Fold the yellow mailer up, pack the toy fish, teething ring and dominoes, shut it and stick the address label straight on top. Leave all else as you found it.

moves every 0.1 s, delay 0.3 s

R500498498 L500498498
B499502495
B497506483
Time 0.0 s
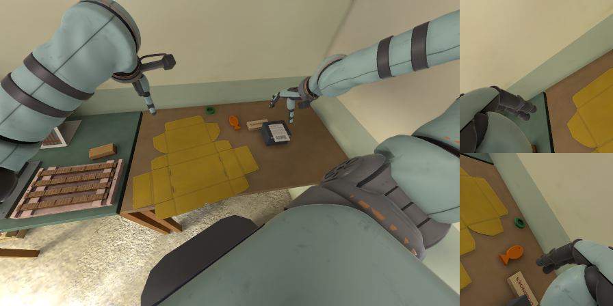C555 R548593358500600500446500584081t513490603i518589604m503590605e598503295 L446569338500600500553500415081t513510603i518411604m503410605e409554271 E468553

L499498497 B494511468
B491516453
R499497495 B489521442
B488523436
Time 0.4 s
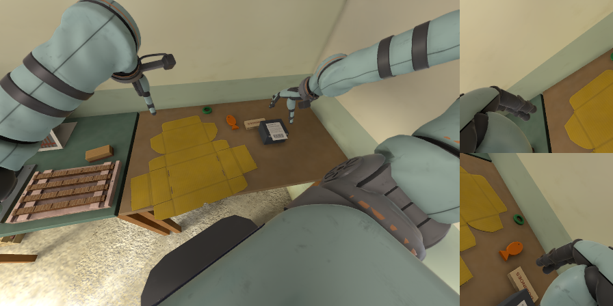C555 R548593357500600499446501584081t513490603i518589604m503590605e597503296 L446569338500600499553499415081t513510603i518411604m503410605e408554269 E468553

B487523434
B488523436
B489521442
B491516453
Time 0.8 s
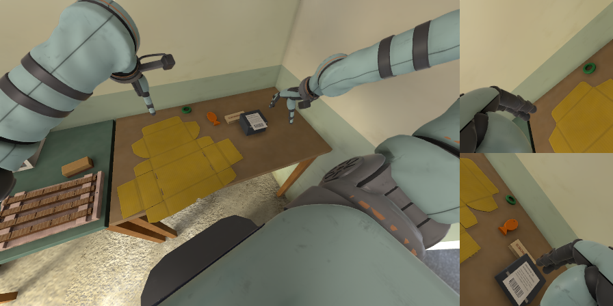C555 R548593358500600500446500584081t513490603i518589604m503590605e598502295 L446569338500600500553500415081t513510603i518411604m503410605e408554270 E468553

B494511467
B497506483
hold
hold
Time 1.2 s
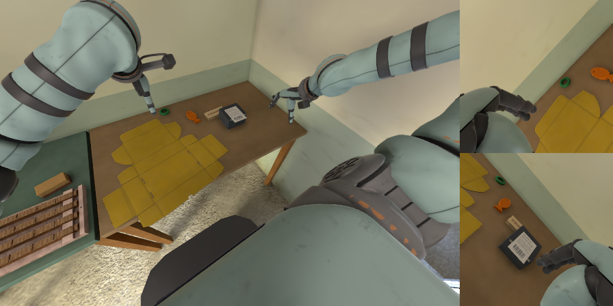C555 R548593358500600500446500584081t513490603i518589604m503590605e598503298 L446569339500600500553500416081t513510603i518411604m503410605e409554271 E468553

hold
hold
hold
hold
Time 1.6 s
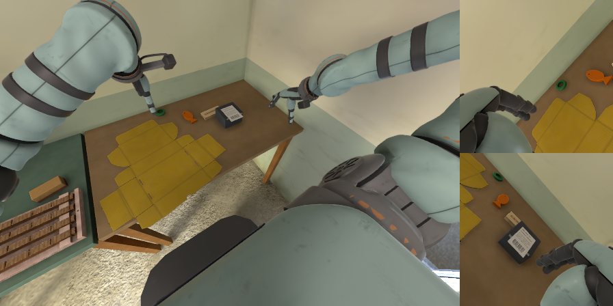C555 R548593358500600500446500584081t513490603i518589604m503590605e598503296 L446569339500600500553500415081t513510603i518411604m503410605e409554271 E468553

hold
hold
hold
R500502499 L500502499e496493499
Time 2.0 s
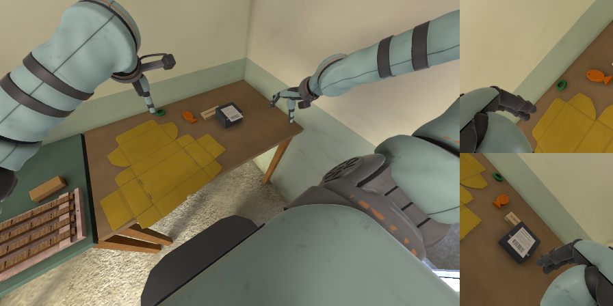C555 R548593358500600500446500584081t513490603i518589604m503590605e598503295 L446569338500600500553500415081t513510603i518411604m503410605e409554271 E468553

R499508498e495507502 L499509498e489483497
R499516498e491511503 L499517498e488483497
R498522498e492517505 L499522499e490487498
R499524499e495520505 L499523499e493490498
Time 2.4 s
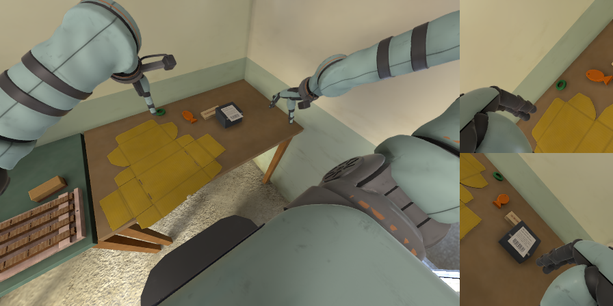C555 R548594358500600500446500584081t513490603i518589604m503590605e598503295 L446569338500600500553500415081t513510603i518411604m503410605e408552270 E468553

R500521499e495519503 L499520499e495491499
R500514498e489511499 L500513498e498491499
R500506497e479499497 L501504496e500487498
R500499497e485495499 L500498496e502488498
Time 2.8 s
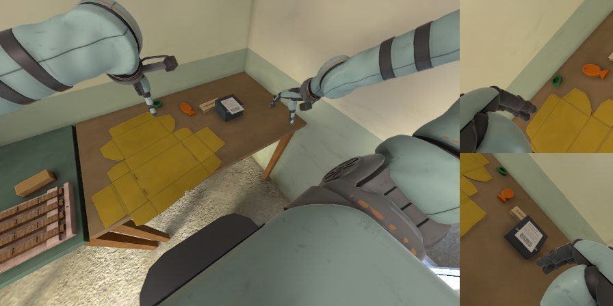C556 R550595355500600499446500584081t513490603i518589604m503590605e598501294 L448571336500600500553500415081t513510603i518411604m503410605e405537266 E468553

Re496498501
hold
hold
hold
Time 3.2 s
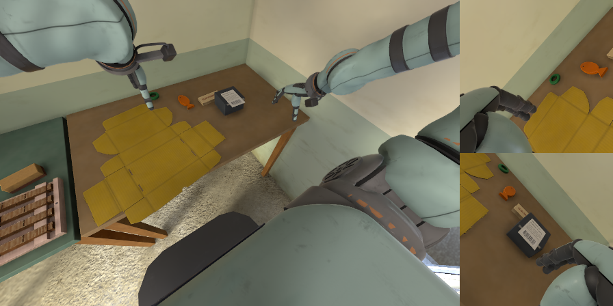C557 R552591352500600500446500584081t513490603i518589604m503590605e593495290 L450567333500600500553500415081t513510603i518411604m503410605e406525262 E468553

E510500
E536499
E569499
L500498498 E594498
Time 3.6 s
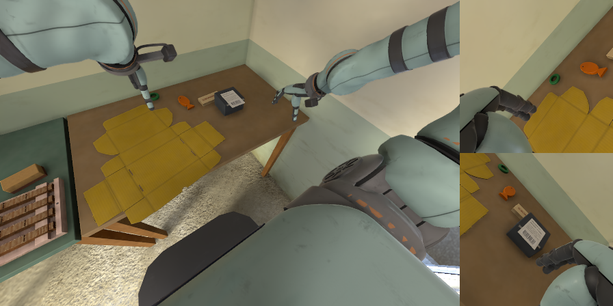C557 R552591352500600500446500584081t513490603i518589604m503590605e593495290 L450567333500600500553500415081t513510603i518411604m503410605e406525263 E468553

E602498
E589498
L499499499 E559499
hold
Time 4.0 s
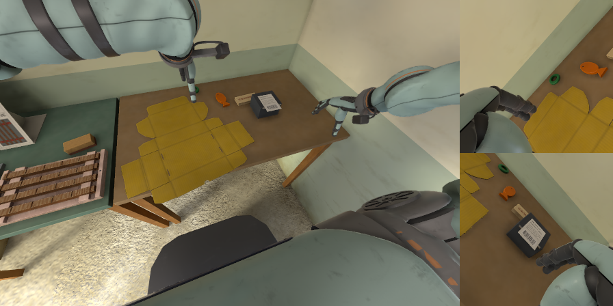C558 R585591332500600500474500596081t513490603i518589604m503590605e606495260 L482567343500600500526500403081t513510603i518411604m503410605e420525289 E485552

hold
hold
hold
hold
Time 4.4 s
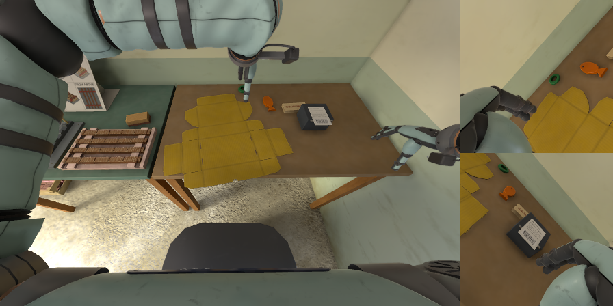C558 R608591308500600500498500600081t513490603i518589604m503590605e610495233 L511567344500600500501500400081t513510603i518411604m503410605e436525307 E499552

hold
Rt501504501i501506497m500507499
Rt502509501i501507497m500515495
Rt503519503i502506497m500515495
Rt503526502i502506497m500514494
Rt502526501i502506497m500514493
Rt503526498i501506497m500513493
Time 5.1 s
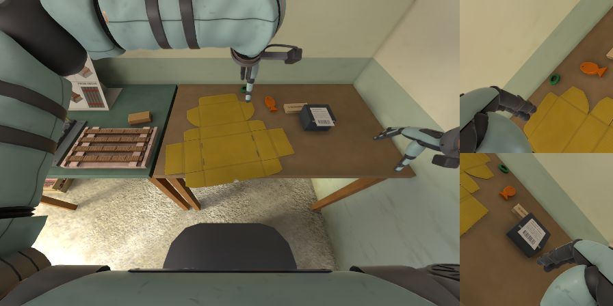C558 R609591306500600500500500600081t513493604i518591603m503596604e610495232 L512567344500600500500500400081t513510603i518411604m503410605e437525308 E500552

Rt503524496i501506497m500510494
Rt502519496i500506497m500507495
Ri500506497m500506496
Ri500506496
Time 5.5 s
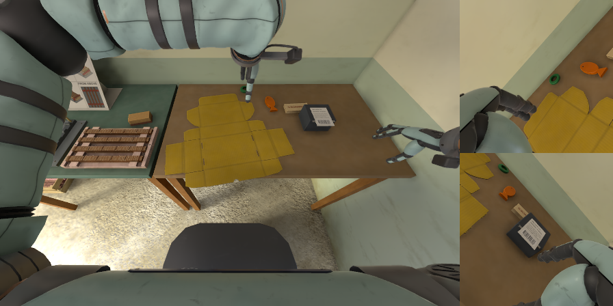C558 R609591306500600500500500600073t516518606i520595602m503612597e610495232 L512567344500600500500500400081t513510603i518411604m503410605e437525308 E500552

Ri501505496m501504498
Ri501505496m501504497
Ri501506496m500504497
Rm500504496
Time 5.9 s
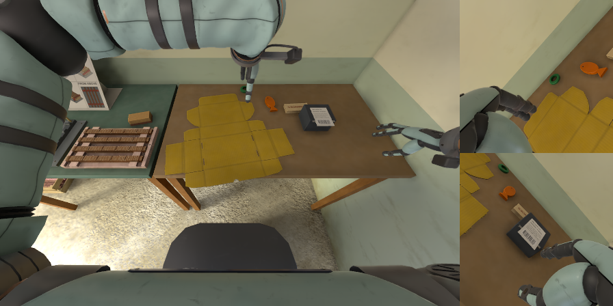C558 R609591306500600500500500600060t519539603i520601599m503622591e610495232 L512567344500600500500500400081t513510603i518411604m503410605e437525308 E500552

R498498498i500505496
R498497497i500505496
R498497498i500505496
hold
Rt498500499i501505495
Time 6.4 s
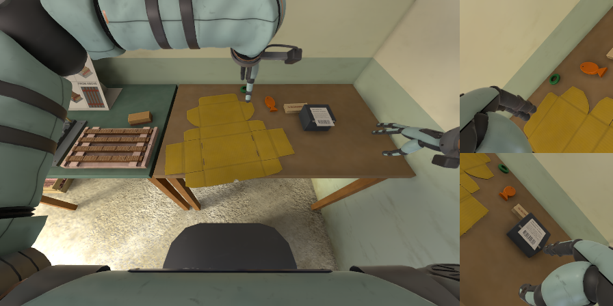C558 R608591306500600500500500600064t518540602i521607595m504628587e610495232 L512567344500600500500500400081t513510603i518411604m503410605e437525308 E500552

Rt495499500i501505495
Ri501505495
Rt497500500e508507495
Rt498499500i500505495e514512489
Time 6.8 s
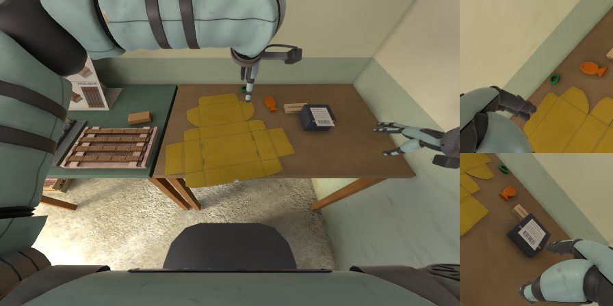C558 R608591306500600500500500600067t518540602i521611591m504629585e609494232 L512567344500600500500500400081t513510603i518411604m503410605e437525308 E500552

Ri500505495e515515488
R496500502499499500500t499500500e516517494 L494502499
R484504514495495499500t500501500i501504495e521523511 L478513499499500500500
R473507524492491499500i501504495e528534525 L464523500498500500500
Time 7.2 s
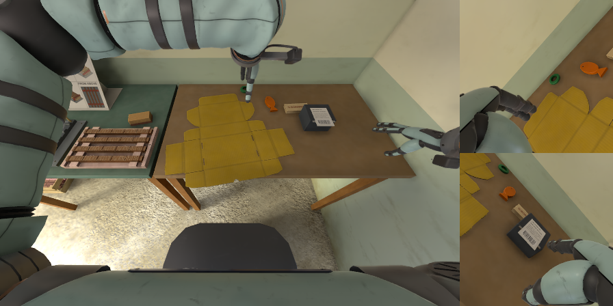C558 R608591306500600500500500600069t514540602i522614589m504629585e612497229 L512567344500600500500500400081t513510603i518411604m503410605e438525308 E500552

R468509528491490499500t500500501i501504495 L458526502497500500500
R469509529492491500500t500499500 L458526501
R472508528492491500500t500498501i500504495e532598536 L459526499498499500500
R473508527492491499500t500497501i500504495 L460526499497499500500
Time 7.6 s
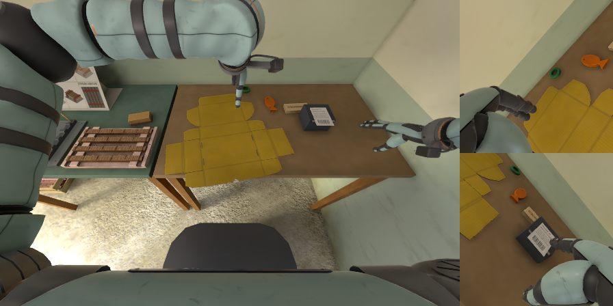C558 R602593312501600493492507599071t513540602i522617585m504629585e621507233 L503573344500600498500498400081t513510603i518411604m503410605e429529308 E500552

R470509529492490499500t500498500 L460526499497500500500
R468510530491489499500t499498500 L458526500497500500500
R467509531491489498500t499498500 L458526501
R468509531492490498500t499500500 L458526501498499500500
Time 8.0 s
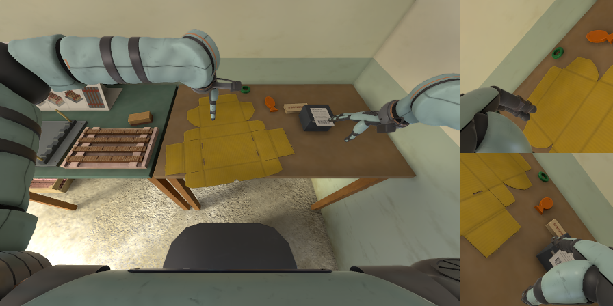C558 R589598324502598479478521595074t513538603i522620582m504629585e634544249 L486586345500600495501495400081t513510603i518411604m503410605e412537305 E500552

R469509531492490499500t500501500 L459526500497499500500
R470510531492491499500 L460526499497500501500
R470511531492491499500 L461526499498500501500
R471514530493491500500 L463528500498500500500
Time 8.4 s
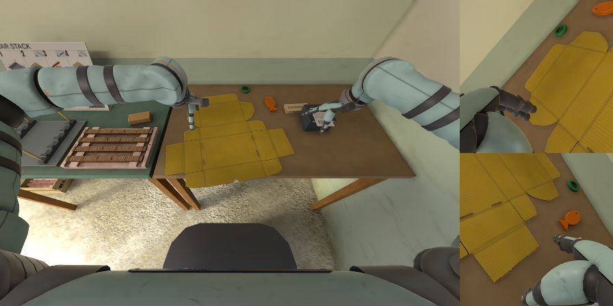C558 R576603338508594466464534587077t512536603i522622580m504629585e624561273 L468598345501600491501491400081t513510603i518411604m503410605e398545297 E500552

R475521528494492500500 L467534500
R481530522495494499500 L475539500499500500500
R490540511498496499500 L487543499
R498540502 L497539498
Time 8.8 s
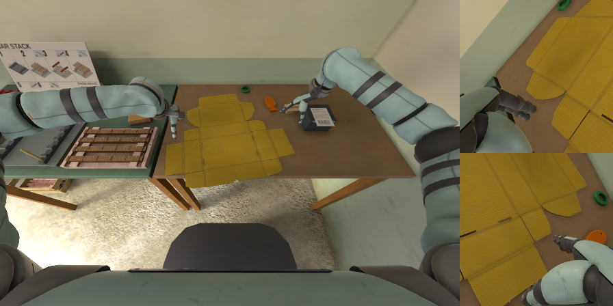C558 R563608352515588456452546575075t512537603i522622580m504629585e606565293 L450611345500599487501487401081t513510603i518411604m503410605e387550288 E500552

R503524498 L501521498
R503507498
hold
hold
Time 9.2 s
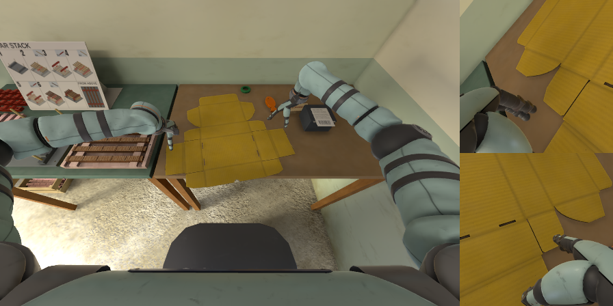C558 R557623358519586452448550569075t512537603i522622580m504629585e594573298 L444630345500599486501486401081t513510603i518411604m503410605e386560284 E500552

hold
hold
R502499499
L501497499
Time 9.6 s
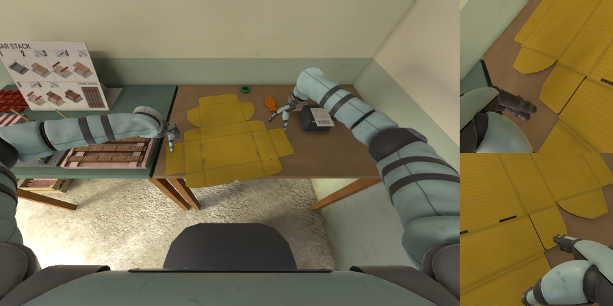C558 R557626359519586453448550569075t512537603i522622580m504629585e594574298 L443631345500599486501486401081t513510603i518411604m503410605e386561285 E500552

hold
hold
R500513500 L500511499
R500526500 L500524499
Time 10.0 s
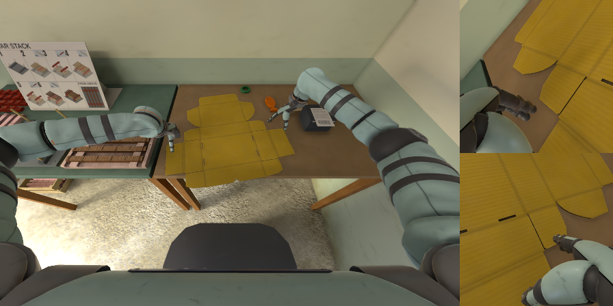C558 R558626359519586453448550570075t512537603i522622580m504629585e594574298 L444631345500599486501486401081t513510603i518411604m503410605e386561285 E500552

R500525500 L500524500500499500500
R500519500500500500500 L500519500
R500515499 L500515498
R501511498 L500510498
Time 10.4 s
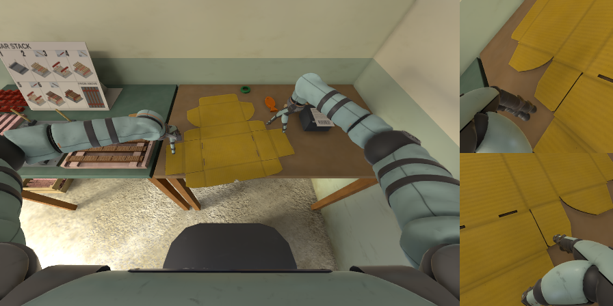C558 R558632359518586452448550570075t512537603i522622580m504629585e592577298 L444636345500599486501486401081t513510603i518411604m503410605e387564285 E500552

R500505498 L500505499
R500504497m499499502 L500503499
R500503490498501499500m499496505 L501503496499502500500
R500503481498503499500 L501503492498503500500
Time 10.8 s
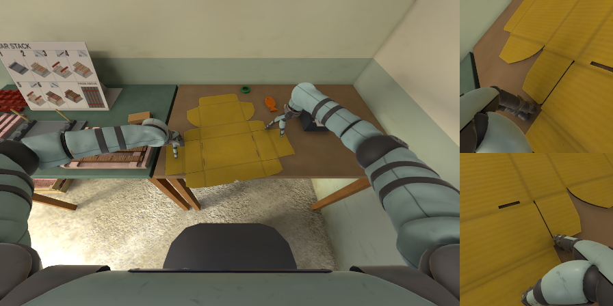C558 R558639360518586453448549570076t512537603i522622580m504629585e590580298 L444643345500599487502487401081t513510603i518411604m504410605e389569285 E500552

R501502475498503499500m502493508 L502502489498503500500
R502501472498503499500m505492510 L503502487498504500500m502505502
R502500471497503499500m507490512 L503502486498504499500m502508503
R501500471497503500500m508489512 L502502486498504499500m502510503
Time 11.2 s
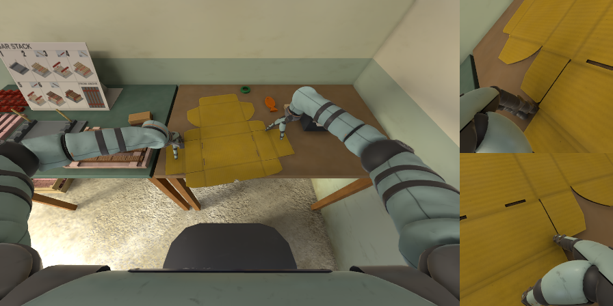C558 R558640356517587454450548572078t512537603i522622580m501633580e594581295 L444644344500599488500488401081t513510603i518411604m502406604e388569285 E500552

R501501472497503500500m507489512 L502502487498504500500m502511503
R501501473497503499500m505488512 L502502488497504500500m502512503e500497501
R500502473497503499500m501488512 L502502488497504500500m501512503
R500502473497503499500m497488512 L503502487498503500500m501513503
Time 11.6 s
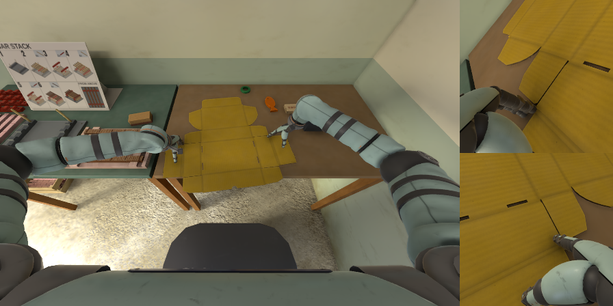C558 R558640345514587453453547575077t512537603i522622580m505632582e604582288 L444644340499599488494488401081t513510603i518411604m503404604e386569282 E500552

R501502472496502499500m494488511 L503503487498503500500
R501502472496502500500m493488511e510502488 L502503487497504500500m501511502
R501502473496503499500m493488511e509502488 L502503487497504500500m501511502
R501502474496503499500m496490510 L502503488497504499500i501501501
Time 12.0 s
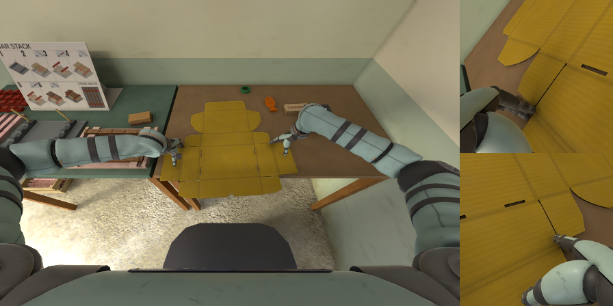C558 R558639334511588453458547578076t512537603i522622580m506630584e611582281 L445643336498599489489489401081t513510603i517410604m504408605e385568281 E500552

R502502483496502499500m500491509 L501503492
R501503492m506492509 L501503495
R501502496m511491509
Rm511491509 Lm501507501
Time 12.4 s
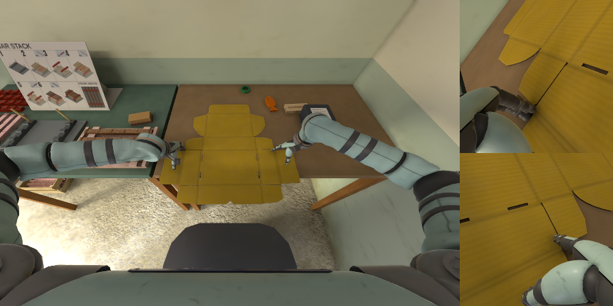C558 R558639325509588453460547579076t512537603i522622580m499629585e616582275 L446643332498599489484489402081t513510603i518410604m504411606e383568280 E500552

R501499498m511490510 L500500497i500498499
R502481503497499500500m511491509 L499487500m501505501
R504465511499497501500m509492508 L502474502498501500500
R508471517505494503500m499501499 L516479497501505500500m500496499
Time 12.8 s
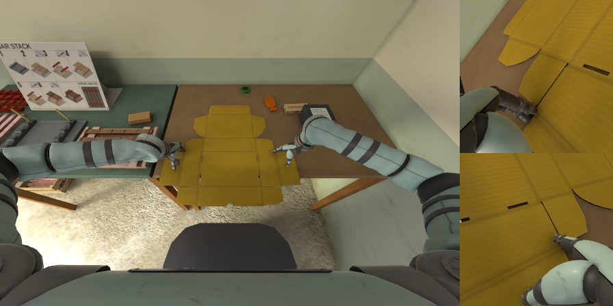C558 R558639323508587452462547580076t512537603i522622580m501631583e617582274 L446643331498599489483489402081t513511603i518413605m503413606e383568280 E500552

R511488520510492506500m494505495 L529494489502510499500i500497499m499493499
R512500521513492508500m492506494 L536501485503512498500
R512505521514492508500 L538502484503512499500m499496499
R511507521514491508500 L537502484503511499500e516513513
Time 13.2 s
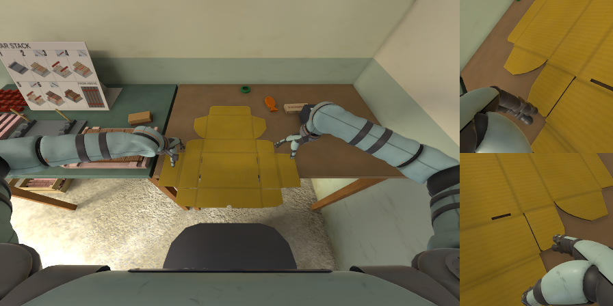C558 R560630327508589455457544579072t512537603i523622580m512622592e618576276 L449637331498599488480488403081t513511603i518414605m504417607e383564280 E500552

R510508522514491508500m499501499 L537503484503511498500e517513512
R509507523514492508500 L537503485503512498500
R508507523515492508500 L537502484503512498500
R508507523515492508500 L536502484503511498500
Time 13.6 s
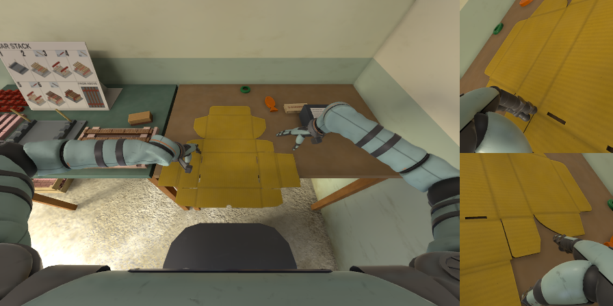C558 R565631338501597474443522579075t512537603i522622580m504628586e619581271 L465638325498600493462493408081t513511603i518412605m503411605e389570285 E500552

R508507524514491508500 L535503485503511498500
R507507526514491508500 L532506487503510498500
R506506527515492508500 L525508489502508499500
R505505527515492507500 L513511493501505499500e511509502
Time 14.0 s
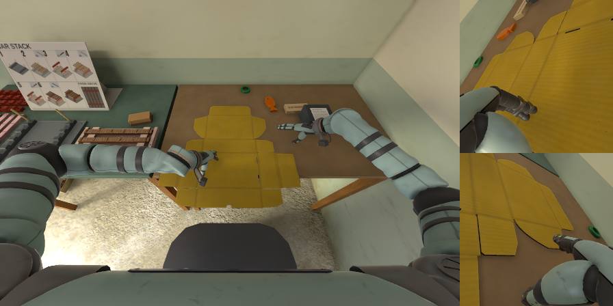C558 R568635350490599495432497573075t512537603i522622580m504629586e616589268 L482639318499600498447498416081t513511603i518412605m503411605e398578290 E500552

R504504524513492507500 L503513497e504507499
R502502514509495504500 L499508499e501505498
Le501502499
L499504499
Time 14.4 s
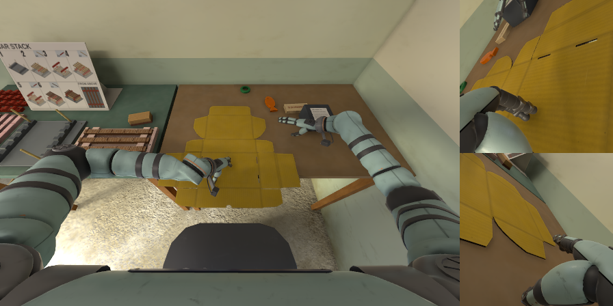C558 R571638361478597512426476562075t512537603i522622580m504629586e607596273 L493643314501600501437501422081t513511603i518412605m503411605e405583292 E500552

R499499500 Lm501500501
L498504499500500501500
R497501498 L498504498506500501500m501500502
R495503496 L499504497513500500500m501500502
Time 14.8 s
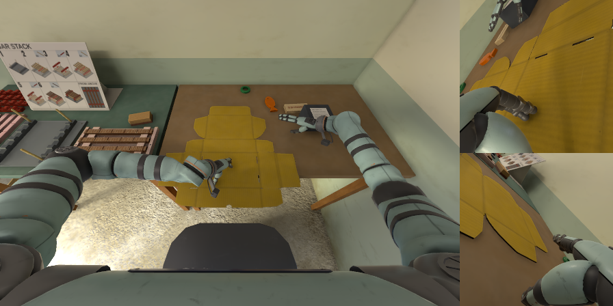C558 R572639367472594520424465554075t512537603i522622580m504629586e603597276 L494645315502600502436503423081t512511603i518412605m503410604e405585292 E500552

R494504496 L498504496516500500500
R494504496500501500500 L498505496516500500500t501498501
R494505495 L498505497516500500500e500517486
R492505496500500500500 L498505497516500500500t501498501e501515488
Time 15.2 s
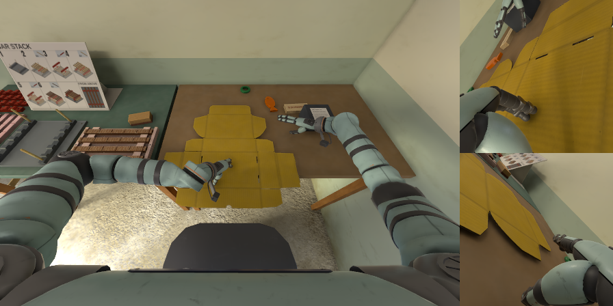C558 R571640367472594520423466554075t512537603i522622580m504629586e603598275 L493645314501600509436508423081t513512603i518412605m503411605e405588289 E500552

R481502501500496501500 L498504499510500500500t501498501
R470499505501491501500 L498504500
R464498506501489502500 Lt501498501m501500500
R464497506502489504500
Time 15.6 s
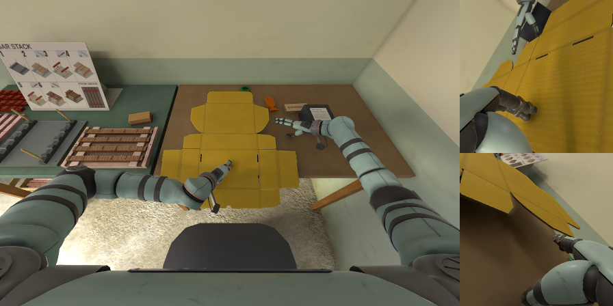C558 R568643365472594520424466555075t512537603i522622580m504629586e602600274 L493645314501594533436526428081t513511603i518412605m504410606e405595284 E500552

R465494505503489506500
R467491504503488508500 Lm501501500
R471489503504488510500i501503496
R476486500504488510500i501504495
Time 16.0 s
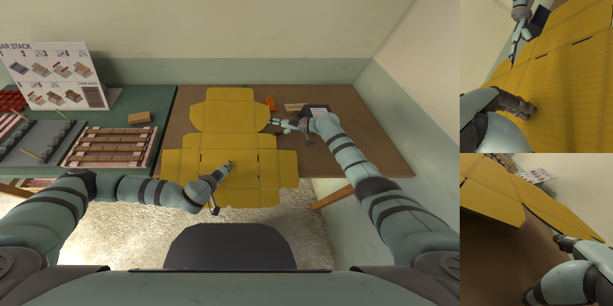C558 R555643367467593518418463544075t512537603i522622580m504629586e594600281 L493644313501592539436530429081t513511603i518412605m503409606e405596283 E500552

R484479495503488508500i501504495 Lm500502500
R493473490501488505500i501503494
R499468485500489499500i501503494 Lm500503501
R503468482499491493500i501501498 L499504502497499501500
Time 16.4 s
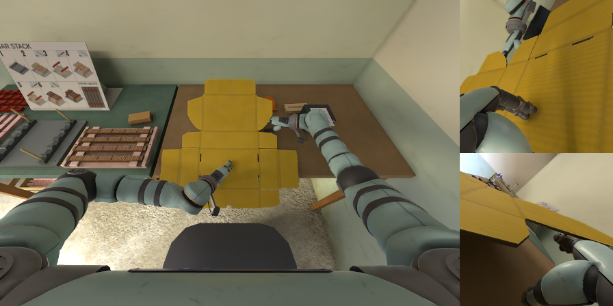C558 R540639368450585515418448524076t512537603i523624578m504628586e584598288 L493644313501592539436531430081t513510603i518412605m504409605e405596283 E500552

R503482484499494492500i501495506 L499504503491499501500
R502497489499496493500i501493510 L499505504485500501500
R502502492499497494500i501493509 L498505505482500501500t501499500m501504502
R503503493499498494500i501495507 L498505505481499501500m501504503
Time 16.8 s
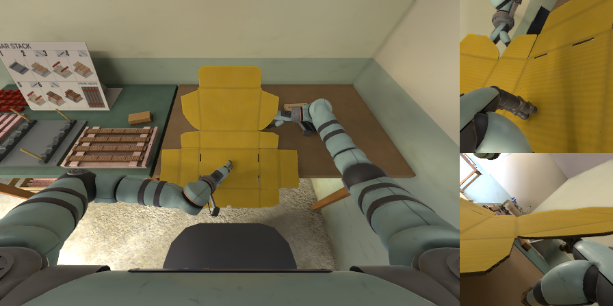C558 R539626362449586507415449511077t512537603i523626574m504628586e589596288 L494644313502592540436532430081t513510603i518412605m503409604e405596282 E500552

R502503493499498494500i500495506 L499506504481499501500m501505503
R502501491500497493500i500498502 L499507503482500501500e504481515
R503492483500495489500i500503496 L498507502488500501500e503487510
R503483475500494485500i499504495 Le502496504
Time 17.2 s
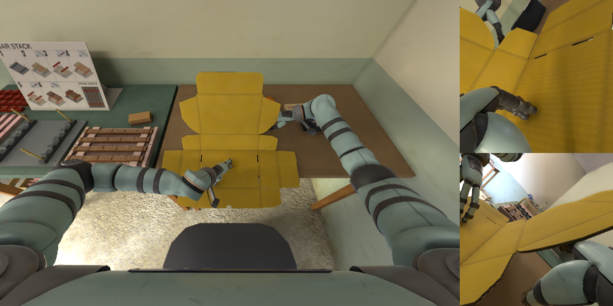C558 R540626359457590504410457507074t512537603i523619583m504629586e592595287 L494645314502598521436518425081t513511603i518412605m503409604e404590288 E500552

R501484474500494483500i499505495 Lm501503502
R500489478500493483500i499505495 Lt500496501
R498495484500492483500i501504495
R497500488501492483500i503504495 Lt501496501m501504502
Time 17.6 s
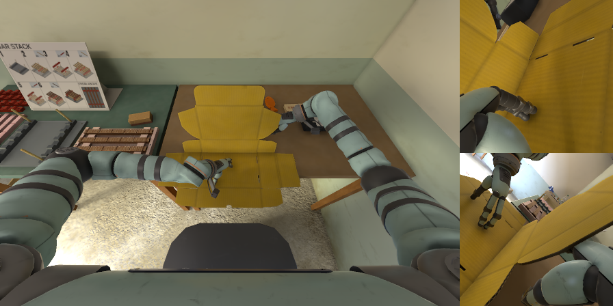C558 R542625352471596501404471502072t512537603i522616587m504629586e599593284 L494645315502600503436504423081t513512602i518412605m503411605e405585292 E500552

R497505490501493483500i506504495 Lt501496501
R497510490501494483500i509503495 Lt501495501
R497514490502497484500i510503495
R498516491502500486500i509503495 Lt500494501
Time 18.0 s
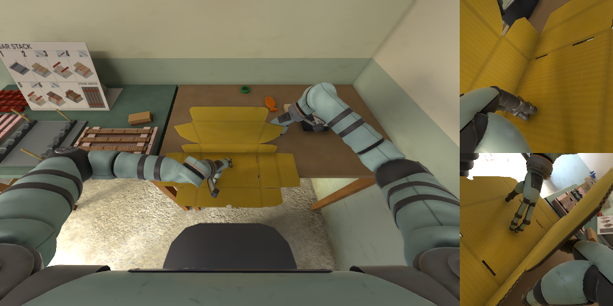C558 R543622344497600501400497492074t512537603i520619583m504629586e602587287 L494645315502600503436504423081t513511603i518412605m503410605e405585292 E500552

R499516491501502489500i504503494
R499513490501503492500i497503495
R500511489501503494500i490502497 Lt500496500m501506502
R500509489500503495500i489500500 Lt500496500
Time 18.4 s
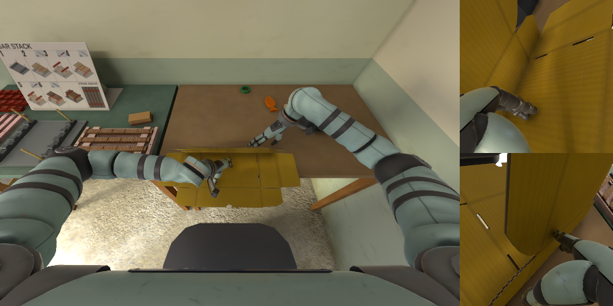C558 R542627340521598503403522486076t512537603i527624577m504629586e601585289 L494645315502600503436503423081t513511603i518412605m504409605e405584292 E500552

R500505493i490498503
Ri498496507 Lt500495501m501507502
Ri505493510
Ri510491513m504501500
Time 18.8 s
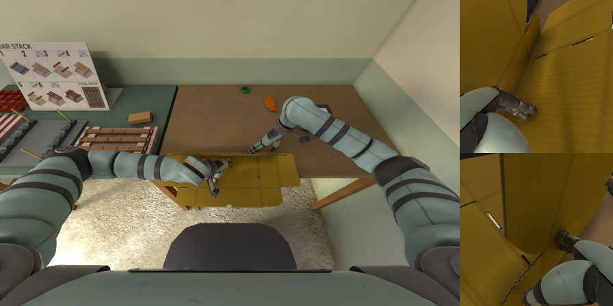C558 R542632335532595503406532492078t512537603i518628571m504629586e602586288 L494645315502600503436503423081t513510602i518412605m504409605e405584292 E500552

Rm505500500
Ri510490513m505500500 Lm501507502
Ri510490512m503500500
Ri509490512m500501499
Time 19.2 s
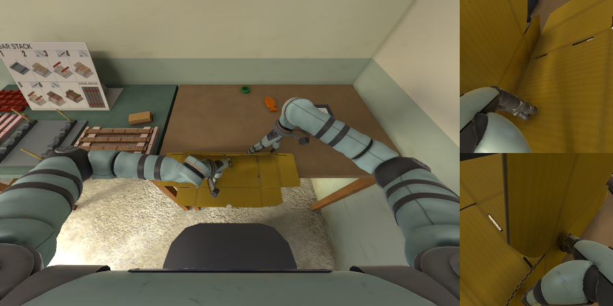C558 R542633334532595502406532493078t512537603i516627573m503629586e602586287 L494645315502600503436503423081t513511602i518412605m504409605e405584292 E500552

Ri509490512m497501499 Lm500508502
Ri509489512m497500500
Ri509489512
Ri509490511
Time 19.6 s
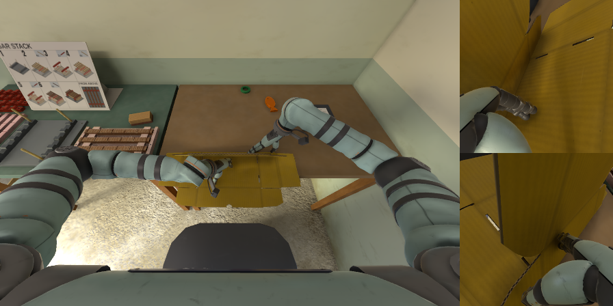C558 R542632334532595502405532493077t512537603i520625575m507629586e602586287 L494645315502600503436503423081t513511602i518412605m504409605e406584292 E500552

Ri509489512
Lt499494501
Ri509489512 Lm500509501
hold
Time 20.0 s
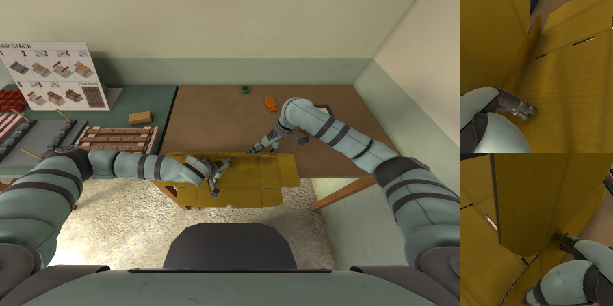C558 R542632334532595502405532494077t512537603i522624577m504629586e602586287 L494645315502600503436503423081t513511602i518412605m504409605e406584292 E500552

Ri509490511
Ri509491509
Ri509492508 Lm500510502
Ri509495505 L499507499
Ri510498501 Lt498494501
Ri510500498 Lm500511503
Ri510502495
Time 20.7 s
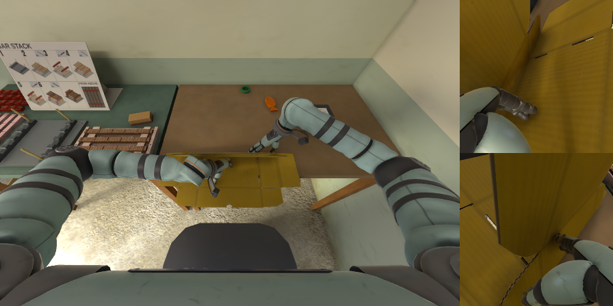C558 R542632334532595502405532494076t512537603i523623578m504629586e602586287 L494645315502600502436503423081t513510602i518412605m504409604e406584292 E500552

Ri509503494
Ri508503494
Ri507501497 Lm500511502
Ri506497503
R500499502500497500500i505493510 Lt499494501m501511502
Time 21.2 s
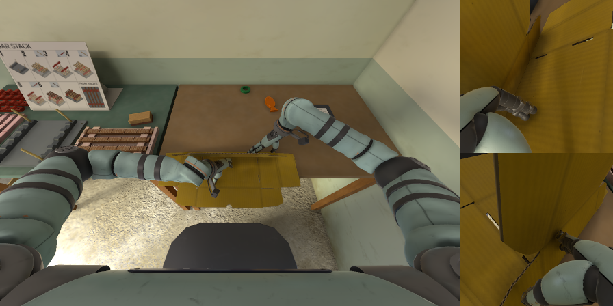C558 R542633334533595502406533494078t512537603i524626573m504629586e602586287 L494645315502600503436503423081t513511602i518412605m503409605e405584292 E500552

R502498514500494505500i504491512
R506500524499493511500i504491512
R512506524498495515500i501490512 Lm501512502
R518509518499499515500i497490511
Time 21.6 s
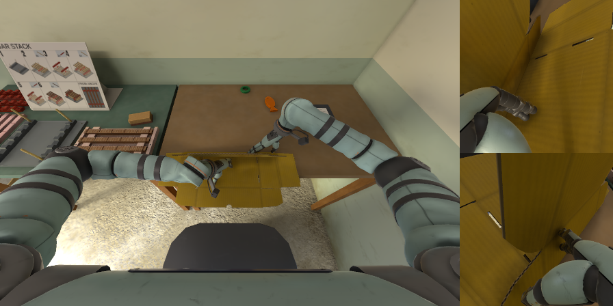C558 R543633335533594502406533493078t512537603i524628571m504629586e601586287 L494645315502600503436503423081t512511602i518412605m503410605e405584292 E500552

R525509510500504509500i493490509
R529506504500507503500i491494505
R530504500500508499500i492501498
R529504500501508496500i497508492 Lt500494501
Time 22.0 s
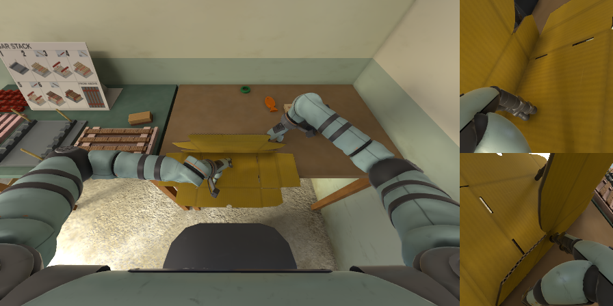C558 R547635344513599501402513488074t512537603i525618584m504629586e600589287 L494645315502600503436503423081t513511602i518412605m503410605e405584292 E500552

R524504507501507494500i503510489 Lm501512502
R517503507500505494500i511509489
R509499495500503498500i509505494
R501494482500502502500i510499501
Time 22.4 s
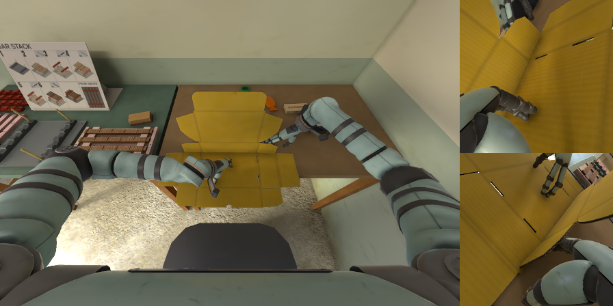C558 R560638345513599500401513500072t512537603i515616586m504629586e606589282 L494645315502600503436503423081t512511602i518412605m503410605e405584292 E500552

R493491475500502503500i506496506
R487489474500502502500
R480489478500502501500i500496505 Lt500495501
R474491484500502501500i495496505
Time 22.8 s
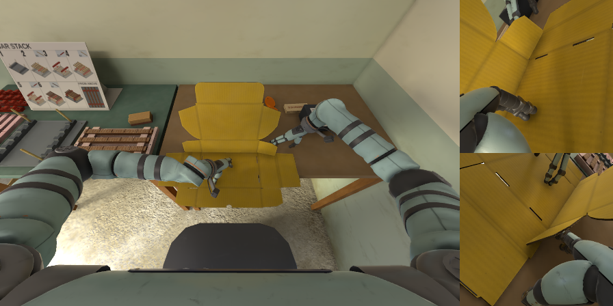C558 R564638343516599499401516505077t512537603i525624577m504629586e609588279 L494645315502600503436503423081t513510602i518412605m503410605e405584292 E500552

R470494492499503500500i491499500e492506504
R469496499499503500500i492502497
R469500505500502501500i498504495m500502497
R472503509500502501500i502504495m500504494
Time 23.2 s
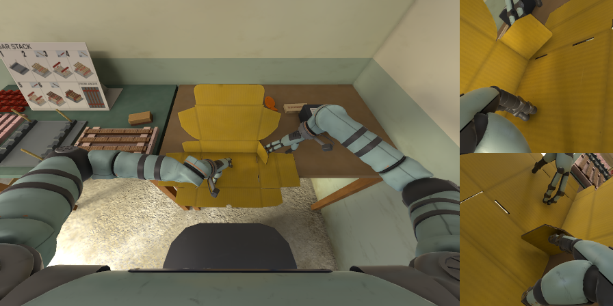C558 R556634334514599500401514509073t512537603i526618585m504628586e613588274 L494645315502600503436503423081t512510602i518412605m503410605e405584292 E500552

R480505510i504504495m499504493 Lm502512503
R488505509i503504495m499504494
R495503505m499503497
R502499499m499497505 Lt501495501
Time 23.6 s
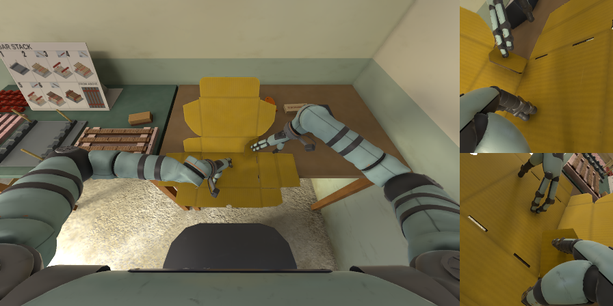C558 R543634335514599498402514514074t512537603i520619584m504629586e606591280 L494645315502600503436503423081t512510602i518412605m503410605e405584292 E500552

R513494490i500501498 Lm501512502
R524491482m499496506
R535494478500501499500m499495506 Lt500495501
R539499474500502500500i500502497
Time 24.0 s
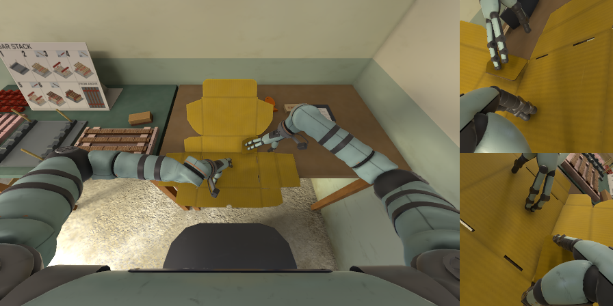C558 R541636337513599498402514514077t512537603i523622580m504632581e603592281 L494645315502600503436504423081t513510602i518412605m504410606e405585292 E500552

R534503468500502502500m501499500
R523505462500501503500m501502497e523499459
R508508457500500505500m501503496e516504458 Lm501512501
R497510453500499506500e512505458
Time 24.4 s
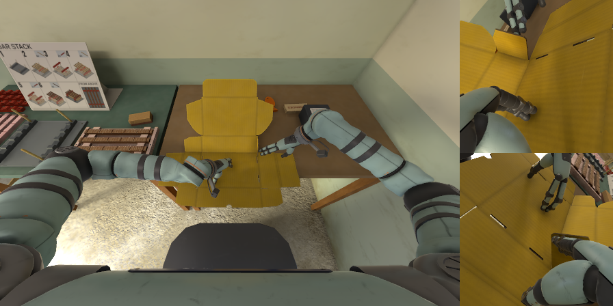C558 R555634328513599499402514515073t512537603i522620582m503626589e616588270 L494645315502600503436504423081t513510602i518412605m504410606e405584292 E500552

R494510452500498507500e509504458
R493510452500498507500e506504457
R493511452501498507500
R493511454501498507500 L498505499499501501500
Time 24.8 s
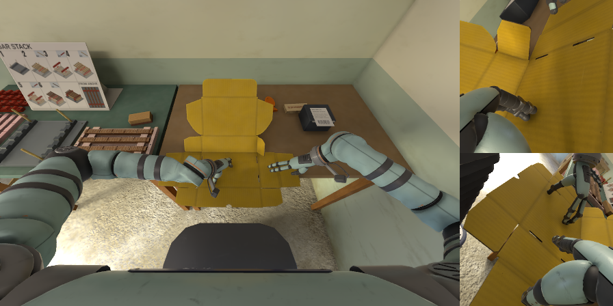C558 R560637309506600500401506516074t512537603i522621582m504628586e624589251 L494645315502600503436503423081t513510602i518412605m504411605e405584292 E500552

R493509462500498507500 L498496500499504501500
R493508470500498507500 L498489502500508501500m501511502
R492508472500498507500 L498489506501512501500t500500501m500501501
R492509473501498508500e492505472 L499494507501515501500t500503500m499492499
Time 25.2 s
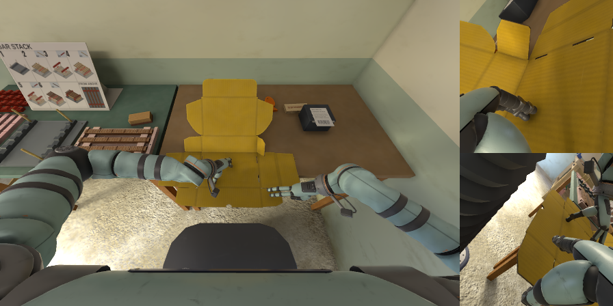C558 R556642288495600502401495513075t512537603i522621582m504628586e626590231 L493645315501600503436503423081t513510602i518412605m503411605e405584293 E500552

R491513476501498509500e488510473 L499497506501517500500m499490498
R489518482501499509500 L499497506502517500500t500503500
R489523490501501509500 L498498507502517501500m500496499
R489526497500502509500 L499499508502517501500m500498500
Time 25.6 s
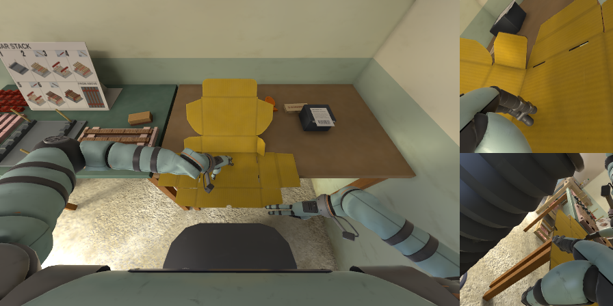C558 R553647275483599502402483510075t512537603i522621581m504628586e624591217 L493642317500600503423502436080t513507604i518412605m504418607e404577295 E500552

R489527499501501508500 L499498507502516500500
R488528499501501508500 L499499507501516500500
R488527499501502509500 L499502506501516501500
R488526499501502509500 L499505505502514501500
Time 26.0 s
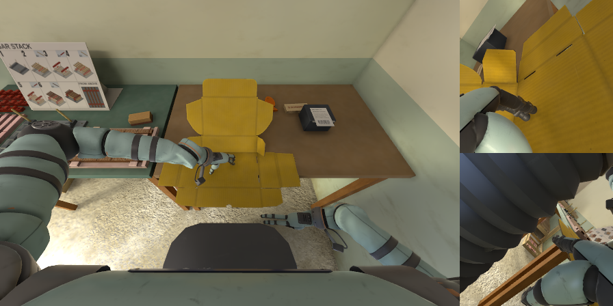C558 R548657271469595503405469510075t512537603i522621581m504628586e617598210 L493641321501600507409503458081t513510603i518412605m504411605e404568299 E500552

R488526500501501508500 L499511503502508500500
R489523500501501507500 L499514501
R493512499 L499509499
hold
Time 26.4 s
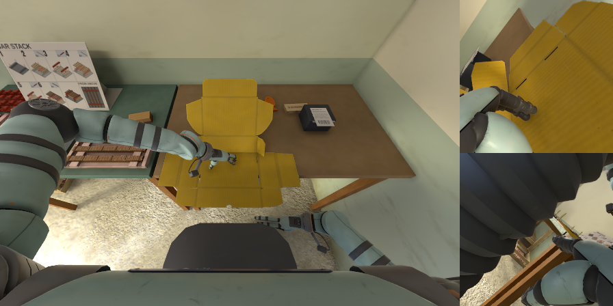C558 R542669270456590506411456512075t512537603i522621581m504628586e607607209 L493643324502600509402504481081t513510603i518412605m504410605e410559303 E500552

hold
R500499500500500500500
Lt501497501i500498499
R498498505500501500500
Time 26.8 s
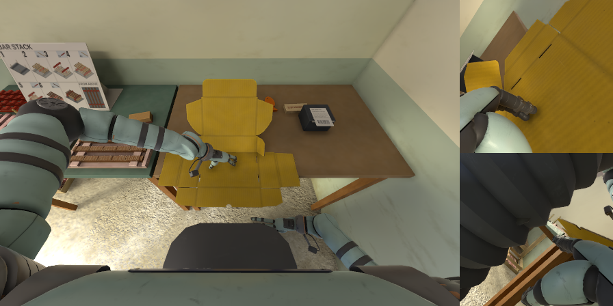C558 R539676271450587507414450512075t512537603i522621581m504628586e601612210 L493645325502599510402504483081t512512603i518412605m503410605e411560305 E500552

R493497517500503501500
R489493527500504502500 Lm501501501
R488486528501504502500 Lt502496502i501497499
R490479522501504501500 Li501496499
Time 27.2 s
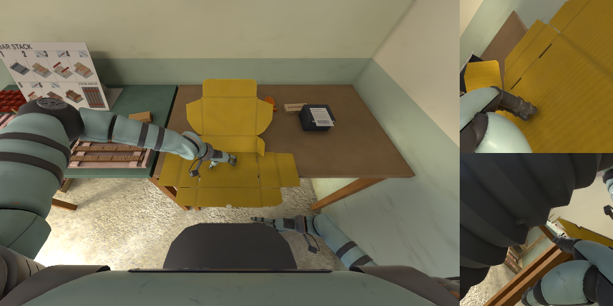C558 R539676271450586507414450512075t512537603i522621581m504628586e601612211 L493645325502600510402504483081t512512603i518412605m503410605e411560305 E500552

R495470511500502499500
R500462503499501496500 Li500498499
R503460502498500492500 Lt501495502i500501500
R503460505498500488500m500502498e527481513
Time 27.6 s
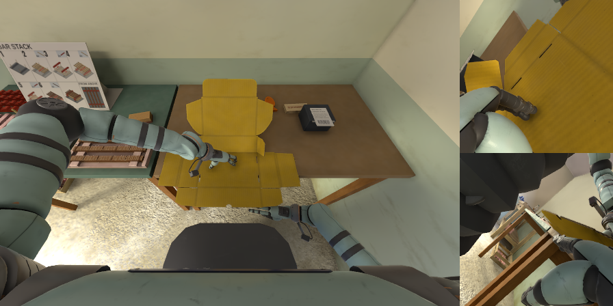C558 R534670283449585511417448517075t512537603i522621581m504628586e600615216 L493645325502599510402504483081t513512603i518411604m504410605e411560304 E500552

R504460508497500485500e524482521
R504468511496500484500i500501499m500503497e521484530 L498507499499500500500t502495502m500502501
R503472516496500484500m499504496e516486538 Lt502495502
R502473520496500484500m498504495e510489545
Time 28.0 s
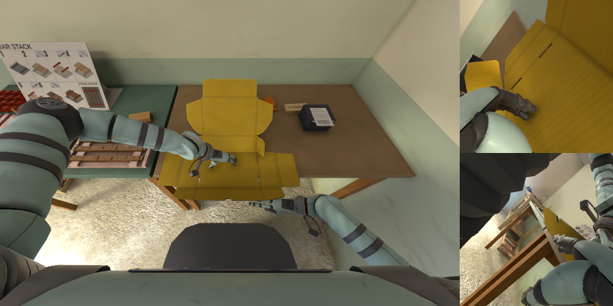C558 R536654284460591509411459519074t512537603i522622580m504627588e611607219 L493645325502599510402504483081t512512603i518411604m503410605e411560305 E500552

R502476527496500483500m496504495e504490553
R501481531496501484500m494503494 Lm501503501
R501488530496501486500i500499500m490504494 Lt503494502
R500495525497501489500m488504494
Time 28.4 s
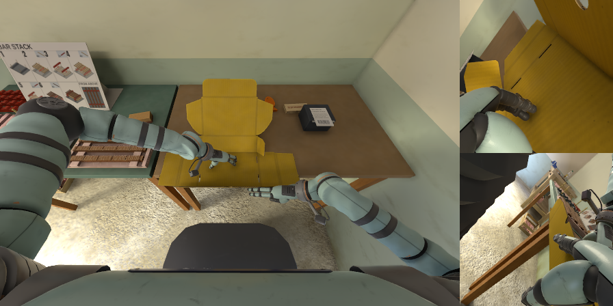C558 R538642291485599504403484520076t512537603i522622579m506630585e618601235 L493645325502600510402504483081t512511603i518411604m503410605e411559305 E500552

R500498517498502494500i500498502m488504494 Lm502503501
R500500505500502500500m488504494
R500502486502501508500m488503493
R499506471502501514500
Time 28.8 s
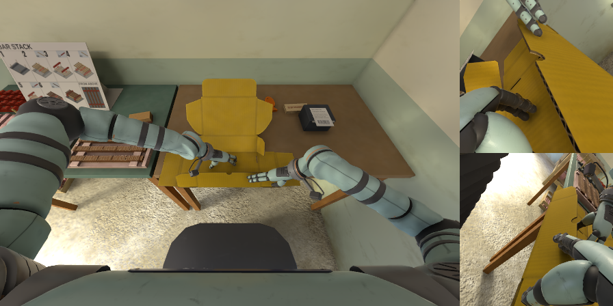C558 R539637301505600499402505520076t512537603i522622580m507629585e617597256 L493645325502600510402504483081t512511603i518411604m503410605e411559305 E500552

R499514465503501517500m495503494e504512441 Lt502493502
R504518468503501515500m503504494e501508441 Lm502504501
R519517478502501509500m512504494e506494455
R533513488500501503500m512504494e512482469
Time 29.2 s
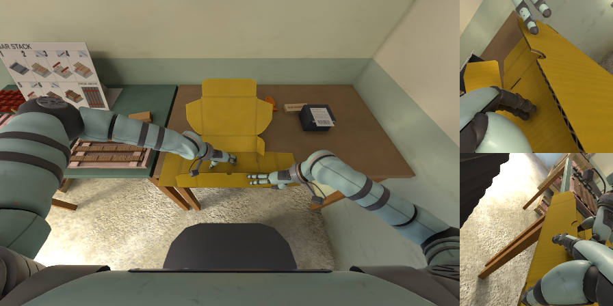C558 R539638297497600501402497520076t512537603i522620582m497632581e619598247 L493645325502600509402503483081t513511603i518411604m503410605e411559304 E500552

R540509495499501499500m510499501e514478481 Lt503492502
R541504500499501496500m501497505e514477490 Lm502505502
R536498507498501493500m497494508
R527492514498500491500m495494507 Lt503491503
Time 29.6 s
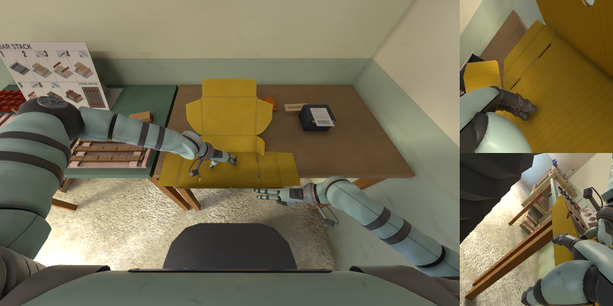C558 R544645287482598504404482520078t512537603i522620582m503635577e622596227 L493645325502600509402503483081t513512603i518411604m503409605e411559305 E500552

R513485522497500489500m496495506
R501481527497499487500m496495505 L498507498
R491479527497499486500m495496504
R484480525497499488500m494498503 Lm503506501
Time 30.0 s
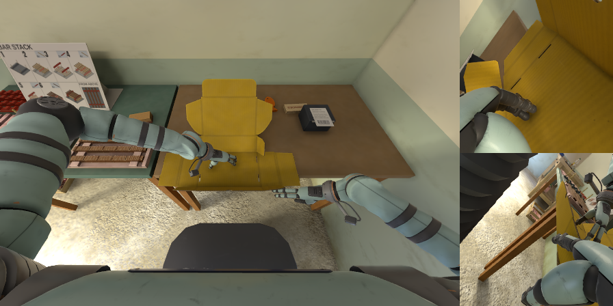C558 R563645290491600502403490522075t512537603i522620582m505630584e628587228 L493645325502600510402503483081t513512603i518411604m503409605e411559305 E500552

R478485520499499492500m494499502
R473490512m497501499
R470494505500499499500m500506493 Lt502491503
R470497498m505507492e485516517 Lm502506502
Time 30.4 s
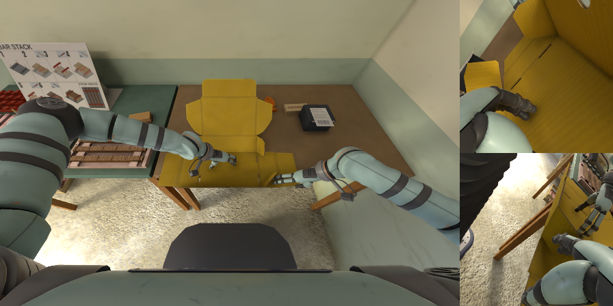C558 R561637301511599498403511520073t512537603i522620582m502625590e628583247 L493645325502600510402504483081t513511603i518411604m503409605e411559305 E500552

R471499491500499501500i500502498m505506492
R474501487500499501500i500503496m503501498
R481503486i501504496m501499501 Lm502507501
R489503488i502503496
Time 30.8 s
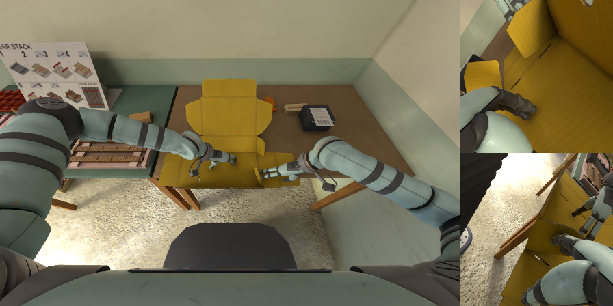C558 R550635304514599498403515519073t512537603i522619583m500627587e622588258 L493645325502600510402504483081t513511603i518411604m504410605e411560304 E500552

R495501493i502501498m500499502
R498500498i503499501
Ri502496504
Ri502495506
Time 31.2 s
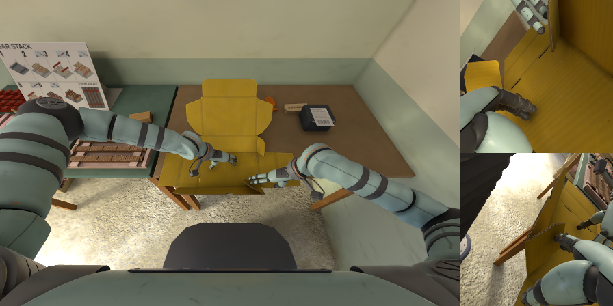C558 R540636299514599498403514518076t512537603i522623579m504630584e619593259 L493645325502600509402504483081t513511603i518411604m504410605e411559304 E500552

Ri500493508
Ri499495506
Ri497497503 Lm500504502
R499500500i496502499
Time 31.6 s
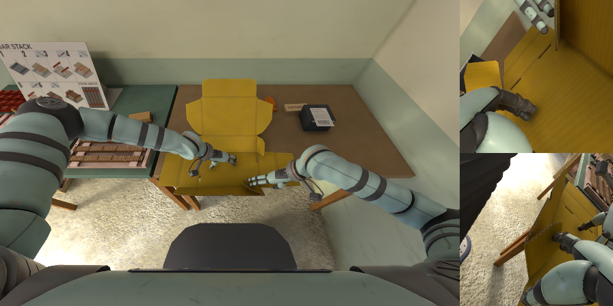C558 R540636298513599498403514518075t512537603i524620581m504629585e618593259 L493645325502600509402504483081t513510603i518411604m504412605e411559304 E500552

Ri497505494
Ri498508491
Ri502508490 Lm500503501
Ri505507490 Lt503492502
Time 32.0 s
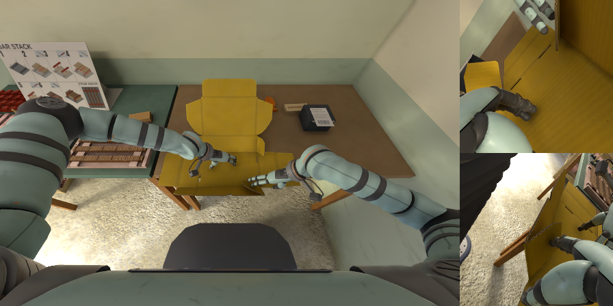C558 R540636298513599498403514518073t512537603i521616586m504629585e618593259 L493645325502600509401504483081t512510603i518411604m504412605e411559304 E500552

R509500502i508503495 Lm500502501
R529502506500503500500i509501497
R544505507500506501500i508499500e520483473
R548507502501506502500i504498502e520483465
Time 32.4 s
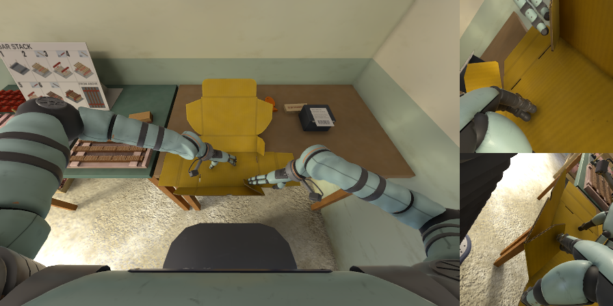C558 R540636298514599498403514518077t512537603i520624577m504629585e618593259 L493645324502600509401504483081t512510603i518411604m504412606e411559304 E500552

R541510490502506506500i497499502 Lm500501501
R527514471503506511500i494499502
R515517461505506515500i494500501
R508521466506505516500e495504442 Lm499500501
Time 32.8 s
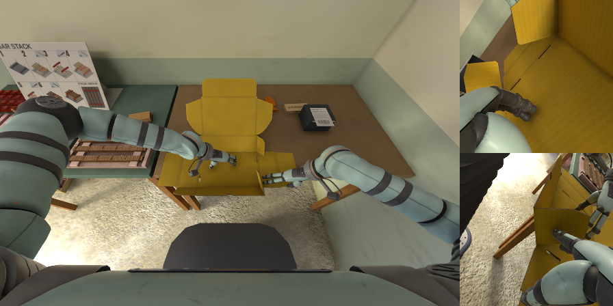C558 R556639300511599497404511524077t512537603i530624576m504629585e626586248 L493645324502600509401504483081t512511603i518411604m504412606e411559305 E500552

R505527478506503516500e486517454
R501531490506501516500i499500500e478528469 Lt504492502
R497533499506500516500
R495534503506500516500 Lt505493502m500500501
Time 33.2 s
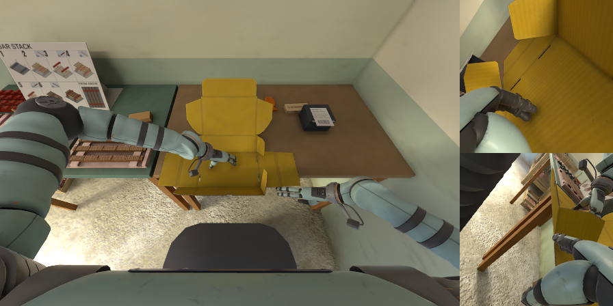C558 R564646287489599504406489533076t512537603i524622579m504629586e629584222 L493645325502600510401504483081t512510603i518411604m503412606e411559305 E500552

R494528511506500515500i500499501 Lm500499500
R494517524505500512500
R495503532503498508500i500499501
R497487530501495502500i500499501
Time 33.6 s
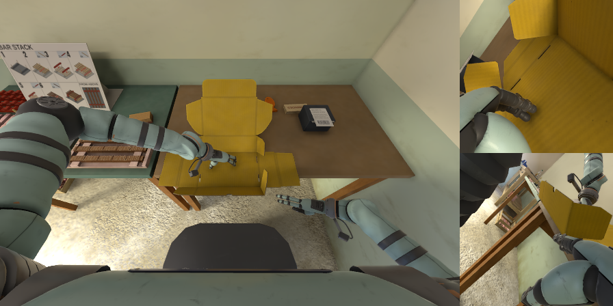C558 R564660285467594512412465532076t512537603i523622579m504629586e617599213 L493645325502600510401504483081t512510603i518411604m503411606e411559305 E500552

R499474524499493496500 Lt505492502m500498500
R500467516498492490500
R499465510497492486500m499500499 Lt505492502
R497468508496493484500m498502496
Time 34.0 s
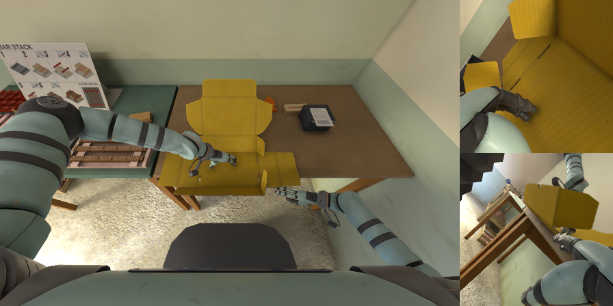C558 R561664297452586516418449527075t512537603i523621581m504629586e612607223 L493645325502600509401503483081t512511603i518411604m504412605e411559305 E500552

R494471509496494483500i499501498m497505493
R490472511497495483500i499502497m497508490 Lm499497501
R483473512497497483500i499501498m497508491
R475475511496499483500i500501500m498505494
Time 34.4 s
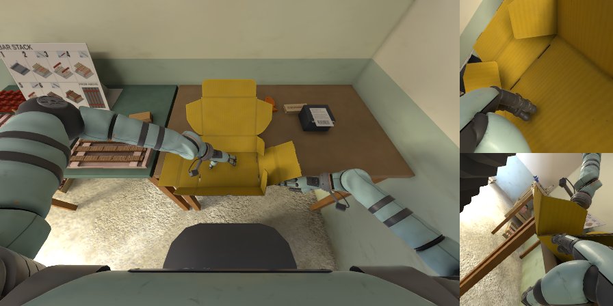C558 R561650303469595507407468518073t512537603i523620582m504626589e622595234 L493645325501600509401503483081t512510603i518411604m504411605e411559305 E500552

R470479509497500485500i500500501m499503497 Lt506493501
R469488505498500487500m500501500 Lt506494501
R472495502498500490500m501498503 Lt505495500m499496500
R480500500499500495500m501501500 Lt505496500
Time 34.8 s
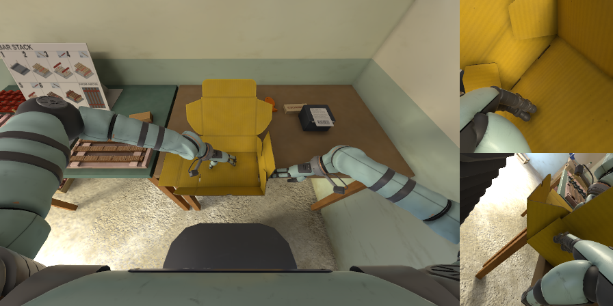C558 R556641307493600502401493514075t512537603i522621580m502630584e626585252 L493645325502600510401503484081t512510603i518411604m504411606e411559305 E500552

R489502500499500498500m501505494
Rm500510488 Lt506496501
R495504499m500510489
Rm500511487 Lt507495501
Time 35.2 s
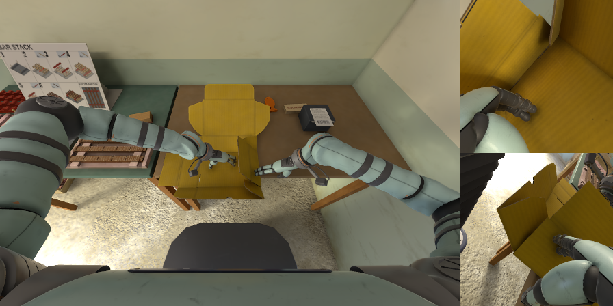C558 R545636309511599500402511514072t512537603i522621581m504623592e621586264 L493645325502600510401503484081t513510603i518411604m504411606e411559305 E500552

R501504499499500500500 Lt506494501
R516505499500500505500m499510489 Lt506494501
R529504499500500509500m499505494 Lm500498499
R536502498501500511500m498504494
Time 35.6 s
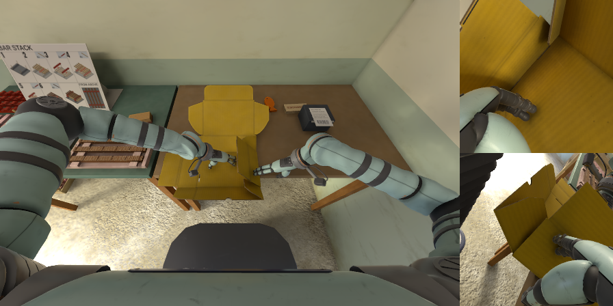C558 R544636309510600500402510514072t512537603i522621581m504623593e620586264 L492645325502600510401503484081t513512602i518411604m503410605e410559305 E500552

R537501498502501511500m498504494e513493468 Lm500501500
R536500499502502510500m500503495e509496472
R534494499501502506500m501500499
R531484498500501500500m501498503 Lm500502501
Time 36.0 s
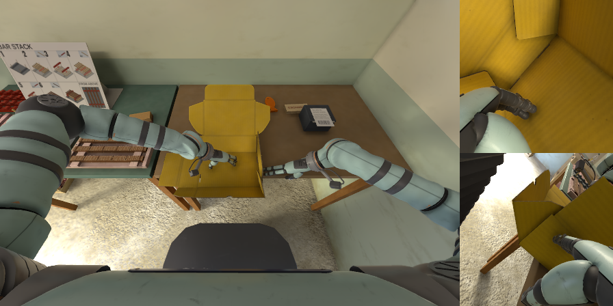C558 R556638308497600501401497514076t512537603i522621581m503631583e627583253 L493645324500600509401502484081t513510602i518411604m503408605e412558305 E500552

R528475498498501494500
R526467498497502490500 Lm500503501
R518463496497503487500m501500500
R505461492496506486500m501499501 Lt505495501m500503501
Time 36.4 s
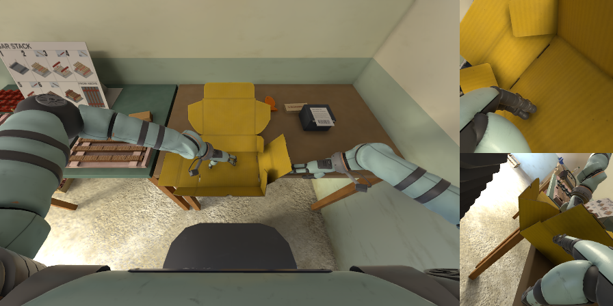C558 R571634307487599503402487516076t512537603i522621581m503631583e631577243 L493644324501600509401502484081t513510602i518411604m503408605e412558305 E500552

R495461489496510487500
R489462487496511487500m500499501 Lm500504501
R489470489497509490500m500499501
R494485494
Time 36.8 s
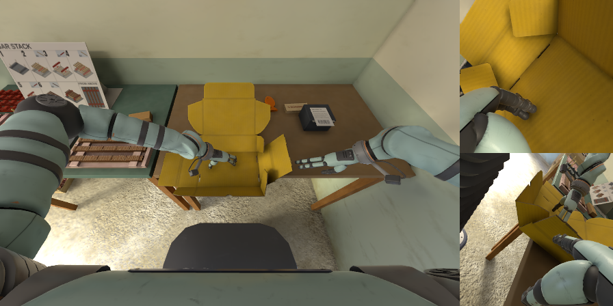C558 R579621306503600499402503521076t512537603i522621581m503631583e635557243 L493645324501600509401502484081t513511602i518411604m503409605e411558305 E500552

R499496499499501499500 Lm500505501
R500499500
Lm501505502
Lt504495501m501506502
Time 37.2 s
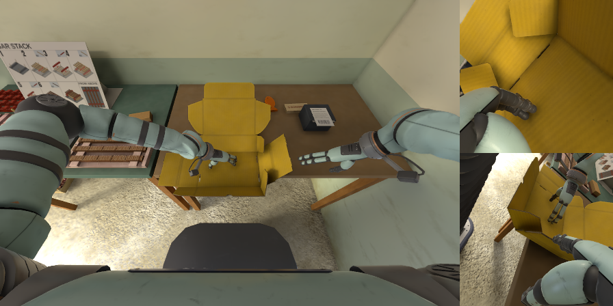C558 R576607301519598494408521534075t512537603i522621581m504630585e635542244 L493645324501600509401502484081t513511602i518411604m503408605e412558305 E500552

hold
hold
hold
Lm500507501
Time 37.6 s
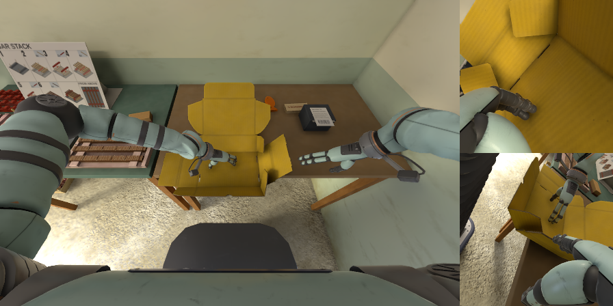C558 R576607301520598493408521534075t512537603i522621581m504629585e635542244 L493645324501600509401503484081t513511602i518411604m503409605e411558305 E500552

hold
hold
Lm501507502
Lm501508502
hold
hold
hold
hold
Lm501509501
hold
hold
Lm501509502
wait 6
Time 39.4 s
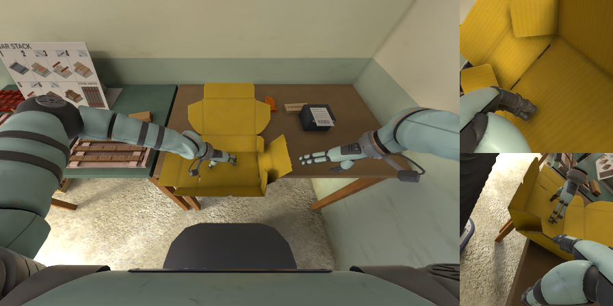C558 R576607301520598493408521534075t512537603i522621581m504629585e635542244 L493644324501600509401503483081t513511602i518411604m504410605e411559305 E500552

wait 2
R483494505498506496500t503476502i498471520m499458521 Lm500509502
R467489510496513493500t501468502i496461524m499452520
R461488512495516491500t501468502m500459514
R460490511495516491500t499472499i498487507m500487501
R459493507495516492500t500478498i499500502m500504500
R458498502494516493500t497486497i500504500m500506500
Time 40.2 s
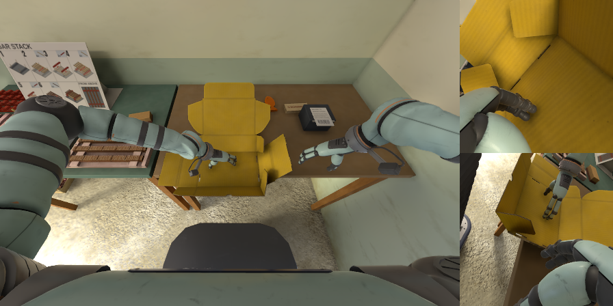C558 R569605303524596488413527542065t514522605i520600598m503599604e633550253 L493644325502600510401503484081t513511602i518411604m503410605e411559305 E500552

R456503499494516494500t499492498
R455506497494517495500 Lm501509501
R456508496494517495500
R456509496494517495500e457504537
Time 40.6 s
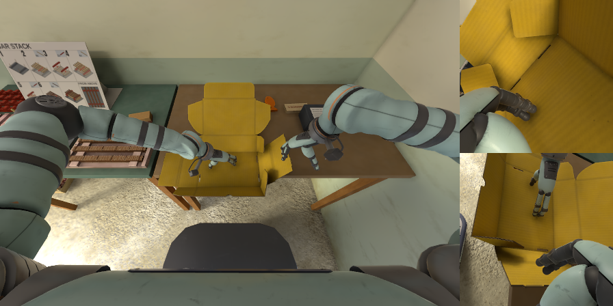C558 R552602305532591472430542558081t513493604i518589604m503588605e623557277 L493644324502600509401503484081t513511602i518411604m503410605e411559305 E500552

R457514494495516496500e458509530
R462521491496513497500
R474529488499507499500
R486535486502502501500
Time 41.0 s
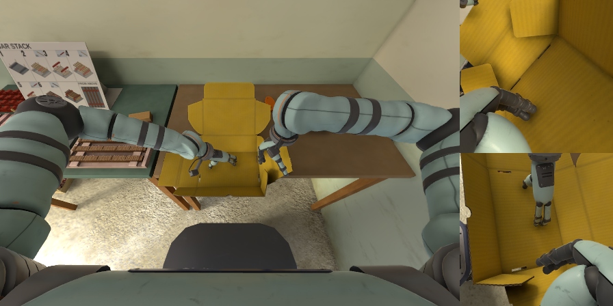C558 R533606303531584456451554568081t512489603i518589604m503589605e604558296 L493645324501600509401503484081t513511602i518411604m504410605e411559304 E500552

R493538484503499502500 Lm500508501
R494538485503499503500e498538488
R494535488505499504500e500538485
R496532491508499504500e503533483 Lm500508502
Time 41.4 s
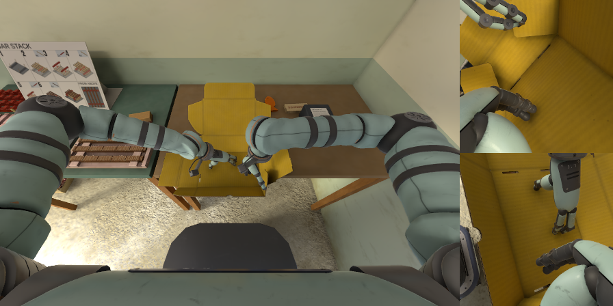C558 R520621297528583451460556573081t512489603i518589604m503589605e592566302 L493645324501600509401503484081t513511602i518411604m504411605e412559304 E500552

R497525498510499506500
R499516506510500506500
R500504515
R501496521498500499500
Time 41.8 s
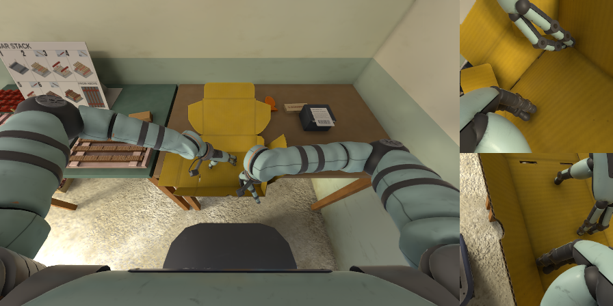C558 R518637293524588459456547577081t512489603i518589604m503589605e592582296 L493645324501600509401503484081t513511602i518411604m504411605e412559304 E500552

R501493524493500496500m499505499 Lt504495501
R501494524490500494500m500502500 Lm501507501
R501498516487500493500t498506502
R501502507486500492500t497508503 L498504500
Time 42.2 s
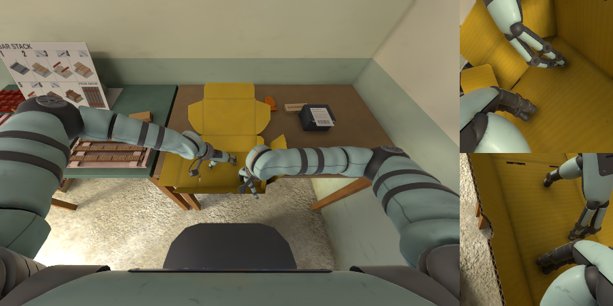C558 R517638300521590462455543578081t514485602i518589604m503589605e594585294 L493645325502600510401503484081t513511602i518411604m503411605e412559305 E500552

R501503502491500495500t497509503 L494485502
Rt498509503m499501501 L488466504500500500500e496459501
L480464504499501502500t499501501m500497500e501442501
Rt500509503 L471472503497501505500t497503501m500494499e512436500
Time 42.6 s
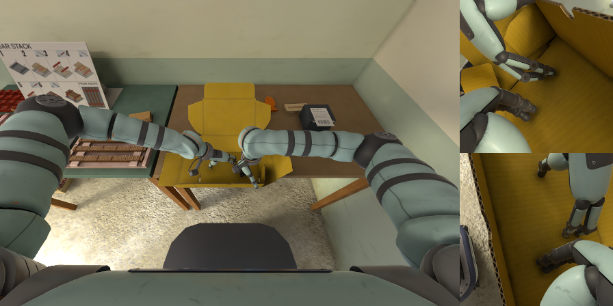C558 R518637306530580448460560569081t513486602i518589604m504588605e588579300 L492644324501600509401503483081t515508603i518411604m504414606e412558305 E500552

Rt500509503m499504500 L463479505497500507500m500494499e497458493
Rt501509503i500501500 L458485507498500508500t498502499
Rm499505500 L454488504496502509500
L451488504496503509500t499501500
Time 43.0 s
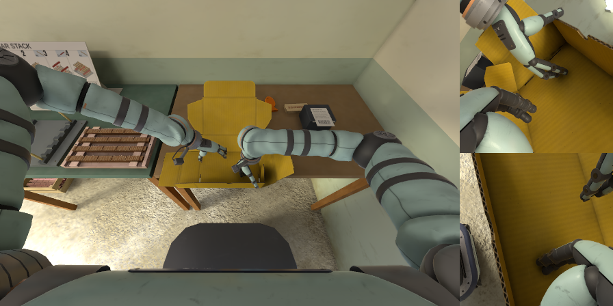C558 R518637305530580447460560569081t512488603i518589604m504587605e587579300 L481630327497600507401498484081t515509604i518411604m504413606e412537304 E500552

Rm498506500 L451488504496503509500
L451488505496502510500e479494482
R502503498498500499500t501507502m499507499 L451488506496502510500e485491484
Rm499508500 L452488506496502510500
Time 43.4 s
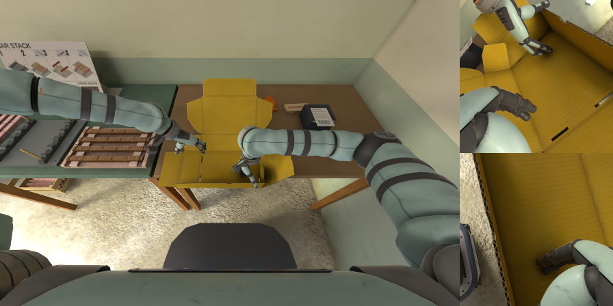C558 R518637305530580447460561569081t512490603i518588604m504587605e588579300 L460625329485599503402485487081t513510603i518411604m504411605e398534296 E500552

Ri500501500m499508499 L461490505497501508500
Rm499509499 L481496502
R503503499t502505502 L496498501
R503503499m500510499
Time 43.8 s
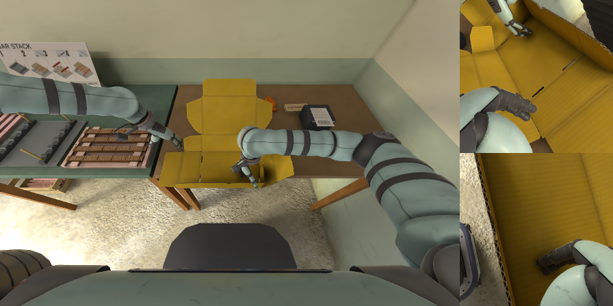C558 R518637305530579447460561569081t512491604i518588604m503587605e587579300 L440621331473596499404473491081t513510603i518411604m504411605e390531288 E500552

Rt502504502
Rm499511499
Rm499511498
Rt502505502m499512498
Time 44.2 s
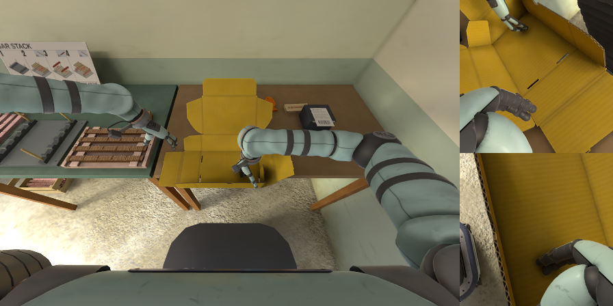C558 R518637305530579447460561569081t512490604i518589604m503587605e587579300 L435620332470595497405470491081t513510603i518411604m504411605e389531286 E500552

L501500500
Rm499513498
L501499500
Rm499514497
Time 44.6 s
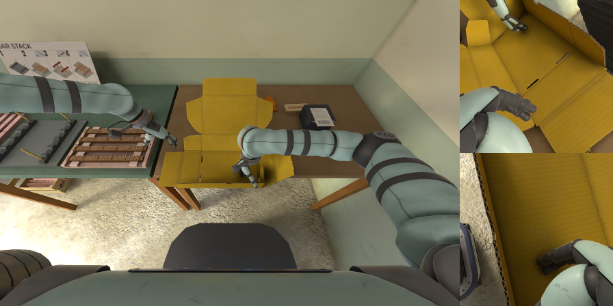C558 R518637305530579447460561569081t513489603i518589604m503587606e587579300 L435620332470595497405470491081t513510603i518411604m504411605e389531287 E500552

Rt501505501 Lt502493501i500496499m500492499
Lt503487502i501487494m500485496
Rm499515497 Lt503476503i502491496m500485496
Rt501504501 Lt502474502i502494497m500486494
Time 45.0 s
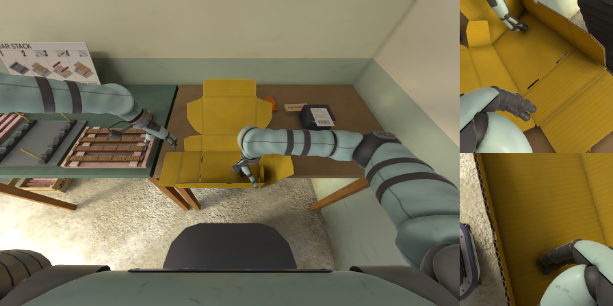C558 R518637305530579447460561569081t513490603i518589604m503587606e587579300 L435620332470595497405470491081t513510603i518411604m504411605e389531287 E500552

Rt501503501m499516497 Lt502474500i502494497m500486493
Lt503475497m500486492
Rm499516496 Lt503477495i501494496m500489492
Rt500503501m499517496 Li500495496m500491494
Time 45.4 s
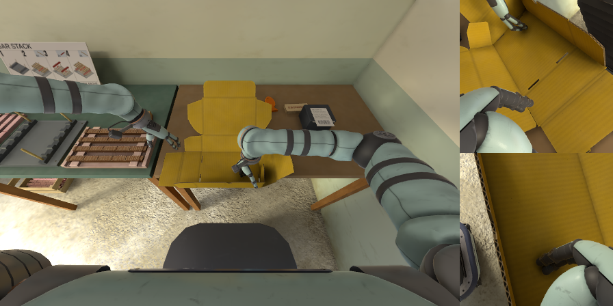C558 R518637305530579447460561569081t513491603i518589604m503588605e587579300 L435620332470595497405470491079t515490606i520402600m504395601e389531287 E500552

Li500494496m500494496
Li501492494
Rm499518495 Li501492494m500496497
Lm500496497
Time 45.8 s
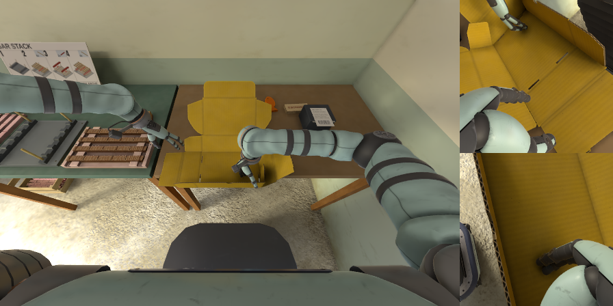C558 R518637305530579447460561569081t513490603i518589604m503588606e587579300 L435620332470595497405470491063t519463603i521396596m504380592e389531287 E500552

Li500495495m500496496
Rm499519495 Li500495495m500497497
hold
Li501496495
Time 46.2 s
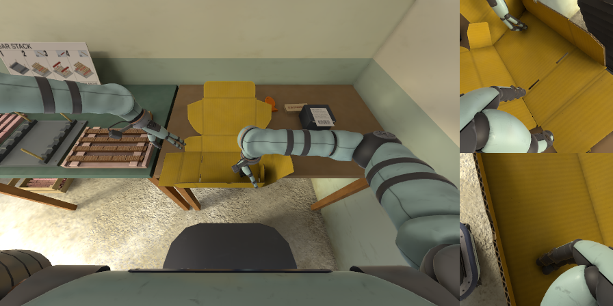C558 R518637305530579447460561569081t513489603i518589604m503588605e587579300 L435620332470595497405470491067t519460602i522386589m504373588e389531287 E500552

Rm499519495 Li501496495
Rm499520495 Li501496495
Lt497500500
Rt500504501 Lt495499500i500496495
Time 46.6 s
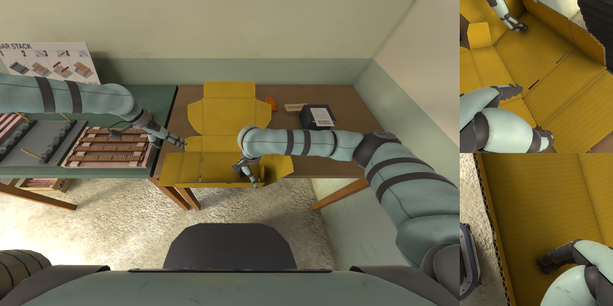C558 R518637305530579447460561569081t513489603i518589604m503588605e587579300 L435620332470595497405470491070t519460602i522383585m504371585e389531287 E500552

Rt500505501 Li500496495
Rm499521494 Lt497500500
Lt498501500
Lt498502501i500499499
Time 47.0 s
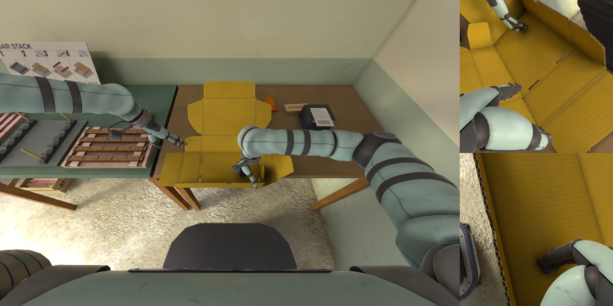C558 R518637306530579447460561569081t513490603i518589604m503588605e587579300 L435620332470595497405470491071t516459602i522380583m504371585e389531287 E500552

Rt501504501 Lt499501501
Rt501505501
Rm499522494 Lt500502500
Lt499503501
Rm499522493
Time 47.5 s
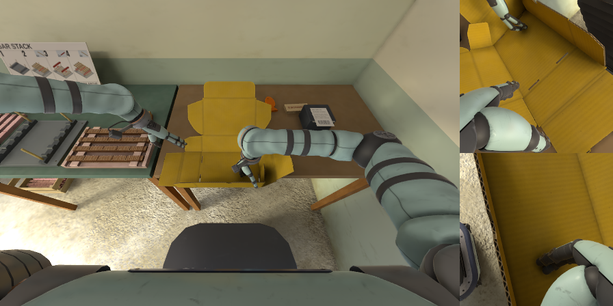C558 R518637306530579447460561569081t513491603i518589604m503589605e587579300 L435620332470595497405470491074t513461602i522378580m504371585e389531287 E500552

Rt500501499
Lt500502500
Rm499522493 Lt499502501
Rt500501500 Lt499503501
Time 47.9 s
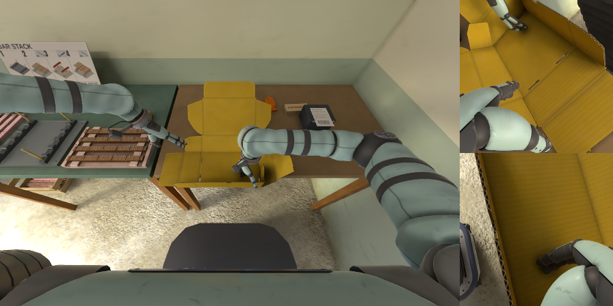C558 R518637306530580448460561569081t513493604i518589604m504589606e587579300 L435620333470595498405470491077t512464604i522378579m504371585e389531287 E500552

Lt500501500
Rm499523492 Lt502501500
Rm499524492
Lt501500500
Rt499501500 Lt499499500
R502504500m498524492 L498498508500500501500t498500500
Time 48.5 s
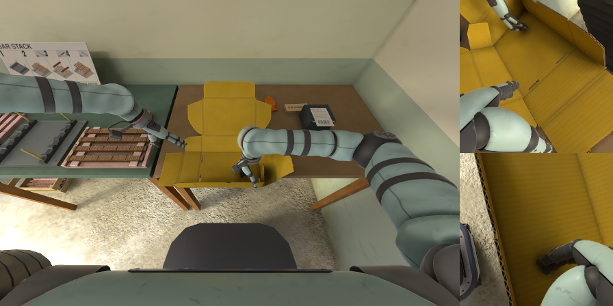C558 R518637306530580448460560569081t514493603i518589604m504588605e587579300 L435620332470595497405470491079t512466604i522378579m504371585e389531287 E500552

R502504502 L490497526500500502500
R502504504m498525492 L484498541499499503500t499501500
R502504506 L486502546500499503500t500502500
R502504506 L491511543500500503500e524518523
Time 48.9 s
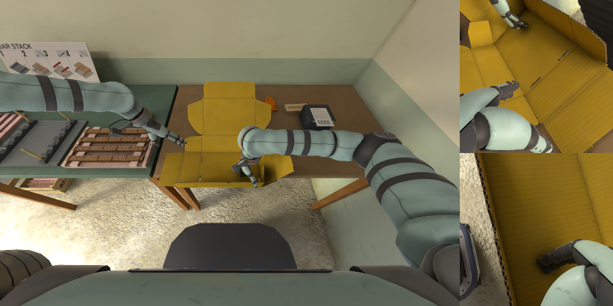C558 R518637306530580448460561569081t513494603i518589604m504588605e587579300 L434620336469595498405469491079t512466604i522378579m504371585e389531288 E500552

Rm498526491 L499525536500501503500t500500501
L508535526501502502500t500498500
L513537511502503498500t501498500e513537509
L513530497502503493500t503501500
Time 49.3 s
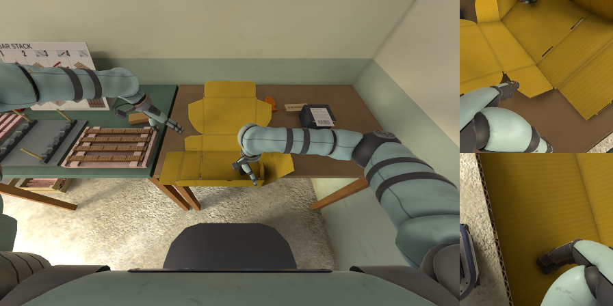C558 R518637308530580448460560569081t513493603i518589604m503588605e587579300 L429623354465594496407465491081t511468604i522378579m504371585e397538296 E500552

Rm500524492 L509519484501502491500t504503501
Rm501524492 L506508476501502490500t505503501i501499498
L504499472501501490500t504500500i503497495
L505494470501500491500i504497494
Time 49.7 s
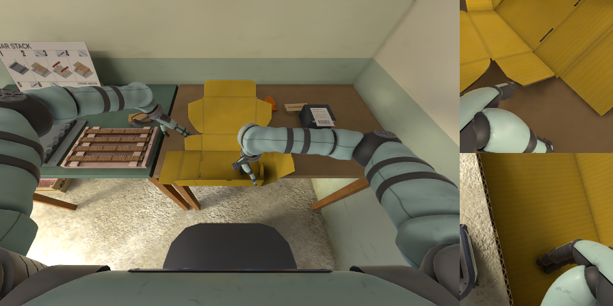C558 R518637307530580448460560569081t514494603i518589604m502590605e587579300 L433637358469595498405469494079t512466605i522378579m504371585e403553300 E500552

Rm502523492 L508491470500499494500t502496499i504497495
L514489473499498496500t501496498i504497494e488485489
Rm502523492 L521489478499497498500t500497499i503497494
Rm503522493 L526490484500497500500t498499499i502496494
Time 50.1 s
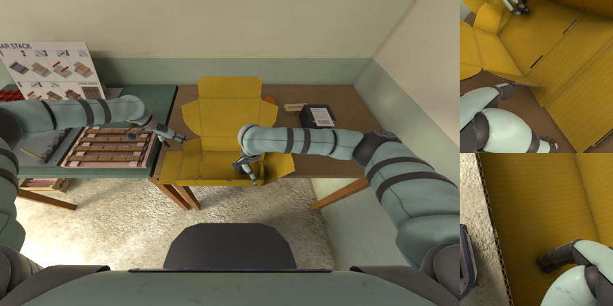C558 R518637308530580448461560570081t514494603i518589604m502590605e587579300 L436638344484599500401484495081t518467605i523377579m504371585e392553293 E500552

L530492491500497500500t495499499i499496494
L532496498499497499500t494500500i497496494
Rm503520494 L532501505499498500500t496500500i497501501m501498498
L528503509500498500500t498499500i498504506m501497497
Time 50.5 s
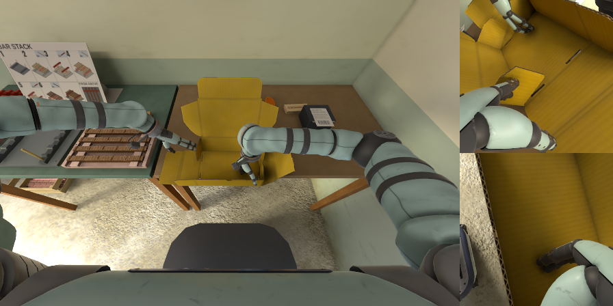C558 R518637308530580448461560570081t514494603i518589604m503592604e587579300 L444634336486599499401486491078t518464604i525376577m504371585e390546291 E500552

Rt498501500 L519504510t499500500i500505507m501497496
Rm502519494 L511504507t499501501i500504506m500497497e511504508
Rm502519495 L504502504t499502501m499498498
Lt500502501m497500500
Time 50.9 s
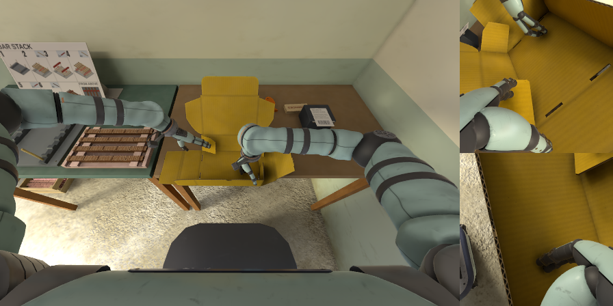C558 R518637308530580449461560570081t514494603i518589604m503592604e587579300 L458635338486599498402486486078t512464604i522376577m504371585e397546297 E500552

Rm502518495 L500499500t502503501m496503503
Li500500499
Rm502518495 Lm498504504
Rm502517495 Lt501502500i500499498m500504504
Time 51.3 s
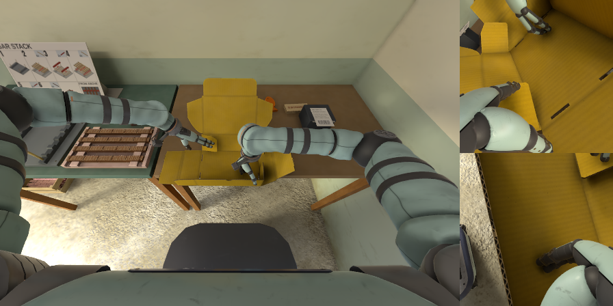C558 R518637308530580449461559570081t514494603i518589604m503591605e587579300 L460636340486599498402486486079t511465605i522379581m504369583e400547299 E500552

L496498497t501501500i500497496m502504504
Rm502517496 L484494489m503502502
L472493482t499501500m504499499
Rm502517496 L463496478500499500500t501502501m504498499
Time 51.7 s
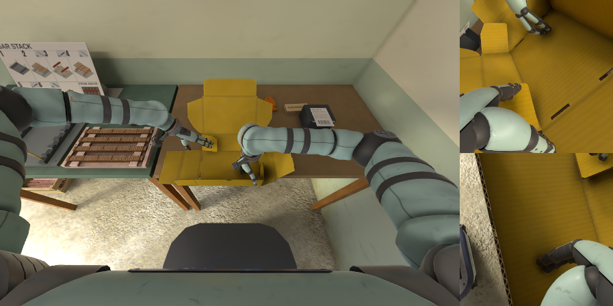C558 R518637308530580449461559570081t514494603i518589604m503591605e587579300 L460635340487599498402486486079t513468605i522380583m502373587e400547299 E500552

Rt497501500m502516496 L459498474500498499500t503503501m501497497e469494470
L462499468500498496500t504502501i501499499m499498498e468495464
L469499463500499493500t502503501m497499499
L476498459501501490500t501503501m498496495
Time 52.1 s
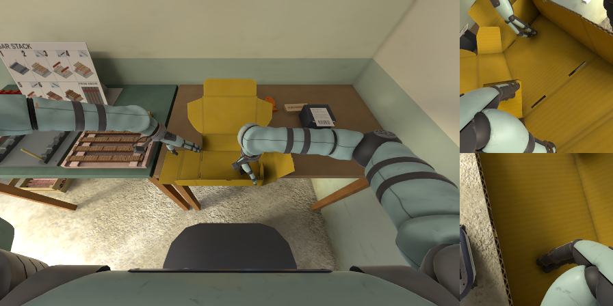C558 R518637308530580449461559570081t514494603i518589604m503591605e587579300 L446633331487599499402487485081t514469606i522378580m506372587e390544291 E500552

L480499456501502488500
Rm503515496 L483500455501502487500t500501500m499498497
Rt499500500 L487503455501501487500
L492507457501501488500m500499499
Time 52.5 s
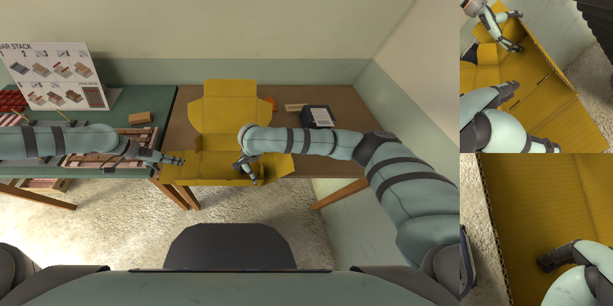C558 R518637308530580449461559570081t513494603i518589604m503591605e587579300 L434634314499600501401500485081t517472607i523378579m504371585e376544272 E500552

L496511459501500489500m500498497e491509470
Re498503500 L505515470501498493500e494516479
Rm503514496 L515519484500495497500e498523492
L519517501498495504500e502520509
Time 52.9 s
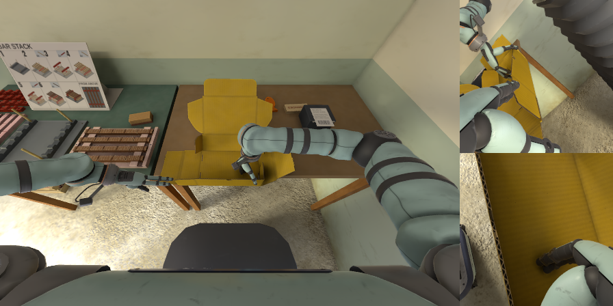C558 R518637308530580449461559570081t513494603i518589604m503591605e587579300 L429636295518598503403519486081t517473607i523378579m503371586e369545254 E500552

R502505497 L520511515498496510500e506507527
L514500525498498513500
L506490530497500515500
Rt499501500 L506486531496501516500m500497496
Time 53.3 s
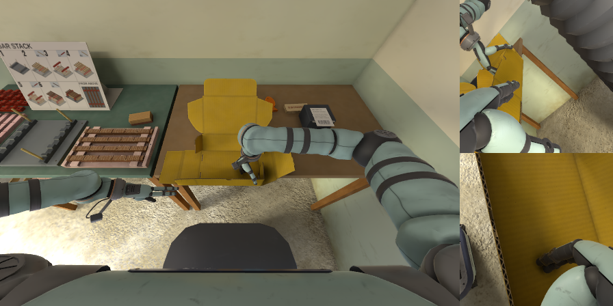C558 R518637308530580449461560570081t513494603i518589604m503591605e588579301 L435644291518598503404518480081t517473607i523378579m504371586e368553250 E500552

Rm503514497 L511486530497501516500m499496494
L518488527498500512500m496496494e523484539
L524492521499500507500m494496494e523493534
Rm502513497 L528496513m493496494e521500528
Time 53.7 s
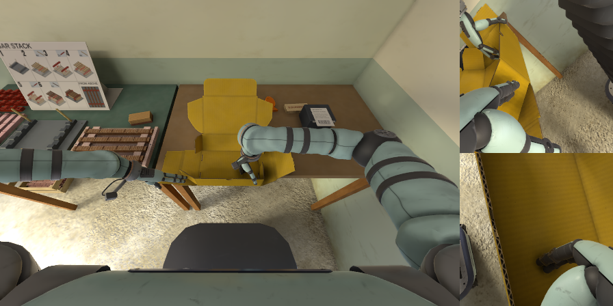C558 R518637308530580448461560570081t513494603i518589604m504590605e587578300 L438640303496600499402496480081t517473607i523378579m506371586e373546268 E500552

Rm502513498 L531498505500501501500m495496494e519502524
L531498497m499496494
Rt500501500 L530499491500501500500i499498497m503498497
L522499490i500496494m505500500
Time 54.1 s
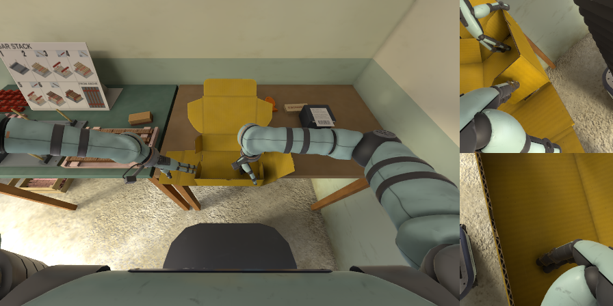C558 R518637308530580448461560570081t513494603i518589604m504590605e587579300 L448638311486599497403486481081t517473607i523378580m500369584e383542283 E500552

L513499491m504500501
Rt499500500 L506499494
Li503497495
Rm502512498 Li504497495m500502502
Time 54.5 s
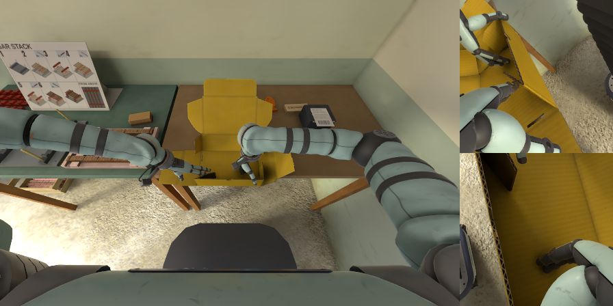C558 R518637308530580448461560570081t513494603i518589604m504590605e587579300 L458638308486599498403486483081t517473607i522378580m501369583e389545289 E500552

Li504497495
Li503497495
L493499504i502497494m500501501
L480499510i500497495
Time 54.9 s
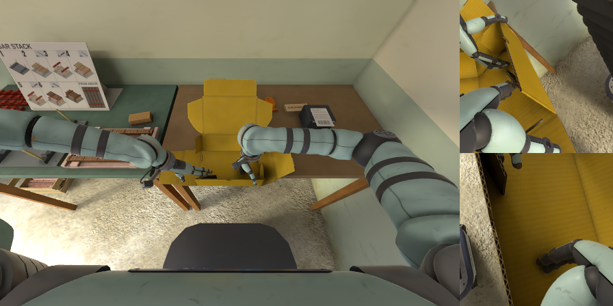C558 R518637308530580449461560570081t514494603i518589604m504590605e587579300 L460638307486599497403486482081t517473607i524376577m503370584e389545289 E500552

L467499506500498500500i498498497
L457501494500495500500i496499499
L459505478501493496500i498503505
Rm502512498 L469510464503492491500i499505507
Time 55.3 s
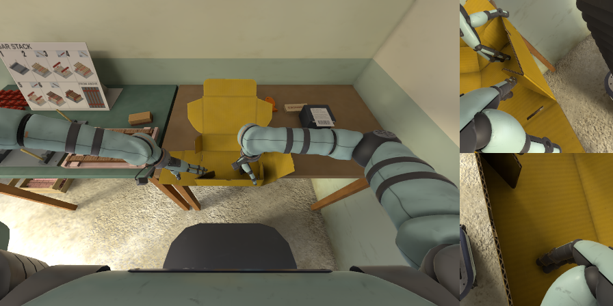C558 R518637308530580449461560570081t514493603i518589604m504590605e587579300 L453638309486599497403486482081t517473607i525374573m503371586e387543288 E500552

L480511463503494490500t500499500
Re498503500 L491510471502497490500i501504505e487508475
Re498503500 L497509479502497491500e487517473
Re497503500 L497509481502498492500e485524464
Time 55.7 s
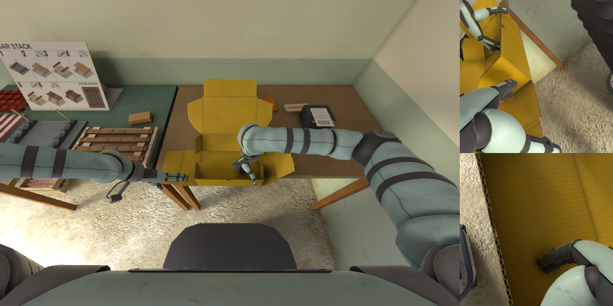C558 R518637308530580449461560570081t514493603i518589604m503590605e587579300 L439641301493600499404493472081t517473607i522375576m503371586e376542272 E500552

Rm502511498 L497511484503499492500i500501501e487531459
L499515489503499491500e491537461
L500518493504499490500t500501500e496540464
L501519496505499489500e500542464
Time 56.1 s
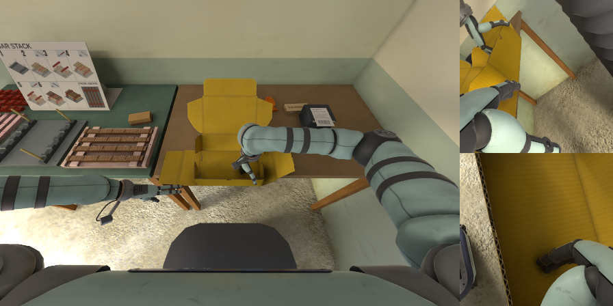C558 R518637308530580449461560570081t513493603i518589604m504590605e587578300 L436645290507600502406508468081t517472607i523379581m503371586e369549258 E500552

L503525498505500486500e507554459
L505530502506500484500t500501500e517565458
L505528511506499484500e525563468
L505522520506499486500e529555485
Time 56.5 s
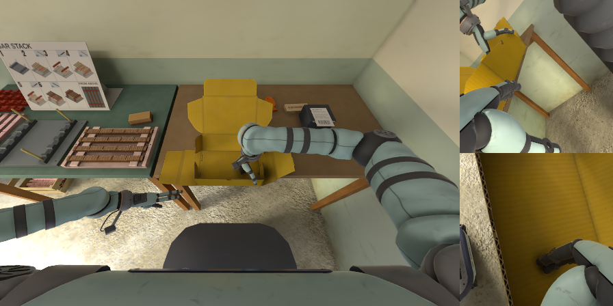C558 R518637308530580449461560570081t513493603i518589604m503590605e587578300 L436655287525596508409526468081t517473607i523380582m503371586e367566241 E500552

L506508528504499491500e524538500
L506492530e514519508
L503475520499498504500e497495504
Rm502511498 L502462507497498510500e480470504
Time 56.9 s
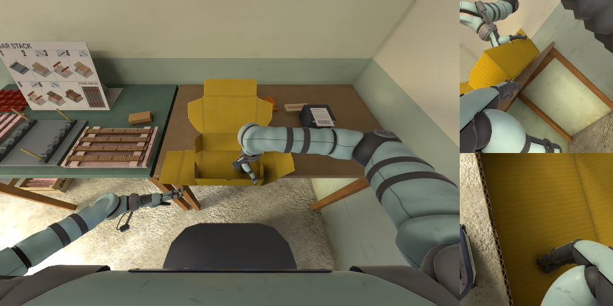C558 R518637308530580449461560570081t513494603i518589604m503590605e587578301 L439666294547587517418550471081t517473607i523380582m503371586e378593229 E500552

L503461501495500514500m500499499
L505465502494502516500m500497497
Rm503510498 L507467504494504516500i499497497m500495494
L508467505495505515500i499496496m499494492
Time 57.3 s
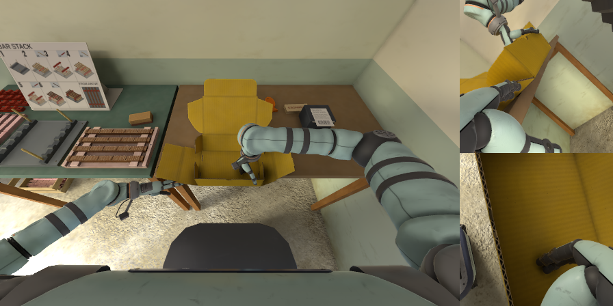C558 R518637308530580449461560570081t513493603i518589604m503590605e587579300 L439657301541590516416544468081t517473607i523380582m504373587e377592231 E500552

L506464506497505510500t500501500i498496495m499493490
L502462505498503503500i499497496m499493490
L499462503500502497500i500500499m500494492
L497466503501501494500i501499499m502498497
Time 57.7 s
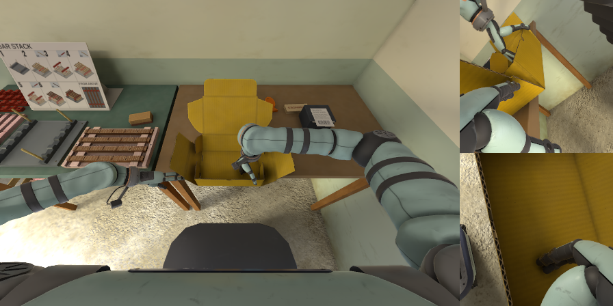C558 R518637308530580448461560570081t513493603i518589604m504590605e587579300 L441641302516599506406517471081t517473607i522378580m503371585e369569247 E500552

L498480502501500495500m503503504
Rt498501500 Li501499499m503506508
Lt501499500i501500500m503504506
Lt501498500i501501501m502504506
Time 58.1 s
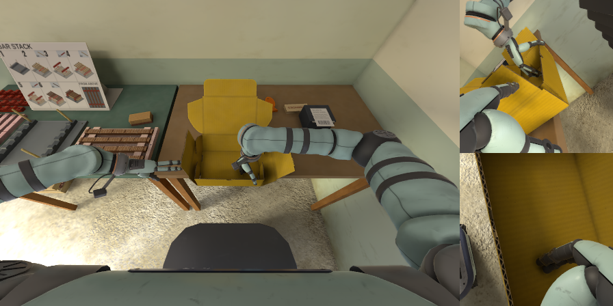C558 R518637308530580448461560570081t513493603i518589604m504590605e587579300 L440626304519598506406520473081t517474607i522378580m503367579e367558247 E500552

Lt500498500m500505506
Li500501501m498504505
Rm502510499 Lt499502500i499507507m496512509
L503495504500502498500t496516498i495550525m498555516
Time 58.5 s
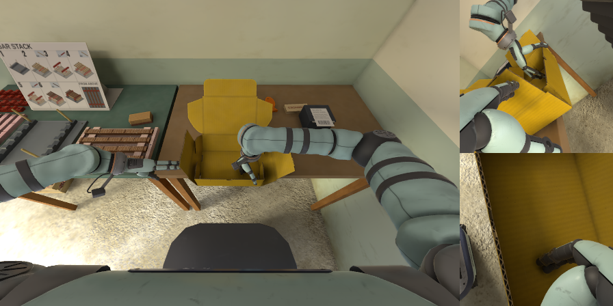C558 R518637308530580448461560570081t513493603i518589604m504590605e587579300 L440625304520598506406521473081t518473607i523378580m506372587e367558246 E500552

Rt499501500 L507490510501505495500t496523498i495558523m500546513
L510488514502507492500t497522498i496551514m501530504
L511487515502507492500t498521499i498517505m500499499
L510487514502507492500t497519497i500487501m500487499
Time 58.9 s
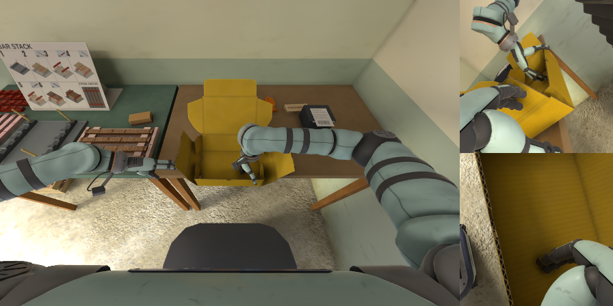C558 R518637308530580448461560570081t513493603i518589604m504590605e587579300 L441624306523597506406524475063t516479607i520403599m503405606e367559247 E500552

L510488514502507492500t500514498i500479500m500487499
L515489518501505496500t500509498i501482498m500489499
L520491523500502501500i500489497m500493499e511506530
L526492519499501506500e511498532
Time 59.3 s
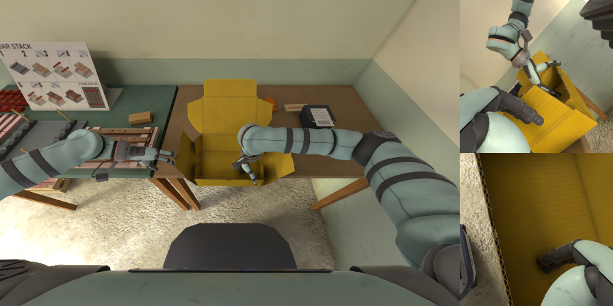C558 R518637308530580449461560570081t513494603i518589604m503590605e587579300 L445620311534594505407535485066t513502605i517431608m503416606e369566251 E500552

L533493508499501509500e511494531
L535496502500501511500m500499500
L534501500500501512500m500500499
L530507500499502512500m499500500
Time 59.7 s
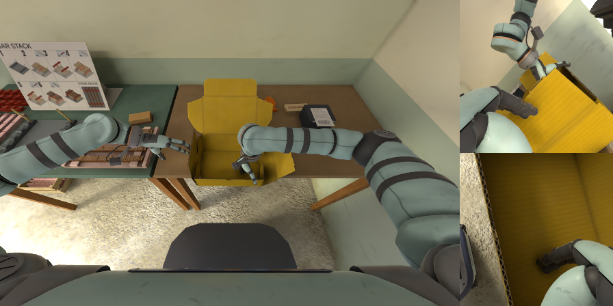C558 R518637308530580449461560570081t513494602i518589604m503590605e587578300 L453616320534594503407535490081t513510603i517414605m504407605e374569262 E500552

L525513500499502511500m500499499
L520516500500502510500m500498500
Rt500501501 L515517500500502508500
L509511500500501505500
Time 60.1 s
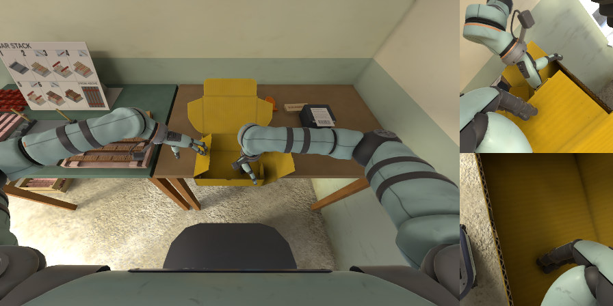C558 R518637308530580449461560570081t513494602i518589604m503590605e587578300 L468618320515599501401515493081t513511603i517415605m503410605e380567276 E500552

L504504500m500497500
hold
hold
hold
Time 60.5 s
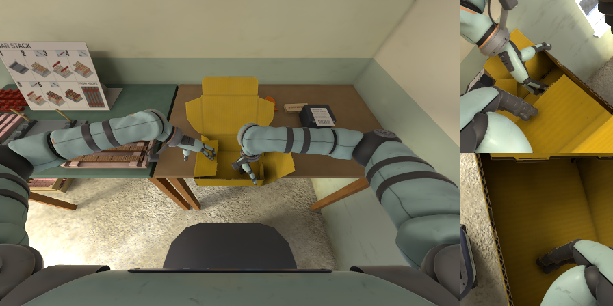C558 R518637308530580448461560570081t513493603i518589604m504590605e587578300 L473623321506600501400506495081t513511603i517415605m504410605e387570283 E500552

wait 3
R502505502 L500501505
R502505508 L500501511
R503504512t499502500m501511498 L501501515
R503503514m499514497 L500500515m498501501
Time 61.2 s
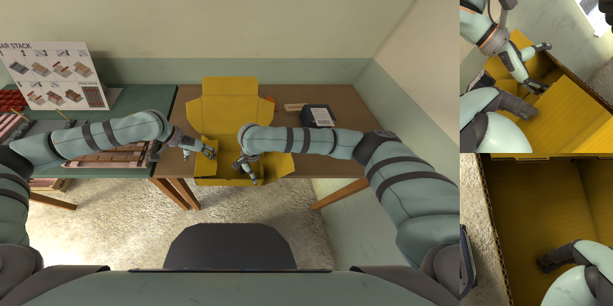C558 R518637308530580448461560570081t514492603i518589604m504589605e587578300 L473624321506600501400506495081t513511603i517415605m504410605e387570283 E500552

R502503510t497503500m499515497 L500500510499500501500
Rm499516496 Lm499502501
Rm498517496 Lm499503501
Rt497503500i499502499
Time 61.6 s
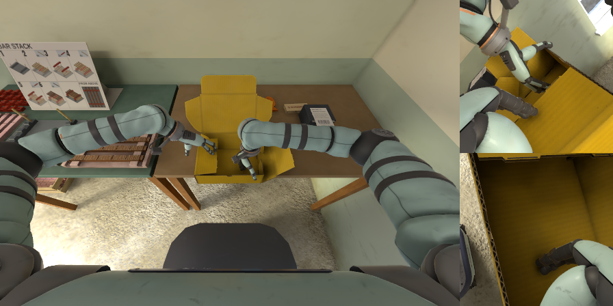C558 R518637313530579447460561569081t515491603i518588605m506586606e586578302 L473624327506600501400506495081t513511603i517415605m504407605e389570286 E500552

Rm497518495 Lm499504501
Rt497503500i499502499m497519495
Rm496519494 Lm499505501
Rt497502500i500502499m497519495 Lm500505501
Rm497519495 Lm500505501
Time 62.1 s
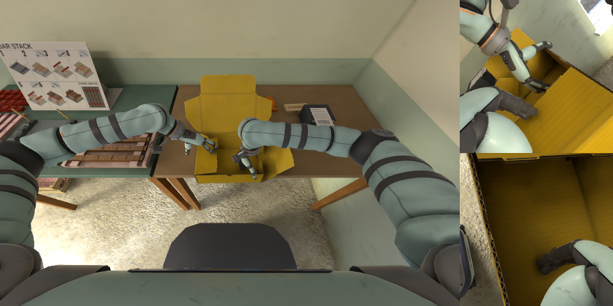C558 R518637314530580448460561569081t514492602i518588604m505586606e586578302 L473624327506600500400506495081t513511603i517415605m503408605e390570287 E500552

Lm501506501
hold
Ri501500500m498519495
hold
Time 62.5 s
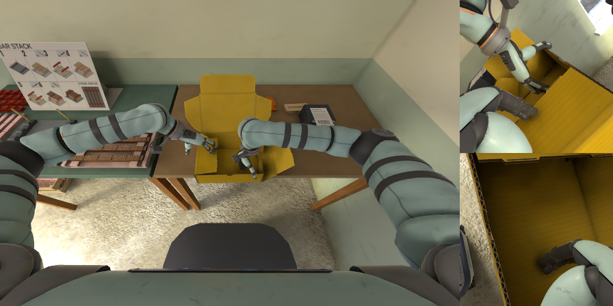C558 R518637314530580448460560569081t513492602i517590603m503589605e586578301 L473624327506600500400506495081t513511603i517414605m502409605e390570287 E500552

Ri501499500
hold
Ri500500501
Rm498520495 Lm501504501
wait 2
Rt498502501
Rt499502501
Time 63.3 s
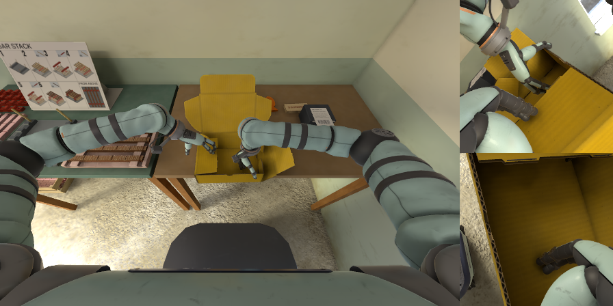C558 R518637314530580448460560569081t513492602i518590604m503589605e586578301 L473624327506600500400506495081t513511603i517414605m503411605e389570287 E500552

Rm498520495
Lm501503500
hold
Rm498521494 Lm501502500
hold
R502497495502499501500e505504496 Lm500501501
R502488488507498504500
R501471490507499505500t500499500
R500454496504500503500t501496500m501493502 Lm499501501
R500451508503501502500m502483505 Lm499500501
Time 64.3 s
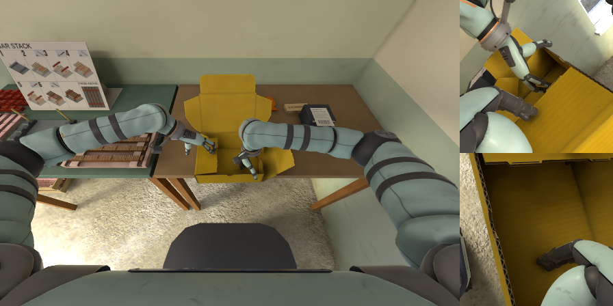C558 R518636312529582452458557571081t512494603i518589604m502601603e587579300 L473624327506600500400506495081t513511603i517414605m505412605e390570286 E500552

R501455520504502503500m502483505 Lm499500500
R502462530505503504500m501489502 Lm499500500
R502469536506503505500m500495501e502489501 Lm499500500
R502472537506503505500e500494501
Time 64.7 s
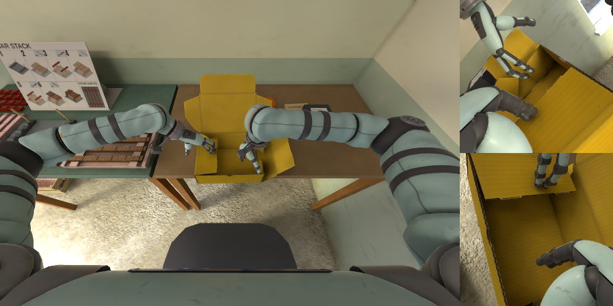C558 R518618313524588459456548576081t512490603i518589604m503597604e592569301 L473624327506600500400506495081t513511603i517414605m504412606e389570286 E500552

R503473537507504505500 Lm498499500
R502473538507504505500
R502473538507504505500
R501474538507504505500
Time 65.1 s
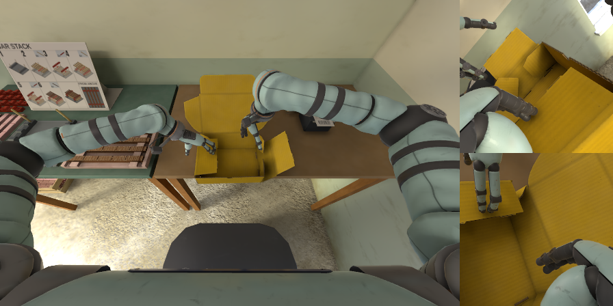C558 R519604330516593466457538582081t513490603i518589604m503590605e593562302 L473624327506600500400506495081t513511603i517414605m504412605e389570285 E500552

R501474538507503505500 Lm499499500
R502473538508503505500
R502474538508504505500
R501474538507504505500 Lm500499500
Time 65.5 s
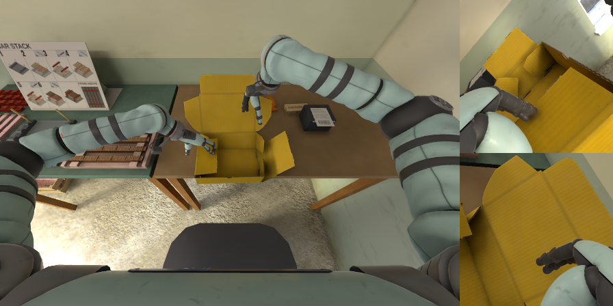C558 R519593347506596474459526588081t513490603i518589604m503590605e591558304 L473624327506600500400506495081t513511603i517414605m503411605e389570285 E500552

R501474538507504505500 Lm500498500
R501479541507504504500
R501487544506503503500
R500500542
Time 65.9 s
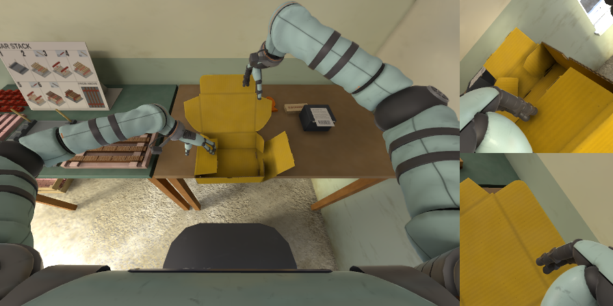C558 R519582365498599484463514592081t513490603i518589604m503590605e586554306 L473624327506600500400506495081t513511603i517414605m503411605e389570285 E500552

R499514538
R500527524
R501535506
R502525485503500502500
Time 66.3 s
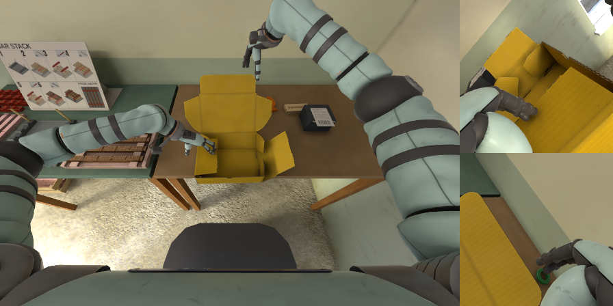C558 R519579385493599489465508593081t513490603i518589604m503590605e575552310 L473624327505600500400505495081t513511603i517414605m503411605e389570285 E500552

R503506467505499505500
R504491460506498507500
R504485459506498508500i500498501
R503484460506498508500i500497501
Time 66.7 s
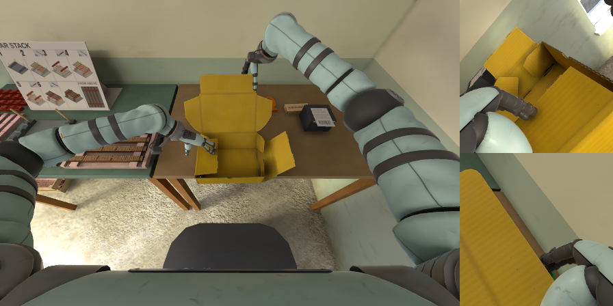C558 R519590384491599492465504594081t513490603i518590604m503590605e574558309 L473624326506600500400506495081t513511603i517414605m504410605e390570285 E500552

R502486459506498508500
R502489458506498509500i499495502 Lm500501500
R502492457506498509500i499495502
R502495457505499507500
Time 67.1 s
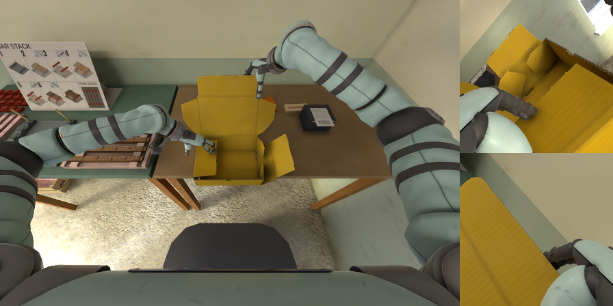C558 R520584368480598503463489592081t513490603i518592603m503590605e592563302 L473624327506600500400506495081t513511603i517414605m503409605e389570285 E500552

R502496458503499506500i499494502
R501497471 Lm500502500
R500499488 Lm500502501
hold
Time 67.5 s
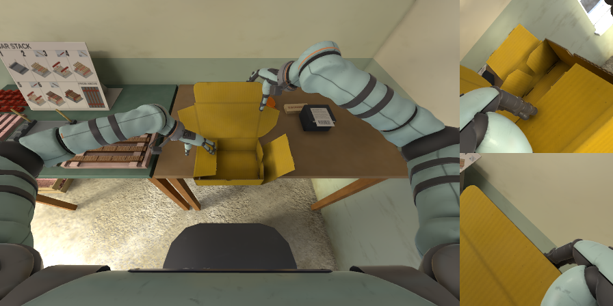C558 R520580350468594513464476590081t513490603i518589604m503590605e605567293 L473624327506600500400506495081t513511603i517414605m503409605e389570285 E500552

R500499499
Ri500501500
Lm499502500
Ri501502499 Lm499503500
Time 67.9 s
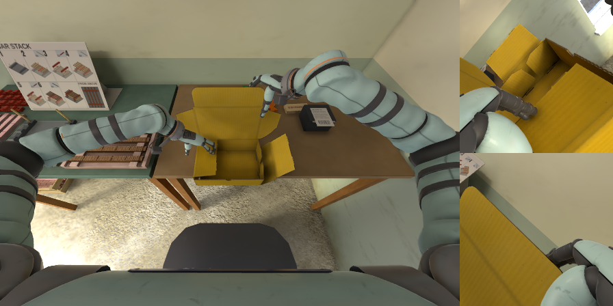C558 R520580345466593512464475590081t513490603i517586605m503590605e608568290 L473624327506600500400506495081t513511603i517413605m504409605e389570285 E500552

R500498498
hold
Ri500503499
hold
Ri500505498 Lm500501500
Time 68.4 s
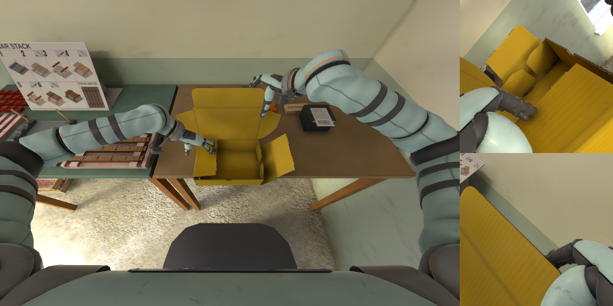C558 R520580345466593512464475590081t513490603i518587605m503590605e609567290 L473624327505600500400505495081t513511603i517413605m503411605e389570285 E500552

Ri500502499
L500500499m501501500
Ri500501500 L500506496500500503500m501501501
L499513493500499505500
L498517494500500504500m501501501
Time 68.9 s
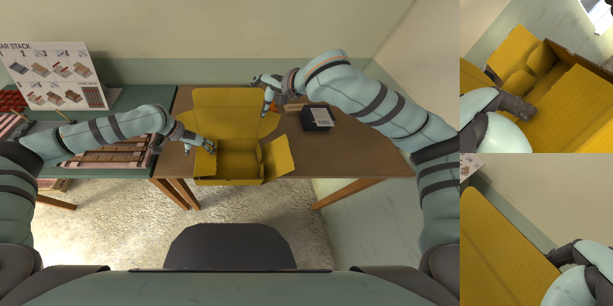C558 R520580345466593512464475590081t513490603i518589604m503590605e609567290 L473624327505600500400505495081t513511603i517413605m503411605e389570285 E500552

L496518496
L493518497500501501500
L490517498i501498499
L490515499500502501500i501498499
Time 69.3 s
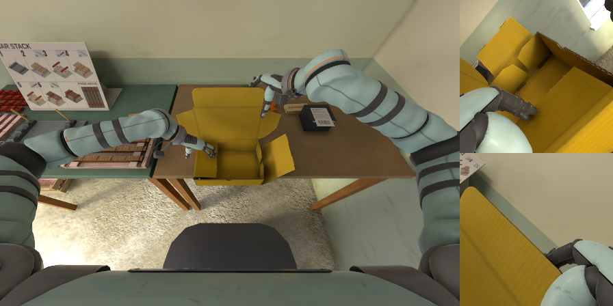C558 R520580345466593512464475590081t513490603i518589604m503590605e609567290 L472629325501600500400501494081t513511603i517413605m503410605e390572285 E500552

L490514499
L493509499i501497499
hold
Li501497499
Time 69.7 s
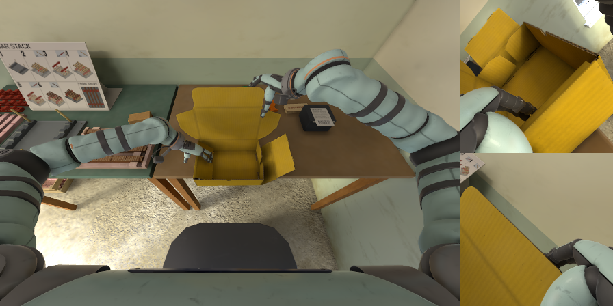C558 R520580345466593512464475590081t513490603i518589604m503590605e609567290 L468637325500600500400500496081t513511603i517413605m503411606e389575283 E500552

Li501497499m500500499
Lt501496501i500503501
Lt502490502
Lt503480503i500515504
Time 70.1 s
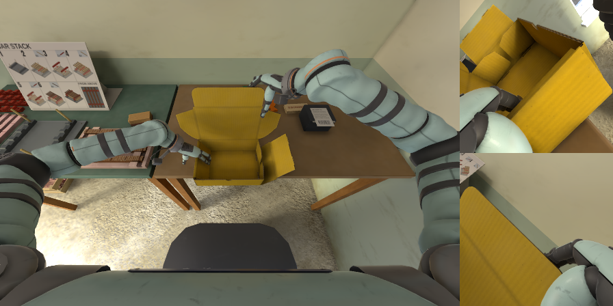C558 R520580345466593512464475590081t513490603i518589604m503590605e609567290 L467639325500600500400500497081t513511603i518411604m504411606e389577282 E500552

Lt502474503i500499500
Lt502472500i499500500m499507501
Lt503472497i500497499m499515501
L500499499t503473494i500501500
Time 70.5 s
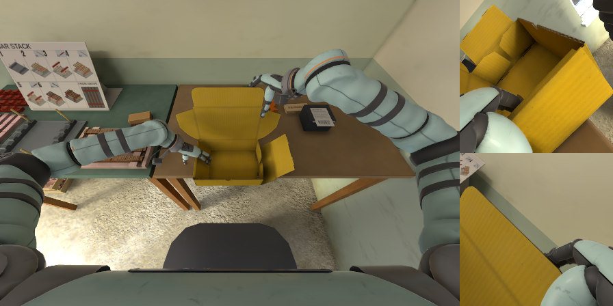C558 R520580345466593512464475590081t513490603i518589604m503590605e609567290 L467639325500600500400500497081t514505605i518411604m504410605e389577282 E500552

Lt504475492m499510502
Lt503476490m498508502
Lt502477490m497508503
Lt500479490m498510502
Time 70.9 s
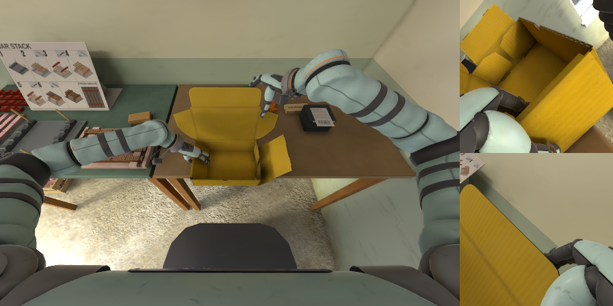C558 R520580345466593512464475590081t513490603i518589604m503590605e609567290 L467640325500600500400500497042t517471605i518414605m503419606e389577282 E500552

Ri500499500 Lt499481489m500511501
Lt497484490
Lt495489493
hold
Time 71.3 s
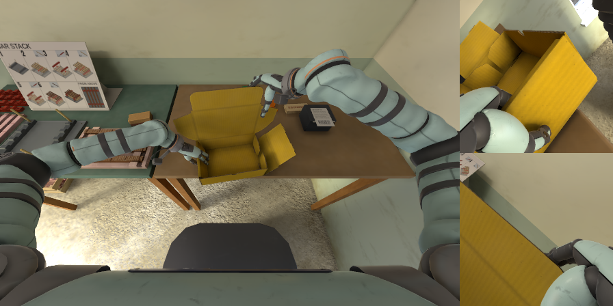C558 R520579345466593512464475590081t513490603i518590604m503590605e609567290 L467640325500600500400500497022t520453599i518416606m500422608e389577282 E500552

hold
L500497498
hold
L500498499
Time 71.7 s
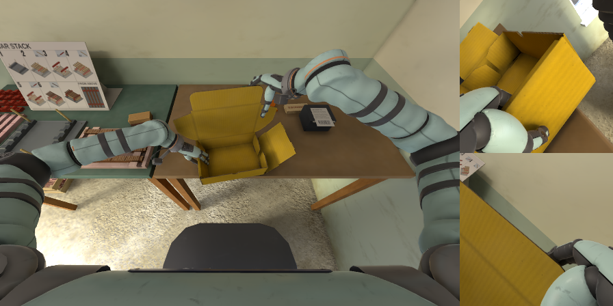C558 R520580345466593512464475590081t513490603i518589604m503590605e609567290 L467640325500600500400500497022t518453600i517416606m500422609e389576282 E500552

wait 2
Ri500499500
Ri500498500
Ri500497501
Ri500497501
Ri500499501
Ri500501500
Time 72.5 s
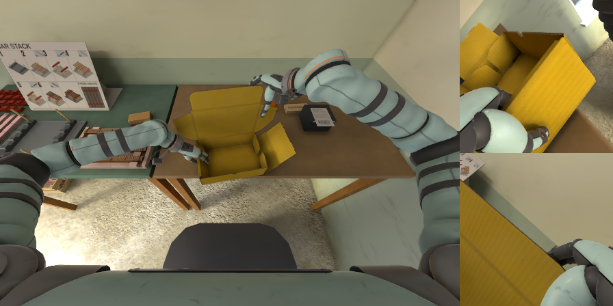C558 R520580345466593512464475590081t513490603i518587604m503590605e609567290 L467639325500600500400500497022t518453600i517416606m499422609e389576282 E500552

Ri500501500
Ri500501499
Ri500500499
Ri500499500
Ri500500501
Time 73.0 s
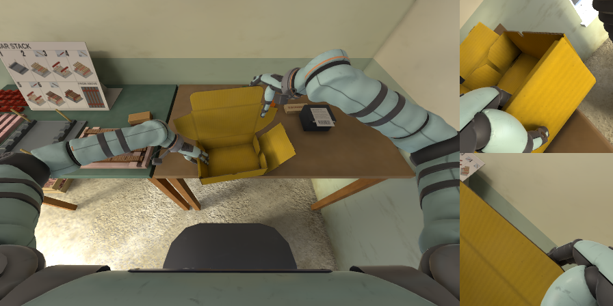C558 R520580345466593512464475590081t513490603i518587605m503590605e609567290 L467639325500600500400500497022t518453600i517416606m499422609e389576282 E500552

Ri500502500
Ri500501500 Lt495498497i501500500
Lt493502498
Lt492505499
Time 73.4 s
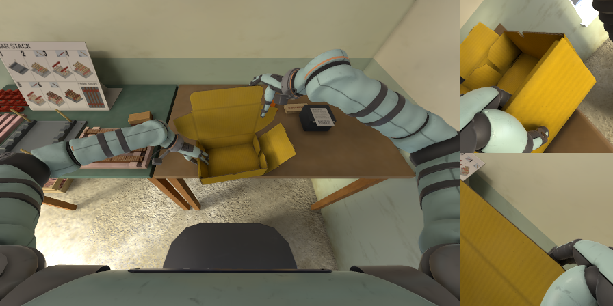C558 R520580345466593512464475590081t513490603i518588604m503590605e609567290 L467639325500600500400500497022t517453600i517416606m499422609e389576282 E500552

Ri500503499 Lt493502499
Lt496495496i500498499
Lt499487493
hold
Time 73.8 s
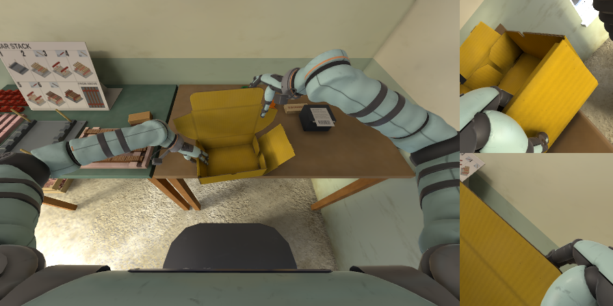C558 R520580345466593512464475590081t513490603i518587605m503590605e609567290 L467639325500600500400500497024t514458600i518417606m499425609e389576282 E500552

Lt500494499i500498500m502504500
R504487504 Lt500517506i500499499m504487496
R510469512 L500499499500500500500t501511504i500498500m504489497
R523466513e508483498 Lt501499498i499507501m503495497
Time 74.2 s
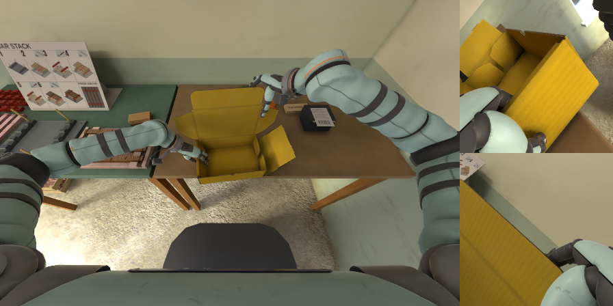C558 R520580345466593512464475590081t513490603i518590604m503590605e609567290 L467639325500600500400500497023t512456599i518419607m499424609e389576282 E500552

R539476510 L500499499t503481490i499515502m501505499
R549488506501499500500 L500500499t502486493i499512502m501505500
R552497502501497501500 L501499499500499500500t502489495i500510501m500504500
R547506496501493501500 L501499499t501494498i500510501m500503500
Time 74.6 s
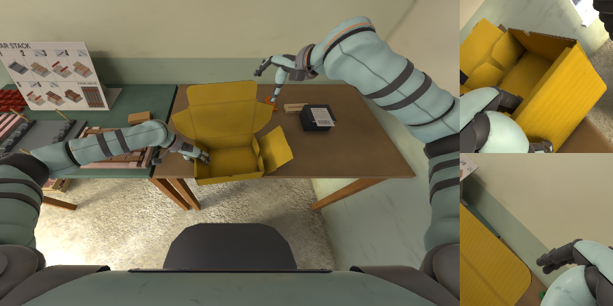C558 R528569349466593512463475590081t513490603i518590604m503590605e611561290 L467639324500600500400500497035t513464602i518418606m503416606e389576282 E500552

R539514488501487501500 L500499499m500503500
R532517483502483502500 L499500499t501492497i499512500m500503500
R526517482503482503500e509522475 Lt502490496i499512500m500503500
R522518482503482502500 Lt502489495i499513500m500503500
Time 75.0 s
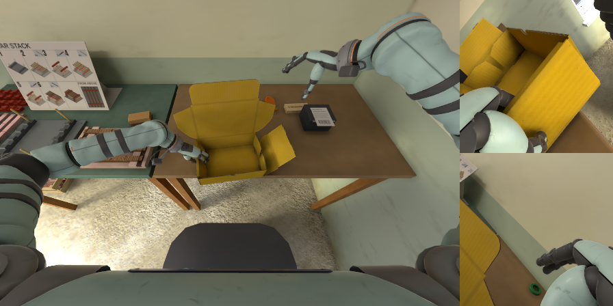C558 R549569350464593510456473586081t513490603i518590604m503590605e622560277 L466639325500600500400500496022t513457599i518424607m503421606e388577282 E500552

R521519483502481502500 Lt502488494i499513499m500503499
R521520483502481502500 L500500499i499514499m500503499
R519522483504481501500
R516525483506482501500 Lt502488495i500515499m500503500
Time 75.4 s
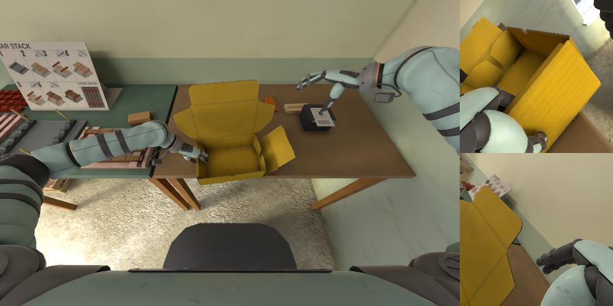C558 R559577343459591505438468572081t513490603i518590604m503590605e627568265 L466640325500600500400500496019t513456600i518425607m503424606e388577282 E500552

R513528483507483501500 L499499499
R510531483509484501500 L499500499
R507533484511485500500 Lt502488494i499515498m500503499
R505534485512486500500 Lm500504499
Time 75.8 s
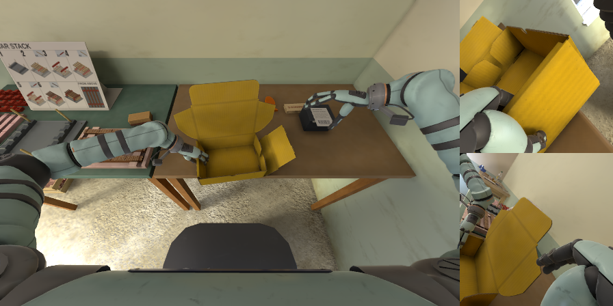C558 R568587336456590499422462550081t513490603i518590604m503590605e627576260 L466640325500600500400500496016t513455600i518426607m503426605e389577282 E500552

R504534485512487500500 L500501499t502489495i499516498
R503524489509490500500 Li499516498m500504500
R501509495 L499500499t502489496m500504500
Lt503488496i499516498m500504500
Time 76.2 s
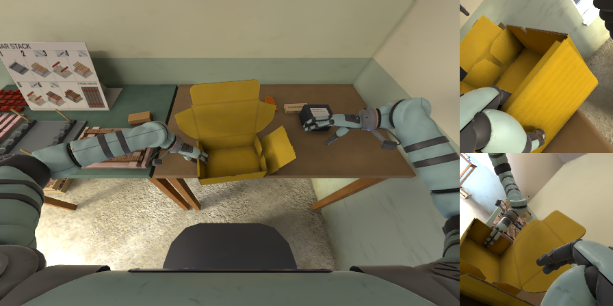C558 R572604329454589505414454521081t513490603i518590604m503590605e624587255 L466641325500600500400500496011t513452599i518428606m503428605e389577282 E500552

Lt503487495i499517497m500505499
Lt503486494i499517497m500505499
Li499518496m500507499
hold
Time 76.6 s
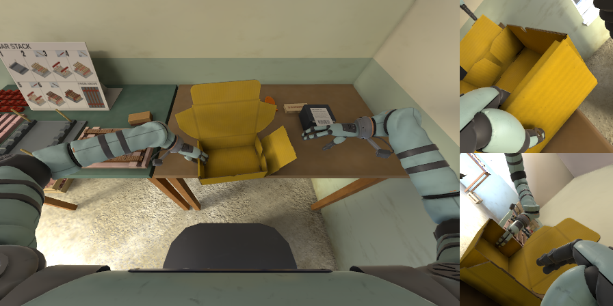C558 R573608327453588507413453513081t513490603i518590604m503590605e622591253 L466641325500600500400500496008t513450601i518430606m503430605e389577282 E500552

R499499500 Lt503486492
hold
hold
R499501502500499500500
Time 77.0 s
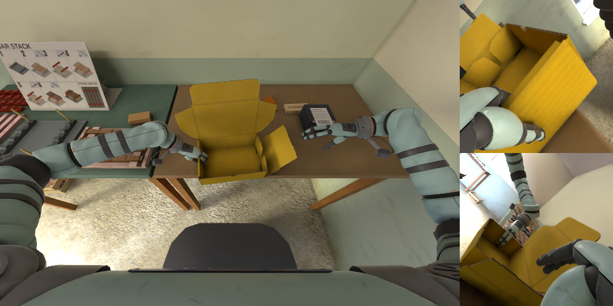C558 R573608327454588507413453513081t513490603i518590604m503590605e622591253 L466640325500600500400500496004t513450601i517433605m503433604e389577282 E500552

R499515515500494502500
R496529526501489503500
R490532520501491501500
R484526508500494498500
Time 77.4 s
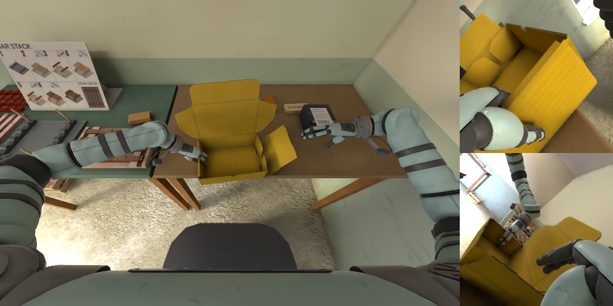C558 R573610329453588506413453511081t513490603i518590604m503590605e622591254 L466640325500600500400500496004t513450601i517433605m503433605e389577282 E500552

R475509499500497495500
R467492496501499493500
R463484495501499492500
R461482495500499492500
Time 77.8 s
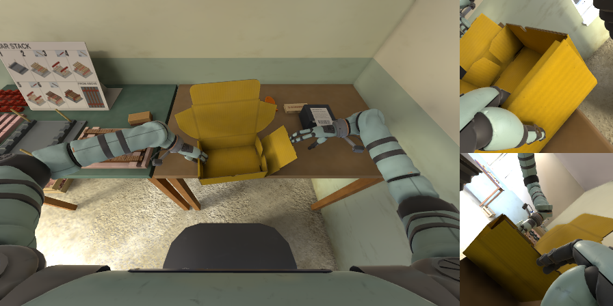C558 R567622335452588500412452500081t513490603i518590604m503590605e613595266 L466640325500600500400500496004t513450601i517433605m503434605e389577282 E500552

R460484495500499491500
R460489495500498490500
R462496495500498489500
R464502496501498487500 Lt503487493m500505499
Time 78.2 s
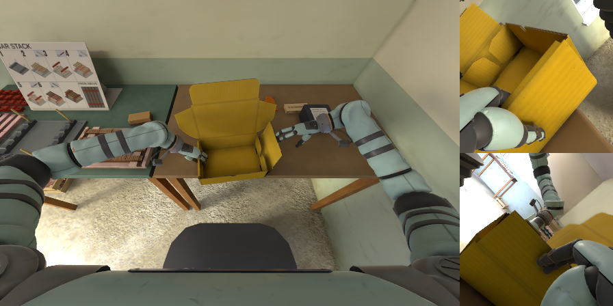C558 R551617334464593500407464499081t513490603i518590604m503589605e612595268 L466640325500600500400500496004t513450601i517433605m503434605e389577282 E500552

R469510497501497487500
R475516497501497489500e481504515
R482518497501498490500m500504500
R488519498501498491500m500504499
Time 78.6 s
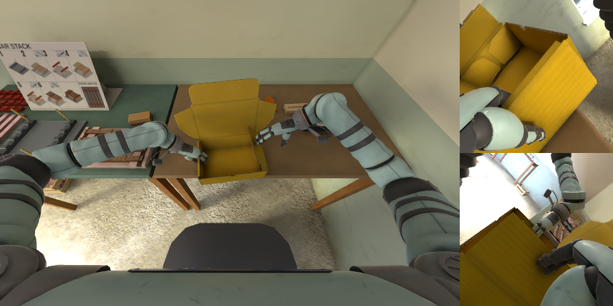C558 R535617332482598499402482495081t513490603i518589604m503587606e607593277 L466640325500600500400500496004t513450601i517433605m503434605e389577282 E500552

R494520499500498493500m500504499
R499521500500499495500
R505522501501499497500m501502500
R509522501501498499500
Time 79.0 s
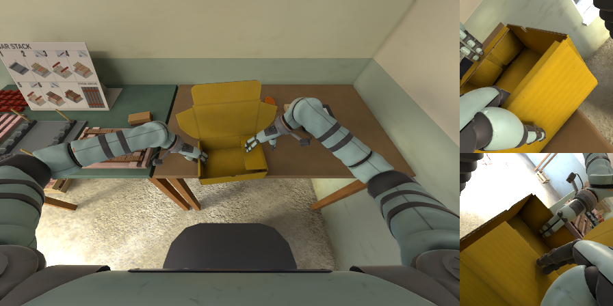C558 R529626331497600500400497491081t513490603i518589604m503589605e600594282 L466641325500600500400500496004t513450601i517433605m503434605e389577282 E500552

R511520502i500499500
R511517502
R508510500500499499500m500499500
Rm499498500
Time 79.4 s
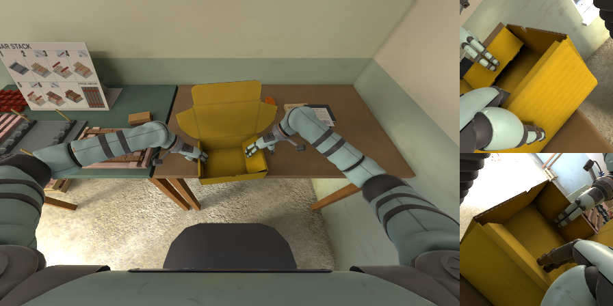C558 R532635332499600500401499489081t513490603i518590604m504592605e599597280 L466641325500600500400500496004t513450601i517433605m503434605e389577282 E500552

hold
hold
Ri501502499
Rt502513501m500490500
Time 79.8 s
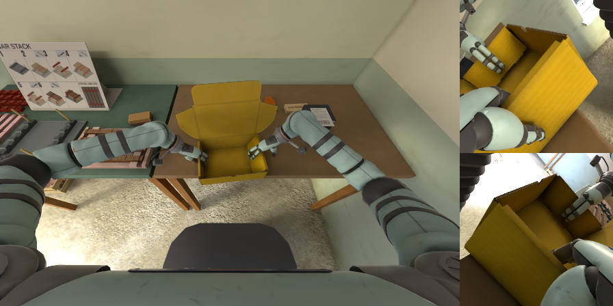C558 R534639332500600500401500488081t513490603i517587605m503590605e599598279 L466641325500600500400500496004t513450601i517433605m503434605e389577282 E500552

Rt503521502m500485501
Rt503526503m500490501
R500499500t503526499i500504498m500504500
Rt503526497i501499501m500493500
Rt503525495i501485503m500486500 Lt503488494i500516497
Rt502521495i502485503
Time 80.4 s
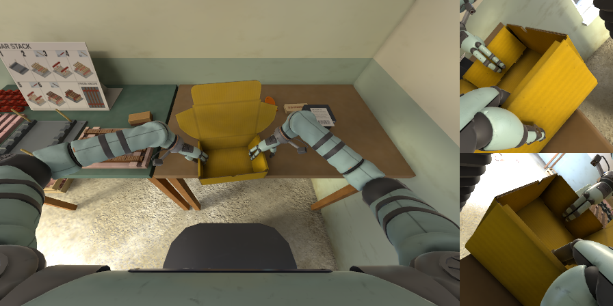C558 R534639332500600500401500488064t515507605i518586605m503582605e599599279 L466641325500600500400500496004t513450601i517433605m503434605e389577282 E500552

Rt502518494i501485502
Ri501485501
Rt501514494i500485500m500495499
Rt501519490i500485499m500493499
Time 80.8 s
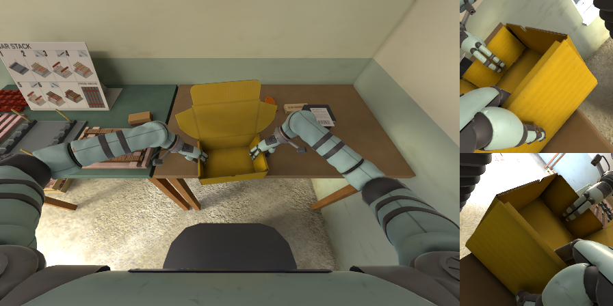C558 R534639332500600500401500488033t518533603i519579607m503578606e599598279 L466641325500600500400500496004t513450601i518434605m503434605e389577282 E500552

Rt500520489i499485499m500492499
Rt499520489m500491499
Rt496498500i498511498m500498499 L500501499500499500500
R498499499t496501499i498506500m500496499 L501500499500498500500
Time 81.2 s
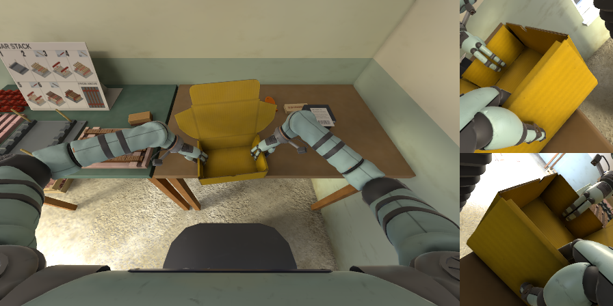C558 R534639332500600500401500488015t519542601i520569608m503570606e599598279 L466641325500600500400500496004t513450601i518434605m503434605e389577282 E500552

R498499499t499510493i498498500m500494498 L502500499500497500500
R499500499t500514492 L503500499500496500500t503487493m500505498
Ri499491499m500494499 L504499499500496500500
R499500499 L504499499500497500500
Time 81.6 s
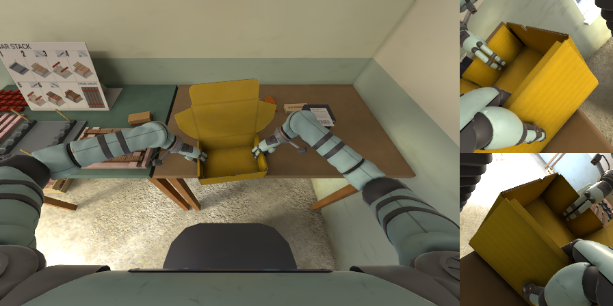C558 R535640332500600500401500488011t517544600i519569608m503566605e599598279 L466641325500600500400500495004t513451601i518434605m503434605e388577282 E500552

Rt501521492i500490496m501485498 L504499499500497500500t503484492
R499499499t501523491m501486497 L505499499500497500500t503484491
R500499499500501503500i500493497 L504499499500497498500i500512497
R502500500499501508500t502526486 L501500498501498492500t504482490m500503499
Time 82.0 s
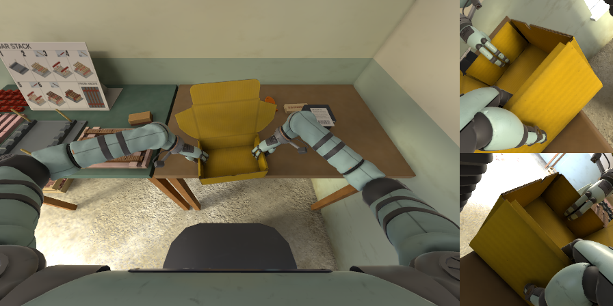C558 R535640332500600500401500488008t515544600i517564607m503564604e599599278 L467640325500600500401500489004t513453602i518436605m503435604e388577282 E500552

R502501499499500509500t503526485m500488496 L500500498501500491500
R500500499500500502500t502524486m500486496 L500499499500500497500t505483491
R500499499500500496500i500492498 L501499499500500503500i499512497
R499499499501500494500 L501498499499500506500
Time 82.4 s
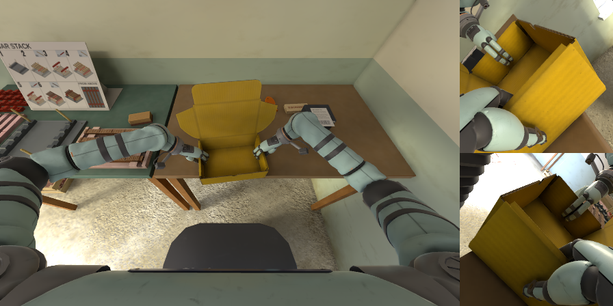C558 R536640333495600500401495489004t515546603i518562605m504562606e599600277 L468640325505600501401505485004t512453602i518437605m503436604e387578279 E500552

R499498499501500494500 L501498499499500506500
R500498499501501494500 L501498499499500506500
R500499499501501494500 L501498499499500505500t504485492
Rt503522486m501484494 L501498499500500503500
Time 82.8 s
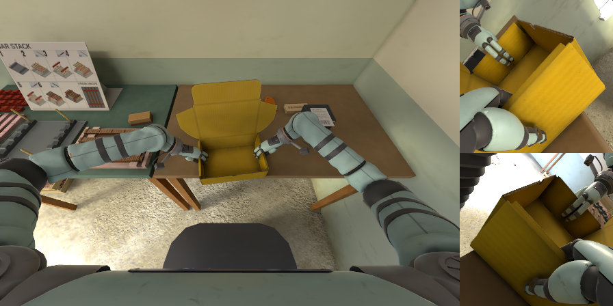C558 R536640333498600500401498488004t515547602i518563605m503563606e600599278 L467640325502600500401502485004t512452602i518436605m503435604e388577280 E500552

hold
hold
R492499509500502500500 L492499512500502500500
R484499519500503500500 L485499526500503500500
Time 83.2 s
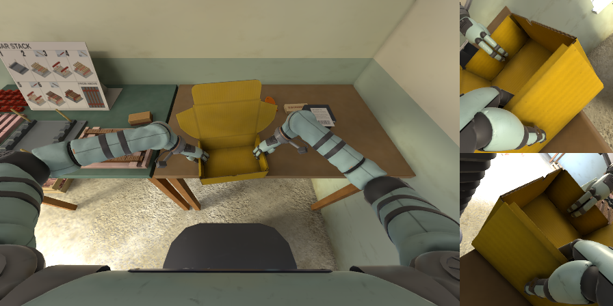C558 R536640332505600501401505488004t515547602i518564605m503563606e600597279 L467640324495600499401495485004t512452602i518435605m503434604e389576283 E500552

R481499523499503499500 L482499532500503500500
R480499523500504499500 L482498532500503500500
R480499523501504500500t503524486i499492499m500484495 L482499531500503500500
R481499522501504500500 L483498530500504500500
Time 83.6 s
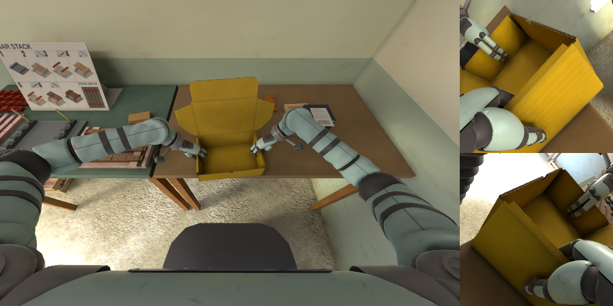C558 R534640336505600501401505490004t515547602i518563605m504563606e595597283 L465640329495600500401495487005t512452602i518435605m503434604e390575284 E500552

R480499522500504500500 L483498530501504500500
R480499522500504500500 L483499531501503500500
R480499522501504500500t503525484i500493499 L483499531500503501500t505485492
R481499520501504500500 L485498528500503501500
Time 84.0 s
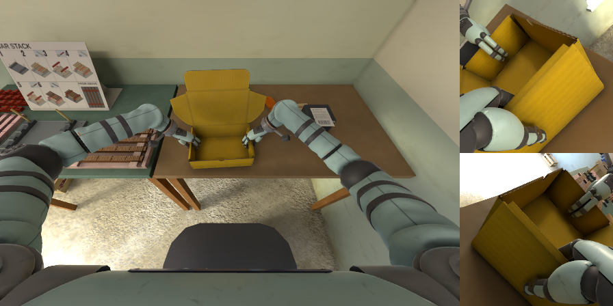C558 R525640347505600500400505495004t515546603i518563605m503563605e585595290 L456640344495600499400495493005t512452602i518435605m503434604e395576288 E500552

R488499512 L492498517
Lt504484491
hold
R499499499
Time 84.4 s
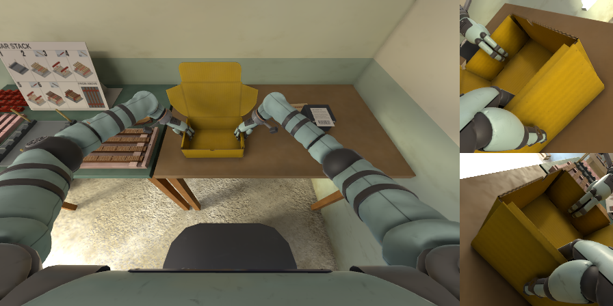C558 R516640357505600499400505501004t515546603i518563605m503562605e573591297 L448640358495600499400495498005t513453602i518436605m503435604e403577294 E500552

Lt505483491
Rt503524486i500495500m500486496 L502499499t504487494i499511498m500503500
R499501499t502520489i500498500m500487496 L502500499t503491496i499507499m500501500
R499503499500501501500t501516492i499500500m500488497 L502502499500500499500t503493497i499505499m500499500
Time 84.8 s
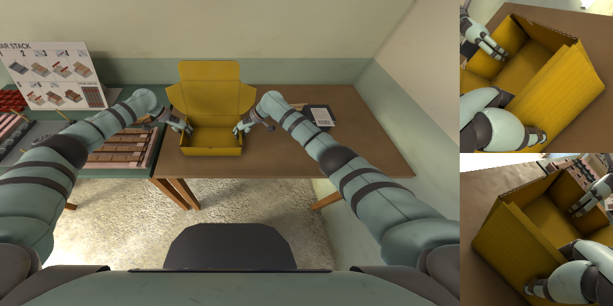C558 R516640358506600500400506501004t515546603i518563605m503562605e572591297 L447640359495600500400495498005t512453602i518436605m503435604e404577295 E500552

R499505499500501502500t501514494i500501500m501489497 L502504499t503494497i499504499
R499506500t501512495i500502500m501490497 L501506499500500499500t502495498i500503499
R499508500500500501500t501511495i500503500 L501507499500500499500t502496499i500501500m500499501
R500509500t500508497m500493499 L502508499500500499500t502497499i500501500m500498501
R500511499500500500500t499507497 L501508500i499500500
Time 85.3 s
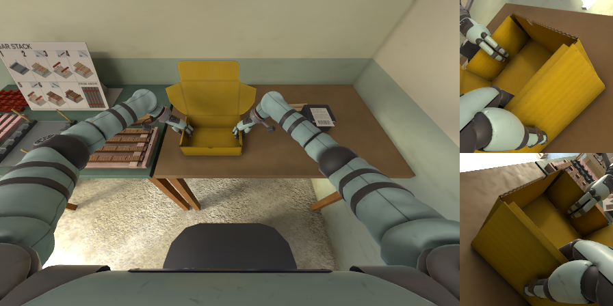C558 R515641359504600500400504502005t515545603i517564606m503562606e572591298 L447641360496600500400496498006t512454603i518436605m503434604e405577296 E500552

R500512499500500500500t499506497 L501507500500500499500
R500511500500501501500 L501507499t501495498i500499500
R500510499i500501500 L501508499t501497499
R501511499499500500500t500507498 L501509499499500499500
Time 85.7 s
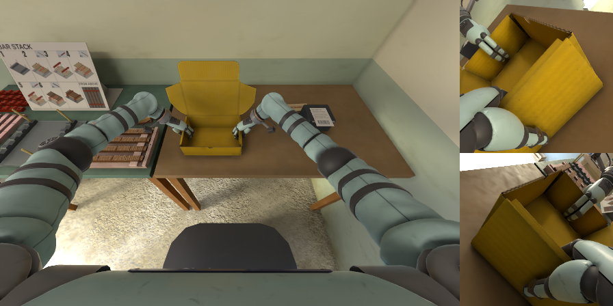C558 R515641359502600500400502501007t515544603i517566606m503561605e571592298 L447642360498600501400498498008t513455603i518436605m503433604e406579296 E500552

R501512500499500500500 L501510499t501494498i500501500
Rt500507498i500501500
hold
hold
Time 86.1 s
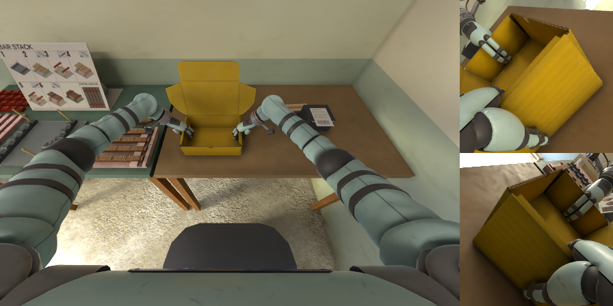C558 R515643360500600501400500501008t514543604i517567606m503560605e570593298 L447644361500600500400500498010t513456603i518435605m503432605e407580296 E500552

hold
hold
R500500502500500500500 L500500502500500500500
hold
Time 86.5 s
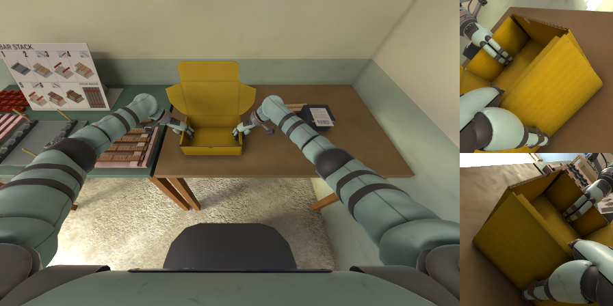C558 R515644360499600501400499502009t514542604i517568606m503560605e570593298 L447644361501600500400501497010t513456603i517436605m503432605e407580297 E500552

R500502501 Lt501494498
hold
hold
R502508498499500499500 L501508498
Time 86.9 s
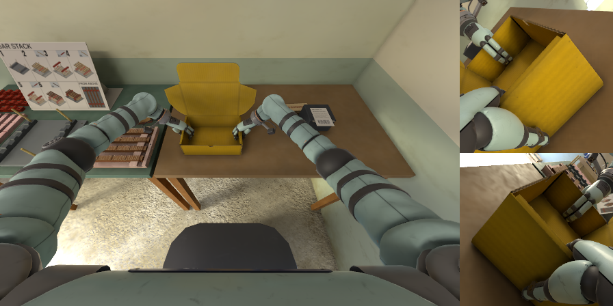C558 R515643359499600501400499501009t514542604i517568606m503560605e571592297 L447643360501600500400501498010t514456603i517436605m503432605e407580295 E500552

R504513497 L500514497499500501500
R504513497499500498500 L500514497
hold
R503512499499500499500
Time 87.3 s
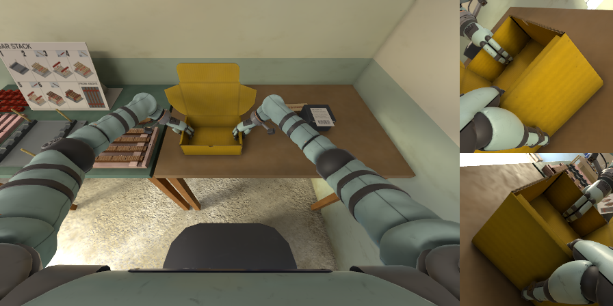C558 R515643359499600501400499501009t514542604i517568606m503560605e570592297 L447643360501600501400501498010t513456603i517436605m503432605e407580295 E500552

R502512500
hold
hold
R502511500t500505498m500496499 L500512499t501495498m500499500
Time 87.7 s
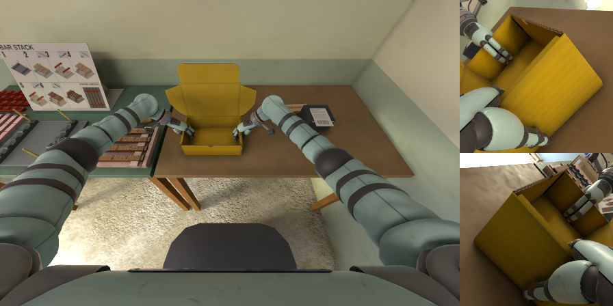C557 R515644360499600500400499501009t513543604i517568606m503560605e570593299 L448644361501600500400501497010t513456603i517436605m503432605e408581297 E500552

R501509500t500502499m500499500 L501510499t500507502i500496501m500496501
R501508500t500499500m500501500 L501509499t500525504i500487501m500490501
R501506500t500499500i500502500 L502507499t499540502i500483500m500486500
R500504499t500499500i500503500m500502500 L502505499t500541500i500485500
R500503499t500498500i500504500m500503500 L502504499
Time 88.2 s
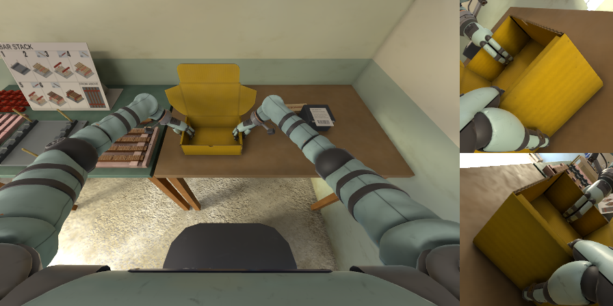C558 R515644360499600500400499501010t513542604i517568606m503560605e570592298 L448644361501600500400501498015t513459604i517434605m503430605e408580297 E500552

R500502499t500492500i500506500m500506500 L503502499t501515497
R500497499t500481500i500510500m500510500 L503500499
R500480499t500470499i500512500m500515500 L503491498
R500462499t500472500i500513499m501517500 L502481498
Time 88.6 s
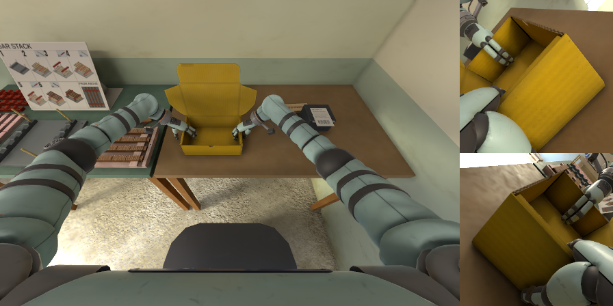C558 R515643359499600500400499501014t513540604i517570606m503563605e570592298 L448644360501600500400501498068t512498606i518417606m503418605e407580296 E500552

R501453498t500473500i500509499m501518500 L501475498t500501500
R503454497500501500500t500480500i500505499 L501474497
R511464495500507499500 L500474498
R521476494501513499500m500501500 L500475499
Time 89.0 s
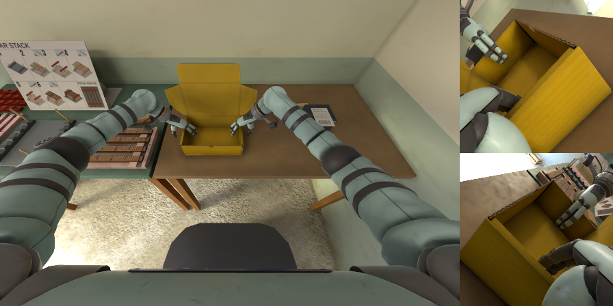C558 R515632358500600500400500502059t513512604i518586605m503580605e574590297 L449638359500600500400500498074t513504604i517417606m503418605e405578294 E500552

R527488494501516499500m500498500 L501476499
R529495494500517499500m500497500 L500476498
R528498493501517499500m500496500 L496478492500499500500e489486497
R528498493501517499500m500496500 L491482487500498500500
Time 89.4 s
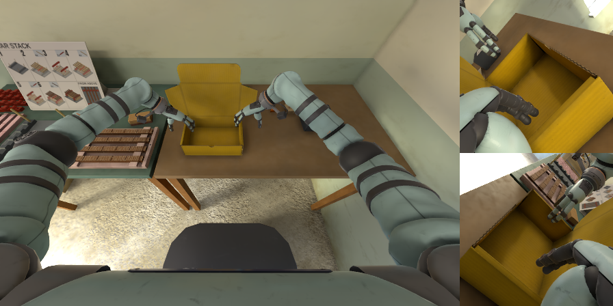C558 R519619357501600501401501512080t513496604i518589604m504589605e583586297 L449629359500600500400500498075t513505605i517417606m503418605e401573294 E500552

R528497492501518499500 L487488482499497500500
R528498492501518499500i500499500 L484494479499497500500
R528498493501517499500i500498501 L484496479500497499500
R528498494501517498500i500497501 L484497479500497499500
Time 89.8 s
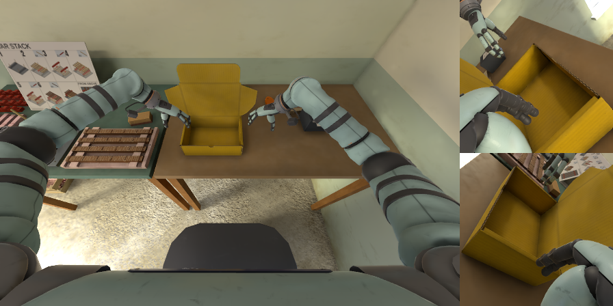C558 R533618354504600502409503541079t513495604i518589604m504584605e596587290 L446619355500600500400500495075t513505605i517417606m503418605e395567292 E500552

R528498494501517498500i500496501 L484497479499497500500
R528498493501517499500i500496500 L485496479499497500500
R528498493501517499500 L485496478500496500500
R528497493501518498500 L484496478500497500500
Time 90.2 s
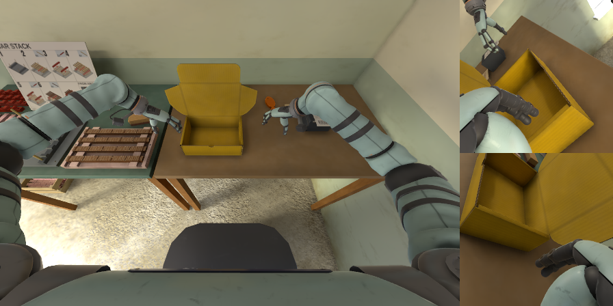C558 R546617352506600502424503565077t513495604i518586605m504584605e607586282 L439617347500600500400500490075t513505605i517417606m503418605e385565283 E500552

R528497493501518498500 L484496479499497500500
R527498493501517498500e511499486 L485496479499497500500
R527498493501517498500e509499486 L485496479500497500500
R528497494501517499500e510497487 L484496479500497500500
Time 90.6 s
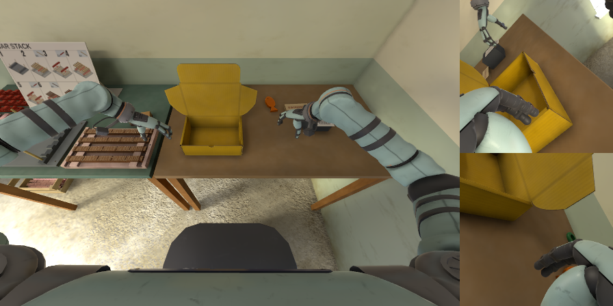C558 R559616349509600502444503583076t513495604i517583605m504584605e614584275 L432616337500600500401500485075t513505605i517417606m503418605e377561273 E500552

R529497494501517499500 L484496479500497500500
R528498493501518498500 L484496479499497500500
R528497493501518498500 L484496479499496500500
R528498493501517498500 L485496479500496500500
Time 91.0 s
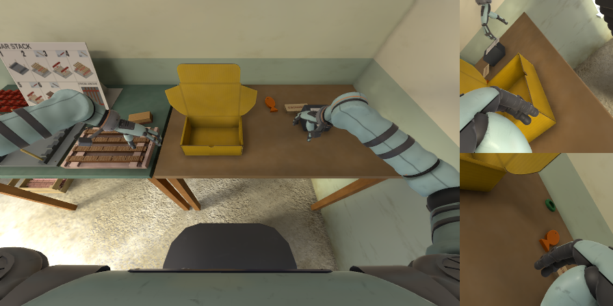C558 R571616347511599501468503595076t513495604i517583605m504584605e620583268 L425615328500600500402500480075t513505605i517417606m503418605e372556263 E500552

R528498493501517498500 L485496478500497500500
R526497494501516498500 L485496480500497500500
R516498496501510499500 L491497488
hold
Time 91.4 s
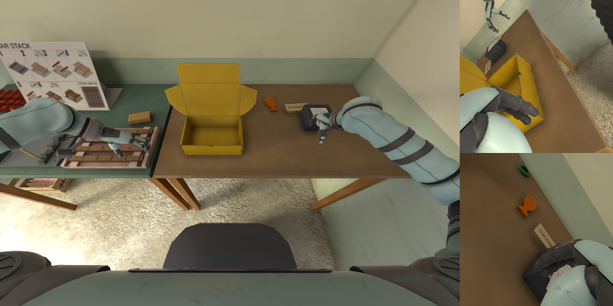C558 R584615344513599499495501600076t513495604i517583605m504584605e624580263 L418613319500600500403500475075t513505605i517417606m503418605e368549253 E500552

hold
hold
hold
hold
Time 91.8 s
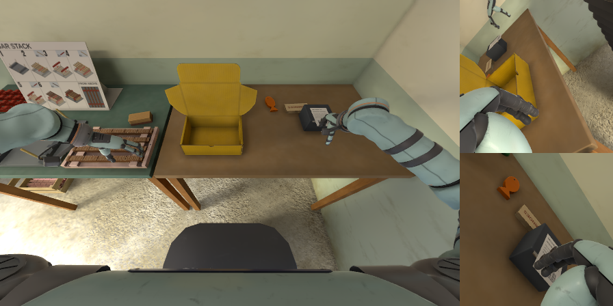C558 R590615343514599499508500600076t513495604i517583605m504584605e626579261 L414613315500600500404500472075t513505605i517417606m503418605e367543248 E500552

L500499498
R501499498 L500499498
R500499498 L500499498
hold
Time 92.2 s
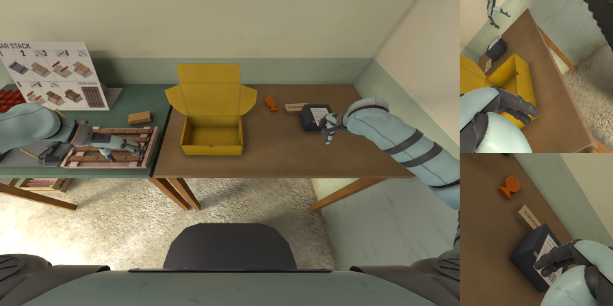C558 R590615343514599499507500600076t513495604i517583605m504584605e626579260 L415613315500600500404500472075t513505605i517417606m503418605e367543248 E500552

hold
hold
B503499501
B512495505
B524490511
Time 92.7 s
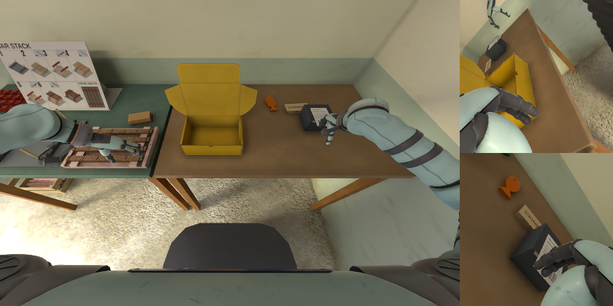C558 R589615343514599499507500600076t513495604i517583605m504584605e626579260 L414613315500600500404500472075t513505605i517417606m503418605e367543248 E500552

B536486516
B545483520
B552480523
B556478524
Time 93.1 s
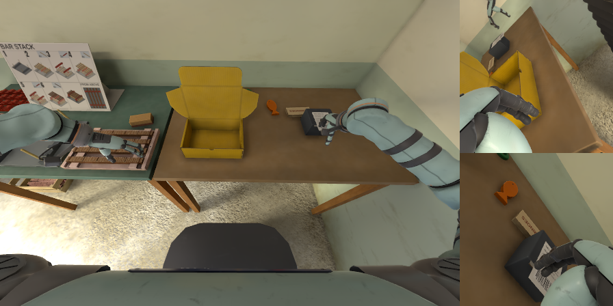C557 R590614344515599499507500600076t513495604i517583605m504584605e626579260 L415613316500600500404500472075t513505605i517417606m503418605e368544250 E500552

B556478524
B552480523
B547482521
L498498496 B539485517
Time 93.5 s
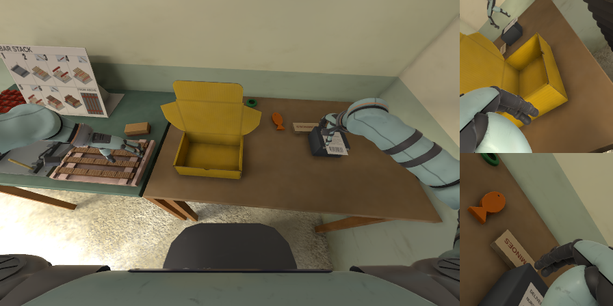C558 R589615343514599498507500600076t513495604i517583605m504584605e626579260 L414613315500600500404500472075t513505605i517417606m503418605e367543248 E500552

B528489513
B515494507
hold
hold
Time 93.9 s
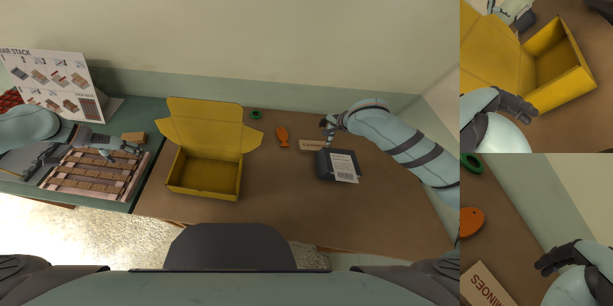C558 R589615342514599498507501600076t513495604i517583605m504584605e625578256 L414613314500600499404499473075t513505605i517417606m503418605e366542245 E500552

hold
hold
hold
hold
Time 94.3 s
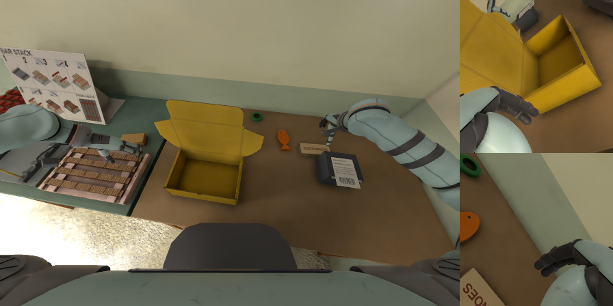C558 R589614342514599499507500600076t513495604i517583605m504584605e626578259 L414613314500600500404500473075t513505605i517417606m503418605e367542247 E500552

hold
hold
hold
hold
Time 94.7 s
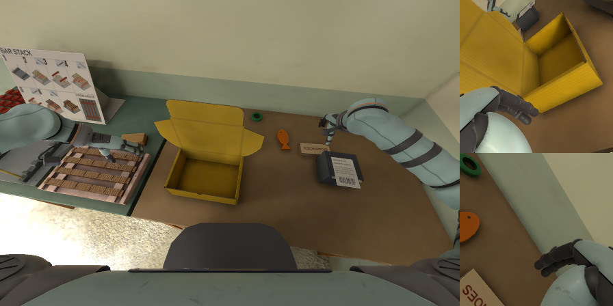C558 R589615343514599498507501600076t513495604i517583605m504584605e626579260 L414613315500600499404500472075t513505605i517417606m503418605e367543247 E500552

R499519502
R497538504
R498542503
R498540501
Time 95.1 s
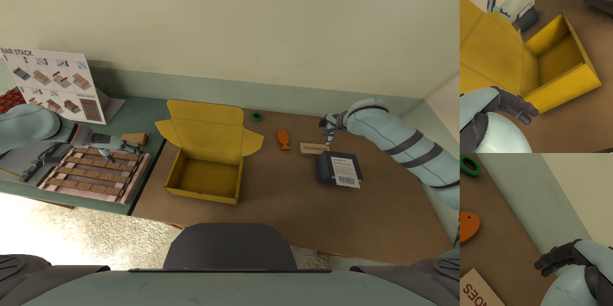C558 R589616343514599499507500600076t513495604i517583605m504584605e626579260 L414613315500600500404500472075t513505605i517417606m503418605e367543248 E500552

R499535500
R500528499501500500500
R500521499
R500514499
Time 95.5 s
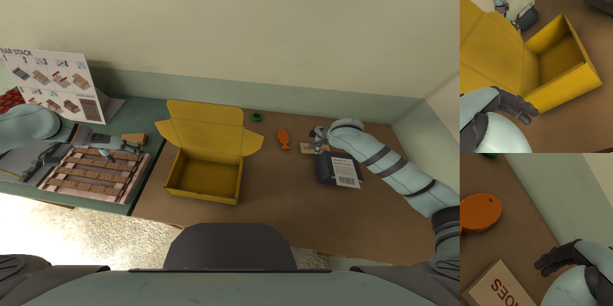C558 R588633344514599498507501600076t513495604i517583605m504584605e621588259 L414613315500600500404500472075t513505605i517417606m503418605e367543247 E500552

R500507499
hold
hold
hold
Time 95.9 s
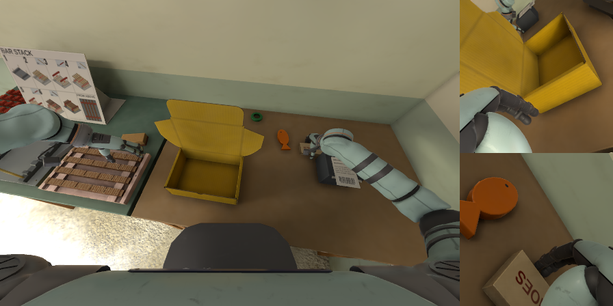C558 R588644344514599499507500600076t513495604i517583605m504584605e619593258 L414613315500600500404500472075t513505605i517417606m503418605e367543248 E500552

hold
hold
R501499500
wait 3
Rt499506500i500494500m500495500
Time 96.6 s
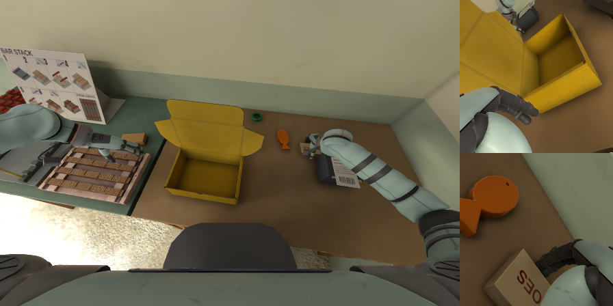C558 R588644344514599499507500600076t513495604i517583605m504584605e619593258 L414613315500600500404500473075t513505605i517417606m503418605e367543248 E500552

hold
Ri500494500m500495500
Rt500505500i500494500m500495500
Rt500506500i500493500m500495500
Ri500494500m500495500
Rt500505500i500494500m500495500
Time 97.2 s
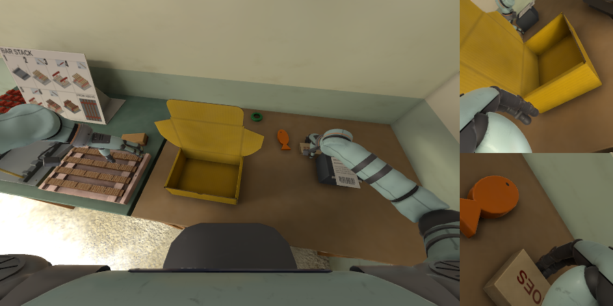C558 R588644345514599499507500600065t512501604i517577605m504579605e619593258 L414613315500600500404500473075t513505605i517417606m503418605e367543248 E500552

Rt500505500i500494500m500495500
Rt501500500i500499500m500495500
Rm500495500
Rt500502500i500499500m499500500
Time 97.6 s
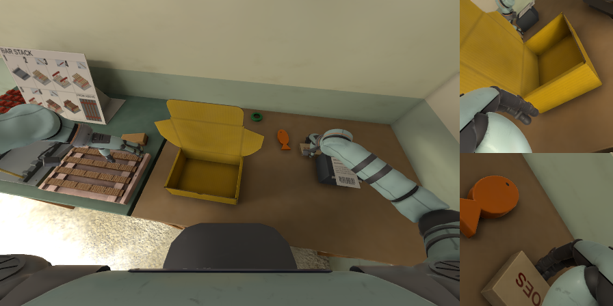C558 R588644345514599499507500600054t512506604i517571605m504573605e619593258 L414613315500600500404500473075t513505605i517417606m503418605e367543248 E500552

Rt500510500i500494500m500499500
Rt500517499i500490500m500497499
Rt500520498i500488499m500494499
Ri500488499
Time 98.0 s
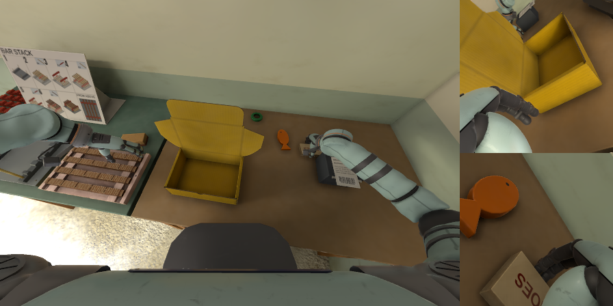C558 R588644345514599499507500600053t513505604i517570605m504569606e619593258 L414613315500600500404500473075t513505605i517417606m503418605e367543248 E500552

Rt501519498i500487499m500493499
hold
hold
R500476499
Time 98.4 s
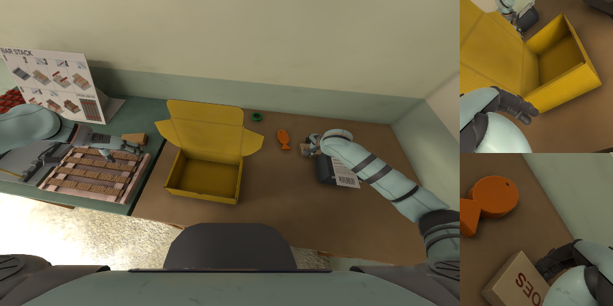C558 R588644345514599499507500600050t512508604i518569605m504570605e619593258 L414613315500600500404500472075t513505605i517417606m503418605e367543248 E500552

R500453499
R500446500497499500500
R499447498494498500500
R492454489492494500500
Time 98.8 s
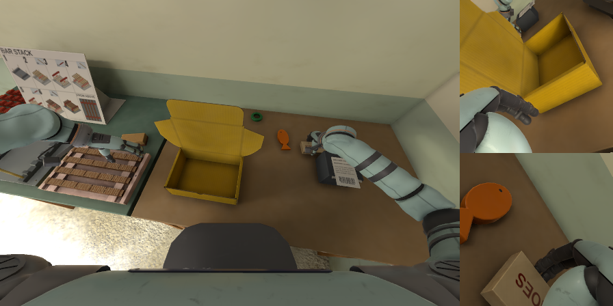C558 R588637344514599499507500600049t512507604i518569606m504570605e620592258 L414613315500600500404500473075t513505605i517417606m503418605e367543248 E500552

R484466478490490501500
R477481467489487502500
R472493460488484502500
R470498458488484503500
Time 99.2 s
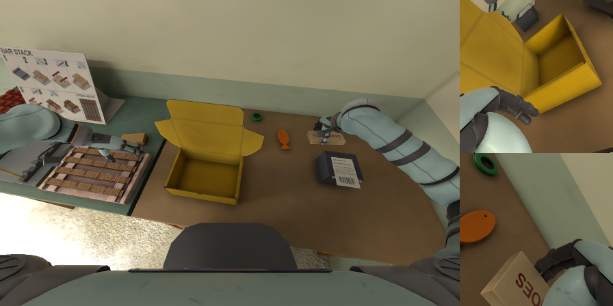C558 R586617341514599491501509600049t512507604i518569606m504570605e624581262 L414613315500600500404500473075t513505605i517417606m503418605e367543248 E500552

R469499458489484504500
R469500457489484504500
R469500457488484505500
R469500457488484506500
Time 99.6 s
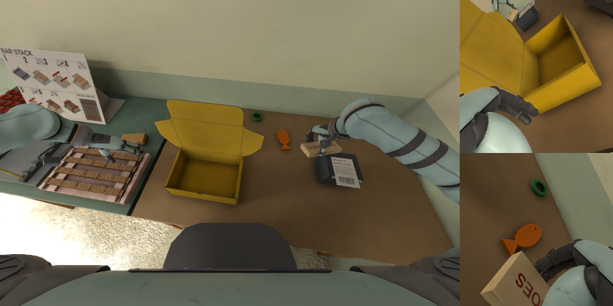C558 R573614324515596478478525594049t512507604i518569606m504570605e627575262 L414613315500600500404500473075t513505605i517417606m503418605e367543248 E500552

R468500458489485506500e495507505
R465500462489485507500e490512512
R460499468489485506500e484515522
R454499479493483501500
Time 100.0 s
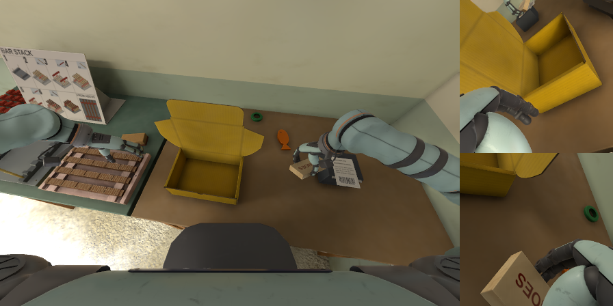C558 R561615307515593467457536583049t512507604i518569606m504570605e627573262 L414613315500600500404500473075t513505605i517417606m503418605e367543248 E500552

R449499491498482498500
R447499500503485501500
R447499504507488507500e458524527
R449499504509488509500e459529516
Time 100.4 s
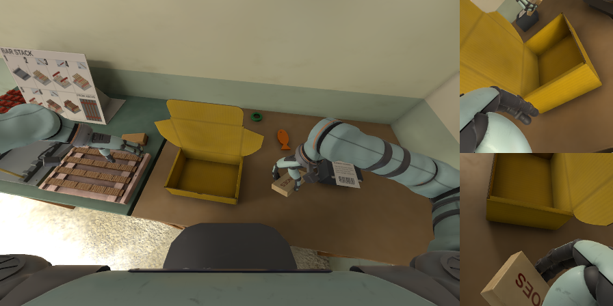C558 R541615293521589459435544562049t512507604i518569606m504570605e619579273 L414613315500600500404500472075t513505605i517417606m503418605e367543248 E500552

R450498504510489509500e458526513
R450498505510489509500e458523510
R450499506510488509500e457521507
R449499506510488508500t503520498i499487498e457519504
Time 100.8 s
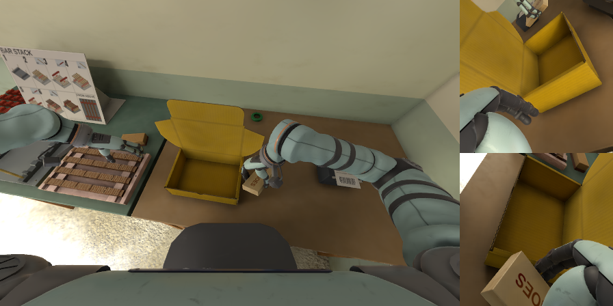C558 R521616295521593471422534552049t512507604i518569606m504570605e600588287 L414613315500600500404500473075t513505605i517417606m503418605e368543247 E500552

R449499506510488507500e457516502
R450499506511488507500e458513501
R450499506511488507500e459509500
R450499506511488506500e460503501
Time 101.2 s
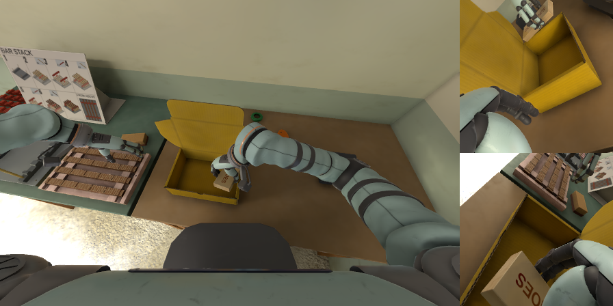C558 R495616299513599490409516539049t513507605i518569606m504569605e581597291 L414613315500600500404500472075t513505605i517417606m503418605e368543248 E500552

R453501506511488505500e467493507
R467513506508491504500t500520497e481497503
R482527506505495503500
R494534505
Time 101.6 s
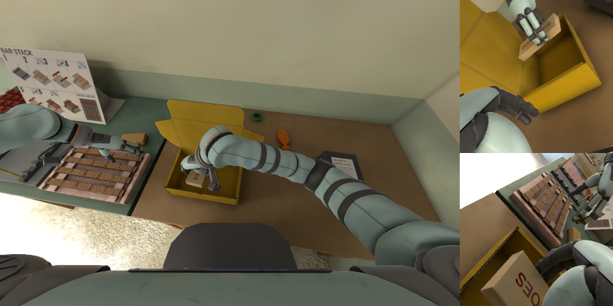C558 R472616302506600507403504522049t514507605i517569605m503569605e562599292 L415613315500600500404500472075t513505605i517417606m503418605e368543248 E500552

R501536504501500501500
R502535503
R502532502
R502524501
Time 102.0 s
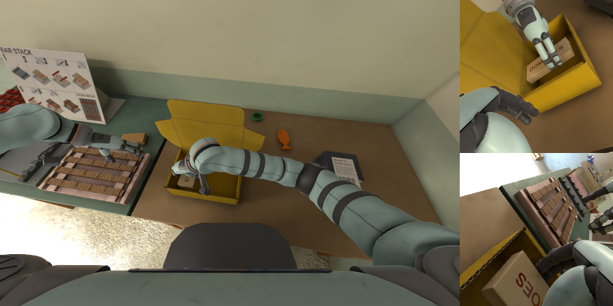C558 R464627305503599513401501516049t513507604i517569605m503569605e557601291 L415613315500600500404500472075t513505605i517417606m503418605e368543247 E500552

R501515500
R501506500
R501500499
hold
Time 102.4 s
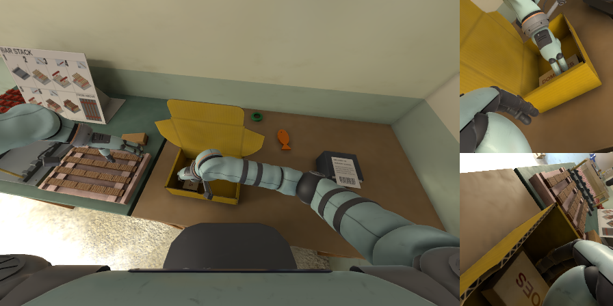C558 R465642306503599513401500516049t513507604i517569605m503569605e559606286 L415613315500600500404500473075t513505605i517417606m503418605e368543248 E500552

Rt500519498m501494499
Rt500515499i500490499m501496499
Rt500505500i500497500m500499500
Rt500499500i500501500m499500500
Ri500502500m499501500
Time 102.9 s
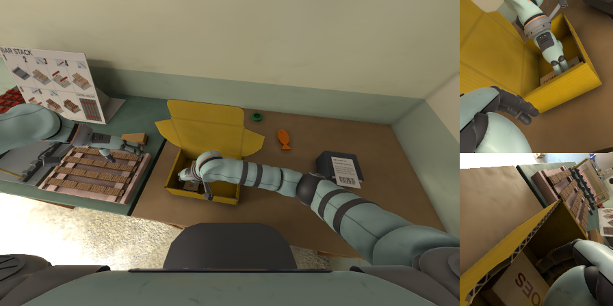C558 R465643306502599514401500516049t513507604i517569605m504569605e559607285 L415613315500600500404500473075t513505605i517417606m503418605e368543248 E500552

Rt500499500i500502500m500502500
Rt500498500i500502500m500503500
Rt500497500i500503500m500504500
Rm500503500
Rt500499500
Rt500501500
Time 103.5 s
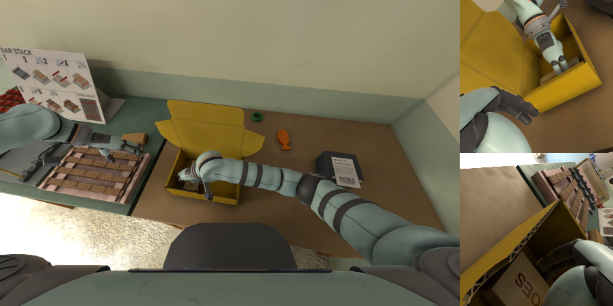C558 R465643306502599514401500516054t513505604i518571605m503572606e559607285 L415613315500600500404500473075t513505605i517417606m503418605e368543248 E500552

hold
Rt500502500
hold
R501495499
R500476497
R500455494
R503448492
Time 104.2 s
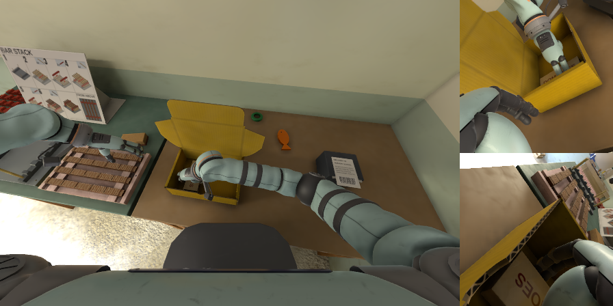C558 R465643306502599514401500516058t513504604i518574605m503574606e559607285 L415613315500600500404500473075t513505605i517417606m503418605e368543248 E500552

R510451492
R527468494500499500500
R545485496500498500500
R554494497e548500493
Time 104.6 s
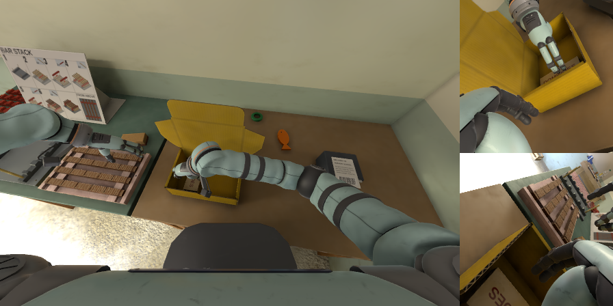C558 R465627304502599514401500516057t513504604i518574605m503574606e558602290 L415613315500600500404500473075t513505605i517417606m503418605e368543248 E500552

R555496497500498500500e550500488
R554497497e551496486
R554498497499498499500e552493482
R554498497499498499500
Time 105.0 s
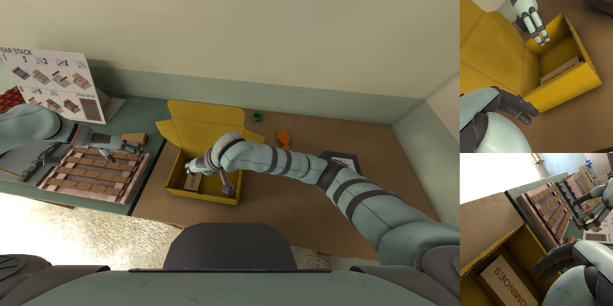C558 R482618302501599514401499514057t513504604i518574605m503574606e573599291 L415613315500600500404500473075t513505605i517417606m503418605e368543247 E500552

R555498497499498499500
R555498497498498499500
R555498497498497499500e547480468
R555498497498497500500e543478463
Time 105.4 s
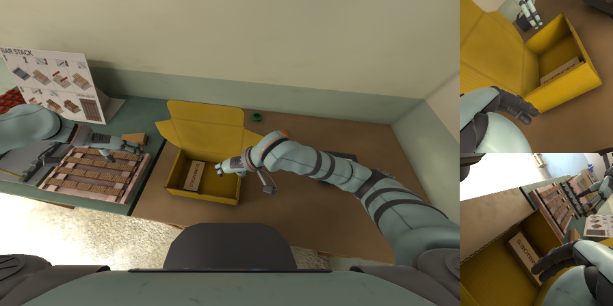C558 R502617302501599514401499511057t513504604i518574605m503574606e596597283 L414613315500600500404500473075t513505605i517417606m503418605e368543248 E500552

R554498499499498500500e540474461
R552498507501499500500e532473464
R548499517502499499500e522477473
R537501531
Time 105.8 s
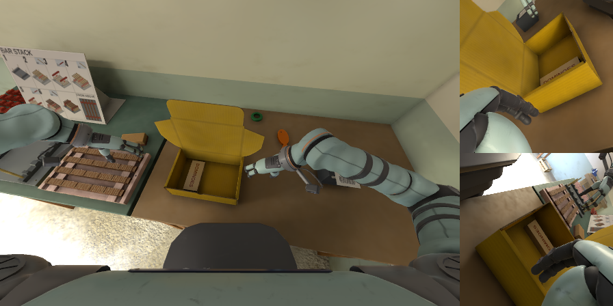C558 R528616300500599512400500507057t513504604i518574605m503574606e617588268 L414613315500600500404500473075t513505605i517417606m503418605e367543248 E500552

R525502543501499500500
R517502549500498500500
R514502551
R513502551501499499500
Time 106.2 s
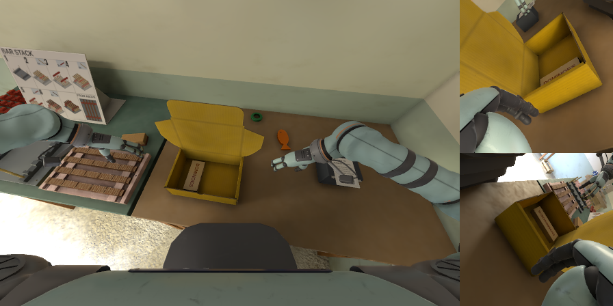C558 R548617309500599514400500505057t513504604i518574605m503574606e627579258 L414613315500600500404500472075t513505605i517417606m503418605e367543248 E500552

R513501550501498499500
R513501550
R512502550501499499500
R512502551501498499500
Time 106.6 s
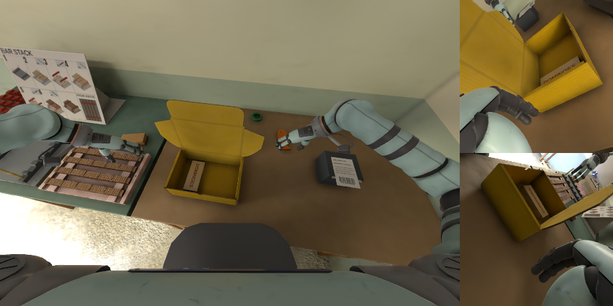C558 R555618331500599513400499502057t513504604i518574605m503574606e621580269 L414613315500600500404500472075t513505605i517417606m503418605e367543247 E500552

R511502547
R506500528
R502499508501500499500
hold
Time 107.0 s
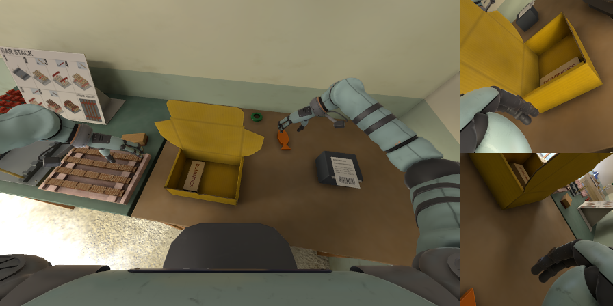C558 R561619354499599513400499499057t513504604i518574605m503574606e610579284 L414613315500600500404500472075t513505605i517417606m503418605e367543248 E500552

hold
R501516500t500497500i500503500m500503500
R501533502t500494500i500507500m500506500
R501537501
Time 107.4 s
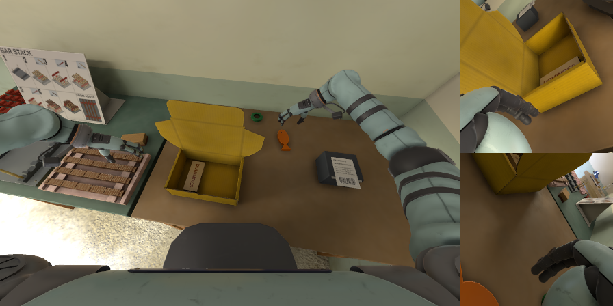C558 R563620361499599514400500498057t513504604i518574605m503574606e605578288 L414613315500600500404500473075t513505605i517417606m503418605e367543247 E500552

R501534500
R501527499
R500520498
R500515499
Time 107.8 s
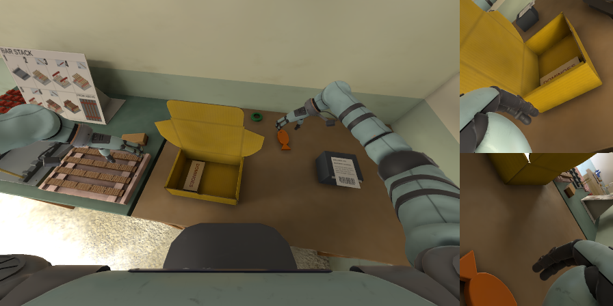C558 R563629362500599514400500498065t513501605i518578606m503578606e602583289 L414613315500600500404500472075t513505605i517417606m503418605e367543248 E500552

R500512499
R500506499
hold
hold
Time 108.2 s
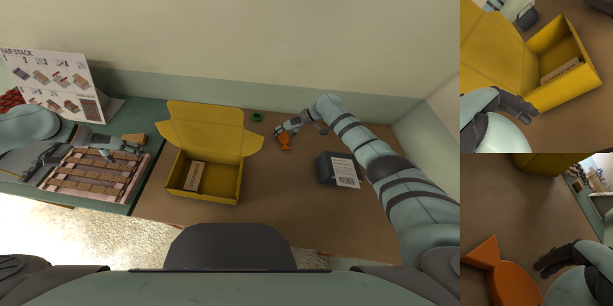C558 R563642362500599514400500498069t513498604i518580605m503580606e598588289 L414613315500600500404500473075t513505605i517417606m503418605e367543247 E500552

hold
Rt500505500i500496500m500495500
hold
Rt500505500i500496500
Rt500505500i500496500m500495500
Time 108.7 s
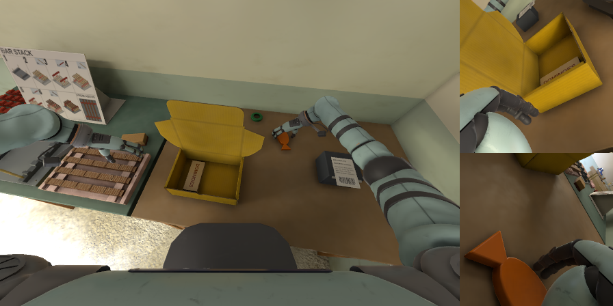C558 R563644362500599514400500498069t513498604i518580605m503580606e597588289 L414613315500600500404500473075t513505605i517417606m503418605e367543247 E500552

Rt500505500i500495500m500495500
Rt500505500m500495500
Rt500505500i500495500m500495500
Rt500504500i500495500m500495500
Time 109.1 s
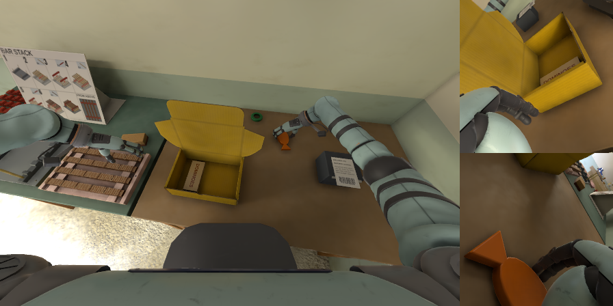C558 R563644362500599514400500498058t513505604i518575605m503574606e597588289 L414613315500600500404500473075t513505605i517417606m503418605e367543247 E500552

Rt500504500i500495500m500495500
Rt500499500i500495500m500499500
Rt500503500i500499500m500499500
Rt500509499i500496499m500498499
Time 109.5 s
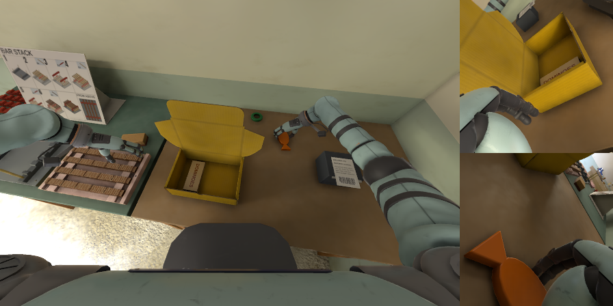C558 R563644362500599514400500498048t513509604i518570605m503569606e597588289 L414613315500600500404500473075t513505605i517417606m503418605e367543247 E500552

Rt501516498i500494499m500496498
Ri500493499
Rt501515498i500491499m500494499
Rm500493499
hold
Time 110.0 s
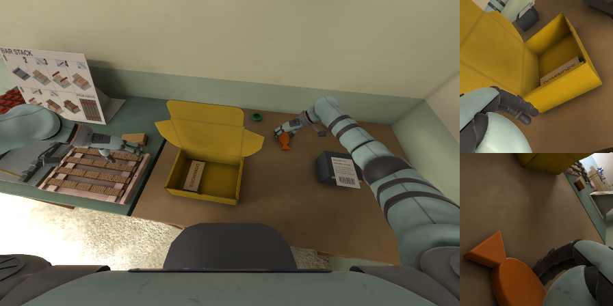C558 R563644362500599514400500498045t513510604i518568605m503568605e597588289 L414613315500600500404500473075t513505605i517417606m503418605e367543247 E500552

hold
R501476499
R501454499
R500447498
R499449496
R497459482
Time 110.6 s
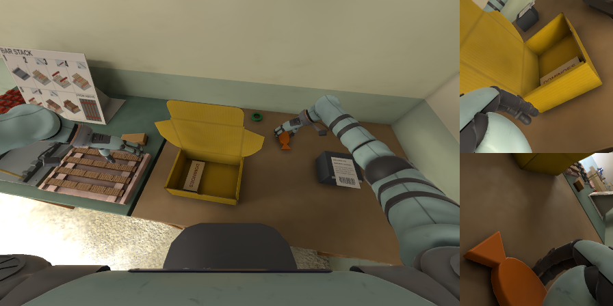C558 R563640362500599514400500498045t513511604i518568605m503567605e599587288 L414613315500600500404500473075t513505605i517417606m503418605e367543247 E500552

R495472467500501501500
R493486456500502501500
R492496450
R491499448499501501500
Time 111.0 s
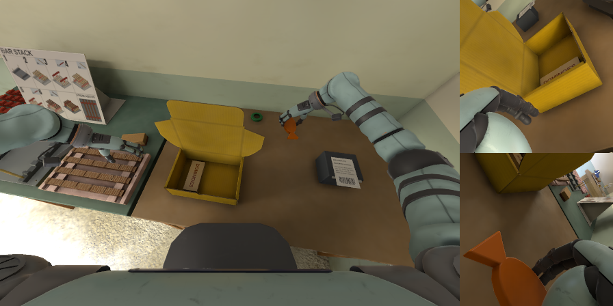C558 R563619359500599514400501499045t513511604i518568605m503567605e607579286 L414613315500600500404500473075t513505605i517417606m503418605e367543247 E500552

R490500448499502501500
R491500448499502500500
R491500448
R490500448497500501500
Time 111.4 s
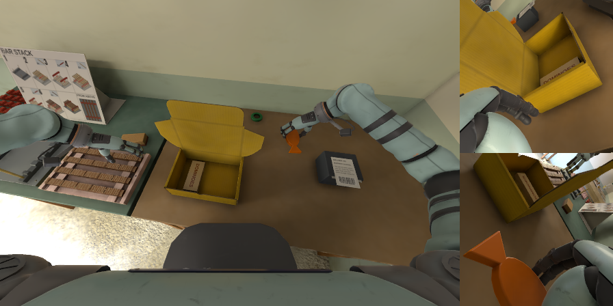C558 R559616338500599515400500501045t513511604i518568605m503567605e619579273 L414613315500600500404500473075t513505605i517417606m503418605e367543248 E500552

R490500448495500502500e511495475
R490500450493499502500e508495480
R486500453491497501500e505496489
R474499462490496501500e496505507
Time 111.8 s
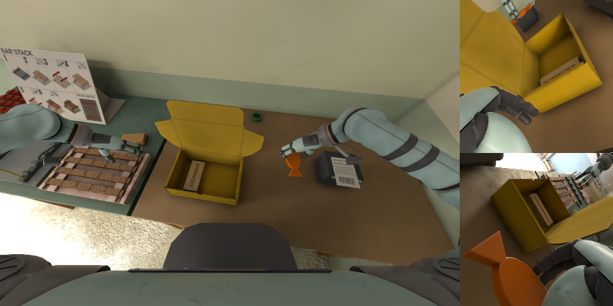C558 R555616316501599514400500503045t513511604i518568605m503567605e627576259 L414613315500600500404500473075t513505605i517417606m503418605e367543248 E500552

R463499473490497501500e486516524
R454499488493499499500e475522540
R449499500498501496500e465523550
R449499506504503496500e460522547
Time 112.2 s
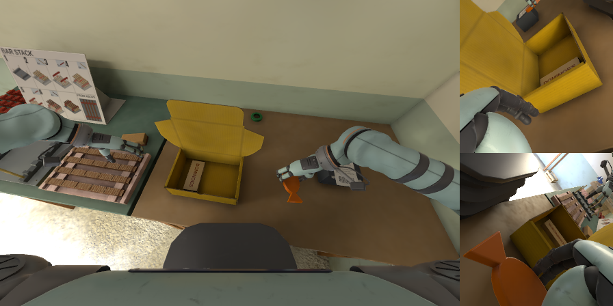C558 R547616296499600502400499500045t513511604i518568605m503567605e629575255 L414613315500600500404500473075t513505605i517417606m503418605e367543248 E500552

R449499509508506498500e458521539
R450499512510507501500e456521532
R452499515510506503500e456521524
R453500518508506503500e455519521
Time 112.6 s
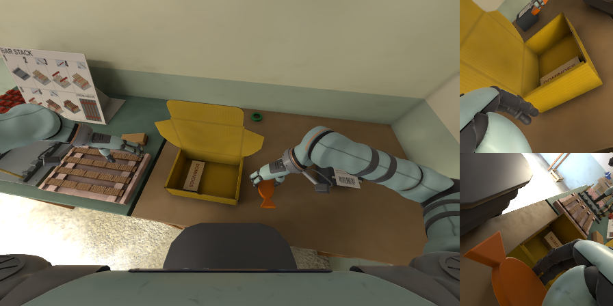C558 R529616293504600497400504501045t513511604i518568605m503567605e615585274 L414613315500600500404500472075t513505605i517417606m503418605e367543248 E500552

R454500520506505503500e454514519
R454500520504503502500e454509518
R456502520502502501500
R467513515
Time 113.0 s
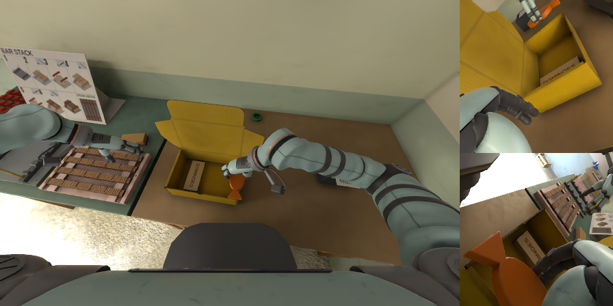C558 R507617300503599510401502510045t513511604i518568605m503567605e595593287 L414613315500600500404500472075t513505605i517417606m503418605e367543248 E500552

R481525510501501501500
R493533506t499514498
R500536504
R502535502
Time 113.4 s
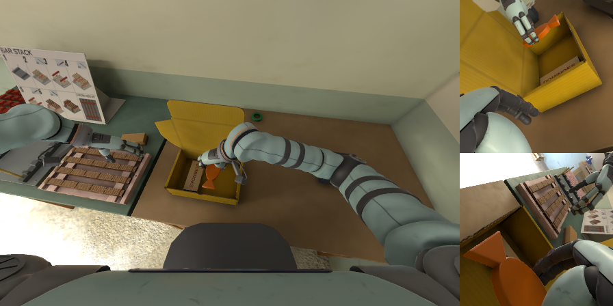C558 R486620309503599514401501515045t513511604i518568605m503567605e578596293 L415613315500600500404500472075t513505605i517417606m503418605e368543247 E500552

R501532501
R501524500
R501514500
R501506499
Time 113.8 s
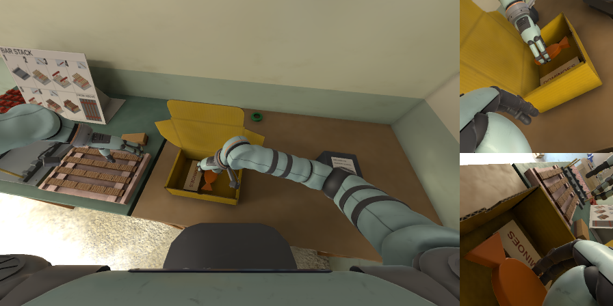C558 R483635312502599514401500516045t512511604i518568605m503567605e576603287 L415613315500600500404500472075t513505605i517417606m503418605e368543248 E500552

hold
Rt501514498i499491499
hold
Rt501511499i499493500m501496500
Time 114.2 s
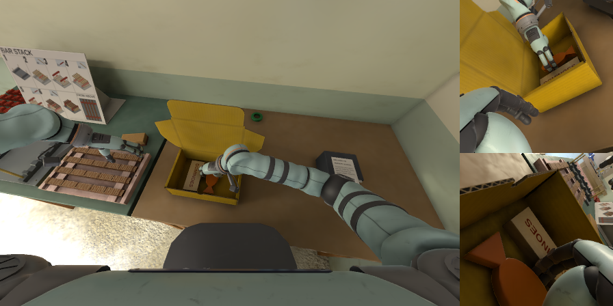C558 R483643312502599514401500516045t512511604i518568605m503567605e576606284 L415613315500600500404500473075t513505605i517417606m503418605e368543248 E500552

Rt500504500i500498500m500499500
Rt500499500i501500500m500501500
Rt500499500i501501500
Rt500498500i500502500m500502500
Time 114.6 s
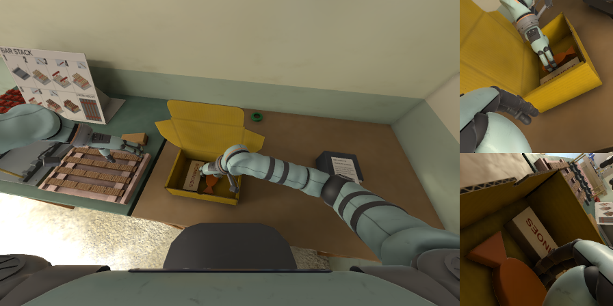C558 R483643312502599514401500516045t512511604i517568605m503568605e576606284 L415613315500600500404500473075t513505605i517417606m503418605e368543248 E500552

Rt500498500i500503500m500503500
Rt500497500i500503500m500504500
Rm500503500
hold
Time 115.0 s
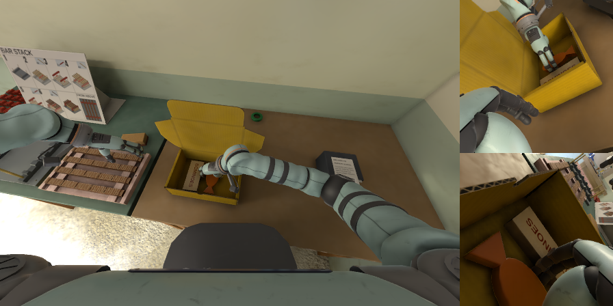C558 R483643312502599514401500516048t512508604i518570605m503569605e576606284 L415613315500600500404500473075t513505605i517417606m503418605e368543248 E500552

hold
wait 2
R500476496
R500453492e499487514
R502447490
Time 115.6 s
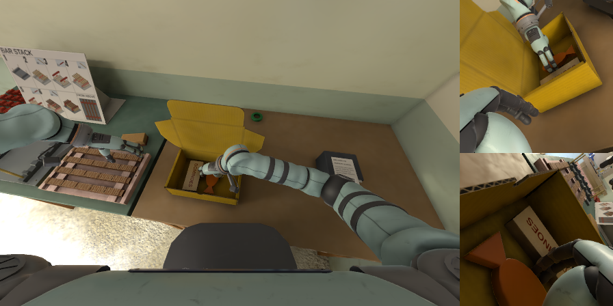C558 R483643312502599514401500516054t512506604i518572605m503573605e576606284 L415613315500600500404500473075t513505605i517417606m503418605e368543248 E500552

R507450490499501500500
R525465490499502500500
R543482489500503500500
R552492489500504500500e546495482
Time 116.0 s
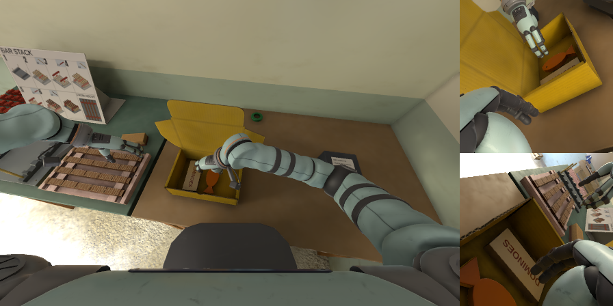C558 R484627309502599515401500516054t512506604i518572605m503573605e576601289 L415613315500600500404500473075t513505605i517417606m503418605e368543248 E500552

R554495490499504500500e548494477
R554496490496503499500e549487476
R553497491493501498500e548480475
R553497493491501498500e546475473
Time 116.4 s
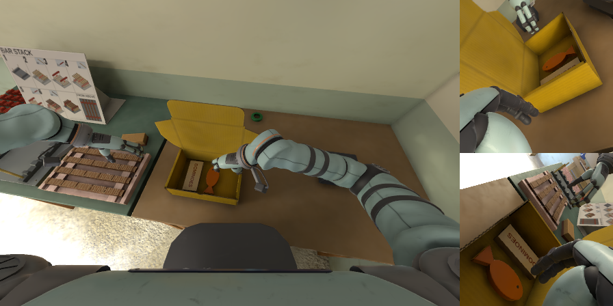C558 R502617304502599514402499521054t512506604i518573605m503573605e590596287 L415613315500600500404500473075t513505605i517417606m503418605e368543247 E500552

R554498493490501498500e544472469
R555499494492502500500e542472461
R554500497496504502500e537473455
R549500509503507501500e526478461
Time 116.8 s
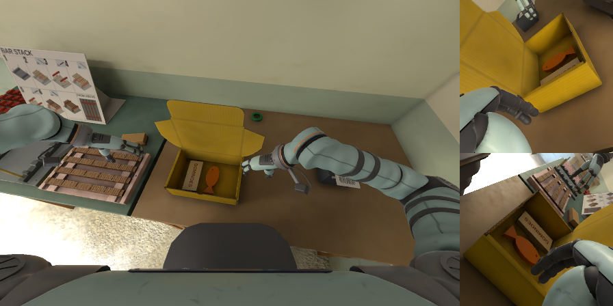C558 R525616301504600504403503523054t512506604i518573605m503573605e612588275 L414613315500600500404500473075t513505605i517417606m503418605e367543248 E500552

R541500524508510498500
R527500538511512497500
R515500547511511497500
R510500551508509498500
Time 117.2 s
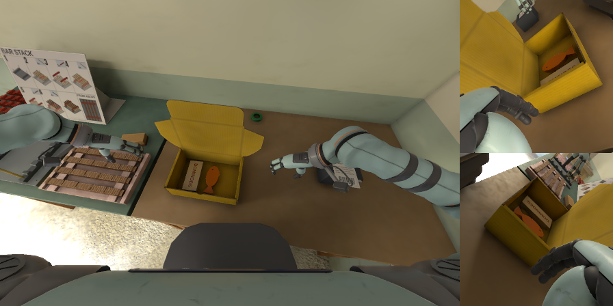C558 R547616304503600503405502531054t512506604i518573605m503573605e627577258 L414613315500600500404500473075t513505605i517417606m503418605e367543248 E500552

R508500552505508499500
R508500552504507499500e483512527
R507500551503506498500e481511529
R504501551503506498500e477509531
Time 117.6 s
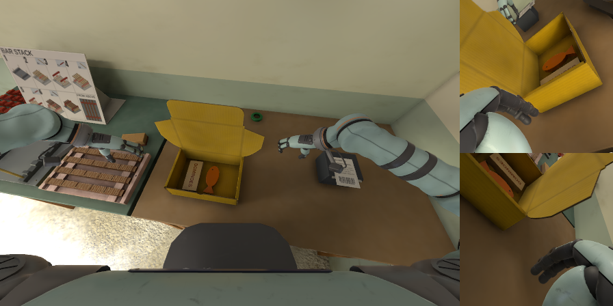C558 R554617322507599514410500544054t512506604i518572605m503573605e627578259 L414613315500600500404500472075t513505605i517417606m503418605e367543248 E500552

R499501552503506498500e474508533
R491503551503507498500
R483506550504507497500
R477507547505507496500
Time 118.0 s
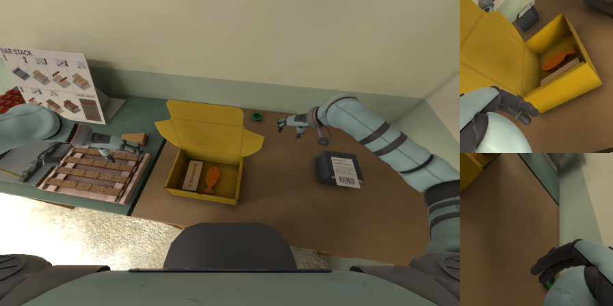C558 R557617345510598517415500552054t512506604i518573605m503573605e619582271 L414613315500600500404500472075t513505605i517417606m503418605e367543248 E500552

R473507545505507497500
R471507544506507497500
R470508543506508496500
R470508543505508496500
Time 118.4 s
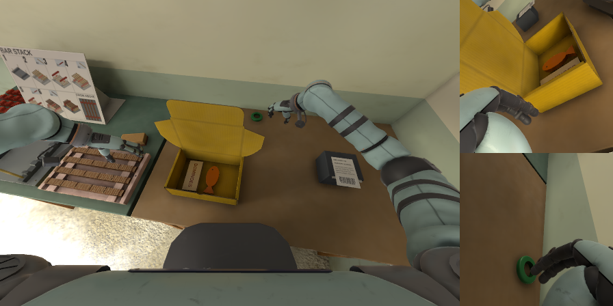C558 R550621370517597520421501562054t512506604i518573605m503573605e604585286 L414613315500600500404500472075t513505605i517417606m503418605e367543247 E500552

R472507540505507497500
R482503524504504497500
R493499507
hold
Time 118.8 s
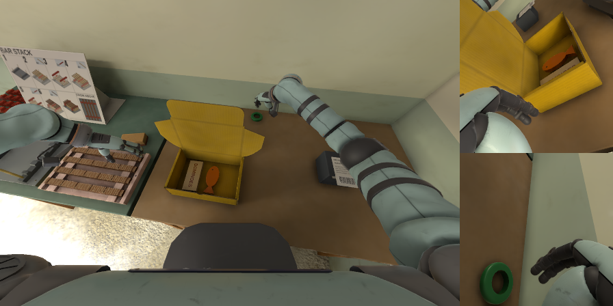C558 R538625390523594523429500571054t512506604i518573605m503573605e583584299 L414613315500600500404500472075t513505605i517417606m503418605e367543247 E500552

hold
hold
hold
R499499499
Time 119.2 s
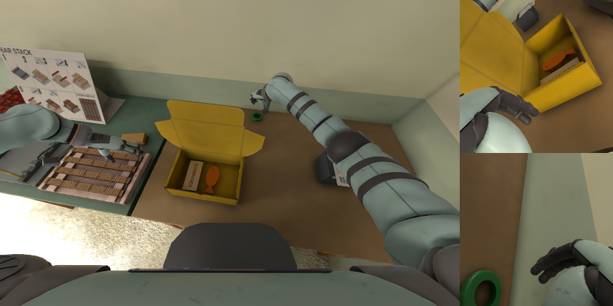C558 R535626394526593525431500572054t512506604i518573605m503573605e574581302 L415613314500600500404500473075t513505605i517417606m503418605e368543247 E500552

hold
R500498498
hold
hold
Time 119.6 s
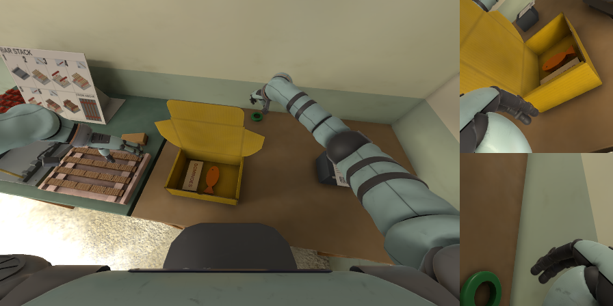C558 R535626394526593525431500572054t512506604i518573605m503573605e574581302 L414613314500600500404500473075t513505605i517417606m503418605e368543247 E500552

hold
R501505499t500495500i500505500m500505500
R501512500t500490500i500511500m500511500
R501514500t501485499i500512500m500515500
R501514499m500512500
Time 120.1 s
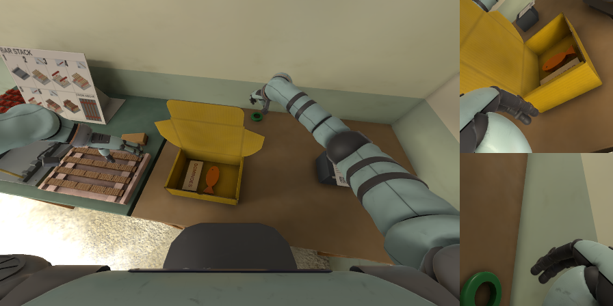C558 R535626394526593525431500572054t512506604i518573605m503573605e574582302 L414613314500600500404500473075t513505605i517417606m503418605e368543247 E500552

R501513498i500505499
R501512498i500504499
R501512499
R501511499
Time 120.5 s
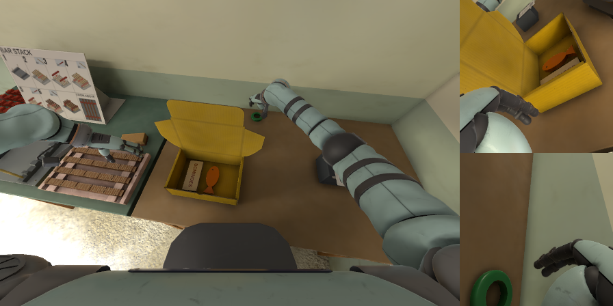C558 R535632394526593525431500572081t513492604i518585605m503586606e572583302 L414613314500600500404500473075t513505605i517417606m503418605e368543247 E500552

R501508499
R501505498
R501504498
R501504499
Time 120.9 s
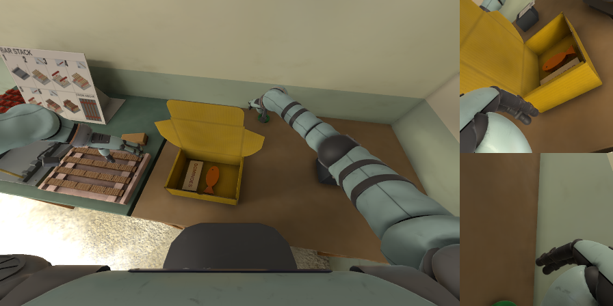C558 R535638394526593525431500572081t513490603i518589604m503589605e569585301 L414613314500600500404500473075t513505605i517417606m503418605e368543247 E500552

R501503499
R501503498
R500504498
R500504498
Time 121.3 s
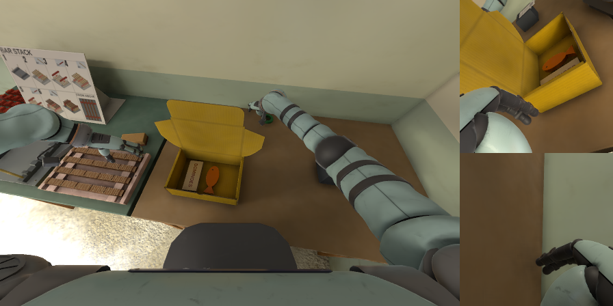C558 R535641394526593525431500572081t513490603i518589604m503589605e568585301 L414613314500600500404500473075t513505605i517417606m503418605e368543247 E500552

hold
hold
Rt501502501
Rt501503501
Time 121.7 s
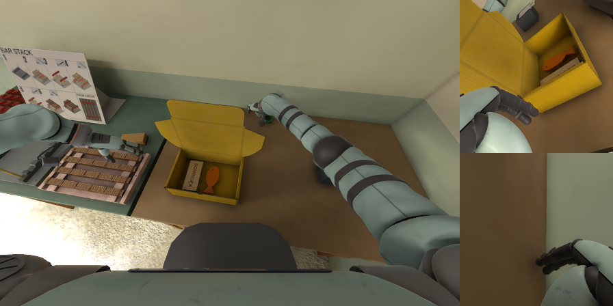C558 R534643395526593525431500572081t511489603i518589604m503589605e566585302 L415613315500600500404500472075t513505605i517417606m503418605e368543247 E500552

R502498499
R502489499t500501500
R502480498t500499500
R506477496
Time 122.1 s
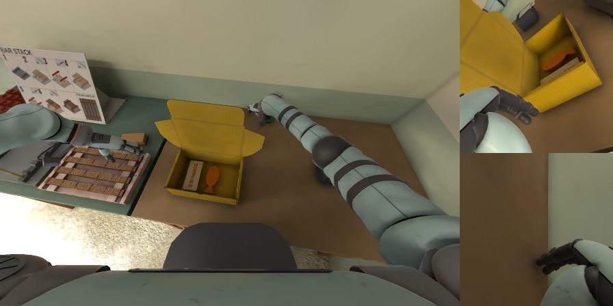C558 R535644394526593525431500572081t513490603i518589604m503589605e566585301 L415613315500600500404500473075t513505605i517417606m503418605e368543247 E500552

R512480494
R520488492
R527497490
R524508491
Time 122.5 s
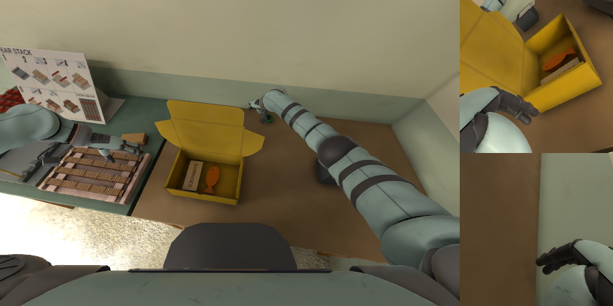C558 R536637394526593525431500572081t513490603i518589604m503589605e571585301 L415613314500600500404500473075t513505605i517417606m503418605e368543247 E500552

R517518493
R508519496
R502516498
R501508499
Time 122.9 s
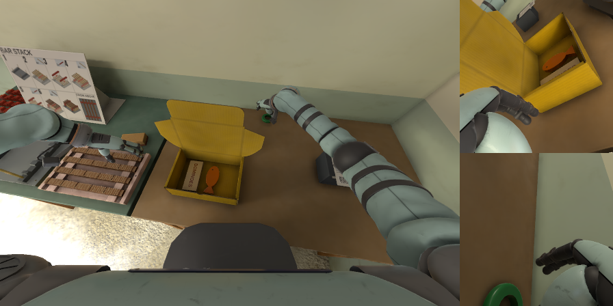C558 R544636391526593525431500572081t513490603i518589604m503589605e580587298 L414613315500600500404500473075t513505605i517417606m503418605e367543247 E500552

R501501499
hold
hold
hold
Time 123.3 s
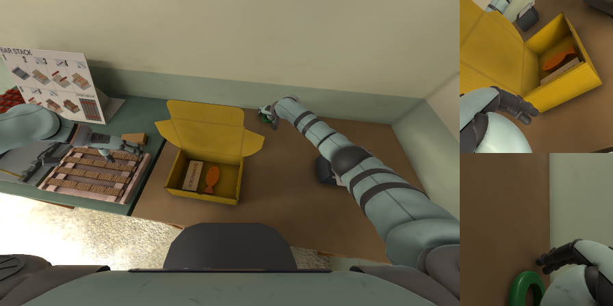C558 R547644390526593525431500572081t513490603i518589604m503589605e580589296 L414613314500600500404500473075t513505605i517417606m503418605e368543247 E500552

hold
R501498498
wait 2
Rt500502501i499495501m500498500
Rt500504501i499492501m500496500
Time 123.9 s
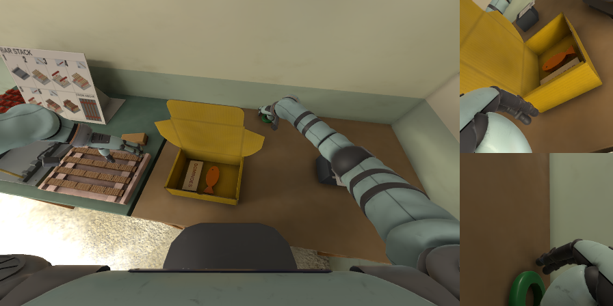C558 R547644390526593525431500572081t513490603i518589604m503589605e580589296 L414613315500600500404500473075t513505605i517417606m503418605e368543247 E500552

Rt500504501i500493501m500496500
Rt500505501i500495500m500496500
Ri500495500m500495500
Rt500503500
Rt500503500i500496500m500495500
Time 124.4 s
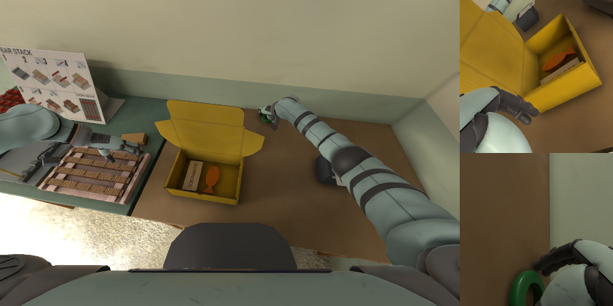C558 R547644390526593525431500572078t513493604i518581605m503585605e580589296 L414613315500600500404500473075t513505605i517417606m503418605e368543247 E500552

Ri500495500m500495500
Rt500502499m500495500
Rt500503500i500495500m500495500
Rt500504500i500495500m500495500
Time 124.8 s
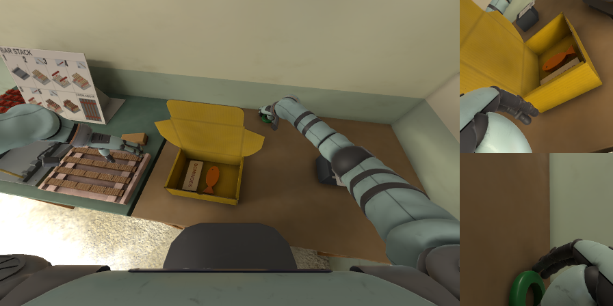C558 R547644390526593525431500572068t513498605i518576605m503580605e580589296 L414613315500600500404500473075t513505605i517417606m503418605e367543247 E500552

Rt500504500i500495500m500495500
Rt500504500i500495500m500495500
Rt500504500i500495500m500495500
Rt500504500i500495500m500495500
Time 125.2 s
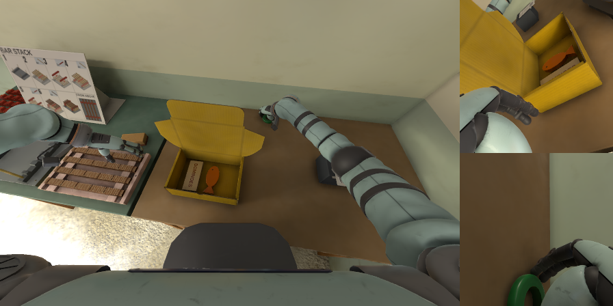C558 R547644390526593525431500572059t513501605i517570605m503574605e580589296 L414613315500600500404500473075t513505605i517417606m503418605e368543247 E500552

Rt500499500i500495500m500498500
Rt500502500i500499500
Rt500509500i500497499m500498499
Rt500515500i500494499m500496499
Rt500515500i500492499
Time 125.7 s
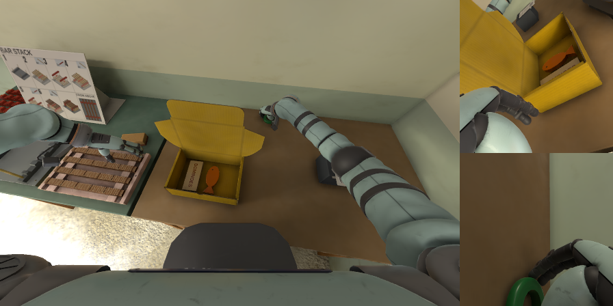C558 R547644390526593525431500572051t513504605i518565605m503569606e580589296 L414613315500600500404500473075t513505605i517417606m503418605e368543247 E500552

Rt500515499i500491499m500494499
Rt500514499
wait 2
R502490497
R502482496
R502479495
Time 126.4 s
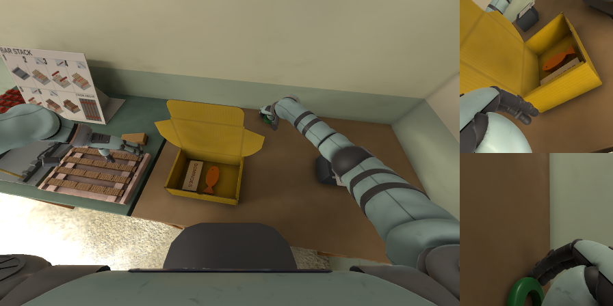C558 R547644390526593525431500572048t513506605i518564605m503569605e580589296 L414613315500600500404500473075t513505605i517417606m503418605e367543247 E500552

R502480495
R502487497
hold
hold
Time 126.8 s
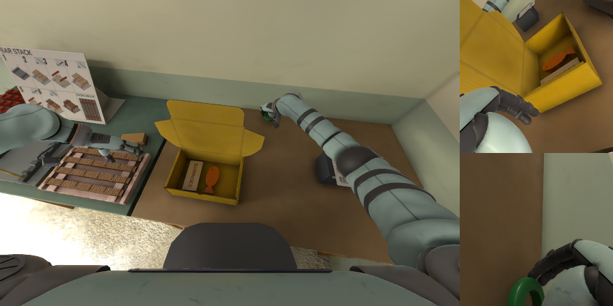C558 R548639389526593525431500572048t513506605i518564605m503569605e583589296 L414613314500600500404500473075t513505605i517417606m503418605e367543247 E500552

hold
R508488480498499502500
R516479461497499504500
R519476455497499504500
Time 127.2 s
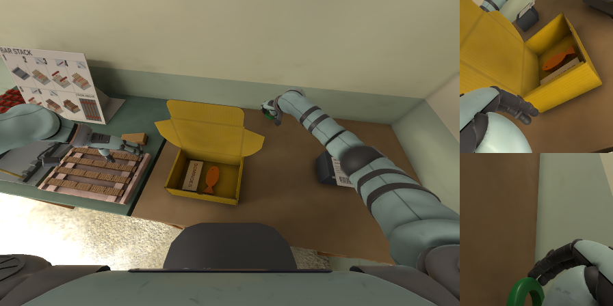C558 R548635388526593525431500572048t513506605i518564605m503569605e585588296 L414613315500600500404500472075t513505605i517417606m503418605e367543247 E500552

R519476455496499504500
R517477455496498504500e538489475
R515479455495498503500
R510482453493499502500t502514499
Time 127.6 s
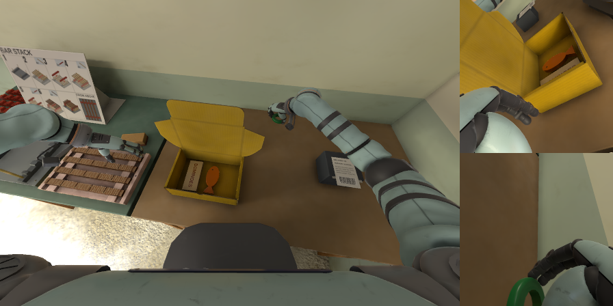C558 R554627373521595522430499571048t513506605i518564605m503569605e598589287 L414613314500600500404500473075t513505605i517417606m503418605e367543247 E500552

R505486451490500501500
R500490450488500500500
R495493450488499499500
R492496450488500499500
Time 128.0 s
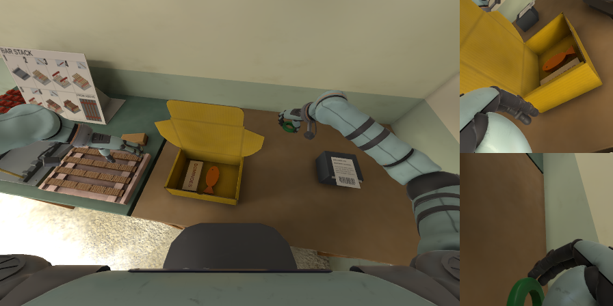C558 R559619353518597515429502570048t513506605i518564605m503569605e614584276 L414613315500600500404500473075t513505605i517417606m503418605e367543247 E500552

R490498450487500498500
R489498450487500498500t499513499m501494499
R489498450488500498500e504491498
R488498450488501498500e502493500
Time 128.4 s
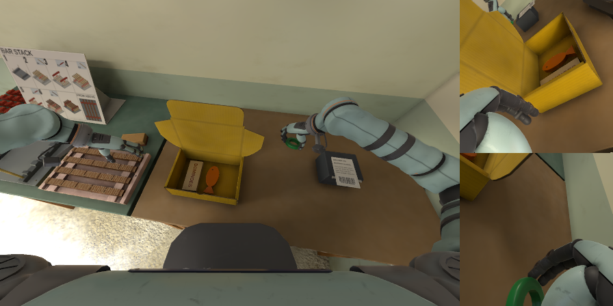C558 R557617330519598498429515568048t514506605i518564605m503569605e621577270 L414613315500600500404500473075t513505605i517417606m503418605e367543248 E500552

R484498452488501497500e498494507
R473498461489503495500e485500525
R461499473491505494500
R453499488500507494500
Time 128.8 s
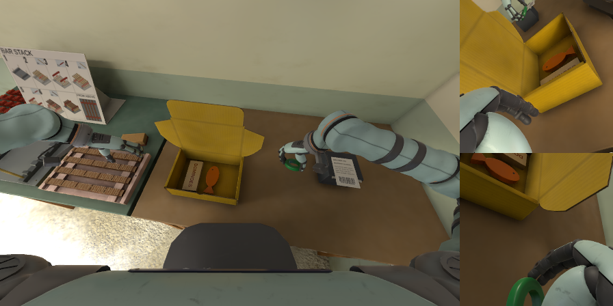C558 R551616308523596481430530565048t513506605i518564605m504569605e624573269 L414613315500600500404500473075t513505605i517417606m503418605e367543248 E500552

R450498499509509495500
R449498504513510495500e443503546
R449498506514511496500e436499541
R450499507514512496500e433492536
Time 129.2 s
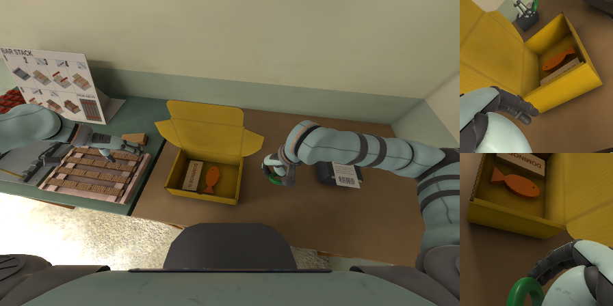C558 R534617299529592474439539569048t513506605i518564605m504569605e612574285 L414613315500600500404500473075t513505605i517417606m503418605e367543248 E500552

R451500508514513496500e430486529
R452502509514513496500e430484520
R456506509514512497500e436488510
R473517505513508500500e461505500
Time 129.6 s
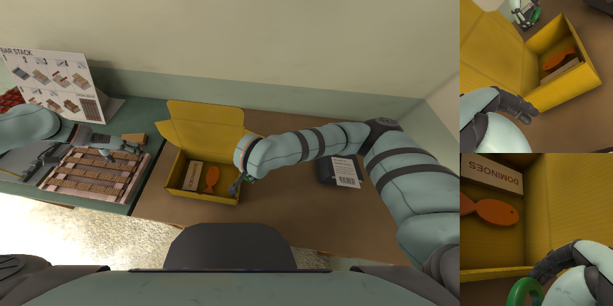C558 R511617303534593489455527585048t513506605i518564605m504569605e584572303 L414613315500600500404500473075t513505605i517417606m503418605e368543247 E500552

R492528502511504502500e487522494
R502533501509502503500t501514499
R504533501508501503500
R502531501
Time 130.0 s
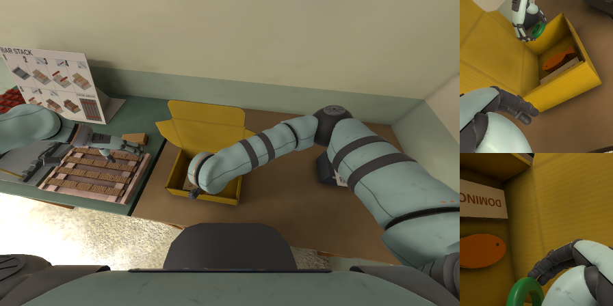C558 R496623307537593503469509595048t513506605i518564605m504569605e559568309 L415613315500600500404500472075t513505605i517417606m503418605e368543248 E500552

R501528501
R501521500
R501513499
R501506499
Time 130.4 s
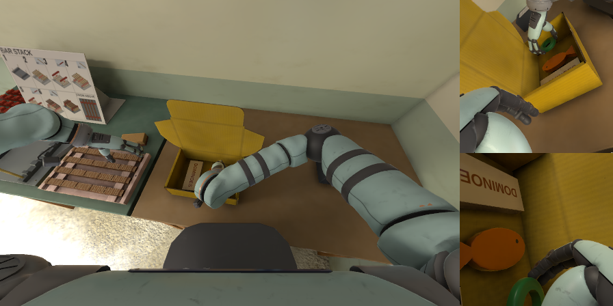C558 R496637308535593510471500596048t513506605i518564605m504569605e557579305 L415613315500600500404500473075t513505605i517417606m503418605e367543247 E500552

hold
hold
hold
Rt501510500i499494499m500496500
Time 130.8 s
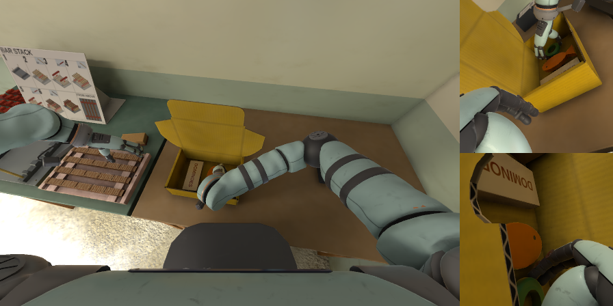C558 R496643308535593510471500596048t513506605i518564605m504569605e558583303 L415613315500600500404500472075t513505605i517417606m503418605e368543247 E500552

Rt500503500i500498500m500498500
Rt500499500i500501500m500501500
Rt500499500i500501500
Rt500499500i500502500m500502500
Rt500498500i500502500m500503500
Rt500495500i500507500m500506500
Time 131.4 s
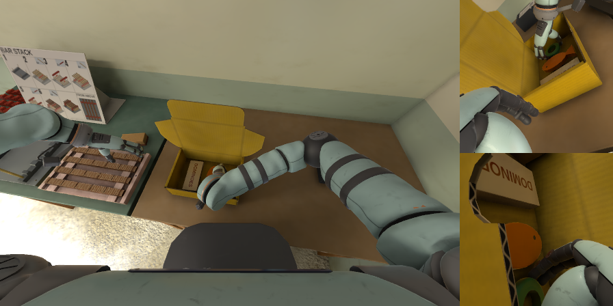C558 R496643308534593510471500596052t514504605i518565605m504570605e558583303 L415613315500600500404500473075t513505605i517417606m503418605e368543247 E500552

Rt499493500i500514500m500508500
Rt499496500i500512500m500507500
Rt499500500
hold
hold
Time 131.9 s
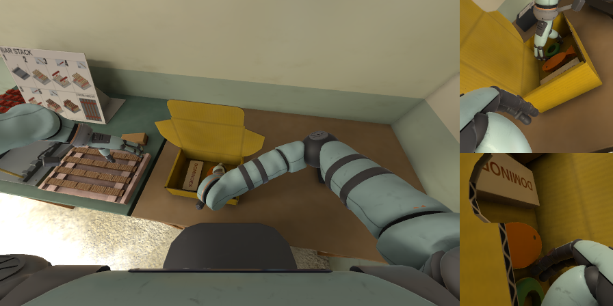C558 R496643308534593510471500596066t513498605i518575606m504577606e558583303 L415613315500600500404500473075t513505605i517417606m503418605e368543247 E500552

R501477497499500500500 L505498498500501500500
R500455494496500499500 L509497497500502500500
R501449493493499499500 L510497497500502500500
R506452493490497499500 L510497498500502500500
R523466494489492499500 L510497498500502500500
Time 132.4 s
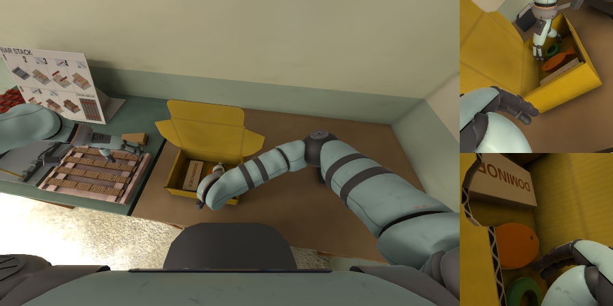C558 R496639308534593510471501596068t513499605i518579606m504580605e558582304 L415613314500600500404500473075t513505605i517417606m503418605e368543248 E500552

R541481494489487500500 L510497497501502500500
R550490493488485501500 L511496497501502500500
R552494493488484502500e571513474 L511496497500502500500
R552496493489484503500 L510497497500503500500
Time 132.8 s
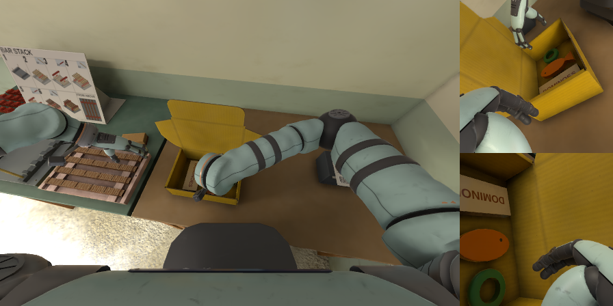C558 R501620305535594499465514592068t513499605i518579606m504580605e565570308 L420612314500600499403500476075t513505605i517417606m503418605e368544249 E500552

R551496494489485503500 L509498497
R550496495488486503500 L509498497500502500500
R549495497489485504500 L509497497500503500500
R546492505495484506500e547486452 L509497497
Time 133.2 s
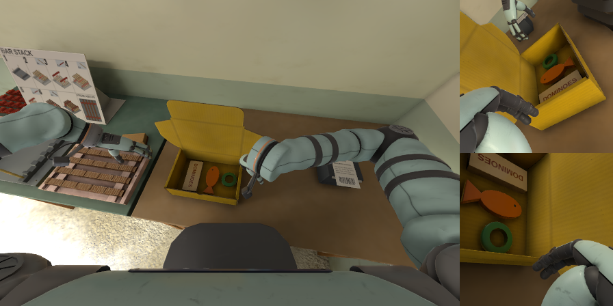C558 R522618302533594491443527577068t513499605i518579606m504580605e595574298 L423612313500600500402500480075t513505605i517417606m503418605e368545250 E500552

R541489514500484508500e537485455 L510497497500502500500
R535485523504483508500e526484464 L510497498500502500500
R529482532507484508500e515487476 L509497498500502500500
R525481537508484508500e508492486 L509498497500503500500
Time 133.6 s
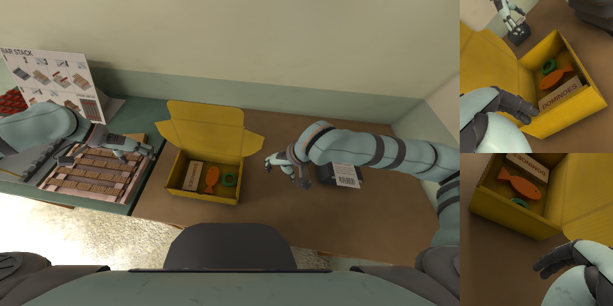C558 R543615302529595485425532558068t513499605i518579606m504580605e620569277 L427611312500600500401500483075t513505605i517417606m503418605e368546251 E500552

R523481539509484507500e504498493 L509498497
R522480539510484506500 L509497498500502500500
R523480538510484505500 L509497498500502500500
R523480538511485504500 L509497497500502500500
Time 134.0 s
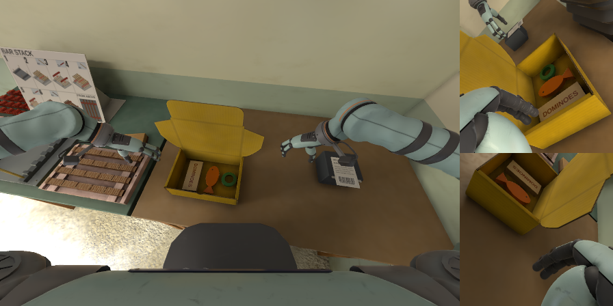C558 R555610314519598497411519542068t513499605i518579606m504580605e628563266 L431610312500600500401500486075t513505605i517417606m503418605e368548254 E500552

R521482535512486504500 L508497497500502500500
R512489521509490502500 L505498498
R504496506505495500500 L502499499501501500500
R500498499503499500500
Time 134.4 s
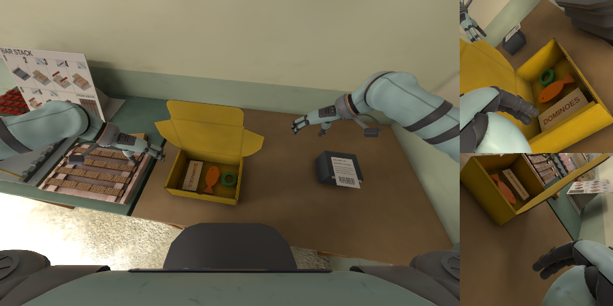C558 R566600335506598517402503518068t513499605i518579606m504580605e627564266 L435610311500600500401500490075t513505605i517417606m503418605e369549255 E500552

L499498498500500500500
hold
hold
hold
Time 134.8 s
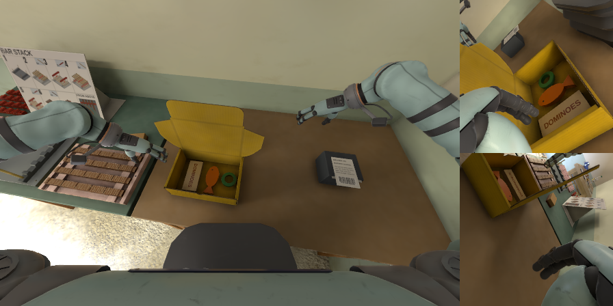C558 R569597341502597525400500509068t513499605i518579606m504580605e627566267 L437610311500600500400500491075t513505605i517417606m503418605e369550256 E500552

hold
L500499500
hold
hold
hold
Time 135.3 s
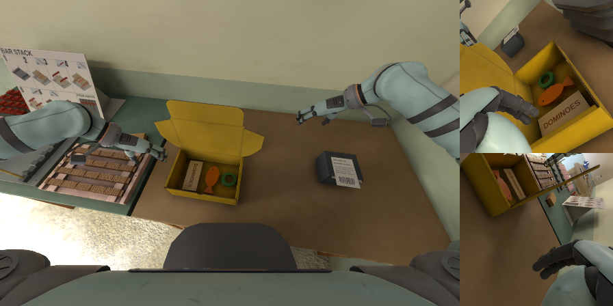C558 R569597341502597526400500509068t513499605i518579606m504580605e627566267 L437610311500600500400500491075t513505605i517417606m503418605e369549256 E500552

B495506497
B487515491
B478526484
L495498495 B470535479
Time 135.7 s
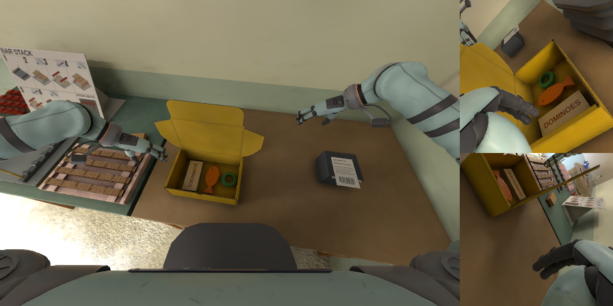C558 R569597341502597526400500509068t513499605i518579606m504580605e627566267 L436610311500600500400500491075t513505605i517417606m503418605e369550256 E500552

B465541476
L497499497 B462543474
B462544474
B465542475
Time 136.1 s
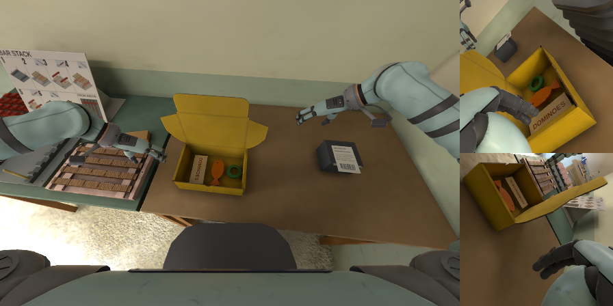C558 R568597340502597526400500509068t513499605i518579606m504580605e628565269 L436609310500600500400500491075t513505605i517417606m503418605e369549255 E500552

B469536478
B476528483
B484518489
B493508495
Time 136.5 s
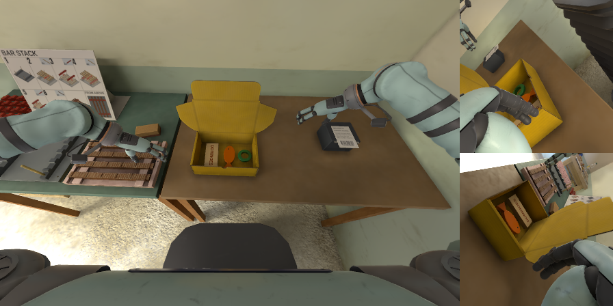C558 R569597341502596526400500509068t513499605i518579606m504580605e629566271 L437610312500600500400500491075t513505605i517417606m503418605e371550258 E500552

hold
hold
hold
hold
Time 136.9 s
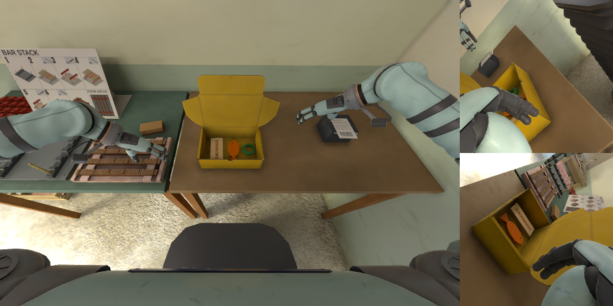C558 R570597341502596527400500509068t513499605i518579606m504580605e628566269 L438610312500600500400500491075t513505605i517417606m503418605e371550258 E500552

hold
hold
hold
hold
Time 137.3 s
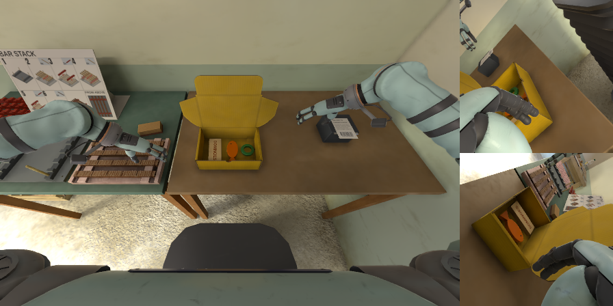C558 R569598340502597526400500509068t513499605i518579606m504580605e626566267 L437610311500600500400500491075t513505605i517417606m503418605e368550255 E500552

hold
R491498499507499500500t500502500i500499500m500498500 L507487518501494498500t500498500i500501500m500503501
R480496498514499499500t500504500i500496500m500495500 L513475536502487496500t500495500i500507500m500506501
R477496499516498499500t500504500 L515471541503485495500i500509500
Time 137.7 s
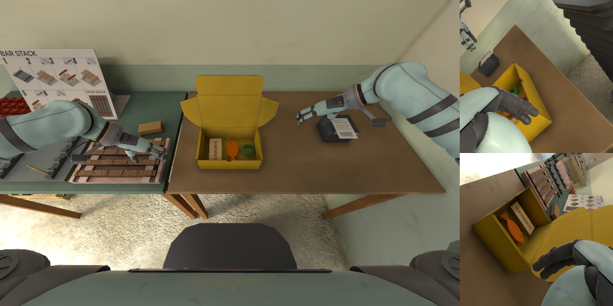C558 R569597341502597526400500509068t513499605i518579606m504580605e627566267 L437610311500600500400500491075t513505605i517417606m503418605e369550256 E500552

R477496500517498499500t500504500i500496500 L515471542503485495500t500496500i500503500m500505500
R478497499517498499500t500504500 L515471543503485496500t500496500i500502500m500504500
R478496499516498500500t500501500m500499500 L515471542503485495500t500498500i500499500m500500499
R478496499516498500500t500503500i500498500m500498500 L515470542503485495500t500494501i500504500m500501500
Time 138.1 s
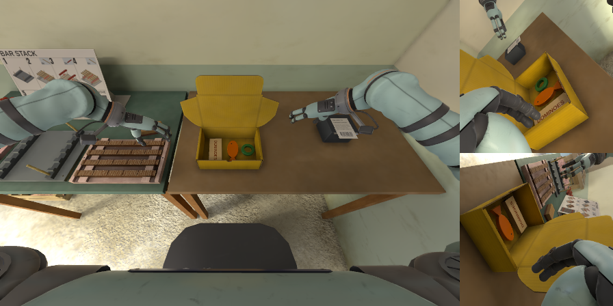C558 R561596341503589545400500507061t513503605i518576606m504575605e627569266 L442600326505600503404506473064t513500605i517424606m503423606e371552263 E500552

R477497499516498499500t500499500i500499500m500499500 L514470542503484495500t500498500i500502500
R477497500517498499500 L514470542504484495500t500497500i501500500m500502500
R476498500517498500500t500499500i500501500 L514471542504484496500t500501500i500500499m500501500
R475498501516499500500 L514471542503484496500t500499500m500501500
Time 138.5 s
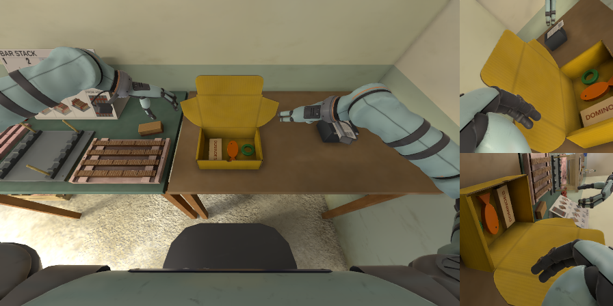C558 R552595342502577563400499504057t513505605i518574606m504574605e625576265 L448589343510599507411512455060t513497605i517424606m503425605e377552274 E500552

R474498502516499499500 L515471541503484495500t500495500i500504500m500502500
R471500502517499499500e473536502 L520476536504483496500t499500500i500501500m500501500
R468501502517499500500e468538501 L526481530504482497500i500499500m500499500
R466501503516499500500e465535501 L531489521503481498500t500503500i500498500
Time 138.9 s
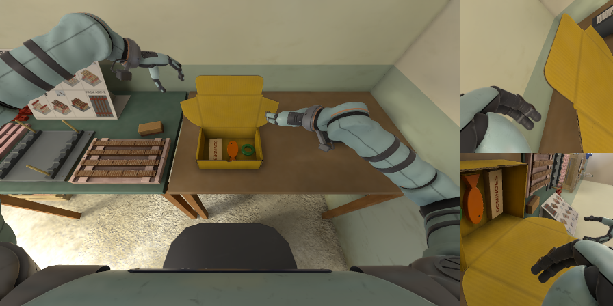C558 R540594344501557582400500501057t513505605i518574606m504574605e619587266 L455575365515598514428521434057t513495605i518426605m503426605e386550286 E500552

R464502505516500500500 L536495512503481499500i500499500
R463503505516500500500 L541498507503482499500
R463503505516500500500 L543501504503483499500
R463503506516500500500 L547501500502488499500
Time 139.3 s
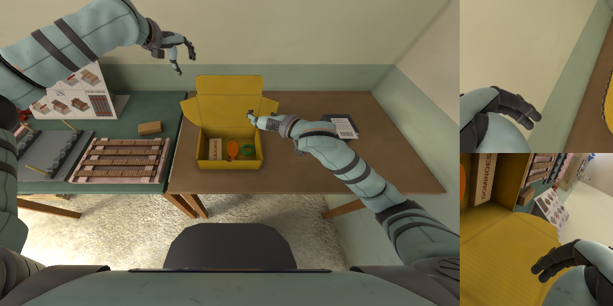C558 R525594346500535594400500500057t513505605i518574606m504574605e605602267 L467569377514597522449526418057t513495605i518426605m503426605e396546296 E500552

R463503507515500500500 L551501496501493499500e541497518
R470502513512500500500 L552501493
R479501519509500500500 L548500491
R489500513505499500500 L530500494
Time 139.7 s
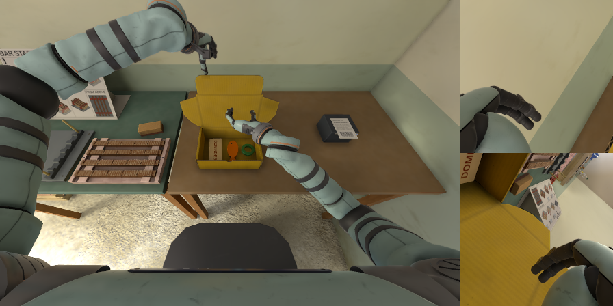C558 R510595349500514599400500500057t513505605i518574606m504574605e587614266 L484570379510596526467528410057t513495605i518426605m503426605e411544304 E500552

R497499504
R499498500500500499500 L500498498501500500500
hold
R500499499500500500500
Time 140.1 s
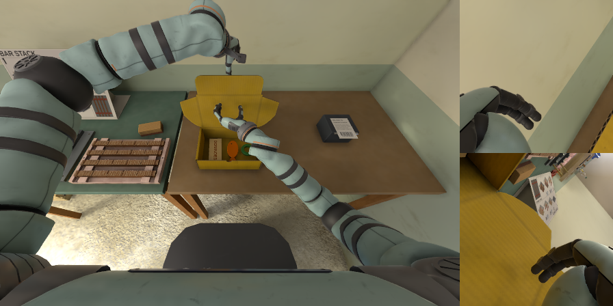C558 R500595355500500600400499500057t513505605i518574606m504574605e576617267 L503571377509596527469528409057t513495605i518426605m503426605e425543309 E500552

hold
hold
L500499487
R500500499 L500499474
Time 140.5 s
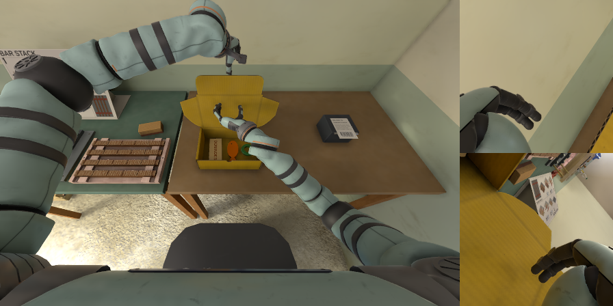C558 R500595355500500600400500500057t513505605i518574606m504574605e577616268 L503571377509596528469529409057t513495605i518426605m503426605e426544309 E500552

L499498470499499500500
R500500499 L499499470
R500500499 L499504472497497501500t500501499
R500501500m500501500 L499510475494493502500
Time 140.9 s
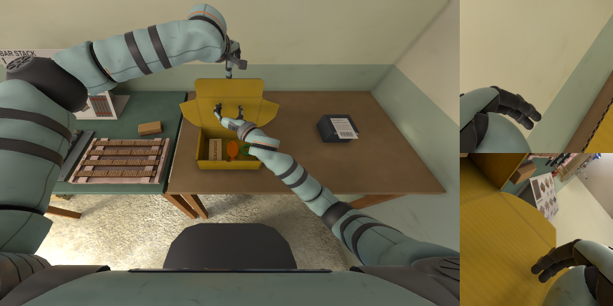C558 R500596355500500600400500500057t513505605i518574606m504574605e577616268 L503571370509596528470529409057t513495605i518426605m503426605e423543308 E500552

R501501501 L499516479492491503500
R501501502 L499521482491490503500t501506499e508497502
R501501503 L498526487490490502500t501508500
R501503503 L498529492490490501500t501510500
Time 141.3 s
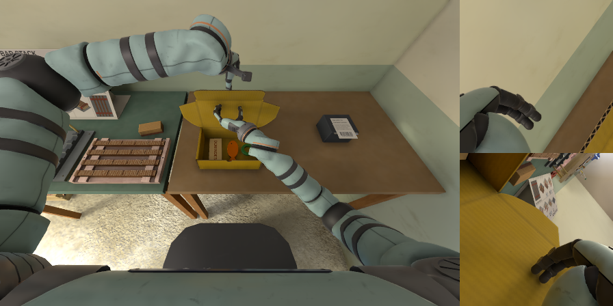C558 R500596355499500600400500499057t513505605i518574606m503573605e577617268 L502574359506597522476523406052t512490604i518426605m503426605e421542308 E500552

R500509503m501501501 L498527497492491501500t502510500
R500514500m501501501 L499522501495494501500t502511500
R500510482 L499513503497497500500
R500503462 L499505502t501505500
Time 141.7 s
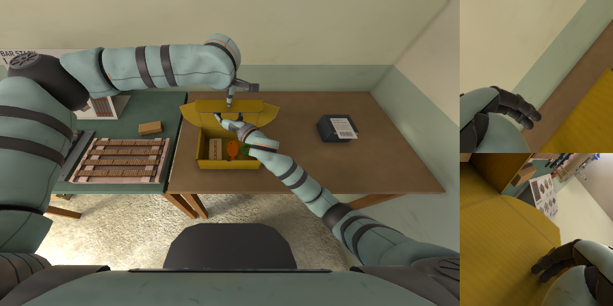C558 R500598355499500600400500499057t513505605i518574606m503574605e577617268 L501585354501600509490509401054t512492604i518426605m503426605e425543309 E500552

R500499452 L500501501t501500500
R500499454m500499500 L500501501t500498500
R500498472 Lt500497500
R499499491 Lt500496501
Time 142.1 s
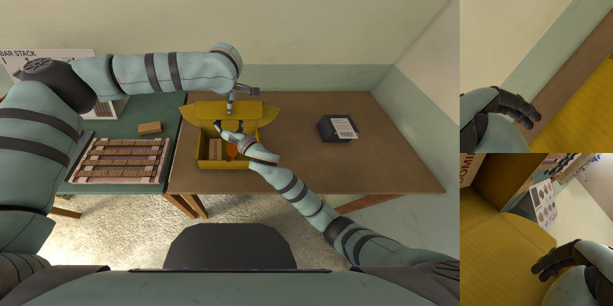C558 R500602347500500600400500500058t513505605i518574606m504575606e577621258 L501590354501600504494504400064t513502604i518426605m503426605e426545309 E500552

Lt500495501
Lt500494501
R500498499 Lt500493501
hold
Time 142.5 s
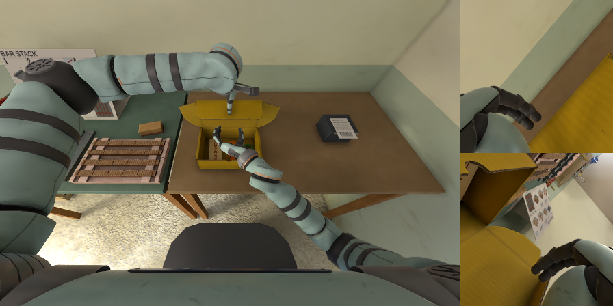C558 R500602335500500600400500500057t513505605i518574606m504574606e577624249 L501590355501600504494504400063t513501604i518426605m503426605e426545310 E500552

R507498498498499500500 L500501499502500500500t500495500i500505500m500504500
R522497498494498500500 L500504499t500491500i500510500m500510500
R534496497490496499500 L500507499503500500500t500489500i500512500m500512500
R538495497489495499500e550476510 L500508499503500500500t499489500i500511500m500512500
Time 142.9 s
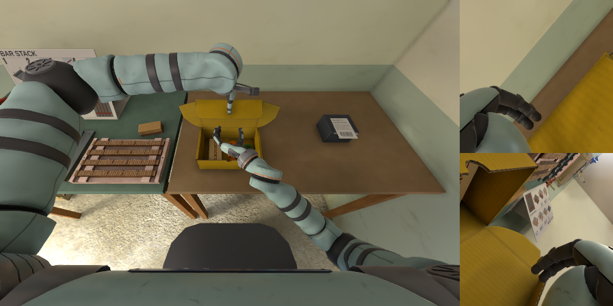C558 R501602335500501600400500500057t513505605i518574606m504574606e577624249 L501590355501600505494505400059t513497605i518426605m503426605e427545310 E500552

R539494497489496499500 L500508499503500500500t500489500i500505500m500505500
R538494496489496499500 L500507498503500500500t500499500i500501500m500501500
R538495496489496499500 L499508498503500500500t501496499i500503499m500501499
R538495497489496499500 L499509498503500500500i500504499
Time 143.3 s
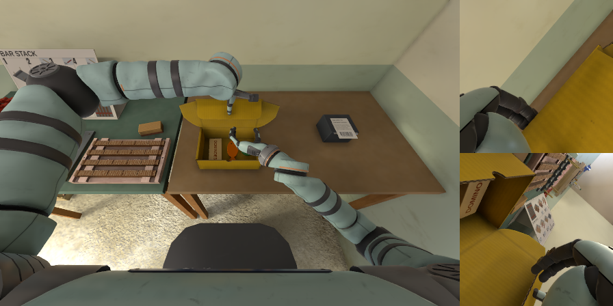C558 R515601333494515599400501494057t513505605i518574606m504574606e594616252 L500593355500600508495508400039t512489605i518438605m503438605e426547310 E500552

R538495497489495499500 L500508498503500500500
R537495497489495499500 L499508498503500500500i500502500
R531495498491497499500 L499508499503500499500
R517496499495499499500
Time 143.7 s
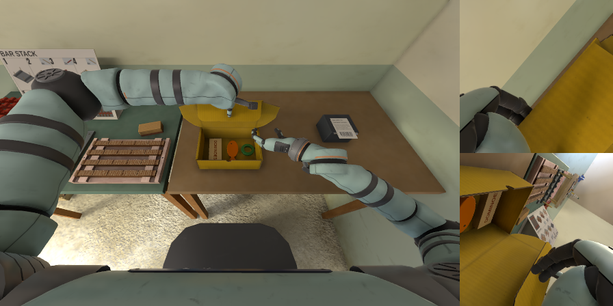C558 R532600332488532594401501487057t513505605i518574606m504574606e617598254 L500596354500599512495512401034t513486604i518440605m503439605e425549310 E500552

hold
hold
R498499499500500500500
R499499499
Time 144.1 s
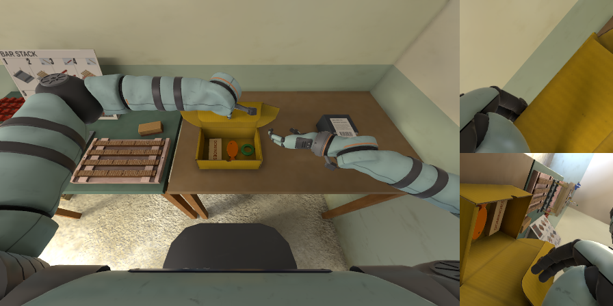C558 R543599331484542589401500483057t513505605i518574606m504574606e630574253 L500598354501599515495515401032t512484603i518441605m503439605e425551310 E500552

R500499500499499500500 L499496499i500499500m500499500
R501497502497498499500 L499485499t500504501i500495501m500495501
R503496503496498498500 L499474499t500509501i500489501m500489501
R504495503496498498500 L499470498t500509501i500488500m500489501
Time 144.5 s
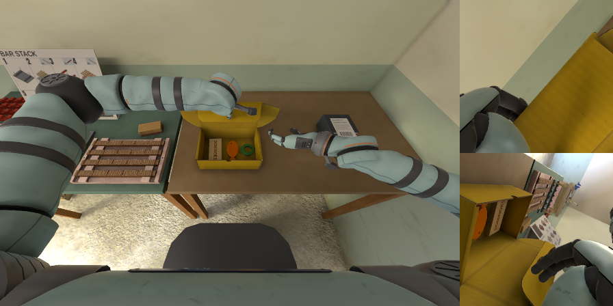C558 R543599331484542589401500483057t513505605i518574606m504574606e630574253 L500598354501599515495515401031t513484603i518441605m503439605e425551309 E500552

R503495503496497499500 L498469497500501501500t500507500i500490499m500491500
R503495503496497498500 L493470498500504501500t500506500i500494500
R504495504496497498500 L487476499500509502500i500498500
R503495504495497498500 L481485500500514503500t500501500
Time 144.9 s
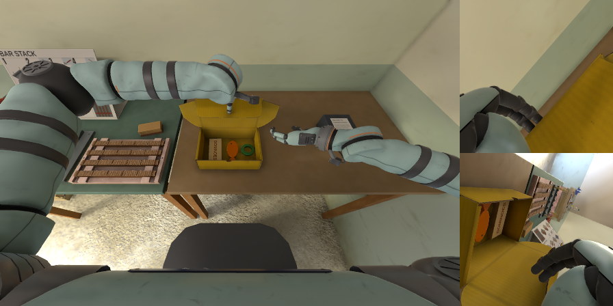C558 R544598332483547586402501480057t513505605i518574606m504574606e631565256 L500589353501599515495515401049t513492605i518431606m503430606e424546309 E500552

R503495504495498498500 L477493501500517504500t500499500i500501500
R504495504496498498500 L475496501500518504500
R504495504496498498500 L476496501500518504500
R504496503496498499500 L476496501500518505500
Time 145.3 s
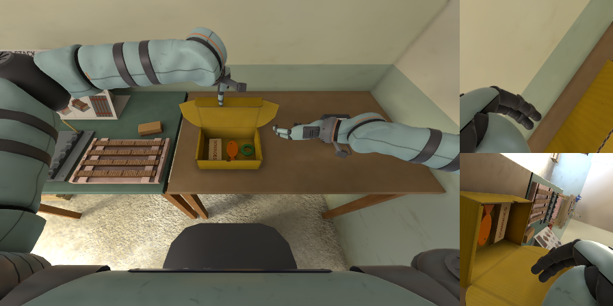C558 R546597334480553582403502475057t513505605i518574606m504574606e631553260 L495579353500599515481515403059t513497605i518425606m503425606e417541307 E500552

R504496504495497499500e499499504 L476496501500518505500
R504495504495497498500e497499507 L476496501500518504500
R503495504496498498500 L476496501500518504500
R503495504496498499500 L476497501500518504500
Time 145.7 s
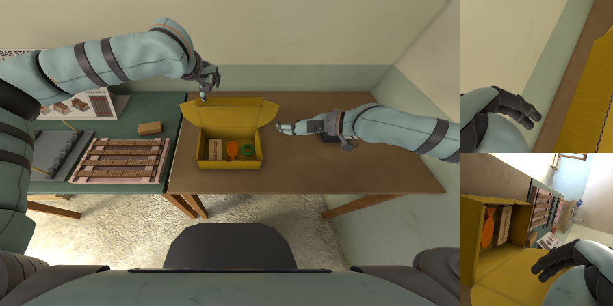C558 R549596337478560577404502471057t513505605i518574606m504574606e631551261 L484578354497599516451512414058t513496605i518425606m503425606e405543301 E500552

R504495504496497499500 L476496501500518504500
R504496503495497498500 L476496501500518505500
R505496504496498498500 L477496500500518505500
R505495504496498498500 L478498499501518504500
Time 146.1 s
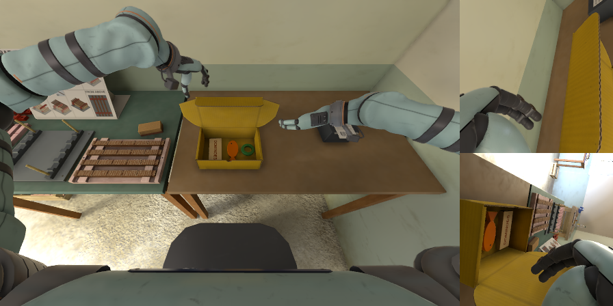C558 R551594339477565572406502467057t513505605i518574606m504574606e630550263 L473576355496598517428509431058t513496605i518425606m503425606e396544295 E500552

R504495504496498498500 L479500499502519504500
R504496504496498499500 L480502498503519503500
R504496504495497499500 L481502497504518502500
R504495504495497498500 L482503496504518502500
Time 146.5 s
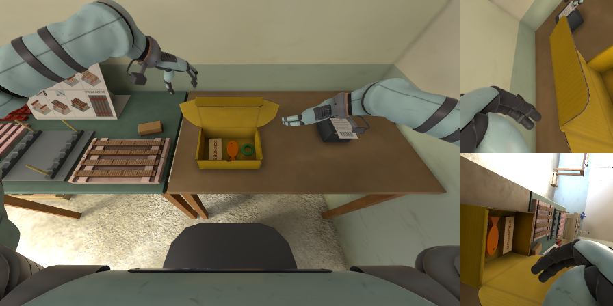C558 R553593341476571566407503463057t513505605i518574606m504574606e629550265 L463576355494598520412504454058t513496605i518425606m503425606e390545291 E500552

R504495504496498498500 L483505495505518502500
R504496504496498498500 L485507494506518501500
R505496504496498498500 L485508494506517500500
R505495504496498499500 L486508494506517500500
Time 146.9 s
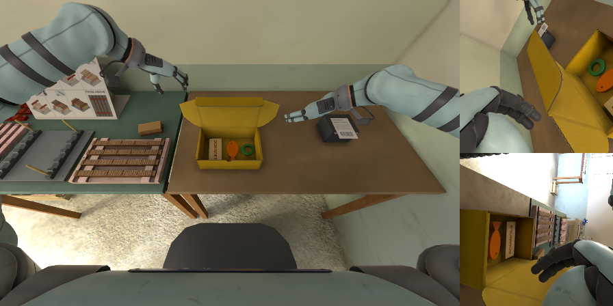C558 R555592343475575561409502460057t513505605i518574606m504574606e628550268 L456577355497597526403503477058t513496605i518425606m503425606e387548287 E500552

R504495504496497499500 L487508493506518500500
R504496504496497498500 L487509493506518500500
R504496504496498498500 L487509493506517500500
R504496504496498498500 L487509493506517500500
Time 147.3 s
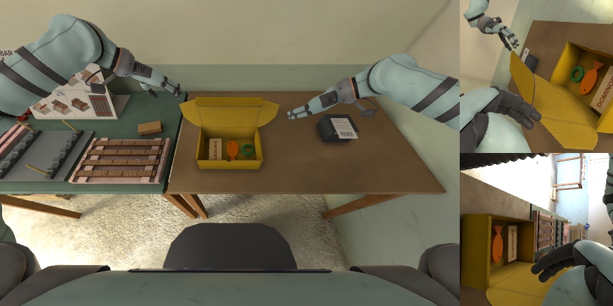C558 R557590345475580555410501457057t513505605i518574606m504574606e626550271 L450581353505594534400504504058t513496605i518425606m503425606e383553283 E500552

R505495503496497498500 L486509494507518499500
R505495503495497498500 L487508494507518499500
R503496503496498499500 L489507494505514500500e500503499
L494503496502507500500
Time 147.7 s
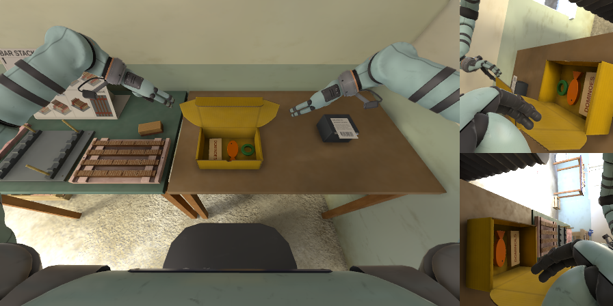C558 R559589347475584548412501452057t513505605i518574606m504574606e624550275 L444586350517589541406502535058t513496605i518425606m503425606e381558280 E500552

R501498500
hold
hold
hold
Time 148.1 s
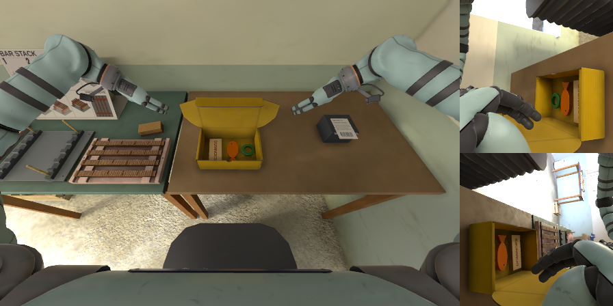C558 R560589348475587543413500450057t513505605i518574606m504574606e622550278 L440589349526587543414501550058t513496605i518425606m503425606e381561278 E500552

hold
R499499499 L500499499
hold
hold
R491499507502493501500t500501500i500499500m500498500 L509499507503507499500t500499500m500502500
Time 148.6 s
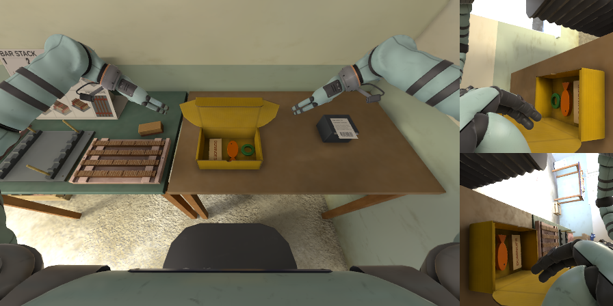C558 R561589348475586543413500450057t513505605i518574606m504574606e622550278 L440589349525587543413501550058t513496605i518425606m503425606e381561279 E500552

R482500515504487502500t500504500i500496500m500496500 L517499516505514498500t500496500i500504500m500505500
R479501519505485502500 L520500520505515498500
R480501519505485502500t500503500i500499500m500499500 L521501519505515498500t500496500
R479505515504487502500t500511499i499493499m500496499e474514523 L521505514504513498500t500496500
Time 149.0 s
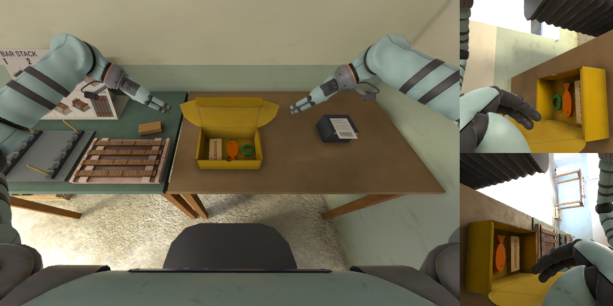C558 R557589351470585543417500444057t513505605i518574606m504574606e620551281 L443589352530585543417500556057t513496605i518426606m503426606e383562281 E500552

R479509510504491501500t500502500i500499500m500499500e476520519 L520509509503509499500t501489499i500506499m500504499
R483512504502495501500t500510499i500492499m500495499e482520511 L517512504502505499500t500498500i500501500m500501500
R487513500t500496500i500502500m500501500e488516506 L513513501t500502500m500499500
R489514499501500500500 L511514499
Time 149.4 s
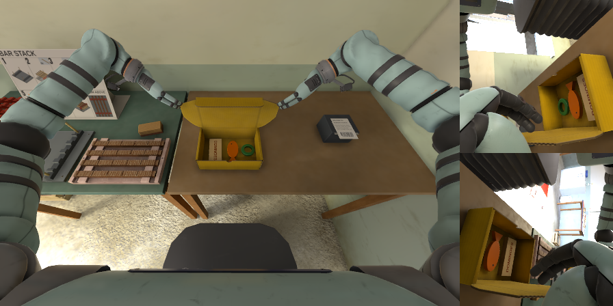C558 R548591358459582541431501427045t513512604i518569605m504570605e609556291 L453591358541582540431499573049t513491605i518429606m503430606e394564291 E500552

R490514500 L510514499
R494508499 L506507499
L502501499
Rt500499500
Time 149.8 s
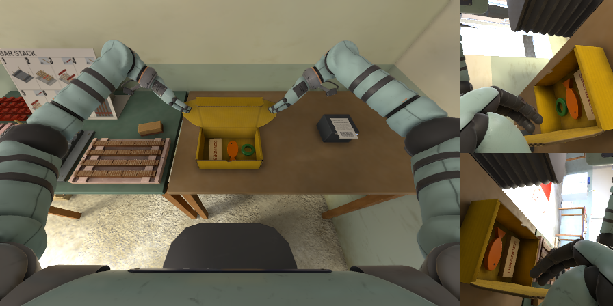C558 R542598360457581541433502425046t513511604i518569605m504569605e604563295 L459597360543581540433499575048t513490605i518430606m503430605e399568295 E500552

hold
hold
hold
hold
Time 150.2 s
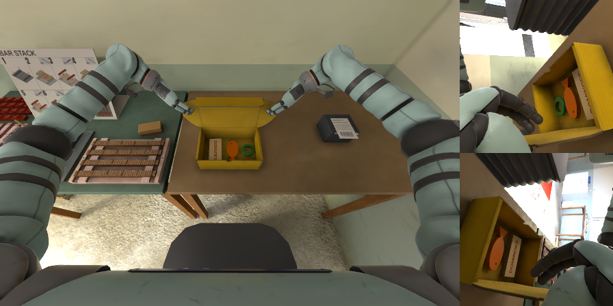C558 R541599359457581541433502426048t513509604i518570605m504570605e603565295 L460599360543581540433498575048t513491605i518430606m503430605e400569295 E500552

L499499498
hold
R499498499 L500498498
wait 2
Rt500505500i500495500m500495500 Lt500495500i500504500m500505500
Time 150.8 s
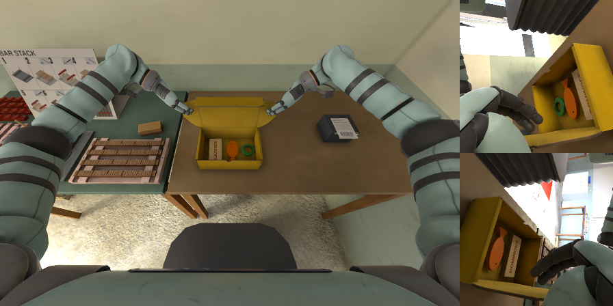C558 R541599360457581541433502426048t513509604i518570605m504570605e603565295 L459599360543581540433498574048t513491605i518430606m503430605e400570294 E500552

hold
Rt500505500i500495500 Lt500495500i500505500m500505500
Rt500504500i500495500m500495500 Lt500496500i500505500m500505500
Rt500504500i500496500m500495500 Lt500496500i500506500m500505500
Rt500504500i500496500 Lt500496500i500506500m500505500
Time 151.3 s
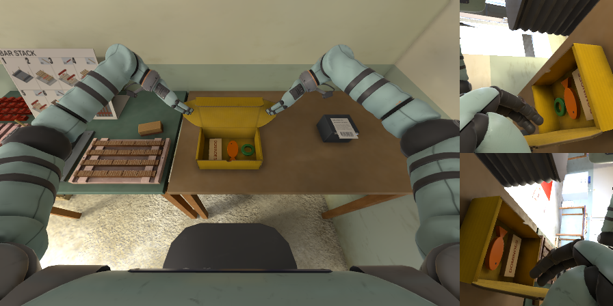C558 R541599360457581541433502426045t513511604i518568605m504568605e603565295 L459599360543581540433498574045t513489605i518432606m503432605e400569294 E500552

Rt500504500i500496500m500495500 Lt500496500i500506500m500505500
Rt500504500i500496500m500495500 Lt500496500i500506500m500505500
Rt500504500i500496500 Lt500496500i500506500m500505500
Rt500504500i500496500m500495500 Lt500495500i500506500m500505500
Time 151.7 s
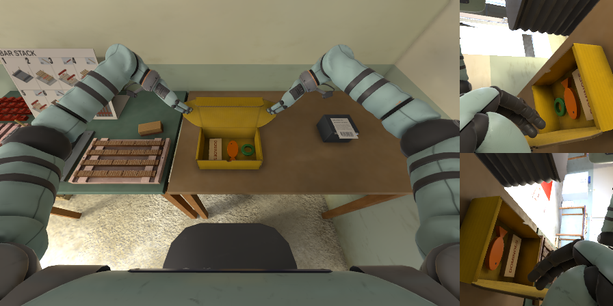C558 R541599360457581541433502426033t513516604i517561605m504561605e603565295 L459599360543581540433498574032t513484605i518439606m503439605e400569294 E500552

Rt500504500i500496500m500495500 Lt500495500i500506500m500505500
Rt500504500i500496500 Lt500495500i500507500m500506500
Rt500504500i500496500m500495500 Lt500495500i500507500m500506500
Rt500504500i500496500m500495500 Lt500499500i500507500m500501500
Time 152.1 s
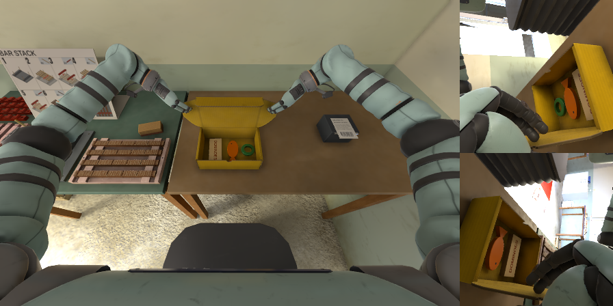C558 R541599360457581541433502426024t513521604i517557605m504556605e603565295 L459599360543581540433498574022t513480605i518446606m503445605e400569294 E500552

Rt500505500i500496500m500495500 Lt500499499m500502499
Rt500499500i500495500m499500500 Lt500489497i499507497m501505498
R500499499i500495500 Lt502480493i499512493m501508496
Ri500495500 Lt502478492i499512493m501509496
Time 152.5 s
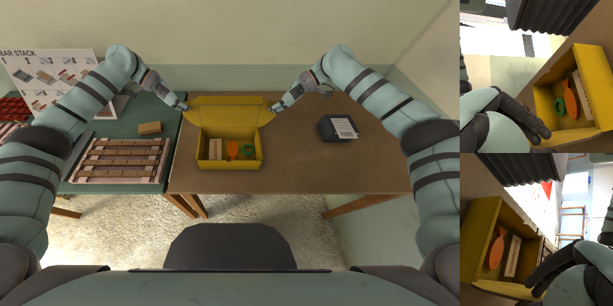C558 R541599360457581541433502426015t513524605i517552605m504551605e603565295 L459599360543581540433498575012t513476605i518454606m503448606e400569295 E500552

Ri500495500 Lt501484494i500509495m500509496
Rt500502500i500496500m500499500 L500498499t502484494i499510495m500510496
Rt501512497i500495497m501496498 Lt502482492i498511494m500511495
Rt502522493i499489494m501492497 Lt503479491i497512494m500511495
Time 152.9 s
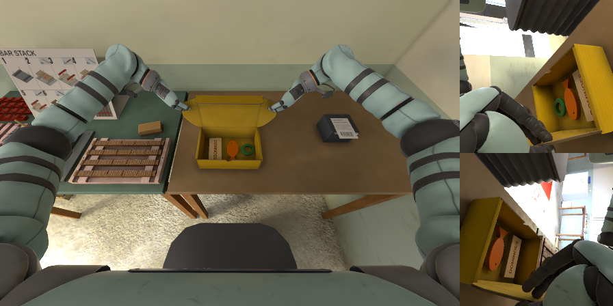C558 R541599360457581541433502426013t513524605i517547605m503551606e603565295 L459599360543581540433499575003t513470603i517459604m504450605e400570294 E500552

Rt503527489i499486492m501490496
Rt502523490m500489495 Li497512494m500512495
R499499494501500500500m500489495 L501499494502499501500t503479491i498514493
R497501485504500500500i499487494 L503501485505499500500
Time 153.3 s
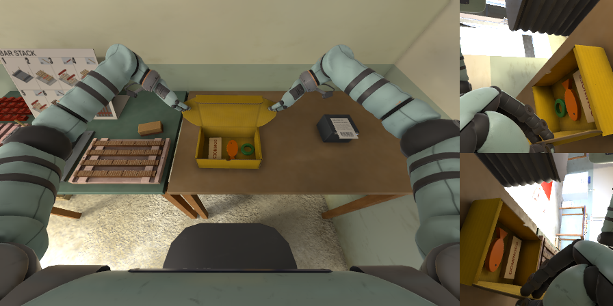C558 R541599360457581541433502426004t513529604i517541604m504550605e603565295 L459599360543581540434499575001t513469603i520460603m504451605e400569295 E500552

R495502479506501500500 L504502479506499500500
R494503477507502500500 L506503477507499500500
R493504479507505500500 L507504478507496499500t503477490m500507496
R491505481507509501500i498488493m500495498 L509504480507491498500
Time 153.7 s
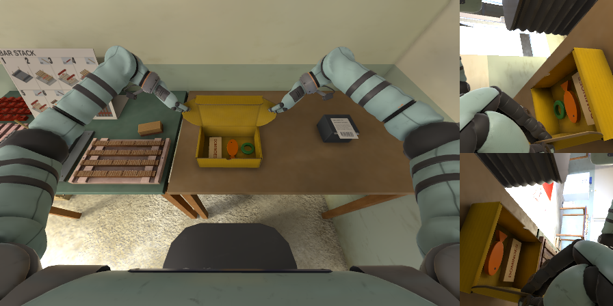C558 R540600358457580542434503425001t512531603i517540603m503548605e606565292 L460599358542580542433497574001t513470603i517460604m504453605e397571292 E500552

R491504484506512503500 L510504484506488498500m500504498
R492503487504515504500 L509503488504485497500i499515491
R492502491503517504500i499486492m501498498 L508502490503483496500e490506485
R492502492503517504500 L508502491503483496500
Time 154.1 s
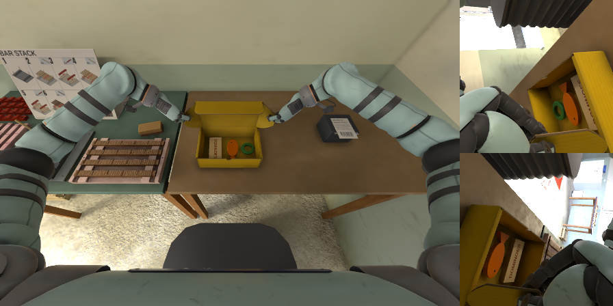C558 R538601350460575553429511430000t514531603i518540604m504544603e614568285 L462601350540575552429489570000t514469603i517460604m503457604e390576283 E500552

R492501493503517504500 L508502493503483496500
R492501494502517504500 L508501494502483496500
R491501494501517504500 L508501494501483495500
R490501495501517504500 L509501495501483495500
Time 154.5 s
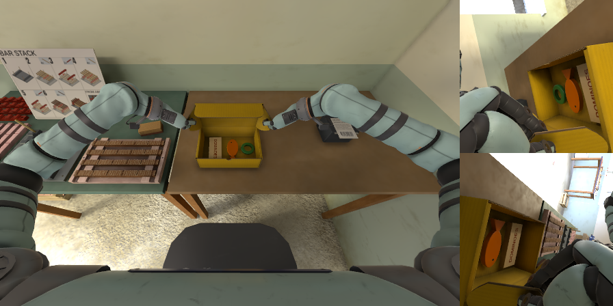C558 R535603345473569567412511453000t514531603i517541604m504544603e619570278 L465603345527569567413489547000t514468603i518459604m503457604e385579276 E500552

R489500495501517504500 L509501495501483496500
R490500496502517505500 L509501496502483496500
R490501497503517505500i500485492m500498500 L509501496503483495500
R491501497503517504500 L509502495503483495500
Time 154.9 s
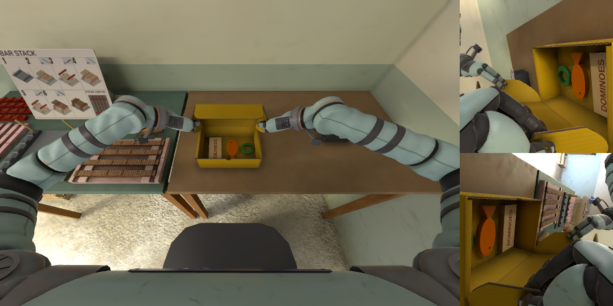C558 R532604344485567573404507475000t513531603i516541604m504544603e619572277 L468603344515567573404494526000t514468603i518459604m503457604e385583273 E500552

R493504494507514504500 L507505493506486496500
R496509490512509503500 L505510489512491497500t500479490i498516491m501502498
R499513486516504501500 L502514486516496499500
R500515485518501499500 L501516485517499500500
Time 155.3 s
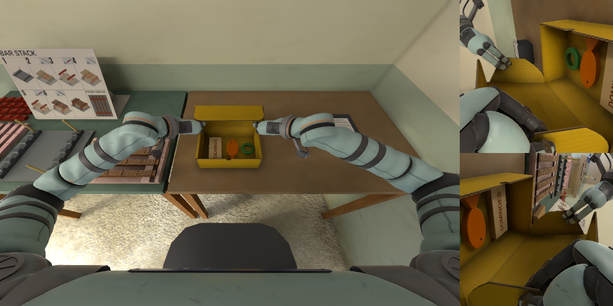C558 R528604342500564577400500500000t513531603i516541604m504544603e614585275 L471604342500564577400500500000t514468603i518459604m503457604e391593271 E500552

R501517486518500498500 L500517486518501501500
R502518488518498498500 L498519487518502502500
R502518489518497497500i499484491 L498519488518503503500
R502519490518497497500 L498520489518503503500
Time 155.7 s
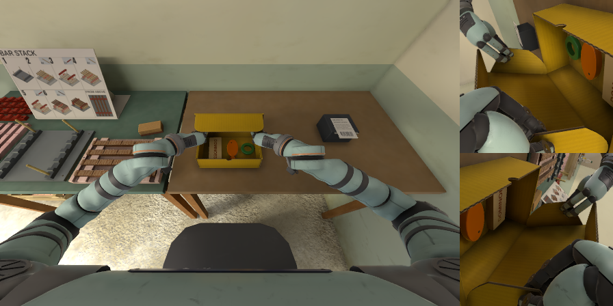C558 R527608338506548587401494510000t514531603i517541604m504544604e610601262 L473608338493548587401506489000t513468603i517459604m504457603e395607257 E500552

R502515492513498497500 L499516491513502503500
R501507495506499498500 L500507495506501502500
Rt501522491i498482491m500496499
L500500500
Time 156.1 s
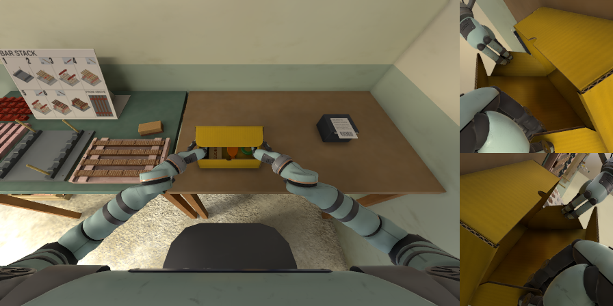C558 R528615334504523597400495505000t514532603i517541604m504544604e607610245 L472615334496523597400505495000t513468603i517459604m504456603e398613240 E500552

Lt501482492i499516492m500501500
Lt500491497i500508496
Lt501500500i500501500m500501500
Lt500501500i500499500m500499500
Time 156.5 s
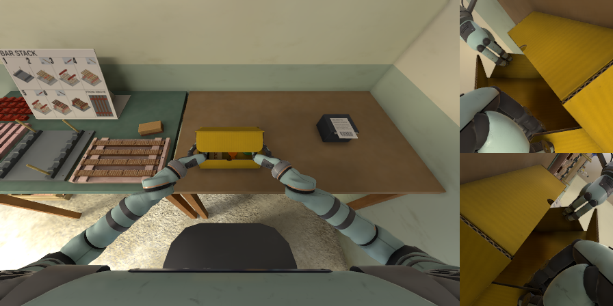C558 R528618332503514599400496503000t514531603i517541604m504543604e606612241 L472618332497514599400504496000t513468603i517459604m504456603e399615237 E500552

Lt500501500i499498500m500498500
Lt500501500i500498500m500497500
Lt500502500i500497500m500497500
hold
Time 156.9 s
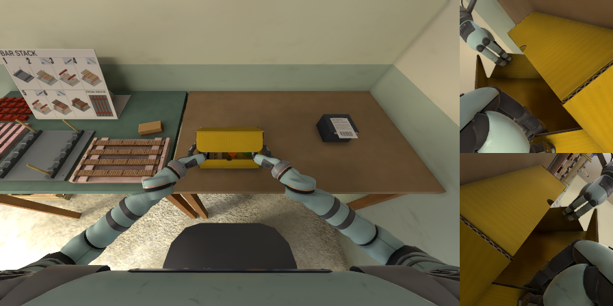C558 R528618332503514599400496503000t514531604i517541605m504543604e606612241 L472618332497514599400504496000t514470604i518458605m504456604e399615237 E500552

Rt501522490i498482489m499497498 Lt500501499
Li500498500m500498500
Lt500500501i500495500m500497500
Ri498482490m500498499 Li500494500m500497501
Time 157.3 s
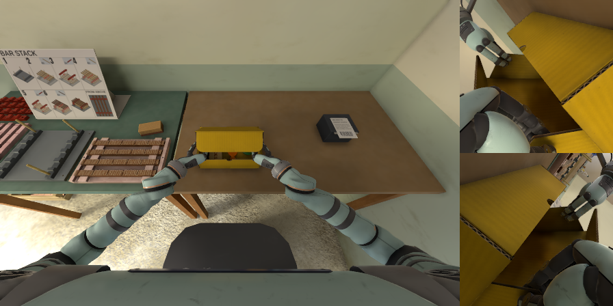C558 R528618332503514599400496503000t513531604i517541605m504543604e606612241 L472618332497514599400504496006t513472604i517455605m504453604e399615237 E500552

Lt500501501m500497501
hold
Li500499501
hold
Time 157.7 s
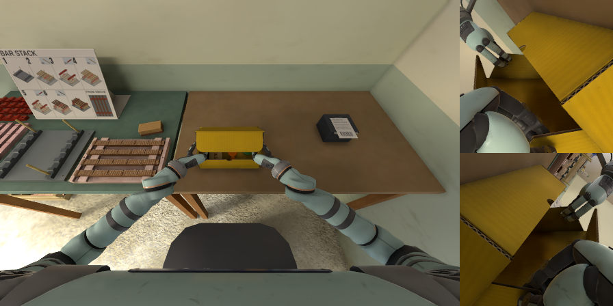C558 R528618332503514599400496503000t513531604i518541604m503543604e606612241 L472618332497514599400504496010t513473604i517451605m504450604e399615237 E500552

L499498487t500506500i500493500m499493500
L497498466t500512501i500488500m499487501
L485495463495501500500t500517501i500483500m500484501
L466490479488503501500t500519500i500482500m500482500
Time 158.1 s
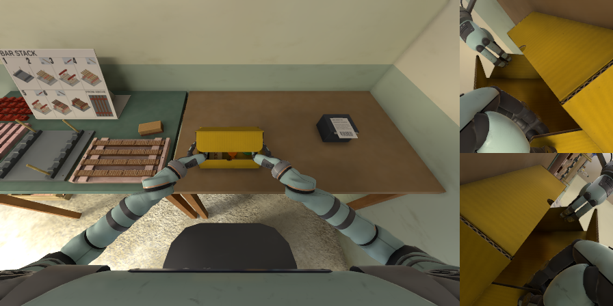C558 R528618332503514599400496503000t513531604i517541605m503543604e606612241 L472618332497514599400504496013t513473604i517448605m504448605e399615237 E500552

L458486494483504501500t500519500i500482500m500483500
Ri498481489 L463483502482504501500t500516500i500483500m500482500
L474481506481503500500t500512500
L486480508481502499500t500507499
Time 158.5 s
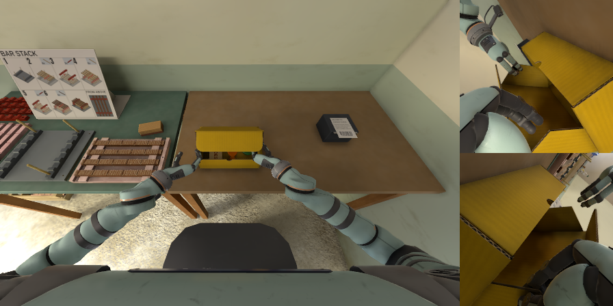C558 R528618333503514599400496503000t513532604i517541605m503543604e605612242 L462616320500527596400503499049t513491605i517429606m503430605e388606229 E500552

L495479508481501499500
L499479508481499500500
L500480508481495500500e499465528
L501480508482492500500
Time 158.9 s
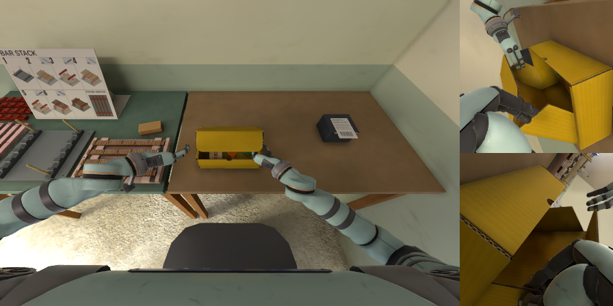C558 R528618332503514599400496503000t513531604i518541605m503543604e606612241 L453609322504553585400504503079t513506605i518415606m503415606e370577242 E500552

L502480508484490500500
L503481508486487500500
L505482507488485499500
L508483506490484499500
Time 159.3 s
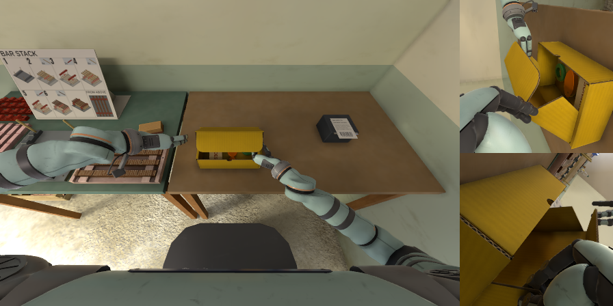C558 R528619332503514599400496503000t513531604i518541605m503543604e606612241 L453602325497575567400503493079t513507604i518415606m503415606e369561256 E500552

L511485506491484498500
L514487506492484496500
L516488505492483495500
L518489504492483495500
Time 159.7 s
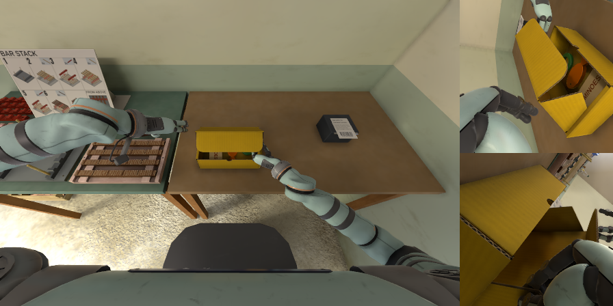C558 R528618332503514599400496503000t513531604i518541605m503543604e606612241 L454595328486584552404501472079t513507604i518415606m503415606e373559266 E500552

L520491504492484494500
L521491504492484494500
Ri498480488m501499499 L521491504492483494500
L521492503493483494500
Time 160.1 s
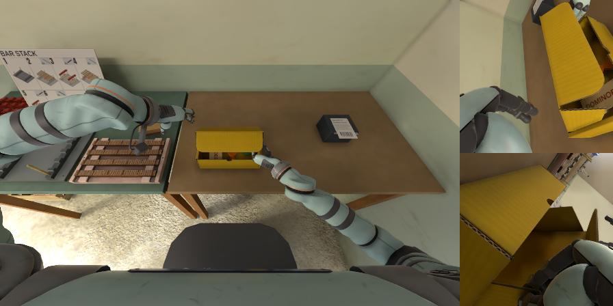C558 R528618332503514599400496503000t513532604i518541605m503543604e606612241 L462590330481592534416502446079t513507604i518415606m503415606e380559279 E500552

L523494503494483494500
L525496502494483493500
L530500501496483493500
L534506499498482493500
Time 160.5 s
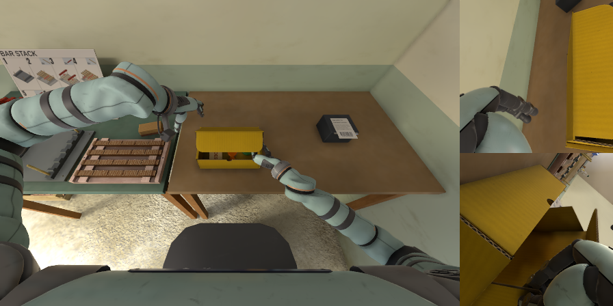C558 R528618332503514599400496503000t513532604i517541605m504544604e605612241 L470588332482596520430502428079t513507604i518415606m503415606e390558290 E500552

L538510498499482493500
L539512497500483493500
L539512496501483493500
L539512496501483493500
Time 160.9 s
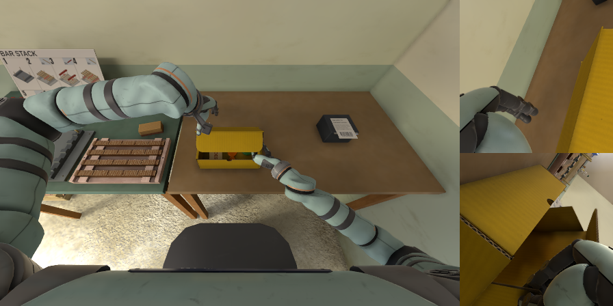C558 R528618332503514599400496504000t513532604i517541605m504544604e605612241 L485590332489599508456503410079t513507604i518415606m503415606e404557300 E500552

L535515497498484494500
L528519500494487496500e533513505
L518521504490492498500
L507524507485497500500
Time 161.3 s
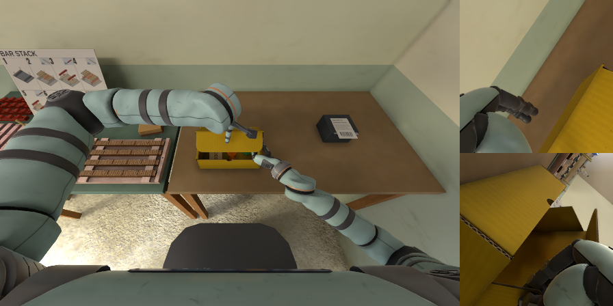C558 R528618332503514599400496504000t513532604i517541605m504544604e605612241 L503596331497600506481505402079t513507604i518415606m503415606e423558308 E500552

L501519506487500500500
L499507502494500500500
hold
hold
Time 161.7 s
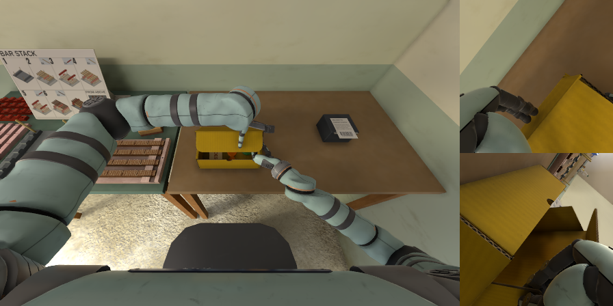C558 R528618332503514599400496503000t513532604i517541605m504544604e605612241 L510606333498599488491488401080t513507604i518415606m503415606e433564309 E500552

hold
Rt500511496i499489495m500499500
Rt500501500i500500501m500500501
Rt500499500i500501500m500501500
Rt500498500i500502500m500502500 Lm500500499
Rt500498499i500502499m500503499 Li501501499
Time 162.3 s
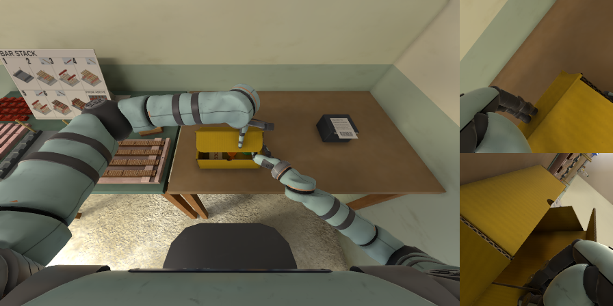C558 R528618332503514599400496503000t513531604i517541605m504544604e605612241 L510607333498599486492486401080t513507604i517415605m504415606e434564309 E500552

Rt500498500i500502499m500503500
Rt499493500i500513499m500507500
Rt499494500i500515498m500507500 L499500499
Rt499497501i500514499m500506501 Lt500499501
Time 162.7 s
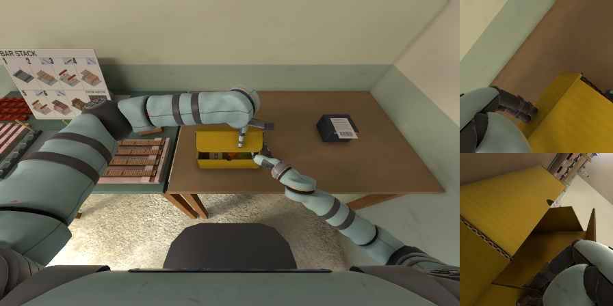C558 R528618332503514599400496503003t514529604i518542605m504546604e605612241 L510607334498599486492486401080t513507604i518415605m504415605e434565309 E500552

Ri500505501 Li500501501m500500501
R499498488i500499501 Lt500498501
R499498469t500501500
R510496465497500500500 Li500500501
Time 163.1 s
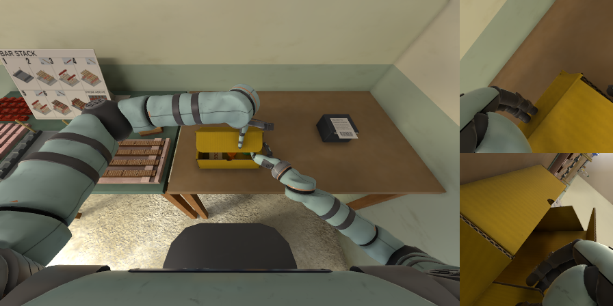C558 R528618332503514599400496503019t513523604i518556604m504553605e605612241 L510607333498599485492485401080t513508604i518415604m504415604e434565309 E500552

R527492477492500499500 Lt499497501
R538489490488499498500 Lm499499500
R544488498486498498500 Lt499500500
R535489501488498499500
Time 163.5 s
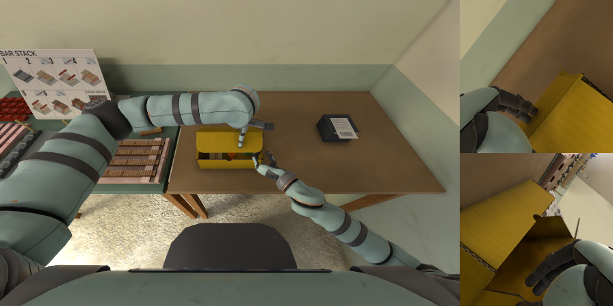C558 R532617321503518598400497504017t513524605i518554605m504554605e608611232 L510607334499599485492485401080t513507604i518414605m504415605e434565309 E500552

R515493501
Lt501499500m501500500
Lt501496501m501501500
Lt500492502i500502501m501503500
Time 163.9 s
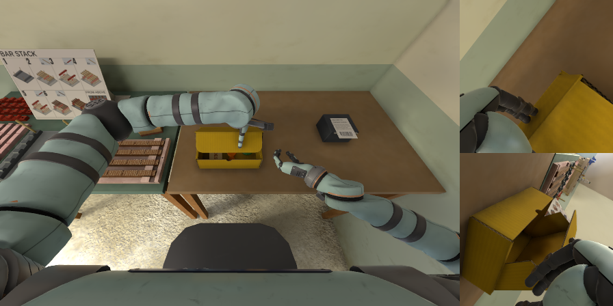C558 R547614320501535594400499501017t513524605i518554605m504554605e626588235 L510607334498599485492485401080t512507604i517415606m503414605e433565309 E500552

R501498501498501500500 L499502499501500499500t500493502i500503501
R504496505493502502500 L499506499504500499500
R505495508490504504500 L498508499506500500500
R505494509490504505500 L498509500506500500500
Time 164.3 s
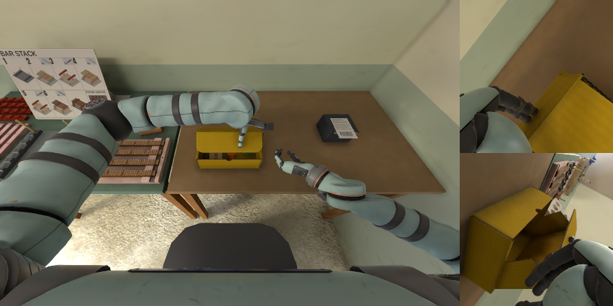C558 R547614320501536593400499501017t513524605i518554605m504554605e627587235 L510607334499599486492486401077t513505605i518415606m504415605e434565309 E500552

R506494509490504505500 L498510500506500500500t500498500
R506495509490504504500 L498510500506500499500i500499500
R505495508490504504500 L499510501506500499500t499499500m500499500
R505494508490504505500 L499510502506500500500i500498499
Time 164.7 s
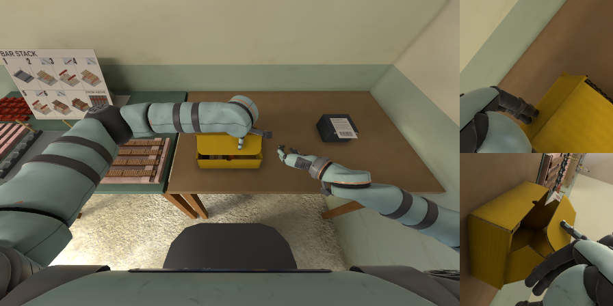C558 R550613323503549587400494507017t513524605i518554605m504554605e629582241 L510610334500600495492495400073t513503605i518418606m504417605e433567309 E500552

R505494509490504505500 L498509502504500500500t500499500i500498499
R505495509490504504500 L498508503503500500500t500499500i500497499
R506495508490503504500 L498508502504500500500m500499500
R506495508490503505500 L498508499505500499500t500498501
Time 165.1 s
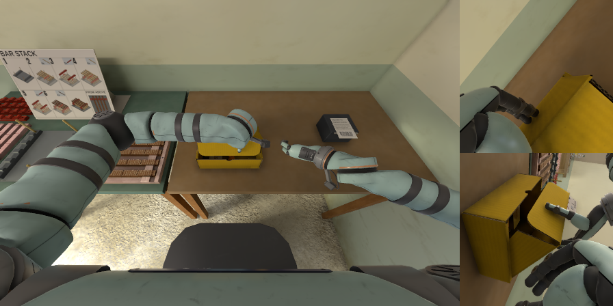C558 R553611327504562578402488515017t513524605i518554605m504554605e631574246 L510615335500600504492504400076t512506605i518418606m504416605e433571307 E500552

R505495509490504505500 L498508497506500499500
R505495509490504504500 L498508496507500499500
R505495508490504504500 L499508495506500500500t500496501
R506495508490504504500 L499508494503501500500t499493502i500499500m500501500
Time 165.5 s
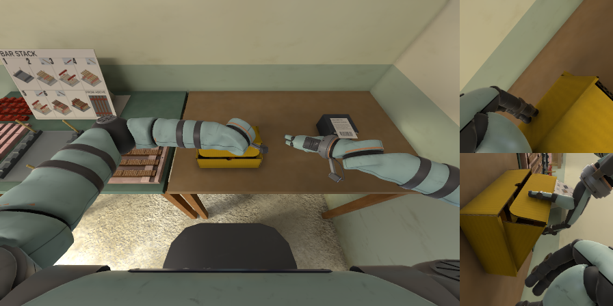C558 R556610331503574567404484522017t513524605i518554605m504554605e632566252 L510618335501599511492511401079t512508604i517416606m504416605e432574306 E500552

R504495507492503503500 L499507495t499492502i500501500m500502500
R502497503496501502500 L498504497500500500500i501503501m500504501
Li501505502
Lm500506501
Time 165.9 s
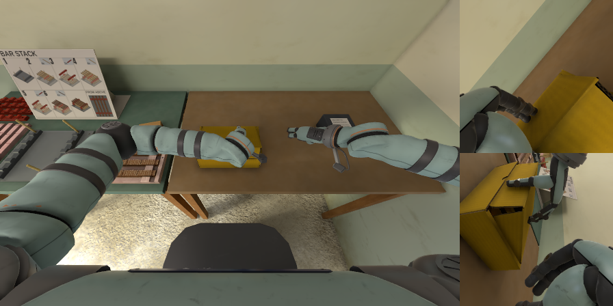C558 R559609334502584555407482531017t513524605i518554605m504554605e632559256 L510621334501598518492518402080t512506604i517414605m504414605e432577305 E500552

hold
hold
hold
R498498499
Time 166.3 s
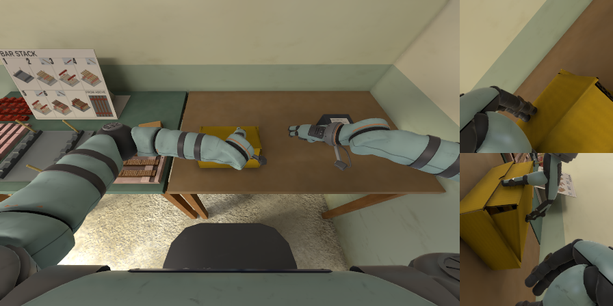C558 R559609335501585553407482531017t513524605i518554605m504554605e632557257 L510622333501598519492519402079t512505605i517414605m504413605e432578305 E500552

hold
R498499500
hold
hold
R500496502497505505500 L497501498497500500500t499497500i500504501m500504500
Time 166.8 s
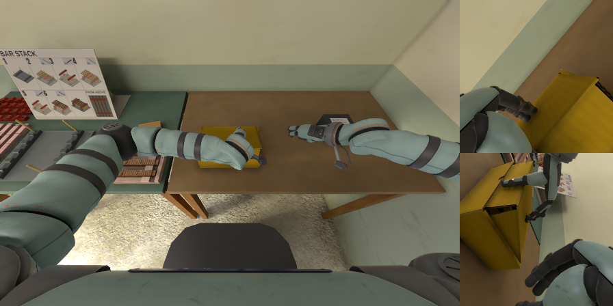C558 R559609335501585553407482531017t513524605i518554605m504554605e632557257 L510622333501598519492520402079t512505605i518414605m504413605e432578305 E500552

R501495506494510511500 L496500497495500500500t500499500i500501500m500501500
R501495507494511513500 L495500496493500500500t500501500i499500500m499500500
R500494506494512513500 L495501496492500501500t500502500i500499500m500499501
R500495506494512513500 L496502496490500501500t500503500m499499501
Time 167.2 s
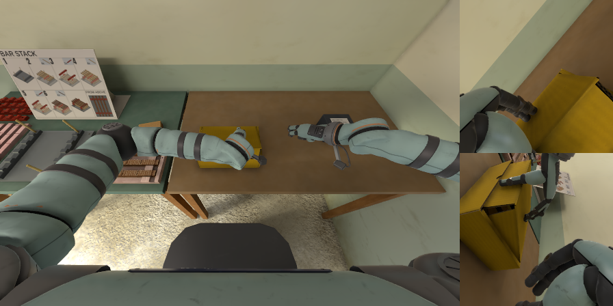C558 R559609335501585552407481533017t513524605i518554605m504554605e632557257 L510622333501598519492519402079t512505605i518414605m504413605e432578305 E500552

R501495506494511513500 L496502497487500501500t500503499m500499500
R501495506493511513500 L497504498488500501500m499500500
R501495507493512513500 L498505499491500500500i499501500
R501495507494512512500 L498506499492500500500m498502501
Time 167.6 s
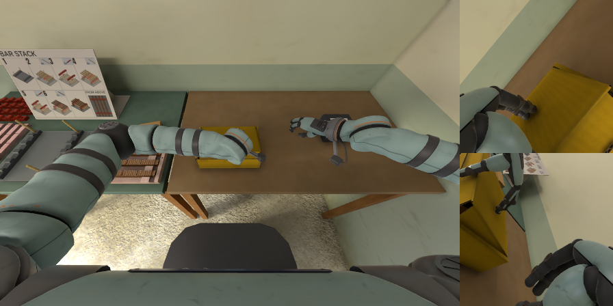C558 R559607338492589544420468551017t513524605i518554605m504554605e631561256 L508622332501600510492510401081t512506605i518411604m505410605e431577305 E500552

R501496505494511512500 L498506499493500501500m498503501
R500497503497506507500
R499498500499502502500
Lm498505502
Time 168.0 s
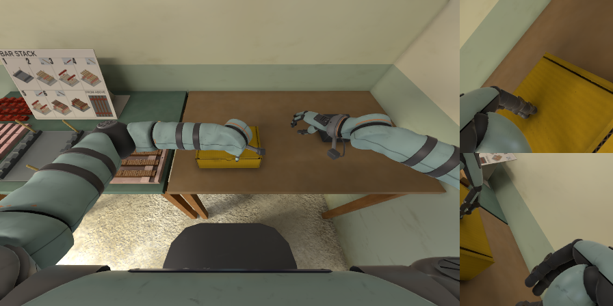C558 R560605341479591536441459569017t513524605i518554605m504554605e631565255 L508624331500600493491493401081t512508604i518413605m505408604e431577305 E500552

hold
Lm499506502
hold
hold
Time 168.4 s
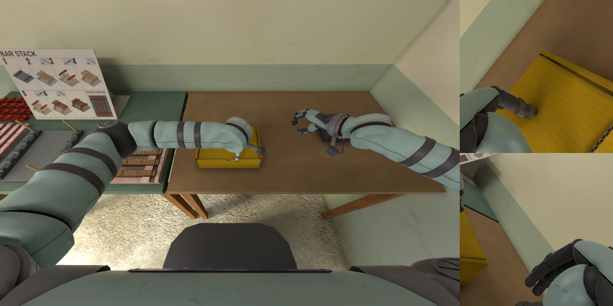C558 R560605342475591534448458574017t513524605i518554605m504554605e631567255 L508625331499600491491491401081t512508604i517415606m504407604e431577305 E500552

Lm498507502
L498502498
hold
Lm499508502
Lm499508503
R499498500
Lm499509503
hold
hold
Lm499510502
Lm499510501
hold
Lm499510501
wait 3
Lm499507502
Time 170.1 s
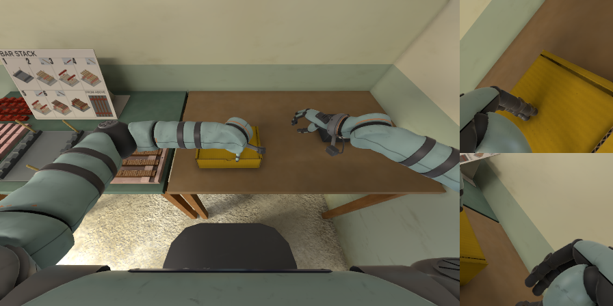C558 R560605342475591534448458574017t513524605i518554605m504554605e631567255 L508625331499600492491492401081t512508604i517415605m504411605e431577305 E500552

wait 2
R517500496503503501500t500496500i500503501m500504500 L491487499498503500500m499506502
R536502494506506502500t500491500i500509501m500509500 L483474500498508499500
R542502492507507503500t500489500i500511500m500511500 L477477500500513499500t500501500m500498500
R542502491506507503500 L472489501501516499500t500502500i500497499m501494499
R542503492506507502500 L470494502501517499500
R542503494507507502500 L470495502500517499500
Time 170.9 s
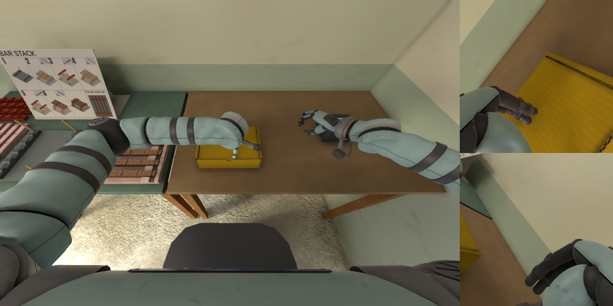C558 R566605341475589538451455574020t512523605i518556605m504556605e633564248 L506621331499600491488491401080t512508604i517414605m503416607e427573305 E500552

R542503494507507503500 L470496502501517499500
R542503493506507503500 L470496502501517499500
R542503493506508502500 L470496502501517499500
R542503493506508502500 L470496502501517499500
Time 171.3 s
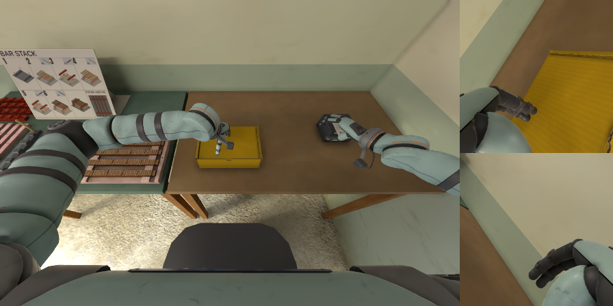C558 R587607339476583550462444574040t512513605i518565605m504566605e635561236 L493616332498600493461493408081t512510603i517412605m503411606e410572300 E500552

R542503493507507503500 L470496502501517500500t500501500
R540504494507508503500 L470496503501517500500
R533511496507510502500 L470496503501517499500
R523518498508511502500 L470496502501517499500
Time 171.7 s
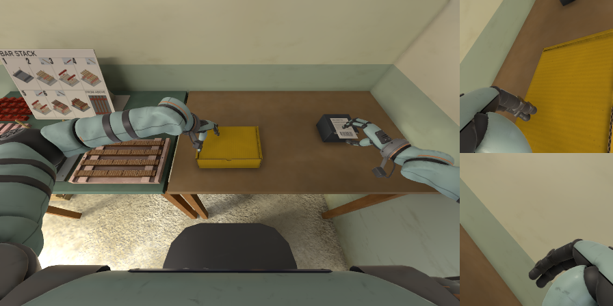C558 R607608336478577560473436572040t512513605i518566605m504566605e636561228 L479615334499600495438495422081t512510603i517412605m504411606e395569292 E500552

R512523500509512501500 L470496502502517499500
R503526501509513501500 L470496502502517499500
R498528502509514501500 L470496502501517499500
R497526503508512501500 L472496502501516499500
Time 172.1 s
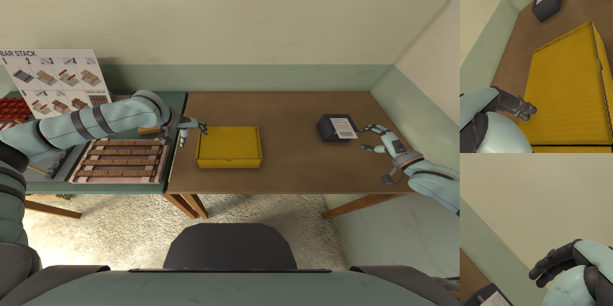C558 R622614335484569571485427567040t512513605i518566605m504566605e633571223 L466614335499600497420497440081t512511603i517412605m504411606e386565284 E500552

R498516501504507500500 L483497501501510500500
R499504500501503500500 L494499500500504500500
hold
L501498498
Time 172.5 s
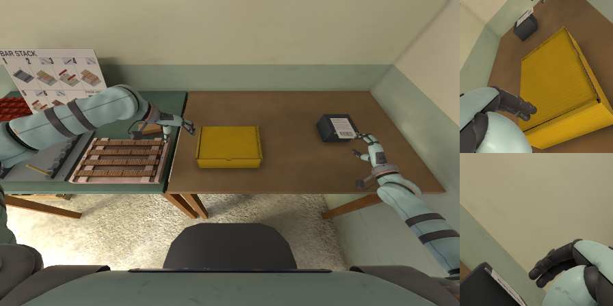C558 R623626337498558581499419558040t512513605i518566605m504566605e620597219 L454612337501600500407500462081t512511603i517412605m504411606e380562278 E500552

hold
R499498499
hold
L499500500
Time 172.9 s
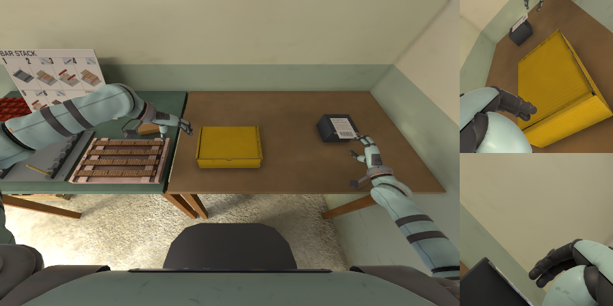C558 R623627337500558582500418558040t512513605i518566605m504566605e618600219 L453612337501600500406501465081t512511603i517412605m504411606e380562278 E500552

hold
L499499499
hold
hold
R499499506
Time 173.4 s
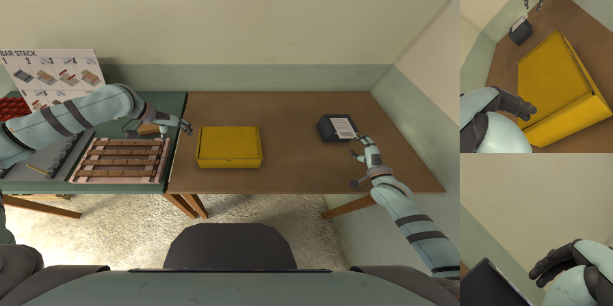C558 R623627337500558582500418558040t512513605i518566605m504566605e618600219 L452612337500600500406500465081t512511603i517412605m504411606e380562278 E500552

R499500513
R499500515
R500499515
R499499515
R499500514
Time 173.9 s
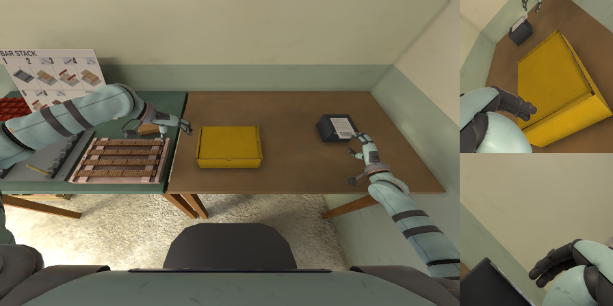C558 R623628340500558582500418558040t512513605i518566605m504566605e618601222 L452612337500600500406500465081t512511603i517412605m504411606e380562278 E500552

R500499508
hold
hold
hold
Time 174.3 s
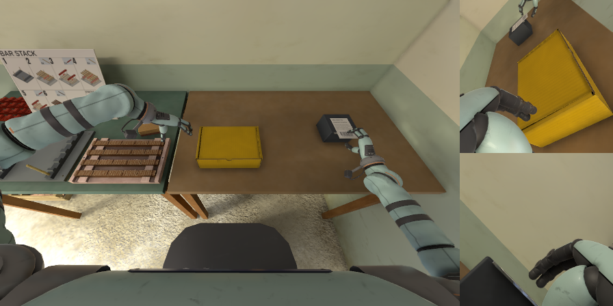C558 R623628347500558582500418558040t512513605i518566605m504566605e618602229 L452612337500600500406500465081t512511603i517412605m504411606e380562278 E500552

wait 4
Rt500507500i500495500m500495500
hold
Rm500495500
Rt500505500i500496500m500495500
R500498499t500504500i500496500m500495500
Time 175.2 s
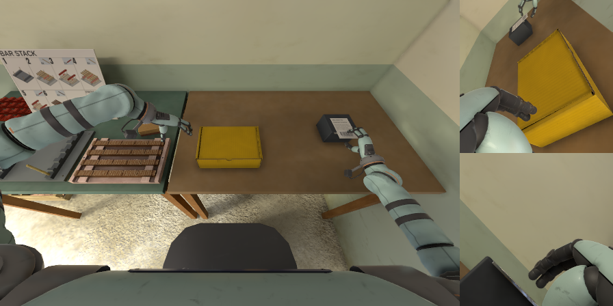C558 R623628348500558582500418558035t512516605i518563605m504564605e618602229 L452612337500600500406500465081t512511603i517412605m504411606e380562278 E500552

Rt500505500i500496500m500495500
Rt500505500i500496500m500495500
Rt500504500i500496500m500495500
Rt500505500i500496500m500495500
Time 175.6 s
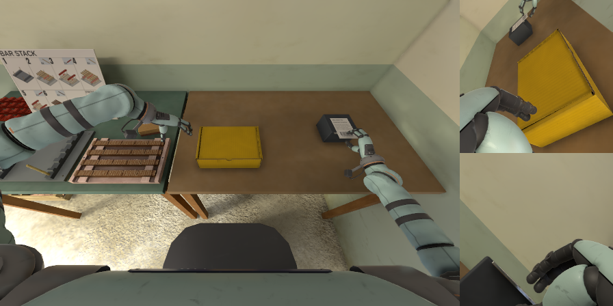C558 R623628348500558582500418558024t513522605i518558605m504558605e618601229 L452612337500600500406500465081t512511603i517412605m504411606e380562278 E500552

Rt500505500i500496500m500495500
Rt500505500i500496500m500495500
Rt500505500i500495500m500494500
Rt500505500i500495500m500494500
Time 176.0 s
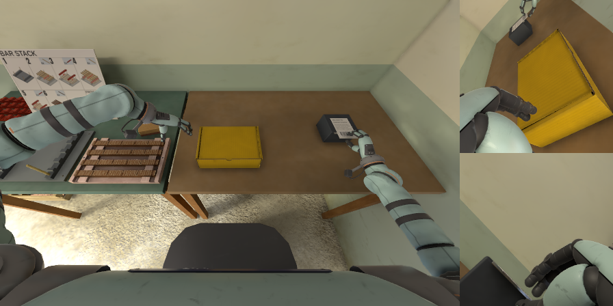C558 R623628348500558582500418558015t513526605i517554605m504552606e618601229 L452612337500600500406500465081t512511603i517412605m504411606e380562278 E500552

Rt500505500i500495500m500494500
Ri500495500m500499499
Rt500501499i500495500
Rt500504499i500497500m500496498
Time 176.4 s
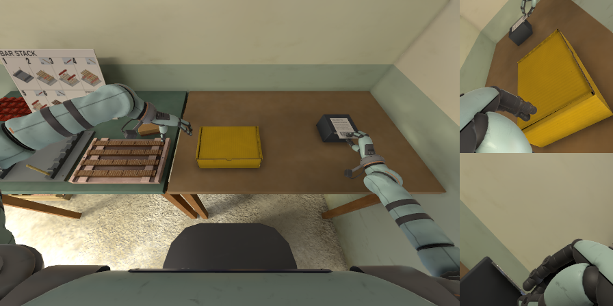C558 R623628348500558582500418558004t513532605i517549605m504547606e618601229 L452612337500600500406500465081t512511603i517412605m504411606e380562278 E500552

Rt501510497i500496498m500494498
Rt501516494i499493496m500492497
Rt502520492i499491495m500492496
R500497501m500491496
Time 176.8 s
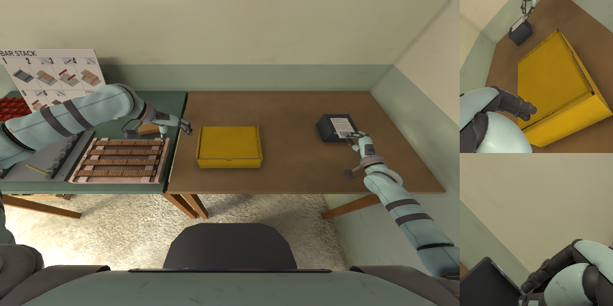C558 R623628348500558582500418558001t513532605i518545606m504546606e618601229 L452612337500600500406500465081t512511603i517412605m504411606e380562278 E500552

R500492503
R500488506 L501499500
R500486508t502517493
R500485510499500500500 L501499500
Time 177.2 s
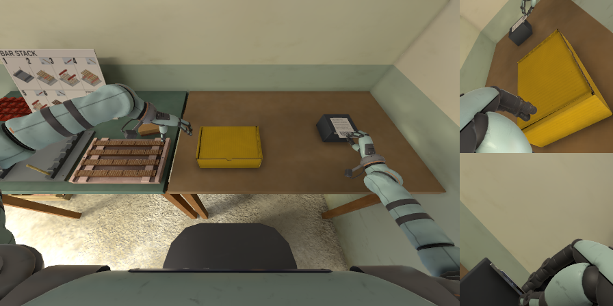C558 R623627348500557582500418557000t512535605i517544604m503546606e618601229 L452612337501600500406500465081t512511603i517412605m504411606e380562278 E500552

R500483511498500500500
R500481510498500500500
R500479509498500500500 L501498499
R500476508497500500500t502514495i500489496
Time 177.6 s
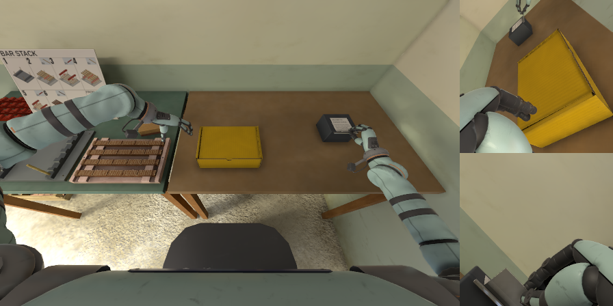C558 R623621352500559581500419559000t512537604i517545605m503545606e619601231 L453612337501600500406500465081t512511603i517412605m504411606e381562278 E500552

R500474508497500500500
R500473507497500500500 L500499499
R499471506497500500500
R495471505497500500500 L500499499
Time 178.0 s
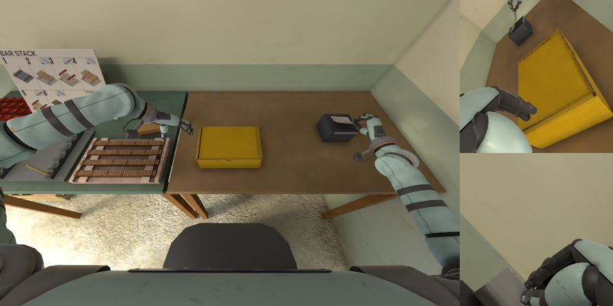C558 R623612356500562578500422562000t513537604i518546605m503545606e620598234 L453612337500600500406500465081t512511603i517412605m504411606e381562278 E500552

R489473503497500500500
R477480501498500500500 L501499499
R465491497
R458497495500500500500
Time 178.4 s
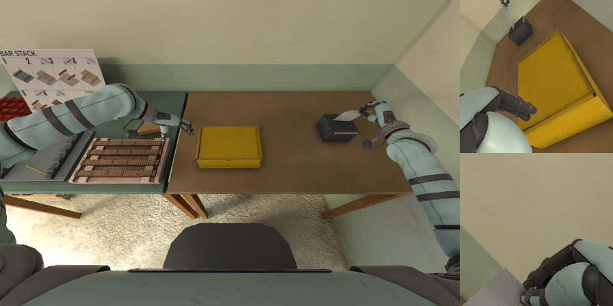C558 R622601359500566575500425566000t513537604i518545605m503544606e622596237 L453612337500600500406500465081t512511603i517412605m504411606e381562278 E500552

R456498494 L500498499
R456498494499500500500
R456499495
R457499495 L501499499
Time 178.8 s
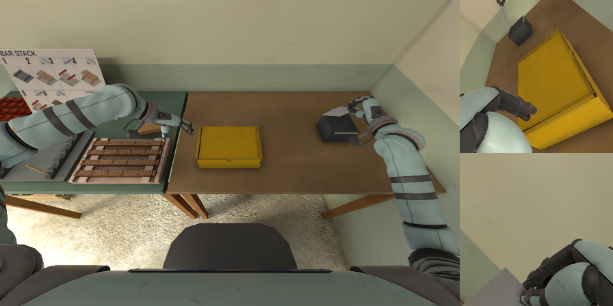C558 R606597357500567574500426567000t513537604i518545605m503544606e613605239 L454612337500600500406500465081t512511603i517412605m504411606e381563278 E500552

R457499494
R457499494
R456498495499499500500
R456498495 L501498499
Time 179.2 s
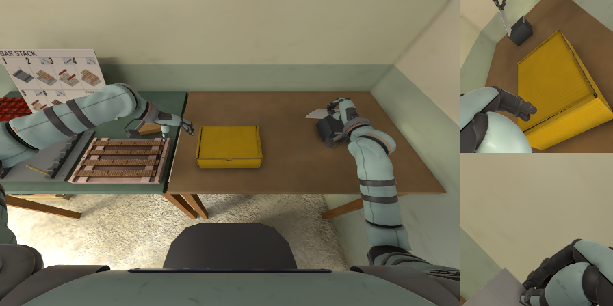C558 R587597355501568573500427568000t513537604i518545605m503544606e599616242 L454612337500600500406500465081t512511603i517412605m504411606e381563279 E500552

R457499494
R457499494e468507504 L501499499
R457499495499499501500t500514494i498488494e482503505 L501499499
R458499494e493499508
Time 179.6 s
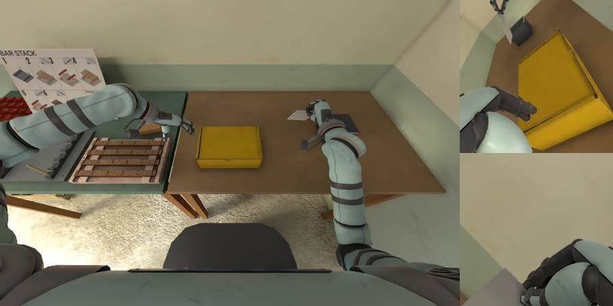C558 R567597353500568573500427568000t513537604i518545605m503544606e584623244 L454612337501600500406500465081t512511603i517412605m504411606e381563279 E500552

R458499494e497498510
R458499495e498497514 L502498499
R458499495499500500500e498496518
R458499494e497495521
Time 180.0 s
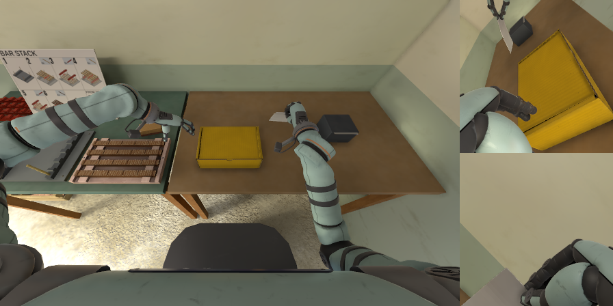C558 R548598351500569572500428569000t512537604i516545605m503544606e574625246 L455612337501600500406500465081t512511603i517412605m504411606e382563279 E500552

R458499494499499500500e496494522 L501499499
R458499494e493493525
R458499494e491491527
R458499494e488490528 L502498499
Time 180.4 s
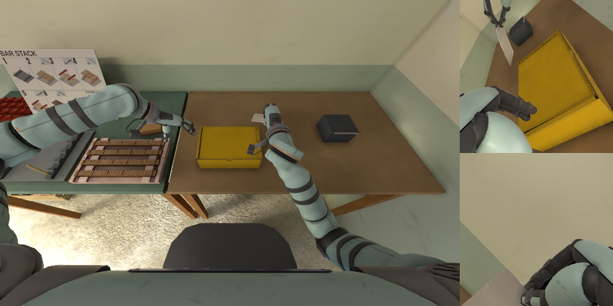C558 R531598349500570572500428570000t512537604i515545605m503544606e572623253 L455612337501600500406500465081t512511603i517412605m504411606e382563279 E500552

R458499495e481491524
R464504494e478496512
R476512492499499500500e485500499 L501498499
R488517489e496503492 L502498499
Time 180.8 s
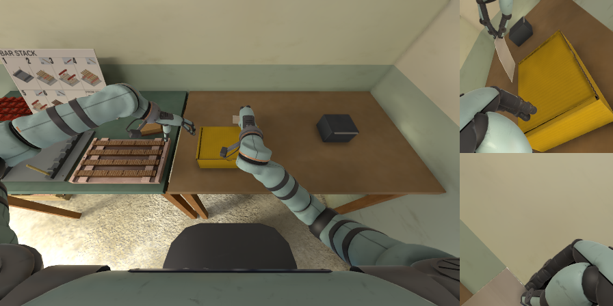C558 R510598346500570571500429570000t512537604i515545605m503544606e568620264 L455612337501600500406500465081t512511603i517412605m504411606e382563279 E500552

R496519486e503505489
R501520485e506506486
R502518483i502489495m501494497e506506485
R501516483e506505487 L502498500
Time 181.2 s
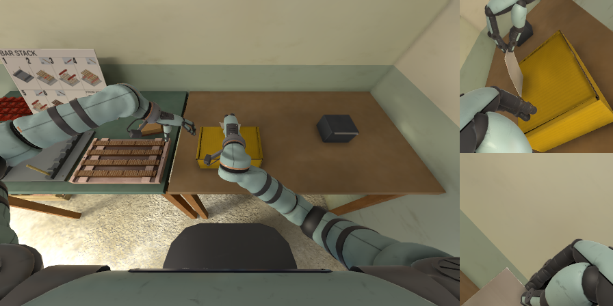C558 R500603343500570571499429570000t512537604i515545605m503544606e562620265 L456612337501600500406501465081t512511603i517412605m504411606e383563279 E500552

R501515486e505504489
R501511491e503502492
Ri498491496e501501497
R501500498 L501499499
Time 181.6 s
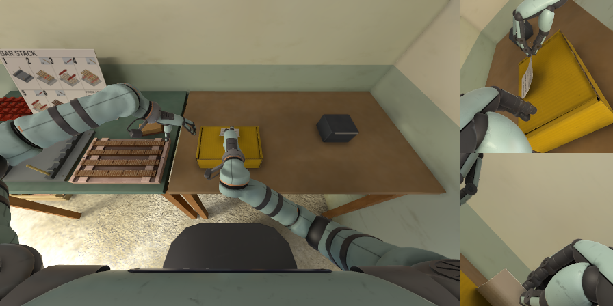C558 R500613336500571571499429571000t513536605i519544604m504544606e565622259 L456612337501600500406501465081t512511603i517412605m504411606e382563280 E500552

R501499499
hold
hold
hold
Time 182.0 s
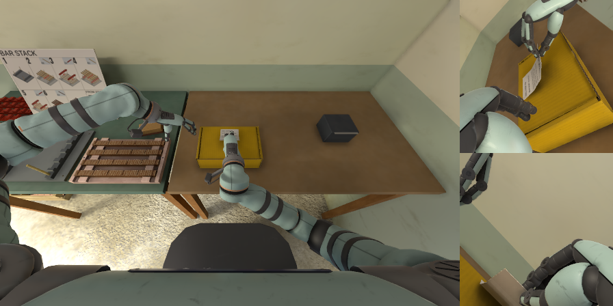C558 R500615334500571571499429571000t513536605i518544604m504544606e566623257 L456612337501600500406501465081t512511603i517412605m504411606e382563280 E500552

R502498499 L502498498
L503497498
R502499499
hold
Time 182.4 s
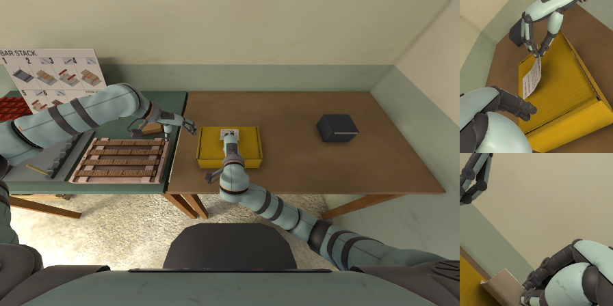C558 R500615334500571571499429571000t513536605i518544604m504544606e566623257 L456612337501600500406501465081t512511603i517412605m504411606e382563280 E500552

hold
R501499499 L515500510499506505500
R500501498 L529502521499513509500
R501504497500499501500 L535502526498515510500
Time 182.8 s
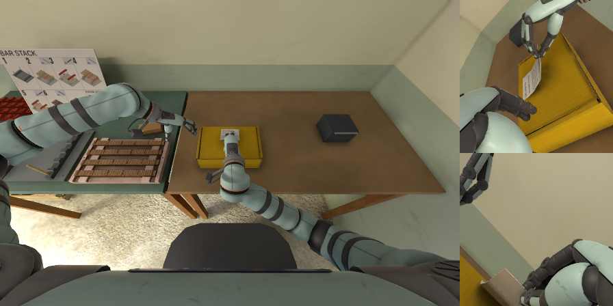C558 R500615334500571571499429571000t513536605i518544604m504544606e566623257 L457612337501600500406501465081t512511603i517412605m504411606e383563280 E500552

R501506496 L536502525498515510500
R501507495 L537504520499513509500
R500507495 L538506515500510507500
R500508495 L540509507501506504500
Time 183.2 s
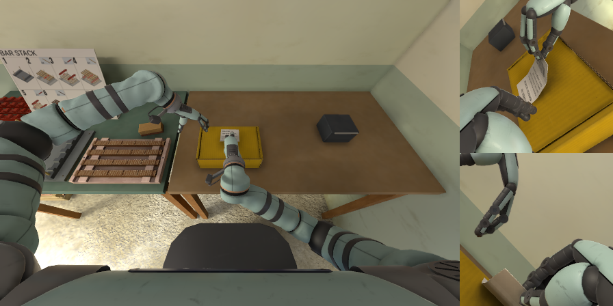C558 R500617334499571571499429571000t513536605i518544604m504544606e566623256 L468614346488599498402488483081t512511603i517412605m504411606e396564293 E500552

R500508496 L538512501
R500504498 L523512499
L507510499
L500509499
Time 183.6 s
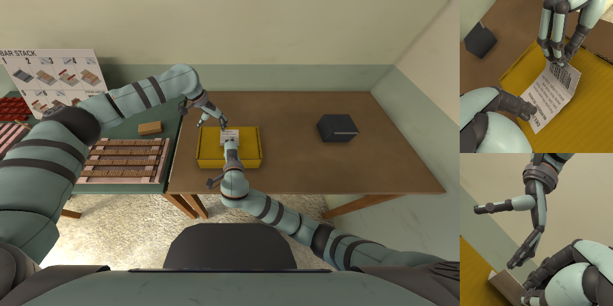C558 R500621332499571571499429571000t513536605i518544604m504544606e567624254 L484618352479598499402479497081t512511603i517412605m504411606e416565304 E500552

L500508498
L500504498
hold
Lm500498500
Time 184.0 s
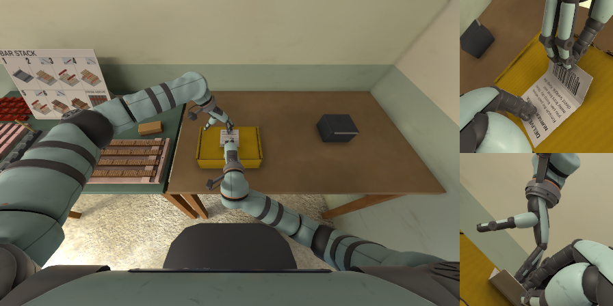C558 R500622332499571571499429571000t513536605i518544604m504544606e567624253 L488623352480598499402480496081t512511603i517412605m504411606e421568305 E500552

hold
Rt501512496i499493497m500495498
Rt500504499i500497499m500498499
Rt500499500i500501500m500501500 Lm499497500
Rt500499500i500501500m500501500
Rt500498500i500502500m500502500
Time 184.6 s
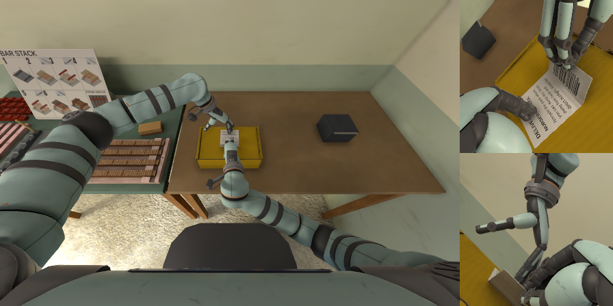C558 R500622332498571571499429571000t513536605i518544604m504544606e567624254 L488623353481598500402481496081t512511603i517412605m504411605e421569305 E500552

Rt500498500i500503500m500503500
Rt500493499i500506500m500506499 Lm499497500
Rt500490499i500508501m500508500
Rt500490499i500506501m500506500
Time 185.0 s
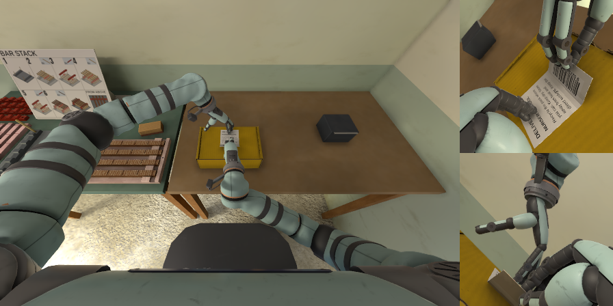C558 R500622332498571571499429571000t513534605i518545605m504545606e567624254 L488623353481598500402481496081t512511603i517412605m504411605e421569305 E500552

Rt500493499m500503500 Lm499496500
Rt500496499
hold
hold
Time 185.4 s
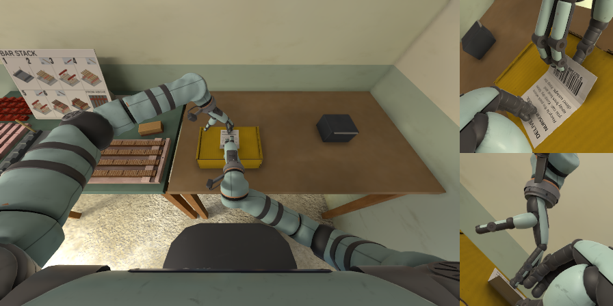C558 R500622332498571571499429571015t513525604i518553605m504553606e567624254 L488623353481598500402481496081t512511603i517412605m504411605e421569305 E500552

Rt500500499
R501498497t500501500 Lm499495500
R501500490t500503501e503500497
R501501481t500503501e504502491
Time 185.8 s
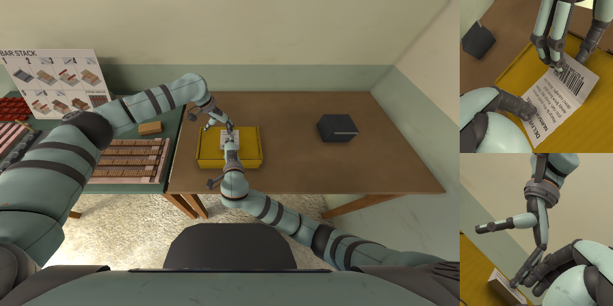C558 R500622332498571571499429571020t513521604i518553605m504553605e567624254 L488623352481598500402481496081t512511603i517412605m504411605e421569305 E500552

R501501473t500503501e503504483
R501503467e503505477 Lm499495500
R502508465500501499500e504504475
R502514468e504503476
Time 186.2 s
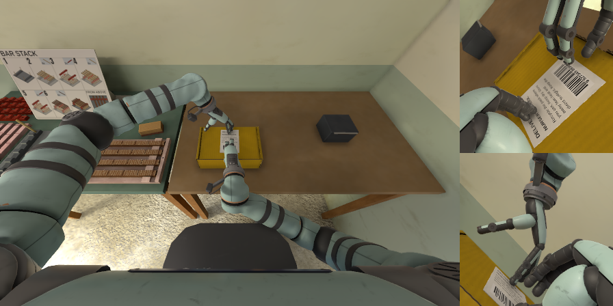C558 R500622328498571571499429571018t513523604i518553605m504553605e568625252 L488623353481598500402481496081t512511603i517412605m503411605e421569305 E500552

R501523483500501500500e504501486
R501528499e503500497
R501520509e501500505 Lm500495500
R501509513e499499509
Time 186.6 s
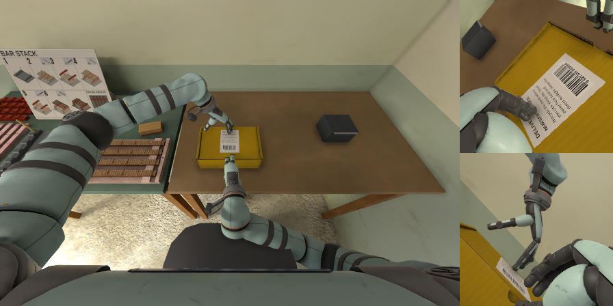C558 R500626314499571571499429571016t513525605i518553605m504553605e570626241 L488623353481598500402481496081t512511603i517412605m503411605e421569306 E500552

R500502509
hold
hold
hold
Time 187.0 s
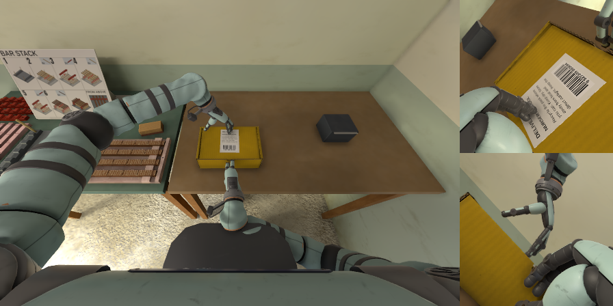C558 R501635316500570571499429570016t513525605i518553605m504553605e571626242 L488623353481598500402481496081t512511603i517412605m503411606e421569306 E500552

Rm500502500 Lm500495499
hold
R501499501
R500499501 Lm500494499
hold
Rm500503501
hold
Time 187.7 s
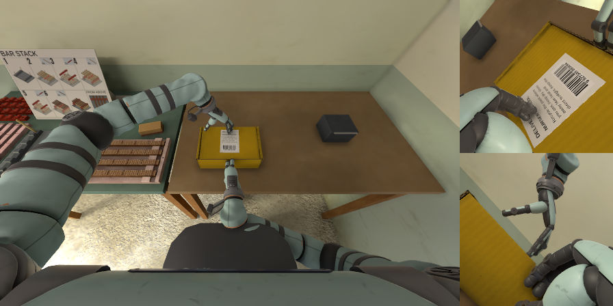C558 R500635317500570571499429570015t513525605i518553605m504552604e571626243 L488623353481598500402481496081t512511603i517412605m503410605e421569306 E500552

Rm500504502
L501502495
L501502488
Rm499504501 L500502483m501496499
Rm499505501 L499502481
L500502480m502501500
L500502480m502503501
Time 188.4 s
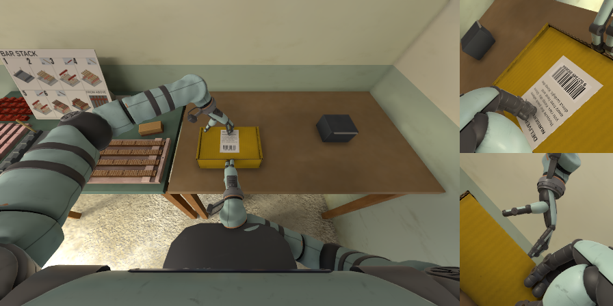C558 R500635317500570571500429570016t513525605i518553605m504552605e571626243 L489623351481598500402481496081t512511603i517412605m502407605e420569305 E500552

L500502481m502504501
Rm500505502 L499502481m503505502
L499502481m503505502
Rm500506502 L499502480m503505502
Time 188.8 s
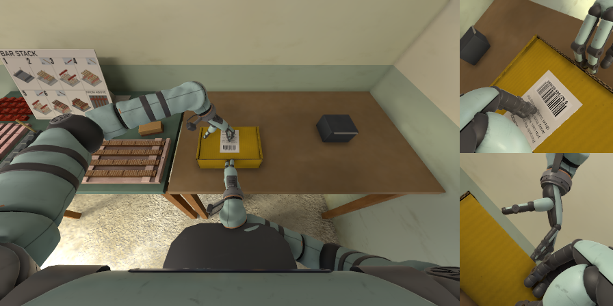C558 R500635317500570571499429570016t513525605i518553605m503553605e571626243 L489623343480598500402480496081t512511603i517412605m502405604e415570303 E500552

L499502481m502504502
L500502481m502504502
L500502485
Rm500506501 L499502491
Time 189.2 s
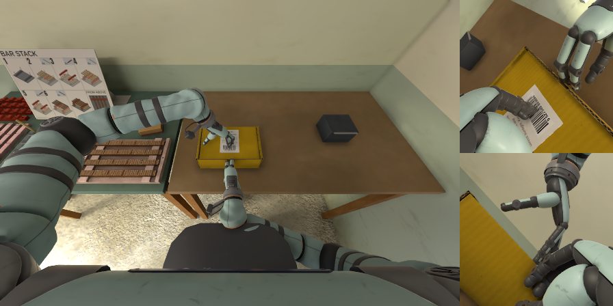C558 R500635317500570571499429570016t513525605i518553605m503553605e571626243 L489624335481598500402481496081t512511603i517412605m503409605e411570302 E500552

hold
Lm502501500
hold
R501495495t500495500i500505500m500511501 L494493499499499501500
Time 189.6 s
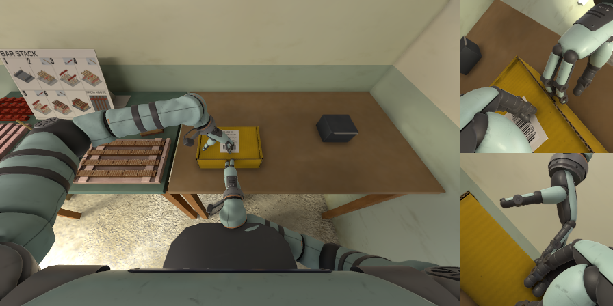C558 R500635317500570571499429570016t513525605i518553605m503553605e571626243 L489624330481598500402481496081t512511603i517412605m503411606e409570301 E500552

R503489486499500500500t500489500i500511500m501517500 L485477500499497500500m501500500
R505482483t500484500i500516500m501519499 L473469502500494497500m499499500
R508475489499500500500t500482500i500518500m500515499 L460476502501490495500
R509471494498500500500t500486500i500514500m499508500e504500500 L451483502501488493500
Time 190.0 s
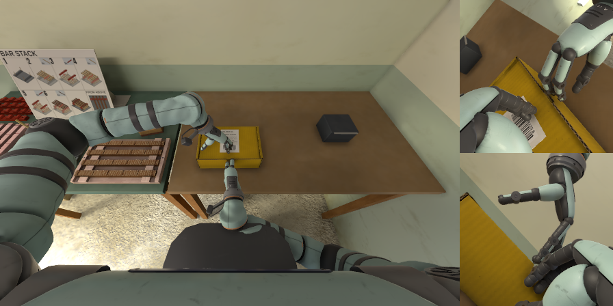C558 R500634315500571571500429571022t513523605i518556606m503560606e571626241 L487621329481598499402481495081t512511603i517412605m505412606e408569300 E500552

R510470497498500500500 L449486503501488493500
R510470498 L450487504501489493500
R511471498499500500500 L450487504501489493500
R509477498499501500500 L462489502500491496500
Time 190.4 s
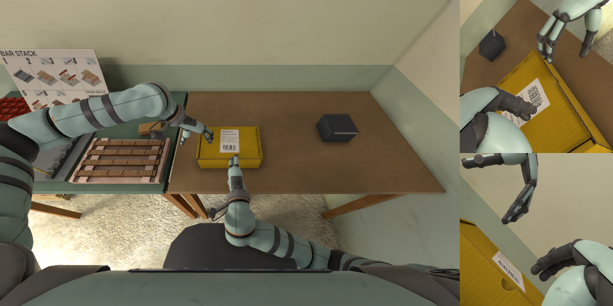C558 R503625311499573569499431573056t513506605i518573606m504576605e573626238 L471612330488599499402488482081t512511603i517412605m504411606e392562291 E500552

L484494500500496499500
R502497499500500500500 L498498500
L502499500500500500500
hold
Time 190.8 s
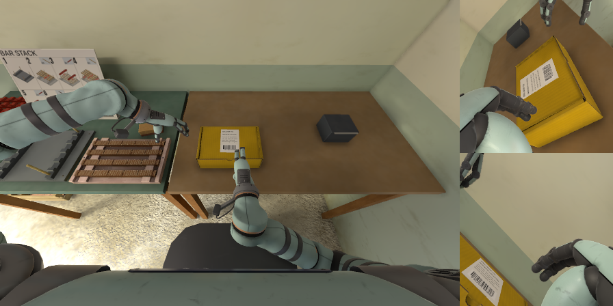C558 R508613310499574567500433574062t513502605i518577606m503577605e572626238 L451607332498600499406498466081t512511603i517412605m504411606e378557275 E500552

hold
hold
hold
R501499498
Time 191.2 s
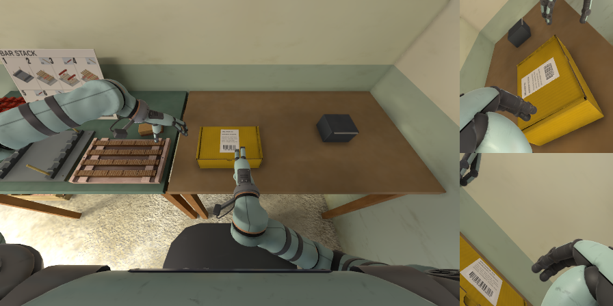C558 R508612310499574567499433574062t513502605i518577606m503577606e572626238 L450607332499600499406498465081t512511603i517412605m504411606e378557275 E500552

hold
hold
hold
hold
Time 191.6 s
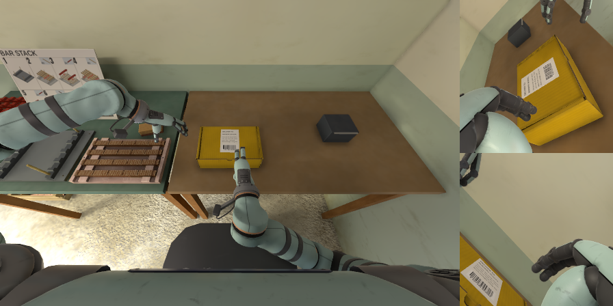C558 R508612310499574567499433574062t513502605i518577606m503577606e572627238 L450607332499600499406498465081t512511603i517412605m504411606e378557275 E500552

hold
hold
hold
hold
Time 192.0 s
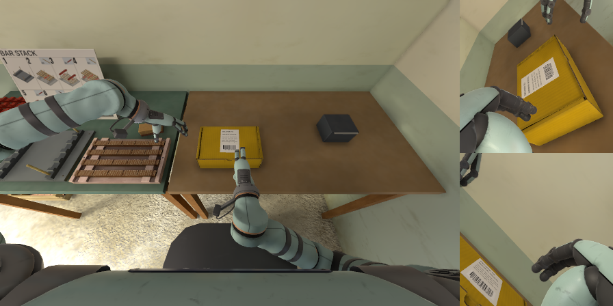C558 R508612310500574567499433574062t513502605i518577606m503577606e572627238 L450607332499600499406498465081t512511603i517412605m504411606e378557275 E500552

hold
hold
hold
hold
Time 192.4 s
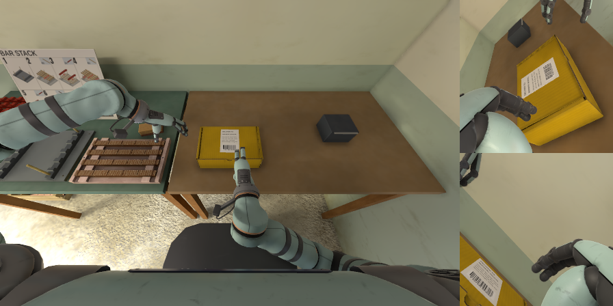C558 R508612310499574567499433574062t513502605i518577606m503577606e572627238 L450607332499600499406498465081t512511603i517412605m504411606e378557275 E500552

done
